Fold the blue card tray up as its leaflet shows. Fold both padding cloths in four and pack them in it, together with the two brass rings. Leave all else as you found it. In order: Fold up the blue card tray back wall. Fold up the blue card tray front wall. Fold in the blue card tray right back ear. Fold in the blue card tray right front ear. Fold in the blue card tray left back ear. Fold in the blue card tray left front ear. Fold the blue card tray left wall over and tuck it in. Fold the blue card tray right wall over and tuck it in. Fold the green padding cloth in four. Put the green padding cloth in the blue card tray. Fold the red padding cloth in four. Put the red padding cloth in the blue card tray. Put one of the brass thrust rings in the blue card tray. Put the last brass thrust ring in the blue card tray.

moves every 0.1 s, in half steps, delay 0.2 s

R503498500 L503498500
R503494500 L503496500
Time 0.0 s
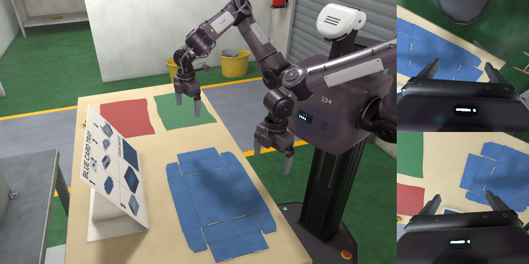C535 R486657513500600500561500421110e537579569 L554666441500600500561500421110e627565423

R503486500e498488497 L503488500e496490501
R503474498e496474498 L504476499e496476501
R504464499e495464496 L504464499e494464499
R504456499e498458497 L504456499e497460500
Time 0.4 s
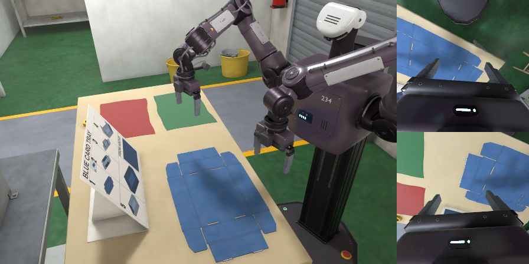C535 R486654513500600500561500421110e537576569 L553663441500600500561500421110e627562424

R503446500e501454494 L502446499e501458502
R503448500e501454494 L502448499e501458502
R503454500e498458494 L503456500e497460502
R503458500e497460495 L503460500e496460501
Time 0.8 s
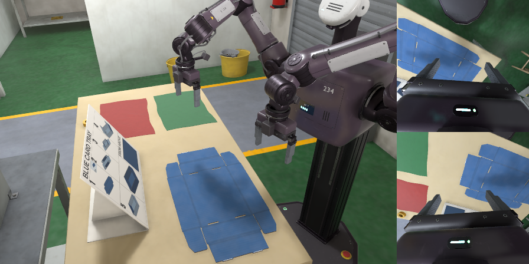C535 R486644513500600500561500421110e538566568 L554653440500600500561500421110e628553424

R502462499e495460496 L503462500e494460499
R504460499e496460498 L503460500e494460499
R504458499e498458497 L504458499e496460501
R504456499e498458497 L504458499e497460500
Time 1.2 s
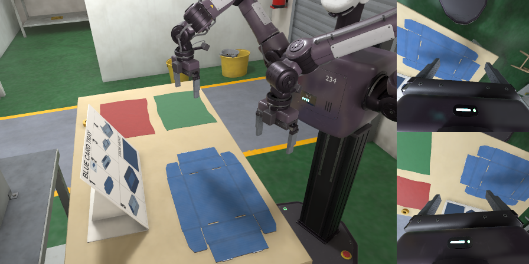C535 R486635513500600500561500421110e538557568 L553644441500600500561500421110e628544424

R504456499e498458497 L503458500e496460501
R503458500e498460497 L502460499e496460501
R503458500e497460495 L502458499e496460501
R503458500e497460495 L503458500e497460500
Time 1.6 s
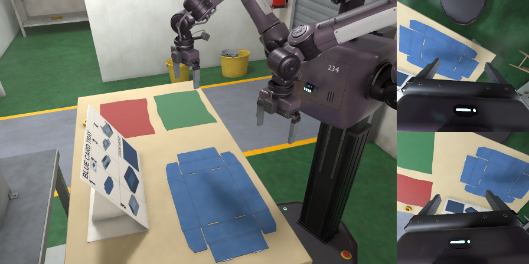C535 R486626513500600500561500421110e538548568 L553635441500600500561500421110e628535424

R504460499e497460495 L504460499e496460501
R504460499e497460495 L504462499e494460499
R503460500e495460496 L504462499e494460499
R503468500e493462497 L503468500e490462497
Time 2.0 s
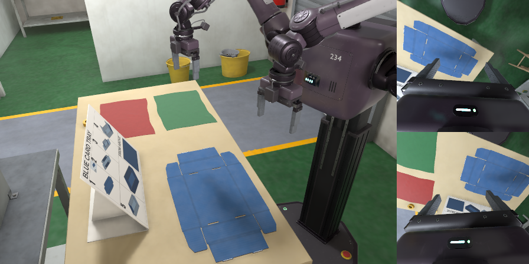C535 R486617513500600500561500421110e538539568 L553626441500600500561500421110e628526424

R504480499e493474497 L503480500e490474497
R503490498 L503492500e493490500
R502496499
hold
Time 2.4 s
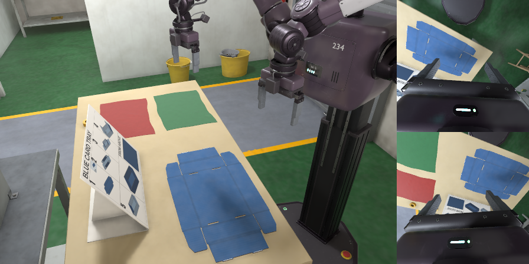C535 R486612513500600500561500421110e537534569 L554622441500600500561500421110e627520423

hold
L504496499 B500500499
B501503491
B502508476
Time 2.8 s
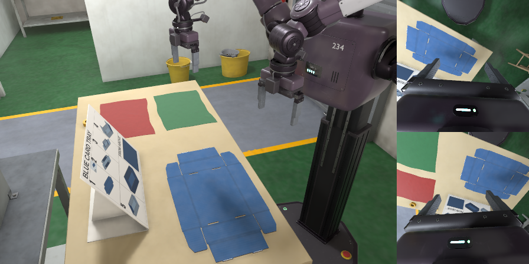C535 R486612513500600500561500421110e537534569 L553621441500600500561500421110e627520423

B503512460
B505516447
B506519438
B506521433
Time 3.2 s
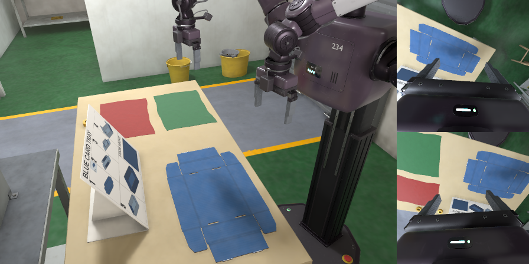C535 R489612523500600500552500414110e547533573 L549621444500600500552500414110e620520419

B506520434
B506518440
B504515450
B503511464
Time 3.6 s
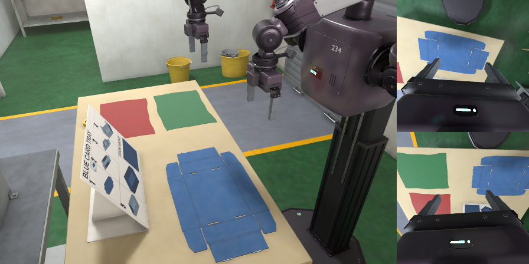C535 R499612541500600500534500406110e565534578 L542621451500600500534500406110e606520413

B502506481
hold
hold
hold
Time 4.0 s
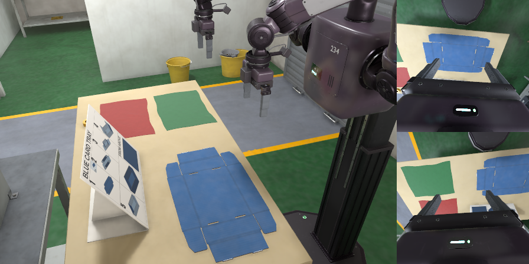C535 R503612547500600500527500404110e572534579 L539621454500600500527500404110e601520411

hold
hold
hold
R502500499
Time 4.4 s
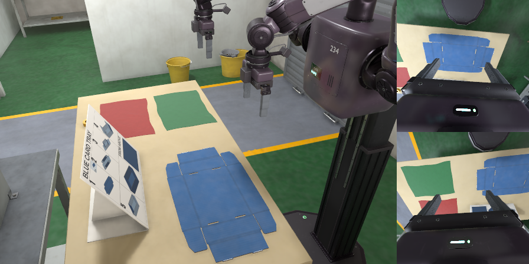C535 R503612547500600500527500404110e572534579 L539621455500600500527500404110e601520411

R500504500498496501500
R498510504497492502500
R495516506495490503500
R492522506495486503500
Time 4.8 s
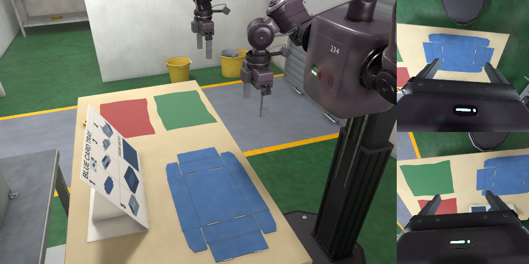C535 R502614547499600498530499405110e572534580 L539621454500600500527500404110e601520411

R487528506495482506500
R486536508493480507500
R485542506490476510500e491538533
R483548504489474512500e492546537
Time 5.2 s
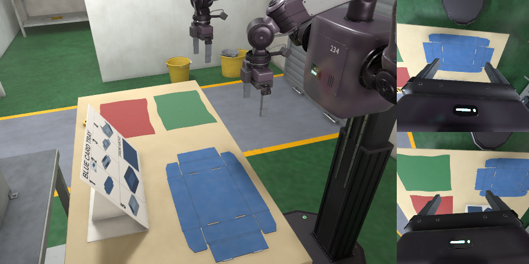C535 R499620549496600493542496409110e571539585 L539621454500600500527500404110e601520411

R482554503490472514500e492548537
R482560498489470515500
R481566491488468518500
R482570485488468521500e496566537
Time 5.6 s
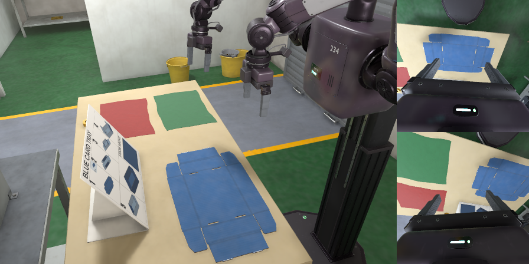C535 R495633550489598483561493421110e570549593 L539621455500600500527500404110e601520411

R485572479487468524500e498576538
R485576472487468526500e500580534
R488576465488470528500e502582530
R490574458490470531500e504588527
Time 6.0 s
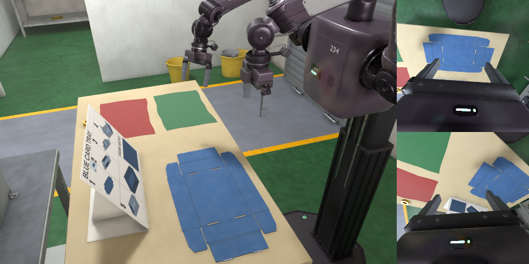C535 R490650545479593470580499440110e569565601 L539621454500600500527500404110e601520411

R489570454492472535500e504594519
R489566449496474537500e505600514
R487560450502476538500e513604508
R485554457509476540500e513606501
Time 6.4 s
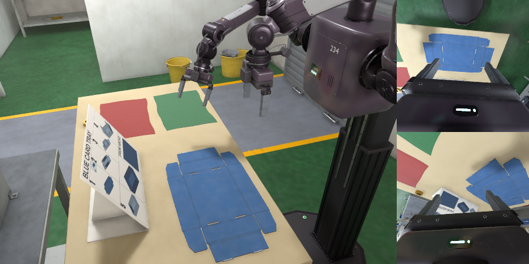C535 R487666535465584458589517458110e570585606 L539621454500600500527500404110e601520411

R482546464517478542500e514604492
R483542473524482537500e514602485
R484536477531482534500e514598478
R486536483536482531500e514594471
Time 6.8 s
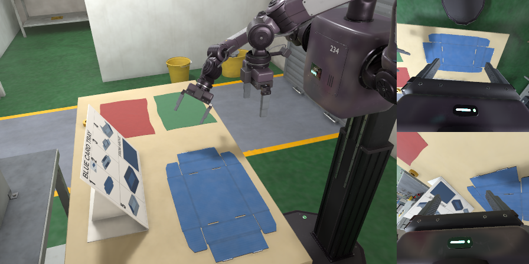C535 R483677527448576460585546477110e573607604 L539621454500600500527500404110e601520411

R491534487539484524500e515590465
R498534487543484519500e513586459
R501530484544482513500e514582454
R503528483543484509500e514580446
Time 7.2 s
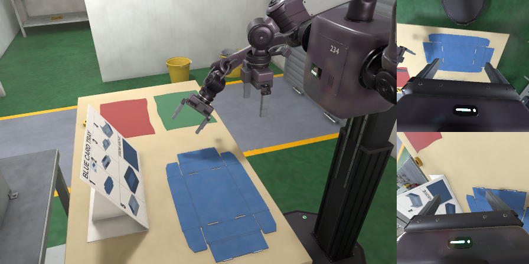C535 R480685524438574475576565505110e577627597 L539621454500600500527500404110e601520411

R502526482541486506500e512576440
R502524482540490501500e509572433
R496518481535496498500e504568426
R491512480529502492500e495562420
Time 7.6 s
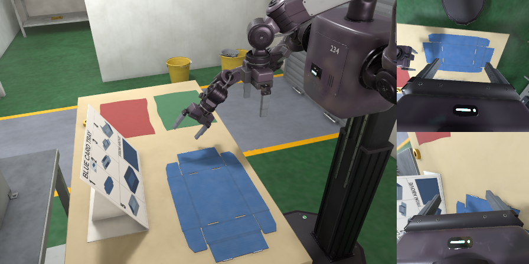C535 R480692520437577492572562533110e580643585 L539621454500600500527500404110e601520411

R489510478522508487500e486552414
R490508472516514484500e481542413
R493506466509516481500e475534412
R500502458504516478500e471526413
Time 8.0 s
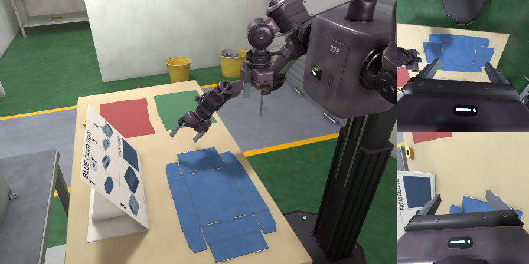C535 R477695515445583508579548538110e578655566 L539621454500600500527500404110e601520411

R509500450499514474500
R516500442496512473500
R521496436494510475500
R525492431493506473500e471498427
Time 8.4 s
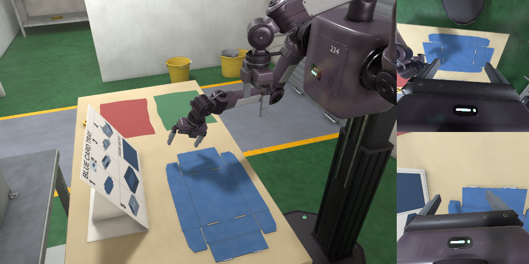C535 R479695504464592513590531529110e572660548 L539621454500600500527500404110e601520411

R529488430492502474500e475494432
R533486433490500475500e479492439
R531486437491498477500e481490445
R530484442492498481500e483490451
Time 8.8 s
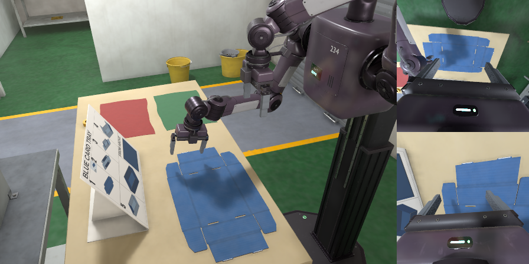C535 R484693489483598508596514525110e568659533 L539621454500600500527500404110e601520411

R526484450493498483500e486490459
R523486460492498486500e489490466
R519488467495498489500
R514490478495498493500
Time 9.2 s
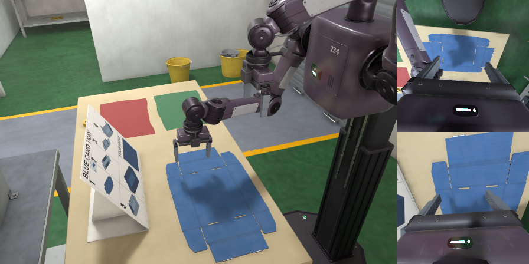C535 R490690478497600502596503527110e565657524 L539621454500600500527500404110e601520411

R508494490498498497500
hold
R503498500
hold
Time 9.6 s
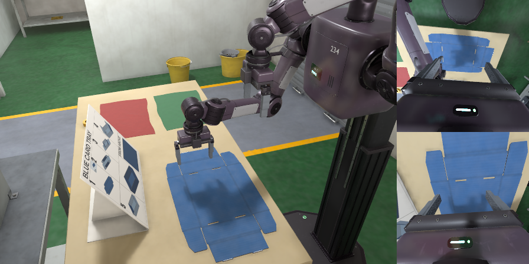C535 R492689475500600500596500528110e565656522 L539621454500600500527500404110e601520411

hold
hold
hold
hold
R503498500
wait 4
L502500503500498500500
L503500505502496499500
L503500508503496498500
L504502509504494499500
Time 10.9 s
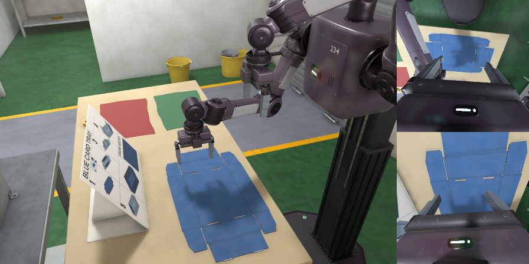C535 R492689475500600500596500528110e565657522 L540622455501600500529500404110e601520411

L504502512504492499500
L505502514505490497500e490504500
L506502515507488495500e490504500
L505504518507486495500e487506495
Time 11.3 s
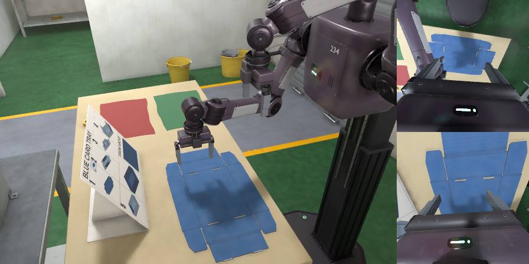C535 R492689475500600500596500528110e565657522 L540622457502600504534503406110e599521410

L505504521508484494500e484508491
L505504521508482494500e484510491
L506502523510482493500e483510490
L507502527510480493500e482510488
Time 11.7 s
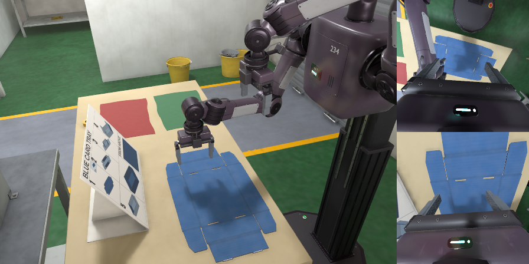C535 R492689475500600500596500528110e565657522 L541623461506599510545506411110e597523408

L508502529511478492500e480512489
L508502529510478490500e481514487
L509500530511476488500e479516488
L509500533512474486500e478516486
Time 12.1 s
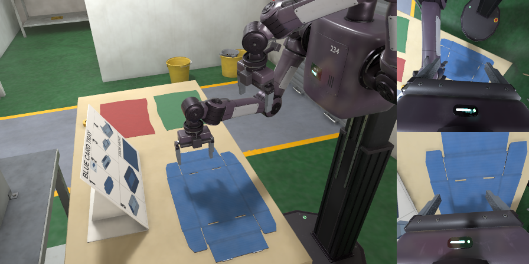C535 R492689475500600500596500528110e565656522 L542624467510598519560509420110e594525406

L509498533511472485500e478518486
L509498533510470483500e477520484
L510496535512470482500e477520484
L510494535512470479500e477520482
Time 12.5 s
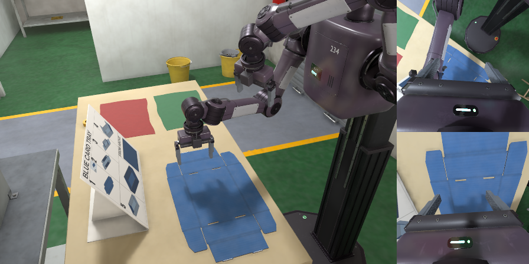C535 R492689475500600500596500528110e565657522 L543624475516594530576507436110e590528403

L510492535511468478500e477524482
L510490535512466475500e477526482
L508488536512466472500e477526482
L508486536511466470500e475528481
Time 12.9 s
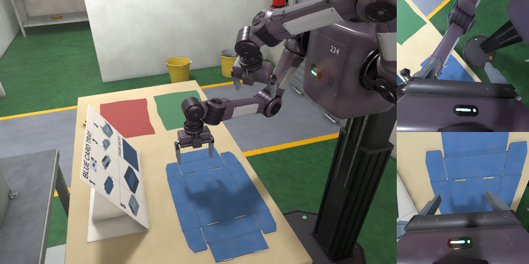C535 R492689475500600500596500528110e565657522 L545622482523588542590497457110e585533399

L509484533510464469500e476530480
L509482533509464467500e478532479
L507480531509464464500e477534482
L505478531510466461500e477536482
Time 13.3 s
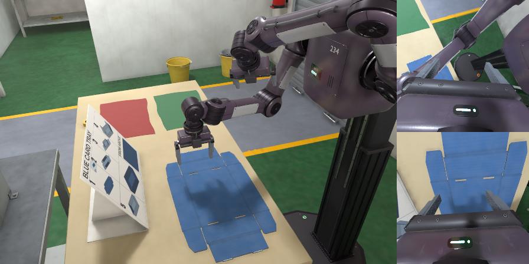C535 R492689475500600500596500528110e565657522 L546619490529578556596477482110e581539394

L502476528507466458500e477538482
L503476525506466457500e479538481
L502472523507466454500e481540479
L499472520506468449500e482542481
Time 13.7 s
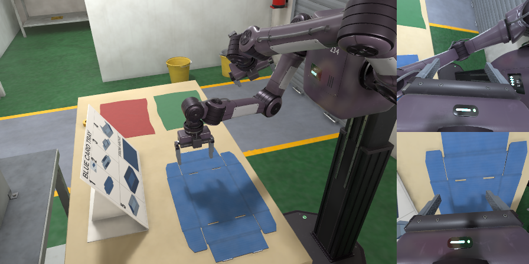C535 R492689475500600500596500528110e565656522 L546614496535564568585448504110e577546390

L496470515505468448500e483544480
L493468515504470446500e485546479
L492468510503472444500e485546482
L490470507503474442500e487546482
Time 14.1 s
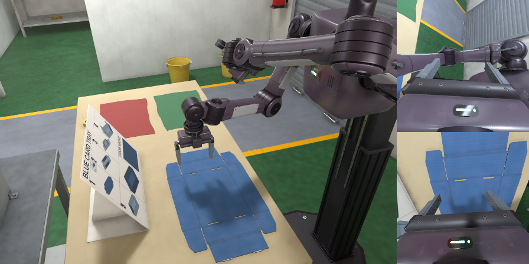C535 R492689475500600500596500528110e565657522 L545608500539546579556419519110e573555386

L490470502502476440500e489548481
L486470498501478438500e492550481
L484470494502480437500e495550482
L484476491504482439500e495554482
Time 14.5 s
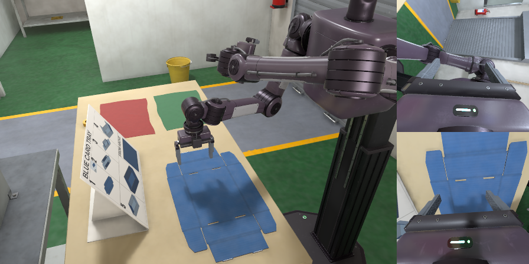C535 R492689475500600500596500528110e565657522 L542601500540527588510404525110e572565381

L487494492513486452500e495572479
L489514495523486467500e498592477
L492526496526484474500e508600477
L490530492526482477500e513598476
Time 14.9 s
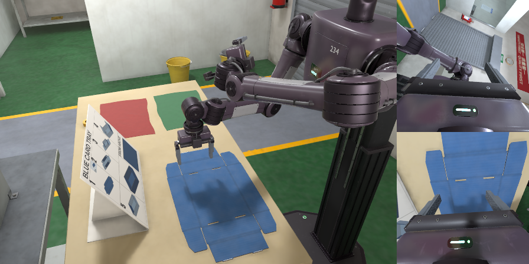C535 R492689475500600500596500528110e565657522 L538600498536503593472405514110e571580377

L490534490523482477500e520596483
L488538486522480475500e528594485
L489542484520478473500e537592486
L489546481518478473500e542586490
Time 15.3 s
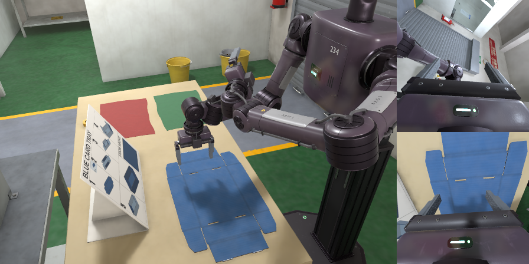C535 R492689475500600500596500528110e565657522 L535607496521481596454411492110e576600372

L491552480516478474500e548580491
L494556477513476474500e553572492
L496562476510476473500e560570495
L499566474508478473500e565564496
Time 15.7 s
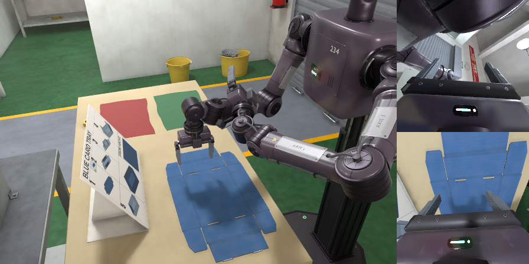C535 R492689475500600500596500528110e565657522 L533619491498467594440425473110e587618369

L503570473508478473500e567556497
L508574473505476472500e569548498
L500572468502472472500e572542498
L467562450498458470500e573534500
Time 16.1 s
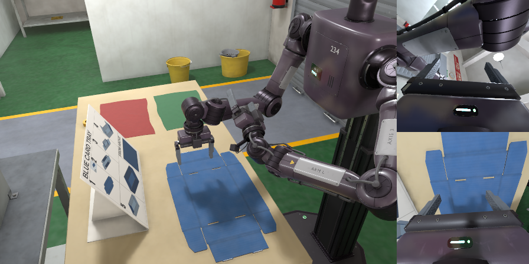C535 R492689475500600500596500528110e565657522 L533635485475465590432440458110e602630368

L438558426494444467500e573524500
L433562408492440464500e572518501
L443572394489442464500e570512499
L460578384488444462500e570504499
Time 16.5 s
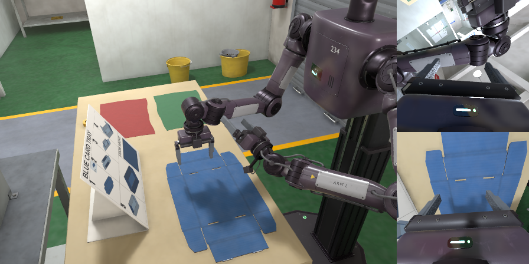C535 R492689475500600500596500528110e565656522 L522649469436479574440455434110e619636368

L477580380486444463500e566500500
R502498503 L487558429476458476500e539510510
L486524508458482493500e501528522
L484498560446498503500e476538532
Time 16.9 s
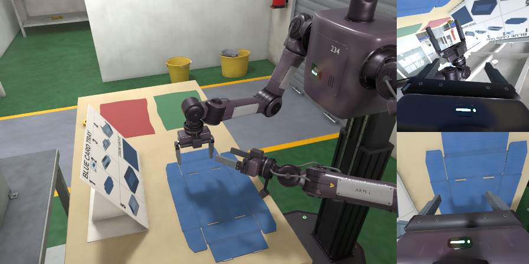C535 R492689475500600500596500528110e565656522 L516665447411506545457458420110e632636368

L487488572443506506500e470538533
L476496546442502504500e466536536
L441518483438484499500e460536540
L416536432438470492500e453534545
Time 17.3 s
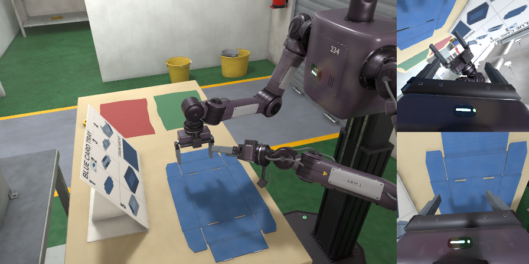C535 R492689475500600500596500528110e565657522 L511665458410521539459428445110e626645376

L419542415442468484500e451532549
L434542419447470476500e451528549
L451540427452474470500e451524552
L468538437458478464500e451520552
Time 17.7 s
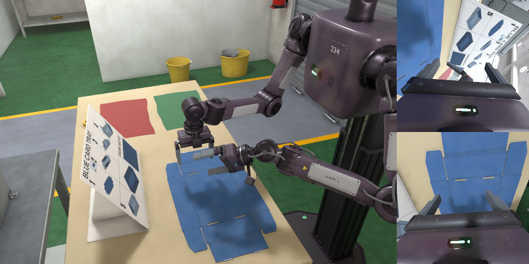C535 R492689475500600500596500528110e565657522 L494674442409542505459413472110e616651386

L482538449464484459500e451516552
L492534461469488456500e451512552
L503534473475492454500e454510552
L512532486481498452500e455506551
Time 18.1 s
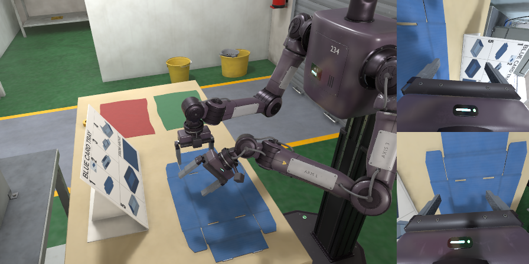C535 R492689475500600500596500528110e565657522 L489682430427565480436424489110e606655396

L520528498486502452500e458502549
L526522509491504452500e458498549
L530518518497508453500e461498549
L534514527501512453500e466496549
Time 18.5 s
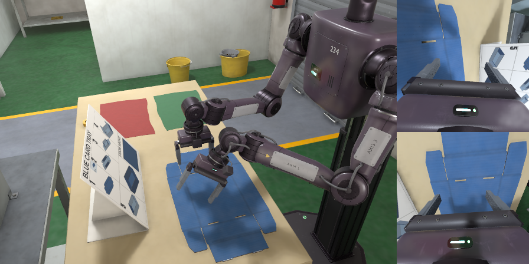C535 R492689475500600500596500528110e565657522 L493689429454584472413451497110e597656407

L536508526507510458500e471496542
L534502503517498471500e487500534
L533498481523490481500e502504523
L533498474525486487500e508506519
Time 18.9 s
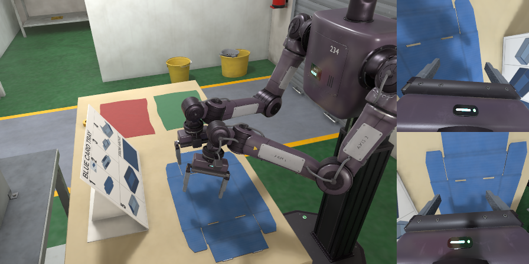C535 R492689475500600500596500528110e565657522 L500691433480596480402479500110e592655415

L534500479525486490500e509506516
L532502483525488490500e509506516
L527502486524490493500e506506515
L526502489523492494500e505504514
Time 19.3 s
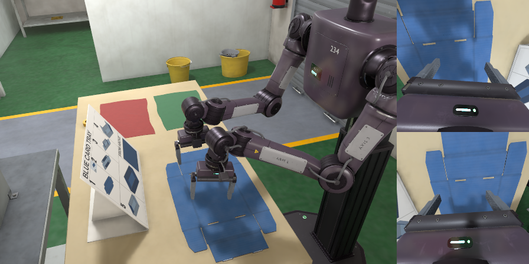C535 R492689475500600500596500528110e565657522 L507692428489599498401489488110e595657418

L526500492521492495500e504502512
L523500494519492496500e504502512
L521502495520492498500e504502512
L518500495519494499500e502502510
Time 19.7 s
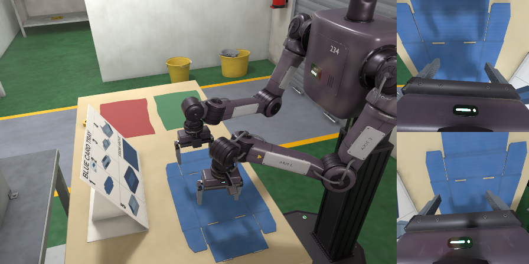C535 R492689475500600500596500528110e565656522 L512692426492599514402495480110e597658421

L515500497514494500500e501502509
L513500498512494499500e500502507
L513500498512496499500e499500506
L510498498510496500500e499500506
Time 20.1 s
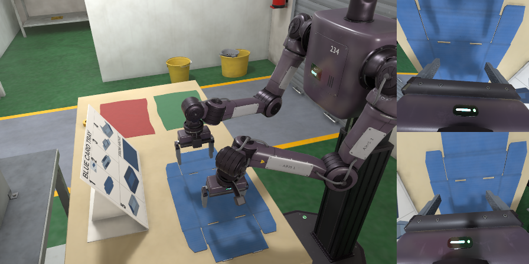C535 R492689475500600500596500528110e565657522 L515693425492596526403499475110e599659422

L509498499508496501500e499500506
L507498500506498501500
L506498501503500500500
hold
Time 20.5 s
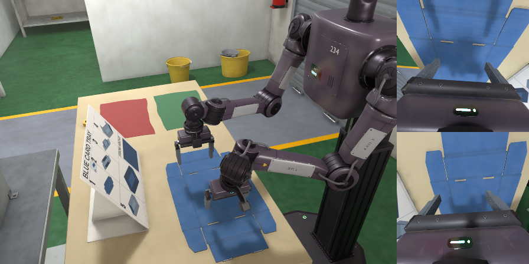C535 R492689475500600500596500528110e565657522 L516693425491594532404500473110e600660423

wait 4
L503498500
hold
hold
R489510481 L499508513493500497493
R478520462 L497518524485500496486e496498512
R473522455500500497500 L494522526482500495500e498498511
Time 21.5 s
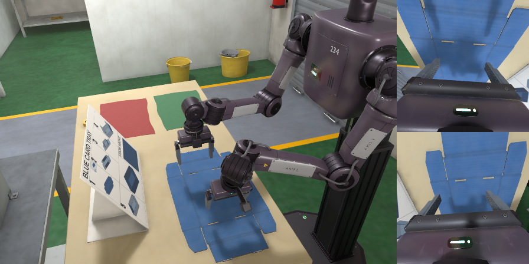C535 R491690473500600500596500528110e564656521 L517693426491595531404500472110e600660423

R474522460 L496520525482500495480
R478522464 L496518522482500495500
R483520468500500500500 L499518520482500495487
R485518472 L498516518483500497500
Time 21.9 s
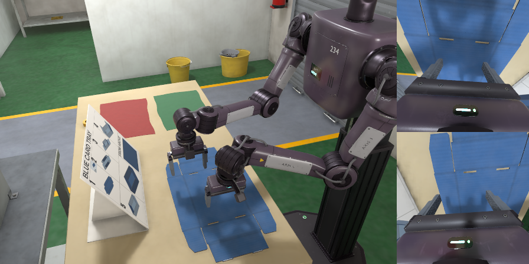C535 R485696464502600501596498528110e559651512 L515698431495598518404500473090e599659423

R488518476500500500500 L498516514485500496500
R494510487 L500510507490500497500
R499502498500500500500
hold
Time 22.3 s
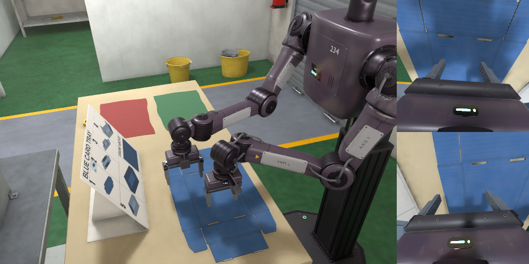C535 R482700459503600501596497528110e556647508 L514702434498600507404500473083e597658422

Re500500503
R502504499 L502502503496500501493
R498512494 L501508504489500498500
R498516490499500498500 L499514506488500496500
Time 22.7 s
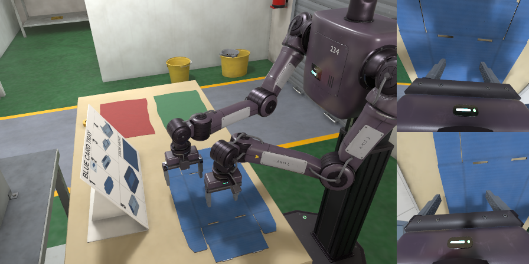C535 R482700459503600501596497528110e556647508 L515702434498600506404500473083e597658422

R500520493 L501516504
R501518494 L502514506
R502516496 L502512506
R503516498 L501512504
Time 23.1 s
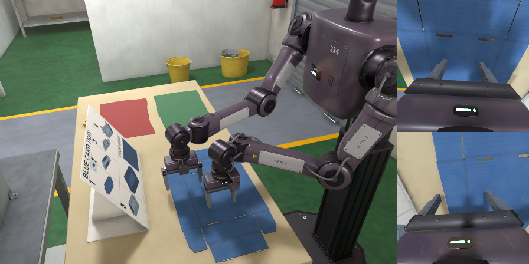C535 R481705457504600501596496528110e555646506 L514706435500600500404500473076e596658423

R503518500 L502514503
R500514500 L502510503
hold
R503498500
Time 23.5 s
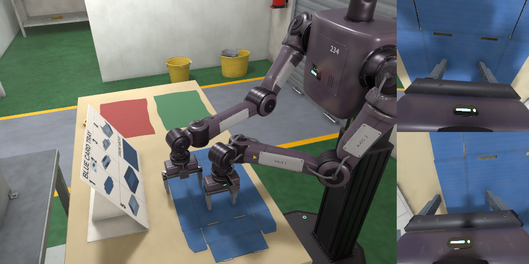C535 R481708456504600501596496528110e555645506 L514709436500600500404500473076e597658425

hold
hold
hold
R504500502 L502502499
R504502502 L502504499
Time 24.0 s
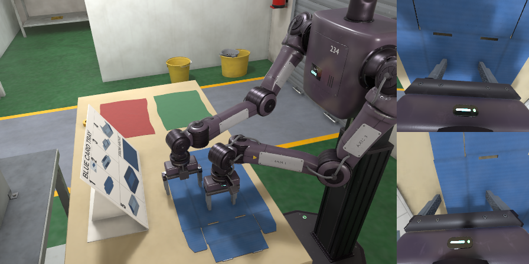C535 R481708456504600501596496528110e555645506 L514709436500600500404500473076e597658425

R504502502 L501504502
R504502502 L503506500
R504504502 L503510500
L503512500
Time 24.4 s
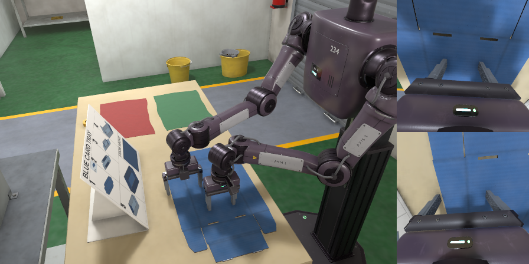C535 R482709456503600501596497528110e555645506 L514709436500600500404500473076e596658426

hold
hold
R507502503
R510500503
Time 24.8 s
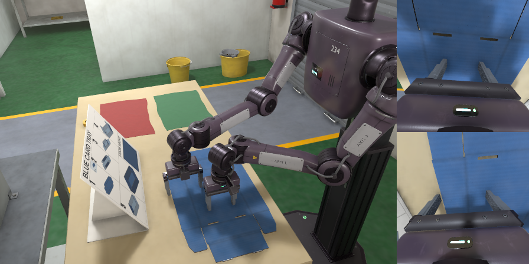C535 R482709456503600501596497528110e556645506 L514709436500600500404500473076e596658426

R510500503
R507500503
R510500503
hold
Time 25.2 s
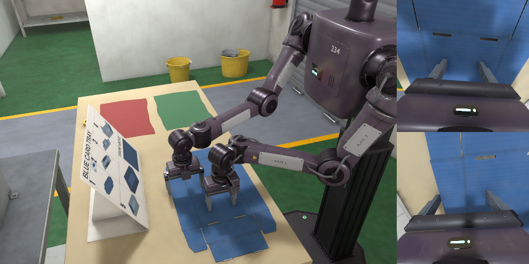C535 R483709457502600501596497528110e557646506 L514709436500600500404500473076e596658426

R510498503
R508496501
R508492501
R508492501
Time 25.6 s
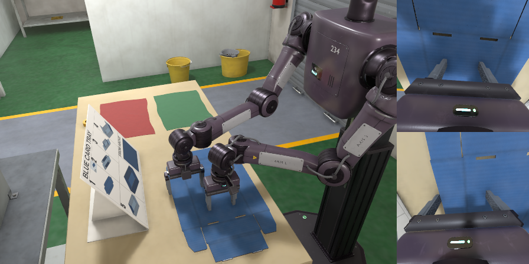C535 R483709457502600501596498528110e557647507 L514709436500600500404500473076e596658426

R508490501
R507488500
R510486500
R510484500
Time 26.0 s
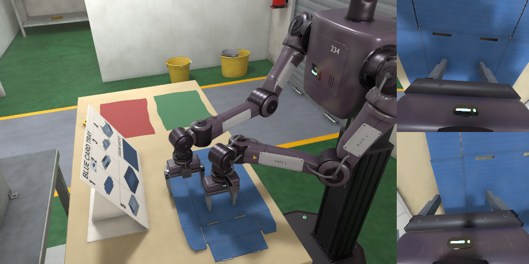C535 R483707457503600501596497527110e557647507 L514709436500600500404500473076e597658426

R510482500
R512480499
R498500501500500500500 L500500500500500500500
R494510502
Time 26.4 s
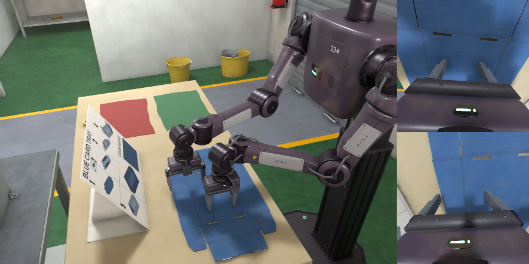C535 R485704457503600501596497528110e558648508 L514709436500600500404500473076e597658426

hold
hold
hold
R499504498501502502500 L503500500
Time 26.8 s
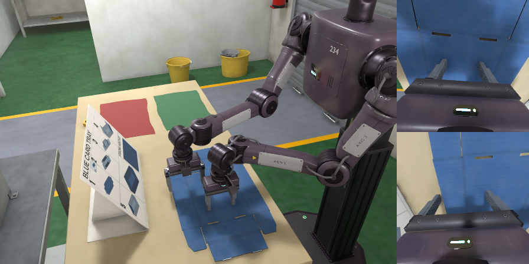C535 R484705457503600501596496527110e558648507 L514709436500600500404500473076e597658425

R497510495500504500500 L503502500
R497512492 L503504500
R499514496 L503506500
R502512499
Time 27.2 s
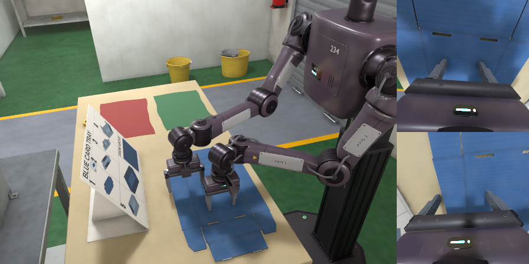C535 R483707456504600501597496526110e556646506 L514709436500600500404500473076e597658426

R503508500
hold
R506500501
R507500503
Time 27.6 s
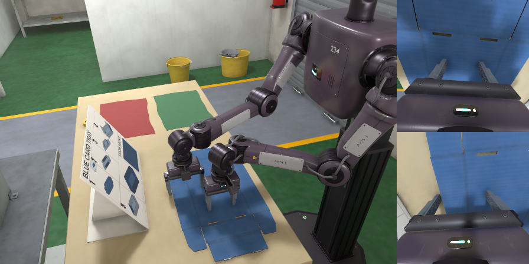C535 R483709456503600501597497526110e556646506 L514709436500600500404500473076e597658426

R507500503
R507500503
R507498503500500500500
hold
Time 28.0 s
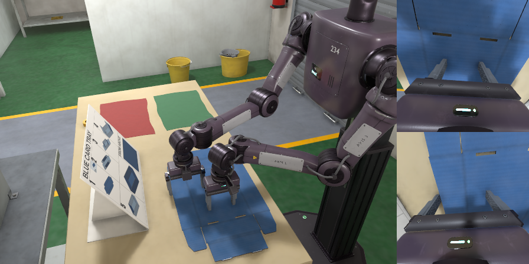C535 R484709456503600501597497526110e557647506 L514709436500600500404500473076e597658426

R506496501
R506492501
R506490501
R506488501
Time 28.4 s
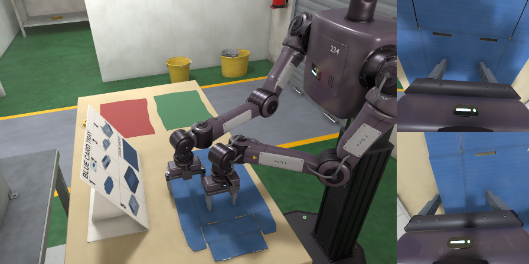C535 R484708456503600501597497525110e558647507 L514709436500600500404500473076e597658426

R506486501
R508484501
R508484501
R510482500
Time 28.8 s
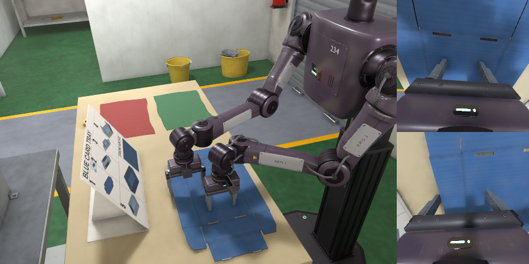C535 R484706457503600501597497525110e558648507 L514709436500600500404500474076e597658426

R510480500
R507482503 L502508499
R507486503
R506492501
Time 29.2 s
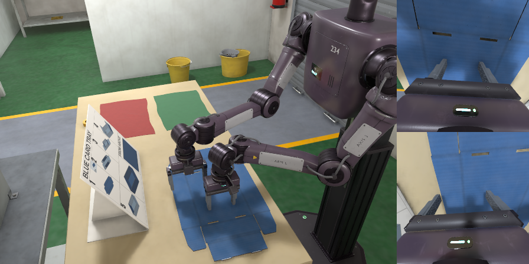C535 R486703457503600501597497526110e559649508 L514709436500600500404500474076e597658426

hold
R500498500
hold
hold
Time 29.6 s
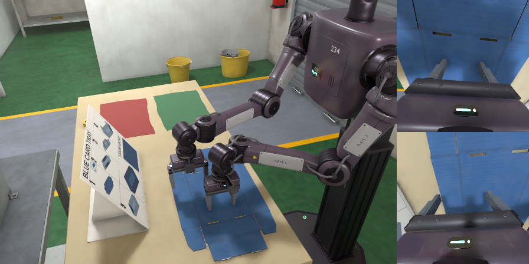C535 R486702457503600501597497526110e559649508 L514709436500600500404500474076e597658426

hold
R499502498 L502498499
R497506495 L502490499
R497506495 L502484499
R498504497 L504484502500500500507
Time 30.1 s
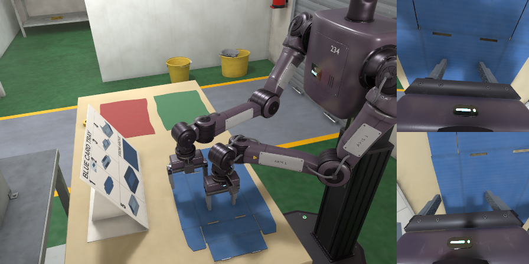C535 R486702456503600501597497526110e559648508 L514708436500600500404500473076e596658425

R499504498 L511490512
R499506498500502500500 L521496522501500502514
R499506498 L532500536500502503500
R499504498 L542500549498502501511
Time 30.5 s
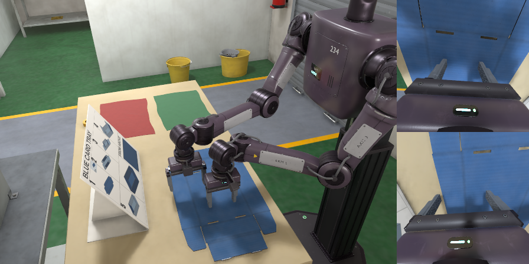C535 R485704455503600501597496525110e558647507 L516706438500600501404500473086e598659423

R499504498 L550500558
R500504500 L554498563500500500507
R503506500 L552498561501502502500e511504492
R503506500 L546500555501502502506e507502495
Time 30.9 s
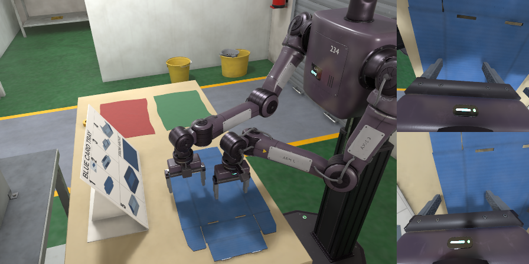C535 R484705455503600501597497525110e557647506 L526706450499600500403499474104e603660421

R501504502 L534500542e504502499
R501504502 L524500527500502500500e504500502
R503504500 L512500514e503500505
R503504500 L505502504500500500500
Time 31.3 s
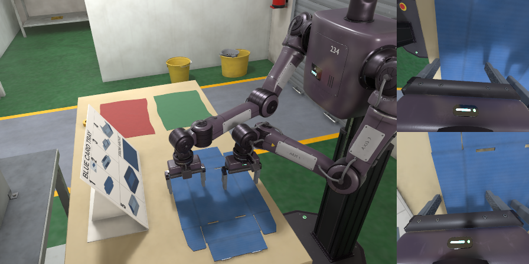C535 R484707455503600501597496525110e557647506 L534707460498600500403498476110e605661419

R503504500 L503506500
R503504500 L503508500
L501504502
hold
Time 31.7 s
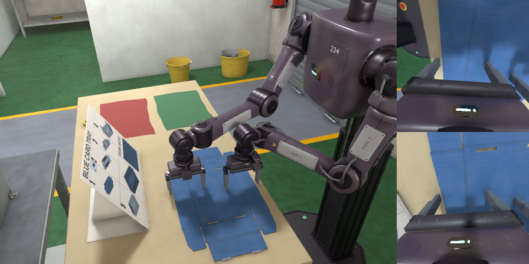C535 R484708455503600501597497525110e557646506 L534708460498600500403498475110e606661420

hold
hold
R503502500500502500500 L502502499
R503504500 L499504498498500501500
R503504500 L500506500
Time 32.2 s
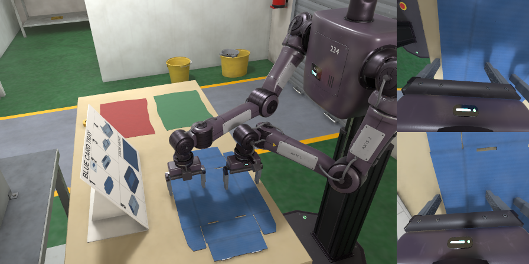C535 R484708455503600501597496524110e557646506 L534708460498600500403498476110e606661421

R501502502 L500506500
R504502502 L502506499
hold
R505502504
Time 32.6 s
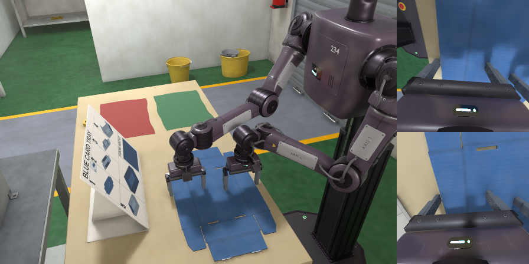C535 R484709455503600501597497524110e557646506 L534709460498600499403498476109e606661422

R507500503500500500500
R510500503
R510500503
R510500503
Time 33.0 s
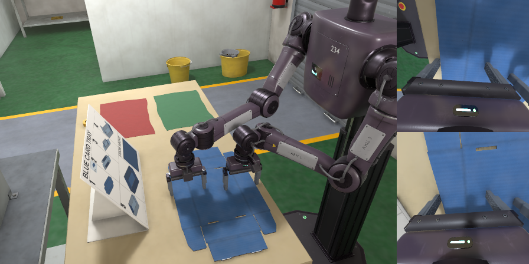C535 R485709455502600501597498524110e558647506 L534709460498600499403498476109e606661422

R510500503
R510498503
R510496503
R510494503
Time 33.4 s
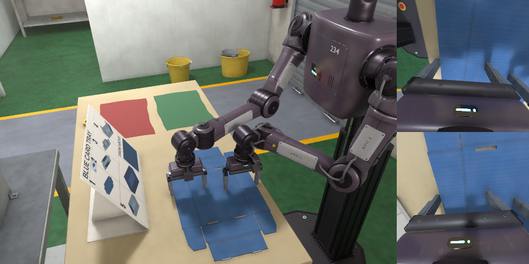C535 R485709455502600500597498524110e558648507 L534709460498600499403498476109e606661421

R510494503
R510492503
R511490502
R511488502
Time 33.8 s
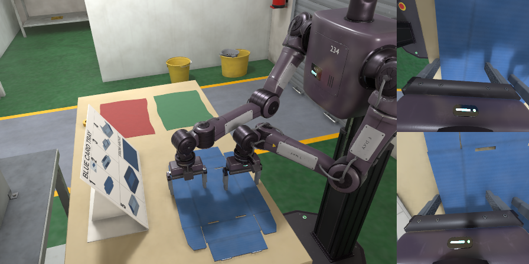C535 R485708455502600500597498524110e559648507 L534709460498600499403498476109e606661421

R512486504
R514484502 L500508500
R515482504
R518480505
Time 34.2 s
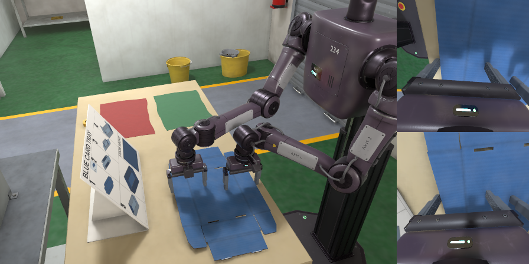C535 R485705455502600500597498524110e559649507 L534709460497600499403497476109e606661421

R521480505
R526480506
R528480505
R529482507
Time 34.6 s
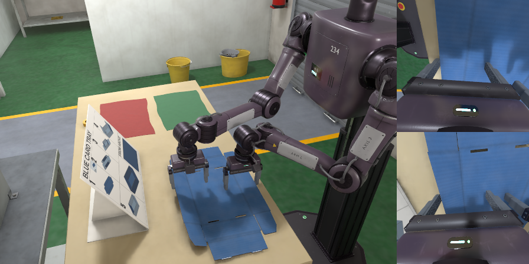C535 R487700456501600500597499524110e560650509 L534709460497600499403497476109e606661421

R529484507
R522482507
R519484506
hold
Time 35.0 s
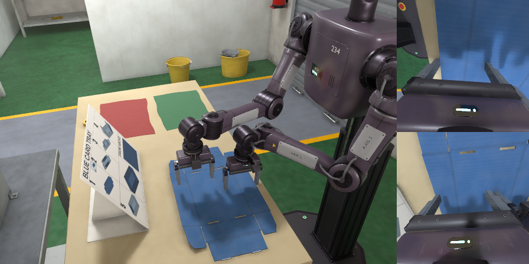C535 R493696457503600501597497524110e563652511 L534709460498600499403498476110e606661422

R504498502
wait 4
R498500501
hold
R498498501
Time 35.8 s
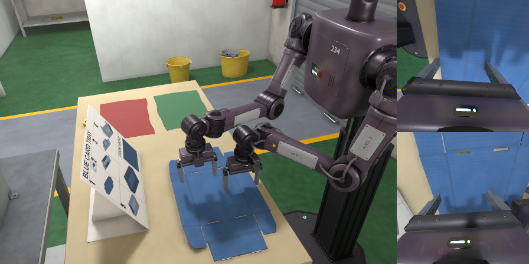C535 R494696457503600501597497524110e564653511 L534709460498600499403498476110e606661422

hold
hold
R486502498
R471506493
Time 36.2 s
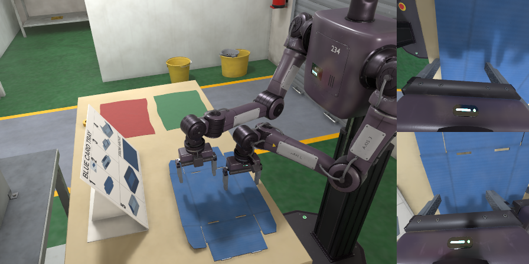C535 R494695457503600501597497524110e564653511 L534709460498600499403498476110e606661422

R467510491
R473514492
R477516494
R480520497
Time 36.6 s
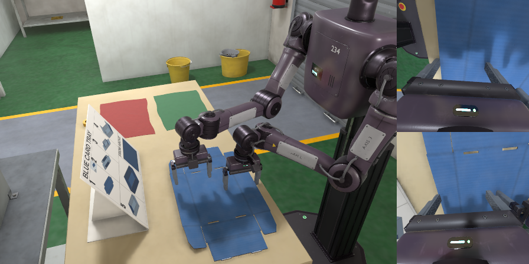C535 R488697456503600501597496524110e559649508 L534709460498600499403498476110e606661422

R486532498
R489540498
R496534501
R500522500
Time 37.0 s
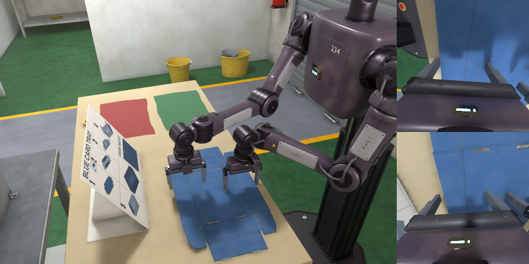C535 R484704455503600501597496524110e556646506 L534709460498600499403498476110e606661422

R503514500
R504508502
R508506504
R510502503
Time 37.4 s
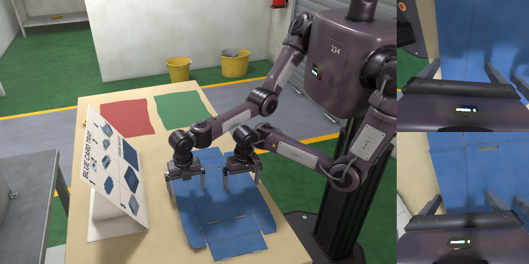C535 R484708455503600501597497524110e557646506 L534709460498600499403498476110e606661422

R510500503
R508498504
R505494504
R507492503
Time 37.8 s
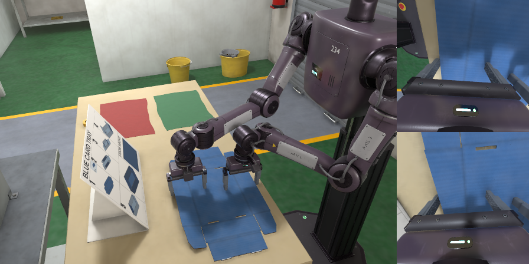C535 R485709455503600501597497524110e558648507 L534709460498600499403498476110e606661422

R508488504
R510486503
R511484505
R513480505
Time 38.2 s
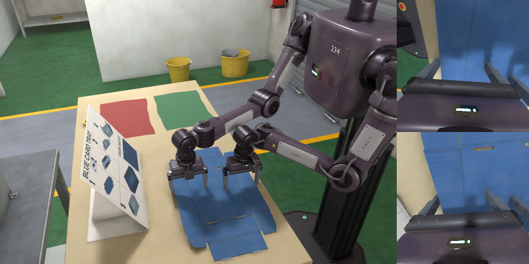C535 R486707455503600501597497524110e559648507 L534709460498600499403498476109e606661422

R516480506
R519480506
R522482507
R525482507
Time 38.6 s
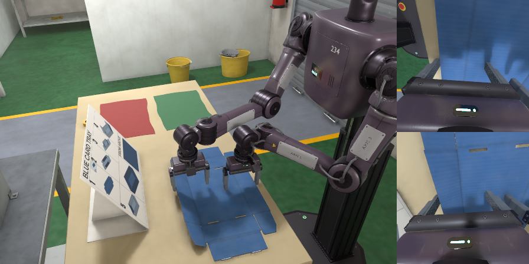C535 R488703456503600501597497524110e561650509 L534709460498600499403497476109e606661422

R527484508
R527486508
R519492506
hold
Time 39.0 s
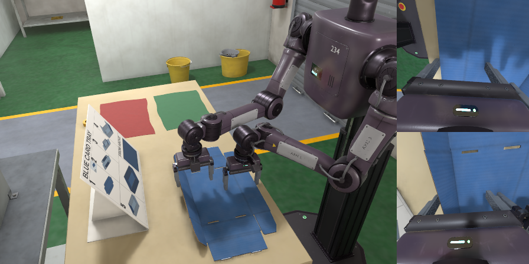C535 R492699457502600501597498524110e564653511 L534709460498600499403498476109e606661422

hold
hold
R504500502500500500486
hold
hold
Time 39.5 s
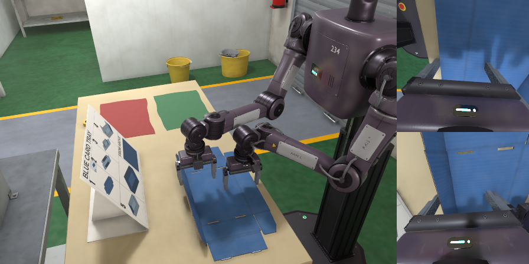C535 R494698457502600501597498524110e565653511 L534709460498600499403498476109e606661422

R504500502
hold
hold
hold
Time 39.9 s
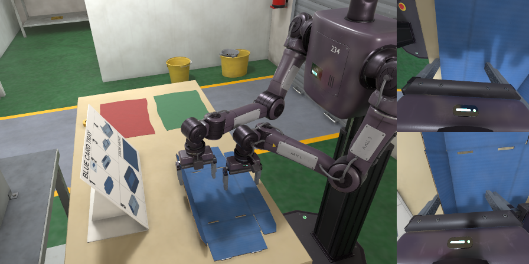C535 R493698457501600500597499524097e565653511 L534709460498600499403498476109e606661422

hold
R507504503502500496485
hold
R507506503500500497500
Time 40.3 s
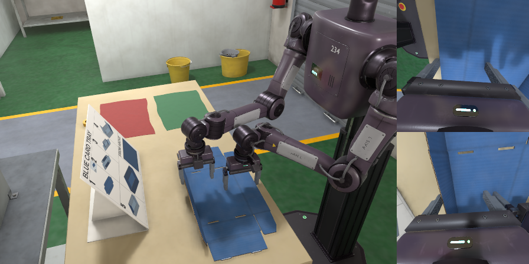C535 R494698457502600501597498524083e564653511 L534709460498600499403498476109e606661422

hold
R505504504500500497486
R505504504
hold
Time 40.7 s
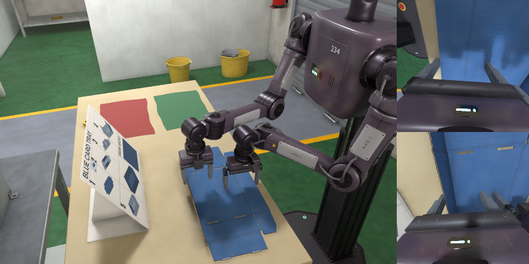C535 R494698457502600500597498524069e565653511 L534709460498600499403498476109e606661422

R504504502
R504504502502500499489
R504504502
R507506503500500497489
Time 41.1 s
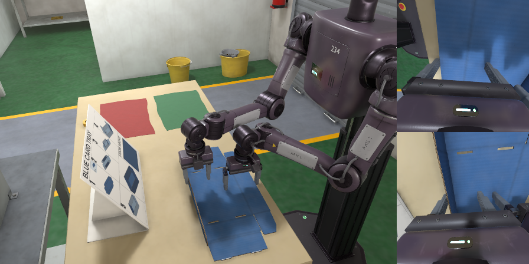C535 R494698457502600501597498524059e564653511 L534709460498600499403498476109e606661422

R507508503
R507508503500500497490
R507510503
hold
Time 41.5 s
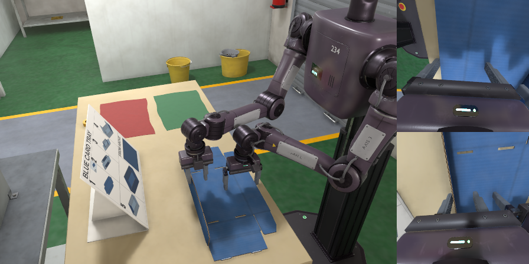C535 R494699457502600500597498524039e565653511 L534709460498600499403498476109e606661422

R507508503500500497489
R507508503
R505506504
hold
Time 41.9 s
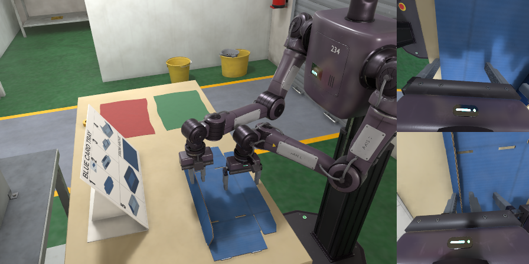C535 R494699457502600500597498524029e565653511 L534709460498600499403498476109e606661422

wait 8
R501504502502500499505
R496502501502500499511
R492502499
R490502500500500497516
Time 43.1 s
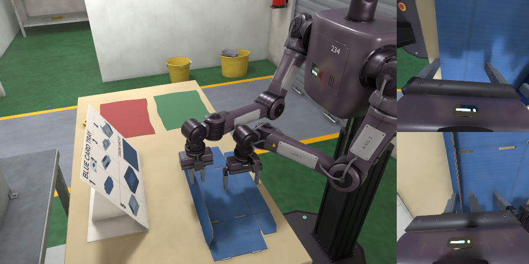C535 R493699457502600501597498524028e564653511 L534709460498600499403498476109e606661422

R490500500
R490500500500500497512
R489496498500500500500
R490496497
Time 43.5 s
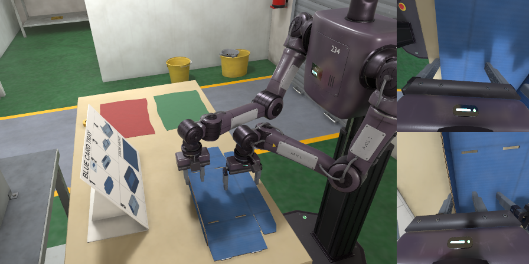C535 R491699457503600501597497524051e562651509 L534709460498600499403498476109e606661422

R494496499
hold
hold
hold
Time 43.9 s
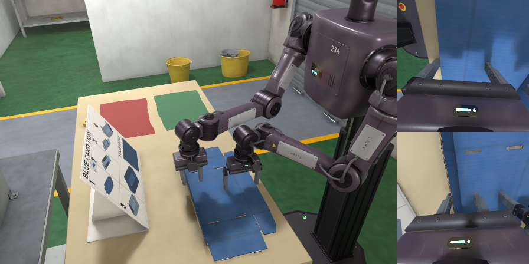C535 R489699456503600501597497524051e561650509 L534709460498600499403498476109e606661422

R503492500500500500489
R503488500500500500479
R504488502
R504490502500500500473
R507494503
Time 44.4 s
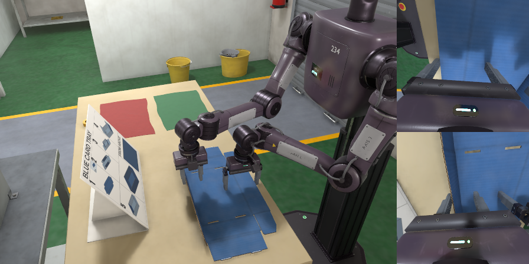C535 R489697456503600501597497524051e561650509 L534709460498600499403498476110e606661422

R508496504500500500486
R512498504
R515500504
R521504505
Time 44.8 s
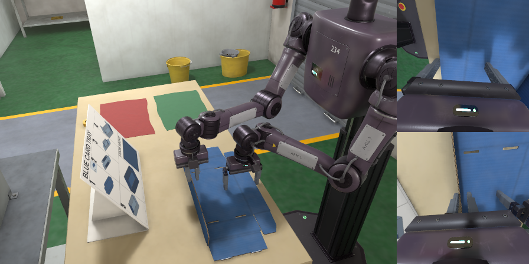C535 R490696456502600501597497524019e562651510 L534709460497600499403497476110e606661422

R525508507
R522508507
R518508505
R513506505
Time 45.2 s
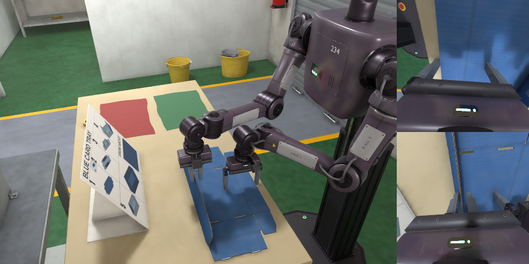C535 R494697457502600501597498524019e565653511 L534709460498600499403498476109e606661422

R512504504
hold
hold
hold
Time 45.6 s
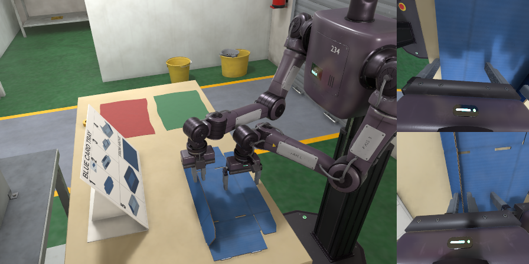C535 R496698458502600501597498524019e566654512 L534709460498600499403498476109e606661422

R497496500
R489492498500500497503
R486492498
R486492498500500500508
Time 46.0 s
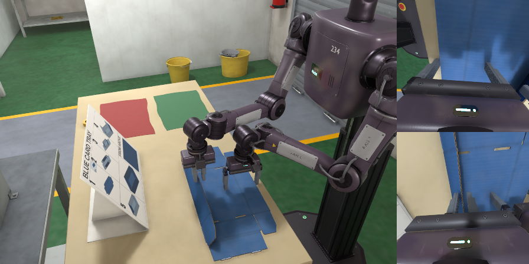C535 R495698457502600501597498524019e565653511 L534709460498600499403498476109e606661422

R486494498
R486496498500500500504
R486494498
R486494498500500500505
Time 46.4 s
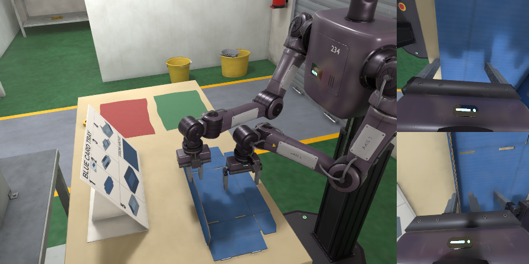C535 R491696457502600501597497524031e562651510 L534709460498600499403498476109e606661422

R488496496
R489496498
R494498499
hold
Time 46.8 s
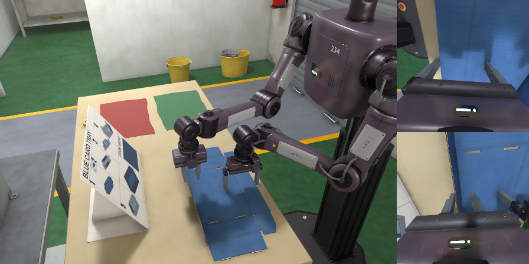C535 R488696456503600501597497524036e560649508 L534709460498600499403498476109e606661422

hold
R498502501500500500510
R494506499500500500520
R494508499
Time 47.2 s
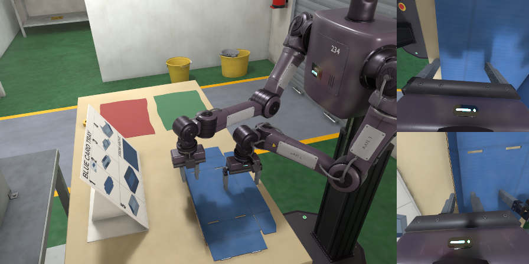C535 R487696456502600501597497524036e559649508 L534709460498600499403498476109e606661422

R494510499500500500526
R494508499
R496506501500500500507
R496504501
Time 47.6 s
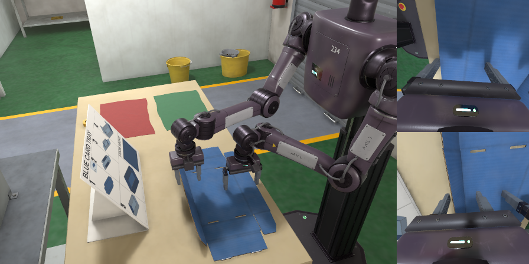C535 R486698455503600501597497524062e558648507 L534709460498600499403498476109e606661422

R493504500500500500507
R494504499
R496504501
R498502501
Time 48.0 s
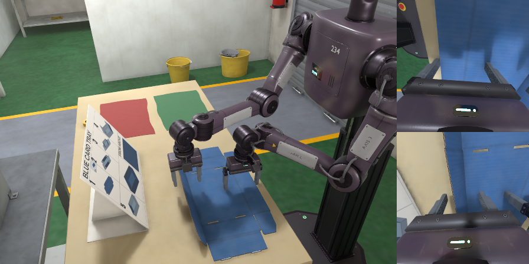C535 R484699455503600501597497524076e557647507 L534709460498600499403498476109e606661422

hold
hold
R497484500500500500482
R494470499499498498464
R490468497
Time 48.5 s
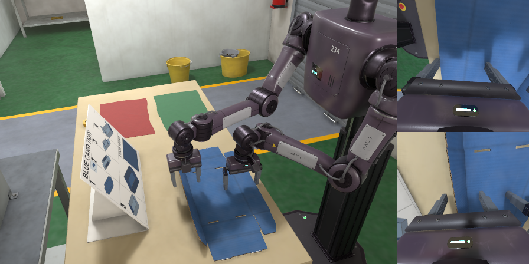C535 R484699455503600501597497524076e556646506 L534709460498600499403498476110e606661422

R490478497500500500460
R488486496498500501460
R485492496498500504460
R483494497499500506468
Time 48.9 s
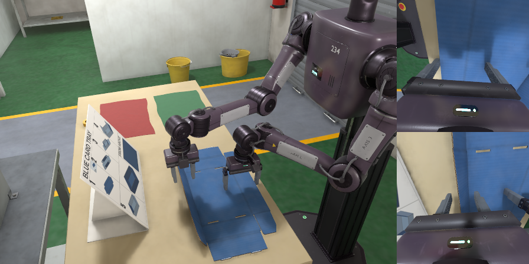C535 R482693454503600501597497524039e554644505 L534709460498600499403498476110e606661422

R483498497
R483500497
R485500496
R489502498
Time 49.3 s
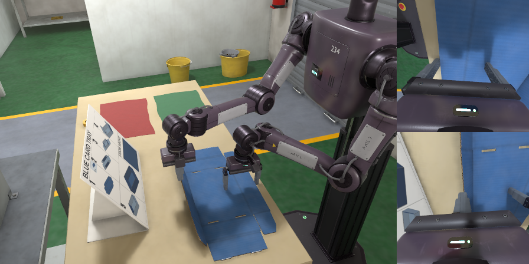C535 R478693453501600500597499524000e552642504 L534709460498600499403498476110e606661422

R492504499
R496510501
R498514501
R501514502
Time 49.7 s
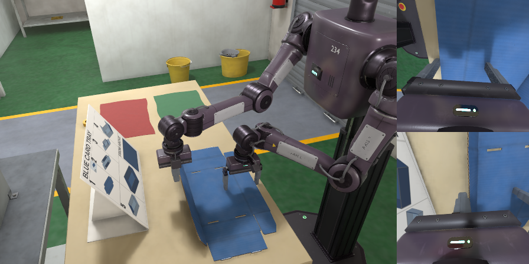C535 R475694452501600500597499525000e550639503 L534709460498600499403498476110e606661422

R507512503
R522508507
R537504511
R542500512
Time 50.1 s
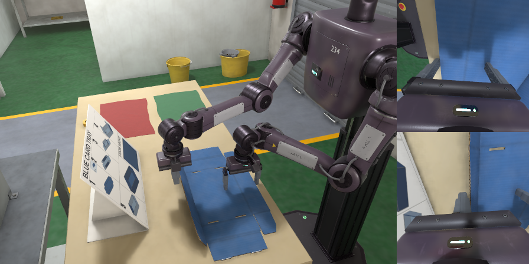C535 R476697453501600500597499525000e552641504 L534709460498600499403498476110e606661422

R542500512500500500500
R537500511
R534504510
R534510510
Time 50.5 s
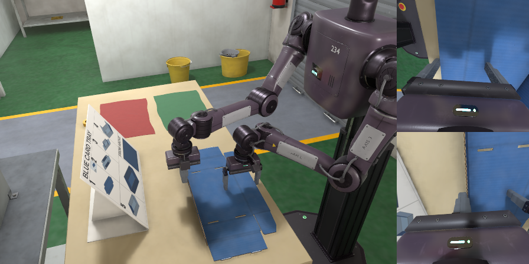C535 R484696455500600499597501524000e559649508 L534709460498600499403498476110e606661422

R534514510
R529518509
R526522509
R522524507
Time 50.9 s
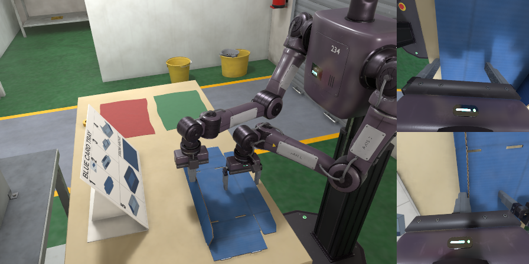C535 R491698456500600499597501524000e564653511 L534709460498600499403498476110e606661422

R516522506
R509516506
hold
R505512504
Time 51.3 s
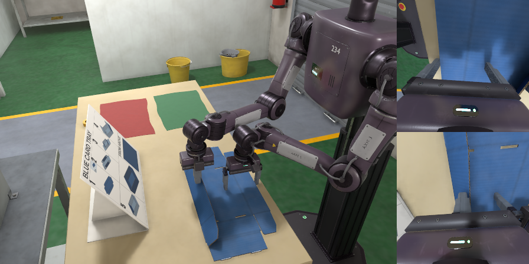C535 R494700457499600499597501524000e566654512 L534709460498600499403498476110e606661422

hold
hold
hold
hold
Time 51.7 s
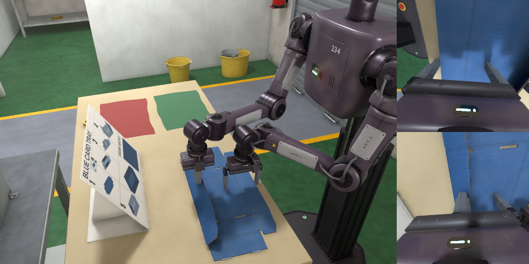C535 R494700457500600499597501524000e566654512 L534709460498600499403498476110e606661422

hold
hold
hold
R497500502
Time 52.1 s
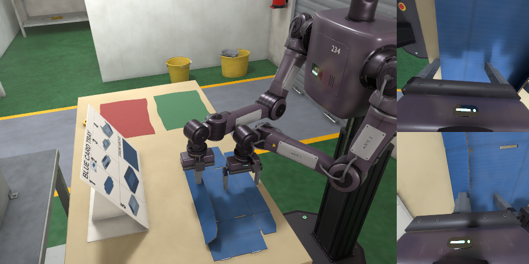C535 R494700457500600499597500524000e566654512 L534709460498600499403498476110e606661422

R491490501
R482482498
R475478496
R469478495
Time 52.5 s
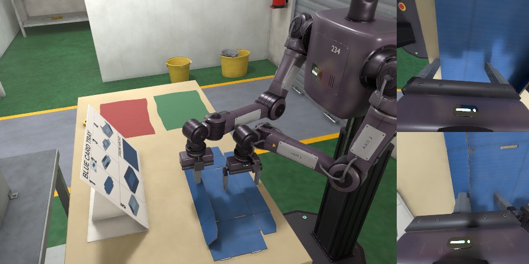C535 R493699457500600499597500524000e564653511 L534709460498600499403498476110e606661422

R468482493
R468488493
R470492492
R471498493
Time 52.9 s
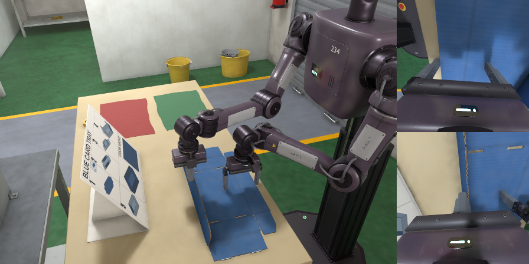C535 R486695455500600500597500524000e558648508 L534709460498600499403498476110e606661422

R471502493
R474502494
R479500495
hold
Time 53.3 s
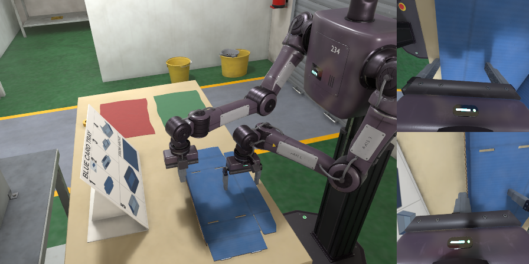C535 R479695453500600500597500524000e553643505 L534709460498600499403498476110e606661422

hold
R501498502
hold
R501500502
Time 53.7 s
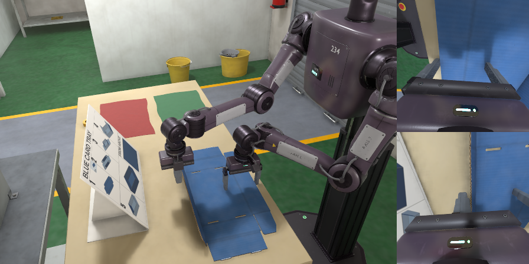C535 R477695453500600500597500524000e552642504 L534709460498600499403498476110e606661422

R506504508508500501500
R510506515515500504500
R513504518518500505500
R514504517518500505500
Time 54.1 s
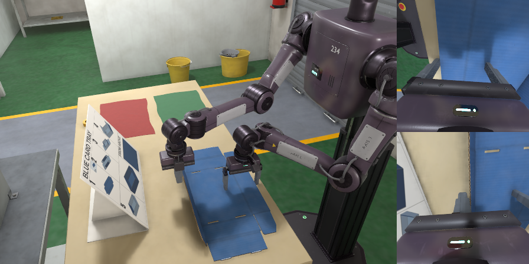C535 R478696454499600505597500525000e552642505 L534709460498600499403498476110e606661422

R524500513
R535500512
R541502513
R540506511
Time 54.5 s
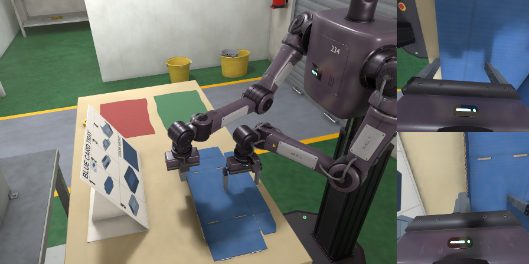C535 R483696457496599513597500525000e554646509 L534709460498600499403498476110e606661422

R537512511
R534518510
R529522509
R523524508
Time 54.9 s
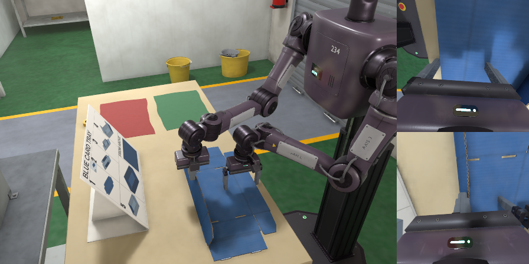C535 R491698459496599513597501525000e559651513 L534709460498600499403498476110e606661422

R519526506
R516526506
R515530507502498499500
R515532507
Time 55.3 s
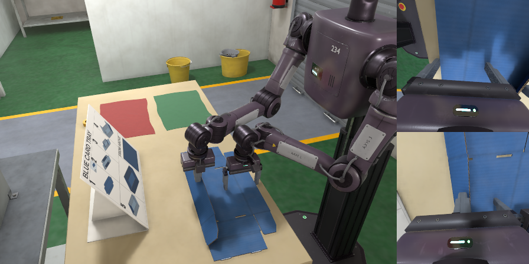C535 R494701460496599513597501524000e562653515 L534709460498600499403498476110e606661422

R512534506
R512534506
hold
hold
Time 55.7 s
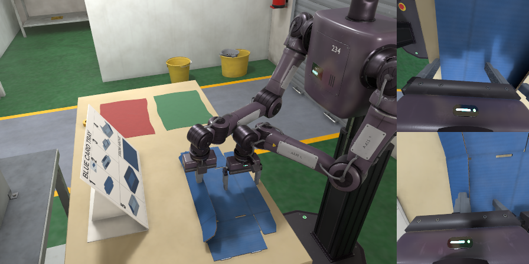C535 R495702460495599512597502525000e563654515 L534709460498600499403498476110e606661422

hold
hold
hold
hold
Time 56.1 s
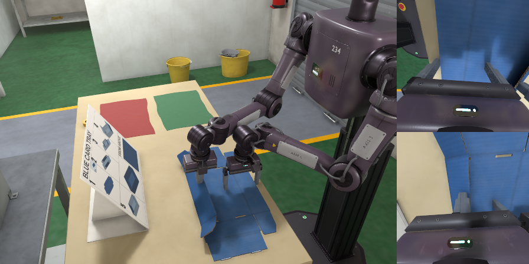C535 R495703460496599513597501525000e563654515 L534709460498600499403498476110e606661422

hold
hold
hold
hold
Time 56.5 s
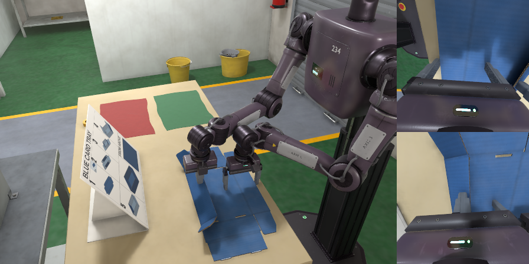C535 R496703460496599513597501525000e563654515 L534709460498600499403498476110e606661422

hold
R502518503
hold
hold
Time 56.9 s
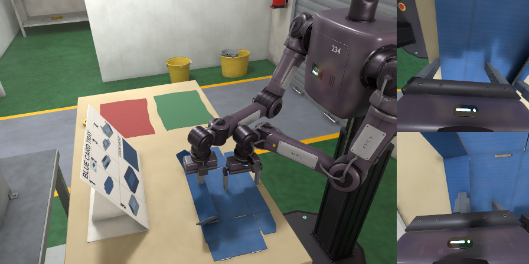C535 R496704460496599513597500525000e563654515 L534709460498600499403498476110e606661422

hold
hold
hold
hold
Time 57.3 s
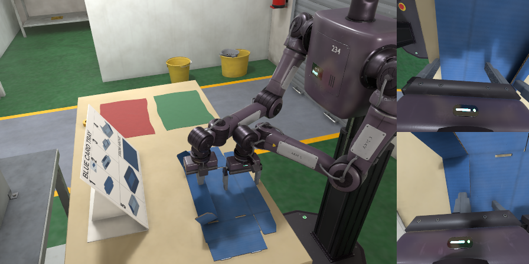C535 R496704460497599513597500525000e563654515 L534709460498600499403498476110e606661422

R497504502
R494494502
R488484501
R482478498
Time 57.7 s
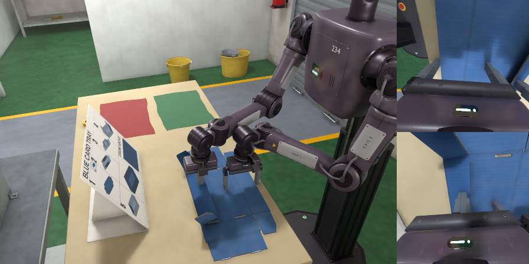C535 R496703460497599513597500525000e563654515 L534709460498600499403498476110e606661422

R476476497
R472476495
R468480493
R468486493
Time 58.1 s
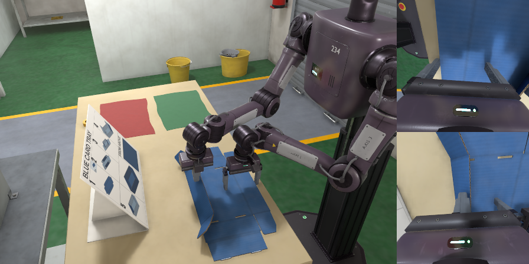C535 R491698459497599514597500525000e559651513 L534709460498600499403498476110e606661422

R470492492
R471496493
R471498493
R474498494
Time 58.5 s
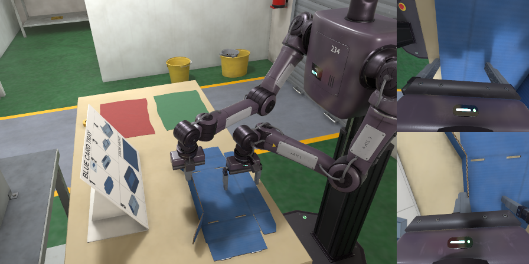C535 R484696457497599514597500525000e554646509 L534709460498600499403498476110e606661422

R485498496
hold
hold
hold
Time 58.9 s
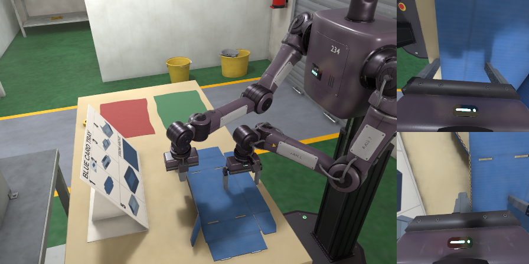C535 R480696456497599513597500525000e552643507 L534709460498600499403498476110e606661422

R502488496498500497515
R504474492498500494530
R506474491499502491500
R508482494497502492532
R518490505
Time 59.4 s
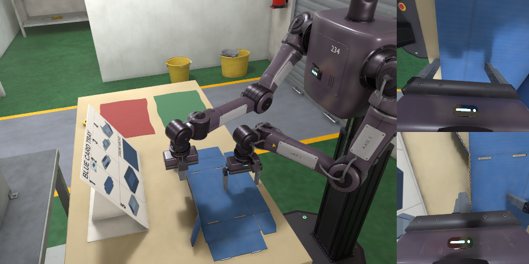C535 R481693455500599513597497525011e551641505 L534709460498600499403498476110e606661422

R528496512499500498508
R533498516
R532500514
R521510509
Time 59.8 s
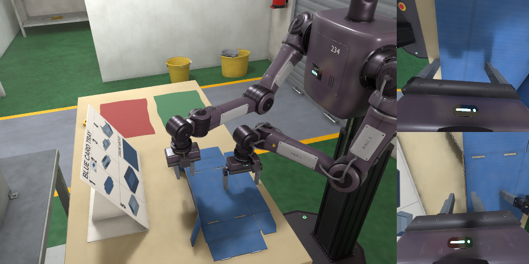C535 R485691456503599511597495525040e555645507 L534709460498600499403498476110e606661422

R510520503
R503530500
R503538500
R504544502
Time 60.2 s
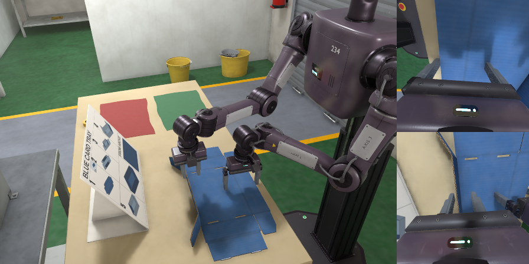C535 R489694458503599511597495525040e557648509 L534709460498600499403498476110e606661422

R507546503
R507544503
R508538504
R508526504
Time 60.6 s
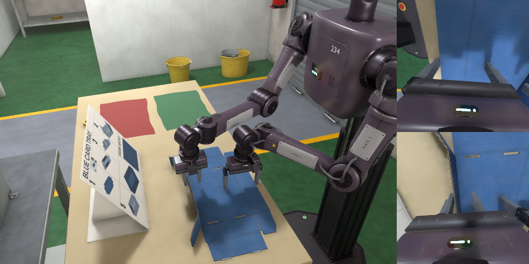C535 R490704458503599511597494525040e558649509 L534709460498600499403498476110e606661422

R508516501
R506508501
R503506500
R501506502
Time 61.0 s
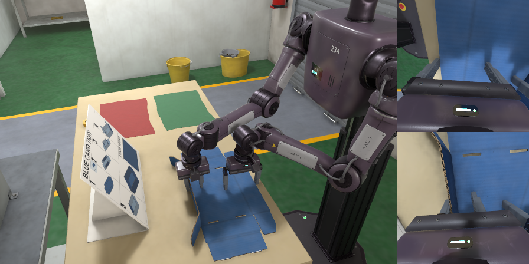C535 R491709458503599511597494525040e559650510 L534709460498600499403498476110e606661422

R501508502
hold
hold
L499506498
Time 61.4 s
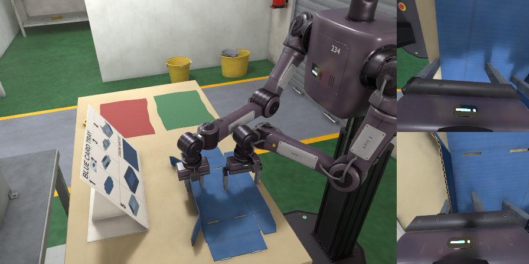C535 R491709458503599511597494525040e559649509 L534709460498600499403498476110e606661422

L499504498
L496504498
L493504497
hold
L493502497
L493498497
R504508502 L495494496
L496492498
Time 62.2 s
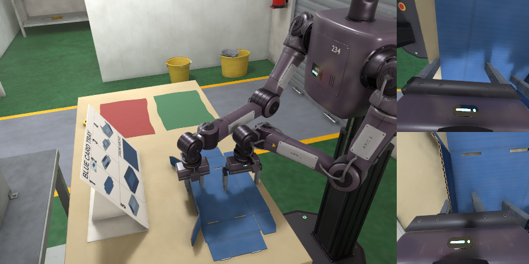C535 R491709458503599511597495525040e559649509 L533709460498600499403498476110e606661422

L497488500
L494484499
L494482499
L494480499
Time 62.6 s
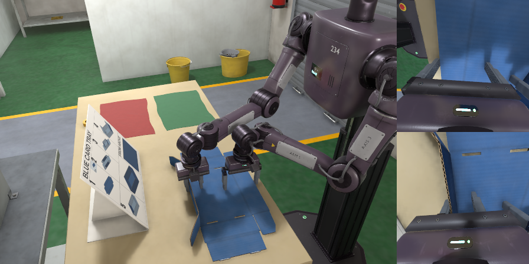C535 R490709458503599511597495525040e559650509 L533708460498600499403498476110e605661421

L492480499
L489478498
L485474496
L481472494
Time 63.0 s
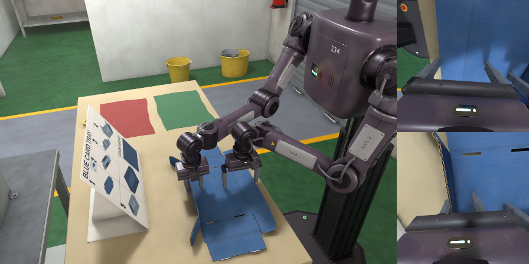C535 R490709458503599511597495525040e559649509 L533705460498600499403498476110e603660419

L477472494
L474476494
L473480492
L478486493
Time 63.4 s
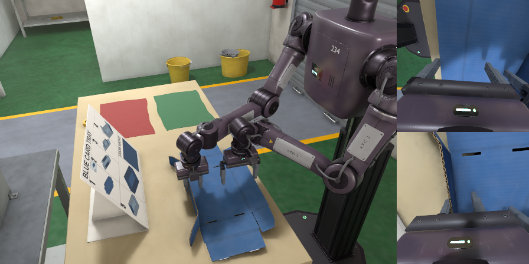C535 R490708458502599511597495525040e559649509 L531700459500600499403499476110e599659417

hold
hold
hold
hold
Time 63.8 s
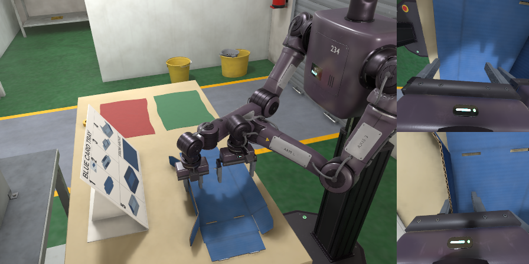C535 R490709458502599511597496525040e559650510 L527698458498600499403498476110e598658417

L523502506500500503485
L542506512499500506470
L544508511497500507500
L539510510497500507464
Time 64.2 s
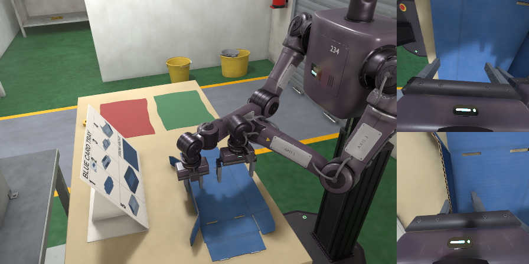C535 R490709458503599511597495525040e559650510 L530698459496600499403496476110e601659415

L530512508499500506500
L527516508501500504483
L522520507499500506500
L515520504
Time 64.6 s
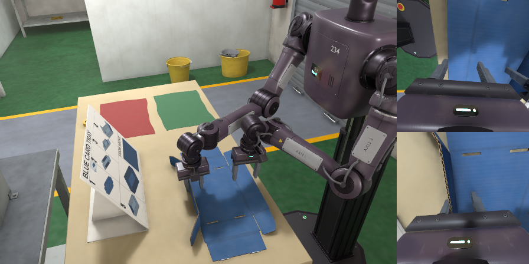C535 R491709458503599511597495525040e559650510 L538701461492600498403491476063e606660412

L508520501
L503518500
L500518500
L497516500
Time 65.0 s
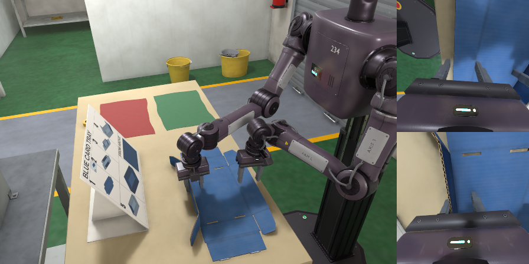C535 R491709458503599511597495525040e559650510 L541706462490599497404489476060e610661414

hold
hold
L503500500
hold
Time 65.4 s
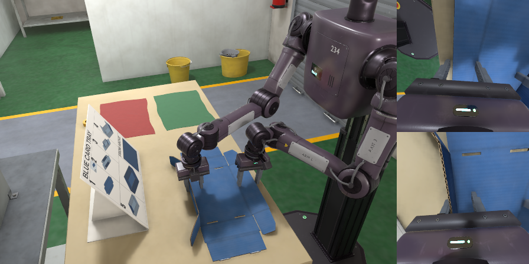C535 R491709458503599511597495525040e559650510 L540708462490599497404489476060e612662416

L500500500
L494498499
L492498499
L492498499
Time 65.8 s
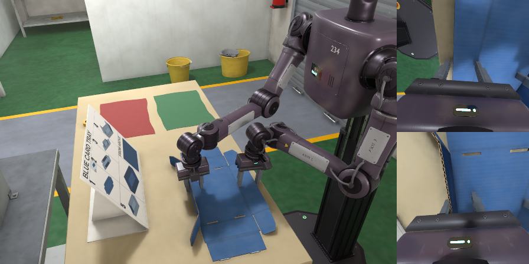C535 R491709458503599511597495525040e559650510 L540709462490599497404489476060e611662416

L493498497
L494494499
L494490499
L494486499
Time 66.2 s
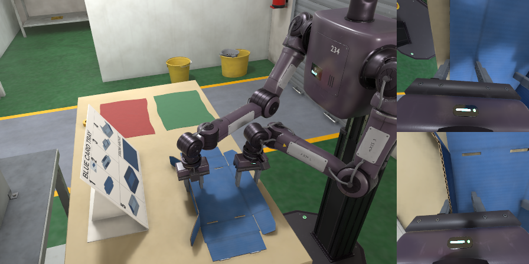C535 R491709458503599511597495525040e559650509 L538708461490599498403490476060e611662417

L492484499
L490480497
L488478496e477492492
L485478496500498503500
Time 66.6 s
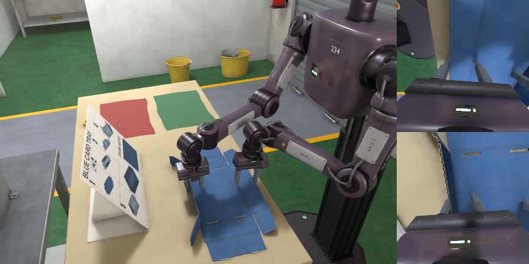C535 R491709458503599511597495525040e559649509 L538706461490599497403490476060e608661415

L482478495
L479478495
L477478494
L474480494
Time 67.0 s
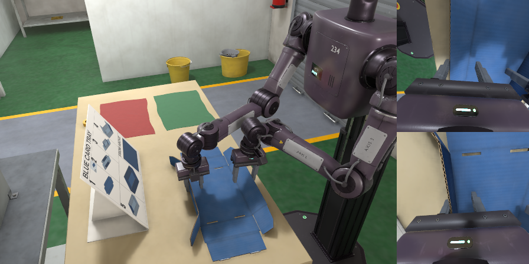C535 R490709458503599511597495525040e559649509 L535702460490599497404490476061e604660414

L474484494
L482490495500500503484
L490496497
hold
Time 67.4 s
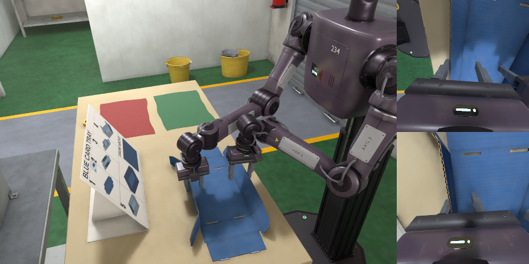C535 R490709458503599511597495525040e559649509 L531698459490599497404490476061e601659414

hold
hold
hold
hold
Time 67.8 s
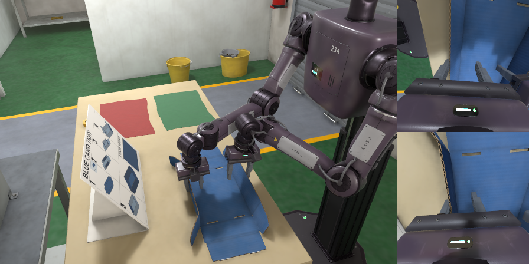C535 R490709458503599511597495525040e559649509 L530698459490599497404489476061e601659414

hold
L496500498498498501484
hold
L496498498501500502489
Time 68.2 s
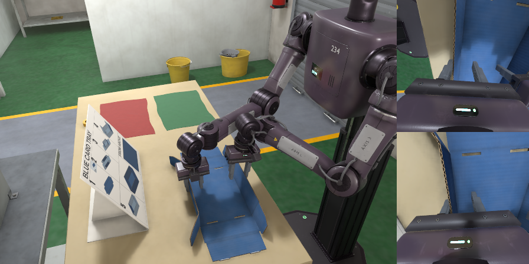C535 R490709458503599511597495525040e559649509 L530698459490599497404489476031e601659414

L499496498
L499494498
L499492498498500501500
L497492500
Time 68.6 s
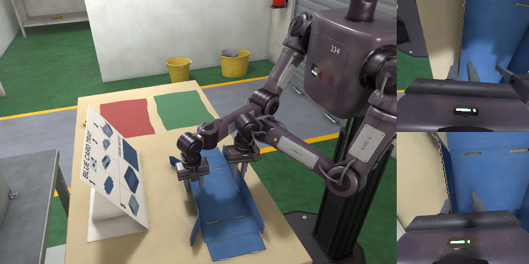C535 R490709458503599511597495525040e559649509 L530697459490599498404489476021e601659414

L490494497497498510500
L484494494497498517500
L478496493495500518500
L473498492494500519500
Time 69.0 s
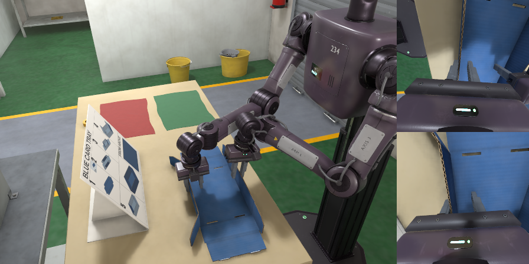C535 R490709458503599511597495525040e559649509 L529696459484599496404484476021e601659413

L473502492495500521500
L473506492496500522500
L474508491494500523500
L477510492493500522500
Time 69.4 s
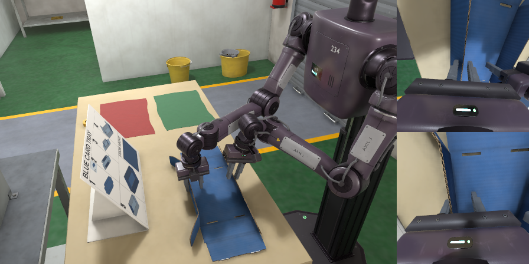C535 R490709458503599511597495524040e559649509 L524697458471596493407470477021e604660414

L478512493496498515500
L482512495
L488510496
L489510495
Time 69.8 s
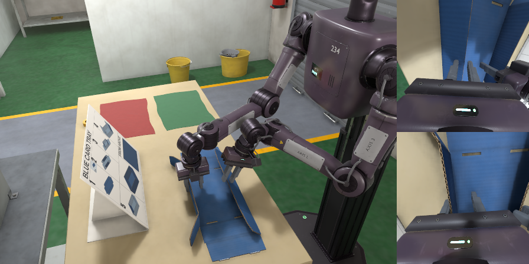C535 R490709458502599511597495524040e559649509 L520700457462592491411461477021e608661417

L490510497
hold
L493506497
hold
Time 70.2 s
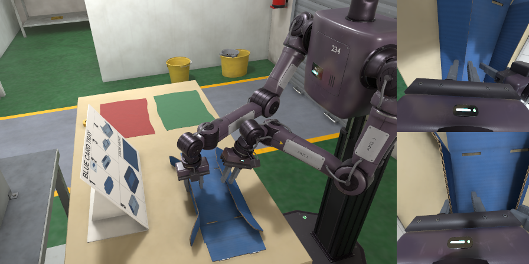C535 R490709458502599511597495524040e559649509 L519701457462592491411461477021e609662419

hold
hold
hold
hold
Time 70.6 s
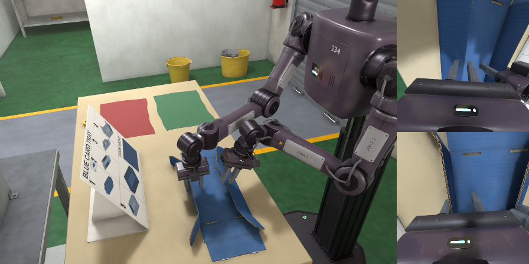C535 R490709458502599511597495524040e559649509 L519701457462592491411461477021e609662419

hold
hold
hold
hold
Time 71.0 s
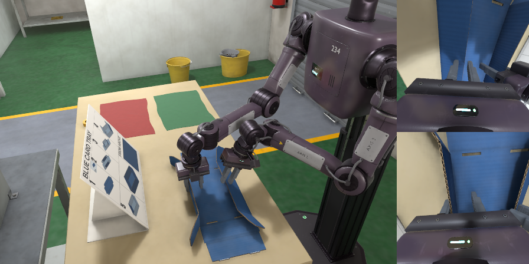C535 R490709458502599511597495524040e559649509 L519701457462592491411461477021e609662419

L500496500500500497500
L506490501500500490500
L515482504504500485500
L526478506506500481500e465486481
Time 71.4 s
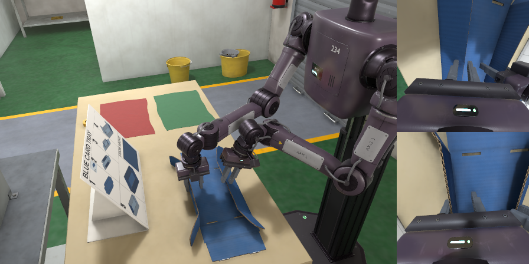C535 R490709458502599511597495524040e559649509 L520700457466594491409465477021e606661417

L535482508505500479500
L539488510505500479503
L545492512505500482500
L547496511502500486508
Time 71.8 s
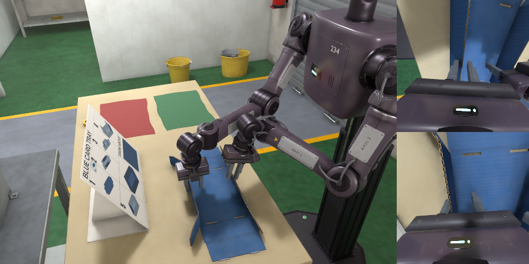C535 R490709458503599511597495525040e559650510 L526696458481598495405480476020e601658413

L537496508502500489500
L523494506
L512496504500500497500
hold
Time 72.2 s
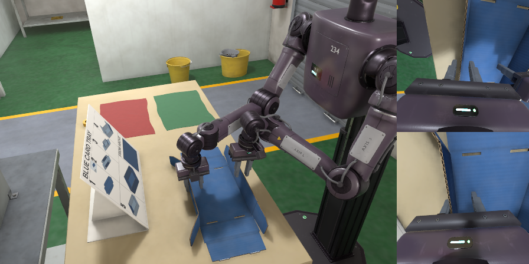C535 R490709458503599511597495525040e559650510 L534695460488599497404488476028e601658410

hold
hold
R504498502502500499503 L502490499502500499500e504502502
R501488502502500499504 L504482495500500497500e504502499
R498474501 L506480491e504500495
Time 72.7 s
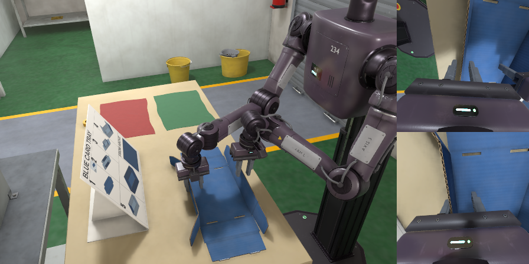C535 R490709458503599511597494525040e559649509 L535695460489599497404489476028e601658409

R496462501500498503500 L507484485500500497511e507500495
R494450502496500505496 L499488474501500494500e514504502
R494438502493500505492 L488492459503500490522e514508512
R493440505491500504500 L478496454503500490500e504506517
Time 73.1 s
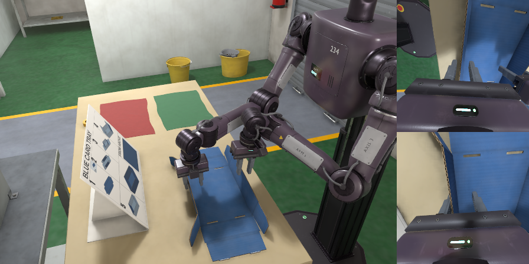C535 R490703458502599511597495525044e559650510 L535692457492600498403491476028e603658408

R487452509493500505474 L467498453503500490529e494504523
R472474520497500502500 L457498459e483502529
R455490529498500501477 L448502468499500498525e473496528
R440498537 L443504474
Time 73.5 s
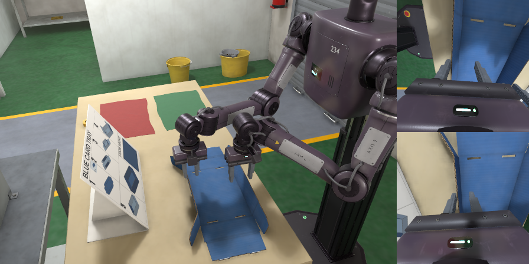C535 R487691459499600506597500525018e558650511 L529691447499600500403499476070e603659412

R435500540 L442506477500500500526
R444506539 L455508481
R455510537 L471510486
R465516534 L485514493
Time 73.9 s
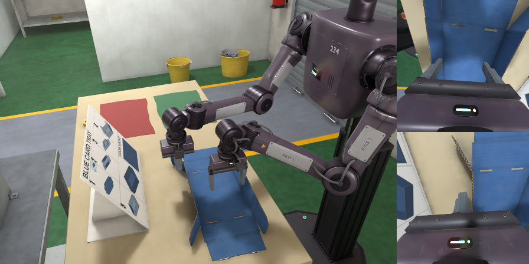C535 R473692467499600505597500525000e551645512 L516692441500600500403500476110e596658418

R473522531 L497522500
R482528530 L503534500
R488530525 L503538500
R492536523 L503536500
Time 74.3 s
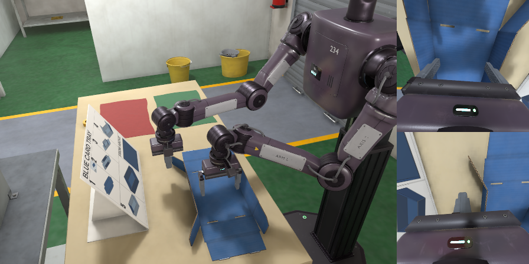C535 R466696474499600505597500525000e547642514 L513697440500600500403500476110e597658422

R495536521 L503532500
R499522513 L503526500
L503522500
L503518500
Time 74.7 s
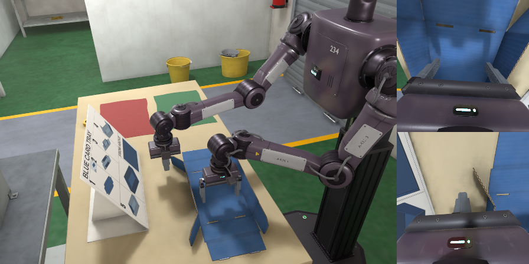C535 R463704479499600505597500525000e546642515 L513705440500600500403500476110e598659426

L502514499
L502512499
L502510499
hold
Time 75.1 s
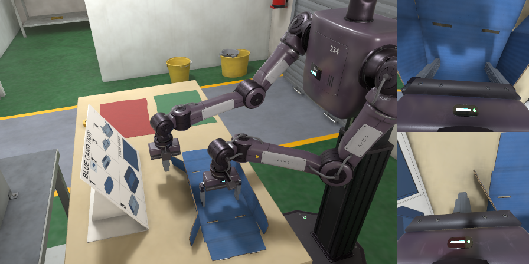C535 R463704479499600505597500525000e546642515 L513709440500600500403500476110e599659427

hold
L503508500
hold
hold
hold
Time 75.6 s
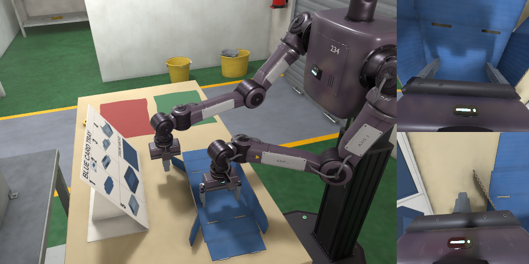C535 R464704479498600505597500525000e546642515 L513709440500600500403500476110e599659428

hold
R503498500
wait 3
R507498520
R513498540
R525498553
R538498554
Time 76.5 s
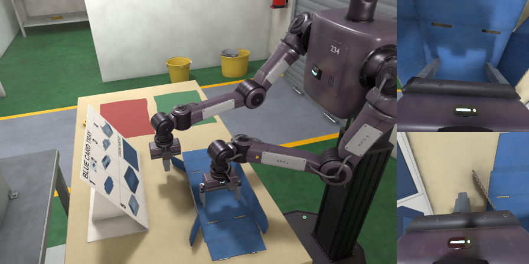C535 R465704482499600505597500525000e549645518 L513709440500600500403500476110e599659428

R548500544
R555500533
R560500519
R560500509
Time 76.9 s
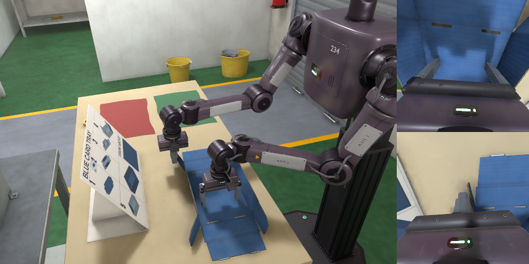C535 R473704492498600505597501525000e560654524 L513709440500600500403500476110e599659428

R561500494
R561500479
R555500464
R548500454
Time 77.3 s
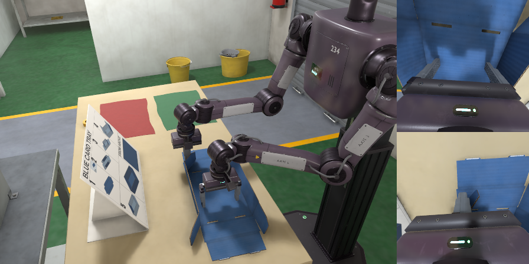C535 R486704493498600505597501525000e571659527 L513709440500600500403500476110e599659428

R536500448
R524500444
R513500445
R503500449
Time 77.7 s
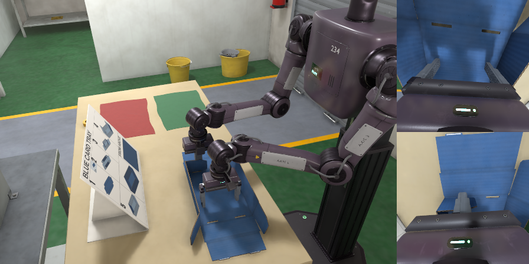C535 R496704483498600505597500525000e574660525 L513709440500600500403500476110e599659428

R491498452
R485498457
R482498464
R483498473
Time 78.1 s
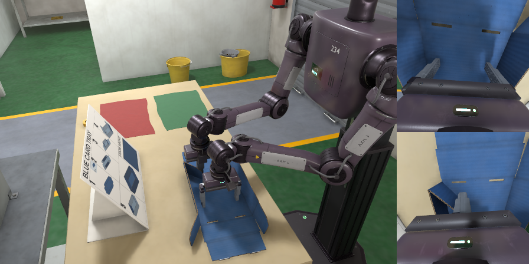C535 R495704472498600505597500525000e569658520 L513709440500600500403500476110e599659428

R490498485
hold
hold
hold
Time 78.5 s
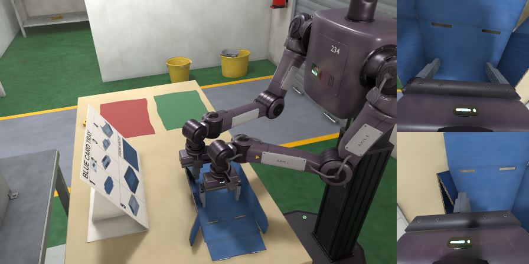C535 R492704467499600505597500525000e566656517 L513709440500600500403500476110e599659428

R511500516
R522500531
R522500546
R516498557
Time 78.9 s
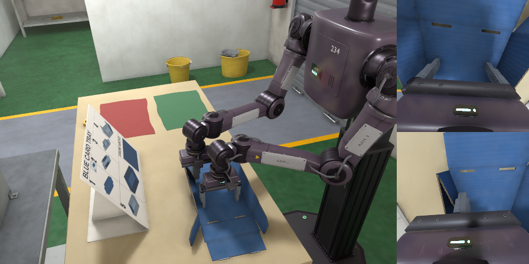C535 R494704469498600505597500525000e569658519 L513709440500600500403500476110e599659428

R503500564
R492500565
R476500563
R465500561
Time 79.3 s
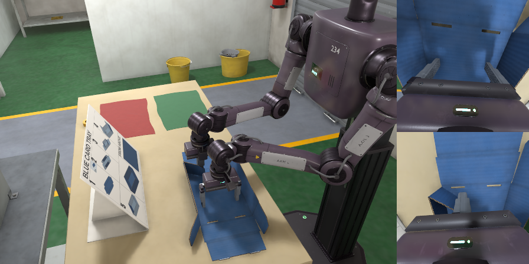C535 R496704481498600505597500525000e574660525 L513709440500600500403500476110e599659428

R477498568
R493496571
R502496545
hold
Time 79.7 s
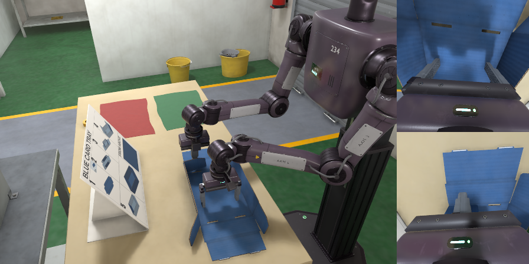C535 R490704496499600505597500525000e574661528 L513709440500600500403500476110e599659428

R502498499
hold
hold
R501500502
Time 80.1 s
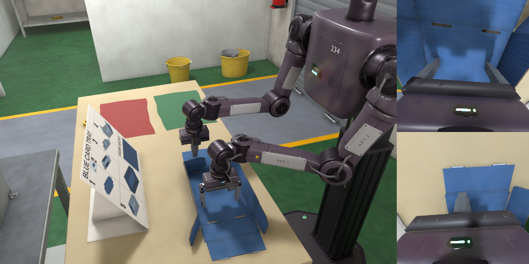C535 R490703499499600505597500525000e575661529 L513709440500600500403500476110e599659428

hold
hold
hold
R538500530500502500500
R575500558500504500500e577520534
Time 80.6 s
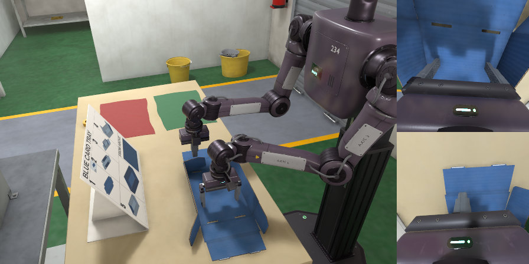C535 R490704500498600505597500525000e575661529 L513709440500600500403500476110e599659428

R589500560500504500500e588516538
R585500548
R581500536500502500500
R579500525
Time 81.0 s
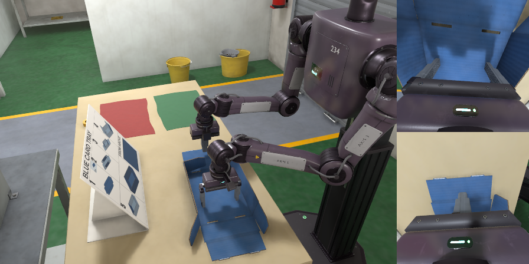C535 R505704510498600505597501523000e593664536 L513709440500600500403500476110e599659428

R575500520
R570502517
R571502494
R571502465
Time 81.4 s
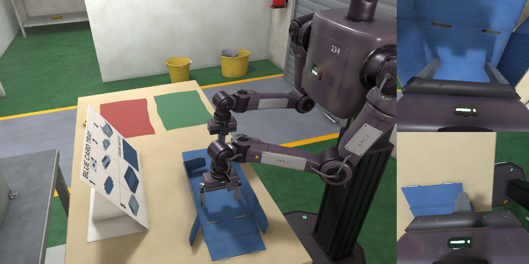C535 R522704516498600505598501522000e610663541 L513709440500600500403500476110e598659428

R549502444
R518500439
R482500464
R457500494
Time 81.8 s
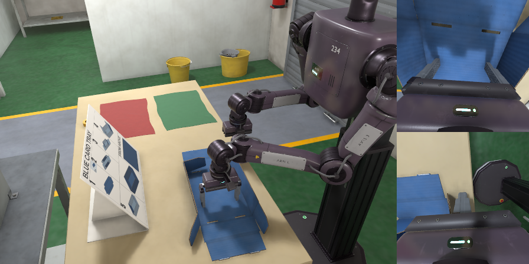C535 R534704508498600505598501522000e614661547 L513709440500600500403500476110e598659428

R445498502
R444498497
R449498487
R452500477
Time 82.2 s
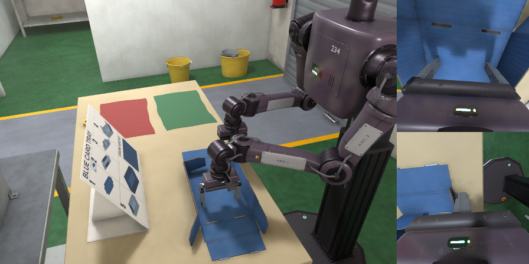C535 R525704505499600505598500522000e605664541 L513709440500600500403500476110e599659428

R457500467
R463498458
R473498448
R485498440
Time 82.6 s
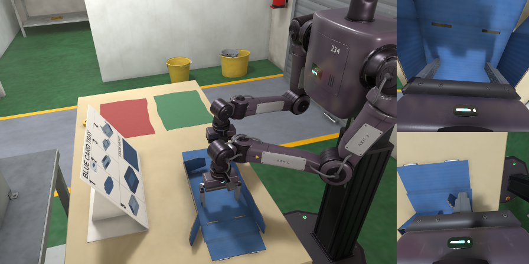C535 R515704499499600505598500522000e594664536 L513709440500600500403500476110e599659428

R495498437
R505498441
R515500448
R522500455
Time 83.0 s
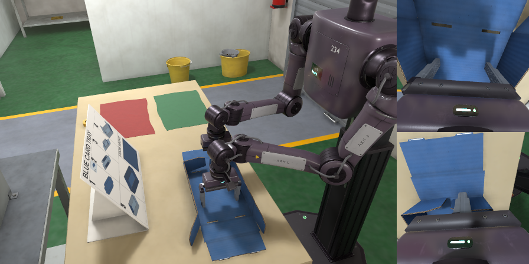C535 R511704486499600505598500522000e587664532 L513709440500600500403500476110e599659428

R531500461
R536498468
R534500476
R530500484
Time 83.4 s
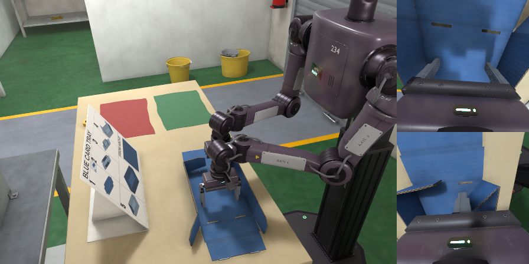C535 R517704477498600505598501522000e587664531 L513709440500600500403500476110e599659428

R519500492
hold
hold
R486498508
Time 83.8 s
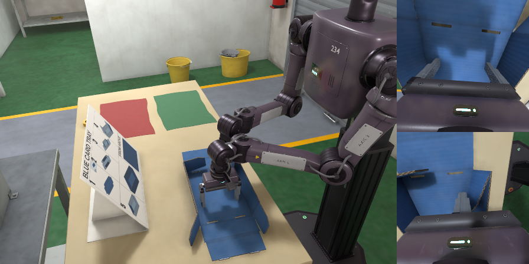C535 R522704474498600505598501522000e589664532 L513709440500600500403500476110e599659428

R469498519
R461500532
R462500544
R470498555
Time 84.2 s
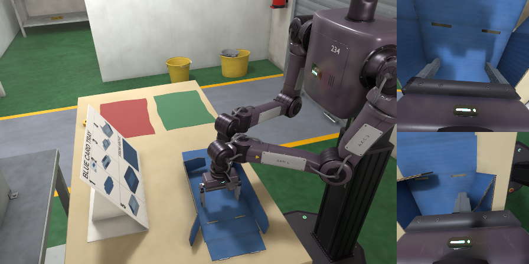C535 R517704477498600505598500522000e587664531 L513709440500600500403500476110e599659428

R482498561
R497500568
R505500573
R497498573
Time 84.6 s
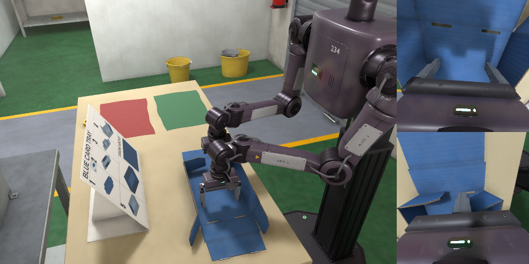C535 R511704489499600505598500522000e590664533 L513709440500600500403500476110e599659428

R484496568
R487496541
R496498512
hold
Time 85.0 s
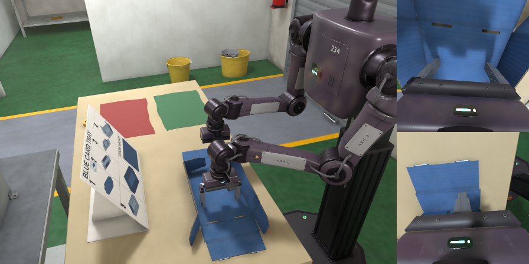C535 R510704504498600505598501522000e593664535 L513709440500600500403500476110e599659428

hold
hold
hold
R500498497
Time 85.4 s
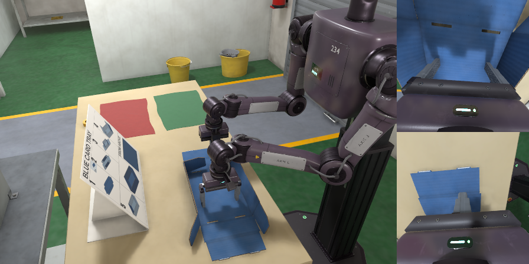C535 R510704504498600505598500522000e593664535 L513709440500600500403500476110e599659428

hold
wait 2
R498476497497500500510 L503500500498498501490
R493454493494500499520 L503494500498498501480
R489450488493500497500 L502482499
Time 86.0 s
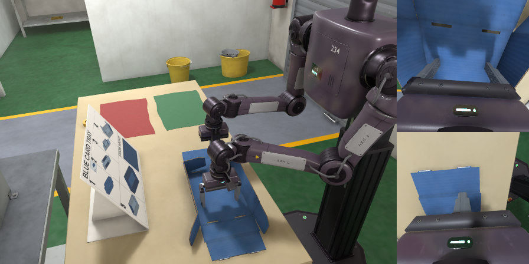C535 R509703504499600505598500522000e593664534 L513709440500600500403500476110e599659427

R490454485494500499540 L503468498501500502460
R493460476497500500530 L501454494498502501460
R493466469500500500540e469496490 L499444491494504499460
R493474456500500500526e467496491 L495440486493504497460
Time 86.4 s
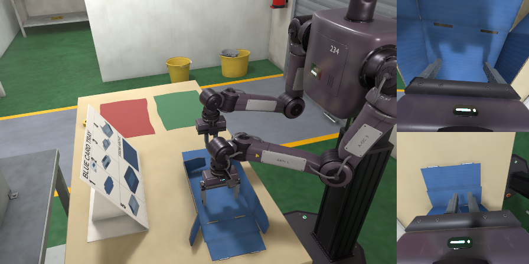C535 R507693501500600500598500522036e589664528 L513704440499600500403499475089e598659424

R495482445500500500532 L491446480493504497460
R499490432 L475460468497502500462e466480483
R505496423500500500526 L462476456500500500462
R508500421 L447486449
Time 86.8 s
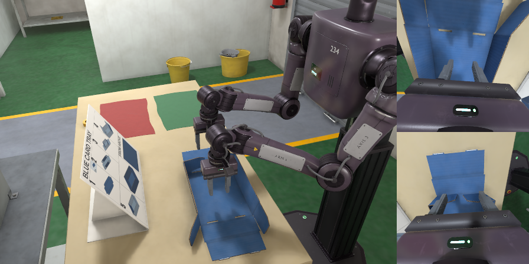C535 R505688491500600500598500522090e582663526 L511692436500600495402499478031e592655417

R509504423 L438492446
R508512435 L437496452
R509522450 L438500460
R509532464 L440502466
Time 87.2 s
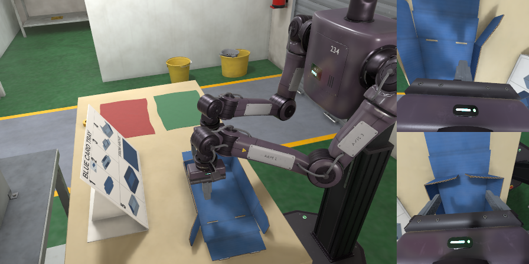C535 R506689474500600501598500522110e578661521 L498690425501600495402500478000e582650420

R509540474 L445504470
R506544484 L456508472
R504546492 L468510476
R503544498 L481514479
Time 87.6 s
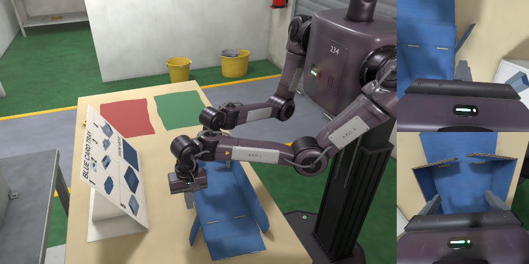C535 R508697466500600501598500522110e578661520 L485691417501600495402500478000e572641424

R503540500 L491520480
R503530500 L496528481
R501520502 L498532480
R500514500 L501540480
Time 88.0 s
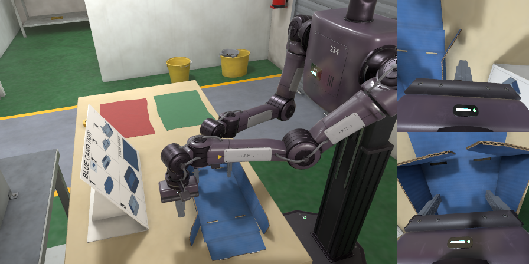C535 R508706465500600500598500522110e579661521 L481695412501600495402500478000e569638424

R501512502 L505540482
R503508500 L505524489
R503508500
hold
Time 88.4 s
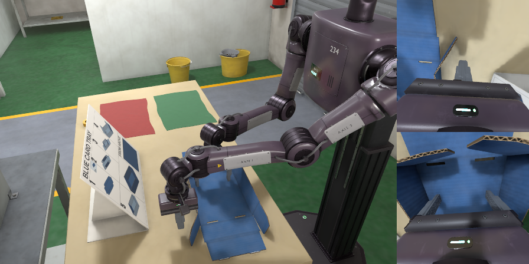C535 R508709465500600500598500522110e579661521 L481704408501600495402500478000e568637424

hold
hold
L513498484
L527498466e516518489
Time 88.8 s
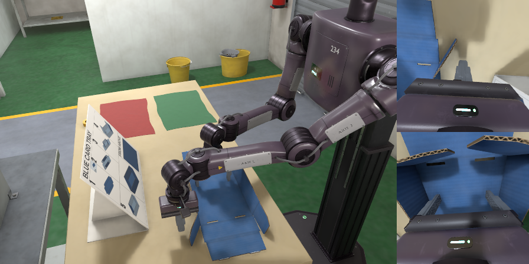C535 R508709465500600500598500522110e579661521 L481704408501600495402499478000e568637424

L543500460
L555500464
L566500476
L571500489
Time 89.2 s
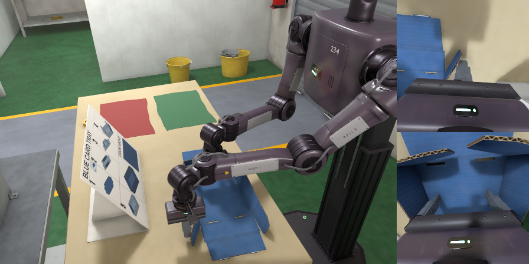C535 R508709465500600500598500522110e579661521 L489704401500600495402499478000e576645420

L569500508
L564500521
L555500533
L545500544
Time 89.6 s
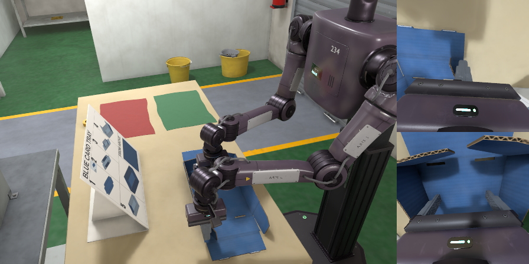C535 R508709465500600500598500522110e579661521 L504704401500600495402499478000e591655417

L535500556
L523500564
L510498564
L498498560
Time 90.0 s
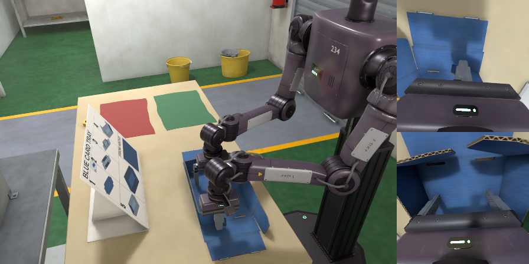C535 R508709465500600500598500522110e579661521 L512704413500600495402499478000e598658417

L486498554
L479498547
L472498540
L468498535
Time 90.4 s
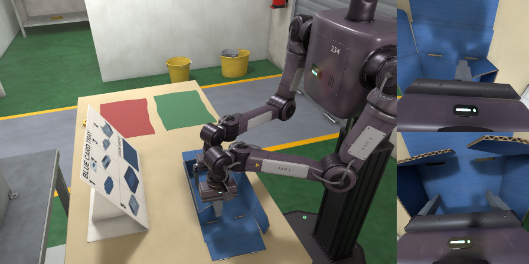C535 R508709465500600500598500522110e579661521 L509704425501600495402499478000e596658421

L468500525
L473500517
L484498509
L498498501
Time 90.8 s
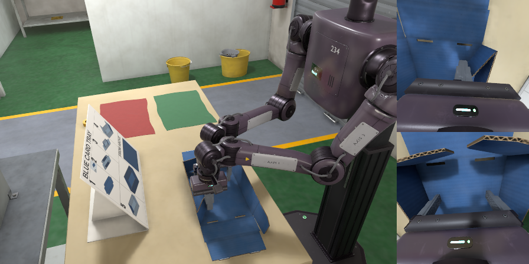C535 R508709465500600500598500522110e579661521 L502704430501600495402500478000e589654425

L516498491
L532500483
L540500467
L541500454e529512472
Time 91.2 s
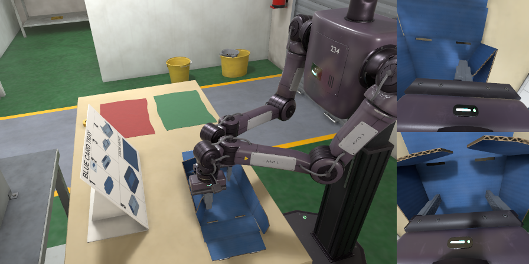C535 R508709465500600500598500522110e579661521 L505704429500600495402499478000e592656424

L533500445
L520500442
L505498433
L498498428
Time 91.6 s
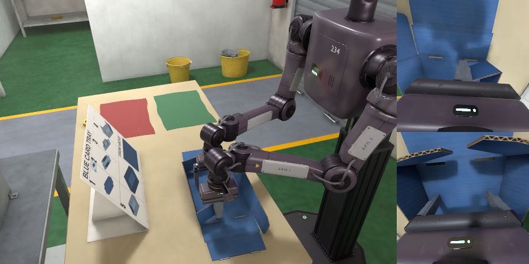C535 R508709465500600500598500522110e579661521 L512704417500600495402499478000e598658418

L510498427
L527496434
L523496460
hold
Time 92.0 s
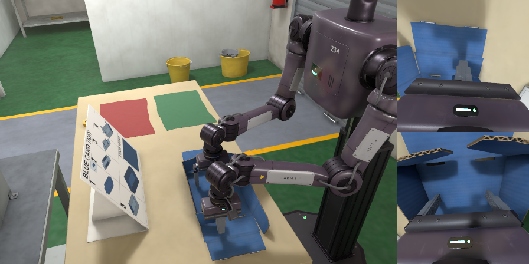C535 R508709465500600500598500522110e579661521 L514704402501600495402500478000e600659415

hold
hold
hold
L542500490
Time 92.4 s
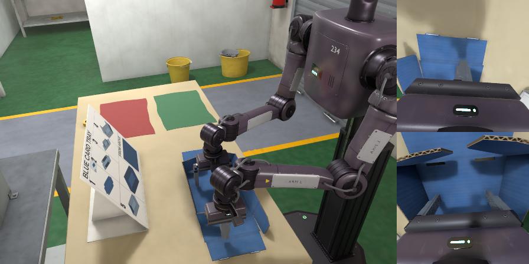C535 R508709465500600500598500522110e579661521 L515704400500600495402499478000e601659414

L582500481
L595500482e583516479
L589498491
L583500500
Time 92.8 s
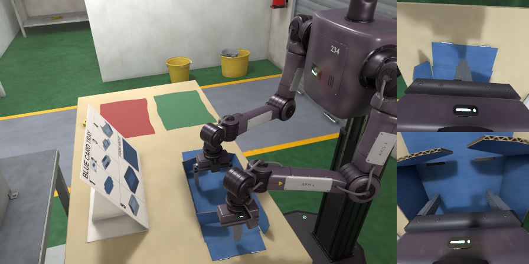C535 R508709465500600500598500522110e579661521 L529703397500600495402499478000e614662411

L579500505
L576502510
L571502518
L562502540e558490489
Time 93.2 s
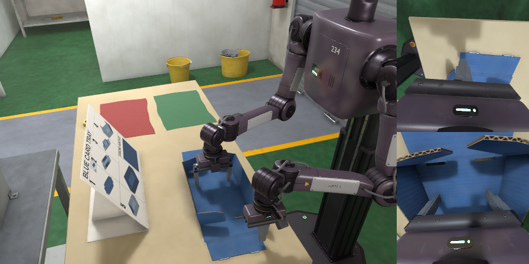C535 R508709465500600500598500522110e579661521 L546704398500600495402499478000e631662410

L550502560
L521500571
L492500565
L470500526
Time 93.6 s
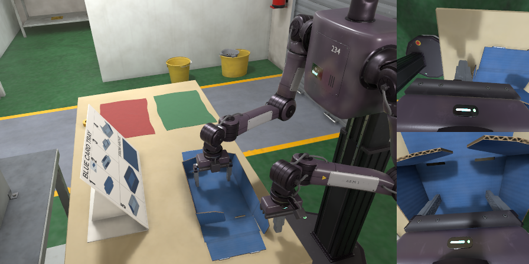C535 R508709465500600500597500522110e579661521 L556704410500600495402499478000e641660407

L458500488
L451498476
L447498481
L447498491
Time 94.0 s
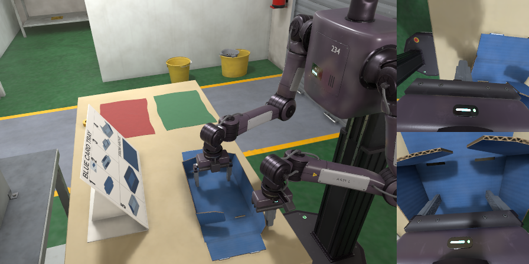C535 R508709465500600500598500522110e579661521 L548704410501600495402500478000e633662408

L448498502
L448498512
L450500523
L455500537
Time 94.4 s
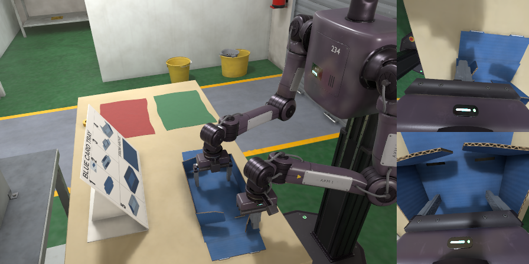C535 R508709465500600500598500522110e579661521 L536704410501600495402500478000e621663411

L459498546
L469498553
L479498557e469494507
L492498555
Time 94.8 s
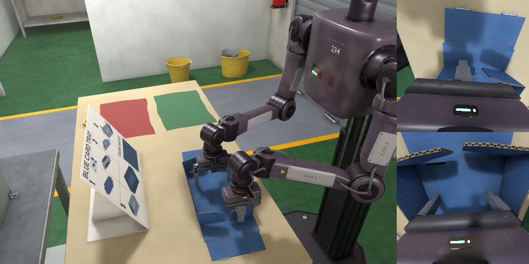C535 R508709465500600500598500522110e579661521 L527704419501600495402500478000e612662414

L501498550
L512500548
L518498543
L521500537
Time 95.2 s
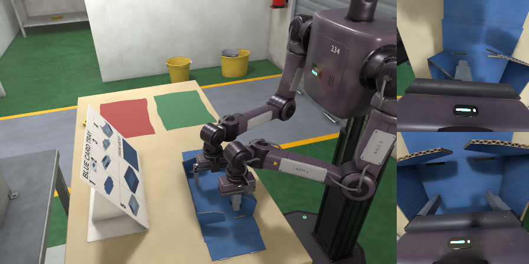C535 R508709465500600500598500522110e579661521 L526704431500600495402499478000e610661415

L521500529
L513500515
L504500502
L491498487
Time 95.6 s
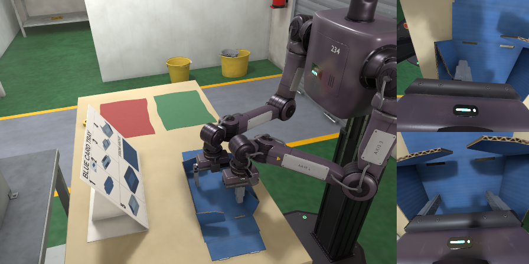C535 R508709465500600500598500522110e579661521 L530704437500600495402499478000e611662414

L482498471
L479500456
L484500445
L495498437
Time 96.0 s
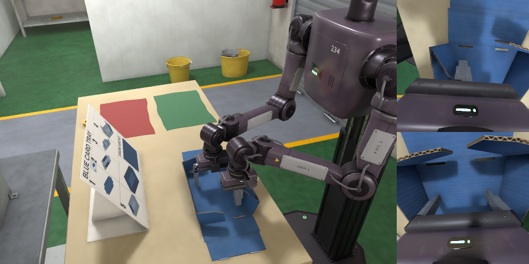C535 R508709465500600500598500522110e579661521 L527704431501600495402499478000e610662415

L508500435
L525500438
L537498438
L528498432e525500483
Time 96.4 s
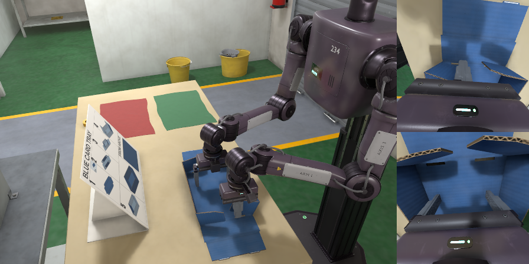C535 R508709465500600500598500522110e579661521 L528704417501600495402500478000e614662413

L513496432
L505496458
hold
L500500500
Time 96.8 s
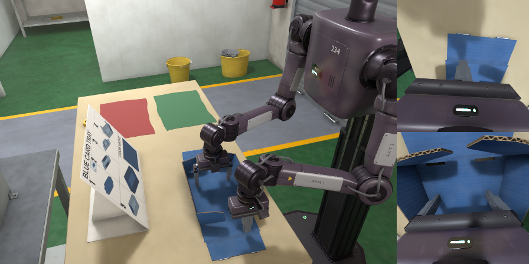C535 R508709465500600500598500522110e579661521 L532704404500600495402499478000e618662411

hold
L500498500500498500510
L500496497500486500509
L499496491501470502514
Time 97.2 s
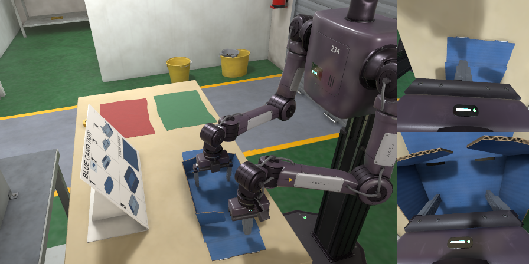C535 R508709465500600500598500522110e579661521 L532704404501600495403499478000e617662411

L498496490501464502500
L496496491501464502521
L496496491501464502500
L498498490501464502521
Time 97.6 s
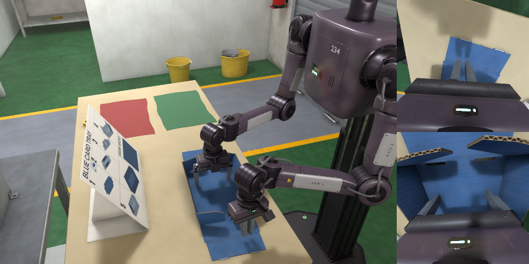C535 R508709465500600500598500522110e579661521 L531703402501600496411499455008e616662410

L495498489501466502500
L495498489501466502507
L496498491501464502500
L497498492501464502507
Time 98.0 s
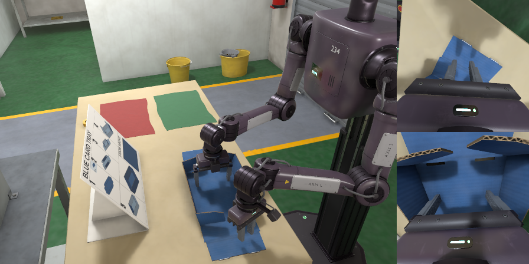C535 R508709465500600500598500522110e579661521 L530703399500600497426498432036e614661409

L497498492503464500500e481494491
L494498492503464500507
L494500492500466500500
L495500493500466500500
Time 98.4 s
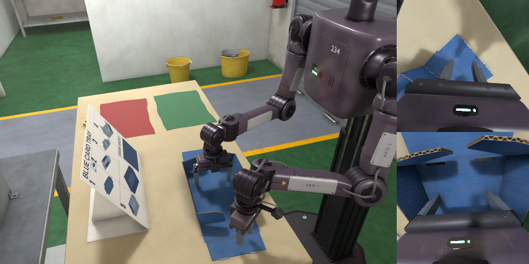C535 R508709465500600500598500522110e579661521 L529703397500600499448499414050e611660407

L495498493501466502500
L494500495503468500505
L493500493503470500500
L491502491503468500500
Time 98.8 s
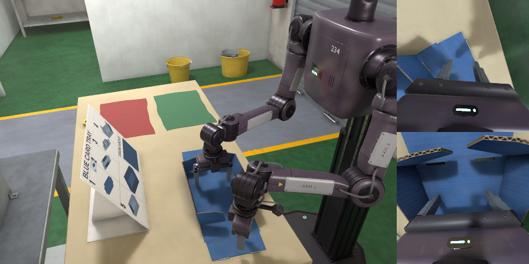C535 R508709465500600500598500522110e579661521 L528703396500600500472500404055e609659407

L493504493503468500500
L493504493504468499505
L492502496504470499500
L493504497502470499500
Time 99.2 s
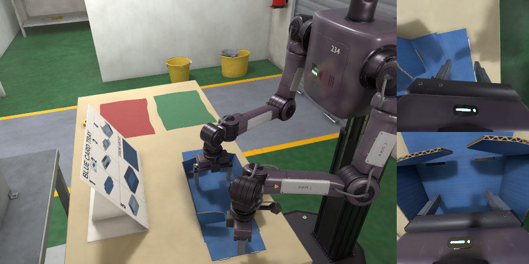C535 R508709465500600500598500522110e579661521 L526704394500600503496503400060e605659408

L496506498502470499500
L499502498501480502500
hold
L501500502500498500503
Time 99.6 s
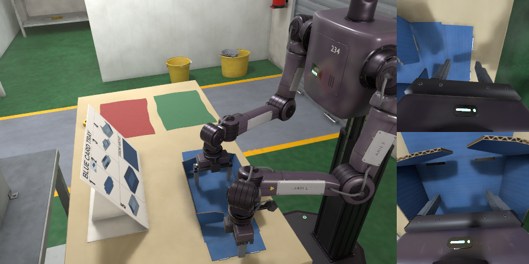C535 R508709465500600500598500522110e579661521 L524705393499600504516504401060e603658409

L501500502
hold
hold
hold
hold
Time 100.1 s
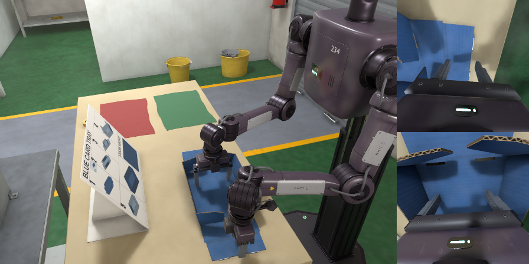C535 R508709465500600500598500522110e579661521 L524705393499600504517505402063e603658409

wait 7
Re500494500 Le496496512
R503510500e501486502 L501500502e497488520
Re500478503 Le494480526
Re500472503 Le492474530
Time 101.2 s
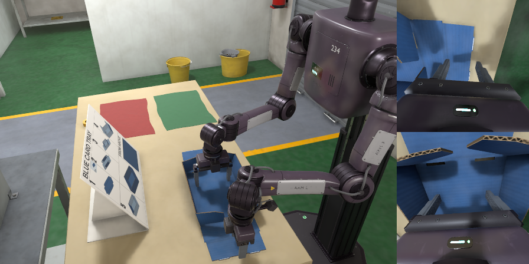C535 R508709465500600500598500522110e579660521 L524705393499600505517505402063e603657411

Re501468502 Le490470534
Re500464500 Le488466538
Re498460501 Le486462539
Re497460500 Le486458539
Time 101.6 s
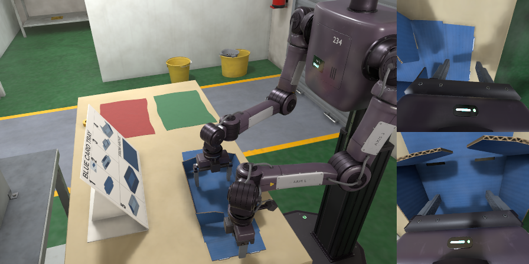C535 R508709465500600500598500522110e579653521 L524705393499600505517505402063e602651418

Re497460500 Le486458536
Re494462499 Le487460531
Re494464499 L500498500e488462525
Re496470498 Le491468519
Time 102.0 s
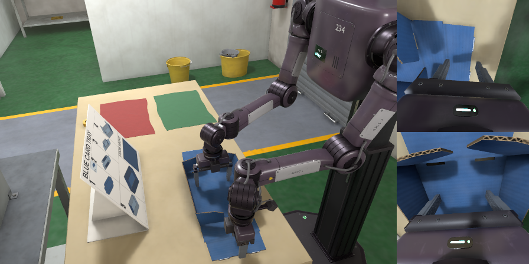C535 R508709465500600500598500522110e578644521 L525705393499600505517505402063e599642426

R502508503e496476498 Le492474513
Re497484500
hold
hold
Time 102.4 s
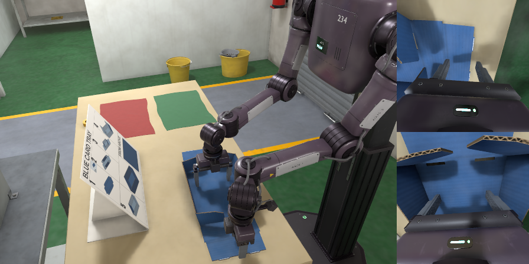C535 R508709465500600500598500522110e577638521 L524705393499600505517505402063e598637429

hold
hold
Le509502491
hold
L503498500e513504491
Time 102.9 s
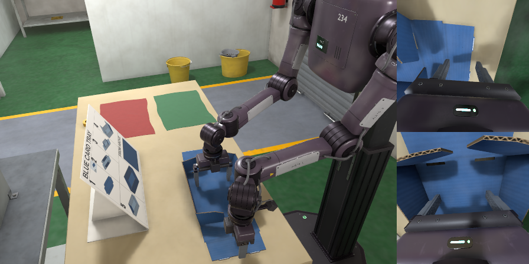C535 R508709465500600500598500522110e577638521 L524705393499600504517505402063e599637428

Le510504493
hold
hold
L499508506502496499500
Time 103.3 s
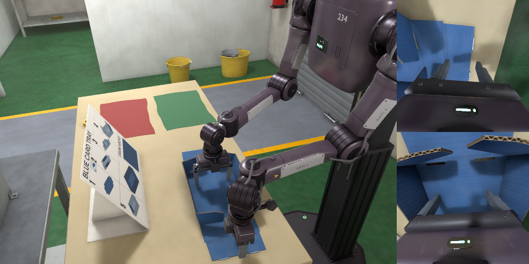C535 R508709465500600500598500522110e577638521 L524705393499600504517504402063e601638427

L497518510503490500500
L497518510
L497512510
L499508506
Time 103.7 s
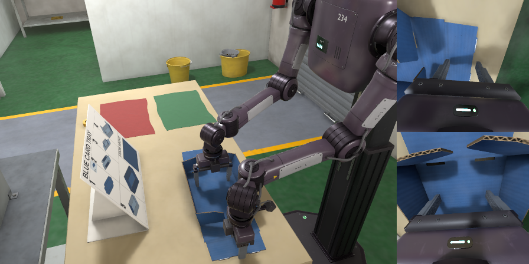C535 R508709465500600500598500522110e577638521 L524708394499600506521506402063e600637430

L501506504
hold
L501504504
L500502507
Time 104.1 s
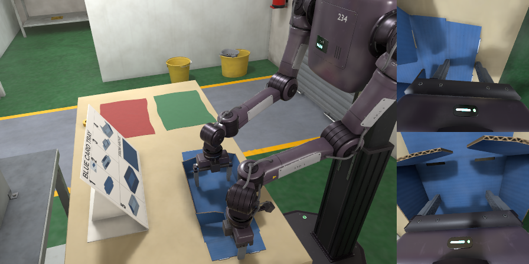C535 R508709465500600500598500522110e577638521 L524709395499600505521505402063e599637430

L500502510
L500502510
L500500510
L501494509
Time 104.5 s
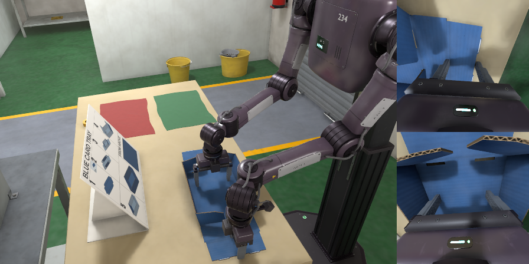C535 R508709465500600500598500522110e577638521 L523709395499600505522505402063e599637430

L500486507
L500476510
L499468513
L498464518
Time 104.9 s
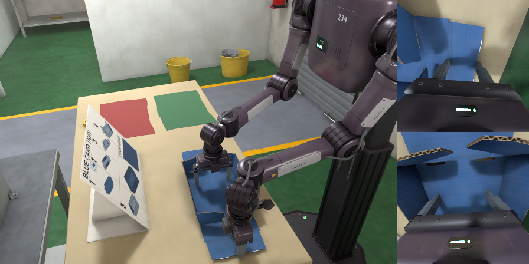C535 R508709465500600500598500522110e577638521 L523706396499600505521505402064e600637430

R504508502 L496462525
L496464532502500499497
L495468538
L494474543
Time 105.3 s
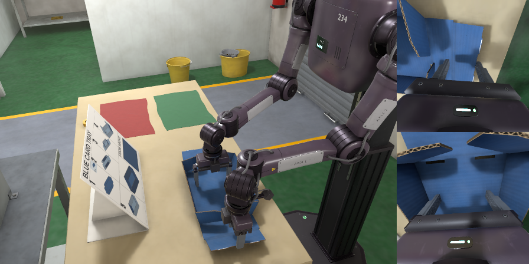C535 R508709465500600500598500522110e577638521 L522699399499600504522504402064e602638426

L492478535
L500480497500500500500
L510480459496500501500
L517490434494500502500
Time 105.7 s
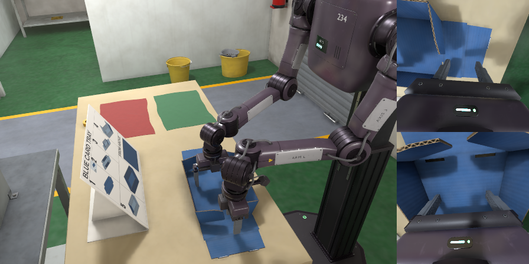C535 R508709465500600500598500522110e577638521 L521694405499600505521505402061e603638424

R503508500 L519502426495500503504
L519510423496500505500
L518516424496500505505
L516518435496500505500
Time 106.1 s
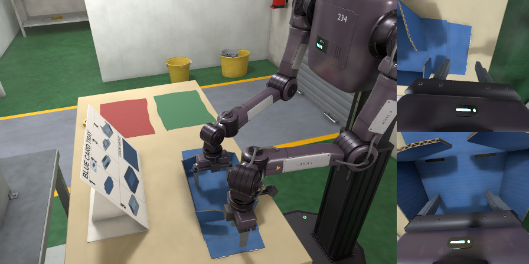C535 R508709465500600500598500522110e577638521 L525694389497600501521502402061e605639421

L511518453496500505500
L508520473496500505500
L504522485
L503526493497500502500
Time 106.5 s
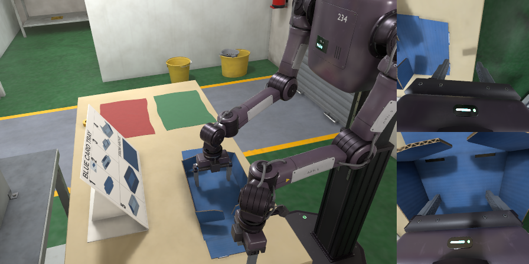C535 R508709465500600500598500522110e577638521 L527698378493600499521501402066e604639423

L501528494498500504500e483494521
L503532498
L502530499500500503500
L501520502
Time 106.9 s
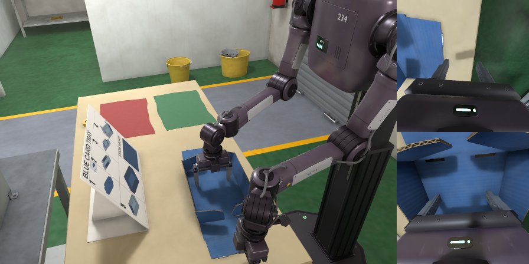C535 R508709465500600500598500522110e577638521 L528705377491600498521500402066e602638428

L500508503
hold
L501500502
hold
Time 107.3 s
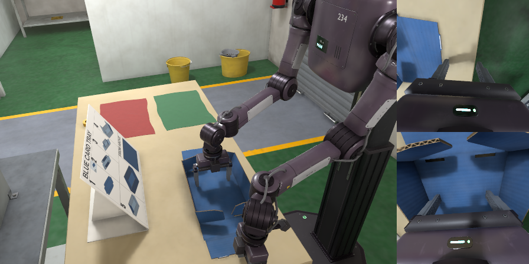C535 R508709465500600500598500522110e577638521 L528708377490599498521500402066e601638429

hold
L497494520503500498497
L494490533505500497497
L494492523503500498500e508502494
L499498508e518506487
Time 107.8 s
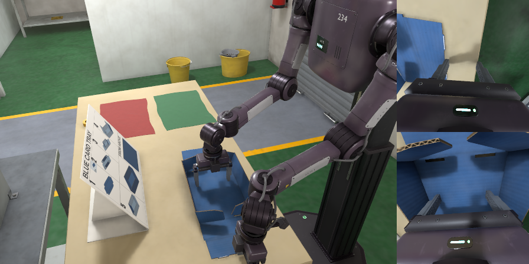C535 R508709465500600500598500522110e577638521 L527707380491600500521502402066e601638429

L503500500503500500500e520508486
Le521506488
Le518504487
Le515504487
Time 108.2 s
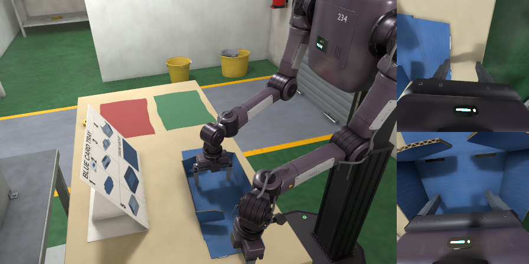C535 R508709465500600500598500522110e577638521 L527707381492600501521503402063e606639426

hold
Le510502486
L499498506
L498498518503500498500e501500492
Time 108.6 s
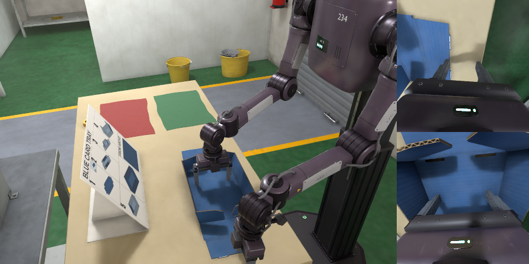C535 R508709465500600500598500522110e577638521 L527707382492600501521503402063e610640424

L491496536507500495500
L492498540507500495500
L492500545504500495500
L492504545503502493500
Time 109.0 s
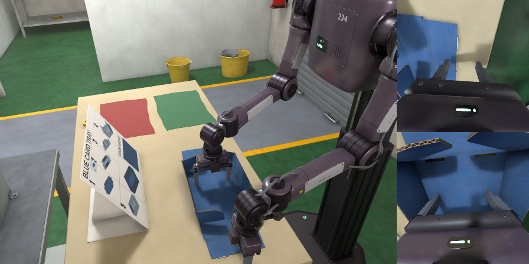C535 R508709465500600500598500522110e577638521 L525706387495600505521506402063e609640424

L492506540501500494500
L495508528500500497500
L498510514
L499510506
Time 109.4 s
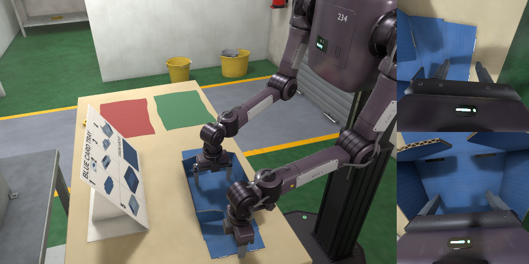C535 R508709465500600500598500522110e577638521 L524708396499600505521506402063e608640425

L501508504500500500500
L500504503
L499504506
L499502508
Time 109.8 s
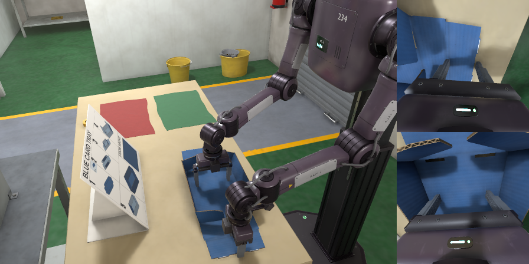C535 R508709465500600500598500522110e577638521 L523709396499600505521505402063e608639425

L499502508
L500498507502500506500
L500492507499500513500
L501486504496500522500
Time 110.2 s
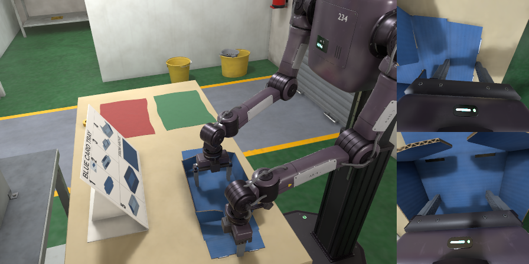C535 R508709465500600500598500522110e577638521 L523709397497600505521505402063e609640425

L502482506495500528500
L500482507495500531500
L500482507493500532500
L500480510493500532500
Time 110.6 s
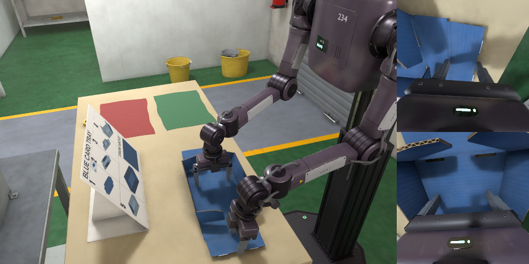C535 R508709465500600500597500522110e577638521 L523706398478598501520505402063e618641431

L499478513495500531500
L499474516496500525500e537496528
L498468521497502520500e534498510
L495462528e524498503
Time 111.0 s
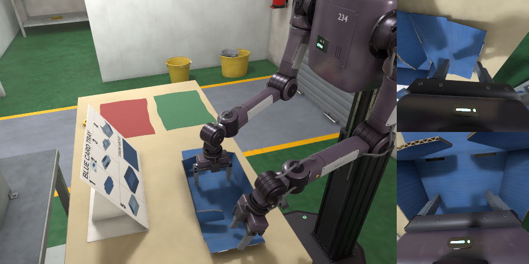C535 R508709465500600500597500522110e577638521 L523701399458590495520504402064e628641439

L492458535501500504500e511500502
L490456541501500502500e508500497
L493456542
L491460546
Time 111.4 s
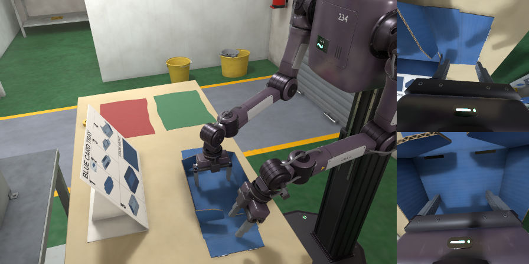C535 R508709465500600500597500522110e577638521 L521692405453588495519504402063e633641439

L490464549
L490468551
L490474551
L490480551
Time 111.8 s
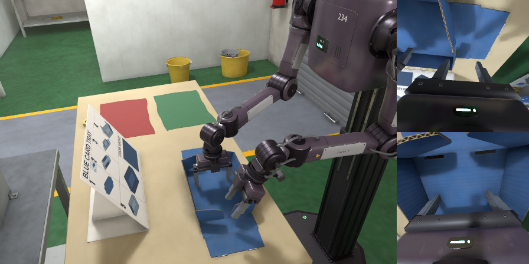C535 R508709465500600500597500522110e577638521 L519684416453588495519505402063e634641434

L490486549
L495494531
L500498510
hold
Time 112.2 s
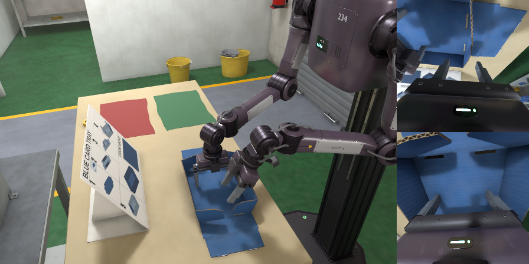C535 R508709465500600500597500522110e577638521 L517681425453588495519505402063e632642428

hold
L507508475503500490500
L512518450505500482500
L513524445505500479500
L512526448505500479500
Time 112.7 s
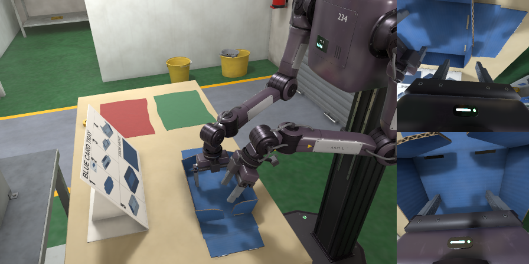C535 R508709465500600500597500522110e577638521 L518683421457590496519505402063e630642431

L512530450503500480500
L511532453503500480500
L511538456505500479500
L511544456504500478500
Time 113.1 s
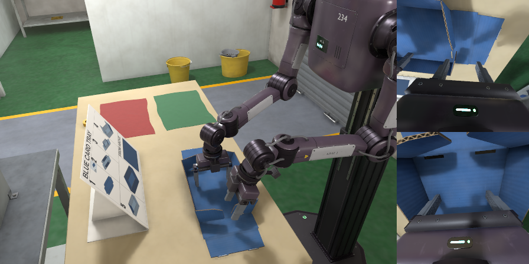C535 R508709465500600500597500522110e577638521 L520689410472596500520505402063e623642432

L509550457504500478500
L508552460503500480500
L508546470503500480500
L508536480503500480500
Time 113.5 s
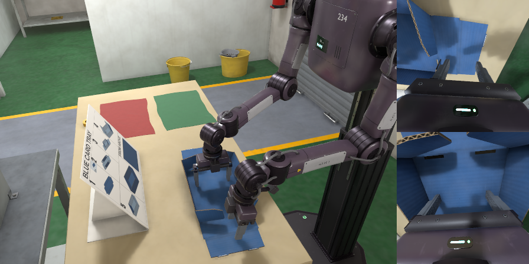C535 R508709465500600500597500522110e577638521 L522700400488599504521506402063e613641428

L504524492502500489500
L503516500
L502510503
L501506504
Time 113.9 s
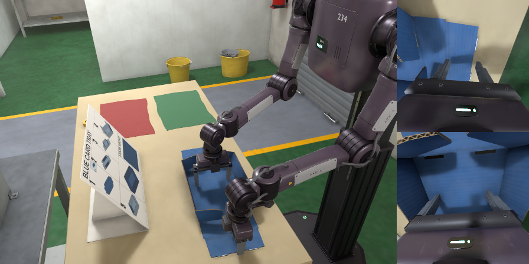C535 R508709465500600500597500522110e577638521 L523707397499600506521506402063e608640425

L500504503
L500502503
hold
hold
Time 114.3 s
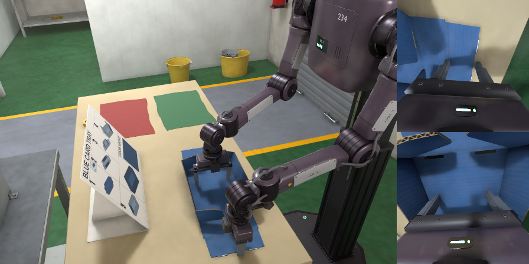C535 R508709465500600500597500522110e577638521 L523709397499600505521506402063e608640425

hold
L500500503
L499502506
L499502506
L500502507
L500502510
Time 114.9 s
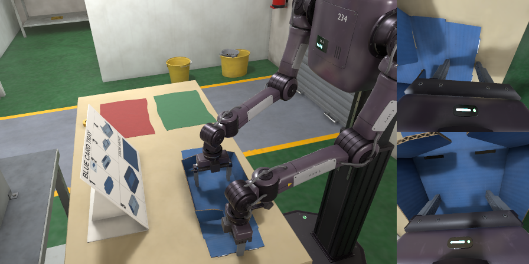C535 R508709465500600500597500522110e577638521 L523709398499600505521505402063e608640425

L500502510
hold
L500502507
hold
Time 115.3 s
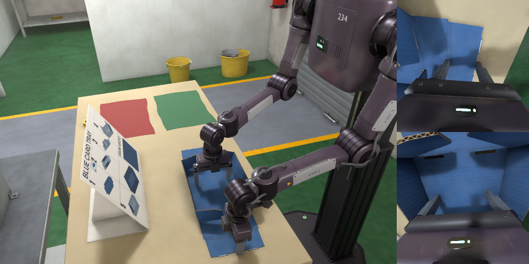C535 R508709465500600500597500522110e577638521 L523709398499600505521505402063e608640425

hold
L500498507502500503500
L500494507500500507500
L500488507499500516500
L501486509498500521500
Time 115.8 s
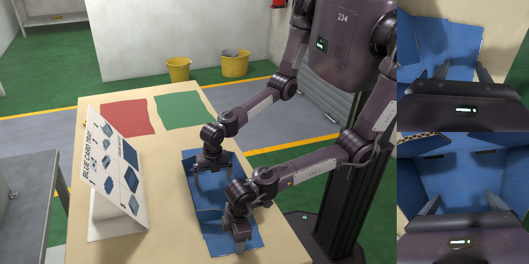C535 R508709465500600500597500522110e577638521 L523709399496600504521505402063e610640426

L501486509496500522500
L500488507495502521500
L500490507498502514500
L499494508500500507500
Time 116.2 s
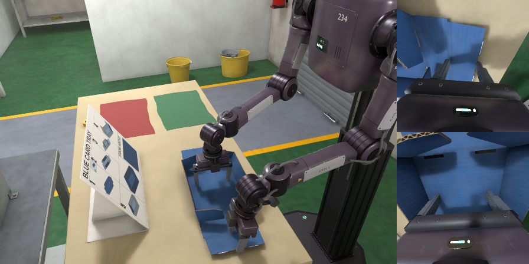C535 R508709465500600500597500522110e577638521 L523706399481598501520505402063e618641431

L500498507501500504500
hold
L500500507
hold
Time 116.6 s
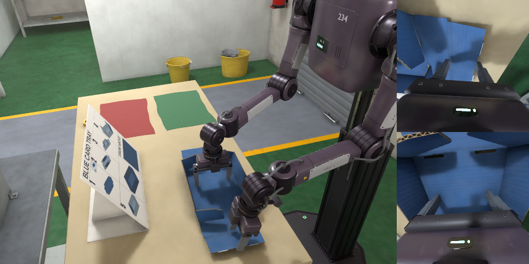C535 R508709465500600500597500522110e577638521 L523705399477597500521505402064e619641432

L500498507501502502500
L499494508498502511500
L500490510496502522500
L500486510495500528500
L500486510495500528500e540498526
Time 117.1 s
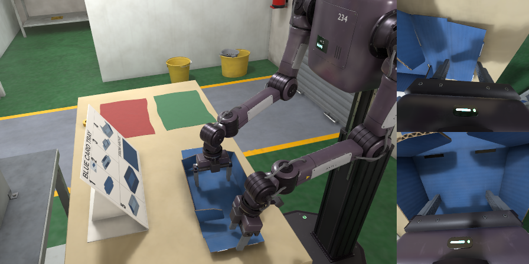C535 R508709465500600500597500522110e577638521 L523704399469595498520505402063e623641435

L500488510496502522500e532498514
L500492507498502514500
hold
hold
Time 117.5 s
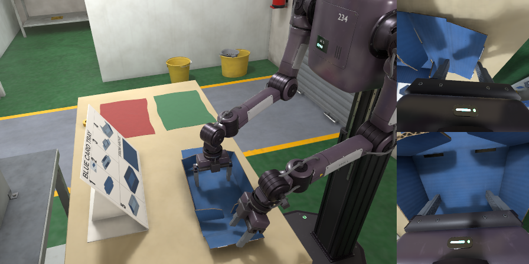C535 R508709465500600500597500522110e577638521 L523702400454588495519504402063e630641440

L500492507
L500486510
L499480513
L499474516
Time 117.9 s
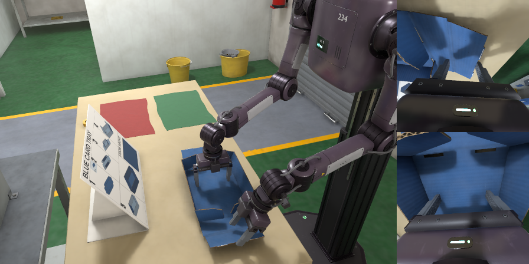C535 R508709465500600500597500522110e577638521 L522700401453588495519504402063e631641440

L497470520
L496470522
L496468525
L495468528
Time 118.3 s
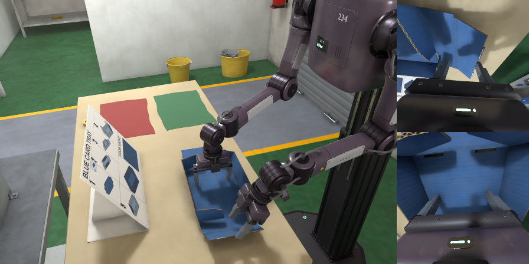C535 R508709465500600500597500522110e577638521 L522694404453588495519504402063e632641440

L495470531
L496472532
L496476532
L495482528
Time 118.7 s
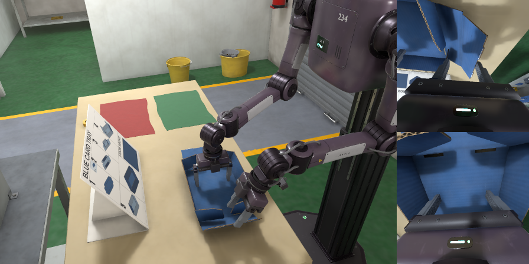C535 R508709465500600500597500522110e577638521 L521687409453588494519504402063e633641437

L495488521
L498494514
L499496508
hold
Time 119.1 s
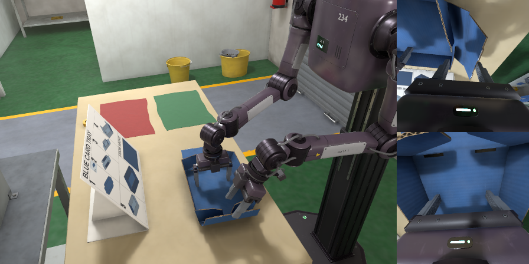C535 R508709465500600500597500522110e577638521 L520684413453588495519504402063e634641435

hold
L497490517
L493480529
L492480535
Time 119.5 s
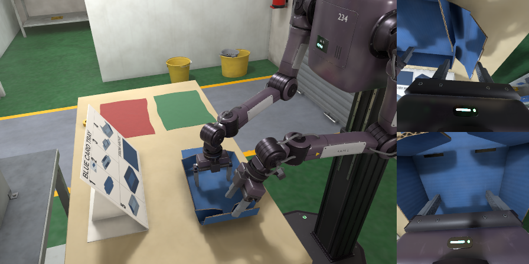C535 R508709465500600500597500522110e577638521 L520683414453588495519504402063e634641435

L494484536
L493486539
L492490535
L498498511502500499500
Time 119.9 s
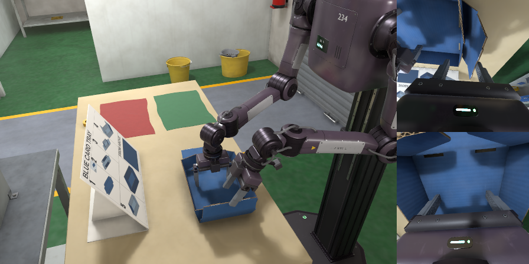C535 R508709465500600500597500522110e577638521 L518680422453588495519504402063e633642429

L505506482502500496500
L509510464502500496500
L511512456501500494500
L513516445502500489500
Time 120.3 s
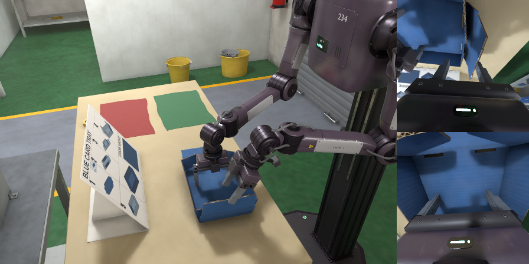C535 R508709465500600500597500522110e577638521 L518681420455589496519505402063e632642431

L514518436504500485500
L516522432503500483500
L517520430503500483500
L517516430502500486500
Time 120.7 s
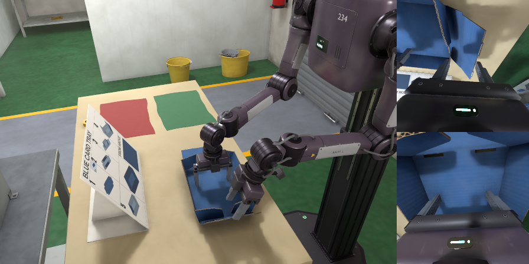C535 R508709465500600500597500522110e577638521 L521685406465593498519505402063e627641435

L516512432499498488500
L516510432496498491500
L514510436496498491500
L512512450496498491500
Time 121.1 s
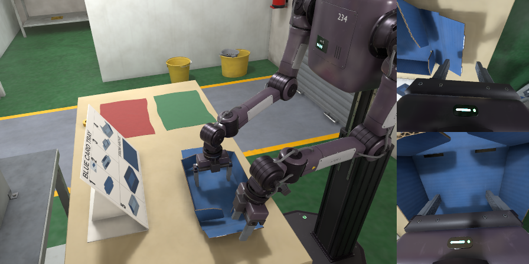C535 R508709465500600500597500522110e577638521 L525688391473596498520503402063e620641432

L509516464496500491500
L507528478499500491500
L503542490
L502548499499500496500
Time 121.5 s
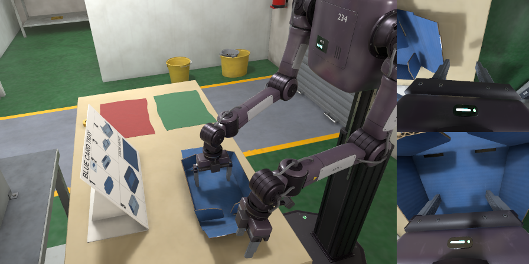C535 R508709465500600500597500522110e577638521 L527693382480598496521500402063e617641427

L501544502499500496500
L501528502
L501512504
L501504504
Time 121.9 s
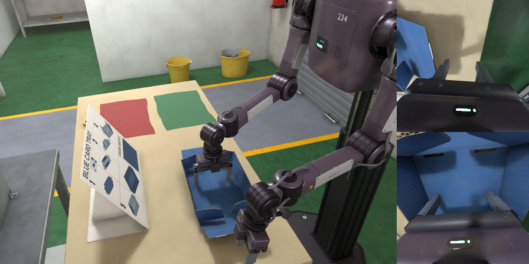C535 R508709465500600500597500522110e577638521 L527702382483598496521500402063e616641426

hold
hold
hold
L499490508
L497482517
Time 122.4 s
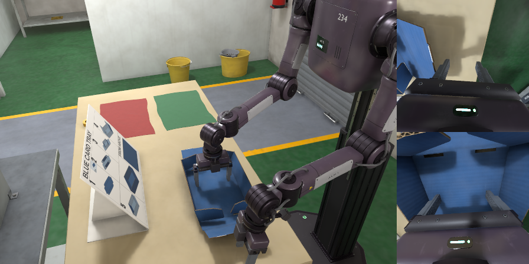C535 R508709465500600500597500522110e577638521 L527702382483598496521500402063e616641426

L497484517
L497488517
L496480522
L493470529
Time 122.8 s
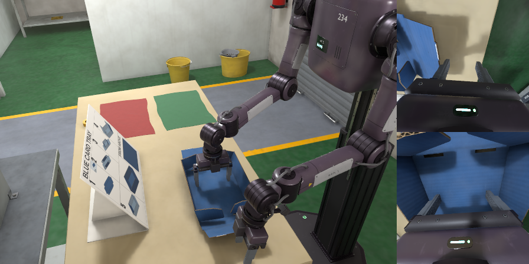C535 R508709465500600500597500522110e577638521 L526700385483598496521500402062e617641426

L492464537
L491460546
L491460553
L489464557
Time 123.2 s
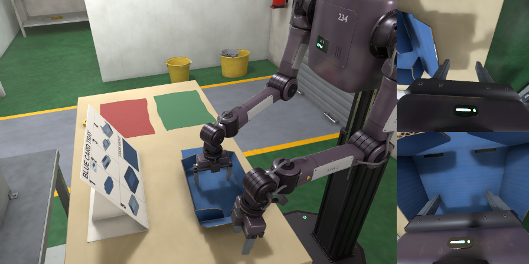C535 R508709465500600500597500522110e577638521 L525693391483598496521500402063e619641426

L487470558
L487476558
L487484558506500501500
L489490554508500501500
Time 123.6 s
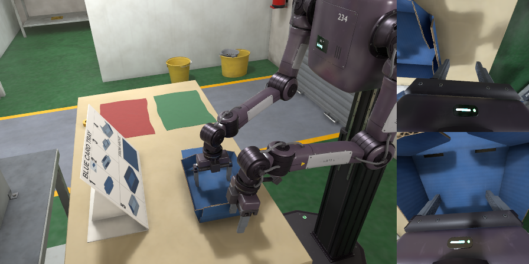C535 R508709465500600500597500522110e577638521 L522686403483598496521499402063e619642424

L488498552508502501500
L490504549508502501500
L491512546510502503500
L492516540510502503500
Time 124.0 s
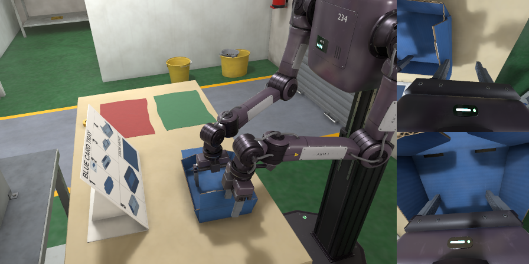C535 R508709465500600500597500522110e577638521 L519684415482598501521505402062e618641428

L493516532510502503500
L494516523508502501500
L498510514
L500504507503500500500
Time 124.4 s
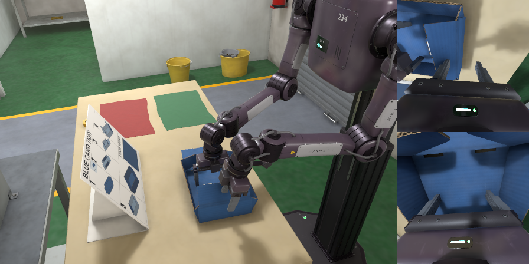C535 R508709465500600500597500522110e577638521 L518687422480598508519512403062e617641434

hold
hold
hold
L500500500500500500496
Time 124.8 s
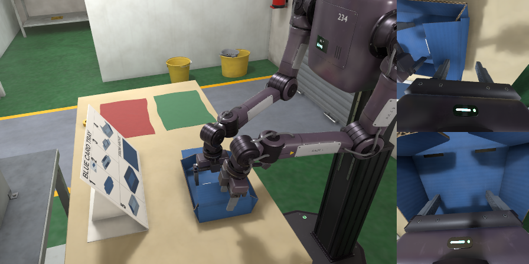C535 R508709465500600500597500522110e577638521 L517688423480598510519514403062e617641435

L500502500500500500492
L500502500503502500500
hold
L500504497
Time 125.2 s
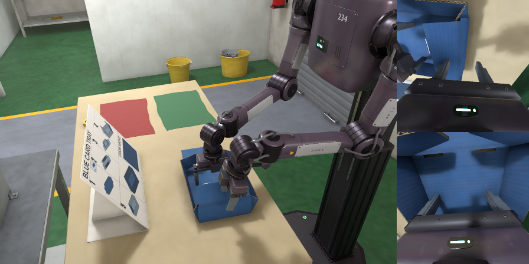C535 R508709465500600500597500522110e577638521 L517688423480597510519514403054e616641436

L500504497
L500504497497498500496
L500504497500498500500
L500506497
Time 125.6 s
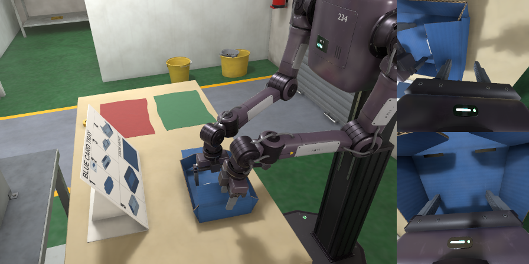C535 R508709465500600500597500522110e577638521 L517688423480597512518515403050e616640437

hold
hold
L500504497497500500497
hold
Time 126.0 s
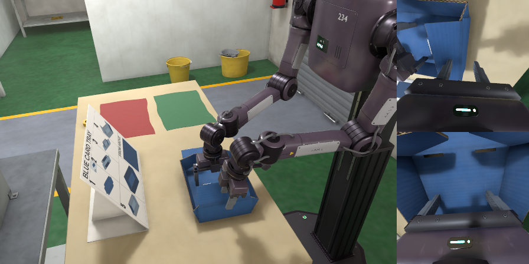C535 R508709465500600500597500522110e577638521 L517688423480597512518516403050e616640438

L502506499500500500500
Le500500493
hold
hold
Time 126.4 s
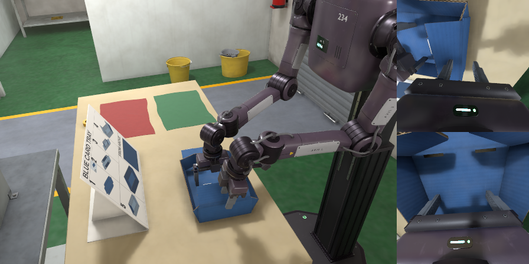C535 R508709465500600500597500522110e577638521 L517688423480597513518517403047e616640437

L502506499500498500497
hold
L500508500500500500494
L500508500
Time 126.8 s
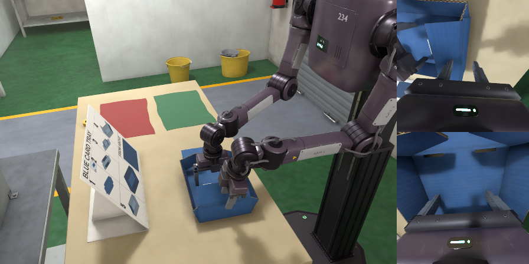C535 R508709465500600500597500522110e577638521 L517688423480597513518517403047e616640437

L500508500
hold
L502506499
hold
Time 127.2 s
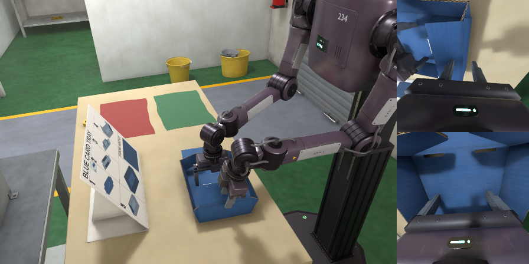C535 R508709465500600500597500522110e577638521 L517689424480597514518518403042e616640438

hold
L504500488497500500503
L506494474494500499506
L507492468494498499500
L508494465494498499508
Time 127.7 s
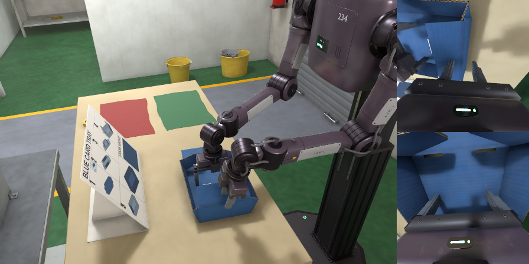C535 R508709465500600500597500522110e577638521 L517688422480597513518517403042e616640437

L510496461494498499500
L511498460494500499500
L509496464494500499500
L507494471494500499500
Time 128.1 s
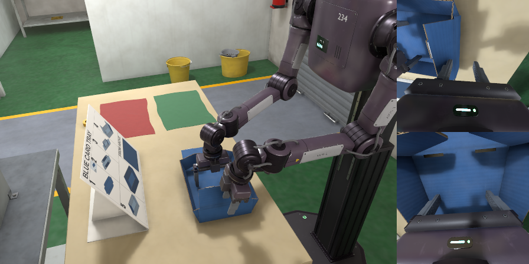C535 R508709465500600500597500522110e577638521 L519687415480598510519513403049e616641435

L506488484
L502480496497498500503
L501478502
L500482503500500500500
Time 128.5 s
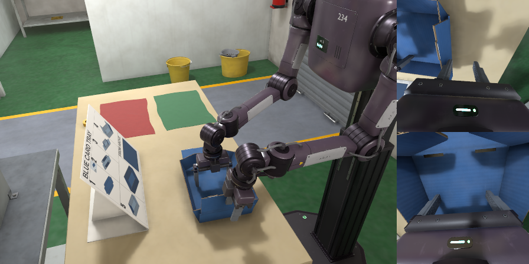C535 R508709465500600500597500522110e577638521 L520685409481598507519510402049e616641433

L498490511
L496496522503502500500
L495498531
L494500536503500500500
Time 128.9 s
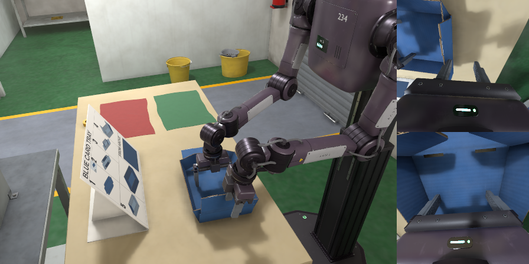C535 R508709465500600500597500522110e577638521 L520682411481598506519510402052e616641434

L494504533
L495508531503500500500
L496512525
L496514522503500500500
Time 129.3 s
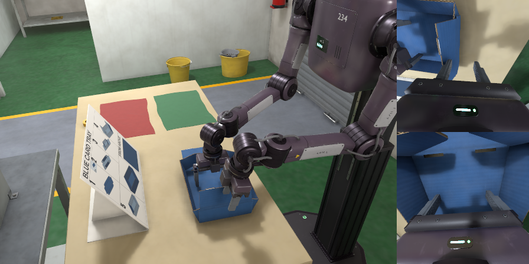C535 R508709465500600500597500522110e577638521 L518683418481598508519512403052e616641434

L497516520504500502500
L497518520504502502500
L497518517504502499500
L499518513
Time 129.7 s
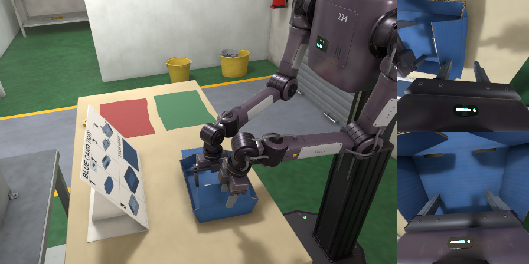C535 R508709465500600500597500522110e577638521 L517686423480597511519515403052e616640436

L500514507501500502500
L502512503500500500500
L501510502
Le495502489
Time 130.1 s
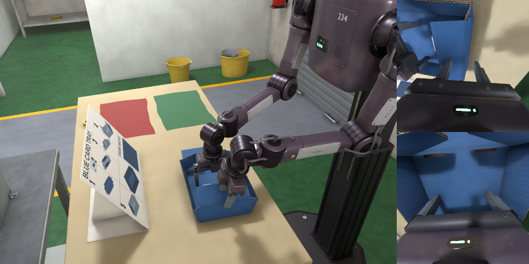C535 R508709465500600500597500522110e577638521 L516688425479597514518517403053e616640437

hold
hold
hold
L502510499500500500500
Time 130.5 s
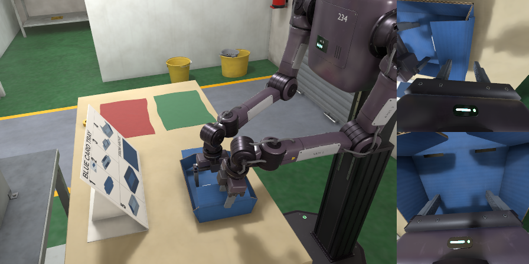C535 R508709465500600500597500522110e577638521 L516689426480597514518517403053e615640437

L503514500500500500497
L503514500
L503514500500500500500
L503514500
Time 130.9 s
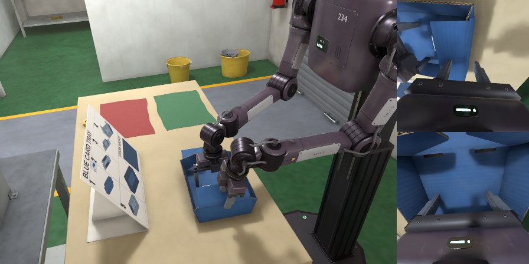C535 R508709465500600500597500522110e577638521 L516690426479597515518518403053e615640437

L503514500
L503514498496500498500
L503516498496500498496
L503516498493500497500
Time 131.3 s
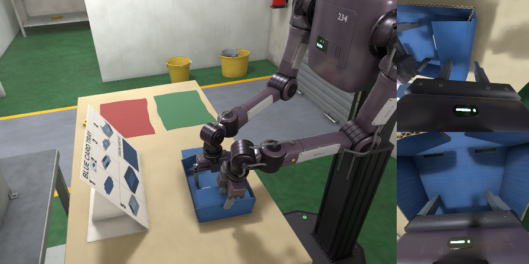C535 R508709465500600500597500522110e577638521 L516692427479596515518519403050e615640437

L503516498
L503516498493498497500
L503512500
L503512500494500499500
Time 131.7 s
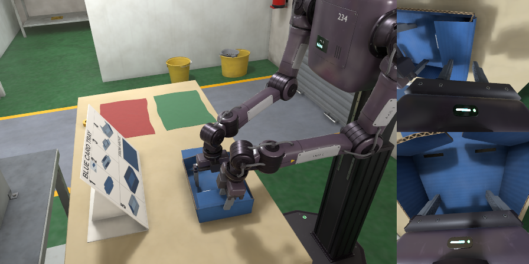C535 R508709465500600500597500522110e577638521 L516694427480597513518516403046e616641434

hold
hold
L503514500499500498496
L502516499498500497494
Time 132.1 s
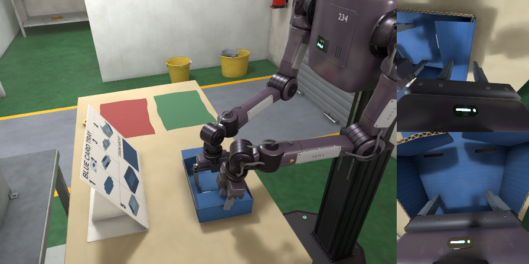C535 R508709465500600500597500522110e577638521 L516694427480597511518514403046e616641433

L503518498
L503520498496498498500
L504522499495498496500
L503520498495500496495
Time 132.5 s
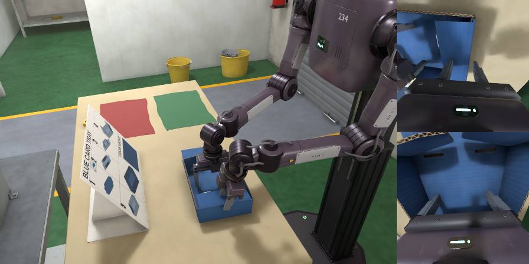C535 R508709465500600500597500522110e577638521 L516694427480597511518515403046e616641433

L503512498496500498500
L502510496496500498500
L503512498495500496500
L503514498495500496496
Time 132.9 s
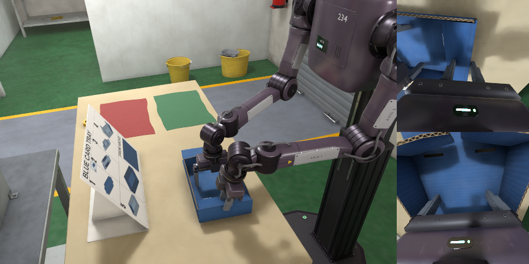C535 R508709465500600500597500522110e577638521 L516697427482598509519512403036e615641431

L503516498
L503516498496498498500
hold
L502508499499500498500
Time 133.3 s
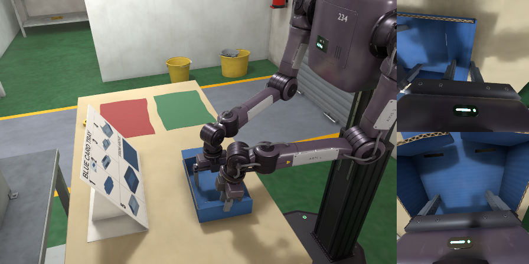C535 R508709465500600500597500522110e577638521 L516698427484598506520510402032e615641429

hold
hold
L503508500499500498497
L503512500498500497504
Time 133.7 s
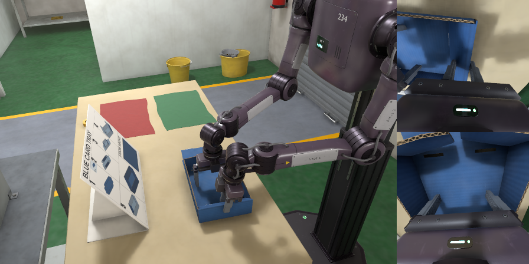C535 R508709465500600500597500522110e577638521 L516699427484599506520509402032e615641429

L503514498497500495500
L503514498497500495490
L502514499497500495500
L501514504497500495496
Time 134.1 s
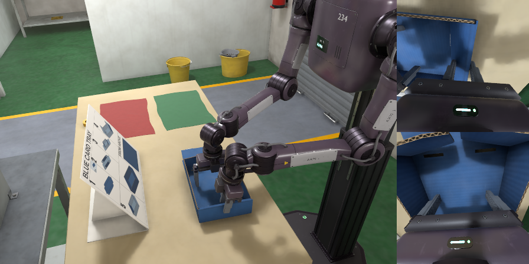C535 R508709465500600500597500522110e577638521 L516700426487599504521507402027e613641427

L502516503497500495500
L502516503498502497495
L501514502499500496500
L503516500498500494492
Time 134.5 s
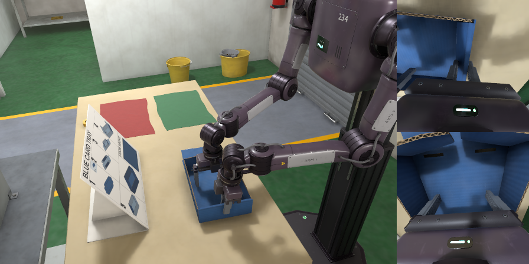C535 R508709465500600500597500522110e577638521 L516702425490599501521503402021e612640425

L503518498498500494500
L504520495498500494490
hold
L504522495497502495500
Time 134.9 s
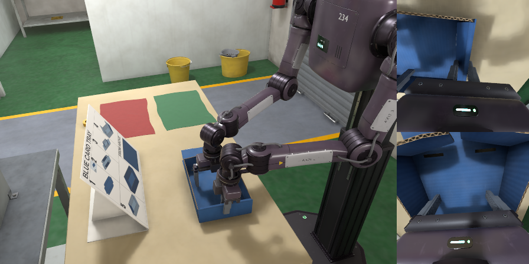C535 R508709465500600500597500522110e577638521 L516702425492600500522502402020e610640425

hold
L504522495
hold
hold
L504524495
L504526495
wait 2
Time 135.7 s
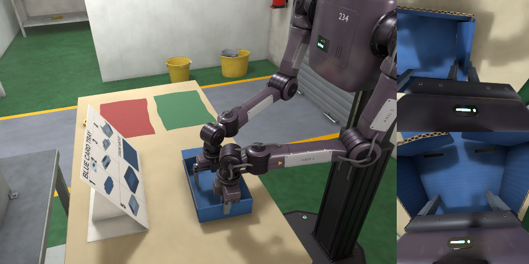C535 R508709465500600500597500522109e577638521 L516702425493600500522502402020e610640425

L504520495
L504512495
L504506495
L504502495
L504500495
L504498495
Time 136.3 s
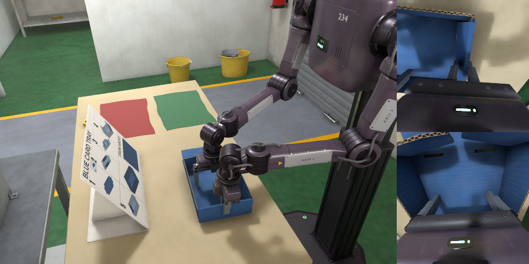C535 R508709465500600500598500522109e577638521 L516702425493600501522502402019e610640426

hold
L505498497
hold
hold
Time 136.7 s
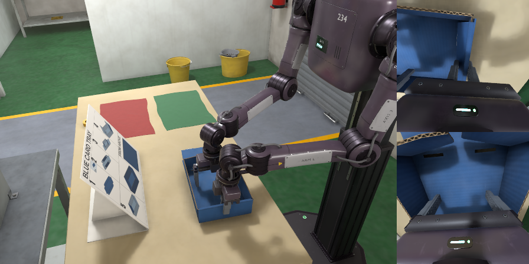C535 R508709465500600500598500522109e577638521 L516702425493600501522502402019e610640426

hold
L505498497495502496510
L505498497495502496508
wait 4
L500502497498500497500
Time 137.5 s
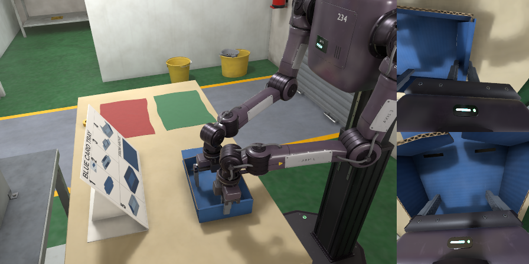C535 R508709465500600500597500522110e577638521 L517702425493600500521502402027e611640425

L501508502
L501512504499500498506
L501512504
L500512503
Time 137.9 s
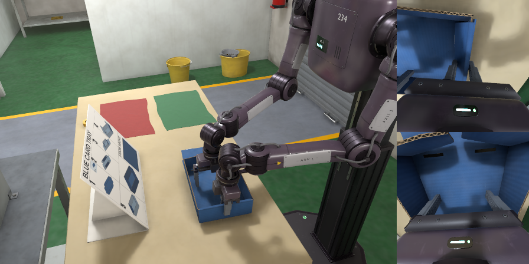C535 R508709465500600500597500522110e577638521 L517702426495600500521501402027e609640425

L500512503
L500510503498500501506
L500508503
L503510500500500500500
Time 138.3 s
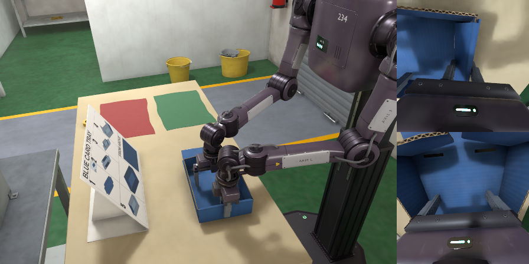C535 R508709465500600500597500522110e577638521 L516705426495600499521500402035e609640425

L502508499
L500506500
hold
hold
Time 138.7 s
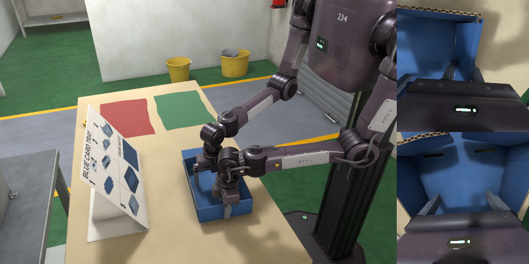C535 R508709465500600500597500522110e577638521 L516707426495600499521500402035e609640425

hold
L502500496500500500494
L503500493500500500487
L503498493
L503498493498500501482
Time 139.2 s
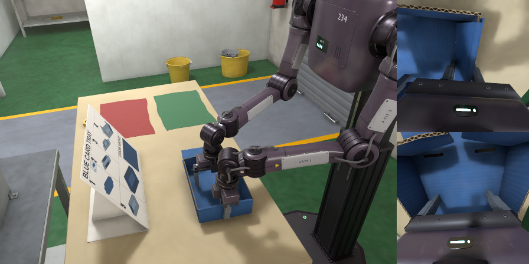C535 R508709465500600500597500522110e577638521 L516707426495600499521500402035e609640425

L503498490
L504500495497500500490
L502500496497500500491
L502502499
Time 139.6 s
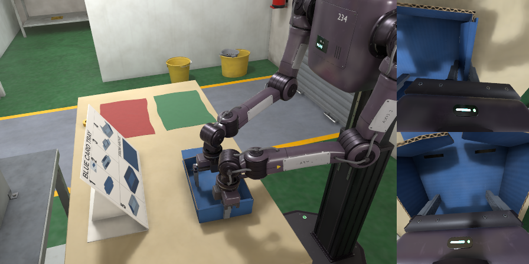C535 R508709465500600500597500522110e577638521 L517706425495600500521502402016e609640425

L502502499
hold
L502502499497500500495
hold
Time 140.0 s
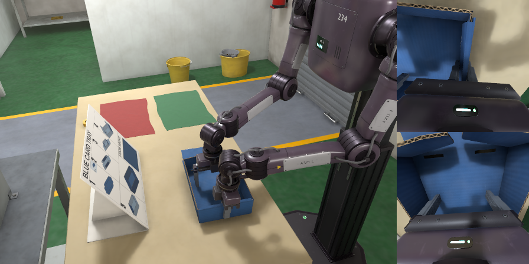C535 R508709465500600500597500522110e577638521 L517706424495600500521502402013e609640425

L502502499497500500494
L502502499497500500494
L501502502497500500495
hold
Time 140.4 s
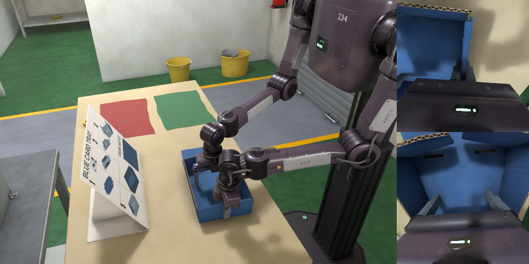C535 R508709465500600500597500522110e577638521 L517706424495600499522500402009e609640424

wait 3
L501504502
L501508502
L501510502
L501512502
hold
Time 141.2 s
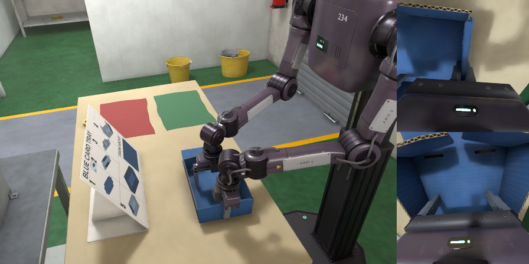C535 R508709465500600500597500522110e577638521 L517706424495600498522500402008e609640424

hold
L501506502
L501502502500500500511
L501500502
hold
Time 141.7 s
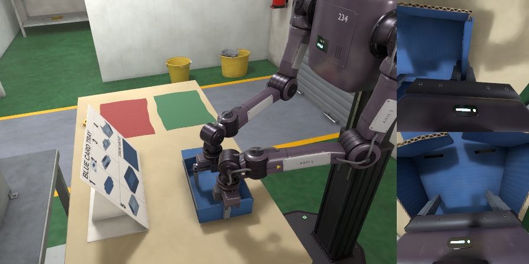C535 R508709465500600500597500522110e577638521 L517706424495600498522500402008e609640424

hold
hold
hold
hold
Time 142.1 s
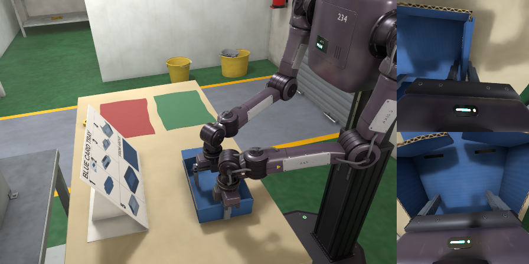C535 R508709465500600500597500522110e577638521 L517707424495600498522500402019e609640424

L501486502501500502503
L501472502500500503506
L503466500
L502464499500500503500
L500460500
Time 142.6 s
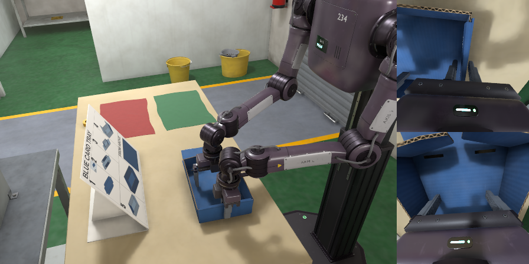C535 R508709465500600500597500522110e577638521 L517703424494600498522500402025e611640424

L500460500501500502504
L502464499
L502472496498500501500
L503484493
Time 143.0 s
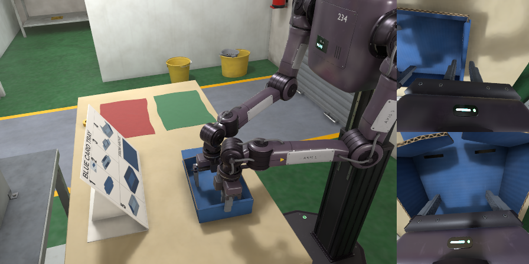C535 R508709465500600500597500522110e577638521 L517694424492600499522501402029e612640425

L504496488
L502500486
L504500488
L503504493
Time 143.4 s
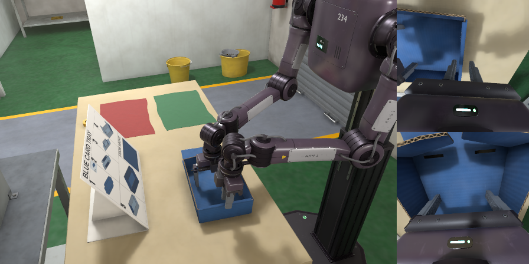C535 R508709465500600500597500522110e577638521 L517691422492600498522500402029e612641425

L502508499
L500508500
L500508500
L502508499
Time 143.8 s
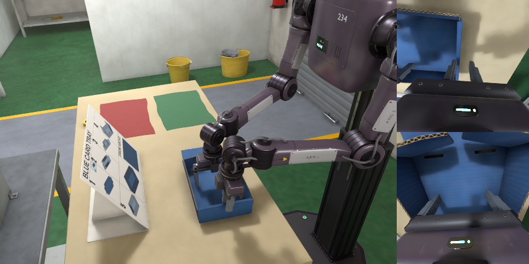C535 R508709465500600500597500522110e577638521 L518693421492600498521500402029e612641425

L502510499
hold
hold
hold
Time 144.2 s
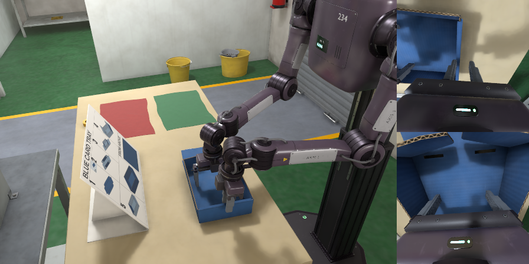C535 R508709465500600500597500522110e577638521 L518693421492600498521500402030e612641425

hold
hold
R503480505500502500495 L503500500498508501505
R502452510500504500490 L504490502497516500510
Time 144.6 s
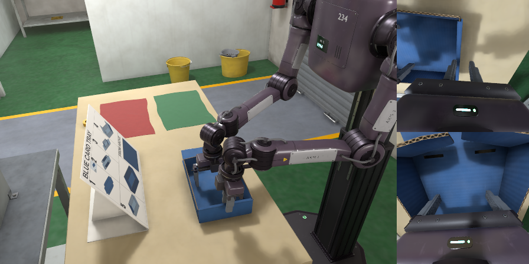C535 R508709465500600500597500522110e577638521 L518693421492600499521500402030e612641425

R499438513498506501500 L505484507497518500500
R501444519500508500486 L504482509497520502520
R498452526501516502500 L504490512497526502500
R495458531500526500495 L498494511497530502510
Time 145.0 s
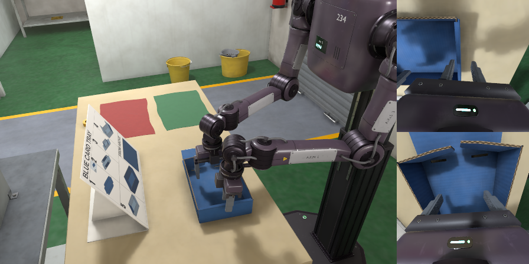C535 R507698468500600500598500518095e580639523 L518690421491600498508499400050e613641425

R491464536500532500500 L495498513495532503500
R490468541500534500495 L496498515495532503510
R491476546500534500500 L497498517495532503500
R491484546500534500497 L497498520495534503508
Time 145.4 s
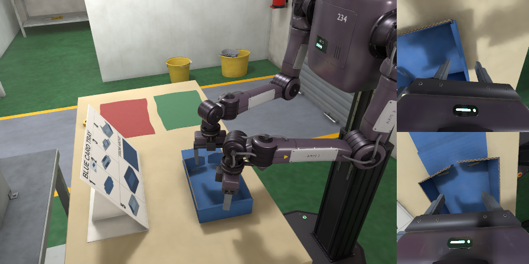C535 R505690476500600500600500495085e582640526 L517690424489599497484495401070e613641424

R491490546500534500500 L498498521495534503500
R491498546500534500497 L496500522496534501508
R491502546502534499500 L497500524496534498500
R492502547502534499497 L496500525496534498508
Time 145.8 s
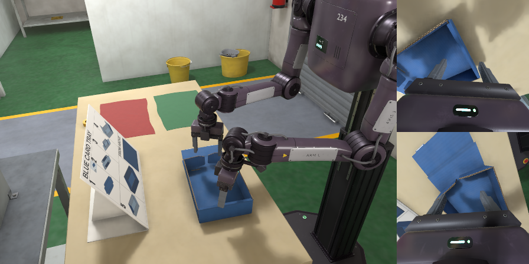C535 R503688485500600499595500470079e583641529 L516690429486599497459491409086e613641424

R492502547500534500500 L497502527494532499500
R492502547500534500497 L497504527496532501508
R492502545501534502500 L497504524497534500500e478494496
R494504541501534502497 L497504524496534498508
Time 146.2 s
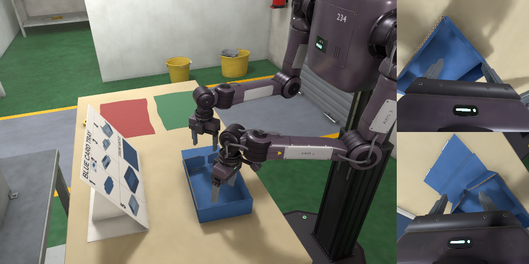C535 R501688496500600500584500446073e584641531 L515690434486599496438489423102e610640423

R494506536500534500500 L496504525496534498500
R494506533500534500500 L496506522496534498500
R497508527500530500500 L498508521498532497500
R498512526499526498497 L498512521500530493500
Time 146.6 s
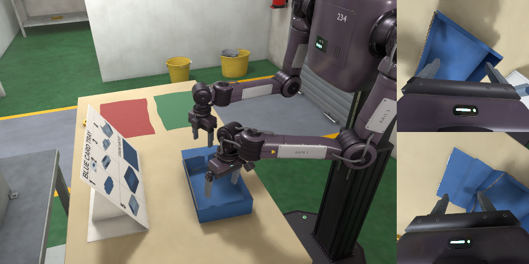C535 R499690504500600500567500426070e584641533 L513692440487599497419488442110e606639423

R497518524497524500500 L498520518500528490500
R496522522497526500500 L497526517500528490500
R498526521499526498500 L499528516500528490500
R497526520497524500497 L500530510500526493500
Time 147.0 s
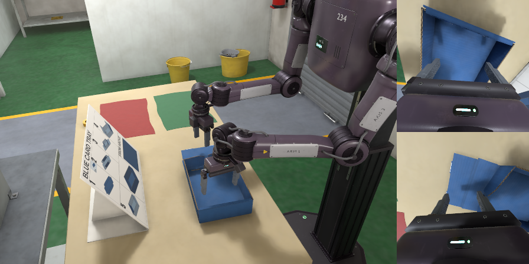C535 R498694510501600498550498414067e585641532 L512696444493600499408493462110e600637424

R499526516497524500500 L501534504501518494500
R501524512497526500500 L504536502501510494500
R500520510497526500500 L503534500500508497500
R501516504499524498500 L503530500500506497500
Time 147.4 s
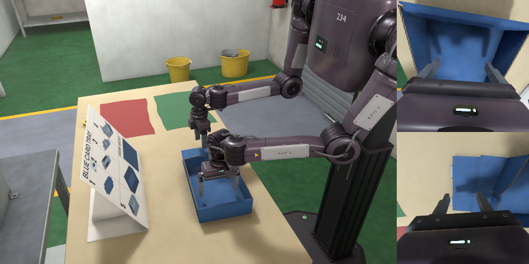C535 R497700513501600496533496406064e585641530 L512704446499600500403499476110e595635423

R501512502500514500500 L502522499
R503508500500504500497 L501512502
R503506500500500500497 L503506500
R502504499500500500497 L504508499
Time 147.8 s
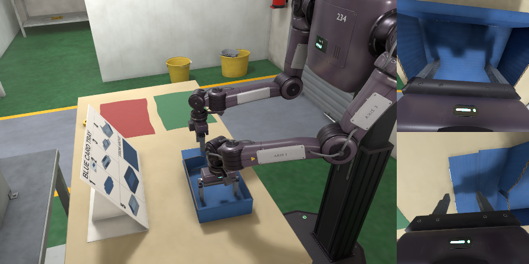C535 R497703514501600495522495403064e585641528 L512709446500600500402500479109e593634422

hold
R500500500
hold
hold
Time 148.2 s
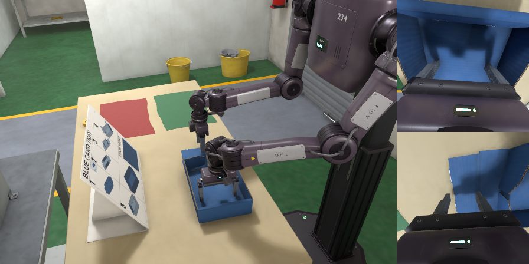C535 R497704514501600495522494403061e584640528 L512709446500600500402500479109e592633422

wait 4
Re503502505
hold
hold
Re502500506
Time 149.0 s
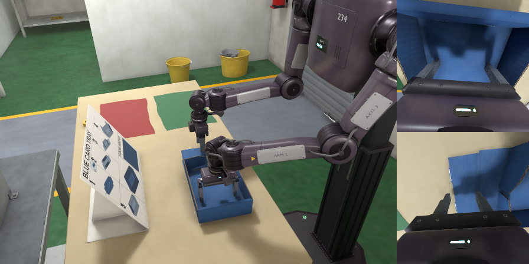C535 R497704514501600495522495403061e585641528 L512709446500600500402500479109e592634422

hold
R502504499
R501512494
R503518493
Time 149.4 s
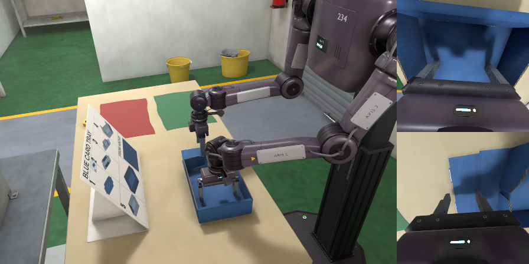C535 R497704514501600495522495403061e585641529 L512709446500600500402500479109e592633422

R504518495
R502514496e495500506
R500512497
R502508499
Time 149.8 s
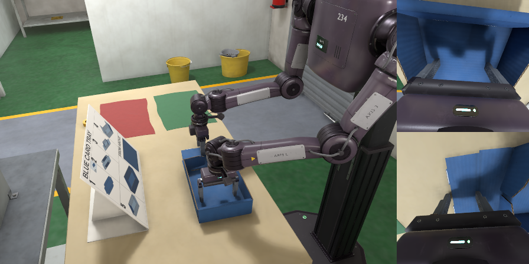C535 R497708513501600495522495403061e585641530 L512709446500600500402500479109e592633422

R502504496
R503502493
R503500490
R503498490500500503500
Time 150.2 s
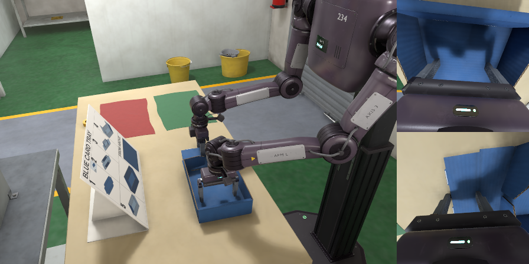C535 R497709513501600495522495402061e585641530 L512709446500600500402500479109e592633422

R503494493497500507500
R504490495495498511500
R504486492495498518500
R504486492493500522500
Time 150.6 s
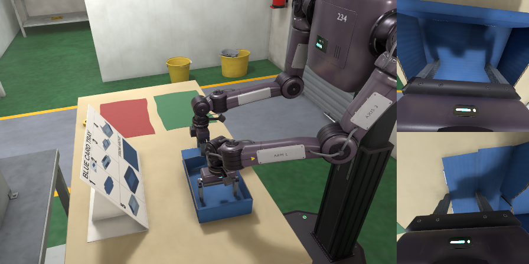C535 R497708512497600494522495403062e588641530 L512709446500600500402500478109e592634422

R503484493493500522500
R504486492494500523500
R504486492493500529500e551498513
R504484492493500532500e554496514 L506508501
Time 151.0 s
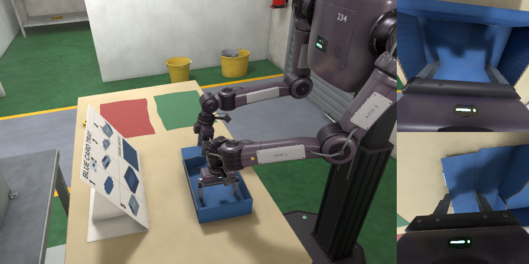C535 R497705512479597490523495403062e598642532 L512709446500600500402500479110e592633422

R504482492493498532500e552496512
R504486492493498525500e542496507
R503490493494500516500e524496503
R501490494497500510500e512496499
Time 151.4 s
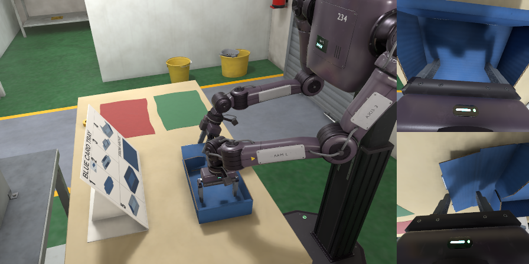C535 R498702511459590486524496403061e609641535 L512709446500600500402500479110e592634422

R502486496
R502488496
hold
hold
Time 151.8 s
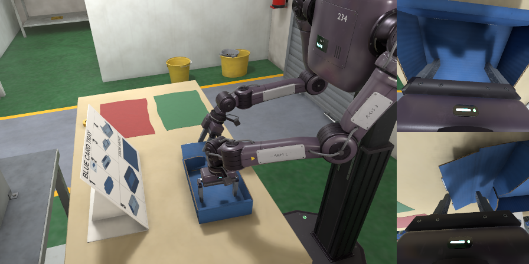C535 R498700510455588485524495403061e611640535 L512709446500600500402500479110e592633422

hold
R502488496
R503478490
R504474488
R504474485
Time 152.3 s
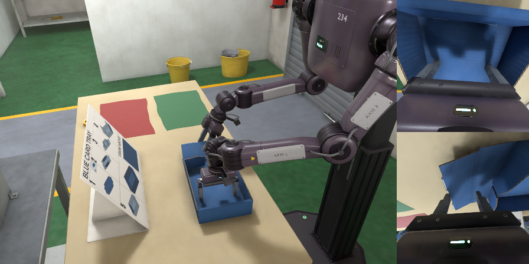C535 R498699510455588484524495403061e611640535 L512709446500600500402500479110e592633422

R503474483
R505474482
R505474479
R506474477
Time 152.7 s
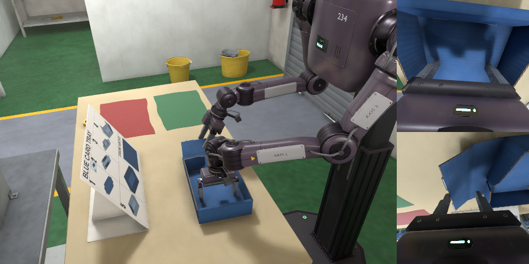C535 R499693507455588485524495403061e611640536 L512709446500600500402500479110e592633422

R506474474
R508476473
R508480473
R506482474
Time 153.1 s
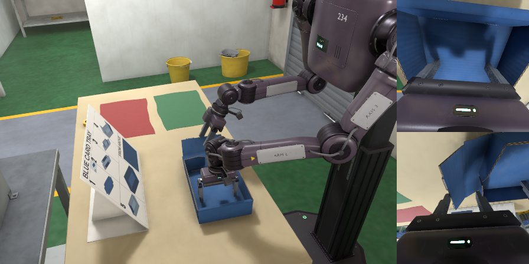C535 R500687502455588485524495403061e611640538 L512709446500600500402500479110e592633422

R507482471
R508486470
R509488467
R509488464
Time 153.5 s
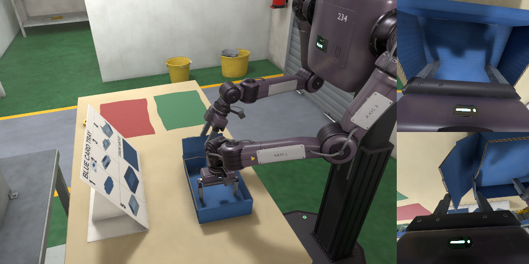C535 R501683496455588485524495403061e608640542 L512709446500600500402500479110e592633422

R508488460
R508490463
R506494474
R504496488
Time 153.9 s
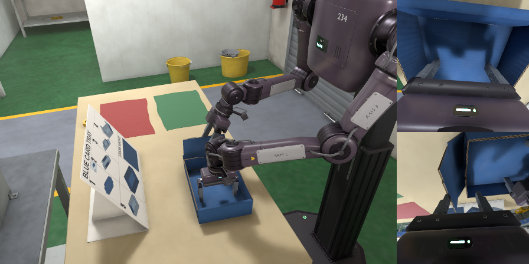C535 R503681489455588485524495403061e603641545 L512709446500600500402500479110e592633422

R504500495
hold
R502500499
hold
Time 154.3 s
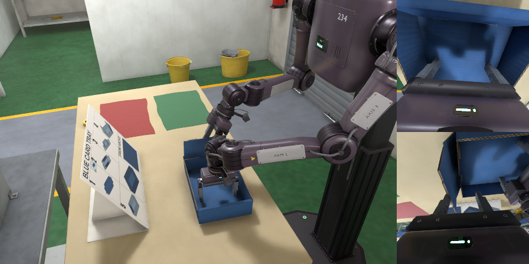C535 R503680486455588485524495403061e601641546 L512709446500600500402500479110e592633422

R500500503
R498504521500500497500
R493510539501500494500
R492516547501500492500
R493516549501500492500
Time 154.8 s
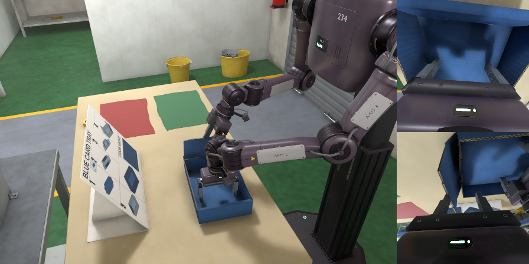C535 R502681489456589485524495403061e604641543 L512709446500600500402500479110e592633422

R492518547501500492500
R492520545503500490500
R491520546503500490500
R490516549503502490500
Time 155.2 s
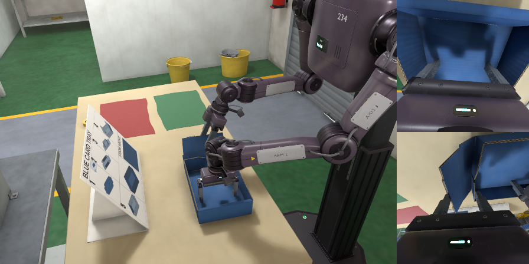C535 R500685500463592486524495403061e607641535 L512709446500600500402500479110e592633422

R489512557504502488500
R487508565505500487500
R485506566506500488500
R488506560506502488500
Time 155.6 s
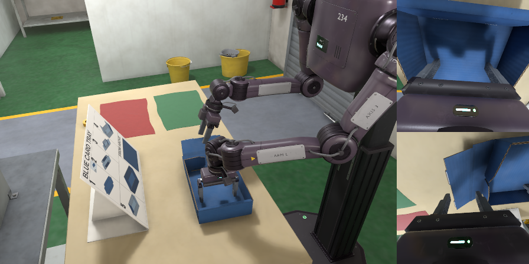C535 R498689512471595488523495403061e603641530 L512709446500600500402500479110e592633422

R490504549506502488500
R492502537506500491500
R496504525507500493500
R498508518507502493500
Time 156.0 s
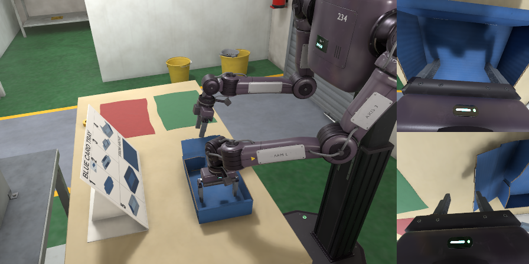C535 R495690524479598493522497403061e596642530 L512709446500600500402500479110e592633422

R500512510
R501514504
R503510500
hold
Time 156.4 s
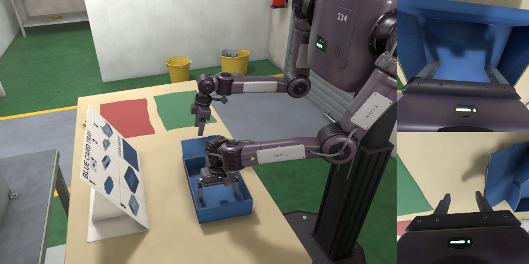C535 R494693527483598496522500402061e594642533 L512709446500600500402500479110e592633422

hold
R501506494
R503514490
R505508489
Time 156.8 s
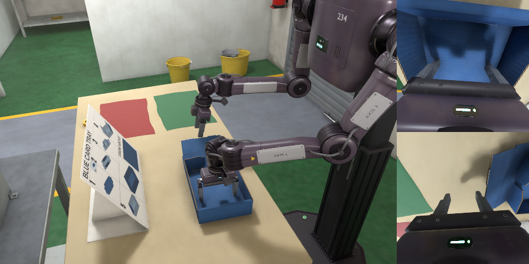C535 R494694527483598496521500402061e594642533 L512709446500600500402500479110e592633422

R505498489
R502492489
R504490488
R505482482
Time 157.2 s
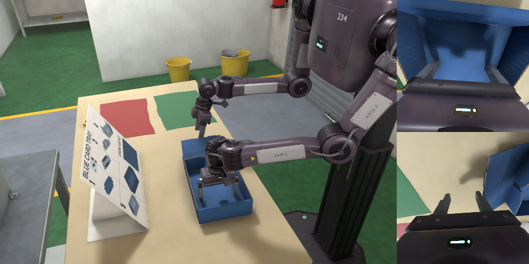C535 R495695525483598496521500402061e595642533 L512709446500600500402500479110e592633422

R507478478
R506474474
R508472470
R509472467
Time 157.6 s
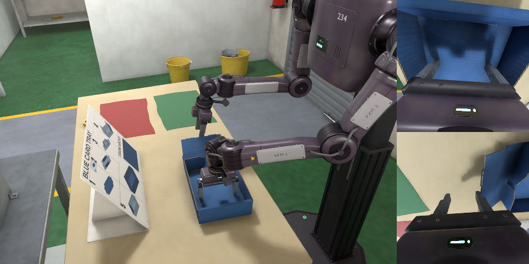C535 R496691522483598496521500402060e595642534 L512709446500600500402500479110e592633422

R509476467
R509480464
R509482464
R508484463
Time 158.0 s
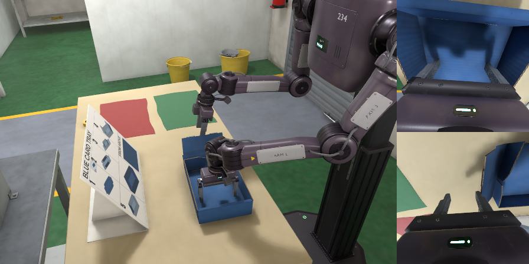C535 R497685515483598496521500402061e595642535 L512709446500600500402500479110e592633422

R508486463
R509488464
R508490465
R509496467
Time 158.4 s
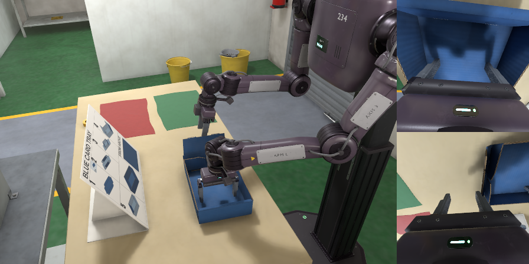C535 R499681507483598496522500402061e594642536 L512709446500600500402500479110e592633422

R508500470
R508500473
R508500473
R507502475
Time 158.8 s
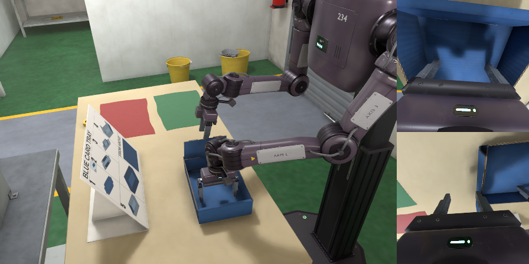C535 R500681500483598496521500402061e592642536 L512709446500600500402500479110e592633422

R507502478
R505502479
R505504479499500498500
R505506482497498500500
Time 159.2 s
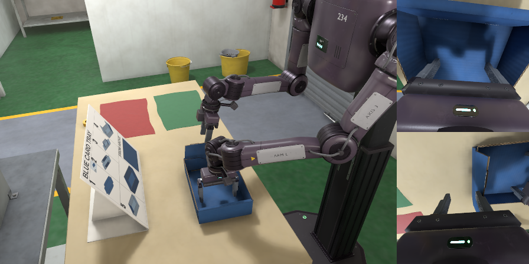C535 R501681495483598496521500402061e591642537 L512709446500600500402500479110e592633422

R505508482496498501500
R505510482
R506512484497500500500
R504512485496500498500
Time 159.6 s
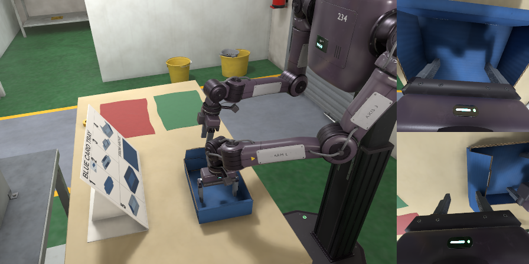C535 R502682492483598494522498403061e591642535 L512709446500600500402500479110e592633422

R504512488496500498497
R504512488496498498500
R502512489496498501500
R503508493
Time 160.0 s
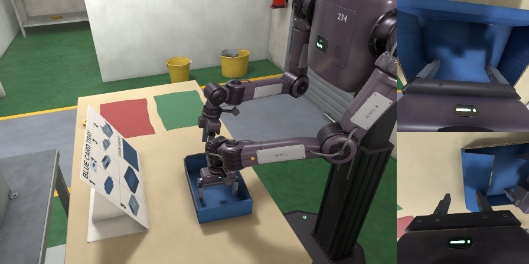C535 R503685489484598491522495403061e592642532 L512709446500600500402500479110e592633422

hold
hold
hold
hold
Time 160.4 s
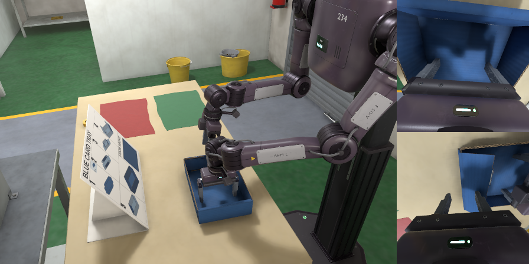C535 R503686488484598490523493403057e593642532 L512709446500600500402500479110e592633422

R502508496499500498500
R503512493499500498497
R503514493497500500500
R503514493497500500495
R504512495497500500500
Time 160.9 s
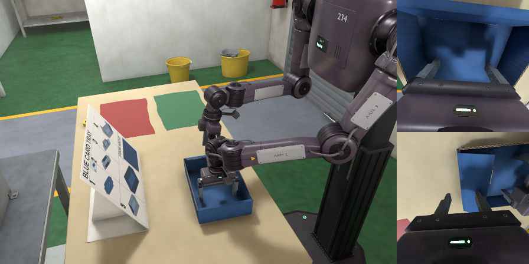C535 R503687487485598488523492403058e594642530 L512709446500600500402500479110e592633422

R502512496497500500495
R502514496
R502514496499500498500
R502512499
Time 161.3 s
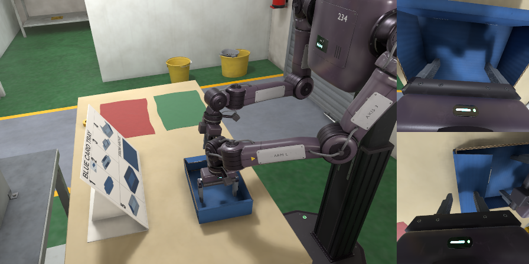C535 R503690485485598485523489403050e595641528 L512709446500600500402500479110e592633422

R502512499498500501497
R502512499497500500500
R502512499
R502510499
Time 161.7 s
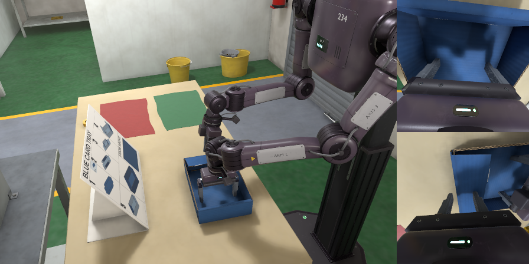C535 R503692484486598484523487404047e596641526 L512709446500600500402500479110e592633422

R501510502502500499497
R501510502
R501510502
R501510502503500500500
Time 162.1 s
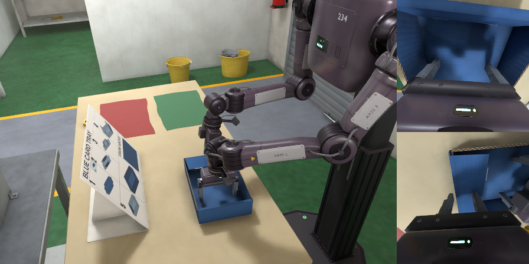C535 R504694484487598483523487404045e595641526 L512709446500600500402500479110e592633422

R501510502504500499497
R502510503
R501510504506502498500
R501512504
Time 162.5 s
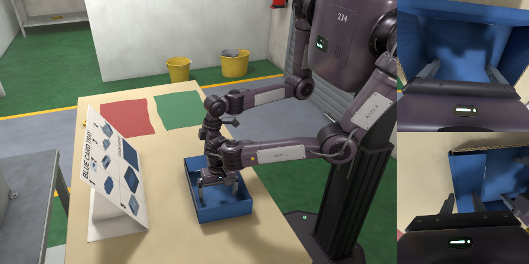C535 R504696484487598485524488404042e595641527 L512709446500600500402500479110e592633422

R501514504506500498496
R502514503506500498500
R501514504508500497500 L506508501500500500500
R502516503507502495500
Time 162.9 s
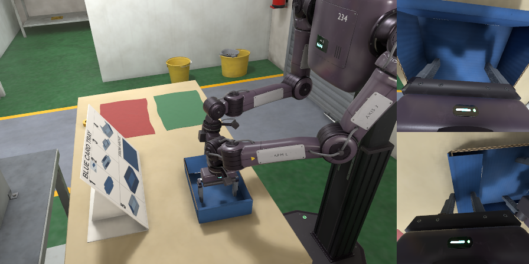C535 R504698484488599489523492403038e592641528 L512709446500600500402500479109e592633422

R502516503505502497500
R501516502505500497500
R501516502506500498497
R502514503506500498500
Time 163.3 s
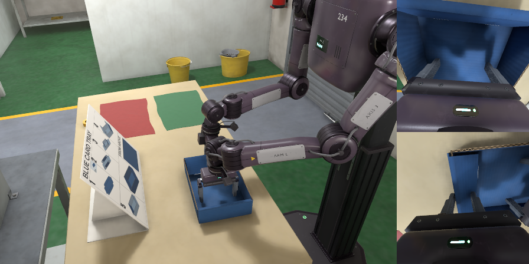C535 R504700484491599492522494403038e589641529 L512709446500600500402500479109e592633422

R502514503505500497500
R501514502505500497500
R501514502
R502514503504502499500
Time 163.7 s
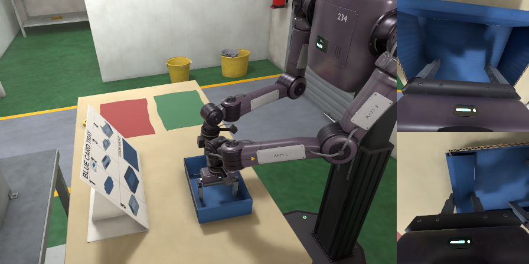C535 R504703484493600495522497403035e587641529 L512709446500600500402500479110e592633422

R502514503
R501512502502500499500
R501510502502500499500
R501508502503500498500
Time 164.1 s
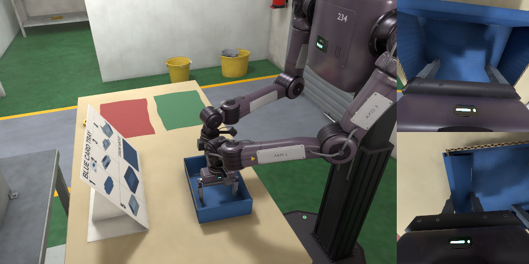C535 R504705484494600497521499402035e586641529 L512709446500600500402500479110e592633422

R501508502
R501506502
hold
hold
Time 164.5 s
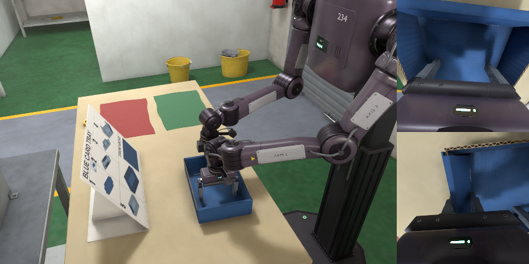C535 R504706484495600499522500402035e585641529 L512709446500600500402500479110e592633422

R502502506501500502492
R500502510503500500490
R500502510502500499487
R500500510500500500484
R500502510
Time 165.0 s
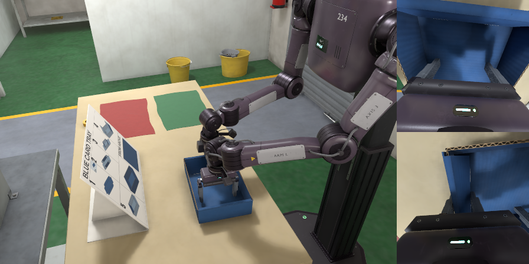C535 R504707485495600499522500402028e585641529 L512709446500600500402500479110e592633422

R500502507503500500490
R500502507503500500490
R501504504
R501504504504500502492
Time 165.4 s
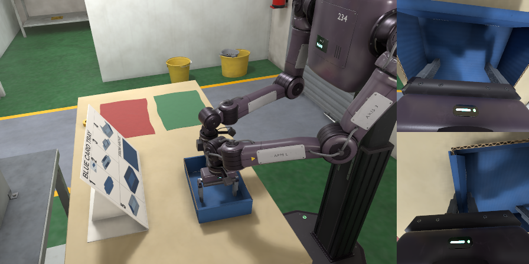C535 R503706486495600497521498402016e586641529 L512709446500600500402500478110e592633422

R501504504504500502493
R501504502502498499495
R503504500500498500495
R503504500500500500495
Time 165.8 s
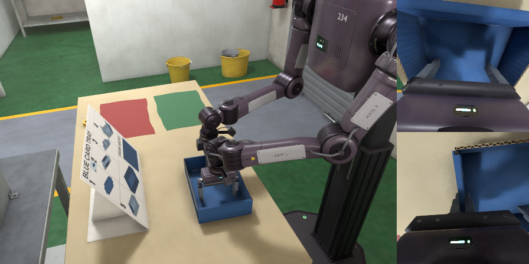C535 R503706487495600499521500402009e585641530 L512709446500600500402500479110e592633422

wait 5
R503508500
R503510500
R503508500
R503504500500500500513
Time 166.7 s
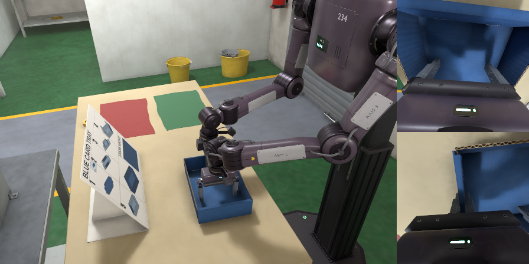C535 R503706487495600499522500402009e585641530 L512709446500600500402500479110e592633422

hold
hold
hold
R500500500
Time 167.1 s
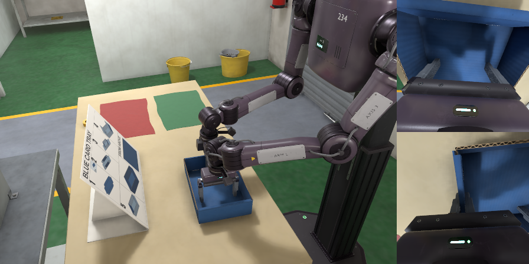C535 R503707487495600499522500402018e586641530 L512709446500600500402500479110e592633422

hold
hold
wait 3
R500484500500500500503
R500470500501500502504
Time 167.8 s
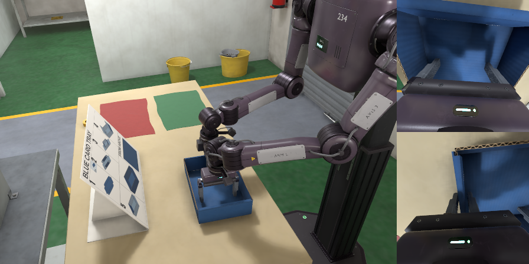C535 R503707487495600499522500402022e586641530 L512709446500600500402500479110e592633422

R501466502
R501466502500500503506
R502462499
R502458499
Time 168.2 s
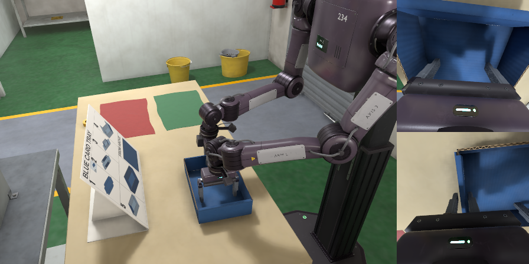C535 R503700487493600499522501402028e586641531 L512709446500600500402500479110e592633422

R501464502500500503500
R501472504
R500486507
R498494511500500500503
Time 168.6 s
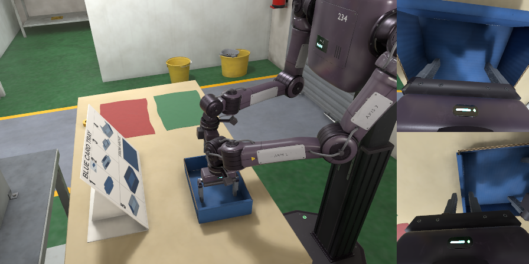C535 R503692487491600499522500402028e587641532 L512709446500600500402500479110e592633422

R498500514
R498500514
R499504508
R501508502
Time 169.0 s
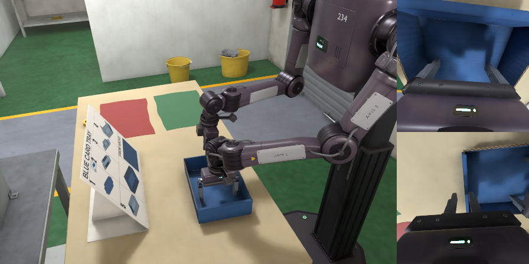C535 R503691490491600498522500402028e587641533 L512709446500600500402500479110e592633422

R503510500
R502510499
R501512502
R501512502
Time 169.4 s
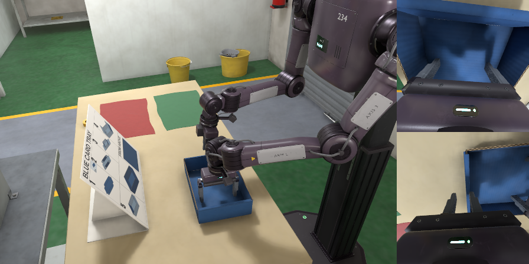C535 R502692490491600498522500402030e587641533 L512709446500600500402500479110e592633422

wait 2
R501514502
R501516502
R501518502
R501520502
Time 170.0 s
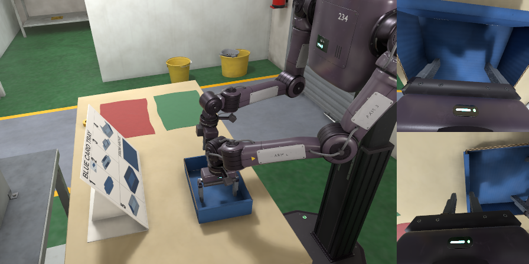C535 R502693490492600498522500402031e588641532 L512709446500600500402500479110e592633422

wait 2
R501516502 L504502499
R501510502 L503496498
R503504500502500503500 L505488497
R503500500 L503478498
R503494500 L503466498500494503500
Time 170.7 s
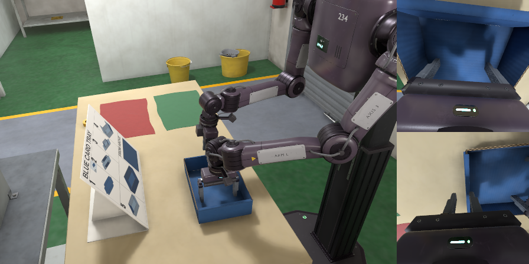C535 R502693490492600498522500402031e588641533 L512709445500600500402500479110e593634422

R503490500500502503500 L503458498499490506500
L505456497499488508500
R503496500 L504456495499486508497
L503464490500478507500
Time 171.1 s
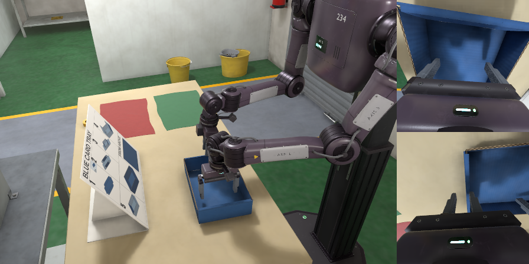C535 R502691490490600498521500402031e588641534 L512701445497600500404497474110e597636424

L505474489502470506500
L505478487502468506500
L506480484500468507493
L505484482501466509500
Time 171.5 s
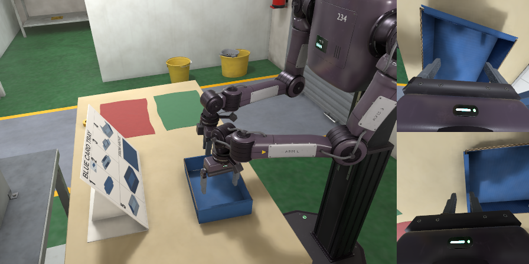C535 R502691490490599498521500402031e588641534 L513694443492600499410492456107e602638425

L506488484501466509492
L506492484502468506500
L504494485503468505492
L505494487505468504500
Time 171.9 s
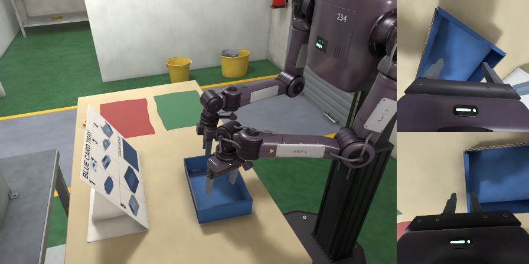C535 R503691490490599498521500402031e588641534 L514691439486599497425488435092e607639423

L505494487506466501492
L504494485504466502500
L505496487504468502492
L505496487505468504500
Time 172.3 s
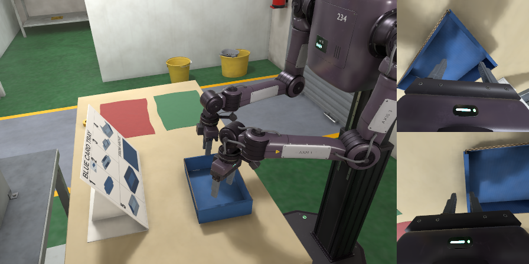C535 R502691490490599498521500402031e588641534 L514689436485599497444489418076e610640423

L504496485505468504492
L506498484504468502500
L506498484504466502494
L506496481505466504500
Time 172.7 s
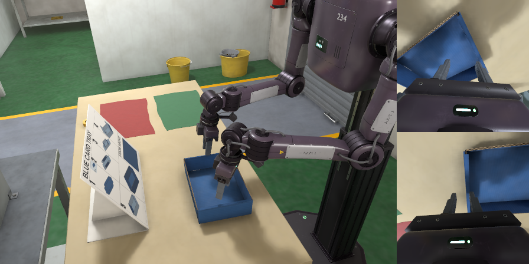C535 R503691490490599498521500402031e588641534 L515689432484599497467492406060e612640423

L507496478506466505493
L507498475506466505500
L508498477505466504493
L506498481505466504500
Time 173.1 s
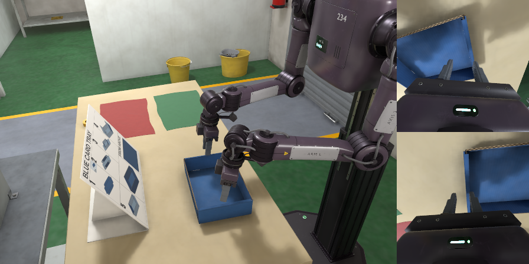C535 R502691490490599498521500402031e588641534 L516688428482598497493495400047e616641423

L504498485505468504500
L505498489502478503500
L504498495501488502500
hold
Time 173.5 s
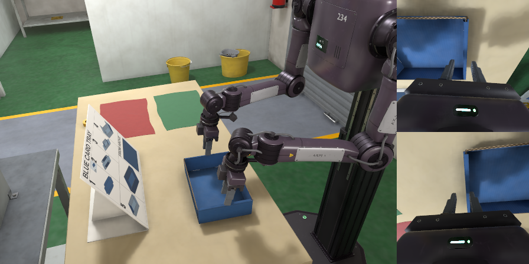C535 R503691490490599498521500402031e588641534 L517688424480598496517499402040e618641422

hold
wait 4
R502498503
hold
hold
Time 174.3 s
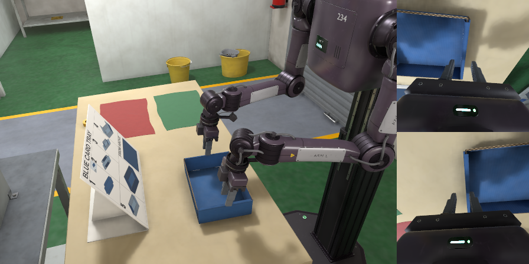C535 R502691490490599498521500402031e588641534 L517688424480598495520500402040e618641422

hold
R504500492
R506500484502500499497
R506498484
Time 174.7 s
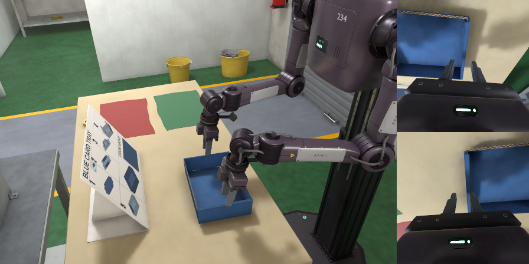C535 R503691490490599498521500402031e588641534 L517688424480598495520500402040e618641422

R505498489500500497500 L502500499
R503506493
R500516497499500498500
R503526500499500498494
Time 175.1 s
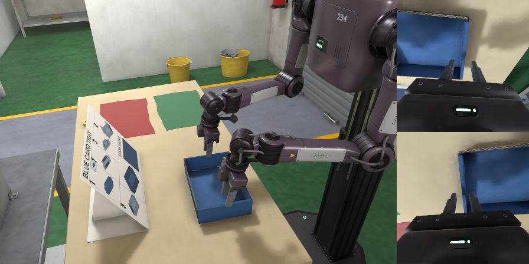C535 R503692487492600499521501402028e587641533 L517688423480598495520500402040e618641422

R503530500500500497492
R503532500
R502530499
R502530499499500498500
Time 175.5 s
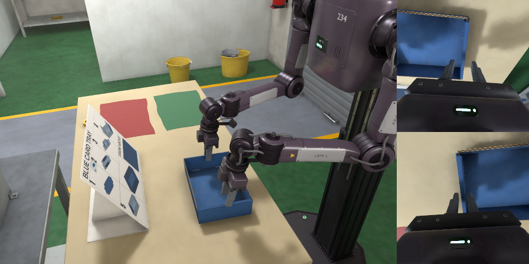C535 R503698487494600499521500402020e586641531 L517688423480598495520500402040e618641422

R503528500500500497500
R501518502
hold
hold
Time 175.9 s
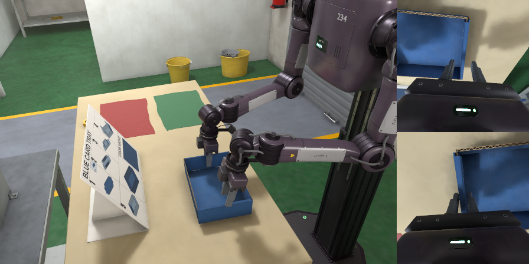C535 R503705487495600499521500402020e586641530 L517688423480598495520500402040e618641422

R503498500500500500480
R503498500
hold
hold
hold
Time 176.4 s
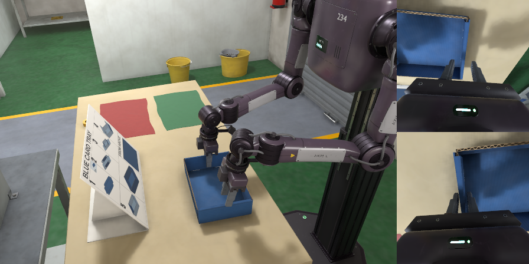C535 R503704487495600499521500402010e586641530 L517688423480598495520500402040e618641422

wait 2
R501504502
R501508502
R501512502
R501516502
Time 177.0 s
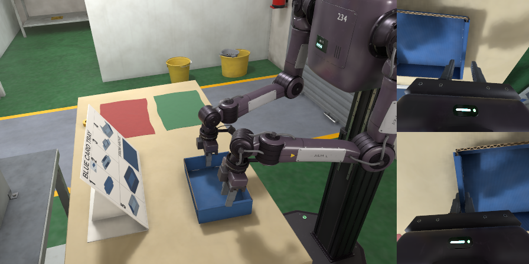C535 R503705487495600499521500402008e586641530 L517688423480598495520500402040e618641422

R501518502
hold
hold
R501520502500500500507
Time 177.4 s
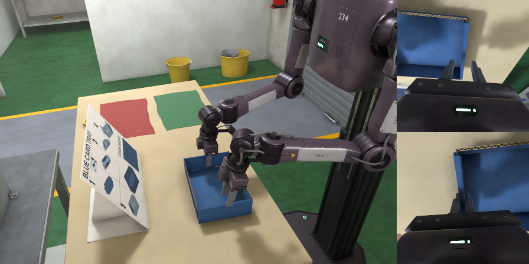C535 R503705487495600499521500402008e585641529 L517688423480598495520500402040e618641422

R501522502
hold
R501524502
R501526502
R504524502500500500500
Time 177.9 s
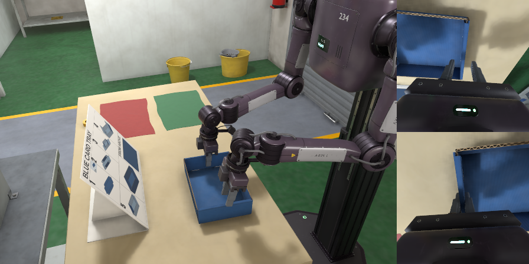C535 R503705487495600499521500402010e585641529 L517688423480598495520500402040e618641422

hold
hold
hold
hold
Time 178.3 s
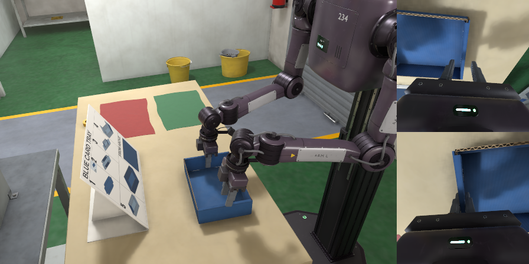C535 R503706486495600499521500402009e585641529 L517688423480598495520500402040e618641422

R505518504500500500511
hold
hold
hold
hold
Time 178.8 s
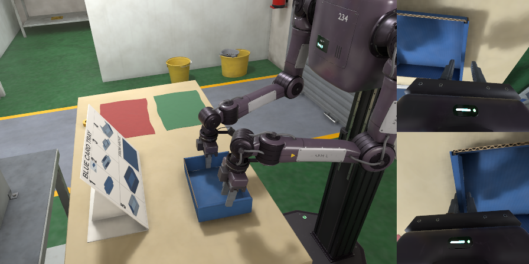C535 R503708487495600499521500402020e585641530 L517688423480598495520500402040e618641422

hold
hold
hold
hold
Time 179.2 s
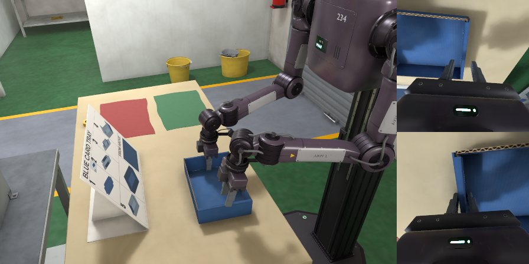C535 R504708487495600499521500402020e586641530 L517688423480598495520500402040e618641422

R500482500500500500503
R502466499500500503506
R503460500
R504460502500500503508
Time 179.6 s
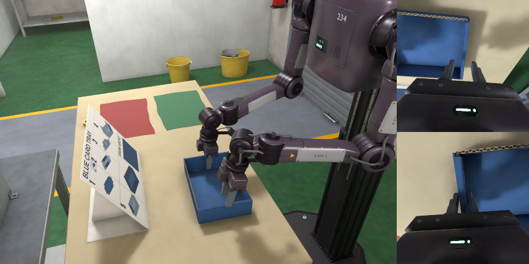C535 R503705487494600499521500402020e586641530 L517688423480598495520500402040e618641422

R503456500
R500456500
R501462502500500503500
R502470503
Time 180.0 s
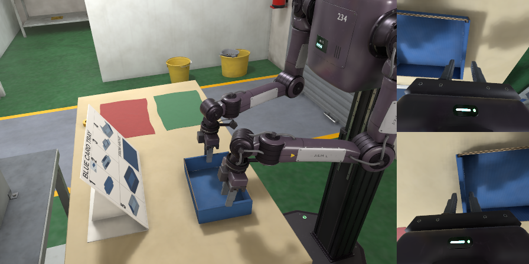C535 R503695487493600499521500402028e587641532 L517688423480598495520500402040e618641422

R501484509
R498494514500500500503
R499498516
R499500513
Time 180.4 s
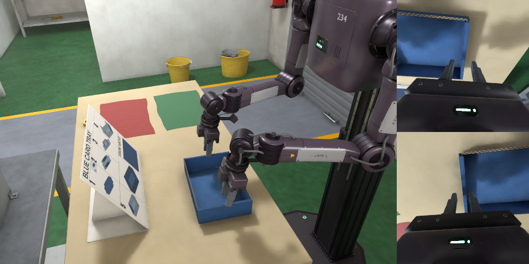C535 R503691489491600499521500402028e587641533 L517688423480598495520500402040e618641422

R499502508
R500506503
R503510500
R503510500
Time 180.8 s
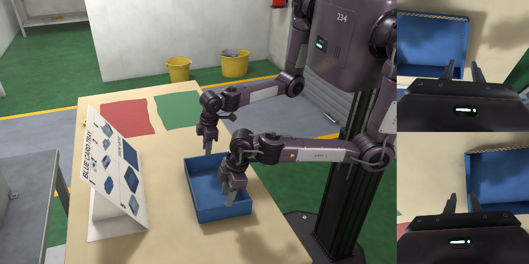C535 R503692490491600498521500402031e588641533 L517688423480598495520500402040e618641422

R503512500
R503514500
hold
hold
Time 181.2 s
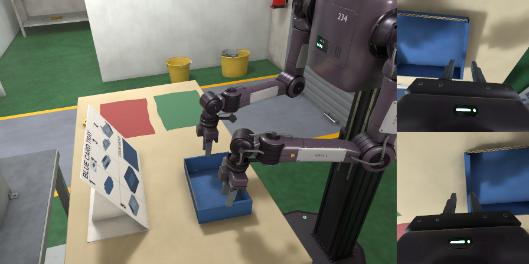C535 R503693490491600498521500402031e588641533 L517688423480598495520500402040e618641422

hold
hold
hold
R502500503502500503500 L514490502500496503500
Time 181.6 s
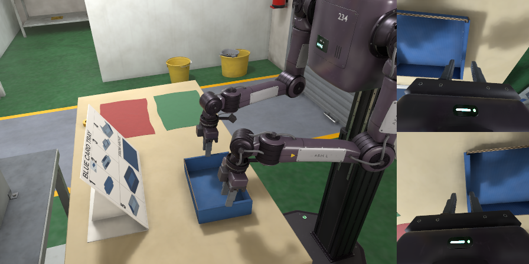C535 R503693490491600498522500402031e588641532 L517688423480598495520500402040e618641422

R502486503502500506500 L524482503499492506503
R501470504499500508500 L529476504499492508500
R503462505499500508503 L531474505499494508500
R507460510498498511500 L532472504499496508500
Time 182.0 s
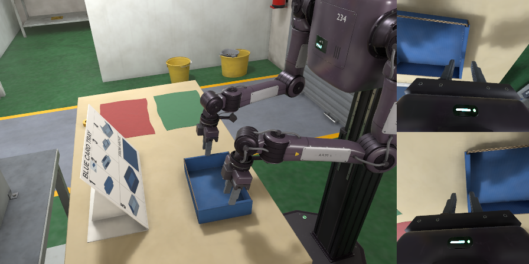C535 R502690491488599498522500402031e589642534 L521685424477597494525500403040e624642420

R508458511497496517506 L529470504497498510500
R514456517495496518500 L528468505495500511500
R521454522494496519508 L528464505497500510500
R530452528495496521500 L531460505498500511500
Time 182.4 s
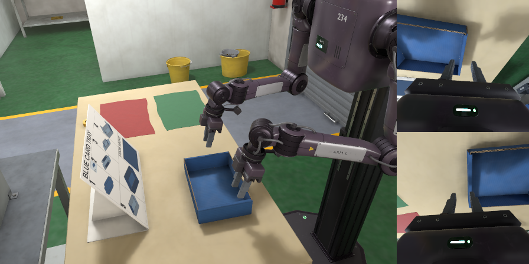C535 R504681493477597495524500403037e594642540 L527679425470595491527499404043e632641416

R536450534497498520504 L532458504498500511500
R541448537495498518500 L531454505497500510500
R538450537495496518500 L528456505497500510500
R525468522 L517474503497500507500
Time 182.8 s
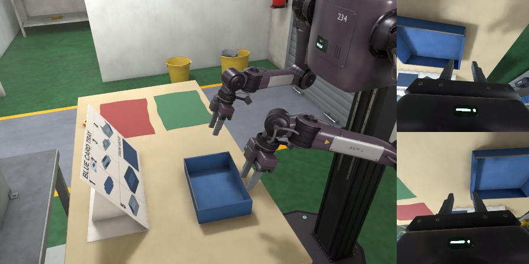C535 R511670500463593490526500403044e607639550 L534669426462592489527500404043e640639410

L506492501
R500500500500500500500
hold
hold
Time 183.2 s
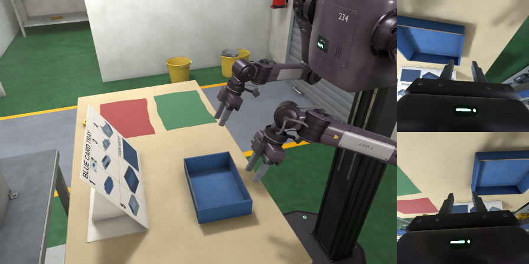C535 R514666503459591489527500404044e612638553 L535666426459591488527500404043e642637406

hold
hold
R503500500 L503498500
hold
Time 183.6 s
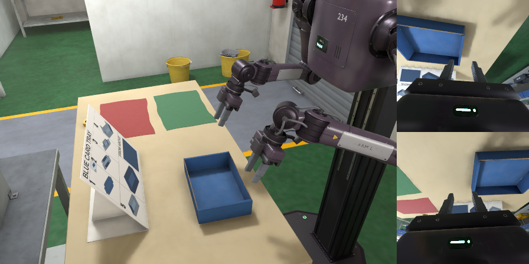C535 R515666503459591489527500404044e613637553 L536666426459591488527500404043e642637406

hold
L503500500
hold
hold
B500499500
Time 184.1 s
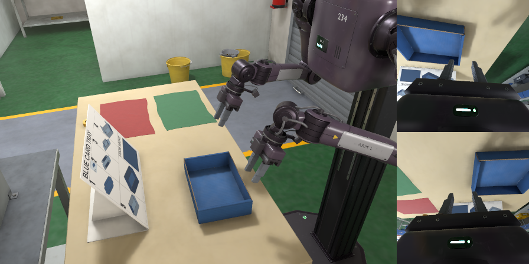C535 R514666503459591489527500404044e613637553 L536666426460591488527500404043e642637406

B500494500
B500487500
B500481500
B500475499
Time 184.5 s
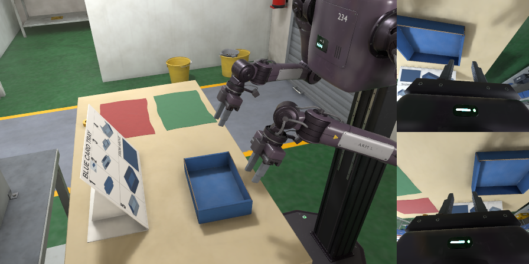C535 R514666504459591489527501404044e612637556 L535666427459591489527500404043e641637409

B500469499
R502500503 B500463500
B500458500
B500453499
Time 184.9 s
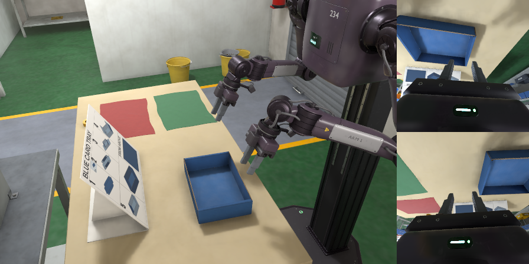C535 R511666516459591489527501404044e609637569 L532666439459591489526500404043e637637421

B500449499
B500445500
B500441500
B500438499
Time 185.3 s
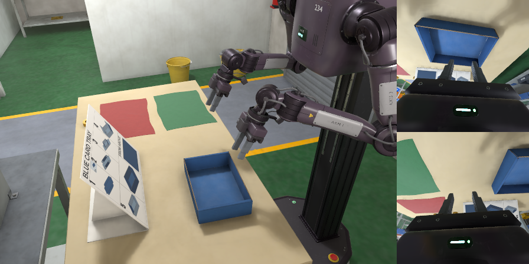C535 R505666537459591489527501404044e603637590 L526666460459591489526500404043e631637443

B500436499
B500435499
B500434499
B500434499
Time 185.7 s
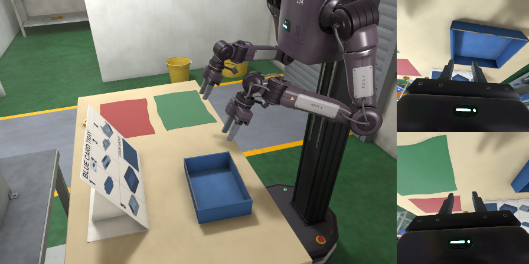C535 R498666564459591489527501404044e596637617 L519666487459591489526500403043e624637470

B500434499
B500435499
B500436500
B500439500
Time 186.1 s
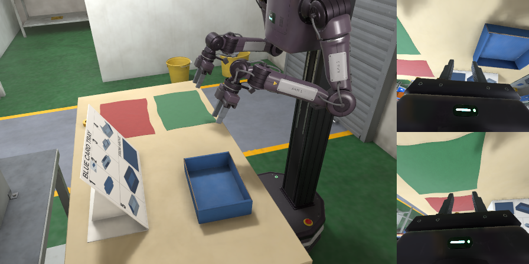C535 R490666593459591489526500404044e588637646 L511666515459591489526500403043e616637498

B500441499
B500445499
B500449499
B500454500
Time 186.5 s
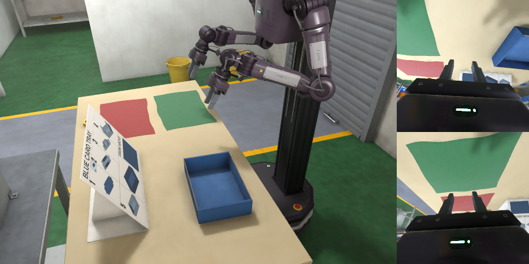C535 R483666619459591489526500403044e581637671 L503666542459591489526499403043e609637523

B500458500
B500463500
B500469499
B500476499
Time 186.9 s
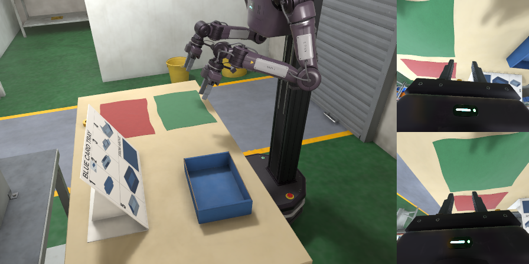C535 R478666638459591489526500403044e576637689 L498666561459591489526499403043e604637541

B500482500
B500488500
B500494500
hold
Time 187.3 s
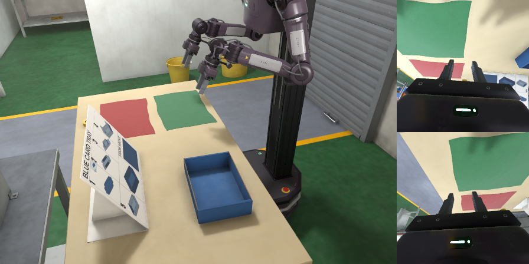C535 R475666648459591489526500403044e574637698 L496666571459591489525499403043e602637550

hold
hold
hold
hold
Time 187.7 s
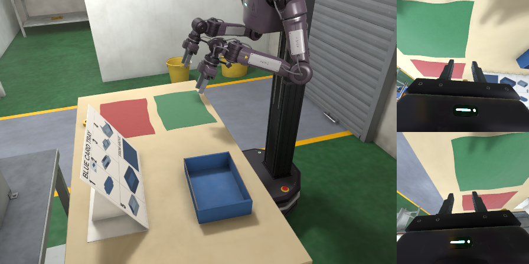C535 R475666648459591489526500403044e574637698 L495666571459591489525500403043e601637550

R518534505 L521534509
R535570508 L542568515
R542578507500498500500 L549578514500498500500
R536570506 L544572513
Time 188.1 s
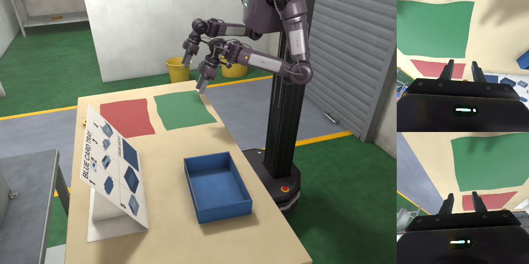C535 R477672649460591489526500403044e578635701 L498671573460591489525499403043e604634543

R529564504 L535566512
R525560504 L530558511501498502500
R522554507498498501500 L526552509
R516546506 L522546507
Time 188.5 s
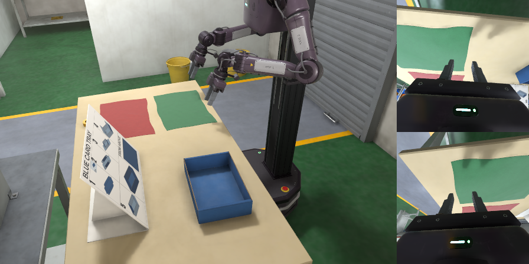C535 R485687650459591489527500404044e584632704 L507687575460591488527499404043e602627529

R514538502 L516540506
R511534502 L513536505
R507530503 L510528503
R504524502 L507522503
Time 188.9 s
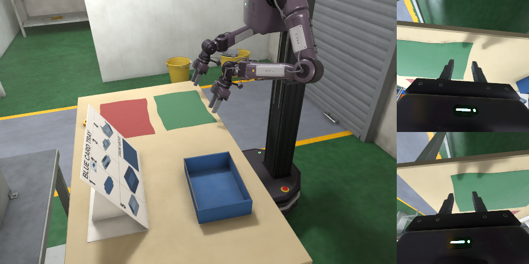C535 R488697651459590488528500404044e586631704 L511697576459591488528500404043e601626527

R504516502 L504516502
R503508500 L501510502
R503504500
hold
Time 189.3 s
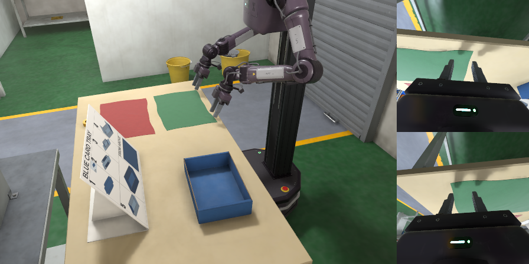C535 R489702651459590488528500404044e586632704 L512702576459591488527500404043e600627528

hold
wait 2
R500498500
R498498501 L500498500
hold
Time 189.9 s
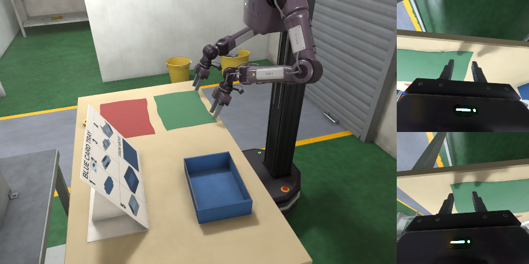C535 R488702651459590488528500404044e586632704 L512702576459591488527500404043e600627528

R500498500 L501500502
L501500502
hold
R501500502502500499497 L501500502
R501510504502500496497 L498510504501500494500
R499520506501500492500 L496520505503500490497
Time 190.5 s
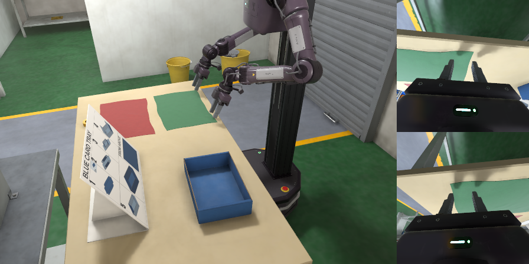C535 R488702651459591488528500404044e585632704 L511702576459591488527500404043e600627528

R499522506502500489500 L496522505502500489500
R502518503502500489500 L500518503503500490500
R502516503503500493500 L501514502
R503512500 L503510500500500497500
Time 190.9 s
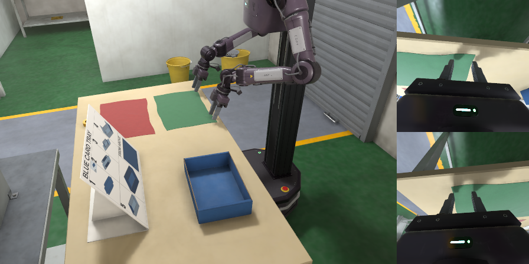C535 R488706652465593490528500404041e584634700 L510706577465593490527500404043e602631535

R503508500 L503508500
R501504502 L501506502
R501504502500500500497
hold
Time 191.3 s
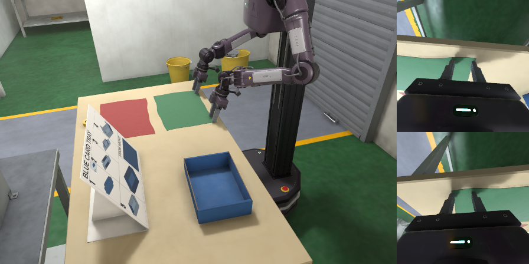C535 R488708652467594491528500404041e583634699 L510708577467594490527500404040e601631536

hold
R501504502500500500496
hold
R501504502500500500503
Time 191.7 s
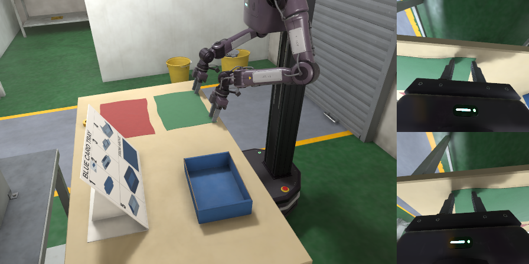C535 R488708652467594490528500404037e583634699 L510708577467594491527500404040e601631536

hold
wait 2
R503502500500500500492 L501502502500500500490
R503502500500500500490 L501502502500500500490
R503502498500500500490 L501502504500500500490
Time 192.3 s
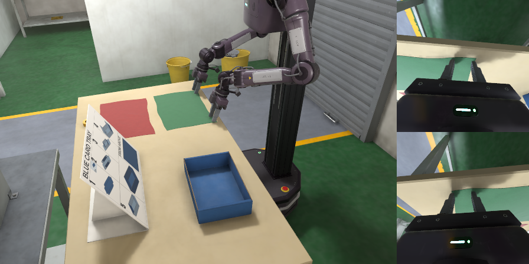C535 R488708652467594490528500404040e583634699 L510708577467594491527500404040e601632536

R504502495500500500490 L500502507
R504502495 L500502507
R504502495500500500490 L500502507500500500490
R504502495500500500490 L500502507500500500490
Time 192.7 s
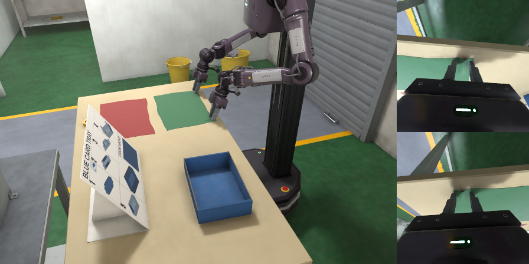C535 R488708651467594490528500404030e583634699 L510708578467594491527500404030e601632536

R504502495500500500490 L500502507500500500490
R504502495502500499490 L500502507
R504502495502500499490 L502502506498500501490
R504502495500500500493 L502502506500500500490
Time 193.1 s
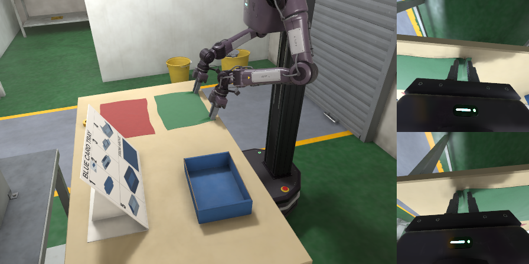C535 R488708650467594491528500404015e582635700 L510708580467594491527500404020e600632537

R505502494500500500495 L501502504500500500495
L501502504500500500495
R503502498 L502502503
L502502503
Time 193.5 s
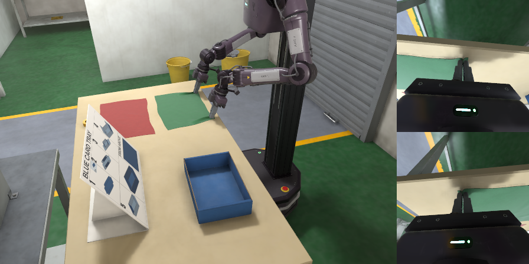C535 R489708649467594491528500404003e581635700 L509708581467594491528500404002e599632537

hold
hold
hold
Re487498519
Re471496542
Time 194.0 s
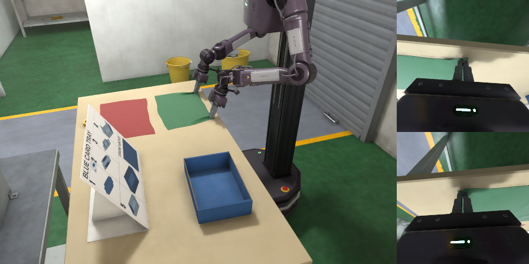C535 R489708648467594491528500404003e581635700 L509708581467594491528500404002e599632537

Re463494548
R503502500e462492546
Re458490544
R500498500499500498500e469492529 L500498500499500498500
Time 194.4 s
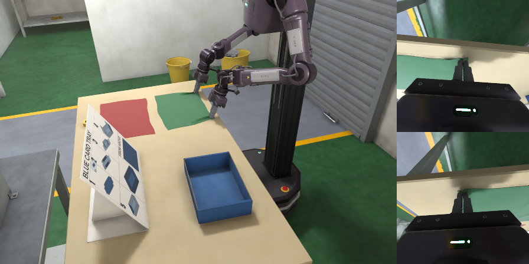C535 R489708648467594491527500404003e574633710 L509708581467594491528500404002e599633537

R500490500500500497500 L500490500500500497500
R497482500500500497500 L496482498500500497500
R495476496500500497500 L496476498500500497500
R492468496501500494500 L490468497501500494500
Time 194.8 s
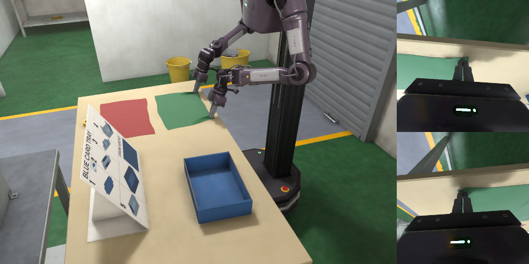C535 R488706648468594491527500404003e570633713 L509707581469594491528500404002e599633538

R484462494501500492500 L483462497503500490500
R477458494502500489500 L477458494503500490500
R471456493504500488500 L471456491503500490500
R466458490505500489500 L468460489502500489500
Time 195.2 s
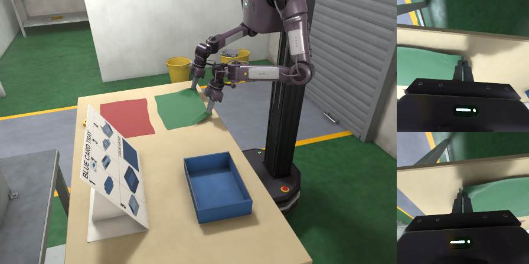C535 R485699647474596492527499404003e572636703 L505699580474596493527500404002e601636547

R463464489505500487500 L465464488502500486500
R460472489504500485500 L460470489504500485500
R458478488504500485500 L458476488504500485500
R458484488504500485500 L458486488504500485500
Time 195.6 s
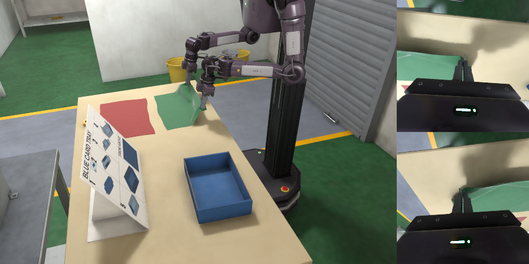C535 R476691645484599495527500404003e566641686 L497691578484599495527500404002e594641564

R459490487505500487500 L460492489504500485500
R460494489505500487500 L460494489502500486500
R460496489505500487500 L460496489502500486500
R458502488505500487500 L459502487504500488500
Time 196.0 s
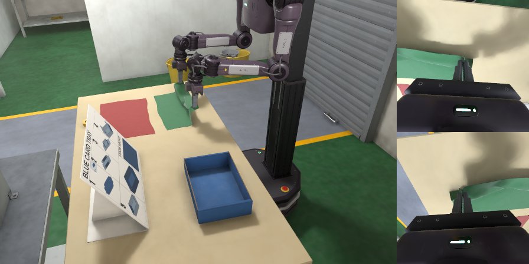C535 R466689642495600499528500404003e553641675 L487689575495600499527500404002e579641572

R455508488504500485500 L456508487504500488500
R455516488502500486500 L455516488504500485500
R456522487504500488500 L456522487504498485500
R458528488504500488500 L458528488504498488500
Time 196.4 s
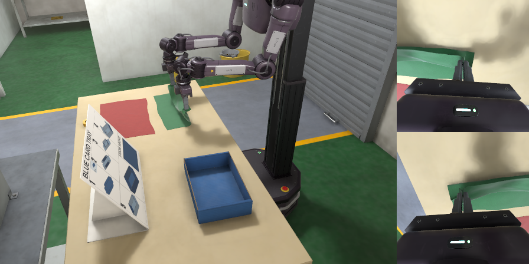C535 R456691639507600502528500404003e537638669 L477691572507600502527500404002e564638573

R460532489503500490500 L460532489503500490500
R463534489503500490500 L465532488501500492500
R469532490503500490500 L469532490501500492500
R475526493501500494500 L475526493503500493500
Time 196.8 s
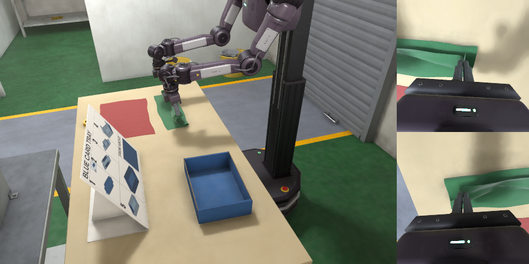C535 R447699636516599505528500404003e522632666 L468698569516599504528500404002e549632570

R483520497500500497500 L484520494
R492512499 L490514497500500500500
R496508498500500500500 L496510498500500500500
R500506500
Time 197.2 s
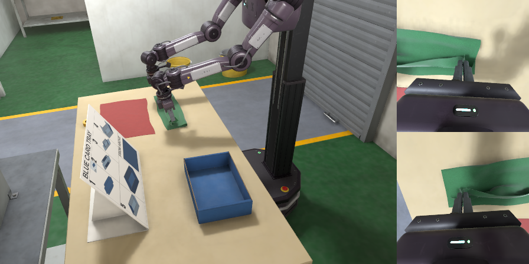C535 R442704635520598505528500404003e513626665 L463704568520598505528500404002e540626568

L502500499500500500500
hold
hold
hold
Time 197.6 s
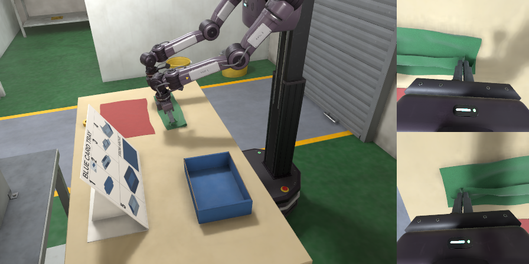C535 R442705635520598506528500404003e511624664 L462705568520598505528500404002e539625568

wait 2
R503496498
L504498499
R504496499
hold
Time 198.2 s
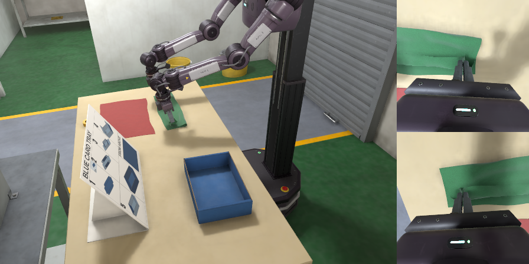C535 R442705635520598505528500404003e512624664 L462705568520598505528500404002e539625568

hold
hold
R507484503502500496500 L508482501502500496500
R511470505503500493500 L511470502503500493500
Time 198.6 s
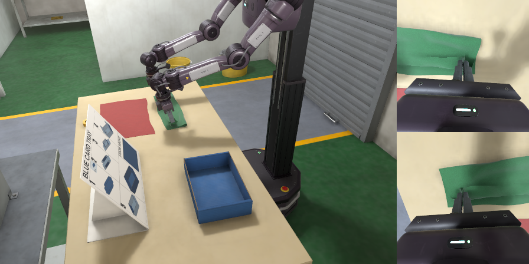C535 R442705635520598505528500404003e512625664 L463705568520598505528500404002e539625568

R511470505501500494500 L513470501501500494500
R511478505 L513478501
R511484505500500497500 L510484500500500497500
R511490505 L510490500
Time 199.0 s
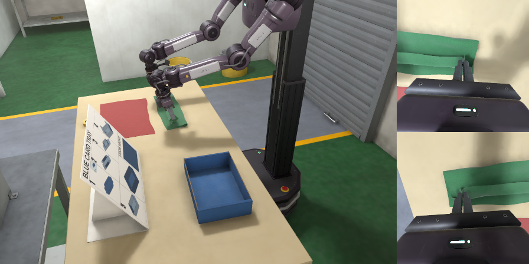C535 R443699636523597506528500404003e513625664 L464699568523597506528500404002e540626569

R507494503 L507494500
R503496500502500499500
hold
hold
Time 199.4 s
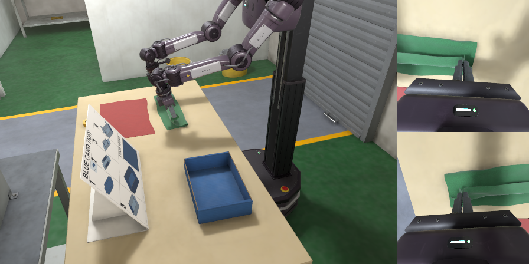C535 R444698636525597507528500404003e513626664 L465698568525597507528500404002e541627569

hold
hold
hold
R504498502
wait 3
R503498500500500500540 L503498500500500500540
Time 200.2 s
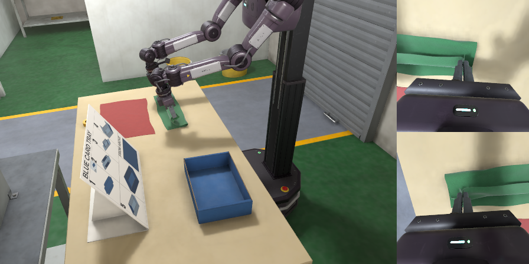C535 R444698637525597507528500404003e513626664 L465698568525597507528500404002e541627569

R503498500500500500540 L503498500500500500540
R503496500498500501540 L503498500500500500540
R504496499498500501536 L503498500500500500540
R504498499500500500500 L504498499500500500540
L504498499500500500532
hold
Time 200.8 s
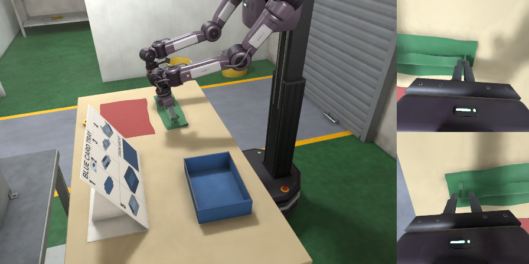C535 R444698637525597507528500404044e514626664 L465698568525597507528500404019e541626569

L503498500
hold
hold
hold
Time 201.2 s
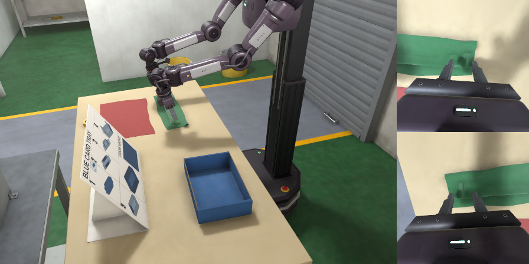C535 R444698637525597507528500404044e514626664 L466698568525597507528500404044e541626569

hold
R515506504497500507496 L514504500497500507496
R527512508498500514493 L525512497498500514493
R531514510497500517500 L529516497497500517500
R523512506494500516490 L523514498495500518500
R518516505494500516500 L516516499494500516497
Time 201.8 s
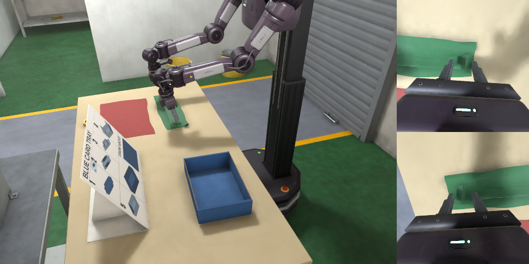C535 R447700638518598506528500404040e523632667 L468700568518598505528500404040e550632570

R512518504496500515500 L510516498496500515496
R508518501496500512500 L509516499496500512500
R507516500497500510500 L507516500499500508500
R506518501497500507500 L506518501499500506500
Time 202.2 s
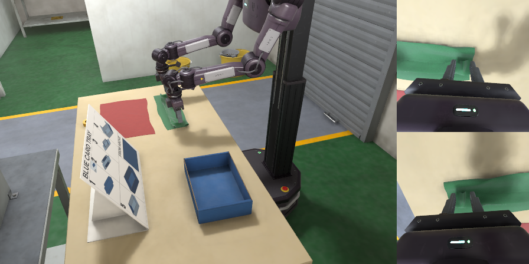C535 R451704639507600502528500404034e531636671 L472704567507600502528500404033e558636569

R504516502499500506497 L504518499497500507500
R504510502
L503502500
L501498502500500500497
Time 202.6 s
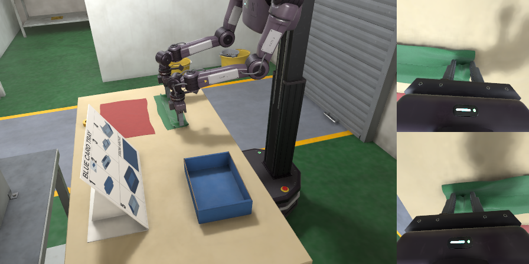C535 R451708639502600501528500404034e532637673 L473708567502600500528500404033e561637567

R503498500500500500491 L503498500500500500490
R503498500500500500490
hold
R502498499498500501503
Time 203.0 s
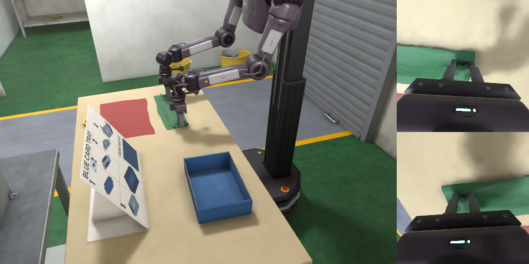C535 R452708639502600501528500404021e533637673 L472708567502600500528500404033e561637567

hold
R503498500500500500500
R503498500500500500495 L503498500500500500490
L501498502500500500490
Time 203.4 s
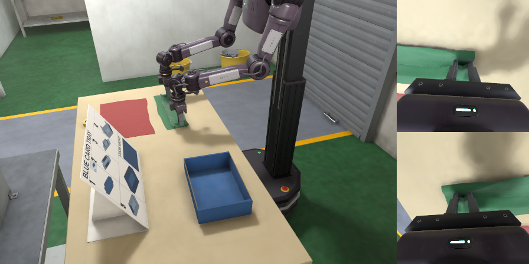C535 R452708639502600500528500404021e533637673 L473708567502600500528500404023e561637567

L501498502500500500503
hold
hold
hold
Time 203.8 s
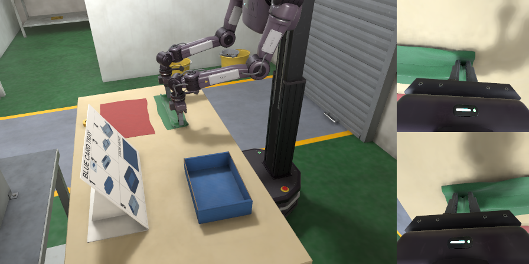C535 R452708639502600500528500404017e533637673 L472708568502600500528500404013e561637568

R502498499500500500493 L502498499500500500492
hold
hold
L503500500
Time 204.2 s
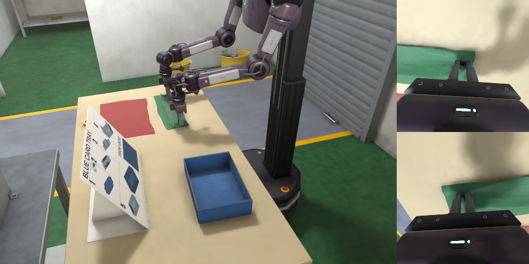C535 R452708639502600500528500404009e533637673 L472708567502600500528500404016e561637567

hold
hold
hold
hold
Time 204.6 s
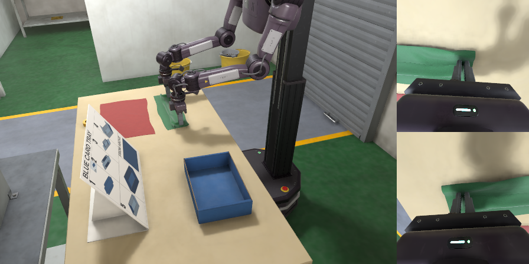C535 R452708639502600500528499404009e533637673 L472708567502600500528500404007e561637568

hold
R501498502
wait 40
R503498500500500500495 L503498500500500500495
hold
hold
hold
hold
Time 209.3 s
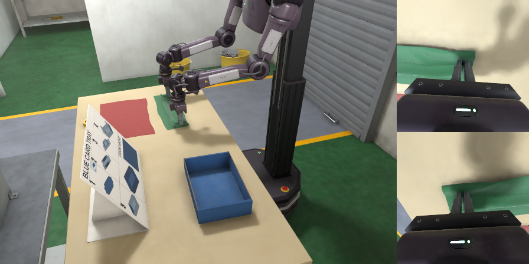C535 R452708639502600500528499404002e533637673 L473708568502600500528500404007e561637568

hold
hold
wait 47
R498490501501500502500 L499490496498500501500
R496480501 L498480497500500503500
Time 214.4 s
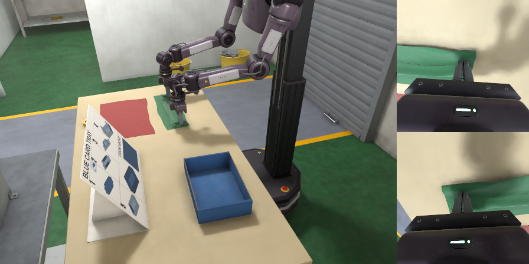C535 R452708638502600500528499404002e533637673 L472708568502600501527500404002e561637568

R497472502500500503500 L499472498
R498466504 L500468500500498503500
R501460504500502507500 L503460500496500505500
R503454505498502511500 L506454501496500508500
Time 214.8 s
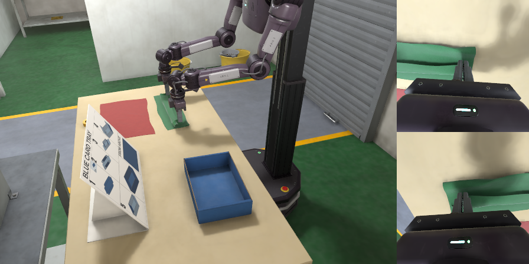C535 R451702639501600499528499404002e534638673 L471702568500600501527501404002e562638568

R509452506498500511500 L511452502495500511500
R512452506498500511500 L514452502496498512500
R515458507497500510500 L517460503497498510500
R517468507497500507500 L521468505497500507500
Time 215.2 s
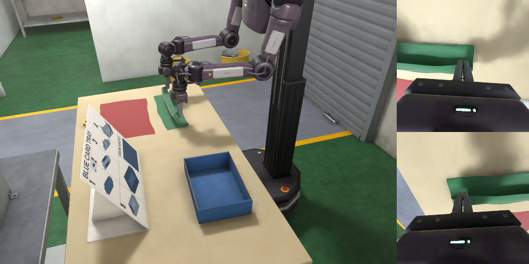C535 R452692639492600498528500404002e540640674 L473692569492600498528500404002e568639569

R520474508500500507500 L523474506497500507500
R522476511499502508500 L526478506497500507500
R524480510497502507500 L529482507497500507500
R526484509497500507500 L529484507497500507500
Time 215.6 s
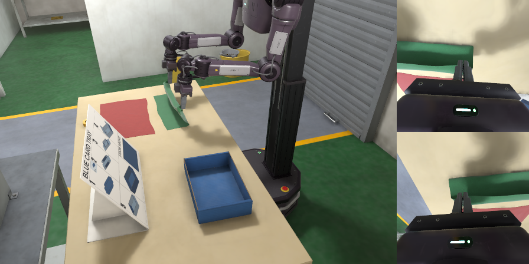C535 R456686641486599496528500404002e547641676 L477686570486599496527500404002e575641568

R523488508500500507500 L525488504497498507500
R517492507501500504500 L520492503
R511496505 L511496502498500501500
R504498502 L504498499
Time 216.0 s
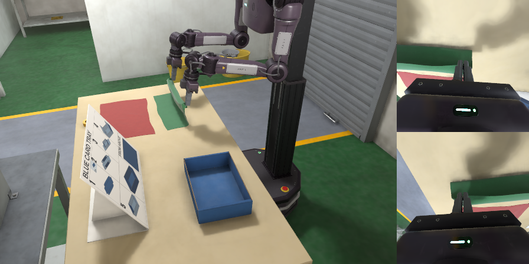C535 R461684642482598495528500404002e553642678 L482684572482598495528500404002e581641567

hold
hold
hold
hold
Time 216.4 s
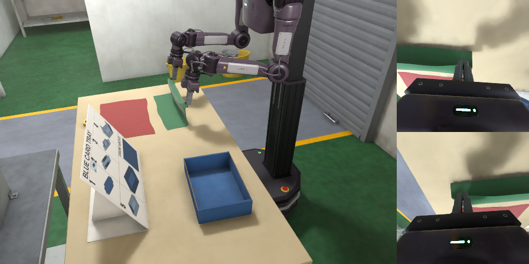C535 R461684642482598495528500404002e553642678 L482684572482598495527500404002e582641567

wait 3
Re488500496
hold
R511502505 L513504501
R523508508500502497500 L525508504500500497500
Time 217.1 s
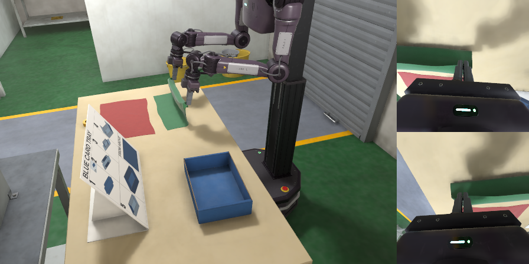C535 R461684642482598495528500404002e552642678 L483684572482598495527500404002e582641567

R524510510502502496500 L528510505501500494500
R517508507502500496500 L520510503
R511508505502500496500 L511510502501500494500
R505508504501500494500 L506508498501500494500
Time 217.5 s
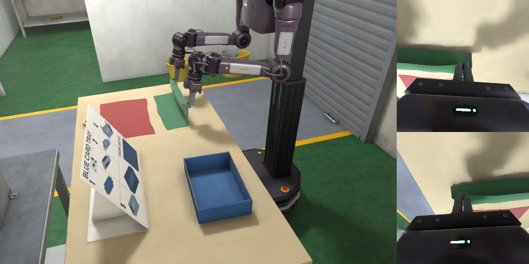C535 R465685643484599495528500404002e555642678 L487685573484599496527500404002e585642567

R497508502502500489500 L497506495502498489500
R487506499506502484500 L488508494505498482500
R479506495506502481500 L481508494503500480500
R475508496507500483500 L477508492503500483500
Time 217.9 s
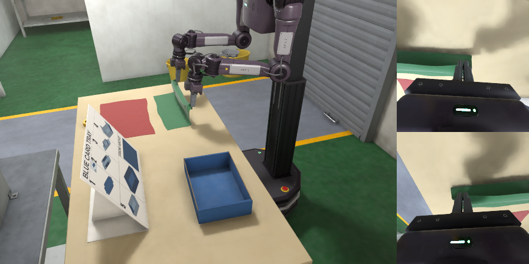C535 R465687644491599496528499404002e552641674 L486687573491600497528500404002e580641571

R474508494506500484500 L476508490504500485500
R474508494504500485500 L476510490504500485500
R474512494505500487500 L474514491504500485500
R472518495505500487500 L473518490502498486500
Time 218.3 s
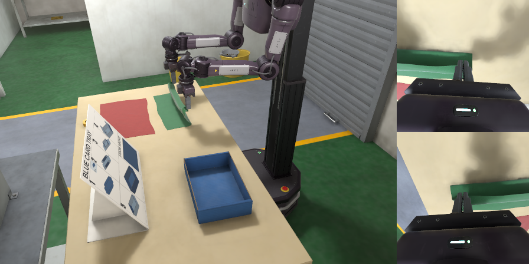C535 R459690642504600501528499404002e540639669 L481690571503600501527500404002e568639573

R472524495504502488500 L474522491502500486500
R474526494504502488500 L476524490504500488500
R479526495505500489500 L479526491502500489500
R480526497504500492500 L481528491501500492500
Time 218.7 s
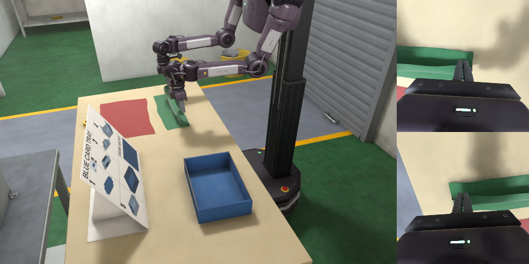C535 R453694640514599503528499404002e528635667 L475694570514599504527500404002e556635572

R483528497503500493500 L485530493501500492500
R486528498503500493500 L489528495501500492500
R490524500503500493500 L492524496501500494500
R493520500 L494522495500498497500
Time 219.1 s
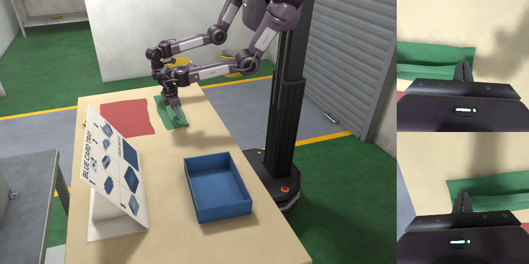C535 R448701639522597506528499404002e518630666 L470701568522597506527500404002e547630570

R496516501502500499500 L497518495500498497500
R498514501 L500514497
R501508502
R502502503 L503502498
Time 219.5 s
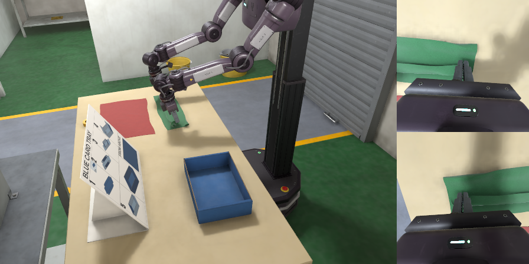C535 R446705638525597507528500404002e513626666 L468706568525597507528500404002e542627569

R502498503500502500500
hold
R501498502500500500520 L503498498499500498520
hold
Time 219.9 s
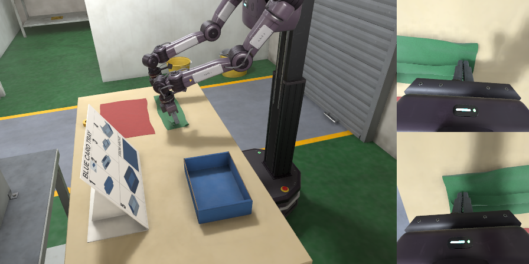C535 R446707638525597507527499404002e513626666 L468706568524597507528500404002e542627569

hold
hold
hold
hold
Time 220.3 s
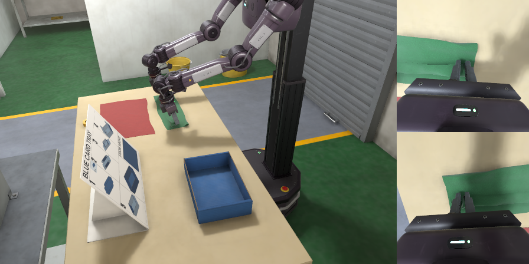C535 R446707639525597507528499404022e513626666 L468707567525597507528500404022e542627568

hold
R511492502499500506500 L510492503499500506500
R518484505498500511500 L516486506498500511500
R527484508496500512500 L526488509496500512500
R529492507496500512500 L526492509496500512500
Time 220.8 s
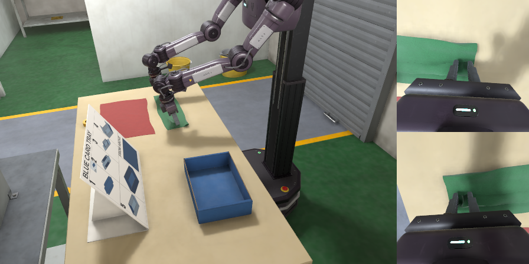C535 R447706639522597506528500404022e518630667 L469706568523597506528500404022e547631569

R521500505497500510500 L518498505497500510500
R508502501497500507500 L507502503497500507500
hold
hold
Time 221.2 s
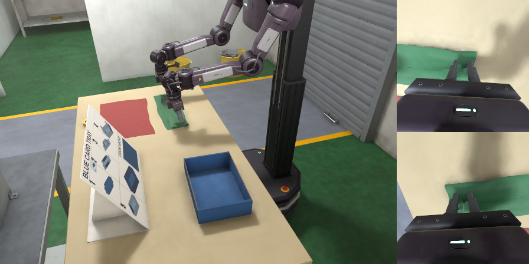C535 R452704640514599504528500404022e527635670 L473704569514599504528500404022e555635570

hold
hold
R504504502502500496489 L503504498502500496489
R503512500503500493478 L499512496503500493478
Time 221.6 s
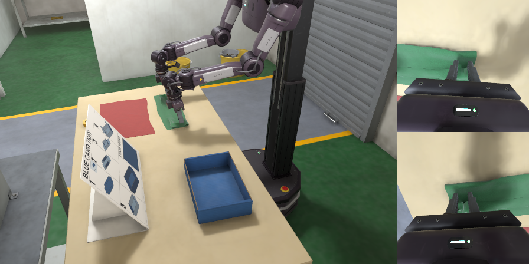C535 R452705640514599503528499404022e527635670 L473705569514599503528499404022e555635570

R500512500503500493500 L495512496503500493500
R499508498503500493500 L495508496503500493500
R497504500500500497500 L495504496502500499500
R496500498499500506500 L496502498499500506500
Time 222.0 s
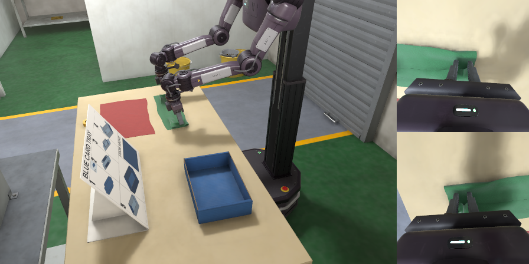C535 R451707640518598505528500404005e523633669 L472707569518598505528500404012e550632570

R494500499497500510500 L495500496497500510500
R493500497497500510500 L493498497495500511500
R490496497496500512500 L492498496496500512500
R489494495494500516500 L489496495496500515500
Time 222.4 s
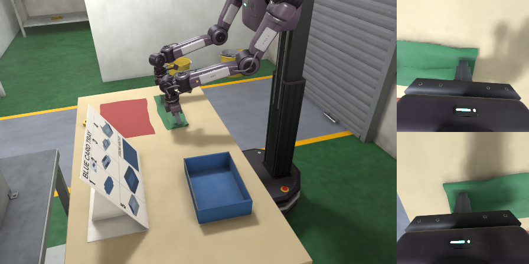C535 R450708640515599504528500404000e523633670 L470708568515599504528500404000e551633569

R492494496496500515500 L490492497495500513500
R493492497498500511500 L494492499498500511500
R493492497497500510500 L494492499499500508500
R492492499497500510500 L493494497497500510500e499500488
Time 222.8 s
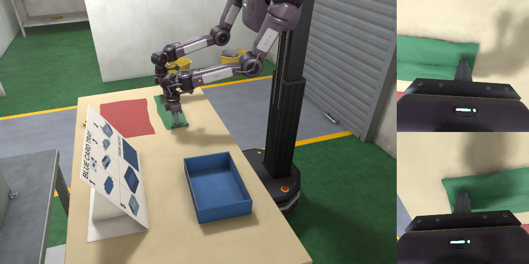C535 R447707639505600501528500404000e527635672 L468707567505600501528500404000e555635568

R492494499497500507500 L490494497497500510500
R489494495497500507500 L489496495497500507500
R487494495497500507500 L487494495499500506500
R488496496499500506500 L487494495499500506500
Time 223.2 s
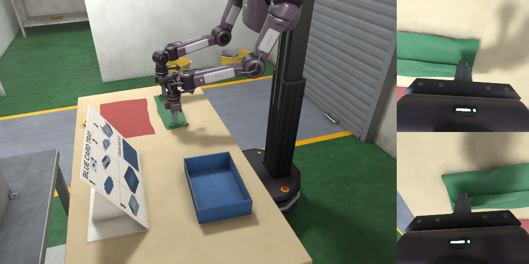C535 R445706638499600499528500404000e527635673 L466706567498600499528500404000e556635566

R493498497501500504500
L500498500500500503500
hold
hold
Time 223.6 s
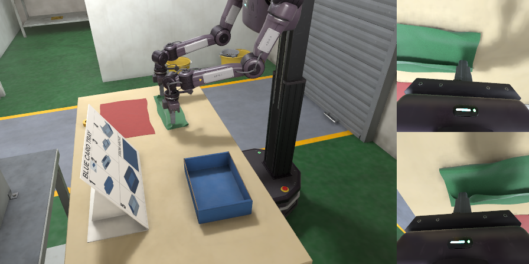C535 R443706637495600499528500404000e527635674 L463705566496600498528500404000e555635566

hold
hold
hold
hold
L500498500
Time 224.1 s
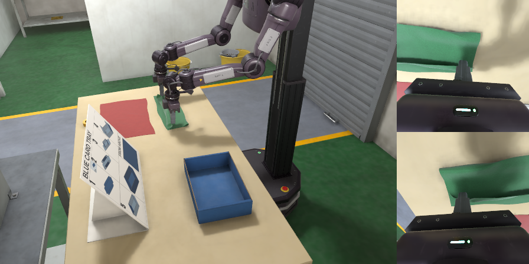C535 R443706637495600499528500404000e527635674 L463706566495600498528500404000e555635566

R494498499498500501500 L494498499
R489498498 L488498496500500503500
R486496498500500503500 L487498495
R488498496500500503500 L487500495
R488500496500500503500 L487500495500500503500
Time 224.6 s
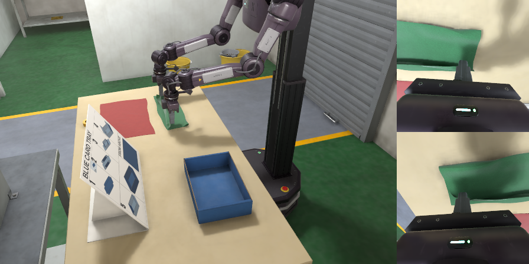C535 R441705637494600498528500404000e525634673 L461705565494600498528500404000e553634565

R485500496500500503500e474488501 L487500495
R486500498500500503500 L488502496500500503500
R489504498 L486502498
R488504494500500503500 L488504496500500503500
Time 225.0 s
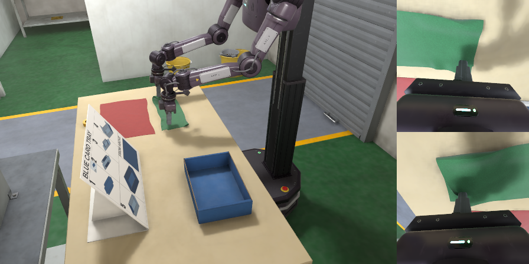C535 R437706636492600498528500404000e521633674 L458706564493600498528500404000e550633565

R489504495500500503500 L489504495
R490502497498500504500 L489504495500500503500
R490502497 L490504497
R490504497 L493502497498500501500
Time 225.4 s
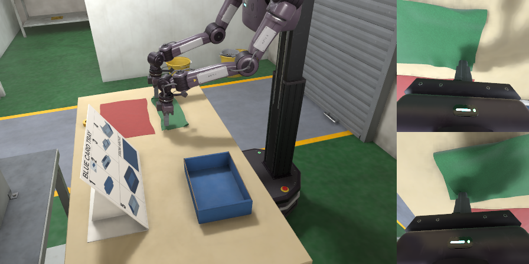C535 R434707635491600498528500404000e519631673 L454707563491600498528500404000e547631564

R493502497 L494500499
R499490498500500503500 L497492500500500503500
R502480499 L502480499499500506500
R503474500498500504500 L504474499499500506500
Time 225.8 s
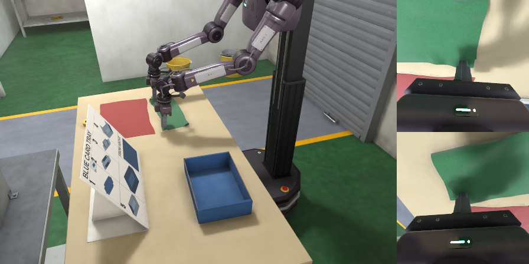C535 R432708635490599497528500404000e517630673 L452708563490599497528500404000e546630564

R504472499499500506500 L504474499498500504500
R506482501 L504480499500500503500
R503490500 L503488500
R501494502
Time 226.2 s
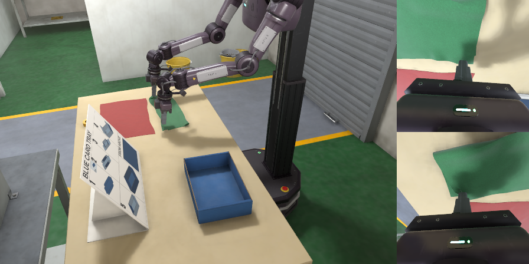C535 R432703635487599496528500404000e520632674 L452703563487599496528500404000e549632564

hold
R503498500
hold
R504496502498500501510 L504496502500500500510
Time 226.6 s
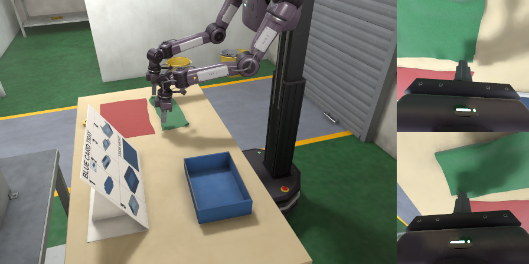C535 R432702635487599496528500404000e520632674 L452702563487599496528500404000e549632564

R508486511498500504507 L509486516500500503500
R513476525499500506508 L512476531497498507520
R516470533497500507500 L513474540497496507500
R516470533499500508506 L513476542497496507517
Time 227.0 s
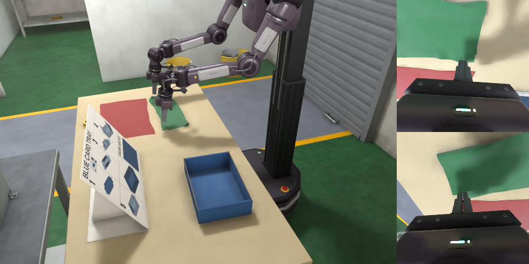C535 R433700637484599495528500404004e524634676 L453700566484599495528500404013e552634564

R517472527499500508500 L508482543499498508500
R519474523497500507509 L507490544497498507507
R522474521499500506500 L503494549497496507500
R525474522499500506504 L503498554499498506508
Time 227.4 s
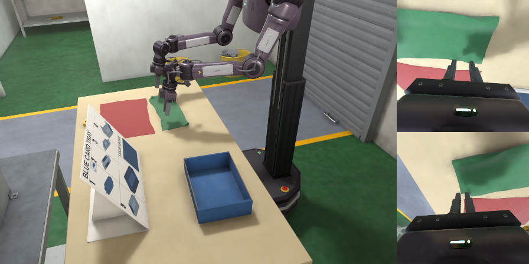C535 R437694644478597493528500404013e532638680 L455696576479598493531500405037e556635566

R526474523497500507500 L504498561499498506500
R528476522497500507503 L502500565499498506507
R530476523499500506500 L500502563497498507500
R530476523499500506503 L498502560497498507508
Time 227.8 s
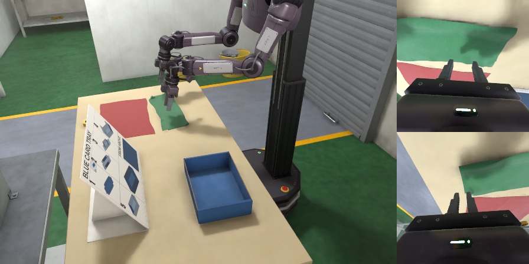C535 R442688649474596492528500404020e541640682 L455696589475597491533500405052e556635568

R531476520497500507500 L498502550499498506500
R533476519497500507504 L498502538499498506500
R537478518500500507500 L500510527
R539478517500500507503 L501514519
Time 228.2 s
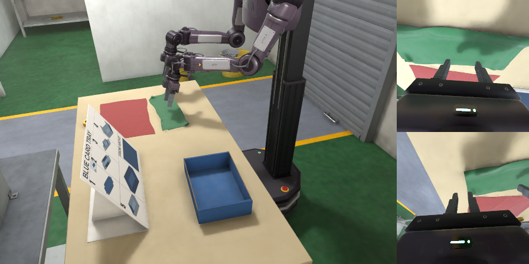C535 R449683654469595490528499404027e550642682 L454697600471595489534499406060e553634570

R541478517499500506500 L502518513500498500500
R538480515499500506500 L501518509
R525488507 L501514504
L503508500
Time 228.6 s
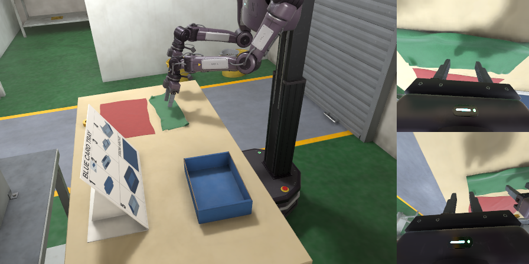C535 R457679658464593490528500404030e561642683 L454701604471595488535499406060e551633573

R502498499
hold
hold
R503498498498500501500
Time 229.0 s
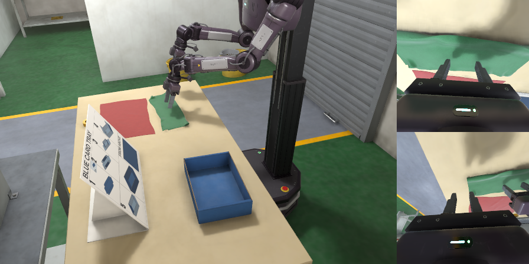C535 R458678658464593490528500404030e562642683 L454702604471595489535499406060e551633573

hold
hold
hold
hold
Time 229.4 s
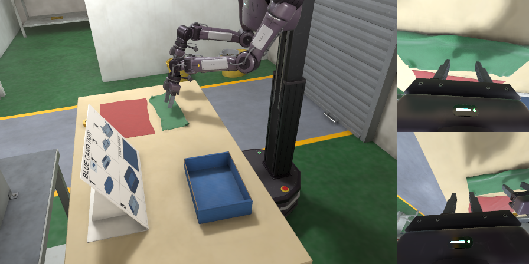C535 R458678658464593489528500404030e562642683 L454702604471595489535499406060e551633573

L500498497
R500498497
hold
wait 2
L500510497
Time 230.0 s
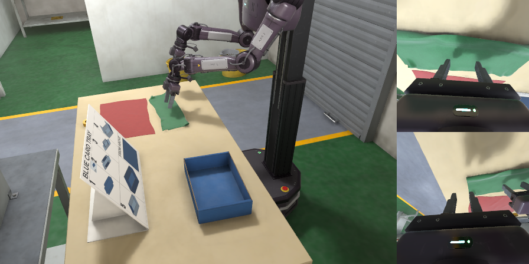C535 R457678658464593489528500404030e562642683 L454702604471595489535499406060e551633573

L498520497
L498518497
L498514497
L500512497
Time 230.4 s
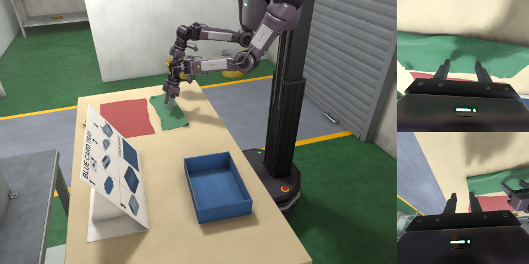C535 R457678658464593489528500404030e562642683 L453706604471595489535499406060e550632574

L502508499
L503504500
L503502500
L503502498
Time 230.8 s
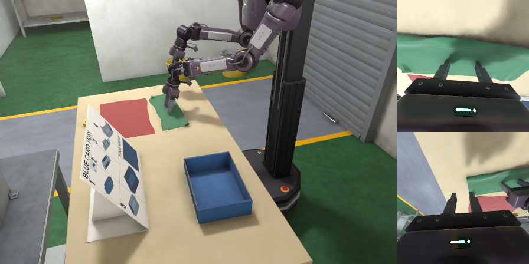C535 R457678658464593489528500404030e562642683 L453708604471595489535499406060e549632575

hold
L503500498500500500490
L503500498500500500490
L503500498500500500490
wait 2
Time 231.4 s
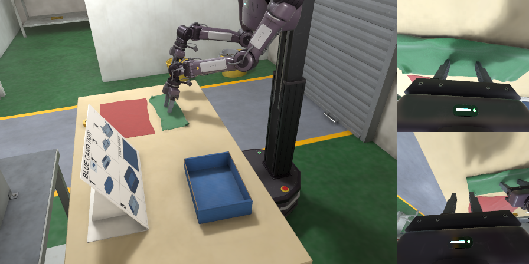C535 R458678658464593489528500404030e562642683 L453708604471595489535500406060e549632575

hold
L502498499500500500492
hold
hold
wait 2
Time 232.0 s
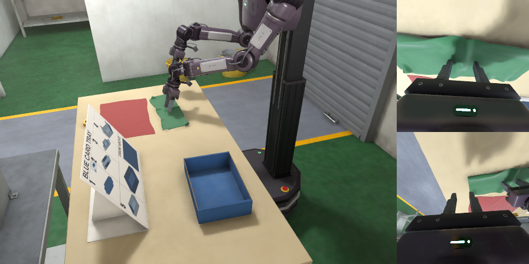C535 R457678658464593489528500404030e562642683 L453708604471595489535500406050e549632575

hold
L503500498500500500492
hold
hold
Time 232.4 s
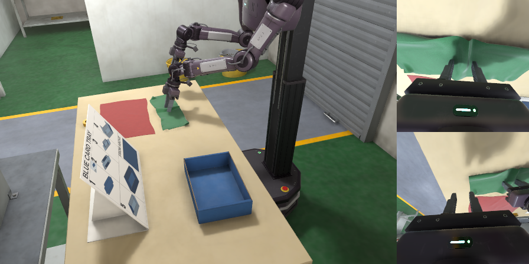C535 R457678658464593489528500404030e562642683 L453708604471595489535500406036e549632575

hold
L502500499500500500492
hold
hold
hold
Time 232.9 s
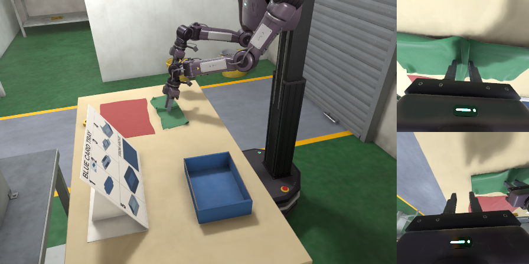C535 R458678658464593489528500404030e562642683 L453708604471595489535499406027e549632575

L503498498500500500492
hold
L502500499
R503498498
hold
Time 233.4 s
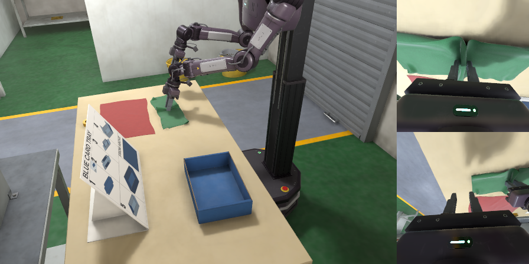C535 R457678658464593489528500404030e562642683 L453708604471595489535499406019e549632575

L502498499501500502492
hold
L503500498500500500500
hold
L502498499500500500494
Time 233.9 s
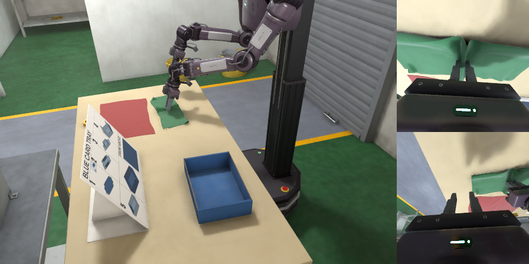C535 R458678658464593489528500404030e562642683 L453708604471595489535500406012e549632575

hold
hold
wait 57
L503494498
L503488498
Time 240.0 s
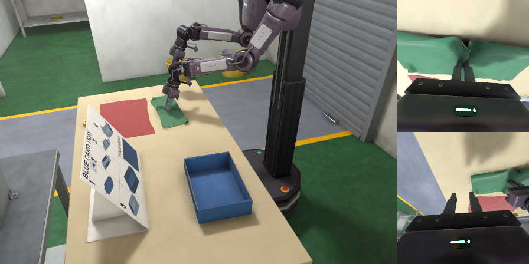C535 R458678658464593489528500404030e562642683 L453708604471595489535500406006e549632575

L502482499
L502476499
L502472499
L502468499
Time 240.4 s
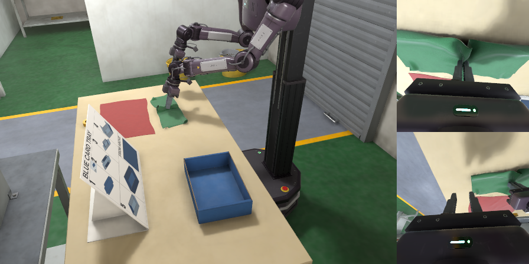C535 R458678658464593489528500404030e562642683 L453705604471595489535500406003e550633574

L503460500
L503454500
L503452498
L503450498
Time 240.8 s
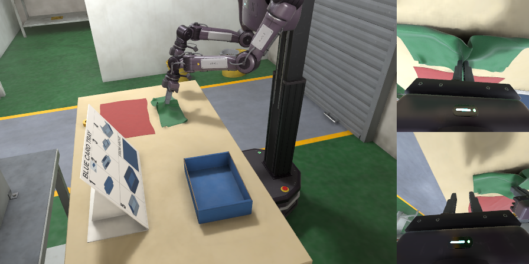C535 R458678658464593489528500404030e562642683 L453697604471595489535500406003e551633572

L504446499
L503446500
L502450499
L503454498
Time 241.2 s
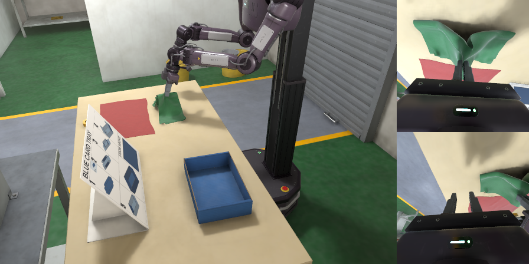C535 R458678658464593489528500404030e562642683 L453685604471595489535500406003e551633571

L506456498
L506458498
L507458495500502500500
L508458494
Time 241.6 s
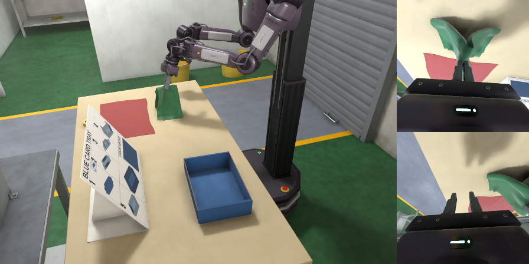C535 R458678658464593489528500404030e562642683 L454676604471595489535500406003e551633570

L511460495500502500500
L513462494
L513470494500502500500
L510476493
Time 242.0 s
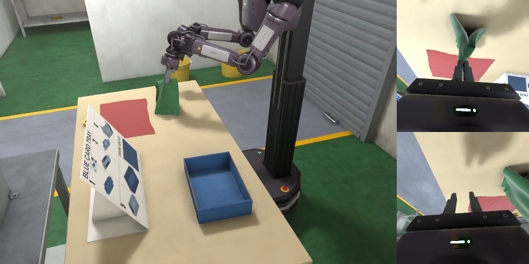C535 R458678658464593489528500404030e562642683 L455667603471595490533500406003e551633569

L508482494
L508488494
L507494495
hold
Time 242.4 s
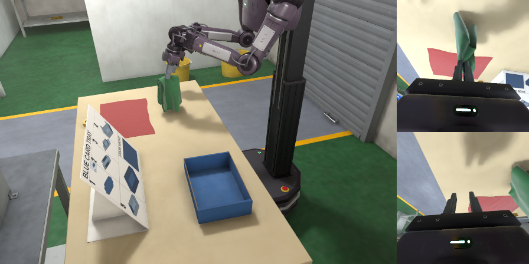C535 R458678658464593489528500404030e562642683 L457663602471595490533500406003e552634569

hold
hold
hold
hold
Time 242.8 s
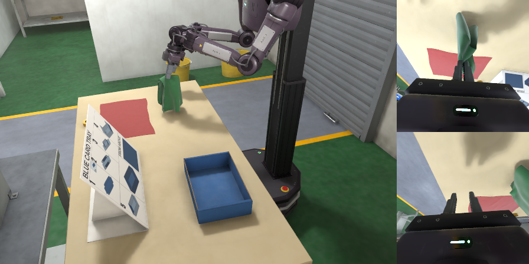C535 R458678658464593489528500404030e562642683 L457663601471595490533500406003e552634569

hold
hold
hold
hold
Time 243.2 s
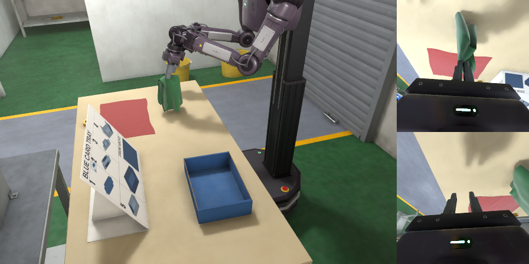C535 R458678658464593489528500404030e562642683 L457663601471595490533500406003e552634569

hold
hold
hold
hold
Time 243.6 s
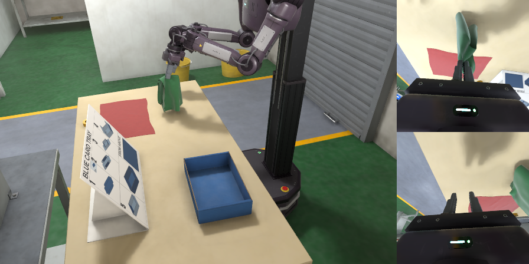C535 R458678658464593489528500404030e562642683 L457663601471595490533500406003e552634569

hold
hold
hold
hold
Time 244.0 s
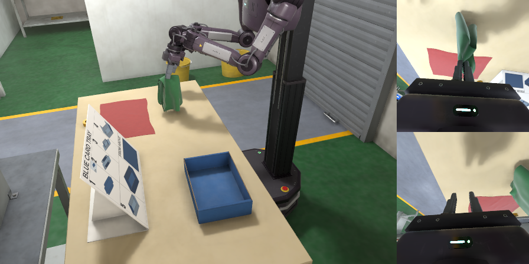C535 R458678658464593489528500404030e562642683 L457663601471595490533500406003e552634569

hold
hold
hold
hold
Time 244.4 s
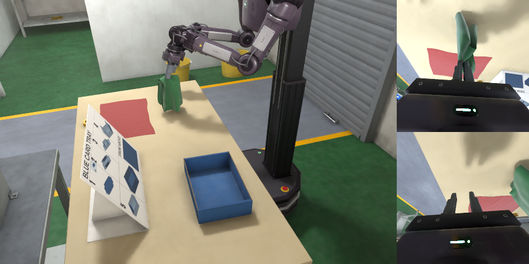C535 R458678658464593489528500404030e562642683 L457663601471595490533500406003e552634569

hold
hold
hold
hold
hold
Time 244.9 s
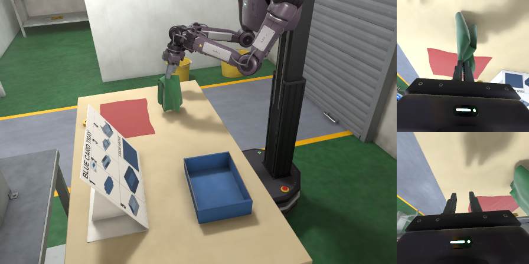C535 R458678658464593489528500404030e562642683 L457663601471595490533500406003e552634569

L508492487500502503500
L513484474498502504500
L517480466499502506500
L517480466499502506500
L520482466496502505500
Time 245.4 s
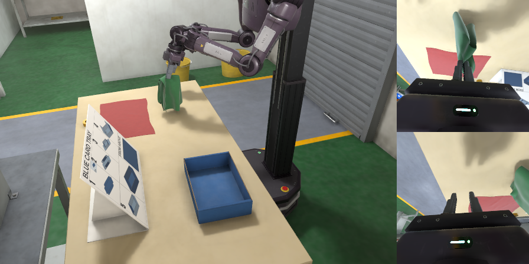C535 R458678658464593489528500404030e562642683 L459661598469594489532500405003e555635566

L520482466496502505500
L520482466499502506500
L521482463499502506500
L522482462498504504500
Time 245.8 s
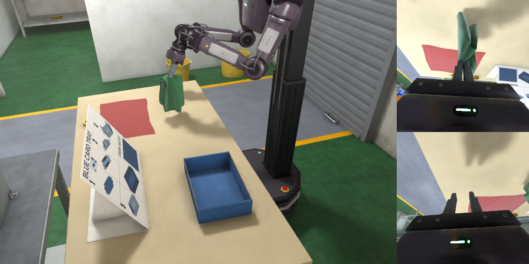C535 R458678658464593489528500404030e562642683 L463657591465593488530500405003e560637561

L525482463500504503500
L527482462500504503500
L528482460500504503500
L528482460500504503500e533508506
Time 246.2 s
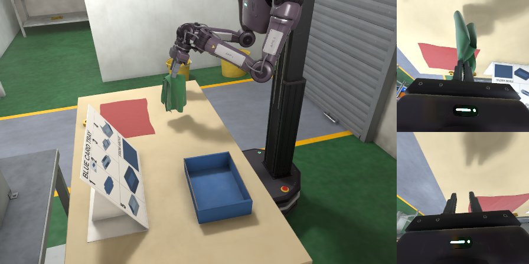C535 R458678658464593489528500404030e562642683 L467653583461592489528500404003e567639559

L530482459500504503500e534508510
L533482460497504502500e534506510
L535482459497504502500e535506512
L535482456500504503500e535506515
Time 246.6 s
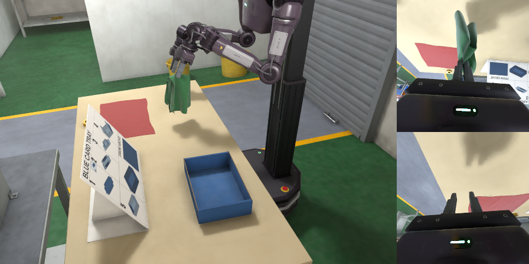C535 R458678658464593489528500404030e562642683 L473649574459591490524500403003e576640560

L533484457500504503500e531506520
L522490475e516502513
L509496491e502500503
Le496500498
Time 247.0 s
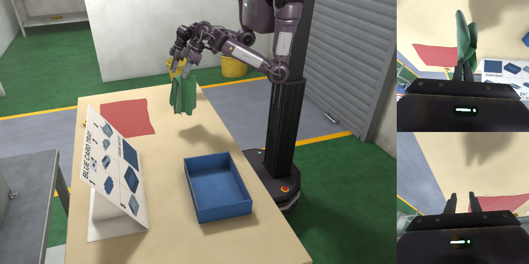C535 R458678658464593489528500404030e562642683 L480646565457590491521500402003e583641564

hold
hold
hold
L504498502
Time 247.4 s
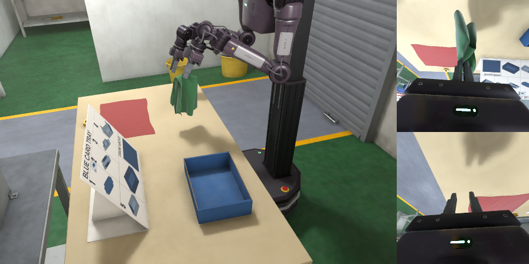C535 R457678658464593489528500404030e562642683 L480646564457590490521500402003e583641564

L502498503
hold
hold
hold
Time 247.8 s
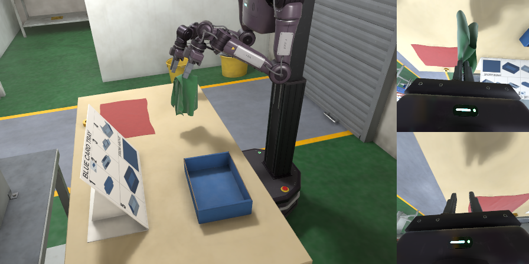C535 R458678658464593489528500404030e562642683 L481646565457590490521499402003e583641564

hold
hold
hold
B500502500
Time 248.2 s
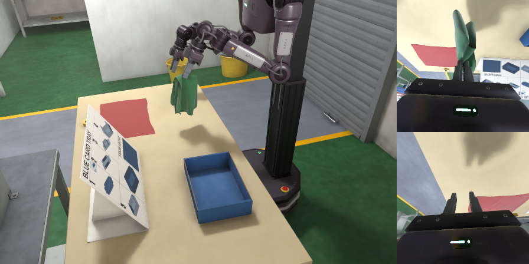C535 R458678658464593489528500404030e562642683 L481646565457590490521499402003e583641564

B500509500
B500518500
B500528500
L506500491 B500537500
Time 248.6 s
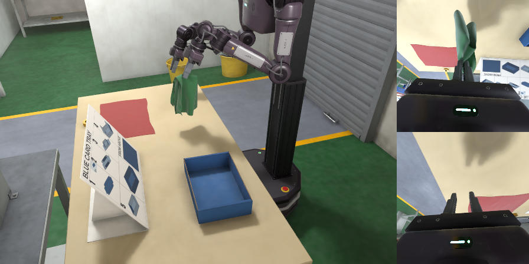C535 R458679656464593489528499404030e563642679 L481646563457590490521499402003e584641560

B500545500
B500551500
B500556500
B500560500
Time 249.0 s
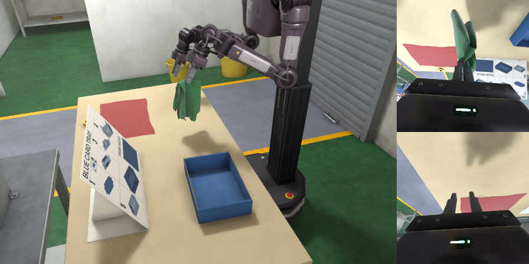C535 R463678638464593489528500404030e568642661 L486646546457590490521500402003e589641542

B500562500
B500563500
B500562500
B500560500
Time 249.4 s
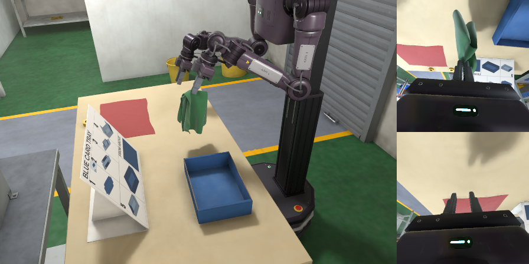C535 R470678613464593489528500404030e575642635 L493646520457590490521499402003e596641515

B500557500
B500552500
B500546500
R501500504 B500539500
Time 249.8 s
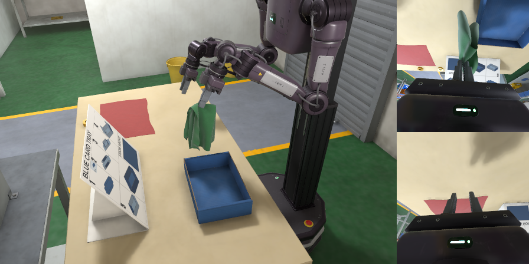C535 R476678587464593489528500404030e581642610 L499646494457590490521500402003e602641491

B500530500
B500521500
B500511500
hold
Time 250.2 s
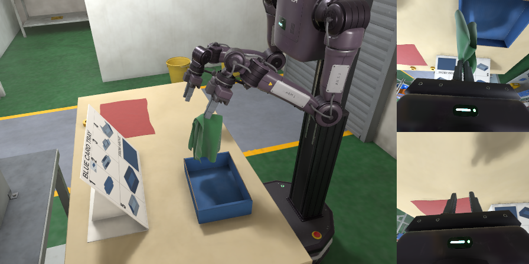C535 R481678572464593490528500404030e585642597 L504646478457590491521500402003e606641477

hold
hold
hold
hold
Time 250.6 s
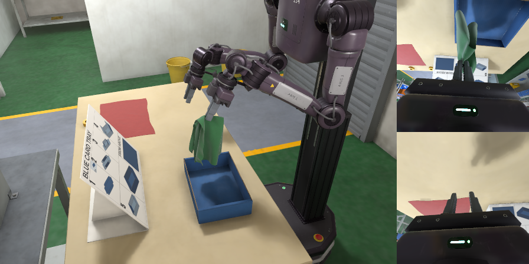C535 R481678571464593489528500404030e585642596 L504646478457590490521499402003e606641477

hold
hold
hold
hold
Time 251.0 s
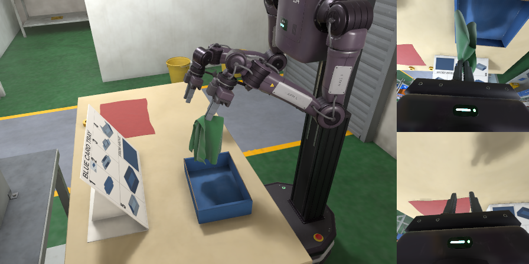C535 R481678571464593489528500404030e585642596 L504646478457590490521500402003e606641477

hold
hold
hold
hold
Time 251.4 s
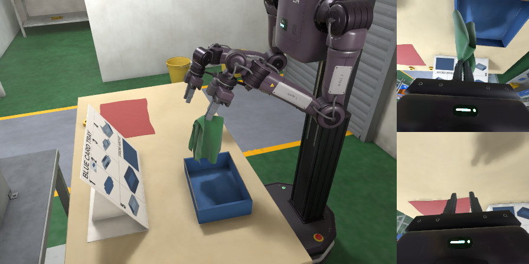C535 R481678571464593489528500404030e585642596 L504646478457590490521500402003e606641477

hold
hold
hold
hold
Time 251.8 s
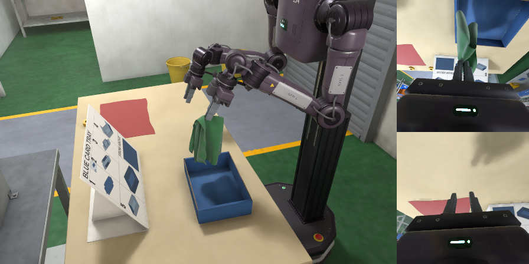C535 R481678571464593489528500404030e585642596 L504646478457590490521500402003e606641477

hold
hold
hold
hold
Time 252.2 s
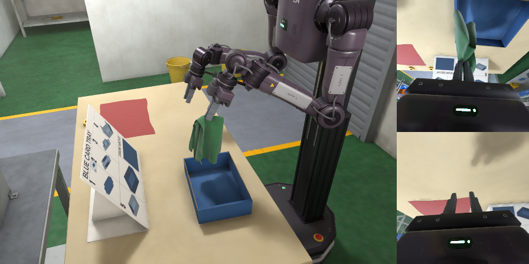C535 R481678571464593489528500404030e585642596 L504646478457590490521500402003e606641477

hold
hold
hold
hold
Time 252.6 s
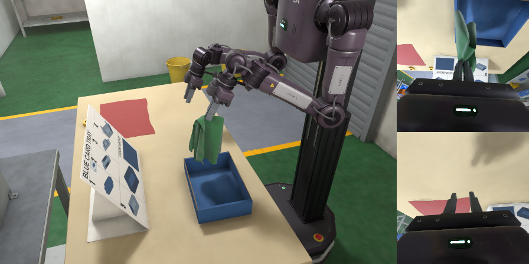C535 R481678571464593489528500404030e585642596 L504646478457590490521500402003e606641477

hold
hold
hold
hold
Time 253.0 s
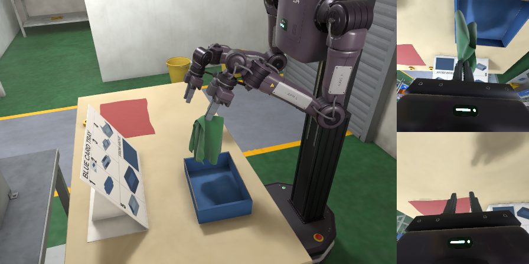C535 R481678571464593489528500404030e585642596 L504646478457590490521500402003e606641477

hold
hold
hold
hold
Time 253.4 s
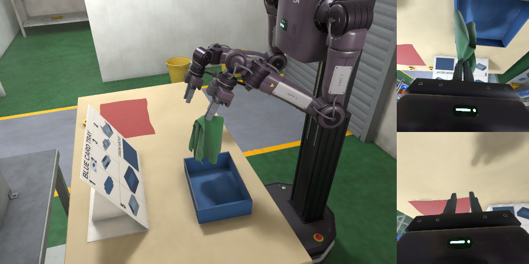C535 R481678571464593489528500404030e585642596 L504646478457590490521500402003e606641477

Le496502515
hold
L505500494e498500521
L508504480502500499500
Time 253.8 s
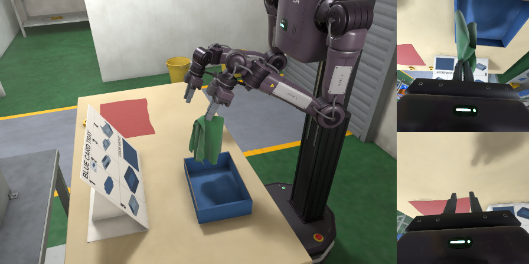C535 R481678571464593489528500404030e585642596 L504646478457590490521500402003e606642479

L508510477
L507514483500500497500
L505522489499500496500
L503532498501500494500
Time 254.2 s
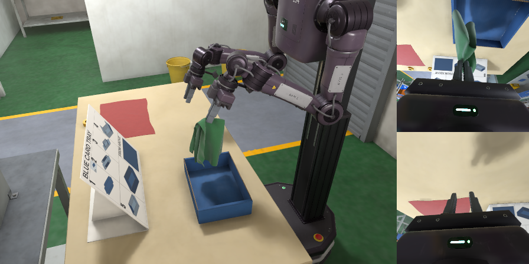C535 R481678571464593489528500404030e585642596 L505648474458590491521500402003e607642483

L504542502501500492500
L503548505501500492500
L502548503501500492500
L503542500503500493500
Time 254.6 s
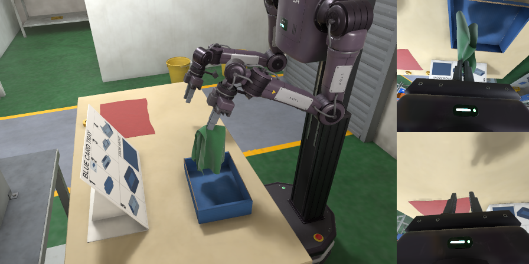C535 R481678571464593489528500404030e585642596 L505656474463593492521500402003e608642482

L503534500503500493500
L503530500503500493500
L503528493502500496500
L504524485502500499500
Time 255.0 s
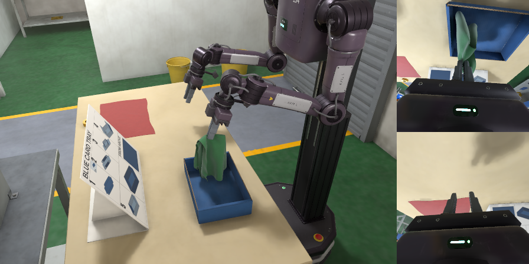C535 R481678571464593489528500404030e585642596 L505665474469595493521500402003e608642482

L507520478503502500500
L509520471506502501500
L510520469
L508520470503502500500
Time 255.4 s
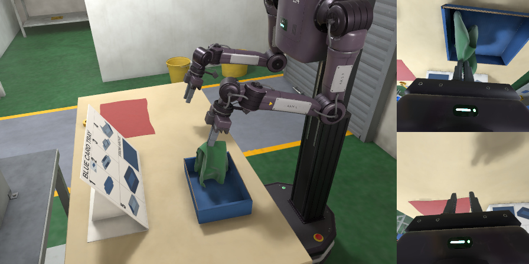C535 R481678571464593489528500404030e585642596 L506670470469595496521502402003e609642486

L508522470
L509524471503500500500
L509524471502500503500
L509524471502500503500
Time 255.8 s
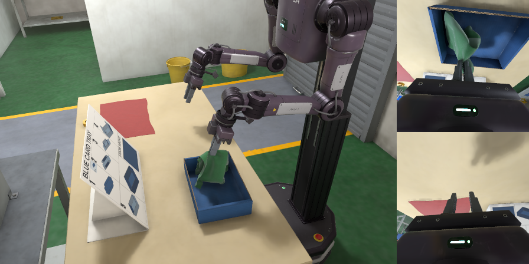C535 R481678571464593489528500404030e585642596 L508676463469595498520505402003e609642490

L508518477
L503508490
L502500499500500500500
hold
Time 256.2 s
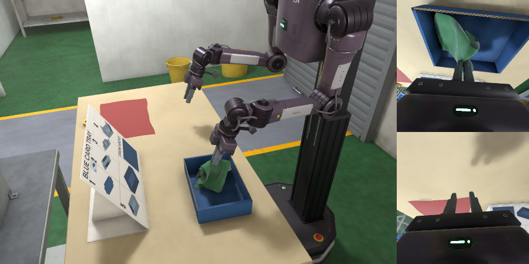C535 R481678571464593489528500404030e585642596 L509680458468595500520507402003e608641493

L503498500
hold
hold
L499476506498500501500
L499452513497500502500
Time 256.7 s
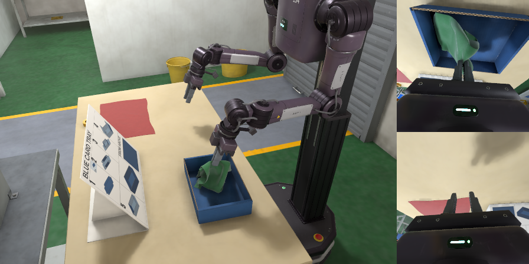C535 R481678571464593489528500404030e585642596 L509680458468595500519507402003e608641493

L499444516495498503500
L499446520495498503500
L497444524496498505500
L496442525495500506500
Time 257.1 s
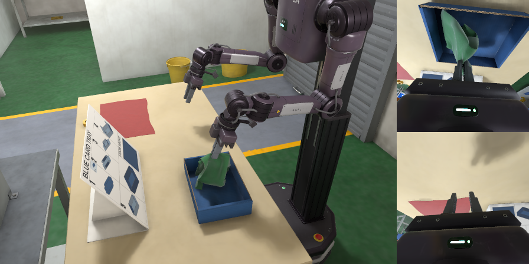C535 R481678571464593489528500404030e585642596 L508671461466594497520504402003e609641491

L493440529495500506500
L494442533496498508500
L494452536496498508500
L494462536497500507500
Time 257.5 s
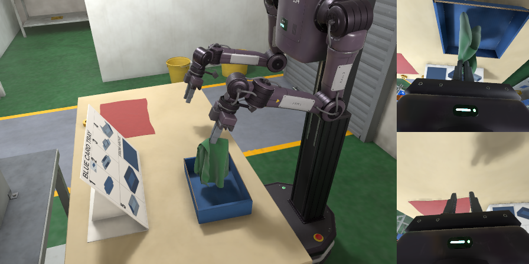C535 R481678571464593489528500404030e585642596 L507658467462592493521501402003e609642486

L495472538498500504500
L494480541500500503500
L494484543
L492486545
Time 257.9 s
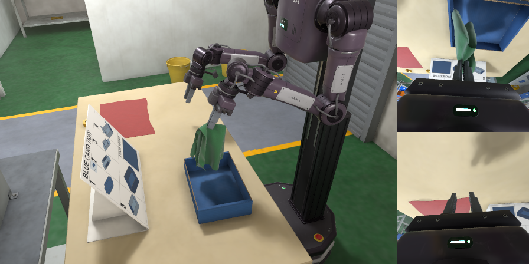C535 R481678571464593489528500404030e585642596 L505651475459590490522500402003e608642480

L491492546
L492496547500500503500
L492504552500500500500
L489514554
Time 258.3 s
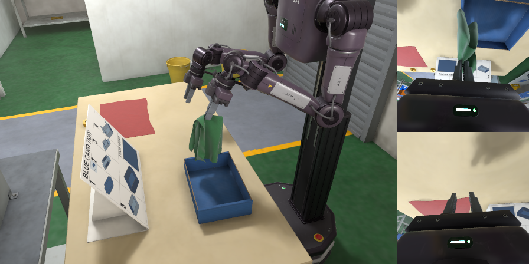C535 R481678571464593489528500404030e585642596 L503649485458590491522500402003e604641475

L490524549502502496500
L495532538501502494500
L499538523503500493500
L502544506503500493500
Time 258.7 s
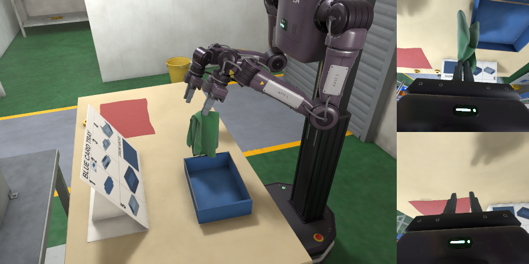C535 R481678571464593489528500404030e585642596 L500653496460591491521500402003e599640473

L503546498504500492500
L504542495503500493500
L503524498501500494500
hold
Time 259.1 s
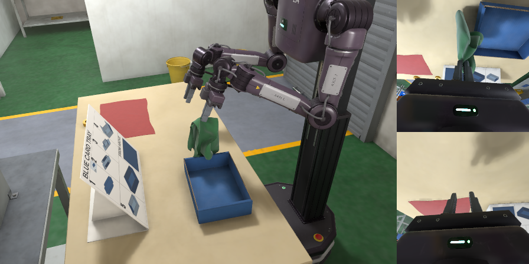C535 R481678571464593489528500404030e585642596 L500663498465593493522500402003e600641475

hold
hold
hold
L502500499
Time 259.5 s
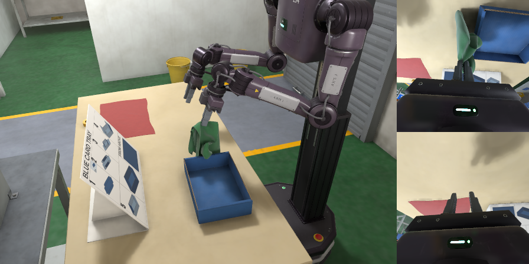C535 R481678571464593489528500404030e585642596 L500665498467594493522500402003e600641475

hold
hold
hold
hold
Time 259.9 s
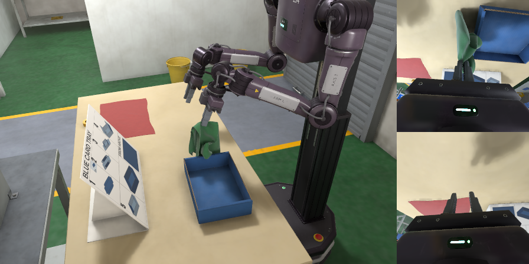C535 R481678571464593489528500404030e585642596 L500665498467594493522500402003e600641475

hold
L500480514500500503500
L498466528499500506500
L496468532
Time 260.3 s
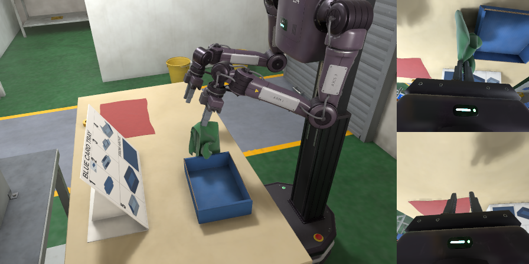C535 R481678571464593489528500404030e585642596 L500664498467594493522500402003e599641475

L495480531500500503500
L494496533
L494508533500500497500
L496516529
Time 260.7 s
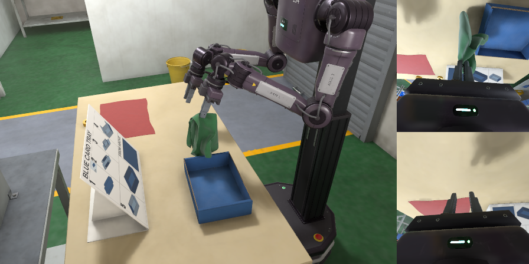C535 R481678571464593489528500404030e585642596 L499659505464593492522500402003e595640474

L498516526502502496500
L500514514
L502508506
L501504502
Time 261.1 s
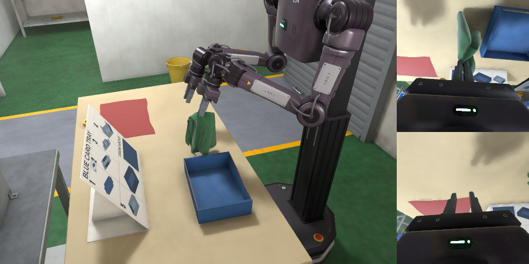C535 R481678571464593489528500404030e585642596 L497662511467594493521500402003e592639476

hold
hold
hold
hold
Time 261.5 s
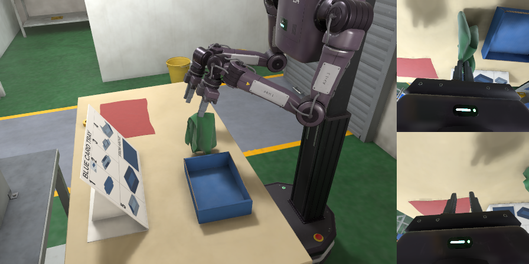C535 R481678571464593489528500404030e585642596 L497663512467594493521500402003e592639476

L504498499
hold
hold
hold
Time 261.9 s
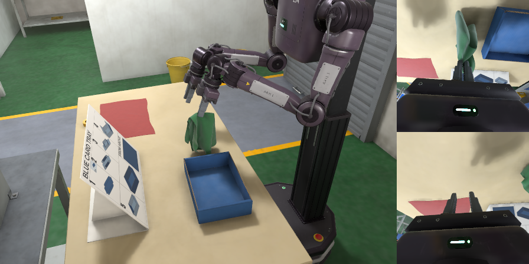C535 R481678571464593489528500404030e585642596 L497663512467594493521500402003e592639476

hold
hold
hold
hold
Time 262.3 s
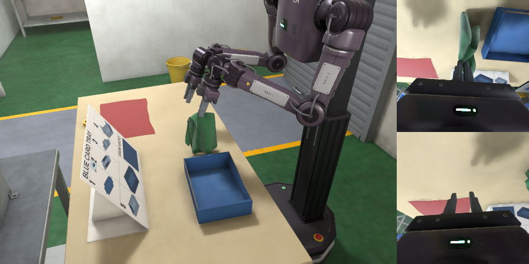C535 R481678571464593489528500404030e585642596 L497663512467594493521500402003e592639476

hold
hold
hold
hold
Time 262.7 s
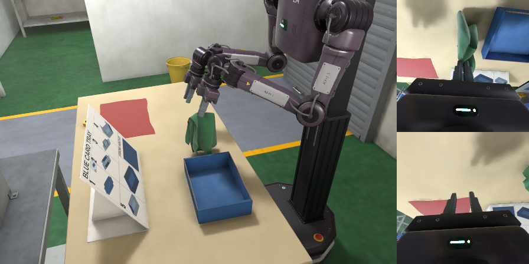C535 R481678571464593489528500404030e585642596 L497663512467594493521500402003e592639476

hold
hold
hold
hold
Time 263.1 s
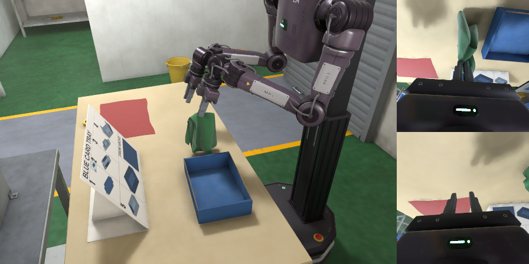C535 R481678571464593489528500404030e585642596 L497663512467594493521500402003e592639476

hold
hold
hold
hold
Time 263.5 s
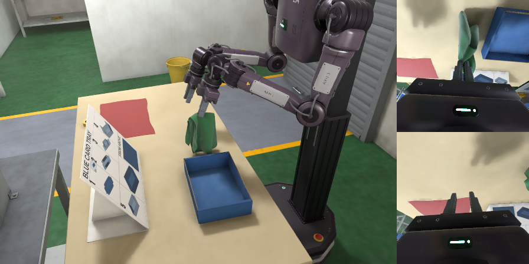C535 R481678571464593489528500404030e585642596 L497663512467594493521500402003e592639476

hold
hold
hold
hold
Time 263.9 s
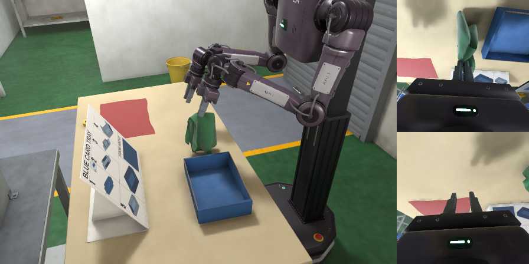C535 R481678571464593489528500404030e585642596 L497663512467594493521500402003e592639476

hold
hold
hold
hold
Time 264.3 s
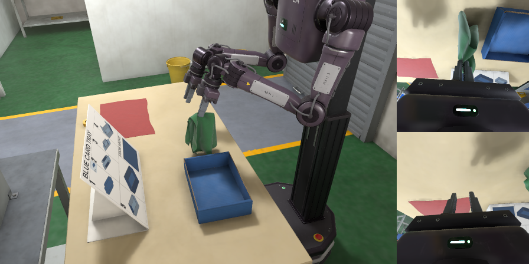C535 R481678571464593489528500404030e585642596 L497663512467594493521500402003e592639476

hold
hold
hold
hold
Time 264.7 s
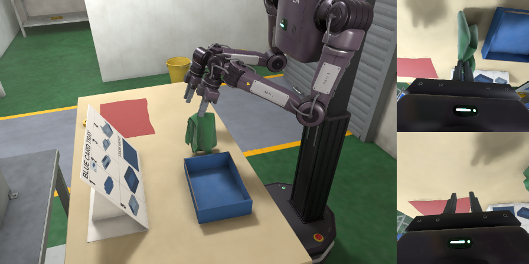C535 R481678571464593489528500404030e585642596 L497663512467594493521500402003e592639476

hold
hold
hold
hold
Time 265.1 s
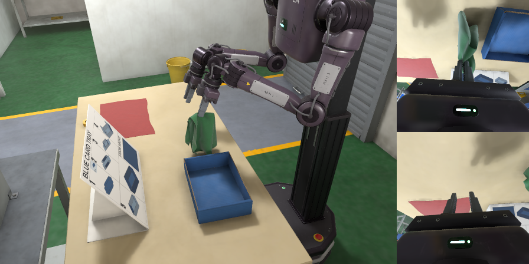C535 R481678571464593489528500404030e585642596 L497663512467594493521500402003e592639476

hold
hold
hold
hold
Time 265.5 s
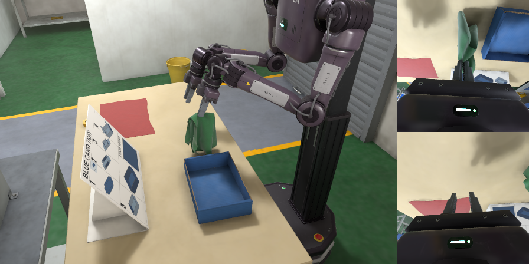C535 R481678571464593489528500404030e585642596 L497663512467594493521500402003e592639476

hold
hold
hold
hold
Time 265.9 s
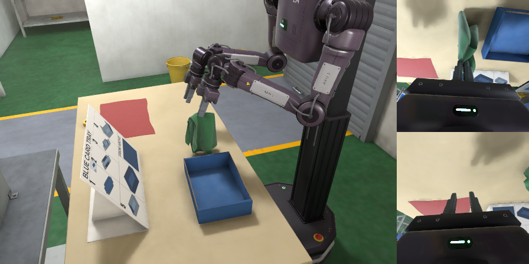C535 R481678571464593489528500404030e585642596 L497663512467594493521500402003e592639476

L507504475
L513508452499500498500
L514506444500500497500
L514504446
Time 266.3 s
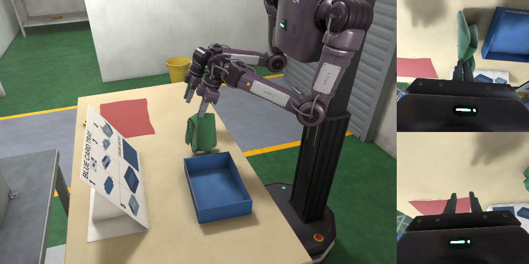C535 R481678571464593489528500404030e585642596 L498664508467594493521500402003e595640476

L513502452
L512500455499500498500
L512500458
L510498459
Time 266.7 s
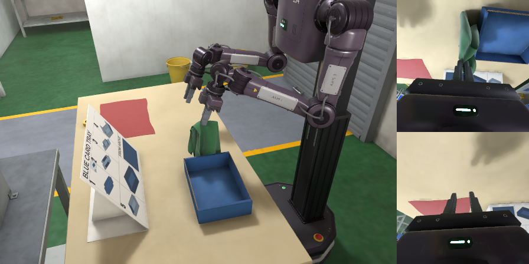C535 R481678571464593489528500404030e585642596 L500665497468595493521500402003e601641477

L510500459500498497500
L512500458
L513502452
L513504449
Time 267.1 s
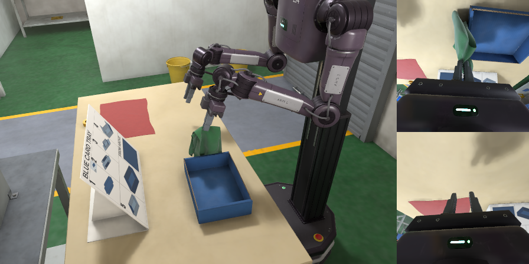C535 R481678571464593489528500404030e585642596 L502665488470595493522500402003e604641479

L515510448
L514514446
L513518449
L511522453501500502500
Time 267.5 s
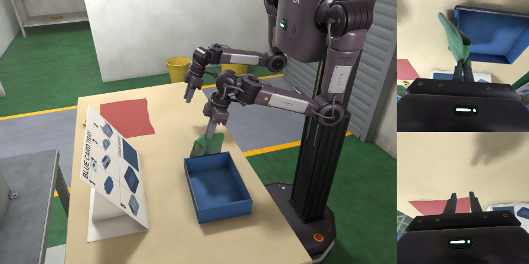C535 R481678571464593489528500404030e585642596 L505667476470595493522500402003e608642482

L511528456503502500500
L512532458
L510534459504500502500
L510536461504502502500
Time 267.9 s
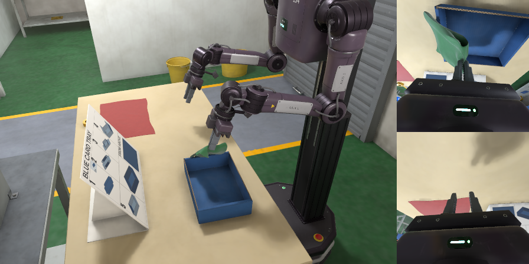C535 R481678571464593489528500404030e585642596 L507673466470595495521502402003e610642486

L510538466506502501500
L510542466506502501500
L510546469507502503500
L508548470507502503500
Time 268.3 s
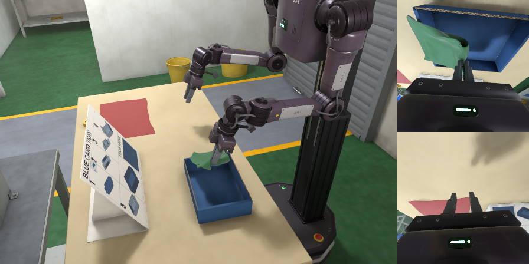C535 R481678571464593489528500404030e585642596 L509681458469595500520506402003e608641492

L508546473506502501500
L507538478504502502500
L506526484504500502500
L504514492503500500500
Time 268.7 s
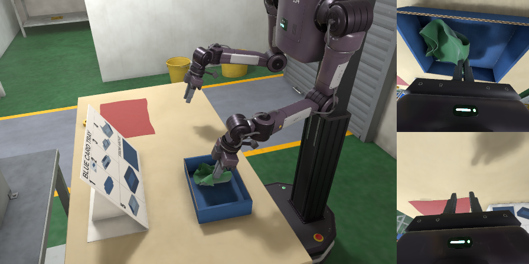C535 R481678571464593489528500404030e585642596 L510692452468595505518511402003e605641495

hold
L502500499
hold
hold
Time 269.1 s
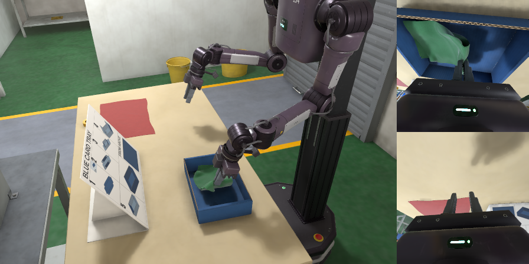C535 R481678571464593489528500404030e585642596 L511695450467594506517513402003e603641495

L503510490503500500500
L502522479504502502500
L502526474504502502500
L503522473506502501500
L504518471506502501500
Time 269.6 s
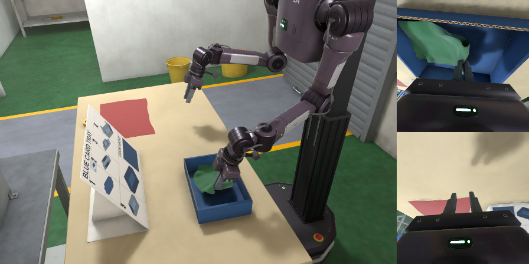C535 R481678571464593489528500404030e585642596 L511698447467594508516515402003e600641494

L504514471506502501500
L505512472506502501500
L504510475507502503500
L505506482
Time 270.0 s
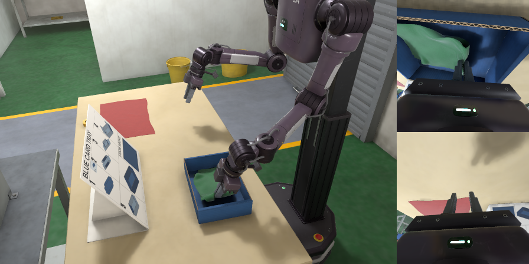C535 R481678571464593489528500404030e585642596 L511703440466593513515519403003e594640491

L503502490504500502500
L502500496503500500500
L503500500
hold
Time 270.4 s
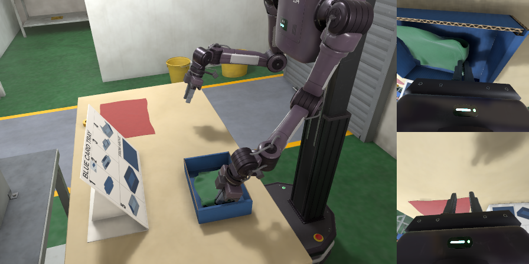C535 R481678571464593489528500404030e585642596 L511704437465592517514523404003e591639490

hold
L504502495
L504506492500500500515
L503506493
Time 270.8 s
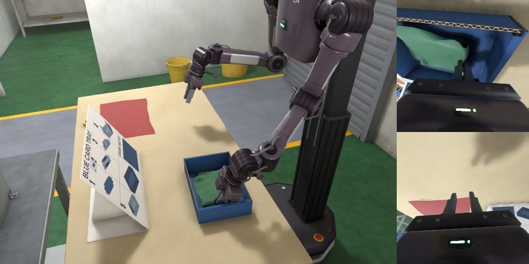C535 R481678571464593489528500404030e585642596 L512705437466592517514523404003e591639490

hold
hold
hold
hold
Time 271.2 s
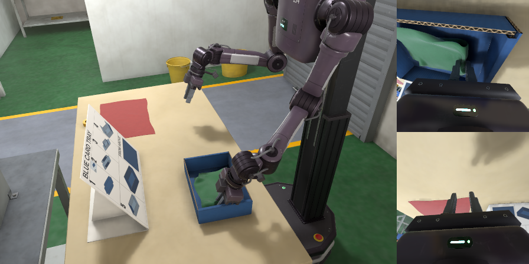C535 R481678571464593489528500404030e585642596 L512706436466592517514523404018e591639489

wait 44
L503496500
L503488498497500500500
L504478492494498499500
L504474492494498499500
L505472497494498499504
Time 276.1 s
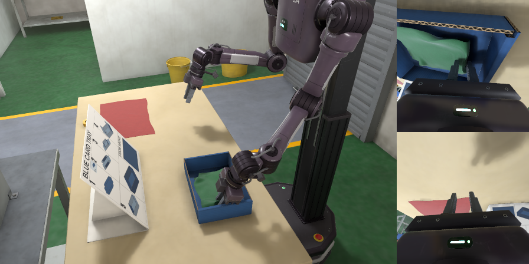C535 R481678571464593489528500404030e585642596 L512704435466593516514522403018e591639489

L504466499493498500500
L505460504491498501506
L504456509491498501500e521504505
L506454513491496501507e523504501
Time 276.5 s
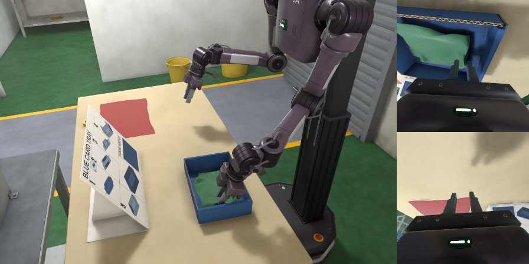C535 R481678571464593489528500404030e585642596 L513697434466593510516516403018e594640492

L508456511491496501500e524504500
L509460516491498501500e524504500
L509466523493498500500
L511470529496498501500
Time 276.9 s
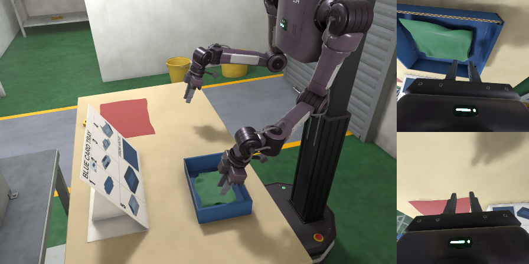C535 R481678571464593489528500404030e585642596 L514688437465594503518510402025e600641492

L513470540494498502503
L517472545494498502500e543502502
L517474545496498501500
L515478543496498501500
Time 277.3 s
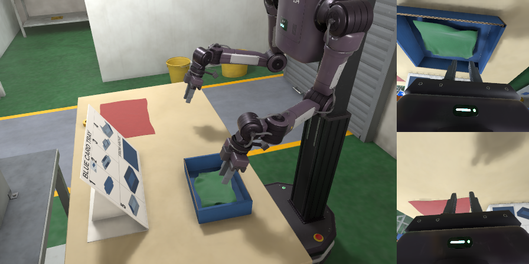C535 R481678571464593489528500404030e585642596 L516681444464593497520505402028e608641494

L514482537494498502500
L511486529
L507492520498500501500
L504494512
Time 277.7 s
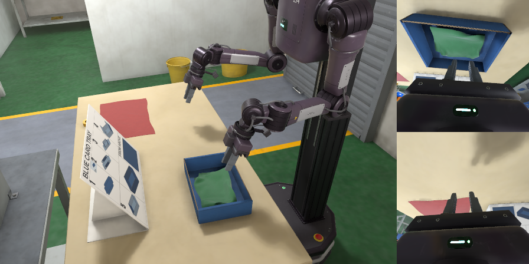C535 R481678571464593489528500404030e585642596 L519676453464593492521500402028e618641492

L503496508
L502498503
hold
hold
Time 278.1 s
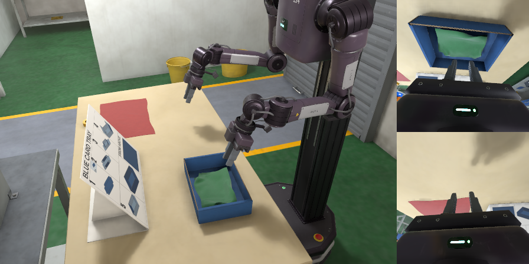C535 R481678571464593489528500404030e585642596 L520675455463593492522500402028e620641491

B500499500
B501494500
B504486500
B507475501
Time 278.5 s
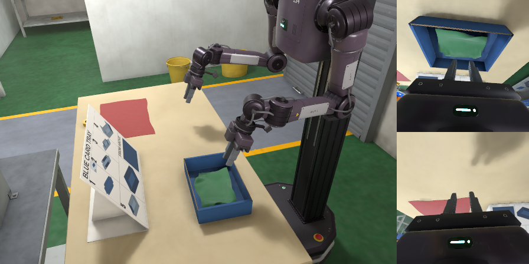C535 R481678571464593489528500404030e585642597 L520676455463593492522500402028e619641492

B509465501
B511457501
B513450501
B515445501
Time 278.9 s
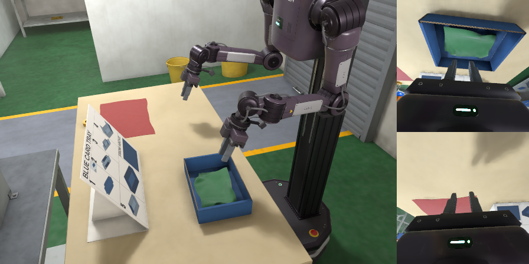C535 R474678581464593490528500404030e577642609 L514676466463593492522501402028e612641505

B516442501
B516440502
B516440502
B515442501
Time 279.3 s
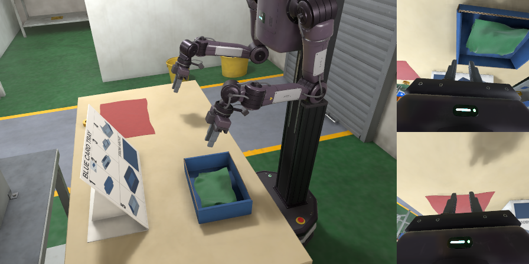C535 R461678603464593489528500404030e564642632 L501676488463593492522500402028e599641528

B514446501
B513451501
B511458501
B509466501
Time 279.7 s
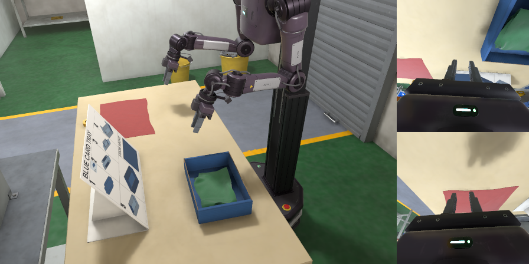C535 R448678626464593489529499404030e551642653 L488675510464593492523500403028e587641549

B507475501
B504485500
hold
hold
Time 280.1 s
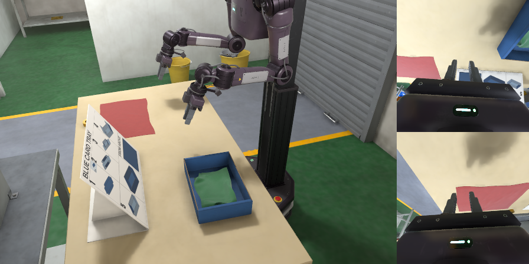C535 R441678637464593489529499404030e545642664 L481675522464593491523500403028e581641560

hold
hold
hold
R487510499 L472504527500498500503
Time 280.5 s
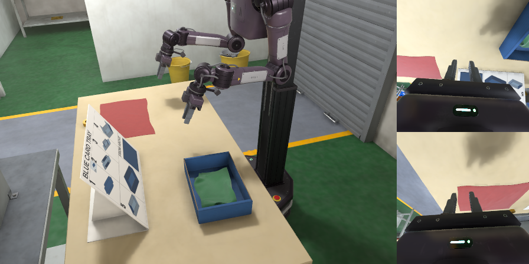C535 R441678637464593489529500404030e545642664 L482675522463593492523501403028e581641560

R477518494500500500503 L447510550500498500505
R473520492502502499500 L440516554499498498500
R474520491500502497505 L444518552500496497506
R477520492 L448520548502496499500
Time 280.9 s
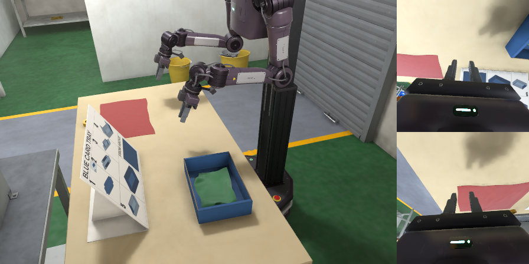C535 R438681637464593489529500404030e540642667 L474677529464593491524500403033e578641548

R480520492500500500506 L450520547500496500500
R479522495 L453522545
R478524493 L455524541500498500500
R478524493 L458526537
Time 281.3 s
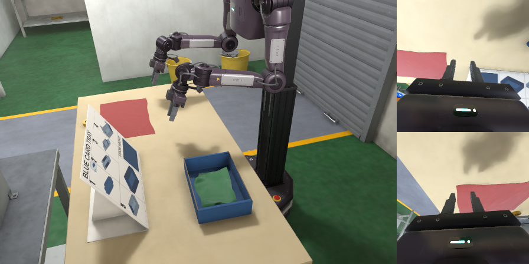C535 R432686635465593490528500404036e534641668 L461682540466593490527499404034e568641539

R480524492499500498500 L458526534500500500503
R481526494 L460530533502500499500
R480526492502500499503 L461532532502500499505
R481526494 L466536529
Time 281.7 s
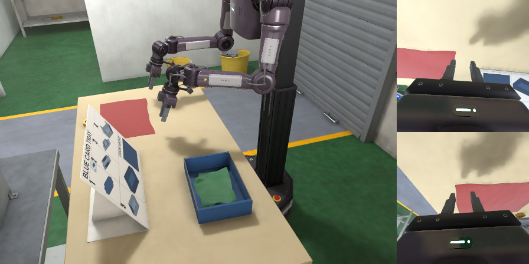C535 R427692633466594489528499404036e529641669 L451688548466594490527499404034e557639537

R483528493500500500504 L468538527
R484530494 L468540525
R485528496500500500500 L472538520
R490514497 L485522510
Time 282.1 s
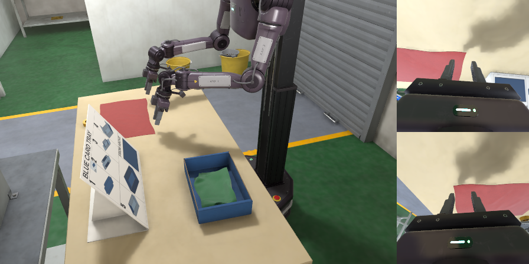C535 R422699631467594490528500404040e523639669 L443697554467594490528499404039e548637539

L497506502
hold
R504498499
hold
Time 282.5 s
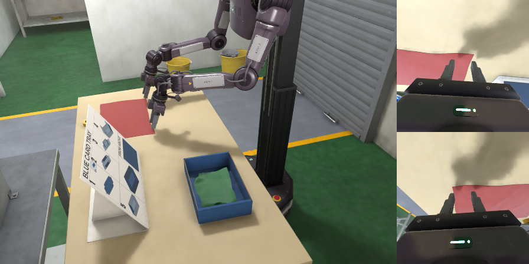C535 R420702631467594490528500404040e521639669 L440702556467594490528499404039e545636539

hold
hold
L502498499
hold
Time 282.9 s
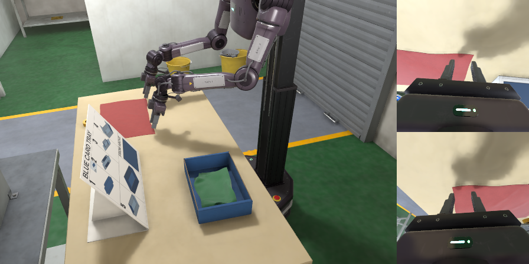C535 R420702631467594490528500404040e521639669 L440702556467594490528500404039e545636539

hold
R496510498 L497512495502500499500
R492520499 L491524494
R492522499502502499500 L490524497
R494520499 L493518497
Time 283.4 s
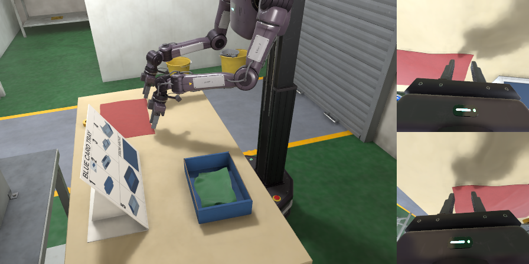C535 R419704631467594490528500404040e520639669 L439704555467594491528500404039e544636540

R498514501 L499514498
R503508500 L502510499
R504506499 L503506500
R502504499 L503504498
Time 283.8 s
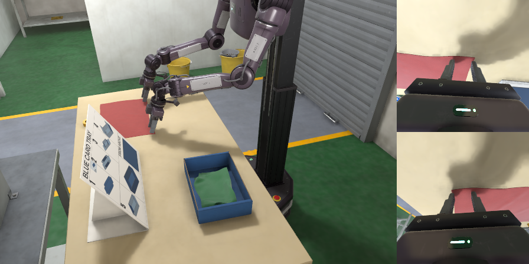C535 R418708631467594491527500404040e518638669 L438708555468594491528500404039e542635541

R502502499 L503504498
hold
hold
R502502499500500500490 L503502500500500500492
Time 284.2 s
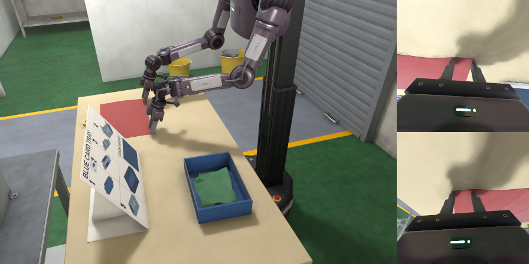C535 R418708631467594491527500404040e518638669 L438708555467594491527500404039e542635541

R503500498500500500490 L503502500500500500490
R504500495500500500490 L501502502500500500490
R504500495 L501502504
R505500494 L502502506502500499490
R505500494500500500490 L502502506502500499490
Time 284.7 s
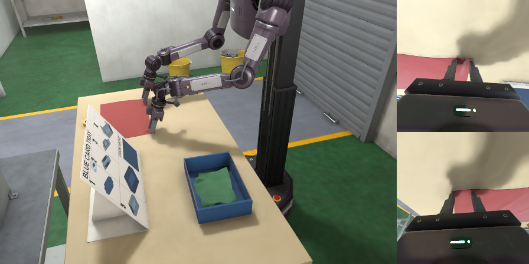C535 R418708630467594491527500404030e518638669 L437708556467594491527500404029e542635541

R504500492500500500490 L502502506500500500490
R503500493500500500490 L502502506
R503500493 L501502504500500500490
R504500492500500500490 L499502506500500500490
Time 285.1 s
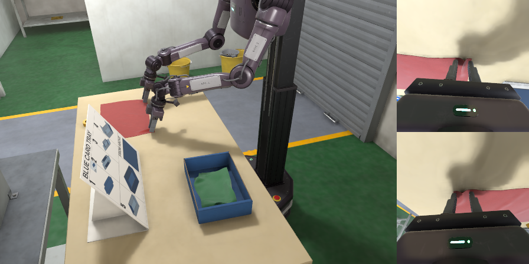C535 R419708629467594491527500404026e518638668 L437708557467594491527500404019e541635541

R504500492500500500490 L500502507500500500493
R503500493500500500490 L502502506500500500495
R504500495500500500491 L503502505
R503500498500500500495 L502502503
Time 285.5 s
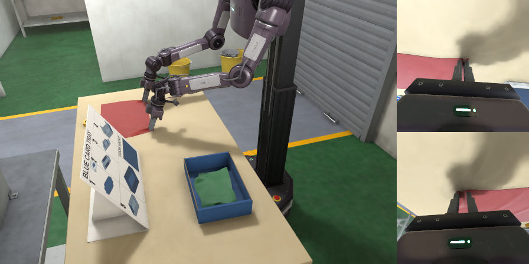C535 R419708627467594491527500404010e518638668 L437708558467594491527500404002e540635542

L502502503
hold
R502500499
hold
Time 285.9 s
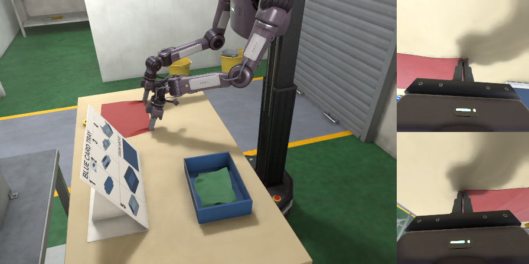C535 R419708627467594491527500404003e518638668 L437708559467594491527500404002e540635542

hold
R504486499 L507488500
R507472500 L510472500
R510462500 L510462500
R514458500 L513460501
R513456498 L516458499
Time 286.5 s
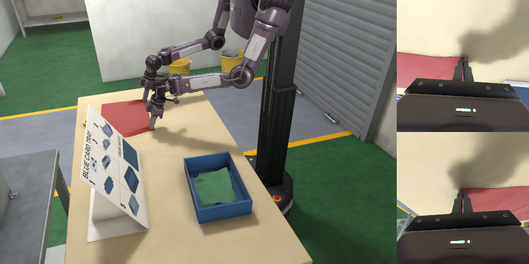C535 R420705627467594491527500404003e520639668 L437705559467594491527500404002e543636541

R514454500 L517454496
R516452499500500503500 L519452496500500503500
R519450496 L520450498
R522448497500500503500 L523448498
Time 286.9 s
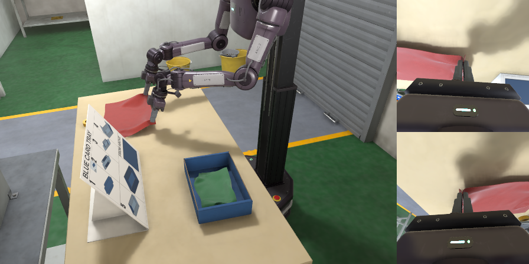C535 R423695627467594490527500404003e524640668 L441695558467594491527500404002e547637540

R522448497 L525448497498500501500
R522452497500500503500 L527452496500500503500
R523454494 L524454496500500503500
R524456496500500503500 L524456496500500503500
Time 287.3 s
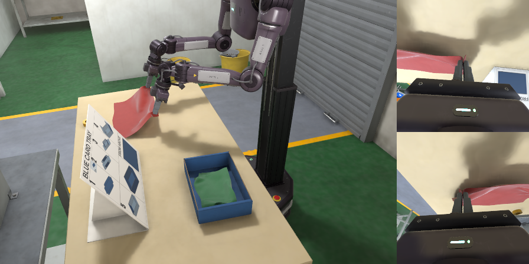C535 R427684626465593490527500404003e529641666 L446684558465593490527500404002e553639540

R524456493500500503500 L525458494500498503500
R524458493500500503500 L527460493498498504500
R524460493500500503500 L526460492498500504500
R526462492500500503500 L528460490
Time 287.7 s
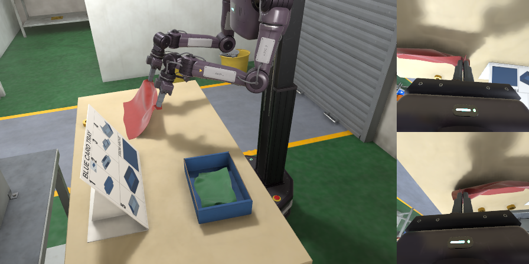C535 R432674625463592489527500404003e534642664 L451675557463592490528501404002e558640539

R525462490498500504500 L526460492500500503500
R525464490 L525464494498500504500
R523466491500500503500 L526466492498500504500
R521466492501500504500 L521468492
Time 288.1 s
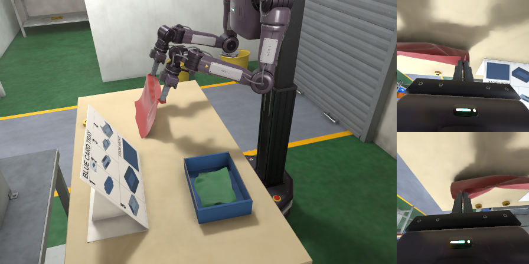C535 R437666623460591488527500404003e538642662 L456666555460591489528500404002e563640538

R518468495501500504500 L520470493500500503500
R517472496500500503500 L518472497
R517474496498500501500 L517474496500500503500
R517474496498500501500 L515476497
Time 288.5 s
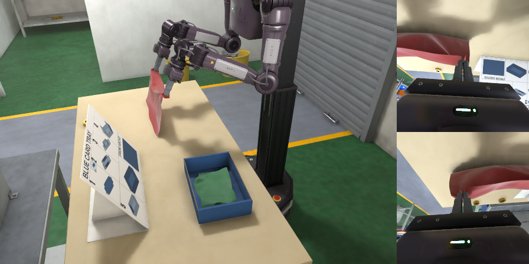C535 R441659622458590489527500404003e540642663 L461659554458590488527500404002e566641539

R514476495 L515476497498500501500
R512478496500500503500 L514476495e501502509
R510476498 L514478495498500501500e502502510
R512478499 L512478499500500503500
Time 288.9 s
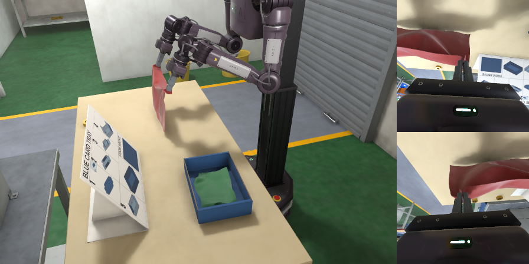C535 R444654620457590488527500404003e541642661 L464654553457590488527500404002e568641540

R512480499 L510480498
R510482498500500503500 L509482499
R508484497 L507484500500500503500
L504490499
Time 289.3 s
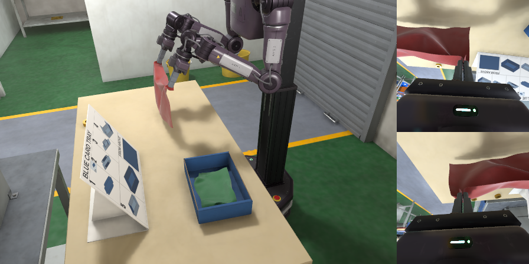C535 R446649620456589487527500404003e542642660 L466650552456589488527500404002e568641542

hold
R503498500
hold
hold
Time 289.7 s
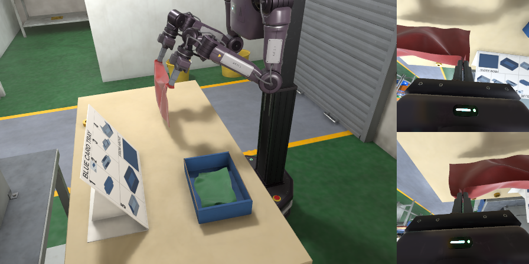C535 R447648620455589487527500404003e542642660 L466648552455588488527500404002e569641541

R503500500
R504500502 L504498502
hold
hold
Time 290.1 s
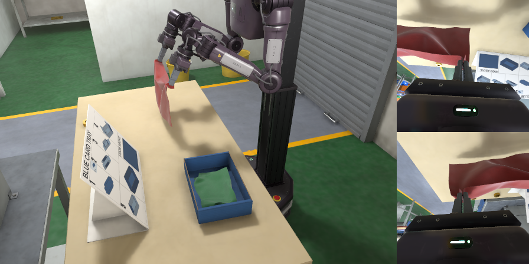C535 R447648620455589487527500404003e542642660 L466648552455588488527500404002e569641541

hold
hold
hold
hold
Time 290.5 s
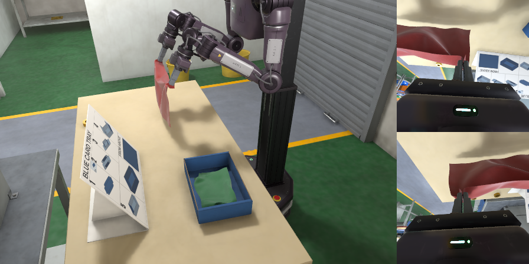C535 R447648620455589487527500404003e542642660 L466648552455588488527500404002e569641541

hold
hold
hold
hold
hold
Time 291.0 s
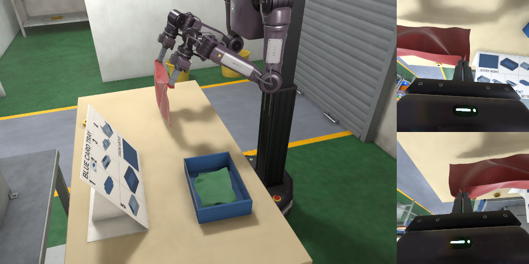C535 R447648620455589487527500404003e542642660 L466648552455588488527500404002e569641541

hold
hold
hold
hold
hold
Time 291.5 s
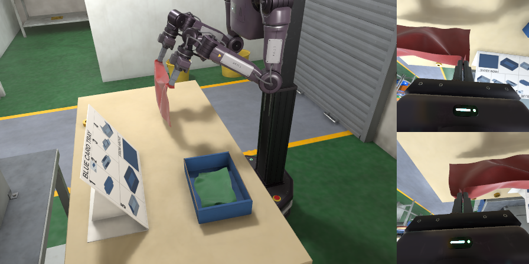C535 R447648620455589487527500404003e542642660 L466648552455588488527500404002e569641541

R503502500 L501500502
R500512500 L501510502
R500522500 L500522500500500497500
R497526500500500497500 L497526500
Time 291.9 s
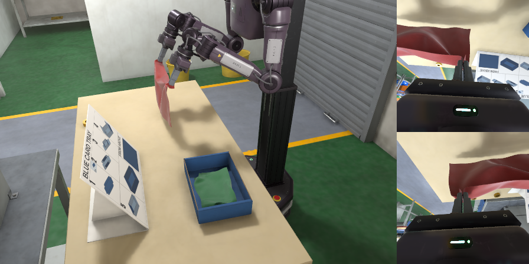C535 R447649620455589487527500404003e542642661 L466649552455588488527500404002e569641541

R494524499 L493524497
R490522497 L492524496500500497500
R488522496502500499500 L489522495
R485522496500500497500 L485520496
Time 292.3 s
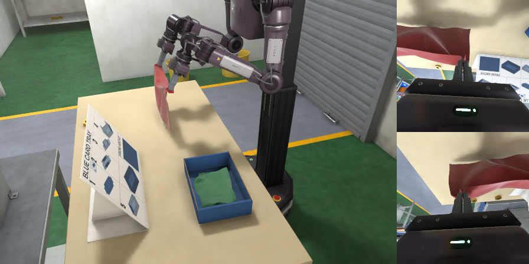C535 R445655619457589488527500404003e542642664 L465655552457590488527500404002e569641540

R482520495 L482520495502500499500
R481518494 L481518494
R481516494502500499500 L479516495499500498500
R479514495 L479516495499500498500
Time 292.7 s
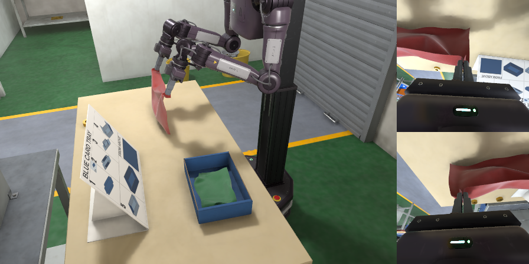C535 R441660618458590488527500404003e538642664 L460660550458590489527501404002e567641541

R477514494500500497500 L478516493
R478514493 L475514493502500499500
R477514492 L477514494
R478516493500500500500 L478514493
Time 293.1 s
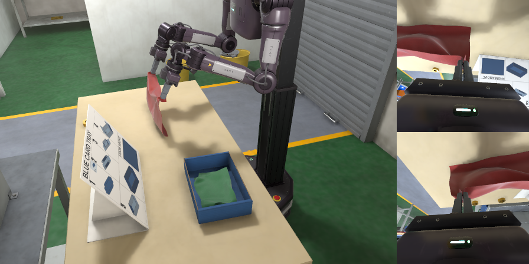C535 R436663617460591489527500404003e533642663 L455663549460591489527500404002e562641541

R477516494 L478516493500500497500
R477516494500500497500 L478516493
R478516493 L478516493
R478516493 L477518492500500500500
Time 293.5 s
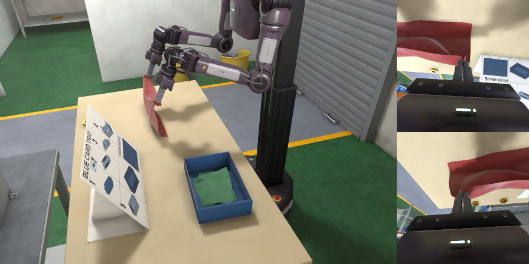C535 R430668615461591489527500404003e527641662 L449667548461591489527500404002e557640541

R478518493502500499500 L478518493500500497500
R478518493 L479518495
R478518493500500497500 L478518493502500499500
R481518494 L481518494
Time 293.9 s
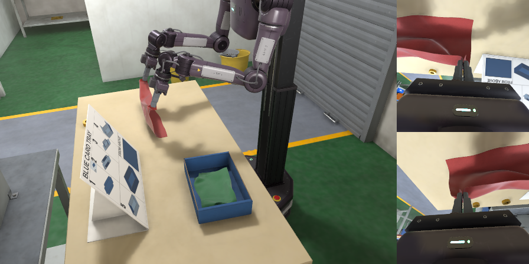C535 R424672613462592490527500404003e522640662 L444672546462592489527500404002e553639541

R481516494 L481516494500500497500
R482518495500500497500 L484518494
R482518495 L482516495
R484518494 L481518494502500499500
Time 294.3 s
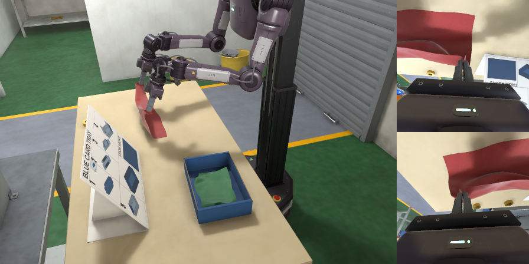C535 R420676612464593490527500404003e517638660 L439676544464593490528500404002e548638541

R484516494502500499500 L483518493
R484518494 L485518496500500497500
R482518495499500498500 L485518496
R483518497499500498500e471488496 L484518494
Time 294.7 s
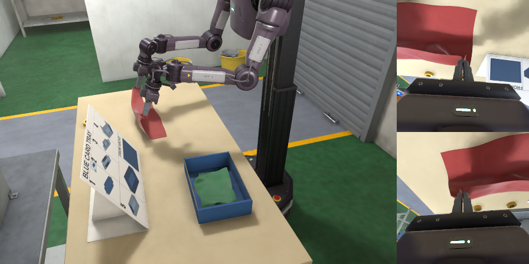C535 R415681611465593491527501404003e513637660 L435680543466593491528500404002e544636541

R485516496502500499500 L484518494502500499500
R485518496502500499500 L485518496500500497500
R488518496500500497500 L486516498
R493510497 L495510496
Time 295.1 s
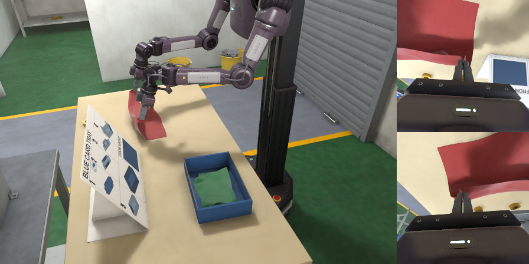C535 R411685610467594491527500404003e508635659 L431685542467594491528500404002e539634541

hold
L504498499
hold
hold
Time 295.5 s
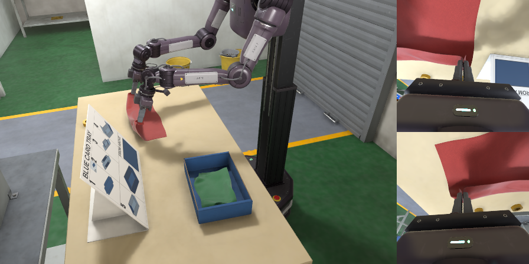C535 R410687609468594491527500404003e507634658 L430686542467594491527500404002e538634541

hold
L500498500
L499498498
hold
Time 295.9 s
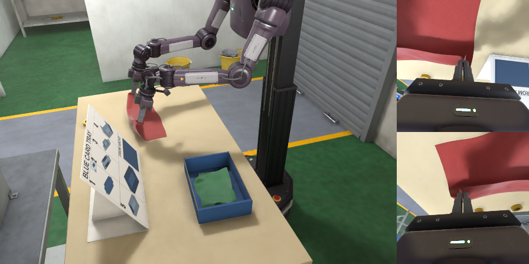C535 R410687609468594491527500404003e507634658 L430687542467594491528500404002e538634541

hold
hold
R511498502 L512500504
R521500505 L522502507
R525502507 L526502506
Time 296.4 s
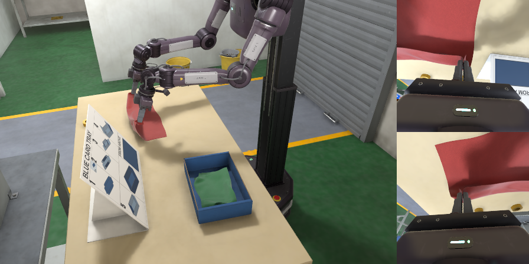C535 R410687609468594491527500404003e507634659 L429686542467594491528500404002e539634541

R525502507 L526504506
R523506506 L522506507
R522508507 L522508507
R522510507 L521510505
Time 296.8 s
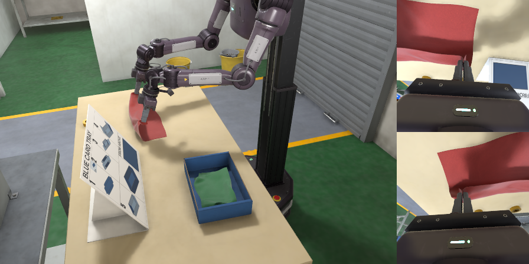C535 R415687611468594491527500404003e512636661 L435688543467594491528500404002e543636541

R521510505 L521512505
R521512505 L521510505
R518512505 L521512505
R518512505 L518512505
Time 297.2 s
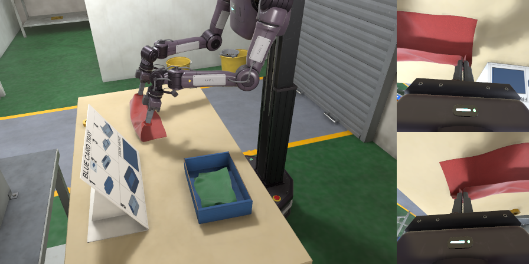C535 R419690612468594491527500404003e515638663 L439690544467594491528500404002e547637540

R515512504 L515512504
R515512504 L515512504
R515512504 L514512502
R512512504 L511512502
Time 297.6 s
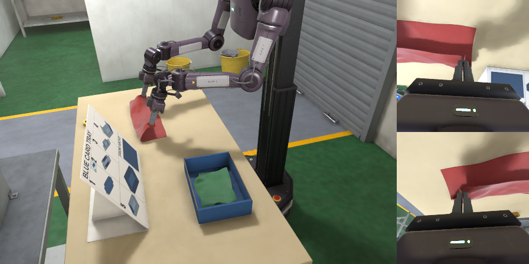C535 R423693613468594491527500404003e518638665 L442693545467594491528500404002e550638540

R511510502 L511512502
R508506501
hold
hold
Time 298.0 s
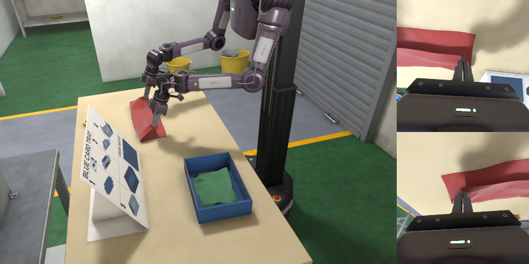C535 R425696614468594491527500404003e519639666 L444696546467594491528500404002e552639539

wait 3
R503508505 L510508508
R507518510 L518518515
R509522513 L520522515
R509520513 L518518515
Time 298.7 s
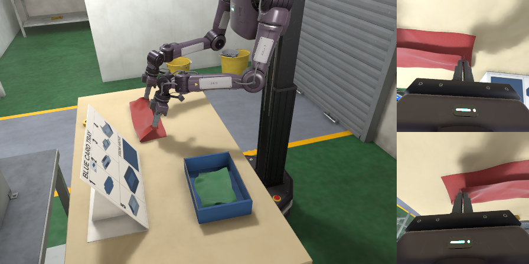C535 R425697614468594491527500404003e520639667 L445698547467594491527500404002e553639539

R508518511 L518520515
R507518510 L515520511
R506518508 L513518508
R506516508 L512516506
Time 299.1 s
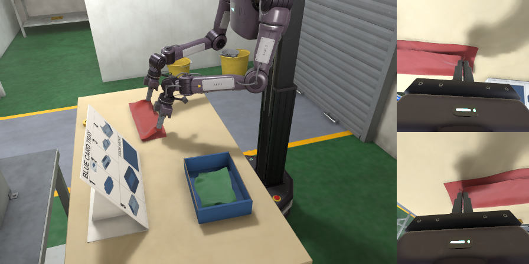C535 R427702617468594491527500404003e521639669 L449702550467594491528500404002e556639539

R506512505 L509512506
R505510504 L506510505
R504506502 L505506504
R503504500 L504504502
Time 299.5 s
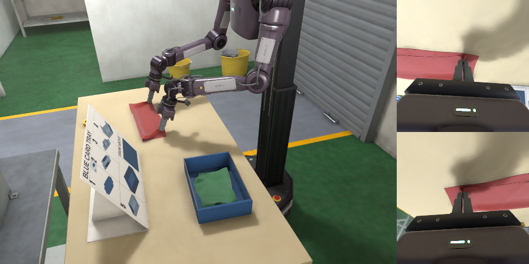C535 R428706618468594491527500404003e521639670 L451706551467594491528500404002e557639539

L504502502
hold
hold
hold
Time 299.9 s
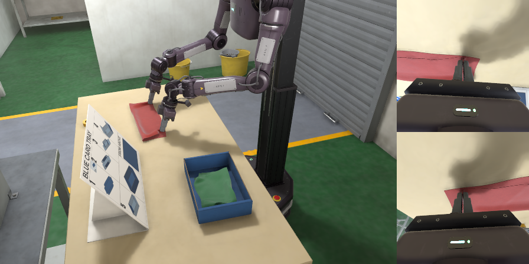C535 R428707619468594491527500404003e521639670 L451707552467594491528500404002e557639539

R501498504500500500509 L502498496500500500510
R500498507500500500521 L503498493500500500521
R500498507 L504498492
R499498508500500500528 L506498491500500500533
R498498511 L506498488
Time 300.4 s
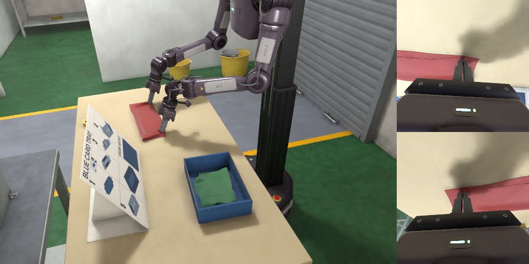C535 R427707620468594491527500404015e521639670 L451707551467594491528500404004e557639538

R498498511500500500504 L505498489500500500515e497498492
R500496507 L504498492
R502494506 L503494493
R502490503 L503490498
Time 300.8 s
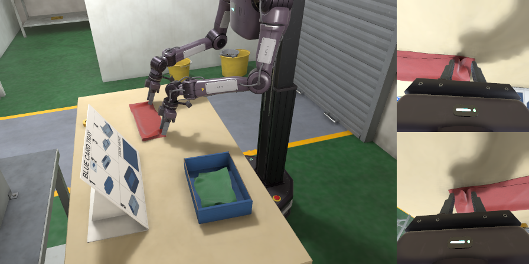C535 R427707622468594491527500404040e521639671 L452707549467594491528500404040e558639537

R501484502 L502484499
R503472500 L501472502
R504464502500500500504 L501462504500500500504
R502460506 L499462506
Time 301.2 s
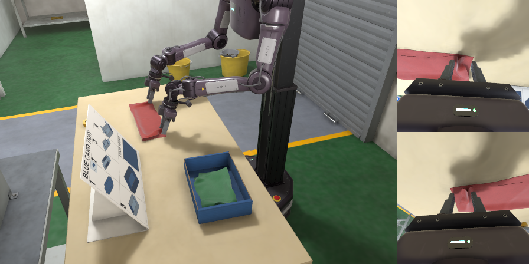C535 R427704622468594491527500404040e522639671 L452704548467594491528500404040e559639537

R503458508501500502507 L497466510500500500507
R502456513 L488468521
R503454518500500503504 L481472533502498499503
R503452525 L473474548
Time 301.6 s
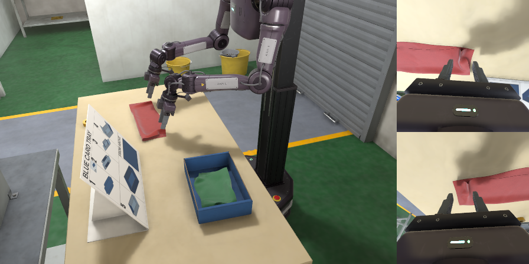C535 R427695624467594491527501404047e525640670 L451696550468594491528500404047e557640538

R502452530500500503503 L468476559499498498504
R501454529498500504500 L466480560
R501458526 L467488557502498499500
R502462523 L471494550
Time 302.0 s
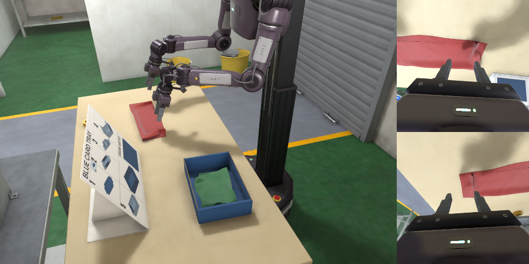C535 R427685629465593490527500404054e529641667 L445691561469594490529500404054e548638542

R504464519500500503503 L477498543502500499503
R503468515 L479502539
R503470515 L479504537500498500500
R502472513500500503500 L481508535
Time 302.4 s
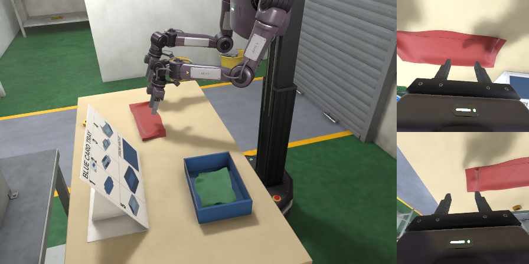C535 R427677634463592489527500404057e531641663 L438690572470595491530500405057e539635548

R502474513500500503503 L481510533500498500503
R502478513500500503500 L483514531502498499500
R502480510 L485516528
R503488505501500502500 L493512515
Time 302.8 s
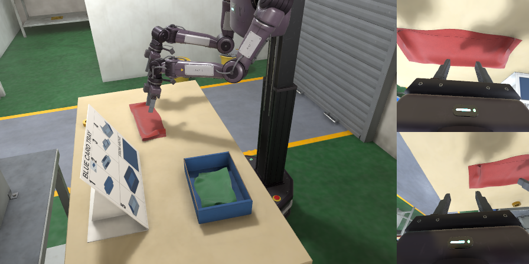C535 R427671638462592489527500404060e532641658 L433693580471595490531500405060e533632552

L500502503
hold
hold
hold
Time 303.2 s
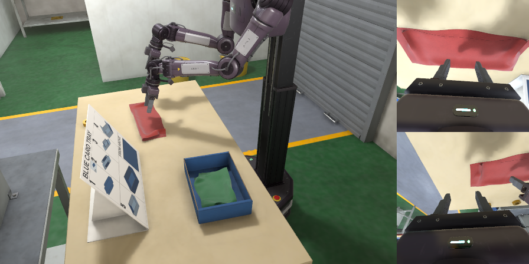C535 R427670639461592489527500404060e532641658 L431695583471595491531500405060e531631554

hold
R502496499
R502496496
hold
hold
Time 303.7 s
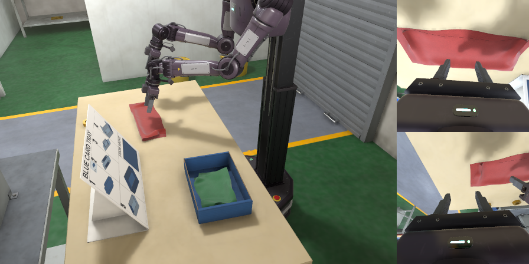C535 R427669639461592489527500404060e532641658 L431695583471595491531501405060e531631554

hold
L499520498
L493540497
L493540497
L496530498
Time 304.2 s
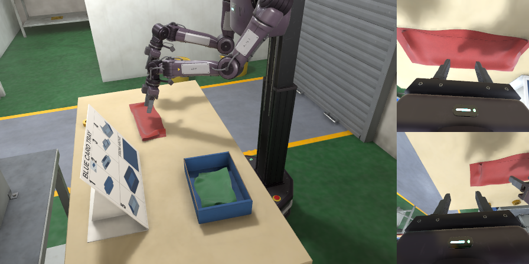C535 R427669638461592489527500404060e532641658 L431698583471595491531501405060e529630555

L502524499
L503518498
L503512498
L503510498
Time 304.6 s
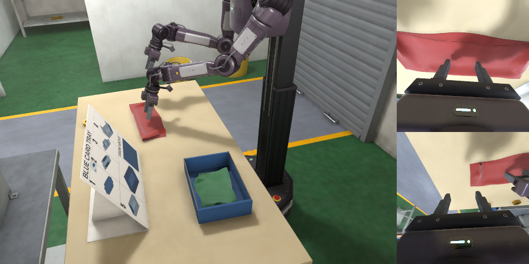C535 R427669639461592489527500404060e532641658 L430705583471595491531501405060e528628557

L502508499
L502508499e487490499
Le488490496
hold
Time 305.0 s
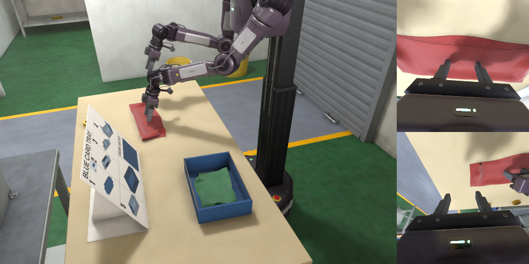C535 R427669638461592489527500404060e532641658 L430708583471595491531501405060e526627557

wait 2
L503500498500500500490
L503500498500500500490
L503500498500500500490
hold
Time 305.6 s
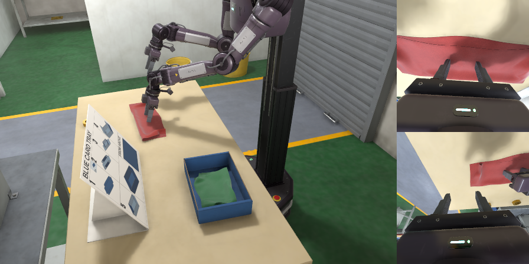C535 R427669639461592489527500404060e532641658 L429708583471595491531500405060e526627557

hold
hold
L502498499500500500492
hold
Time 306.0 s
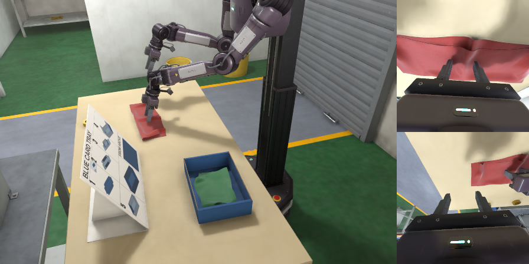C535 R427669638461592489527500404060e532641658 L429708582471595491531500405050e526627557

hold
hold
L504500499500500500492
hold
hold
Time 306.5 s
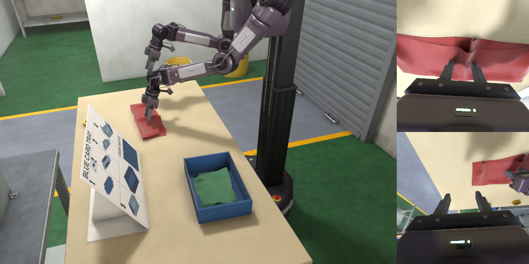C535 R427669638461592489527500404060e532641658 L429708582471595491531500405036e526627557

hold
L503498498500500500492
hold
L502500499
hold
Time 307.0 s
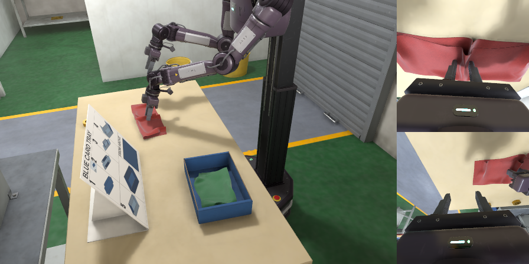C535 R427669638461592489527500404060e532641658 L430708583471595490531500405026e526627557

L503498498501500502492
hold
hold
hold
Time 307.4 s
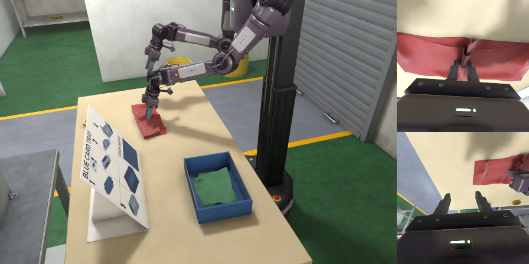C535 R427669638461592489527500404060e532641658 L430708583471595491531500405018e526627556

L502500499500500500492
hold
hold
hold
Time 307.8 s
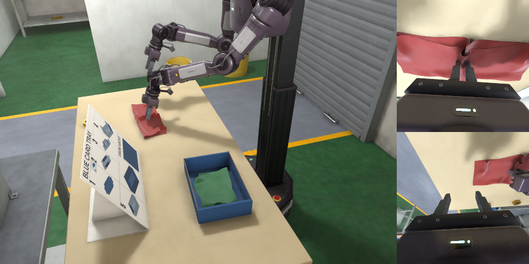C535 R427669638461592489527500404060e532641658 L429708582471595491531500405011e526627557

L503498500500500500496
hold
hold
hold
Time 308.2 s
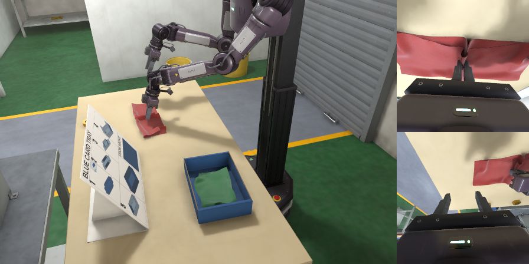C535 R427669638461592489527500404060e532641658 L429708583471595491531500405004e526627557

L503500498500500500495
hold
hold
hold
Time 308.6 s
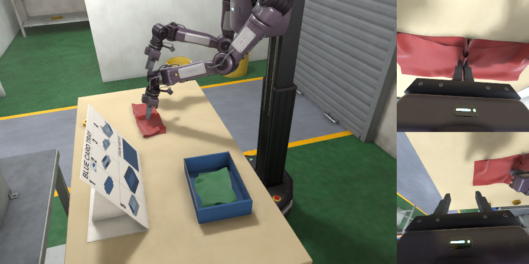C535 R427669638461592489527500404060e532641658 L429708583471595491531500405003e526627557

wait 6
L503494498
L503486498
L502480499
L503478498
L503472498
L504466499
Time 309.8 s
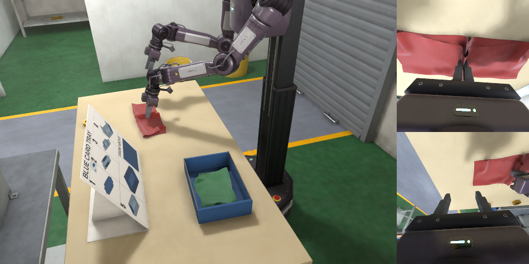C535 R427669638461592489527500404060e532641658 L429706583471595491531500405003e527628556

L503460500
L502456499
L503450498
L504448499
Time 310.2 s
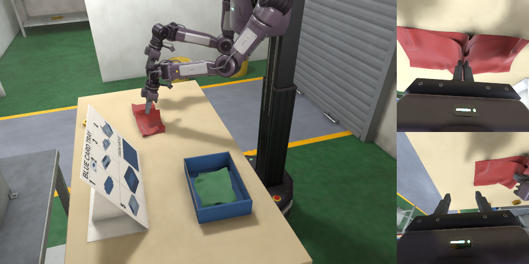C535 R427669638461592489527500404060e532641658 L430698583471595491531500405003e529629554

L504448499
L504448499
L504450499
L504452499
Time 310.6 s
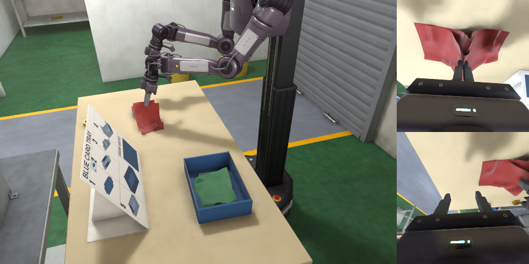C535 R427669638461592489527500404060e532641658 L430687583471595491531500405003e530630553

L503456498
L505458497
L508458497500500503500
L509458496
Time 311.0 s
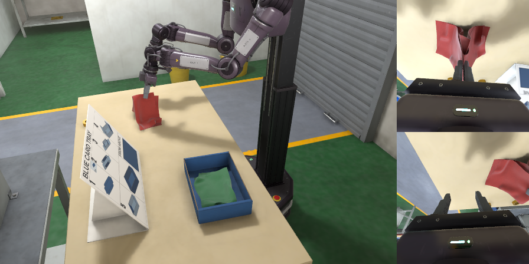C535 R427669638461592489527500404060e532641658 L430677583471595491531500405003e530630553

L511460495
L511464495
L513468494
L513470491498500501500
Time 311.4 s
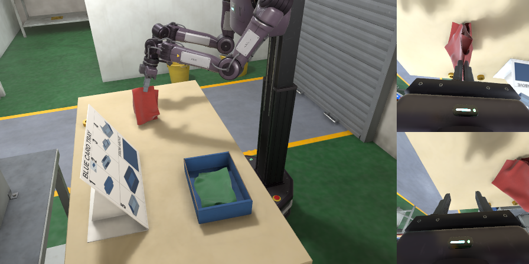C535 R427669638461592489527500404060e532641658 L432668582470595491531501405003e531631552

L516474489
L518480487500500503500
L513488491
hold
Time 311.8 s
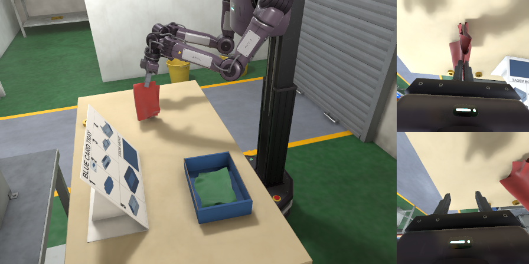C535 R427669639461592489527500404060e532641658 L435662580469595490531500405003e533632551

hold
hold
hold
hold
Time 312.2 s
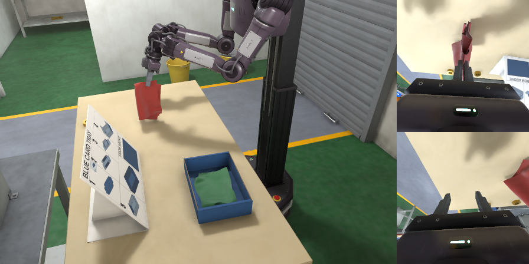C535 R427669638461592489527500404060e532641658 L436662579469594490531500405003e534632551

hold
hold
hold
hold
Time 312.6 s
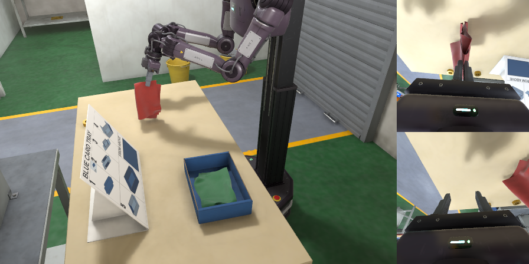C535 R427669638461592489527500404060e532641658 L436661580469594490531500405003e534632551

hold
hold
hold
hold
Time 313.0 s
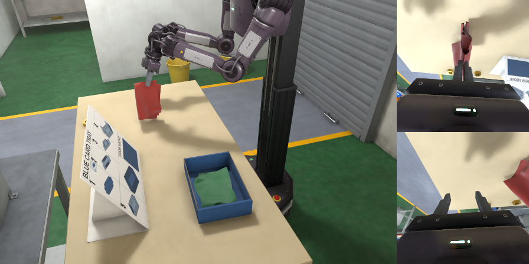C535 R427669638461592489527500404060e532641658 L436662580469594490531500405003e534632551

hold
hold
hold
hold
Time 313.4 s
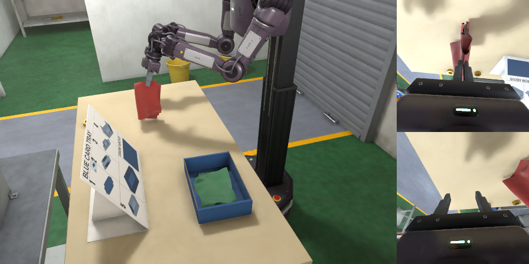C535 R427669638461592489527500404060e532641658 L436662580469594490531500405003e534632551

hold
hold
hold
hold
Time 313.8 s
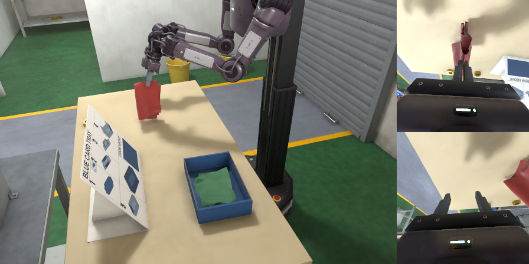C535 R427669638461592489527500404060e532641658 L436662580469594490531500405003e534632551

hold
hold
hold
L509496481500502500500
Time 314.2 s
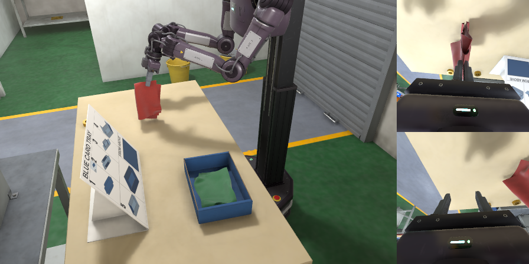C535 R427669638461592489527500404060e532641658 L436662580469594490531500405003e534632551

L515496462
L517496451500502503500
L519494450
L519492447498502501500
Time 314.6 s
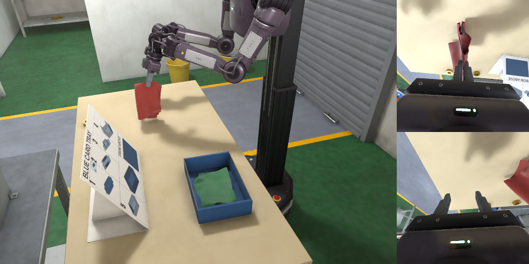C535 R427669639461592489527500404060e532641658 L437661575468594490530501405003e538634548

L519494447498502501500
L520494445498502501500e525510483
L521494443500502503500e526510484
L524494440498502504500
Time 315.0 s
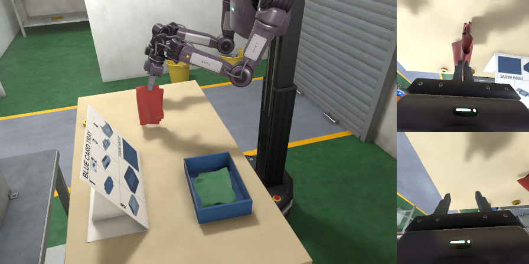C535 R427669638461592489527500404060e532641658 L441660563467594490529500404003e544637545

L525492434498500504500
L527492430498500504500
L528494429499500506500
L529494426499500506500
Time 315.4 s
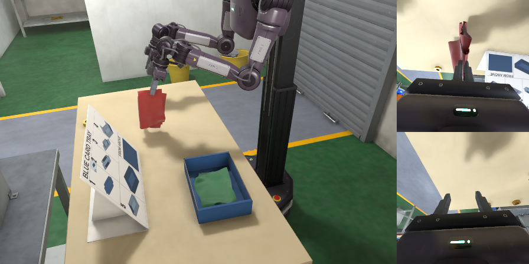C535 R427669638461592489527500404060e532641658 L446659549464593490528500404003e551639543

L529494423496500505500
L531492422496500505500
L532492424499500506500
L531490429499498506500
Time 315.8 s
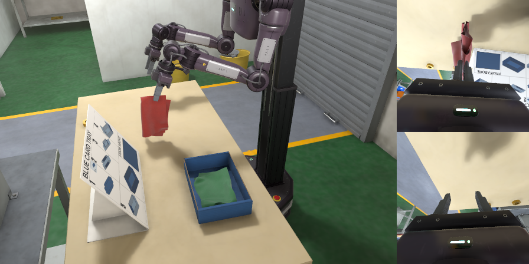C535 R427669638461592489527500404060e532641658 L452658533460591489527500404003e559641546

L529488433496498505500
L528486436
L530482438498500501500
L527478442
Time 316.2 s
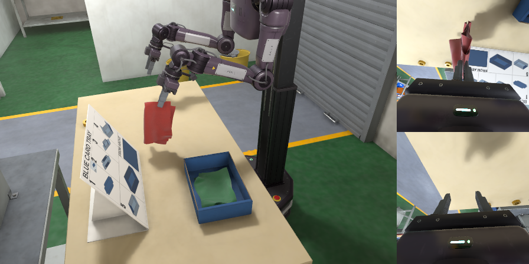C535 R427669638461592489527500404060e532641658 L458655517457589488528500404003e561641552

L527474444
L530472445498500501500
L530472445500500503500
L531476447e472494502
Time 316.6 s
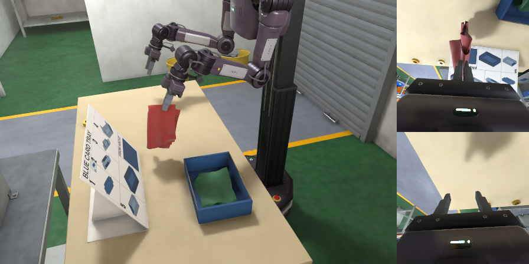C535 R427669638461592489527500404060e532641658 L464651504456589488527500404003e556640557

L533482445e475494493
L534488444e475494493
L537492445500502500500e476494490
L541492444500504500500
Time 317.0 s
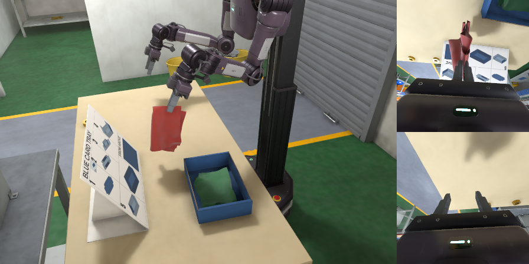C535 R427669638461592489527500404060e532641658 L471646492455589488527501404003e549639558

L544492445
L545494446497502500500
L548494447497504500500
L548496447500504500500
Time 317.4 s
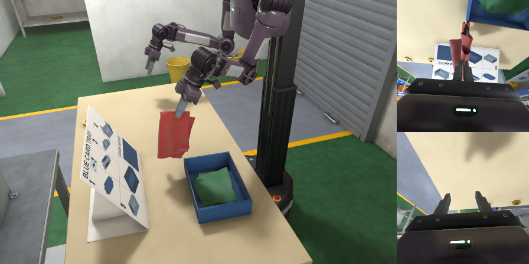C535 R427669638461592489527500404060e532641658 L480645479455589489525501403003e543637556

L545496446500504500500
L543496446
L540496445499502498500
L539498444
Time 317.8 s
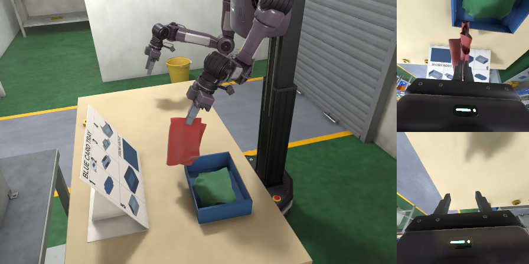C535 R427669638461592489527500404060e532641658 L489644467454588490522501402003e537634550

L539498444
L537498445
L534498444
L533498443499500498500
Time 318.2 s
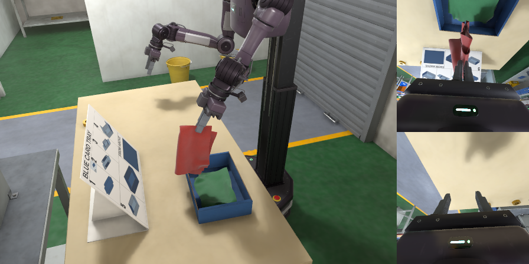C535 R427669638461592489527500404060e532641658 L497644455455589491521501402003e534631541

L533498443
L533498443
L533498445
L529498448
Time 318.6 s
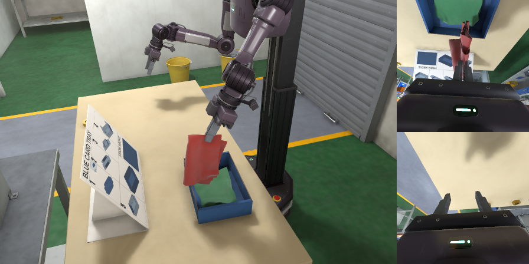C535 R427669638461592489527500404060e532641658 L504645441455589491521500402003e534628529

L529498450499500498500
L526498453
L523498457
L523500460500500497500
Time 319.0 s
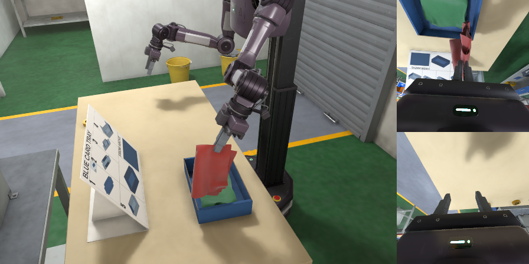C535 R427669638461592489527500404060e532641658 L511645429456589491521500402003e536625519

L521502461
L518506460500500497500
L520510462
L519512465498500497500
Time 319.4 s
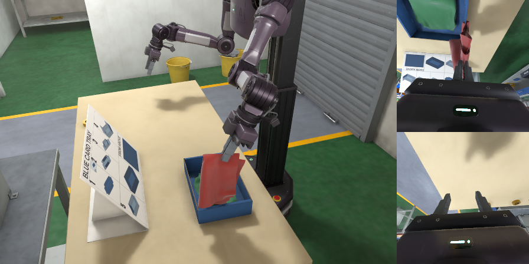C535 R427669638461592489527500404060e532641658 L515646420457590492521501402003e539621510

L517514469499500496500
L514514475
L511514480500498497500
L507518485499498496500
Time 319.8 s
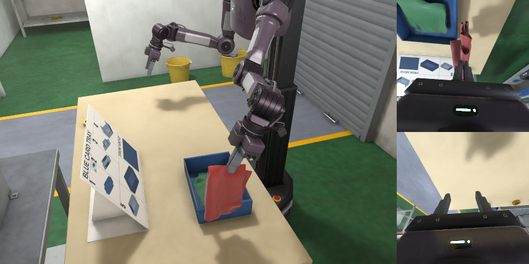C535 R427669638461592489527500404060e532641658 L519649411460591492521501402003e543618504

L508520490500500493500
L507524493
L505524494501500494500
L505524497501500494500
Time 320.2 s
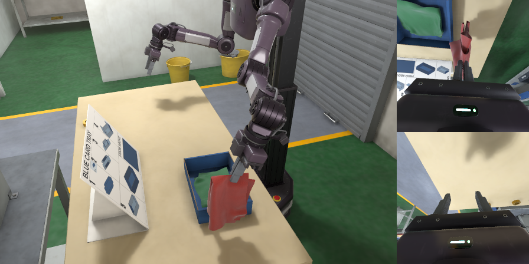C535 R427669638461592489527500404060e532641658 L520654408463593492521500402003e546617501

L504520499501500494500
L501516502499500496500
L501514504
L500512510499500498500
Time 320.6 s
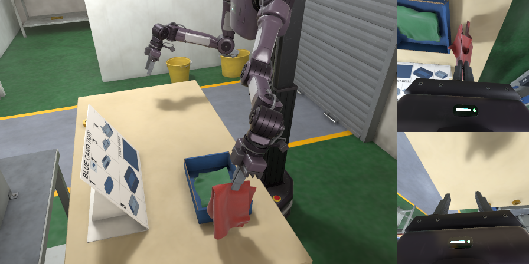C535 R427669638461592489527500404060e532641658 L521660406467594494521501402003e548616500

L499508513500500497500
hold
hold
hold
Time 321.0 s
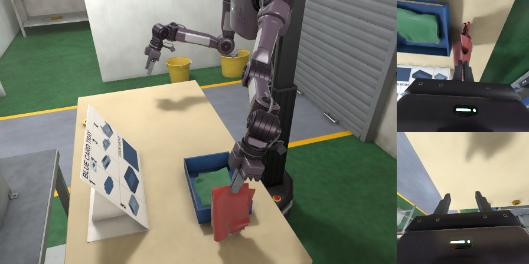C535 R427669638461592489527500404060e532641658 L520663408469595494522500402003e548618501

hold
hold
L502496506
hold
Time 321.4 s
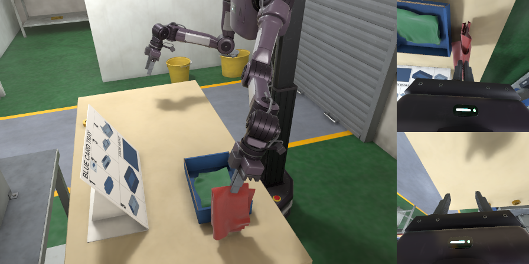C535 R427669638461592489527500404060e532641658 L520663408469595494522501402003e548617501

hold
hold
hold
L502496503
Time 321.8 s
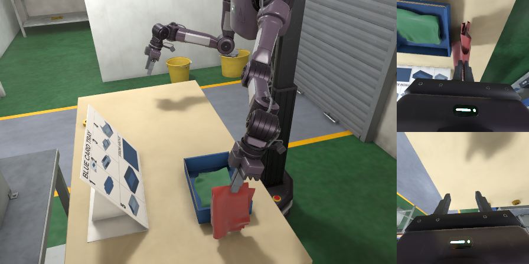C535 R427669638461592489527500404060e532641658 L520662408469595494522501402003e548618502

hold
hold
hold
hold
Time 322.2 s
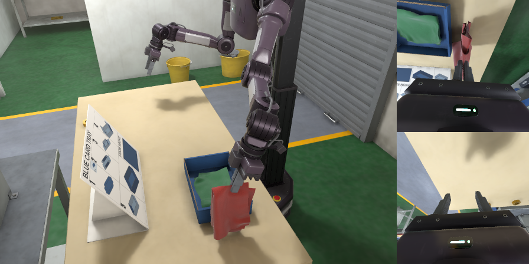C535 R427669638461592489527500404060e532641658 L520662408469595494522501402003e548618502

hold
hold
hold
hold
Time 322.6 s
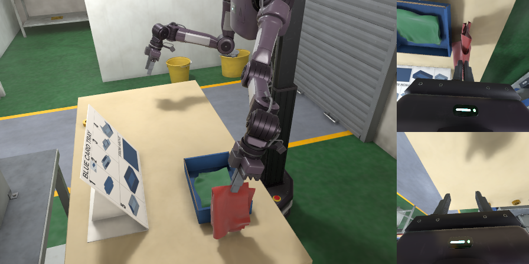C535 R427669638461592489527500404060e532641658 L520662408469595494522501402003e548618502

hold
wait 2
L500502510
L498506518
L496506525
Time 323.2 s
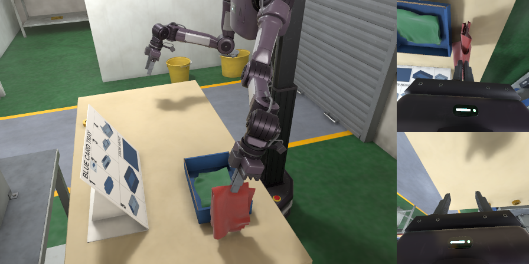C535 R427669638461592489527500404060e532641658 L520662408469595494522501402003e548618502

L493502529
L492502537
L491502543
L491500550500502497500
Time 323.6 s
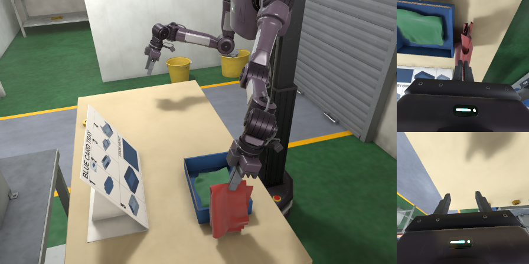C535 R427669638461592489527500404060e532641658 L519664414469595493522500402003e546623508

L489500554
L489504554
L489506554
L491508553
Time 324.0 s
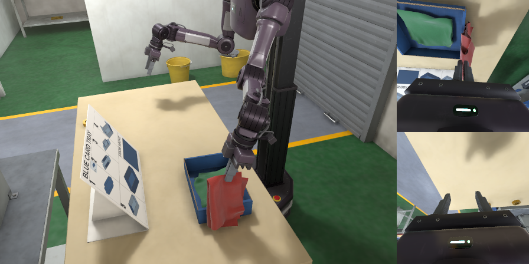C535 R427669638461592489527500404060e532641658 L516665424470595494521500402003e545629518

L491510553
L492516552500500500500
L490520549
L491524546497500500500
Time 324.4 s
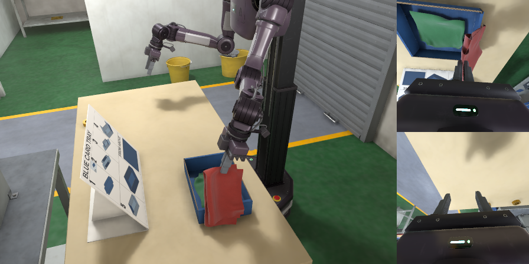C535 R427669638461592489527500404060e532641658 L514667436470595494521500402003e545633528

L492528545
L494534543497498500500
L493536539494498499500
L495538538493498497500
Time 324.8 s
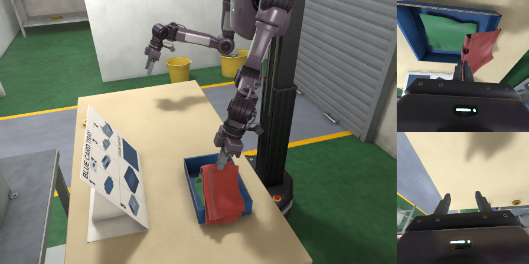C535 R427669638461592489527500404060e532641658 L512674445470595492522499402003e546637538

L495538535493498497500
L495540535493498500500
L494542533493498500500
L493540529493498500500
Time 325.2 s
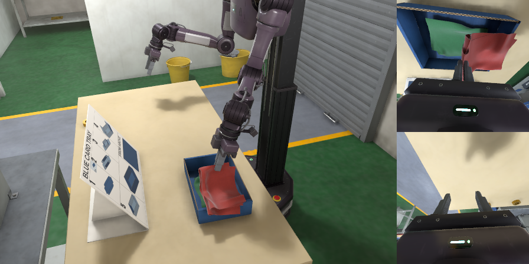C535 R427669638461592489527500404060e532641658 L510682453472595487523494403003e551639548

L497532524494498499500
L500520517494498499500
L500510510
L501504504
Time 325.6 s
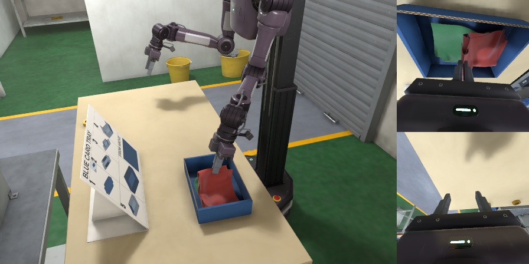C535 R427669638461592489527500404060e532641658 L509691459473595482525489404003e556641554

hold
hold
L501498502
hold
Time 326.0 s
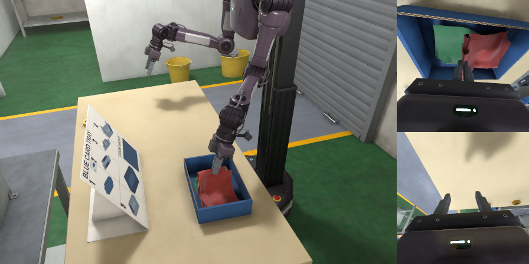C535 R427669638461592489527500404060e532641658 L509692459473594481525488404003e556641554

hold
L500510514497500500500
L498522526494498499500
L496524529494498499500e522502524
L496522529494500499500e518500522
L496520529493498497500
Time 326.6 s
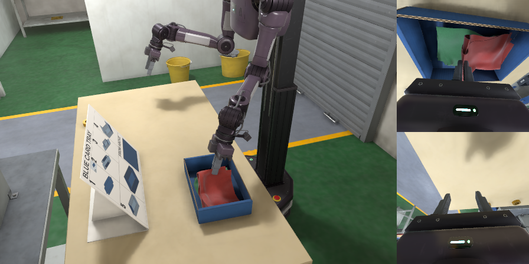C535 R427669638461592489527500404060e532641658 L508695463474594479526486404003e560641558

L498518528493498497500
L498514526493498500500
L498512521493498500500
L498510518e527502500
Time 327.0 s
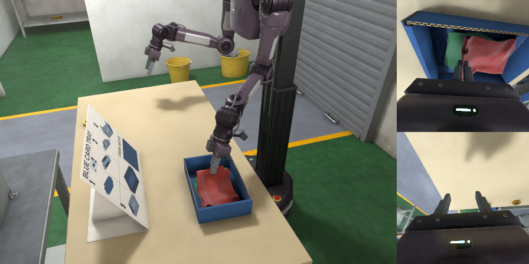C535 R427669638461592489527500404060e532641658 L507700469475593474527481406003e565641563

L499506513497500500500e525502494
L500504510
L499502506
L501502504
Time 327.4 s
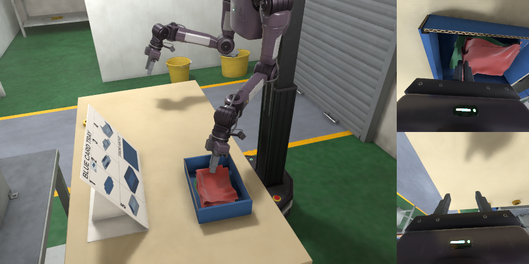C535 R427669638461592489527500404060e532641658 L507702472476593471527478406003e570641563

L501500502497498500500
hold
L503498500500500500500
hold
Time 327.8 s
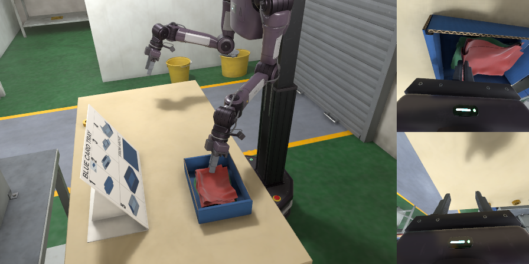C535 R427669638461592489527500404060e531641658 L506702473476592470528477407003e571641563

hold
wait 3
L502500499
hold
hold
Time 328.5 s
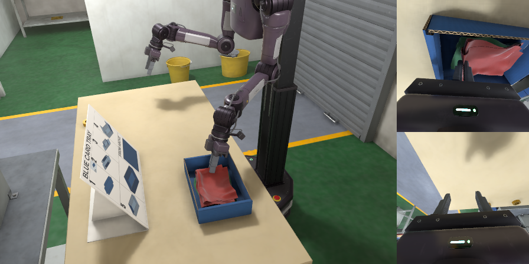C535 R427669638461592489527500404060e532641658 L507702473476593471528478407003e571641563

hold
hold
L501502504
L500506507500500500515
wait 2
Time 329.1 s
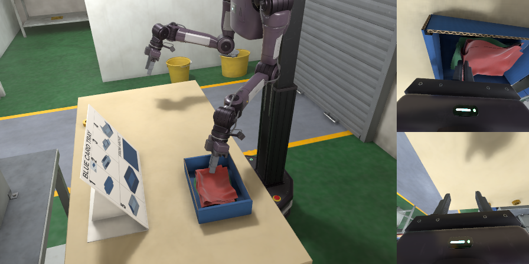C535 R427669638461592489527500404060e532641658 L506703473476593471528478407003e571641563

hold
L501496502
L501488504503502500500
L500480507506502501500
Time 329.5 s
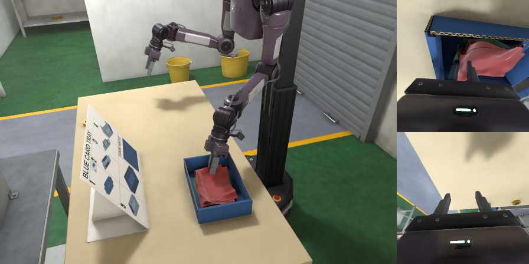C535 R427669638461592489527500404060e532641658 L506703473476593471528478407018e571641563

L500474507506502501500e497500500
L503474505506502501503e504500495
L504482502e514502488
L503494500501500502500e522502482
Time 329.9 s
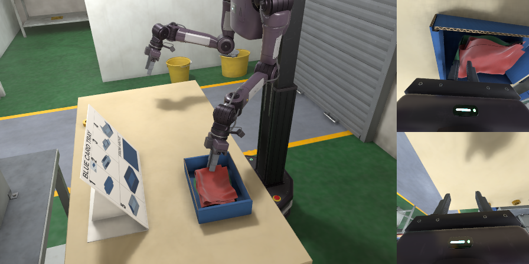C535 R427669638461592489527500404060e531641658 L506699475475593474527481405018e571641563

Le524502478
L503496500e521502478
L503482500504502502500e502502489
L503468500508502504503
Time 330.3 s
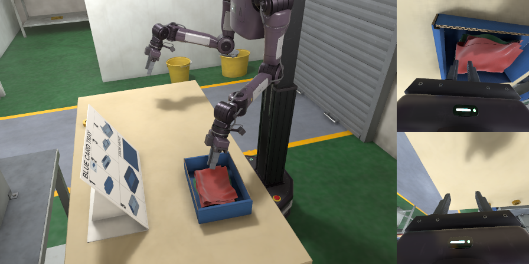C535 R427669638461592489527500404060e532641658 L506698475475594475527482405021e576641560

L505458497508502504500
L507458495506504505500
L507472495e467498501
L503490498503500500500e499502484
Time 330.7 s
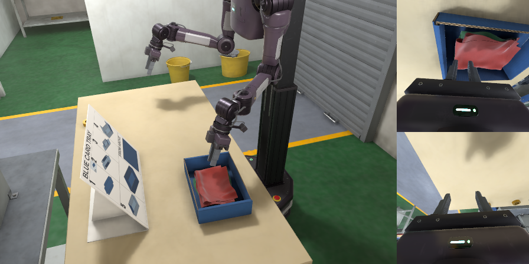C535 R427669638461592489527500404060e531641658 L507691474472594480525487404024e567641562

Le514504475
L503500500e519502475
L501498502500500500503e518502473
L503488498502502503500e489502484
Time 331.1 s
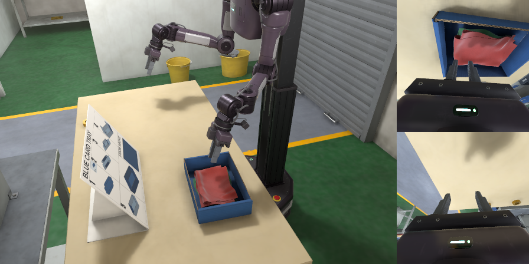C535 R427669638461592489527500404060e532641658 L507688473471594481525489404024e569642558

L510474493505502504500
L512466486508502504500
L516468481505502504500
L523474477505502504500
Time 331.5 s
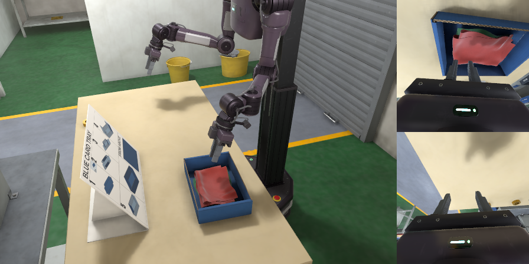C535 R427669638461592489527500404060e531641658 L509685472469594484524491403027e559641557

L530474469505502504500
L529476468505502504500
L530478467504502502503
L528480470506502501500
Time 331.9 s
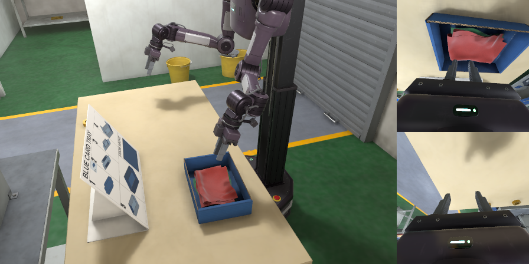C535 R427669638461592489527500404060e532641658 L513679466466593488523496403027e542636553

L524482476504502502500
L516488484504502502500
L512492489
L508494494
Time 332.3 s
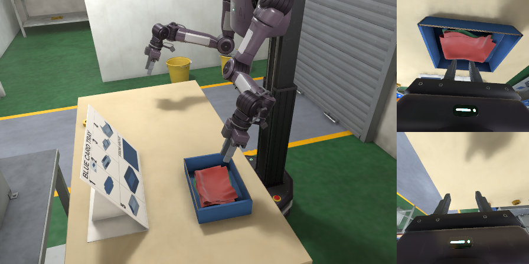C535 R427669638461592489527500404060e532641658 L519676460464593492521500402030e534632546

hold
hold
hold
B500501504
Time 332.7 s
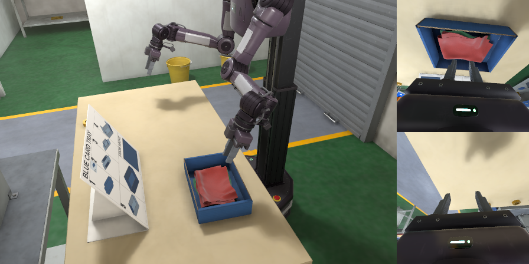C535 R427669638461592489527500404060e532641658 L520675459464593493521501402030e533632545

B500503514
B500506528
B500509542
B500512553
B500514562
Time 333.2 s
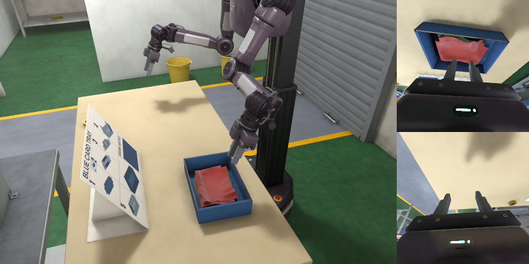C535 R426670628462592487533500406060e529641652 L529675455465593490527500404030e540632539

B500515568
B500516572
B500516573
B500515571
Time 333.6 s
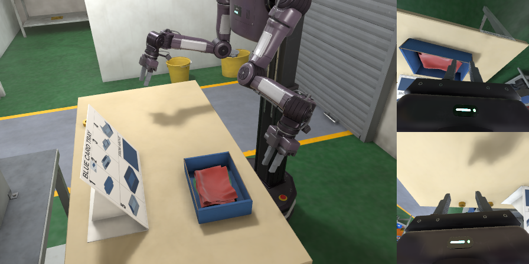C535 R428669593465592480551500414060e523641636 L562675443467593484545501411030e557632528

B499514566
B499512558
B500510548
B501508536
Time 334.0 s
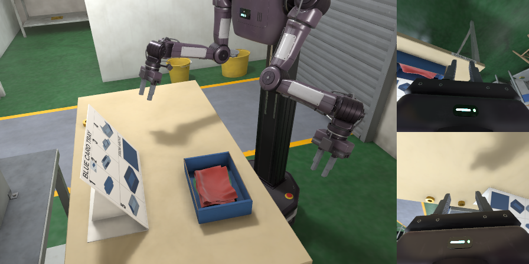C535 R437669557470592473568500426060e521641620 L600675438471593477563501422030e576632521

B500505523
hold
hold
hold
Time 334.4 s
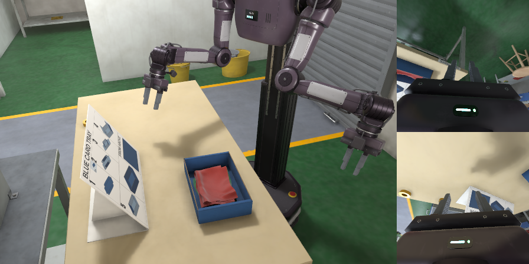C535 R444669541473592470575501433060e521641614 L618675439473593475570501429030e583632519

hold
hold
hold
hold
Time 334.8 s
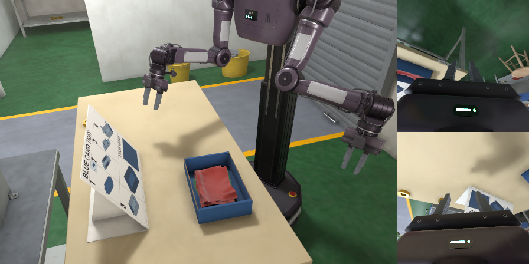C535 R443669542473592470574500433060e521641614 L617675439473593475570501429030e583632519

hold
hold
R471488508498504501503
R444478510495506503505
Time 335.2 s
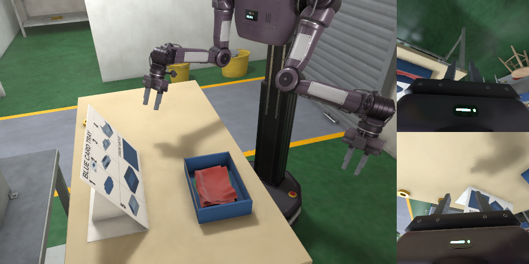C535 R443669542473592470574500433060e521641614 L617675439473593475570501429030e583632519

R434474510495508503500
R435476509496508505507
R437476508496508505500
R441476503495508503503
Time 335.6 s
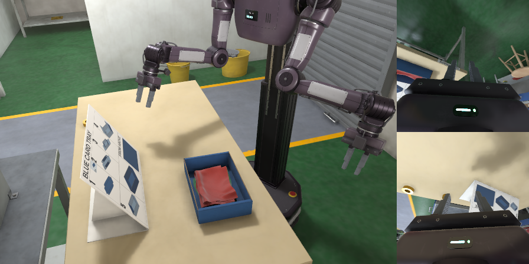C535 R432665543470590469571500430063e515640609 L617675439473593475570501429030e583632519

R440476498495508506500
R442480494495508506500
R444482490496506505500
R445482487498504504500
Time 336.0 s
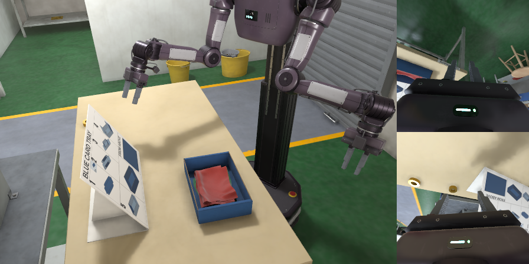C535 R418660543464588468567500426070e505638608 L617675439473593475570501429030e583632519

R446482486497504502500
R446484486497504502503
R448484485498504504500
R447484484498504504504
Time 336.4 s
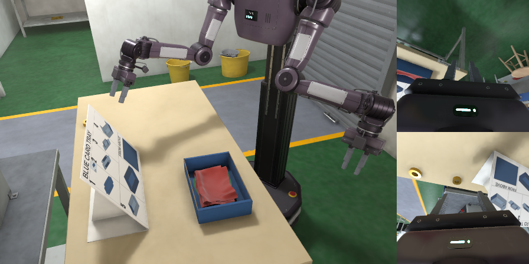C535 R406657539462586468564500423070e495633605 L617675439473593475570501429030e583632519

R447484484498504504500
R449486482496504505500
R451488478495504503500
R450488477497504502500
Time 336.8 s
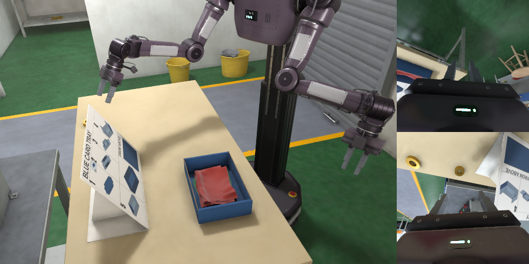C535 R393654535458585468562500421074e486627603 L617675439473593475570501429030e583632519

R453488474498504504500
R456488475498504504500
R475492486
R493496497
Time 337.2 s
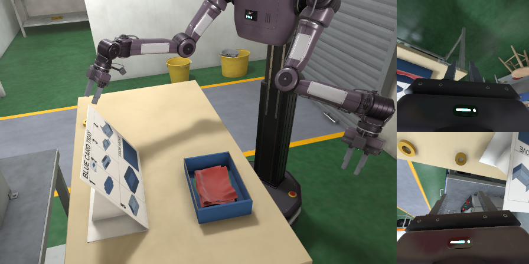C535 R382652529456583467559500419074e477619599 L617675439473593475570501429030e583632519

hold
hold
hold
hold
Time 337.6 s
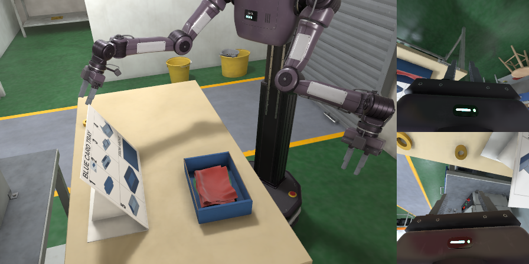C535 R380652528455583467559500419074e476618599 L617675439473593475570501429030e583632519

R503504500e494502499 L501506502e504510502
R503514500e494512499 L501516502e504520502
R502526503e496524498 L501526502e504532502
R501536502e498534497 L501536502e506540501
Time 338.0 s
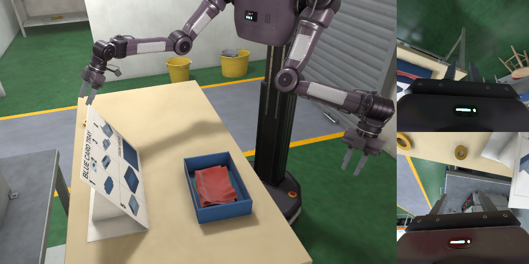C535 R380654528455583467559500419074e476620599 L617677439473593475570501429030e583634519

R501548502e499538498 L501548502e508548504
R503552500e497540500 L503552500e513550508
R502546503e497538500 L501546502e509546506
R502538503e498536497 L502540503e504542502
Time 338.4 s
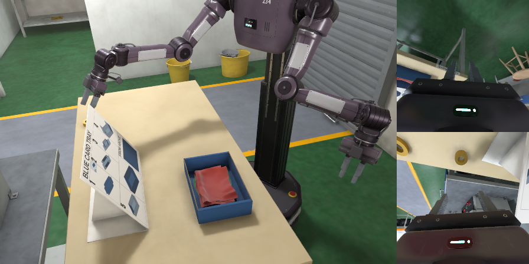C535 R380664528455583467559500419074e476628599 L617687439473593475570501429030e584643520

R501534502e498536497 L502534503e500540500
R503536500e498536497 L501536502e503542500
R503538500e496536498 L501540502e504544502
R503540500e496538498 L501540502e504544502
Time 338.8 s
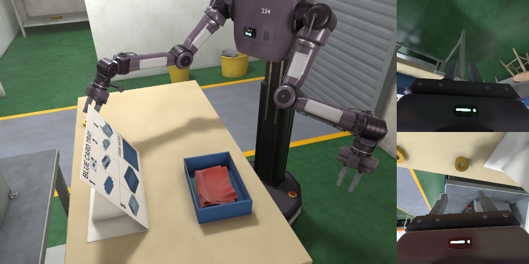C535 R380673528455583467559500419074e476637599 L617696439473593475570501429030e584652520

R502540503e498538497 L501540502e504544502
R502540503e498538497 L501540502e504544502
R501540502e498538497 L502540503e504544502
R501540502e496538498 L501540502e504544502
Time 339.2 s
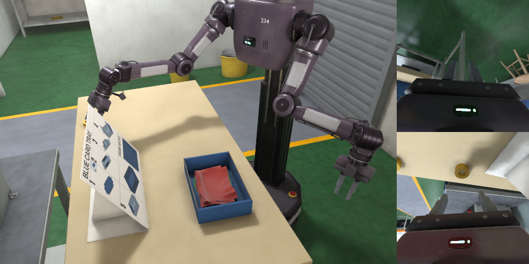C535 R380682528455583467559500419074e476647599 L617706439473593475570501429030e584661520

R501538502e496538498 L501538502e503542500
R501536502e498538497 L501536502e502542499
R503530500e498536497 L503530500e498540497
R503520500e496530498 L501522502e498532497
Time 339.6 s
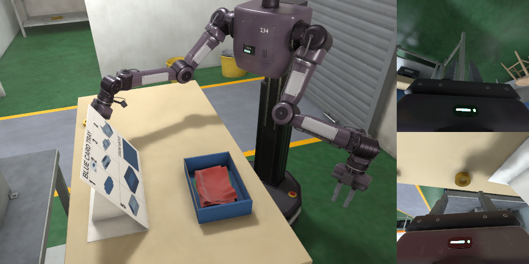C535 R380691528455583467559500419074e476656599 L617714439473593475570501428030e584670520

R501508502e496512498 L501510502
hold
R502498503
hold
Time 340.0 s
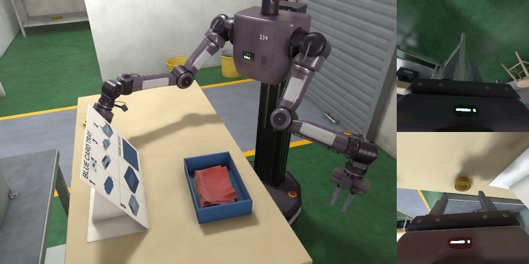C535 R380694528455583467559500419074e476660599 L617717439473593475570501429030e583674519

hold
R491518494
R482536488500500500497
R483540490
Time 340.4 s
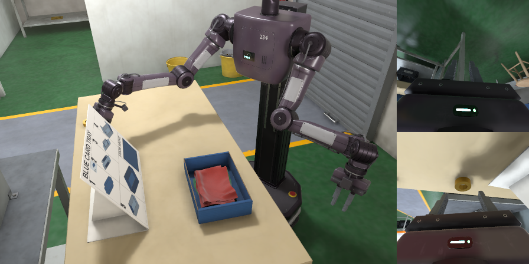C535 R379696527455583467559500419074e475659599 L617718439473593475570501429030e583674519

R487532492
R494526495
R496520498
R499518498
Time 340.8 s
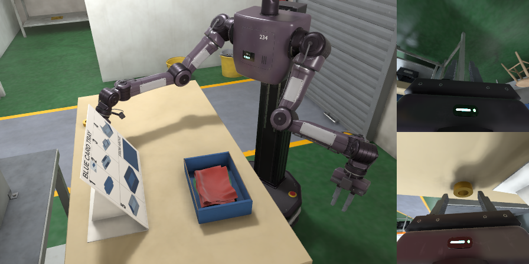C535 R376703525455583467559500419071e473656597 L617718439473593475570501429030e583674519

R499514498498500501497
R499510498
R500506500
hold
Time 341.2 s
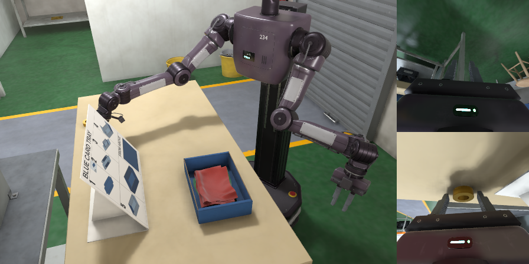C535 R375707524455583467559500419068e472655596 L617718439473593475570501429030e583674519

hold
R504500502500500500468
hold
hold
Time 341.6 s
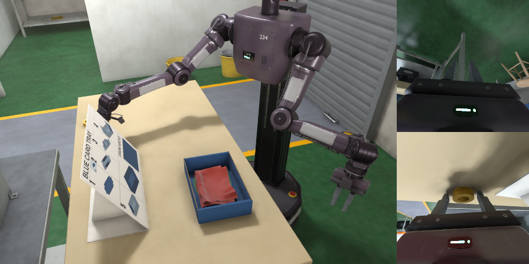C535 R375708524455583467559500419054e472654596 L617718439473593475570501429030e583674519

R502498503
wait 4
R502498506
hold
hold
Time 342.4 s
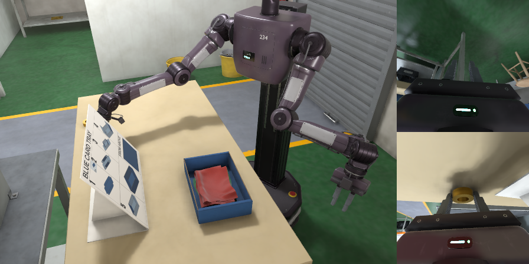C535 R375708524455583467559500419050e472655596 L617718439473593475570501429030e583674519

hold
hold
Re488484501
R501498502e480478507
Re477476509
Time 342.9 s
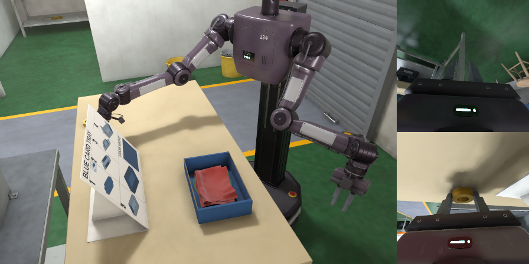C535 R375708525455583467559500419050e472654596 L617718439473593475570501429030e583674519

Re477474509
Re479472505
Re480472502
Re481470501
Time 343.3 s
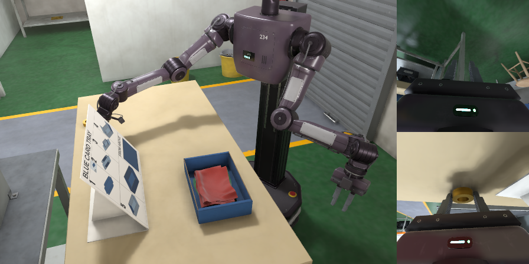C535 R375708524455583467559500419050e467649599 L617718439473593475570501429030e583674519

R504498502e483470497
Re485470496
Re485472493
Re487472492
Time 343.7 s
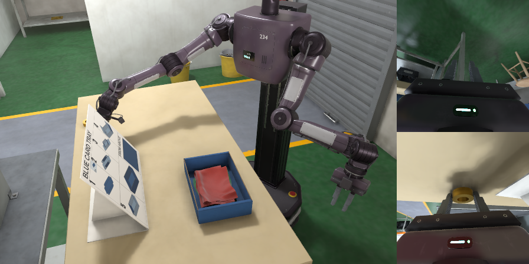C535 R375708524455583467559500419050e463644601 L617718439473593475570501429030e583674519

Re490472490
Re492474489
Re492474486
Re492474486
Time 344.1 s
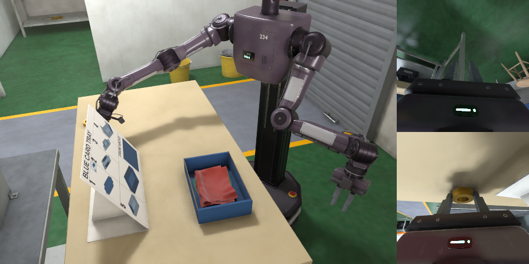C535 R375708524455583467559500419050e461638601 L617718439473593475570501429030e583674519

Re494476485
Re497478485
Re498480487
Re499480484
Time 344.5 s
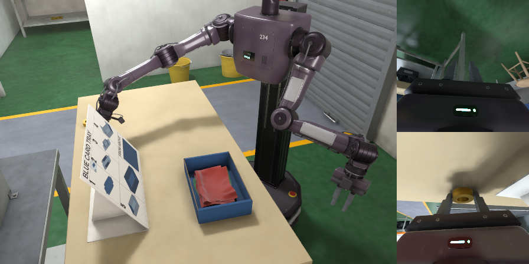C535 R375708524455583467559500419050e459634600 L617718439473593475570501429030e583674519

R504496502
R505484504e494484499
R509468506 L501498502
R511458509
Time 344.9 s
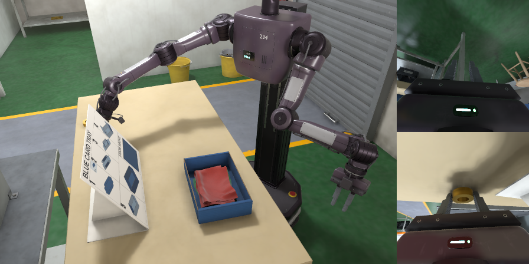C535 R375707525455583467559500419050e458630600 L617718439473593475570501429030e583674519

R516458513
R524460517500498500500
R533462526
R545464537500498500500
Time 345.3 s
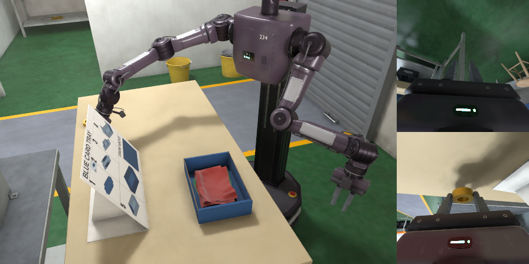C535 R378699527455583467559500419050e455627609 L617717439473593475570501429030e583674519

R557464546
R566466549500496500500
R571466548e503482574
R571470543
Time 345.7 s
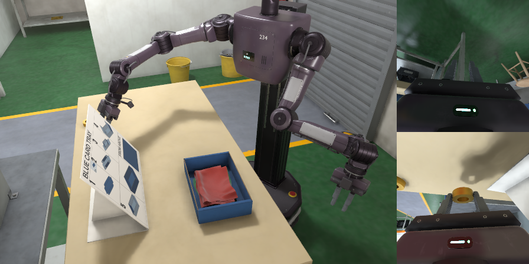C535 R389692536455583466561500420050e454625627 L617717439473593475570501429030e583674519

R573474534500498500500
R573478524500492500500
R574476514500490500500
R576478508500488500500
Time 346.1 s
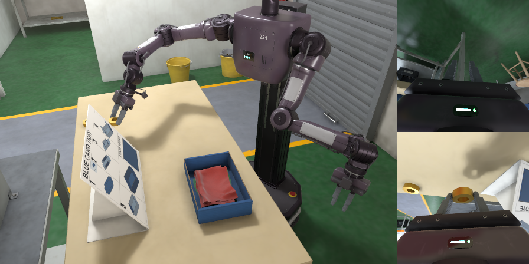C535 R405686544456583465563500422050e456621641 L617717439473593475570501429030e583674519

R579482501500488500500
R581484497499488498500
R580482493499488498500
R575486489500488500500
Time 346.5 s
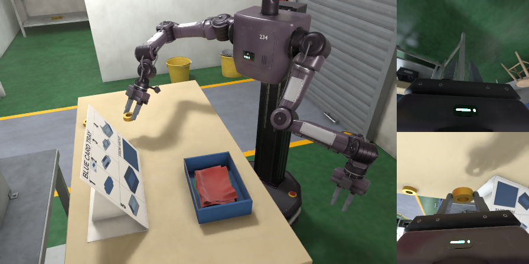C535 R422682545459583461569500428050e457620646 L617717439473593475570501429030e583674519

R571488487500488500500
R571492479500488500500
R568492472500486500500e492504471
R567492460500486500500e487504460
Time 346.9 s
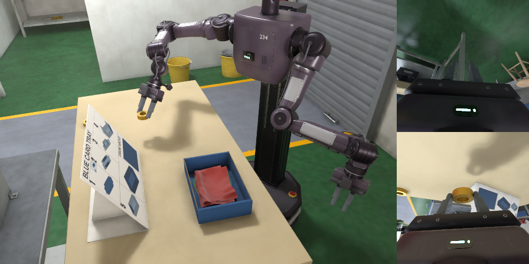C535 R438680542463583458576500435050e457620645 L617717439473593475570501429030e583674519

R569494452500486500500e485504447
R569496445500486500500e485508437
R568494437500484500500e488512428
R569494435500484500500e492516423
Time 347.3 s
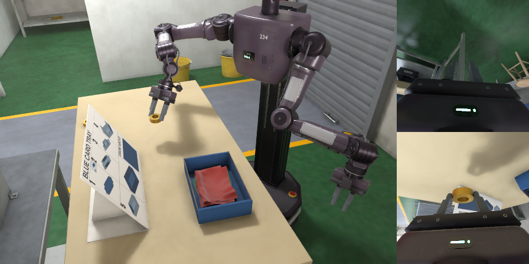C535 R452679531468583454582500443050e454621635 L617718439473593475570501429030e583674519

R568494433500486500500e496512417
R566494434498486501500e503510417
R564496435498486501500e505508423
R564498435499486498500
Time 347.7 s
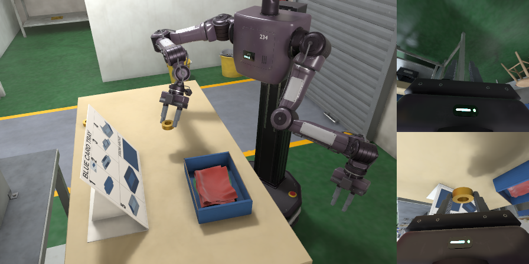C535 R467679516473583451588500453050e453624617 L617718439473593475570501429030e583674519

R564496435500486500500
R567498436500488500500
R571500433498488501500
R569500432498488501500
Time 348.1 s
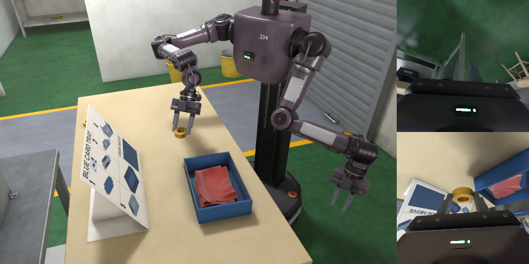C535 R481679501479583449593500462050e457626599 L617718439473593475570501429030e583674519

R567500431497488500500
R565500430499488498500
R562502432500488500500
R558502433498488501500
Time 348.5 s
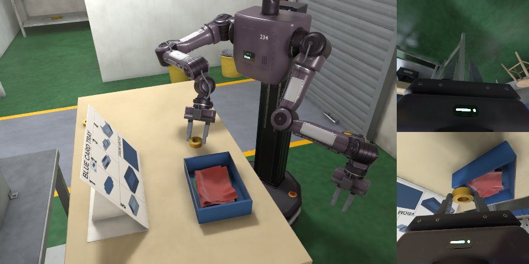C535 R496680485484583447596500471050e465627583 L617718439473593475570501429030e583674519

R551502433497486500500
R542502434499486498500
R532504438500488500500
R528508439498492501500
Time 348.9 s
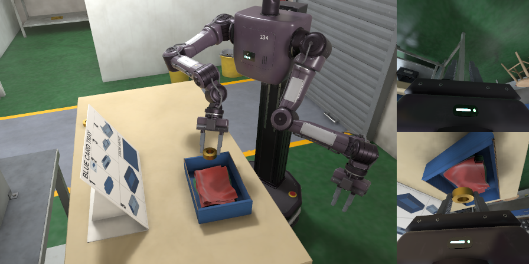C535 R507681469489583445598500481050e474627570 L617718439473593475570501429030e583674519

R522510438497494500500
R521514439499494498500
R519518443498494501500
R514520454498494501500
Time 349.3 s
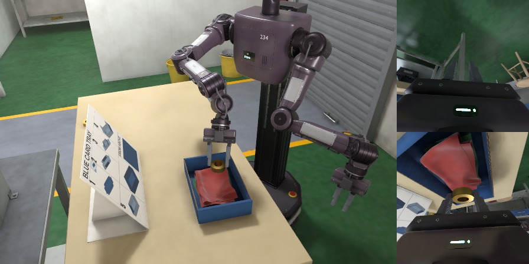C535 R513684455492583445599500486050e485626561 L617718439473593475570501429030e583674519

R510520466497494500500
R505518479497496500500
R503518490500498500500
R501518494500498500500
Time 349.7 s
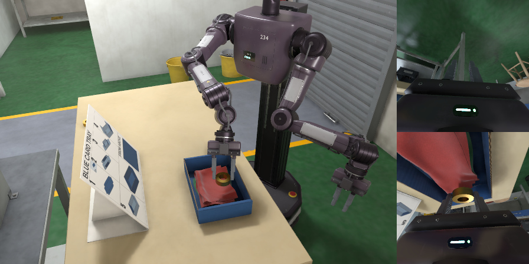C535 R516690446494583444600500490050e493626556 L617718439473593475570501429030e583674519

R502518496
R500518500e514500492
R501516502500498500500
R501506502
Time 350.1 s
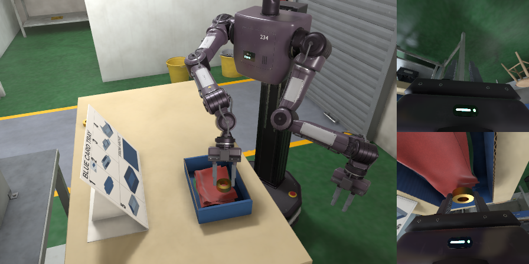C535 R517695444495583444600500491050e496627555 L617718439473593475570501429030e583674519

hold
hold
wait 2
R498496504
R496496505
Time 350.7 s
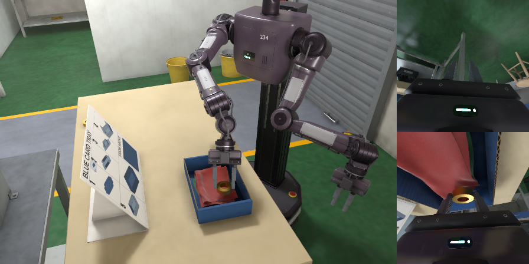C535 R517696444495583444600500492050e497627554 L617718439473593475570501429030e583674519

hold
hold
hold
R504508502
R504518499
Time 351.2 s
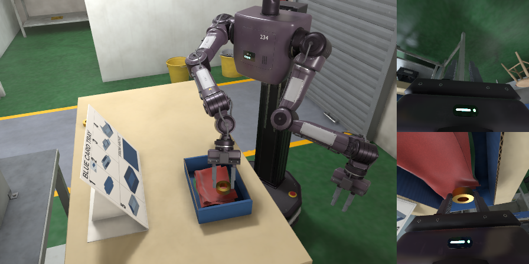C535 R516696444495583444600500492050e497627554 L617718439473593475570501429030e583674519

R504520499
R502516499
R503514500
R501510502
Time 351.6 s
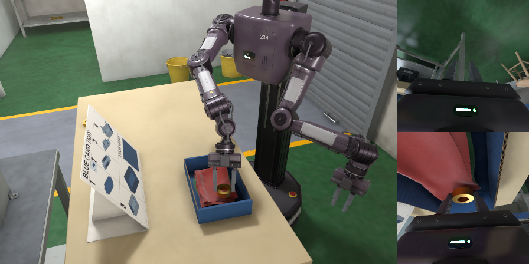C535 R517700443495583444600500492050e499629554 L617718439473593475570501429030e583674519

R500506503
R501504502
R501504502
hold
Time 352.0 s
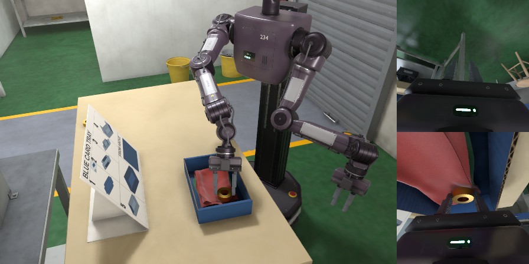C535 R517703443495583444600500492050e501630553 L617718439473593475570501429030e583674519

hold
R501498504
hold
hold
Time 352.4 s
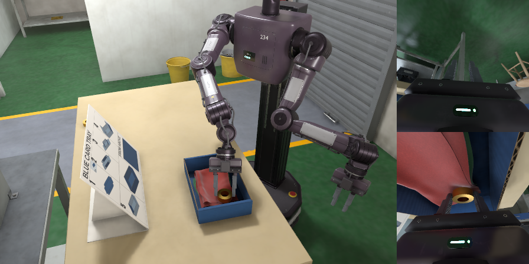C535 R517704442495583444600500492050e502630553 L617718439473593475570501429030e583674519

hold
hold
R501500504500500500511
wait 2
R498496504
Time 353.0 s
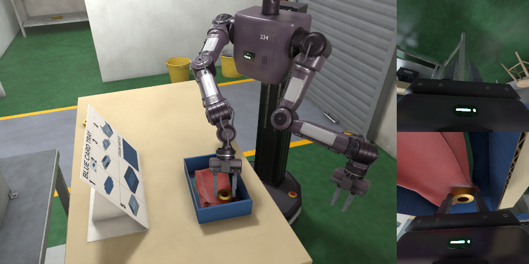C535 R517704442495583445600500492050e502630553 L617718439473593475570501429030e583674519

hold
hold
R501496504
R501486504
R499474506
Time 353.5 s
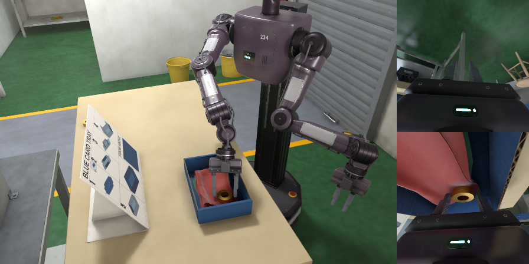C535 R517704442495583445600500492061e502630553 L617718439473593475570501429030e583674519

R499466508
R498460511
R496452515500502500500
R493446522500504500503
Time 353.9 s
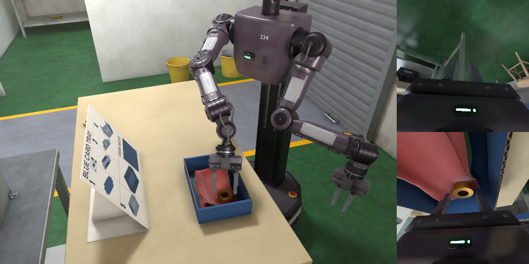C535 R517698443495583444600500492061e499628554 L617718439473593475570501429030e583674519

R490444531500504500500
R488452535500504500500e463482516
R490472524
R497490510
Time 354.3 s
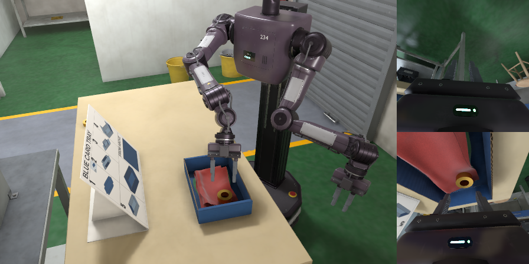C535 R515687448494583444599500489061e490625557 L617718439473593475570501429030e583674519

R502498503500500500500
hold
hold
hold
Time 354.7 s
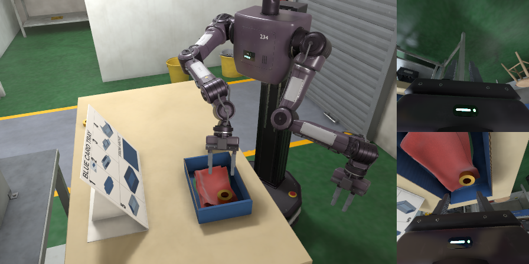C535 R515685449493583445599500489064e489624557 L617718439473593475570501429030e583674519

R484494533500504500500
R468488562500508500500
R456486573499508498500
R455486571499508498503
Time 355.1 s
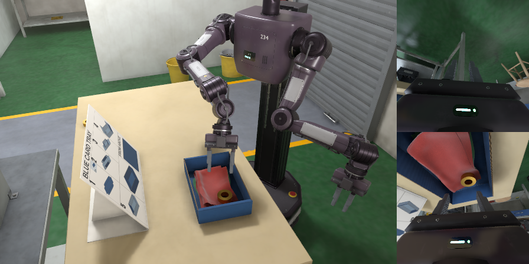C535 R511684456492583445599501486064e483625562 L617718439473593475570501429030e583674519

R456488570500510500500e450500547
R456490570501510502500
R455490571501508502500
R452492571502508499500
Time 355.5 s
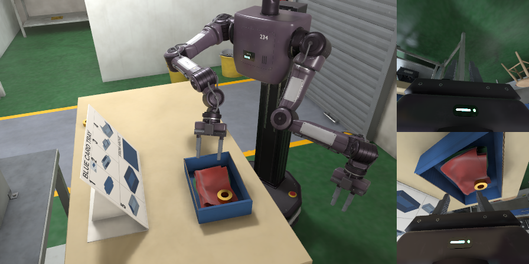C535 R501681471488583445598500479067e471626573 L617718439473593475570501429030e583674519

R449492570502508499500
R449494570500508500500
R451494569500510500500
R449496570500510500503e470496565
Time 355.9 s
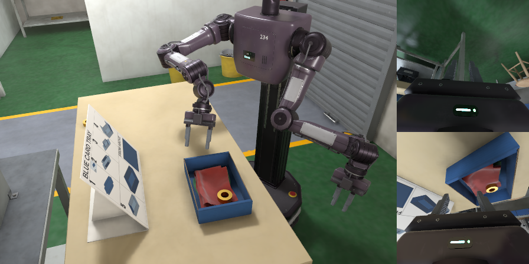C535 R491680486485583446596500473067e463628587 L617718439473593475570501429030e583674519

R446498570500512500500e473492566
R443500569500516500504
R442500570500518500500
R439500570500518500500
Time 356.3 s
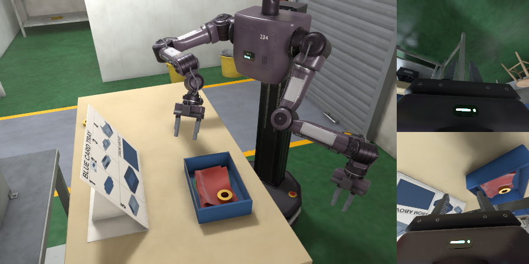C535 R479680501480583447593500464071e456627602 L617718439473593475570501429030e583674519

R437500571502518499500
R436500572502518499500
R435500570500518500500
R433500569500518500500e497484573
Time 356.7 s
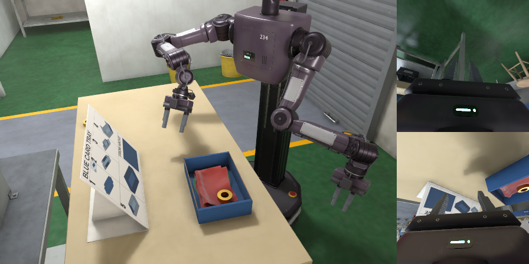C535 R465680516473583451587500451071e454626618 L617718439473593475570501429030e583674519

R432500567500518500500e501480568
R432500567501518502503
R431502565501518502500
R432500563500518500500
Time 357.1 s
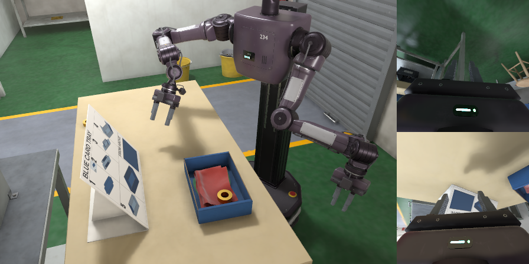C535 R450680531466583455580500440071e454623634 L617718439473593475570501429030e583674519

R432500560500518500500
R433502557500518500500
R431502555500518500500
R430502554500518500500
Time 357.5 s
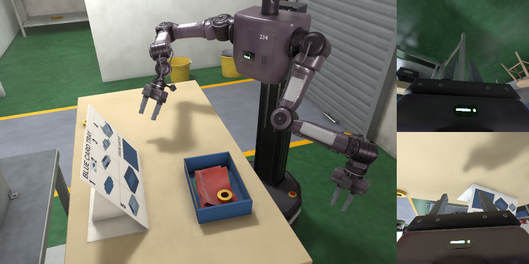C535 R434681544461583460571500429074e457620646 L617717439473593475570501429030e583674519

R429504552498518501500
R427506553501516502500
R426508552500516500500
R425508550500516500500
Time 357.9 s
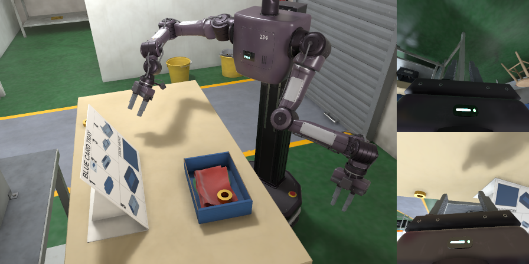C535 R418682555456583466561500421074e460618653 L617717439473593475570501429030e583674519

R424508548500518500500
R425508543498518501500e499494498
R430512539501516502500
R432510535501516502500
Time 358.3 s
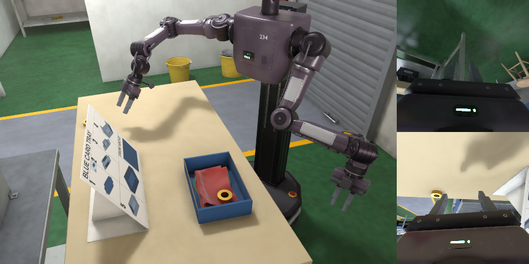C535 R401684566452583472550500413074e461617655 L617717439473593475570501429030e583674519

R435512529500516500500
R437512525498516501500
R442514519500514500500
R444516515501510502500
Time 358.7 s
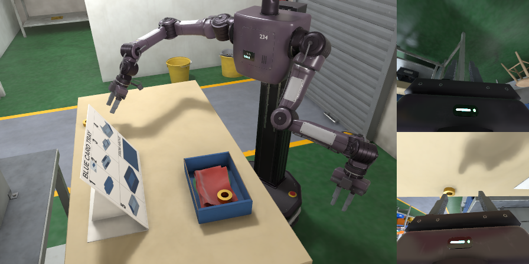C535 R386688572449583478539500408074e459618652 L617717439473593475570501429030e583674519

R448516512500506503500
R449520514500506500500
R448520510500508500500
R452522504501506502500
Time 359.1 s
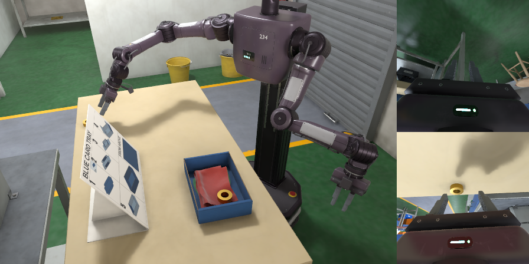C535 R373692575448583482533500406074e457621645 L617717439473593475570500429030e583674519

R455524502501506502500
R458522500498506501500
R476512500498504501500
hold
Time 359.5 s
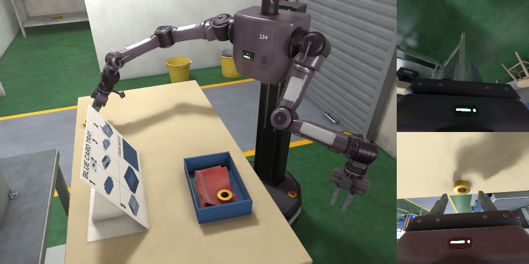C535 R362698576447583484529500404074e455624636 L617717439473593475570500429030e583674519

R503496500
hold
R502498499500500500497
R496508498
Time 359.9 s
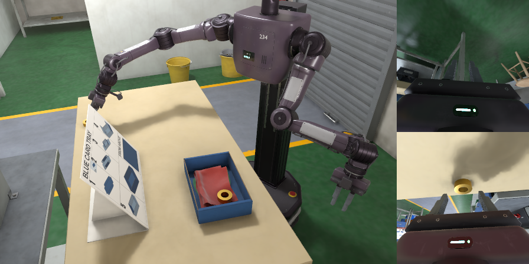C535 R361698576446583484528500404074e455625635 L617717439473593475570500429030e583674519

R490518497
R490524497
R492522499501500502496
R494518499
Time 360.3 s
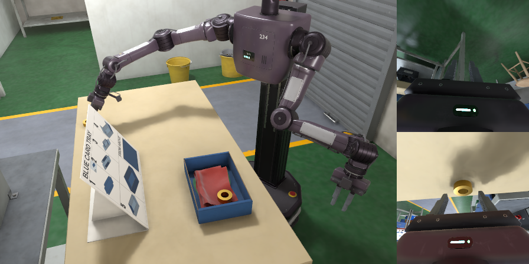C535 R359702575447583484528500404071e455626631 L617717439473593475570501429030e583674519

R496516498
R498516497
R497512500
R500506500
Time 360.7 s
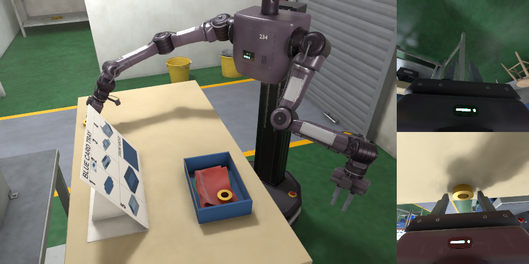C535 R357707574446583485528500404070e455628627 L617717439473593475570500429030e583674519

hold
hold
R504496502500500500467
hold
hold
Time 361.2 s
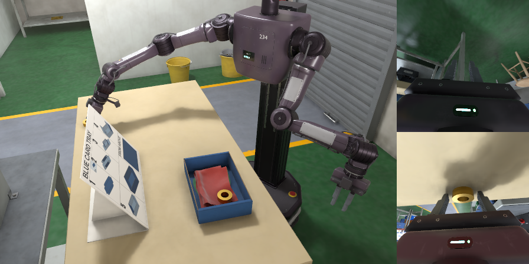C535 R357708574446583485528500404070e455629626 L617717439473593475570500429030e583674519

hold
hold
hold
hold
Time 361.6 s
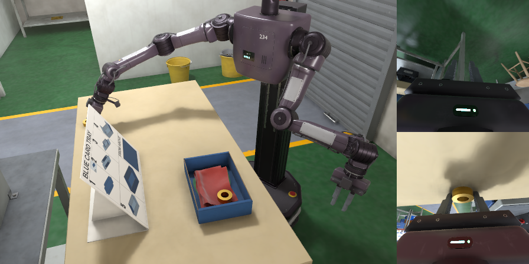C535 R357708574446583485528500404051e455629626 L617717439473593475570501429030e583674519

hold
hold
hold
R503496498
R505496497
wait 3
R507480503
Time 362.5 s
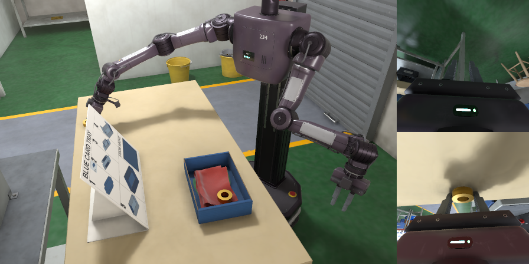C535 R357708574446583485528500404051e455629625 L617717439473593475570500429030e583674519

R512464504
R515458504e499480523
R522460504e500478527
R531460503500498500500
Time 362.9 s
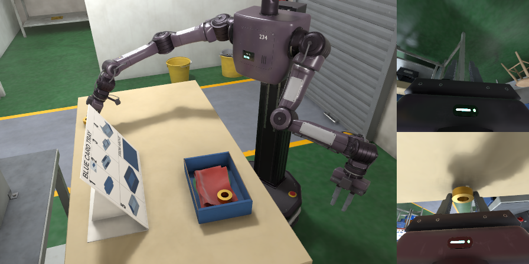C535 R359703574446583485528500404051e454626630 L617717439473593475570500429030e583674519

R541460503500494500500
R553460499500490500500
R564460497500490500500
R573462493500490500500
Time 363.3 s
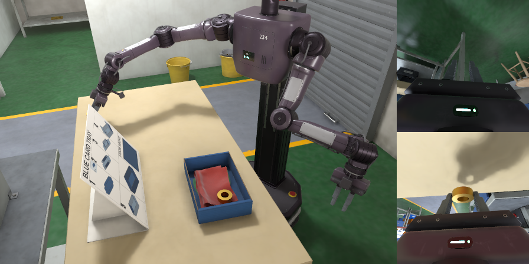C535 R367694575447583483532501405051e456622640 L617717439473593475570500429030e583674519

R578466489500490500500
R576472486499490498500
R571476487499492498500
R566482483500490500500
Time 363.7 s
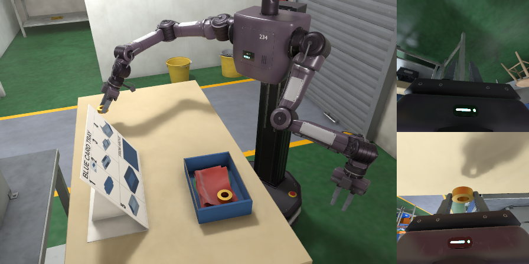C535 R383688573448583479539500408051e459618651 L617717439473593475570501429030e583674519

R564484480500486500500
R563484475500486500500
R565484474498486501500
R565488471500486500500
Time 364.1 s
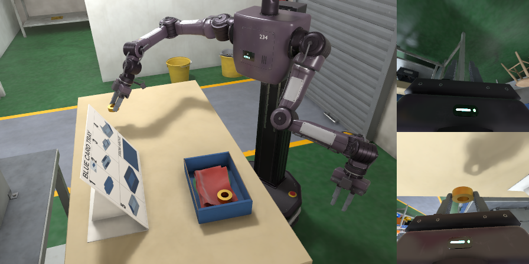C535 R397684568451583474547500412051e461617655 L617717439473593475570500429030e583674519

R563488468500486500500
R562488464500486500500
R562490464500486500500
R564490462500486500500
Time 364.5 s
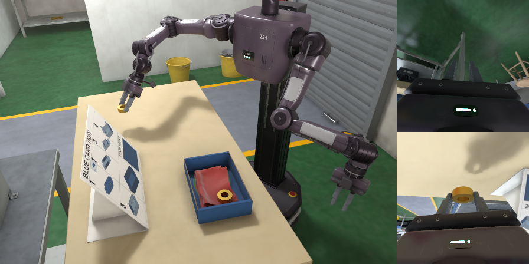C535 R410682561454583469556500417051e461617655 L617717439473593475570500429030e583674519

R563490461500486500500e491504480
R562492459500488500500e487502475
R562492459500488500500
R563494458500486500500
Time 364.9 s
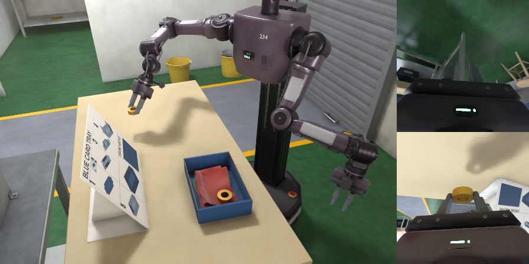C535 R424681553457583464564500423051e459617652 L617717439473593475570500429030e583674519

R561494457500486500500
R558494457500486500500
R559494456498484501500
R559494456497484500500
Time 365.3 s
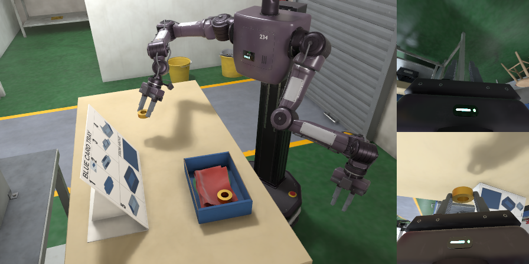C535 R437680543461583460572501431051e457620645 L617717439473593475570501429030e583674519

R558496454499486498500
R559496451500486500500
R558496450500484500500e491510445
R558494450500484500500e493504441
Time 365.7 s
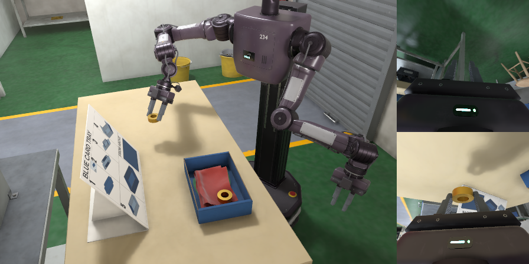C535 R449680532466583455579500439051e455623635 L617717439473593475570501429030e583674519

R558494450500486500500
R558496447498486501500
R558498447498484501500
R558496447500484500500
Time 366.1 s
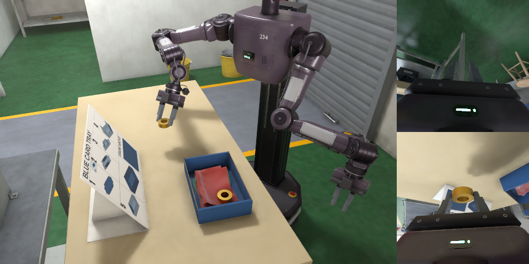C535 R462679521471583452586500449051e454625623 L617718439473593475570501429030e583674519

R557496445500486500500
R556496444500486500500
R557496443500486500500e510500434
R561498440498486501500
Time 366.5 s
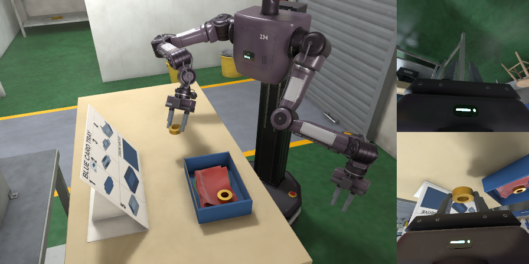C535 R474679508477583449591500459051e455627608 L617718439473593475570501429030e583674519

R564500438498486501500
R566502434499486498500
R565504430499488498500
R564508431498488501500
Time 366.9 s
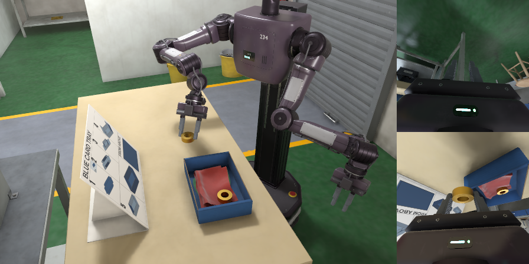C535 R488680493483583447595500469051e460628593 L617718439473593475570501429030e583674519

R559508434498486501500e539496434
R549510441500486500500
R536510448499488498500
R523514457497492500500
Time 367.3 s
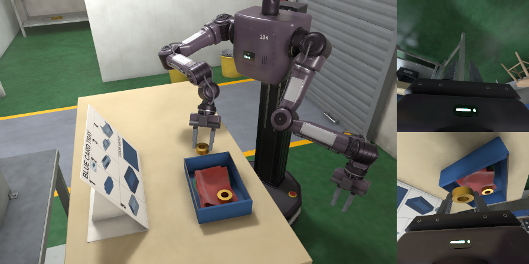C535 R501683478488583446598501479051e468628578 L617718439473593475570501429030e583674519

R516518464497494500500
R513524469500494500500
R509528471500496500500
R508528477497496500500
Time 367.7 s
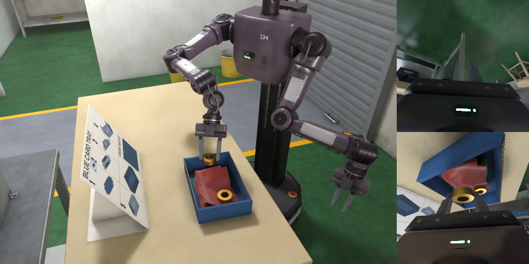C535 R505687469491583445599500484051e473629572 L617718439473593475570501429030e583674519

R507528483497496500500
R505524489
R503522493
R502522496500500500500
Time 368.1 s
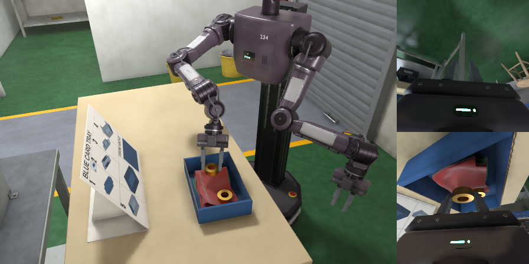C535 R507694464493583444599500487051e477632570 L617718439473593475570501429030e583674519

R504520495
R503516498
R500516500
R500514503e505500494
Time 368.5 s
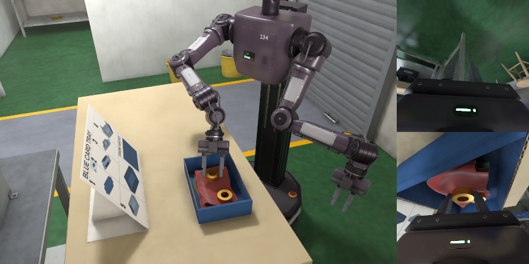C535 R507699462493583444599500487051e479634569 L617718439473593475570501429030e583674519

R501512504
R500508503
R500510503
hold
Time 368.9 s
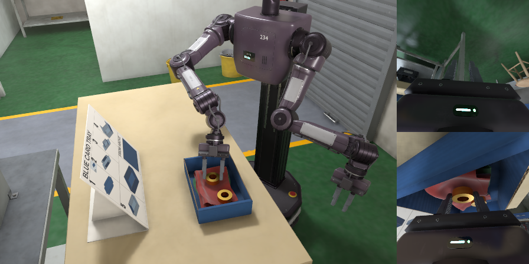C535 R507703462493583444599500487051e479634568 L617718439473593475570501429030e583674519

hold
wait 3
R498496504
R496498505
hold
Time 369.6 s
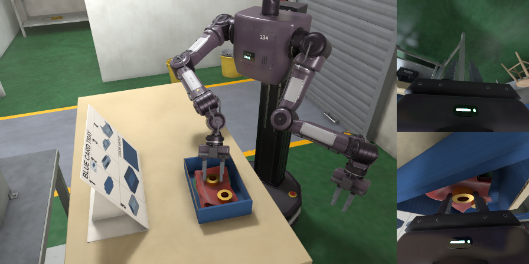C535 R507704462493583444599500487051e479635569 L617718439473593475570501429030e583674519

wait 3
R501498504500500500510
hold
R500498503
hold
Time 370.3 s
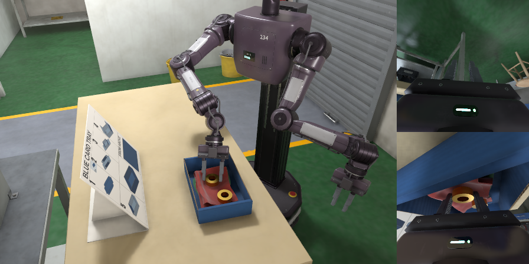C535 R507704462493583445599500487051e479635569 L617718439473593475570501429030e583674519

hold
hold
R500498503
R500488503
R501474504
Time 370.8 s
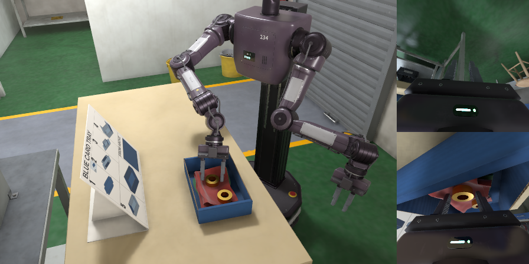C535 R507704462493583444599500487061e479635569 L617718439473593475570501429030e583674519

R499466506
R500460507500500500507
R498450511
R495442518500500500513
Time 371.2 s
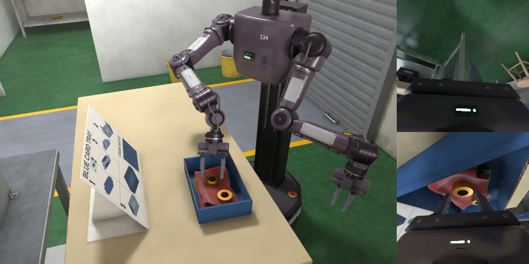C535 R507698462493583444599500487061e478633569 L617718439473593475570501429030e583674519

R493440525e481474508
R490442531500500500507e479474512
R485452538500502500500e477482519
R475460542500504500506
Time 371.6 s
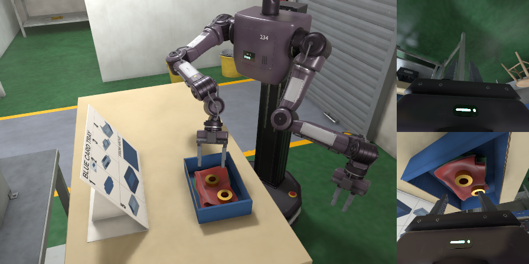C535 R506686466492583444599500487080e473628572 L617718439473593475570501429030e583674519

R467466547500504500500
R461468552500504500507
R454472557500506500500
R451474556500506500506
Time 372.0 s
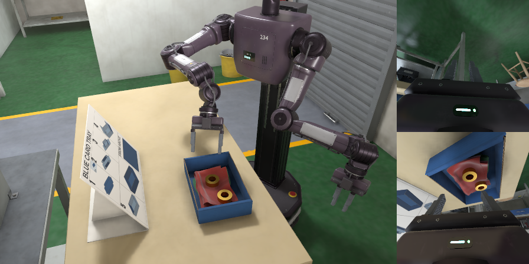C535 R500678476491583444599500484093e466626579 L617718439473593475570501429030e583674519

R456480555502504499500
R460484555502504499504
R464486552500506500500e477490548
R467488550501506502503e478482545
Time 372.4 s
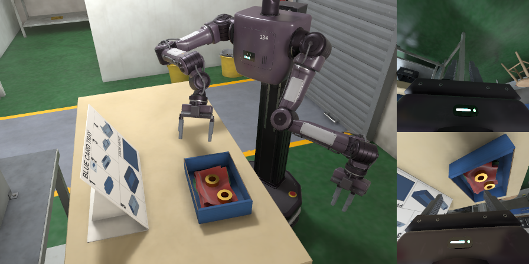C535 R490673487489583445598500480104e460625591 L617718439473593475570501429030e583674519

R468488549501506502500e479480544
R470490548500506500503e482480544
R473494548500506500500e487486544
R476494546500506500500e490494541
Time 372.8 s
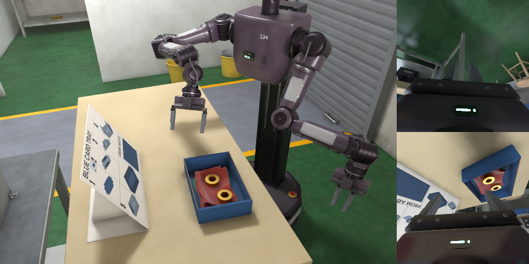C535 R482670498486583445597500476110e455621601 L617718439473593475570501429030e583674519

R485496528
hold
R501500502
hold
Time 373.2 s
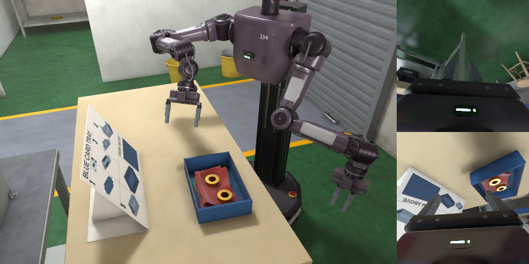C535 R478670505485583446596500473110e454620607 L617717439473593475570501429030e583674519

L501498502500500500540
L501498502500500500540
L500498503500500500540
L500498503500500500540
L501498502500500500540
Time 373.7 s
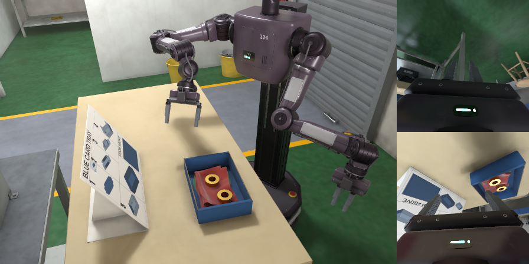C535 R478670505485583446596500473110e454620607 L617718439473593475570501429030e583674519

L501498502500500500540
L501498502500500500540
L500498503500500500540
hold
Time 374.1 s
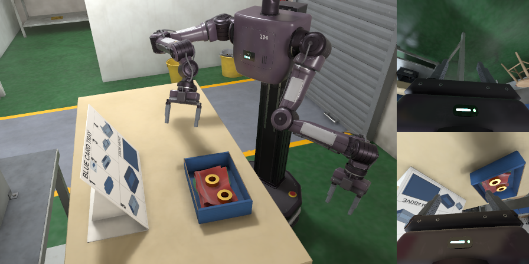C535 R478670505485583446596500473110e454620607 L617718439473593475570501429072e583674519

hold
hold
hold
hold
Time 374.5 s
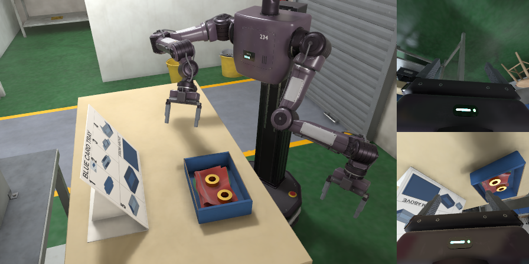C535 R478670505485583446596500473110e454620607 L617718439473593475570501429110e583674519

hold
hold
hold
L501496504
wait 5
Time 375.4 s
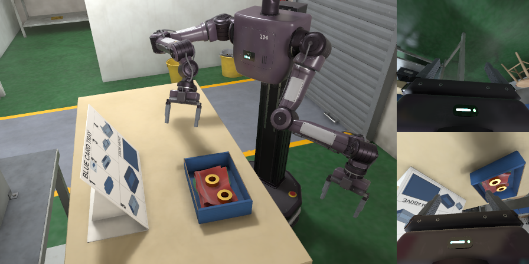C535 R478670505485583446596500473110e454620607 L617717439473593475570501429110e583674519

L501498502
hold
hold
hold
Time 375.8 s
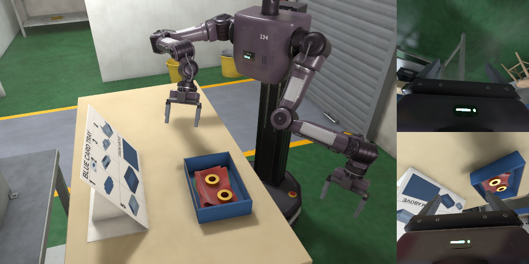C535 R478670505485583446596500473110e454620607 L617717439473593475570501429110e583674519

hold
hold
hold
hold
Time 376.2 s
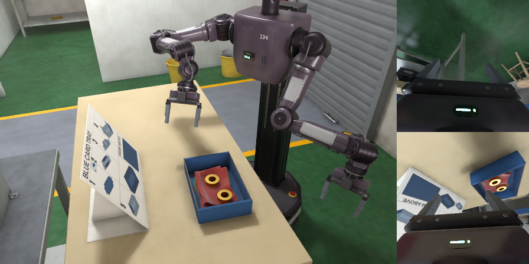C535 R478670505485583446596500473110e454620607 L617717439473593475570501429110e583674519

done
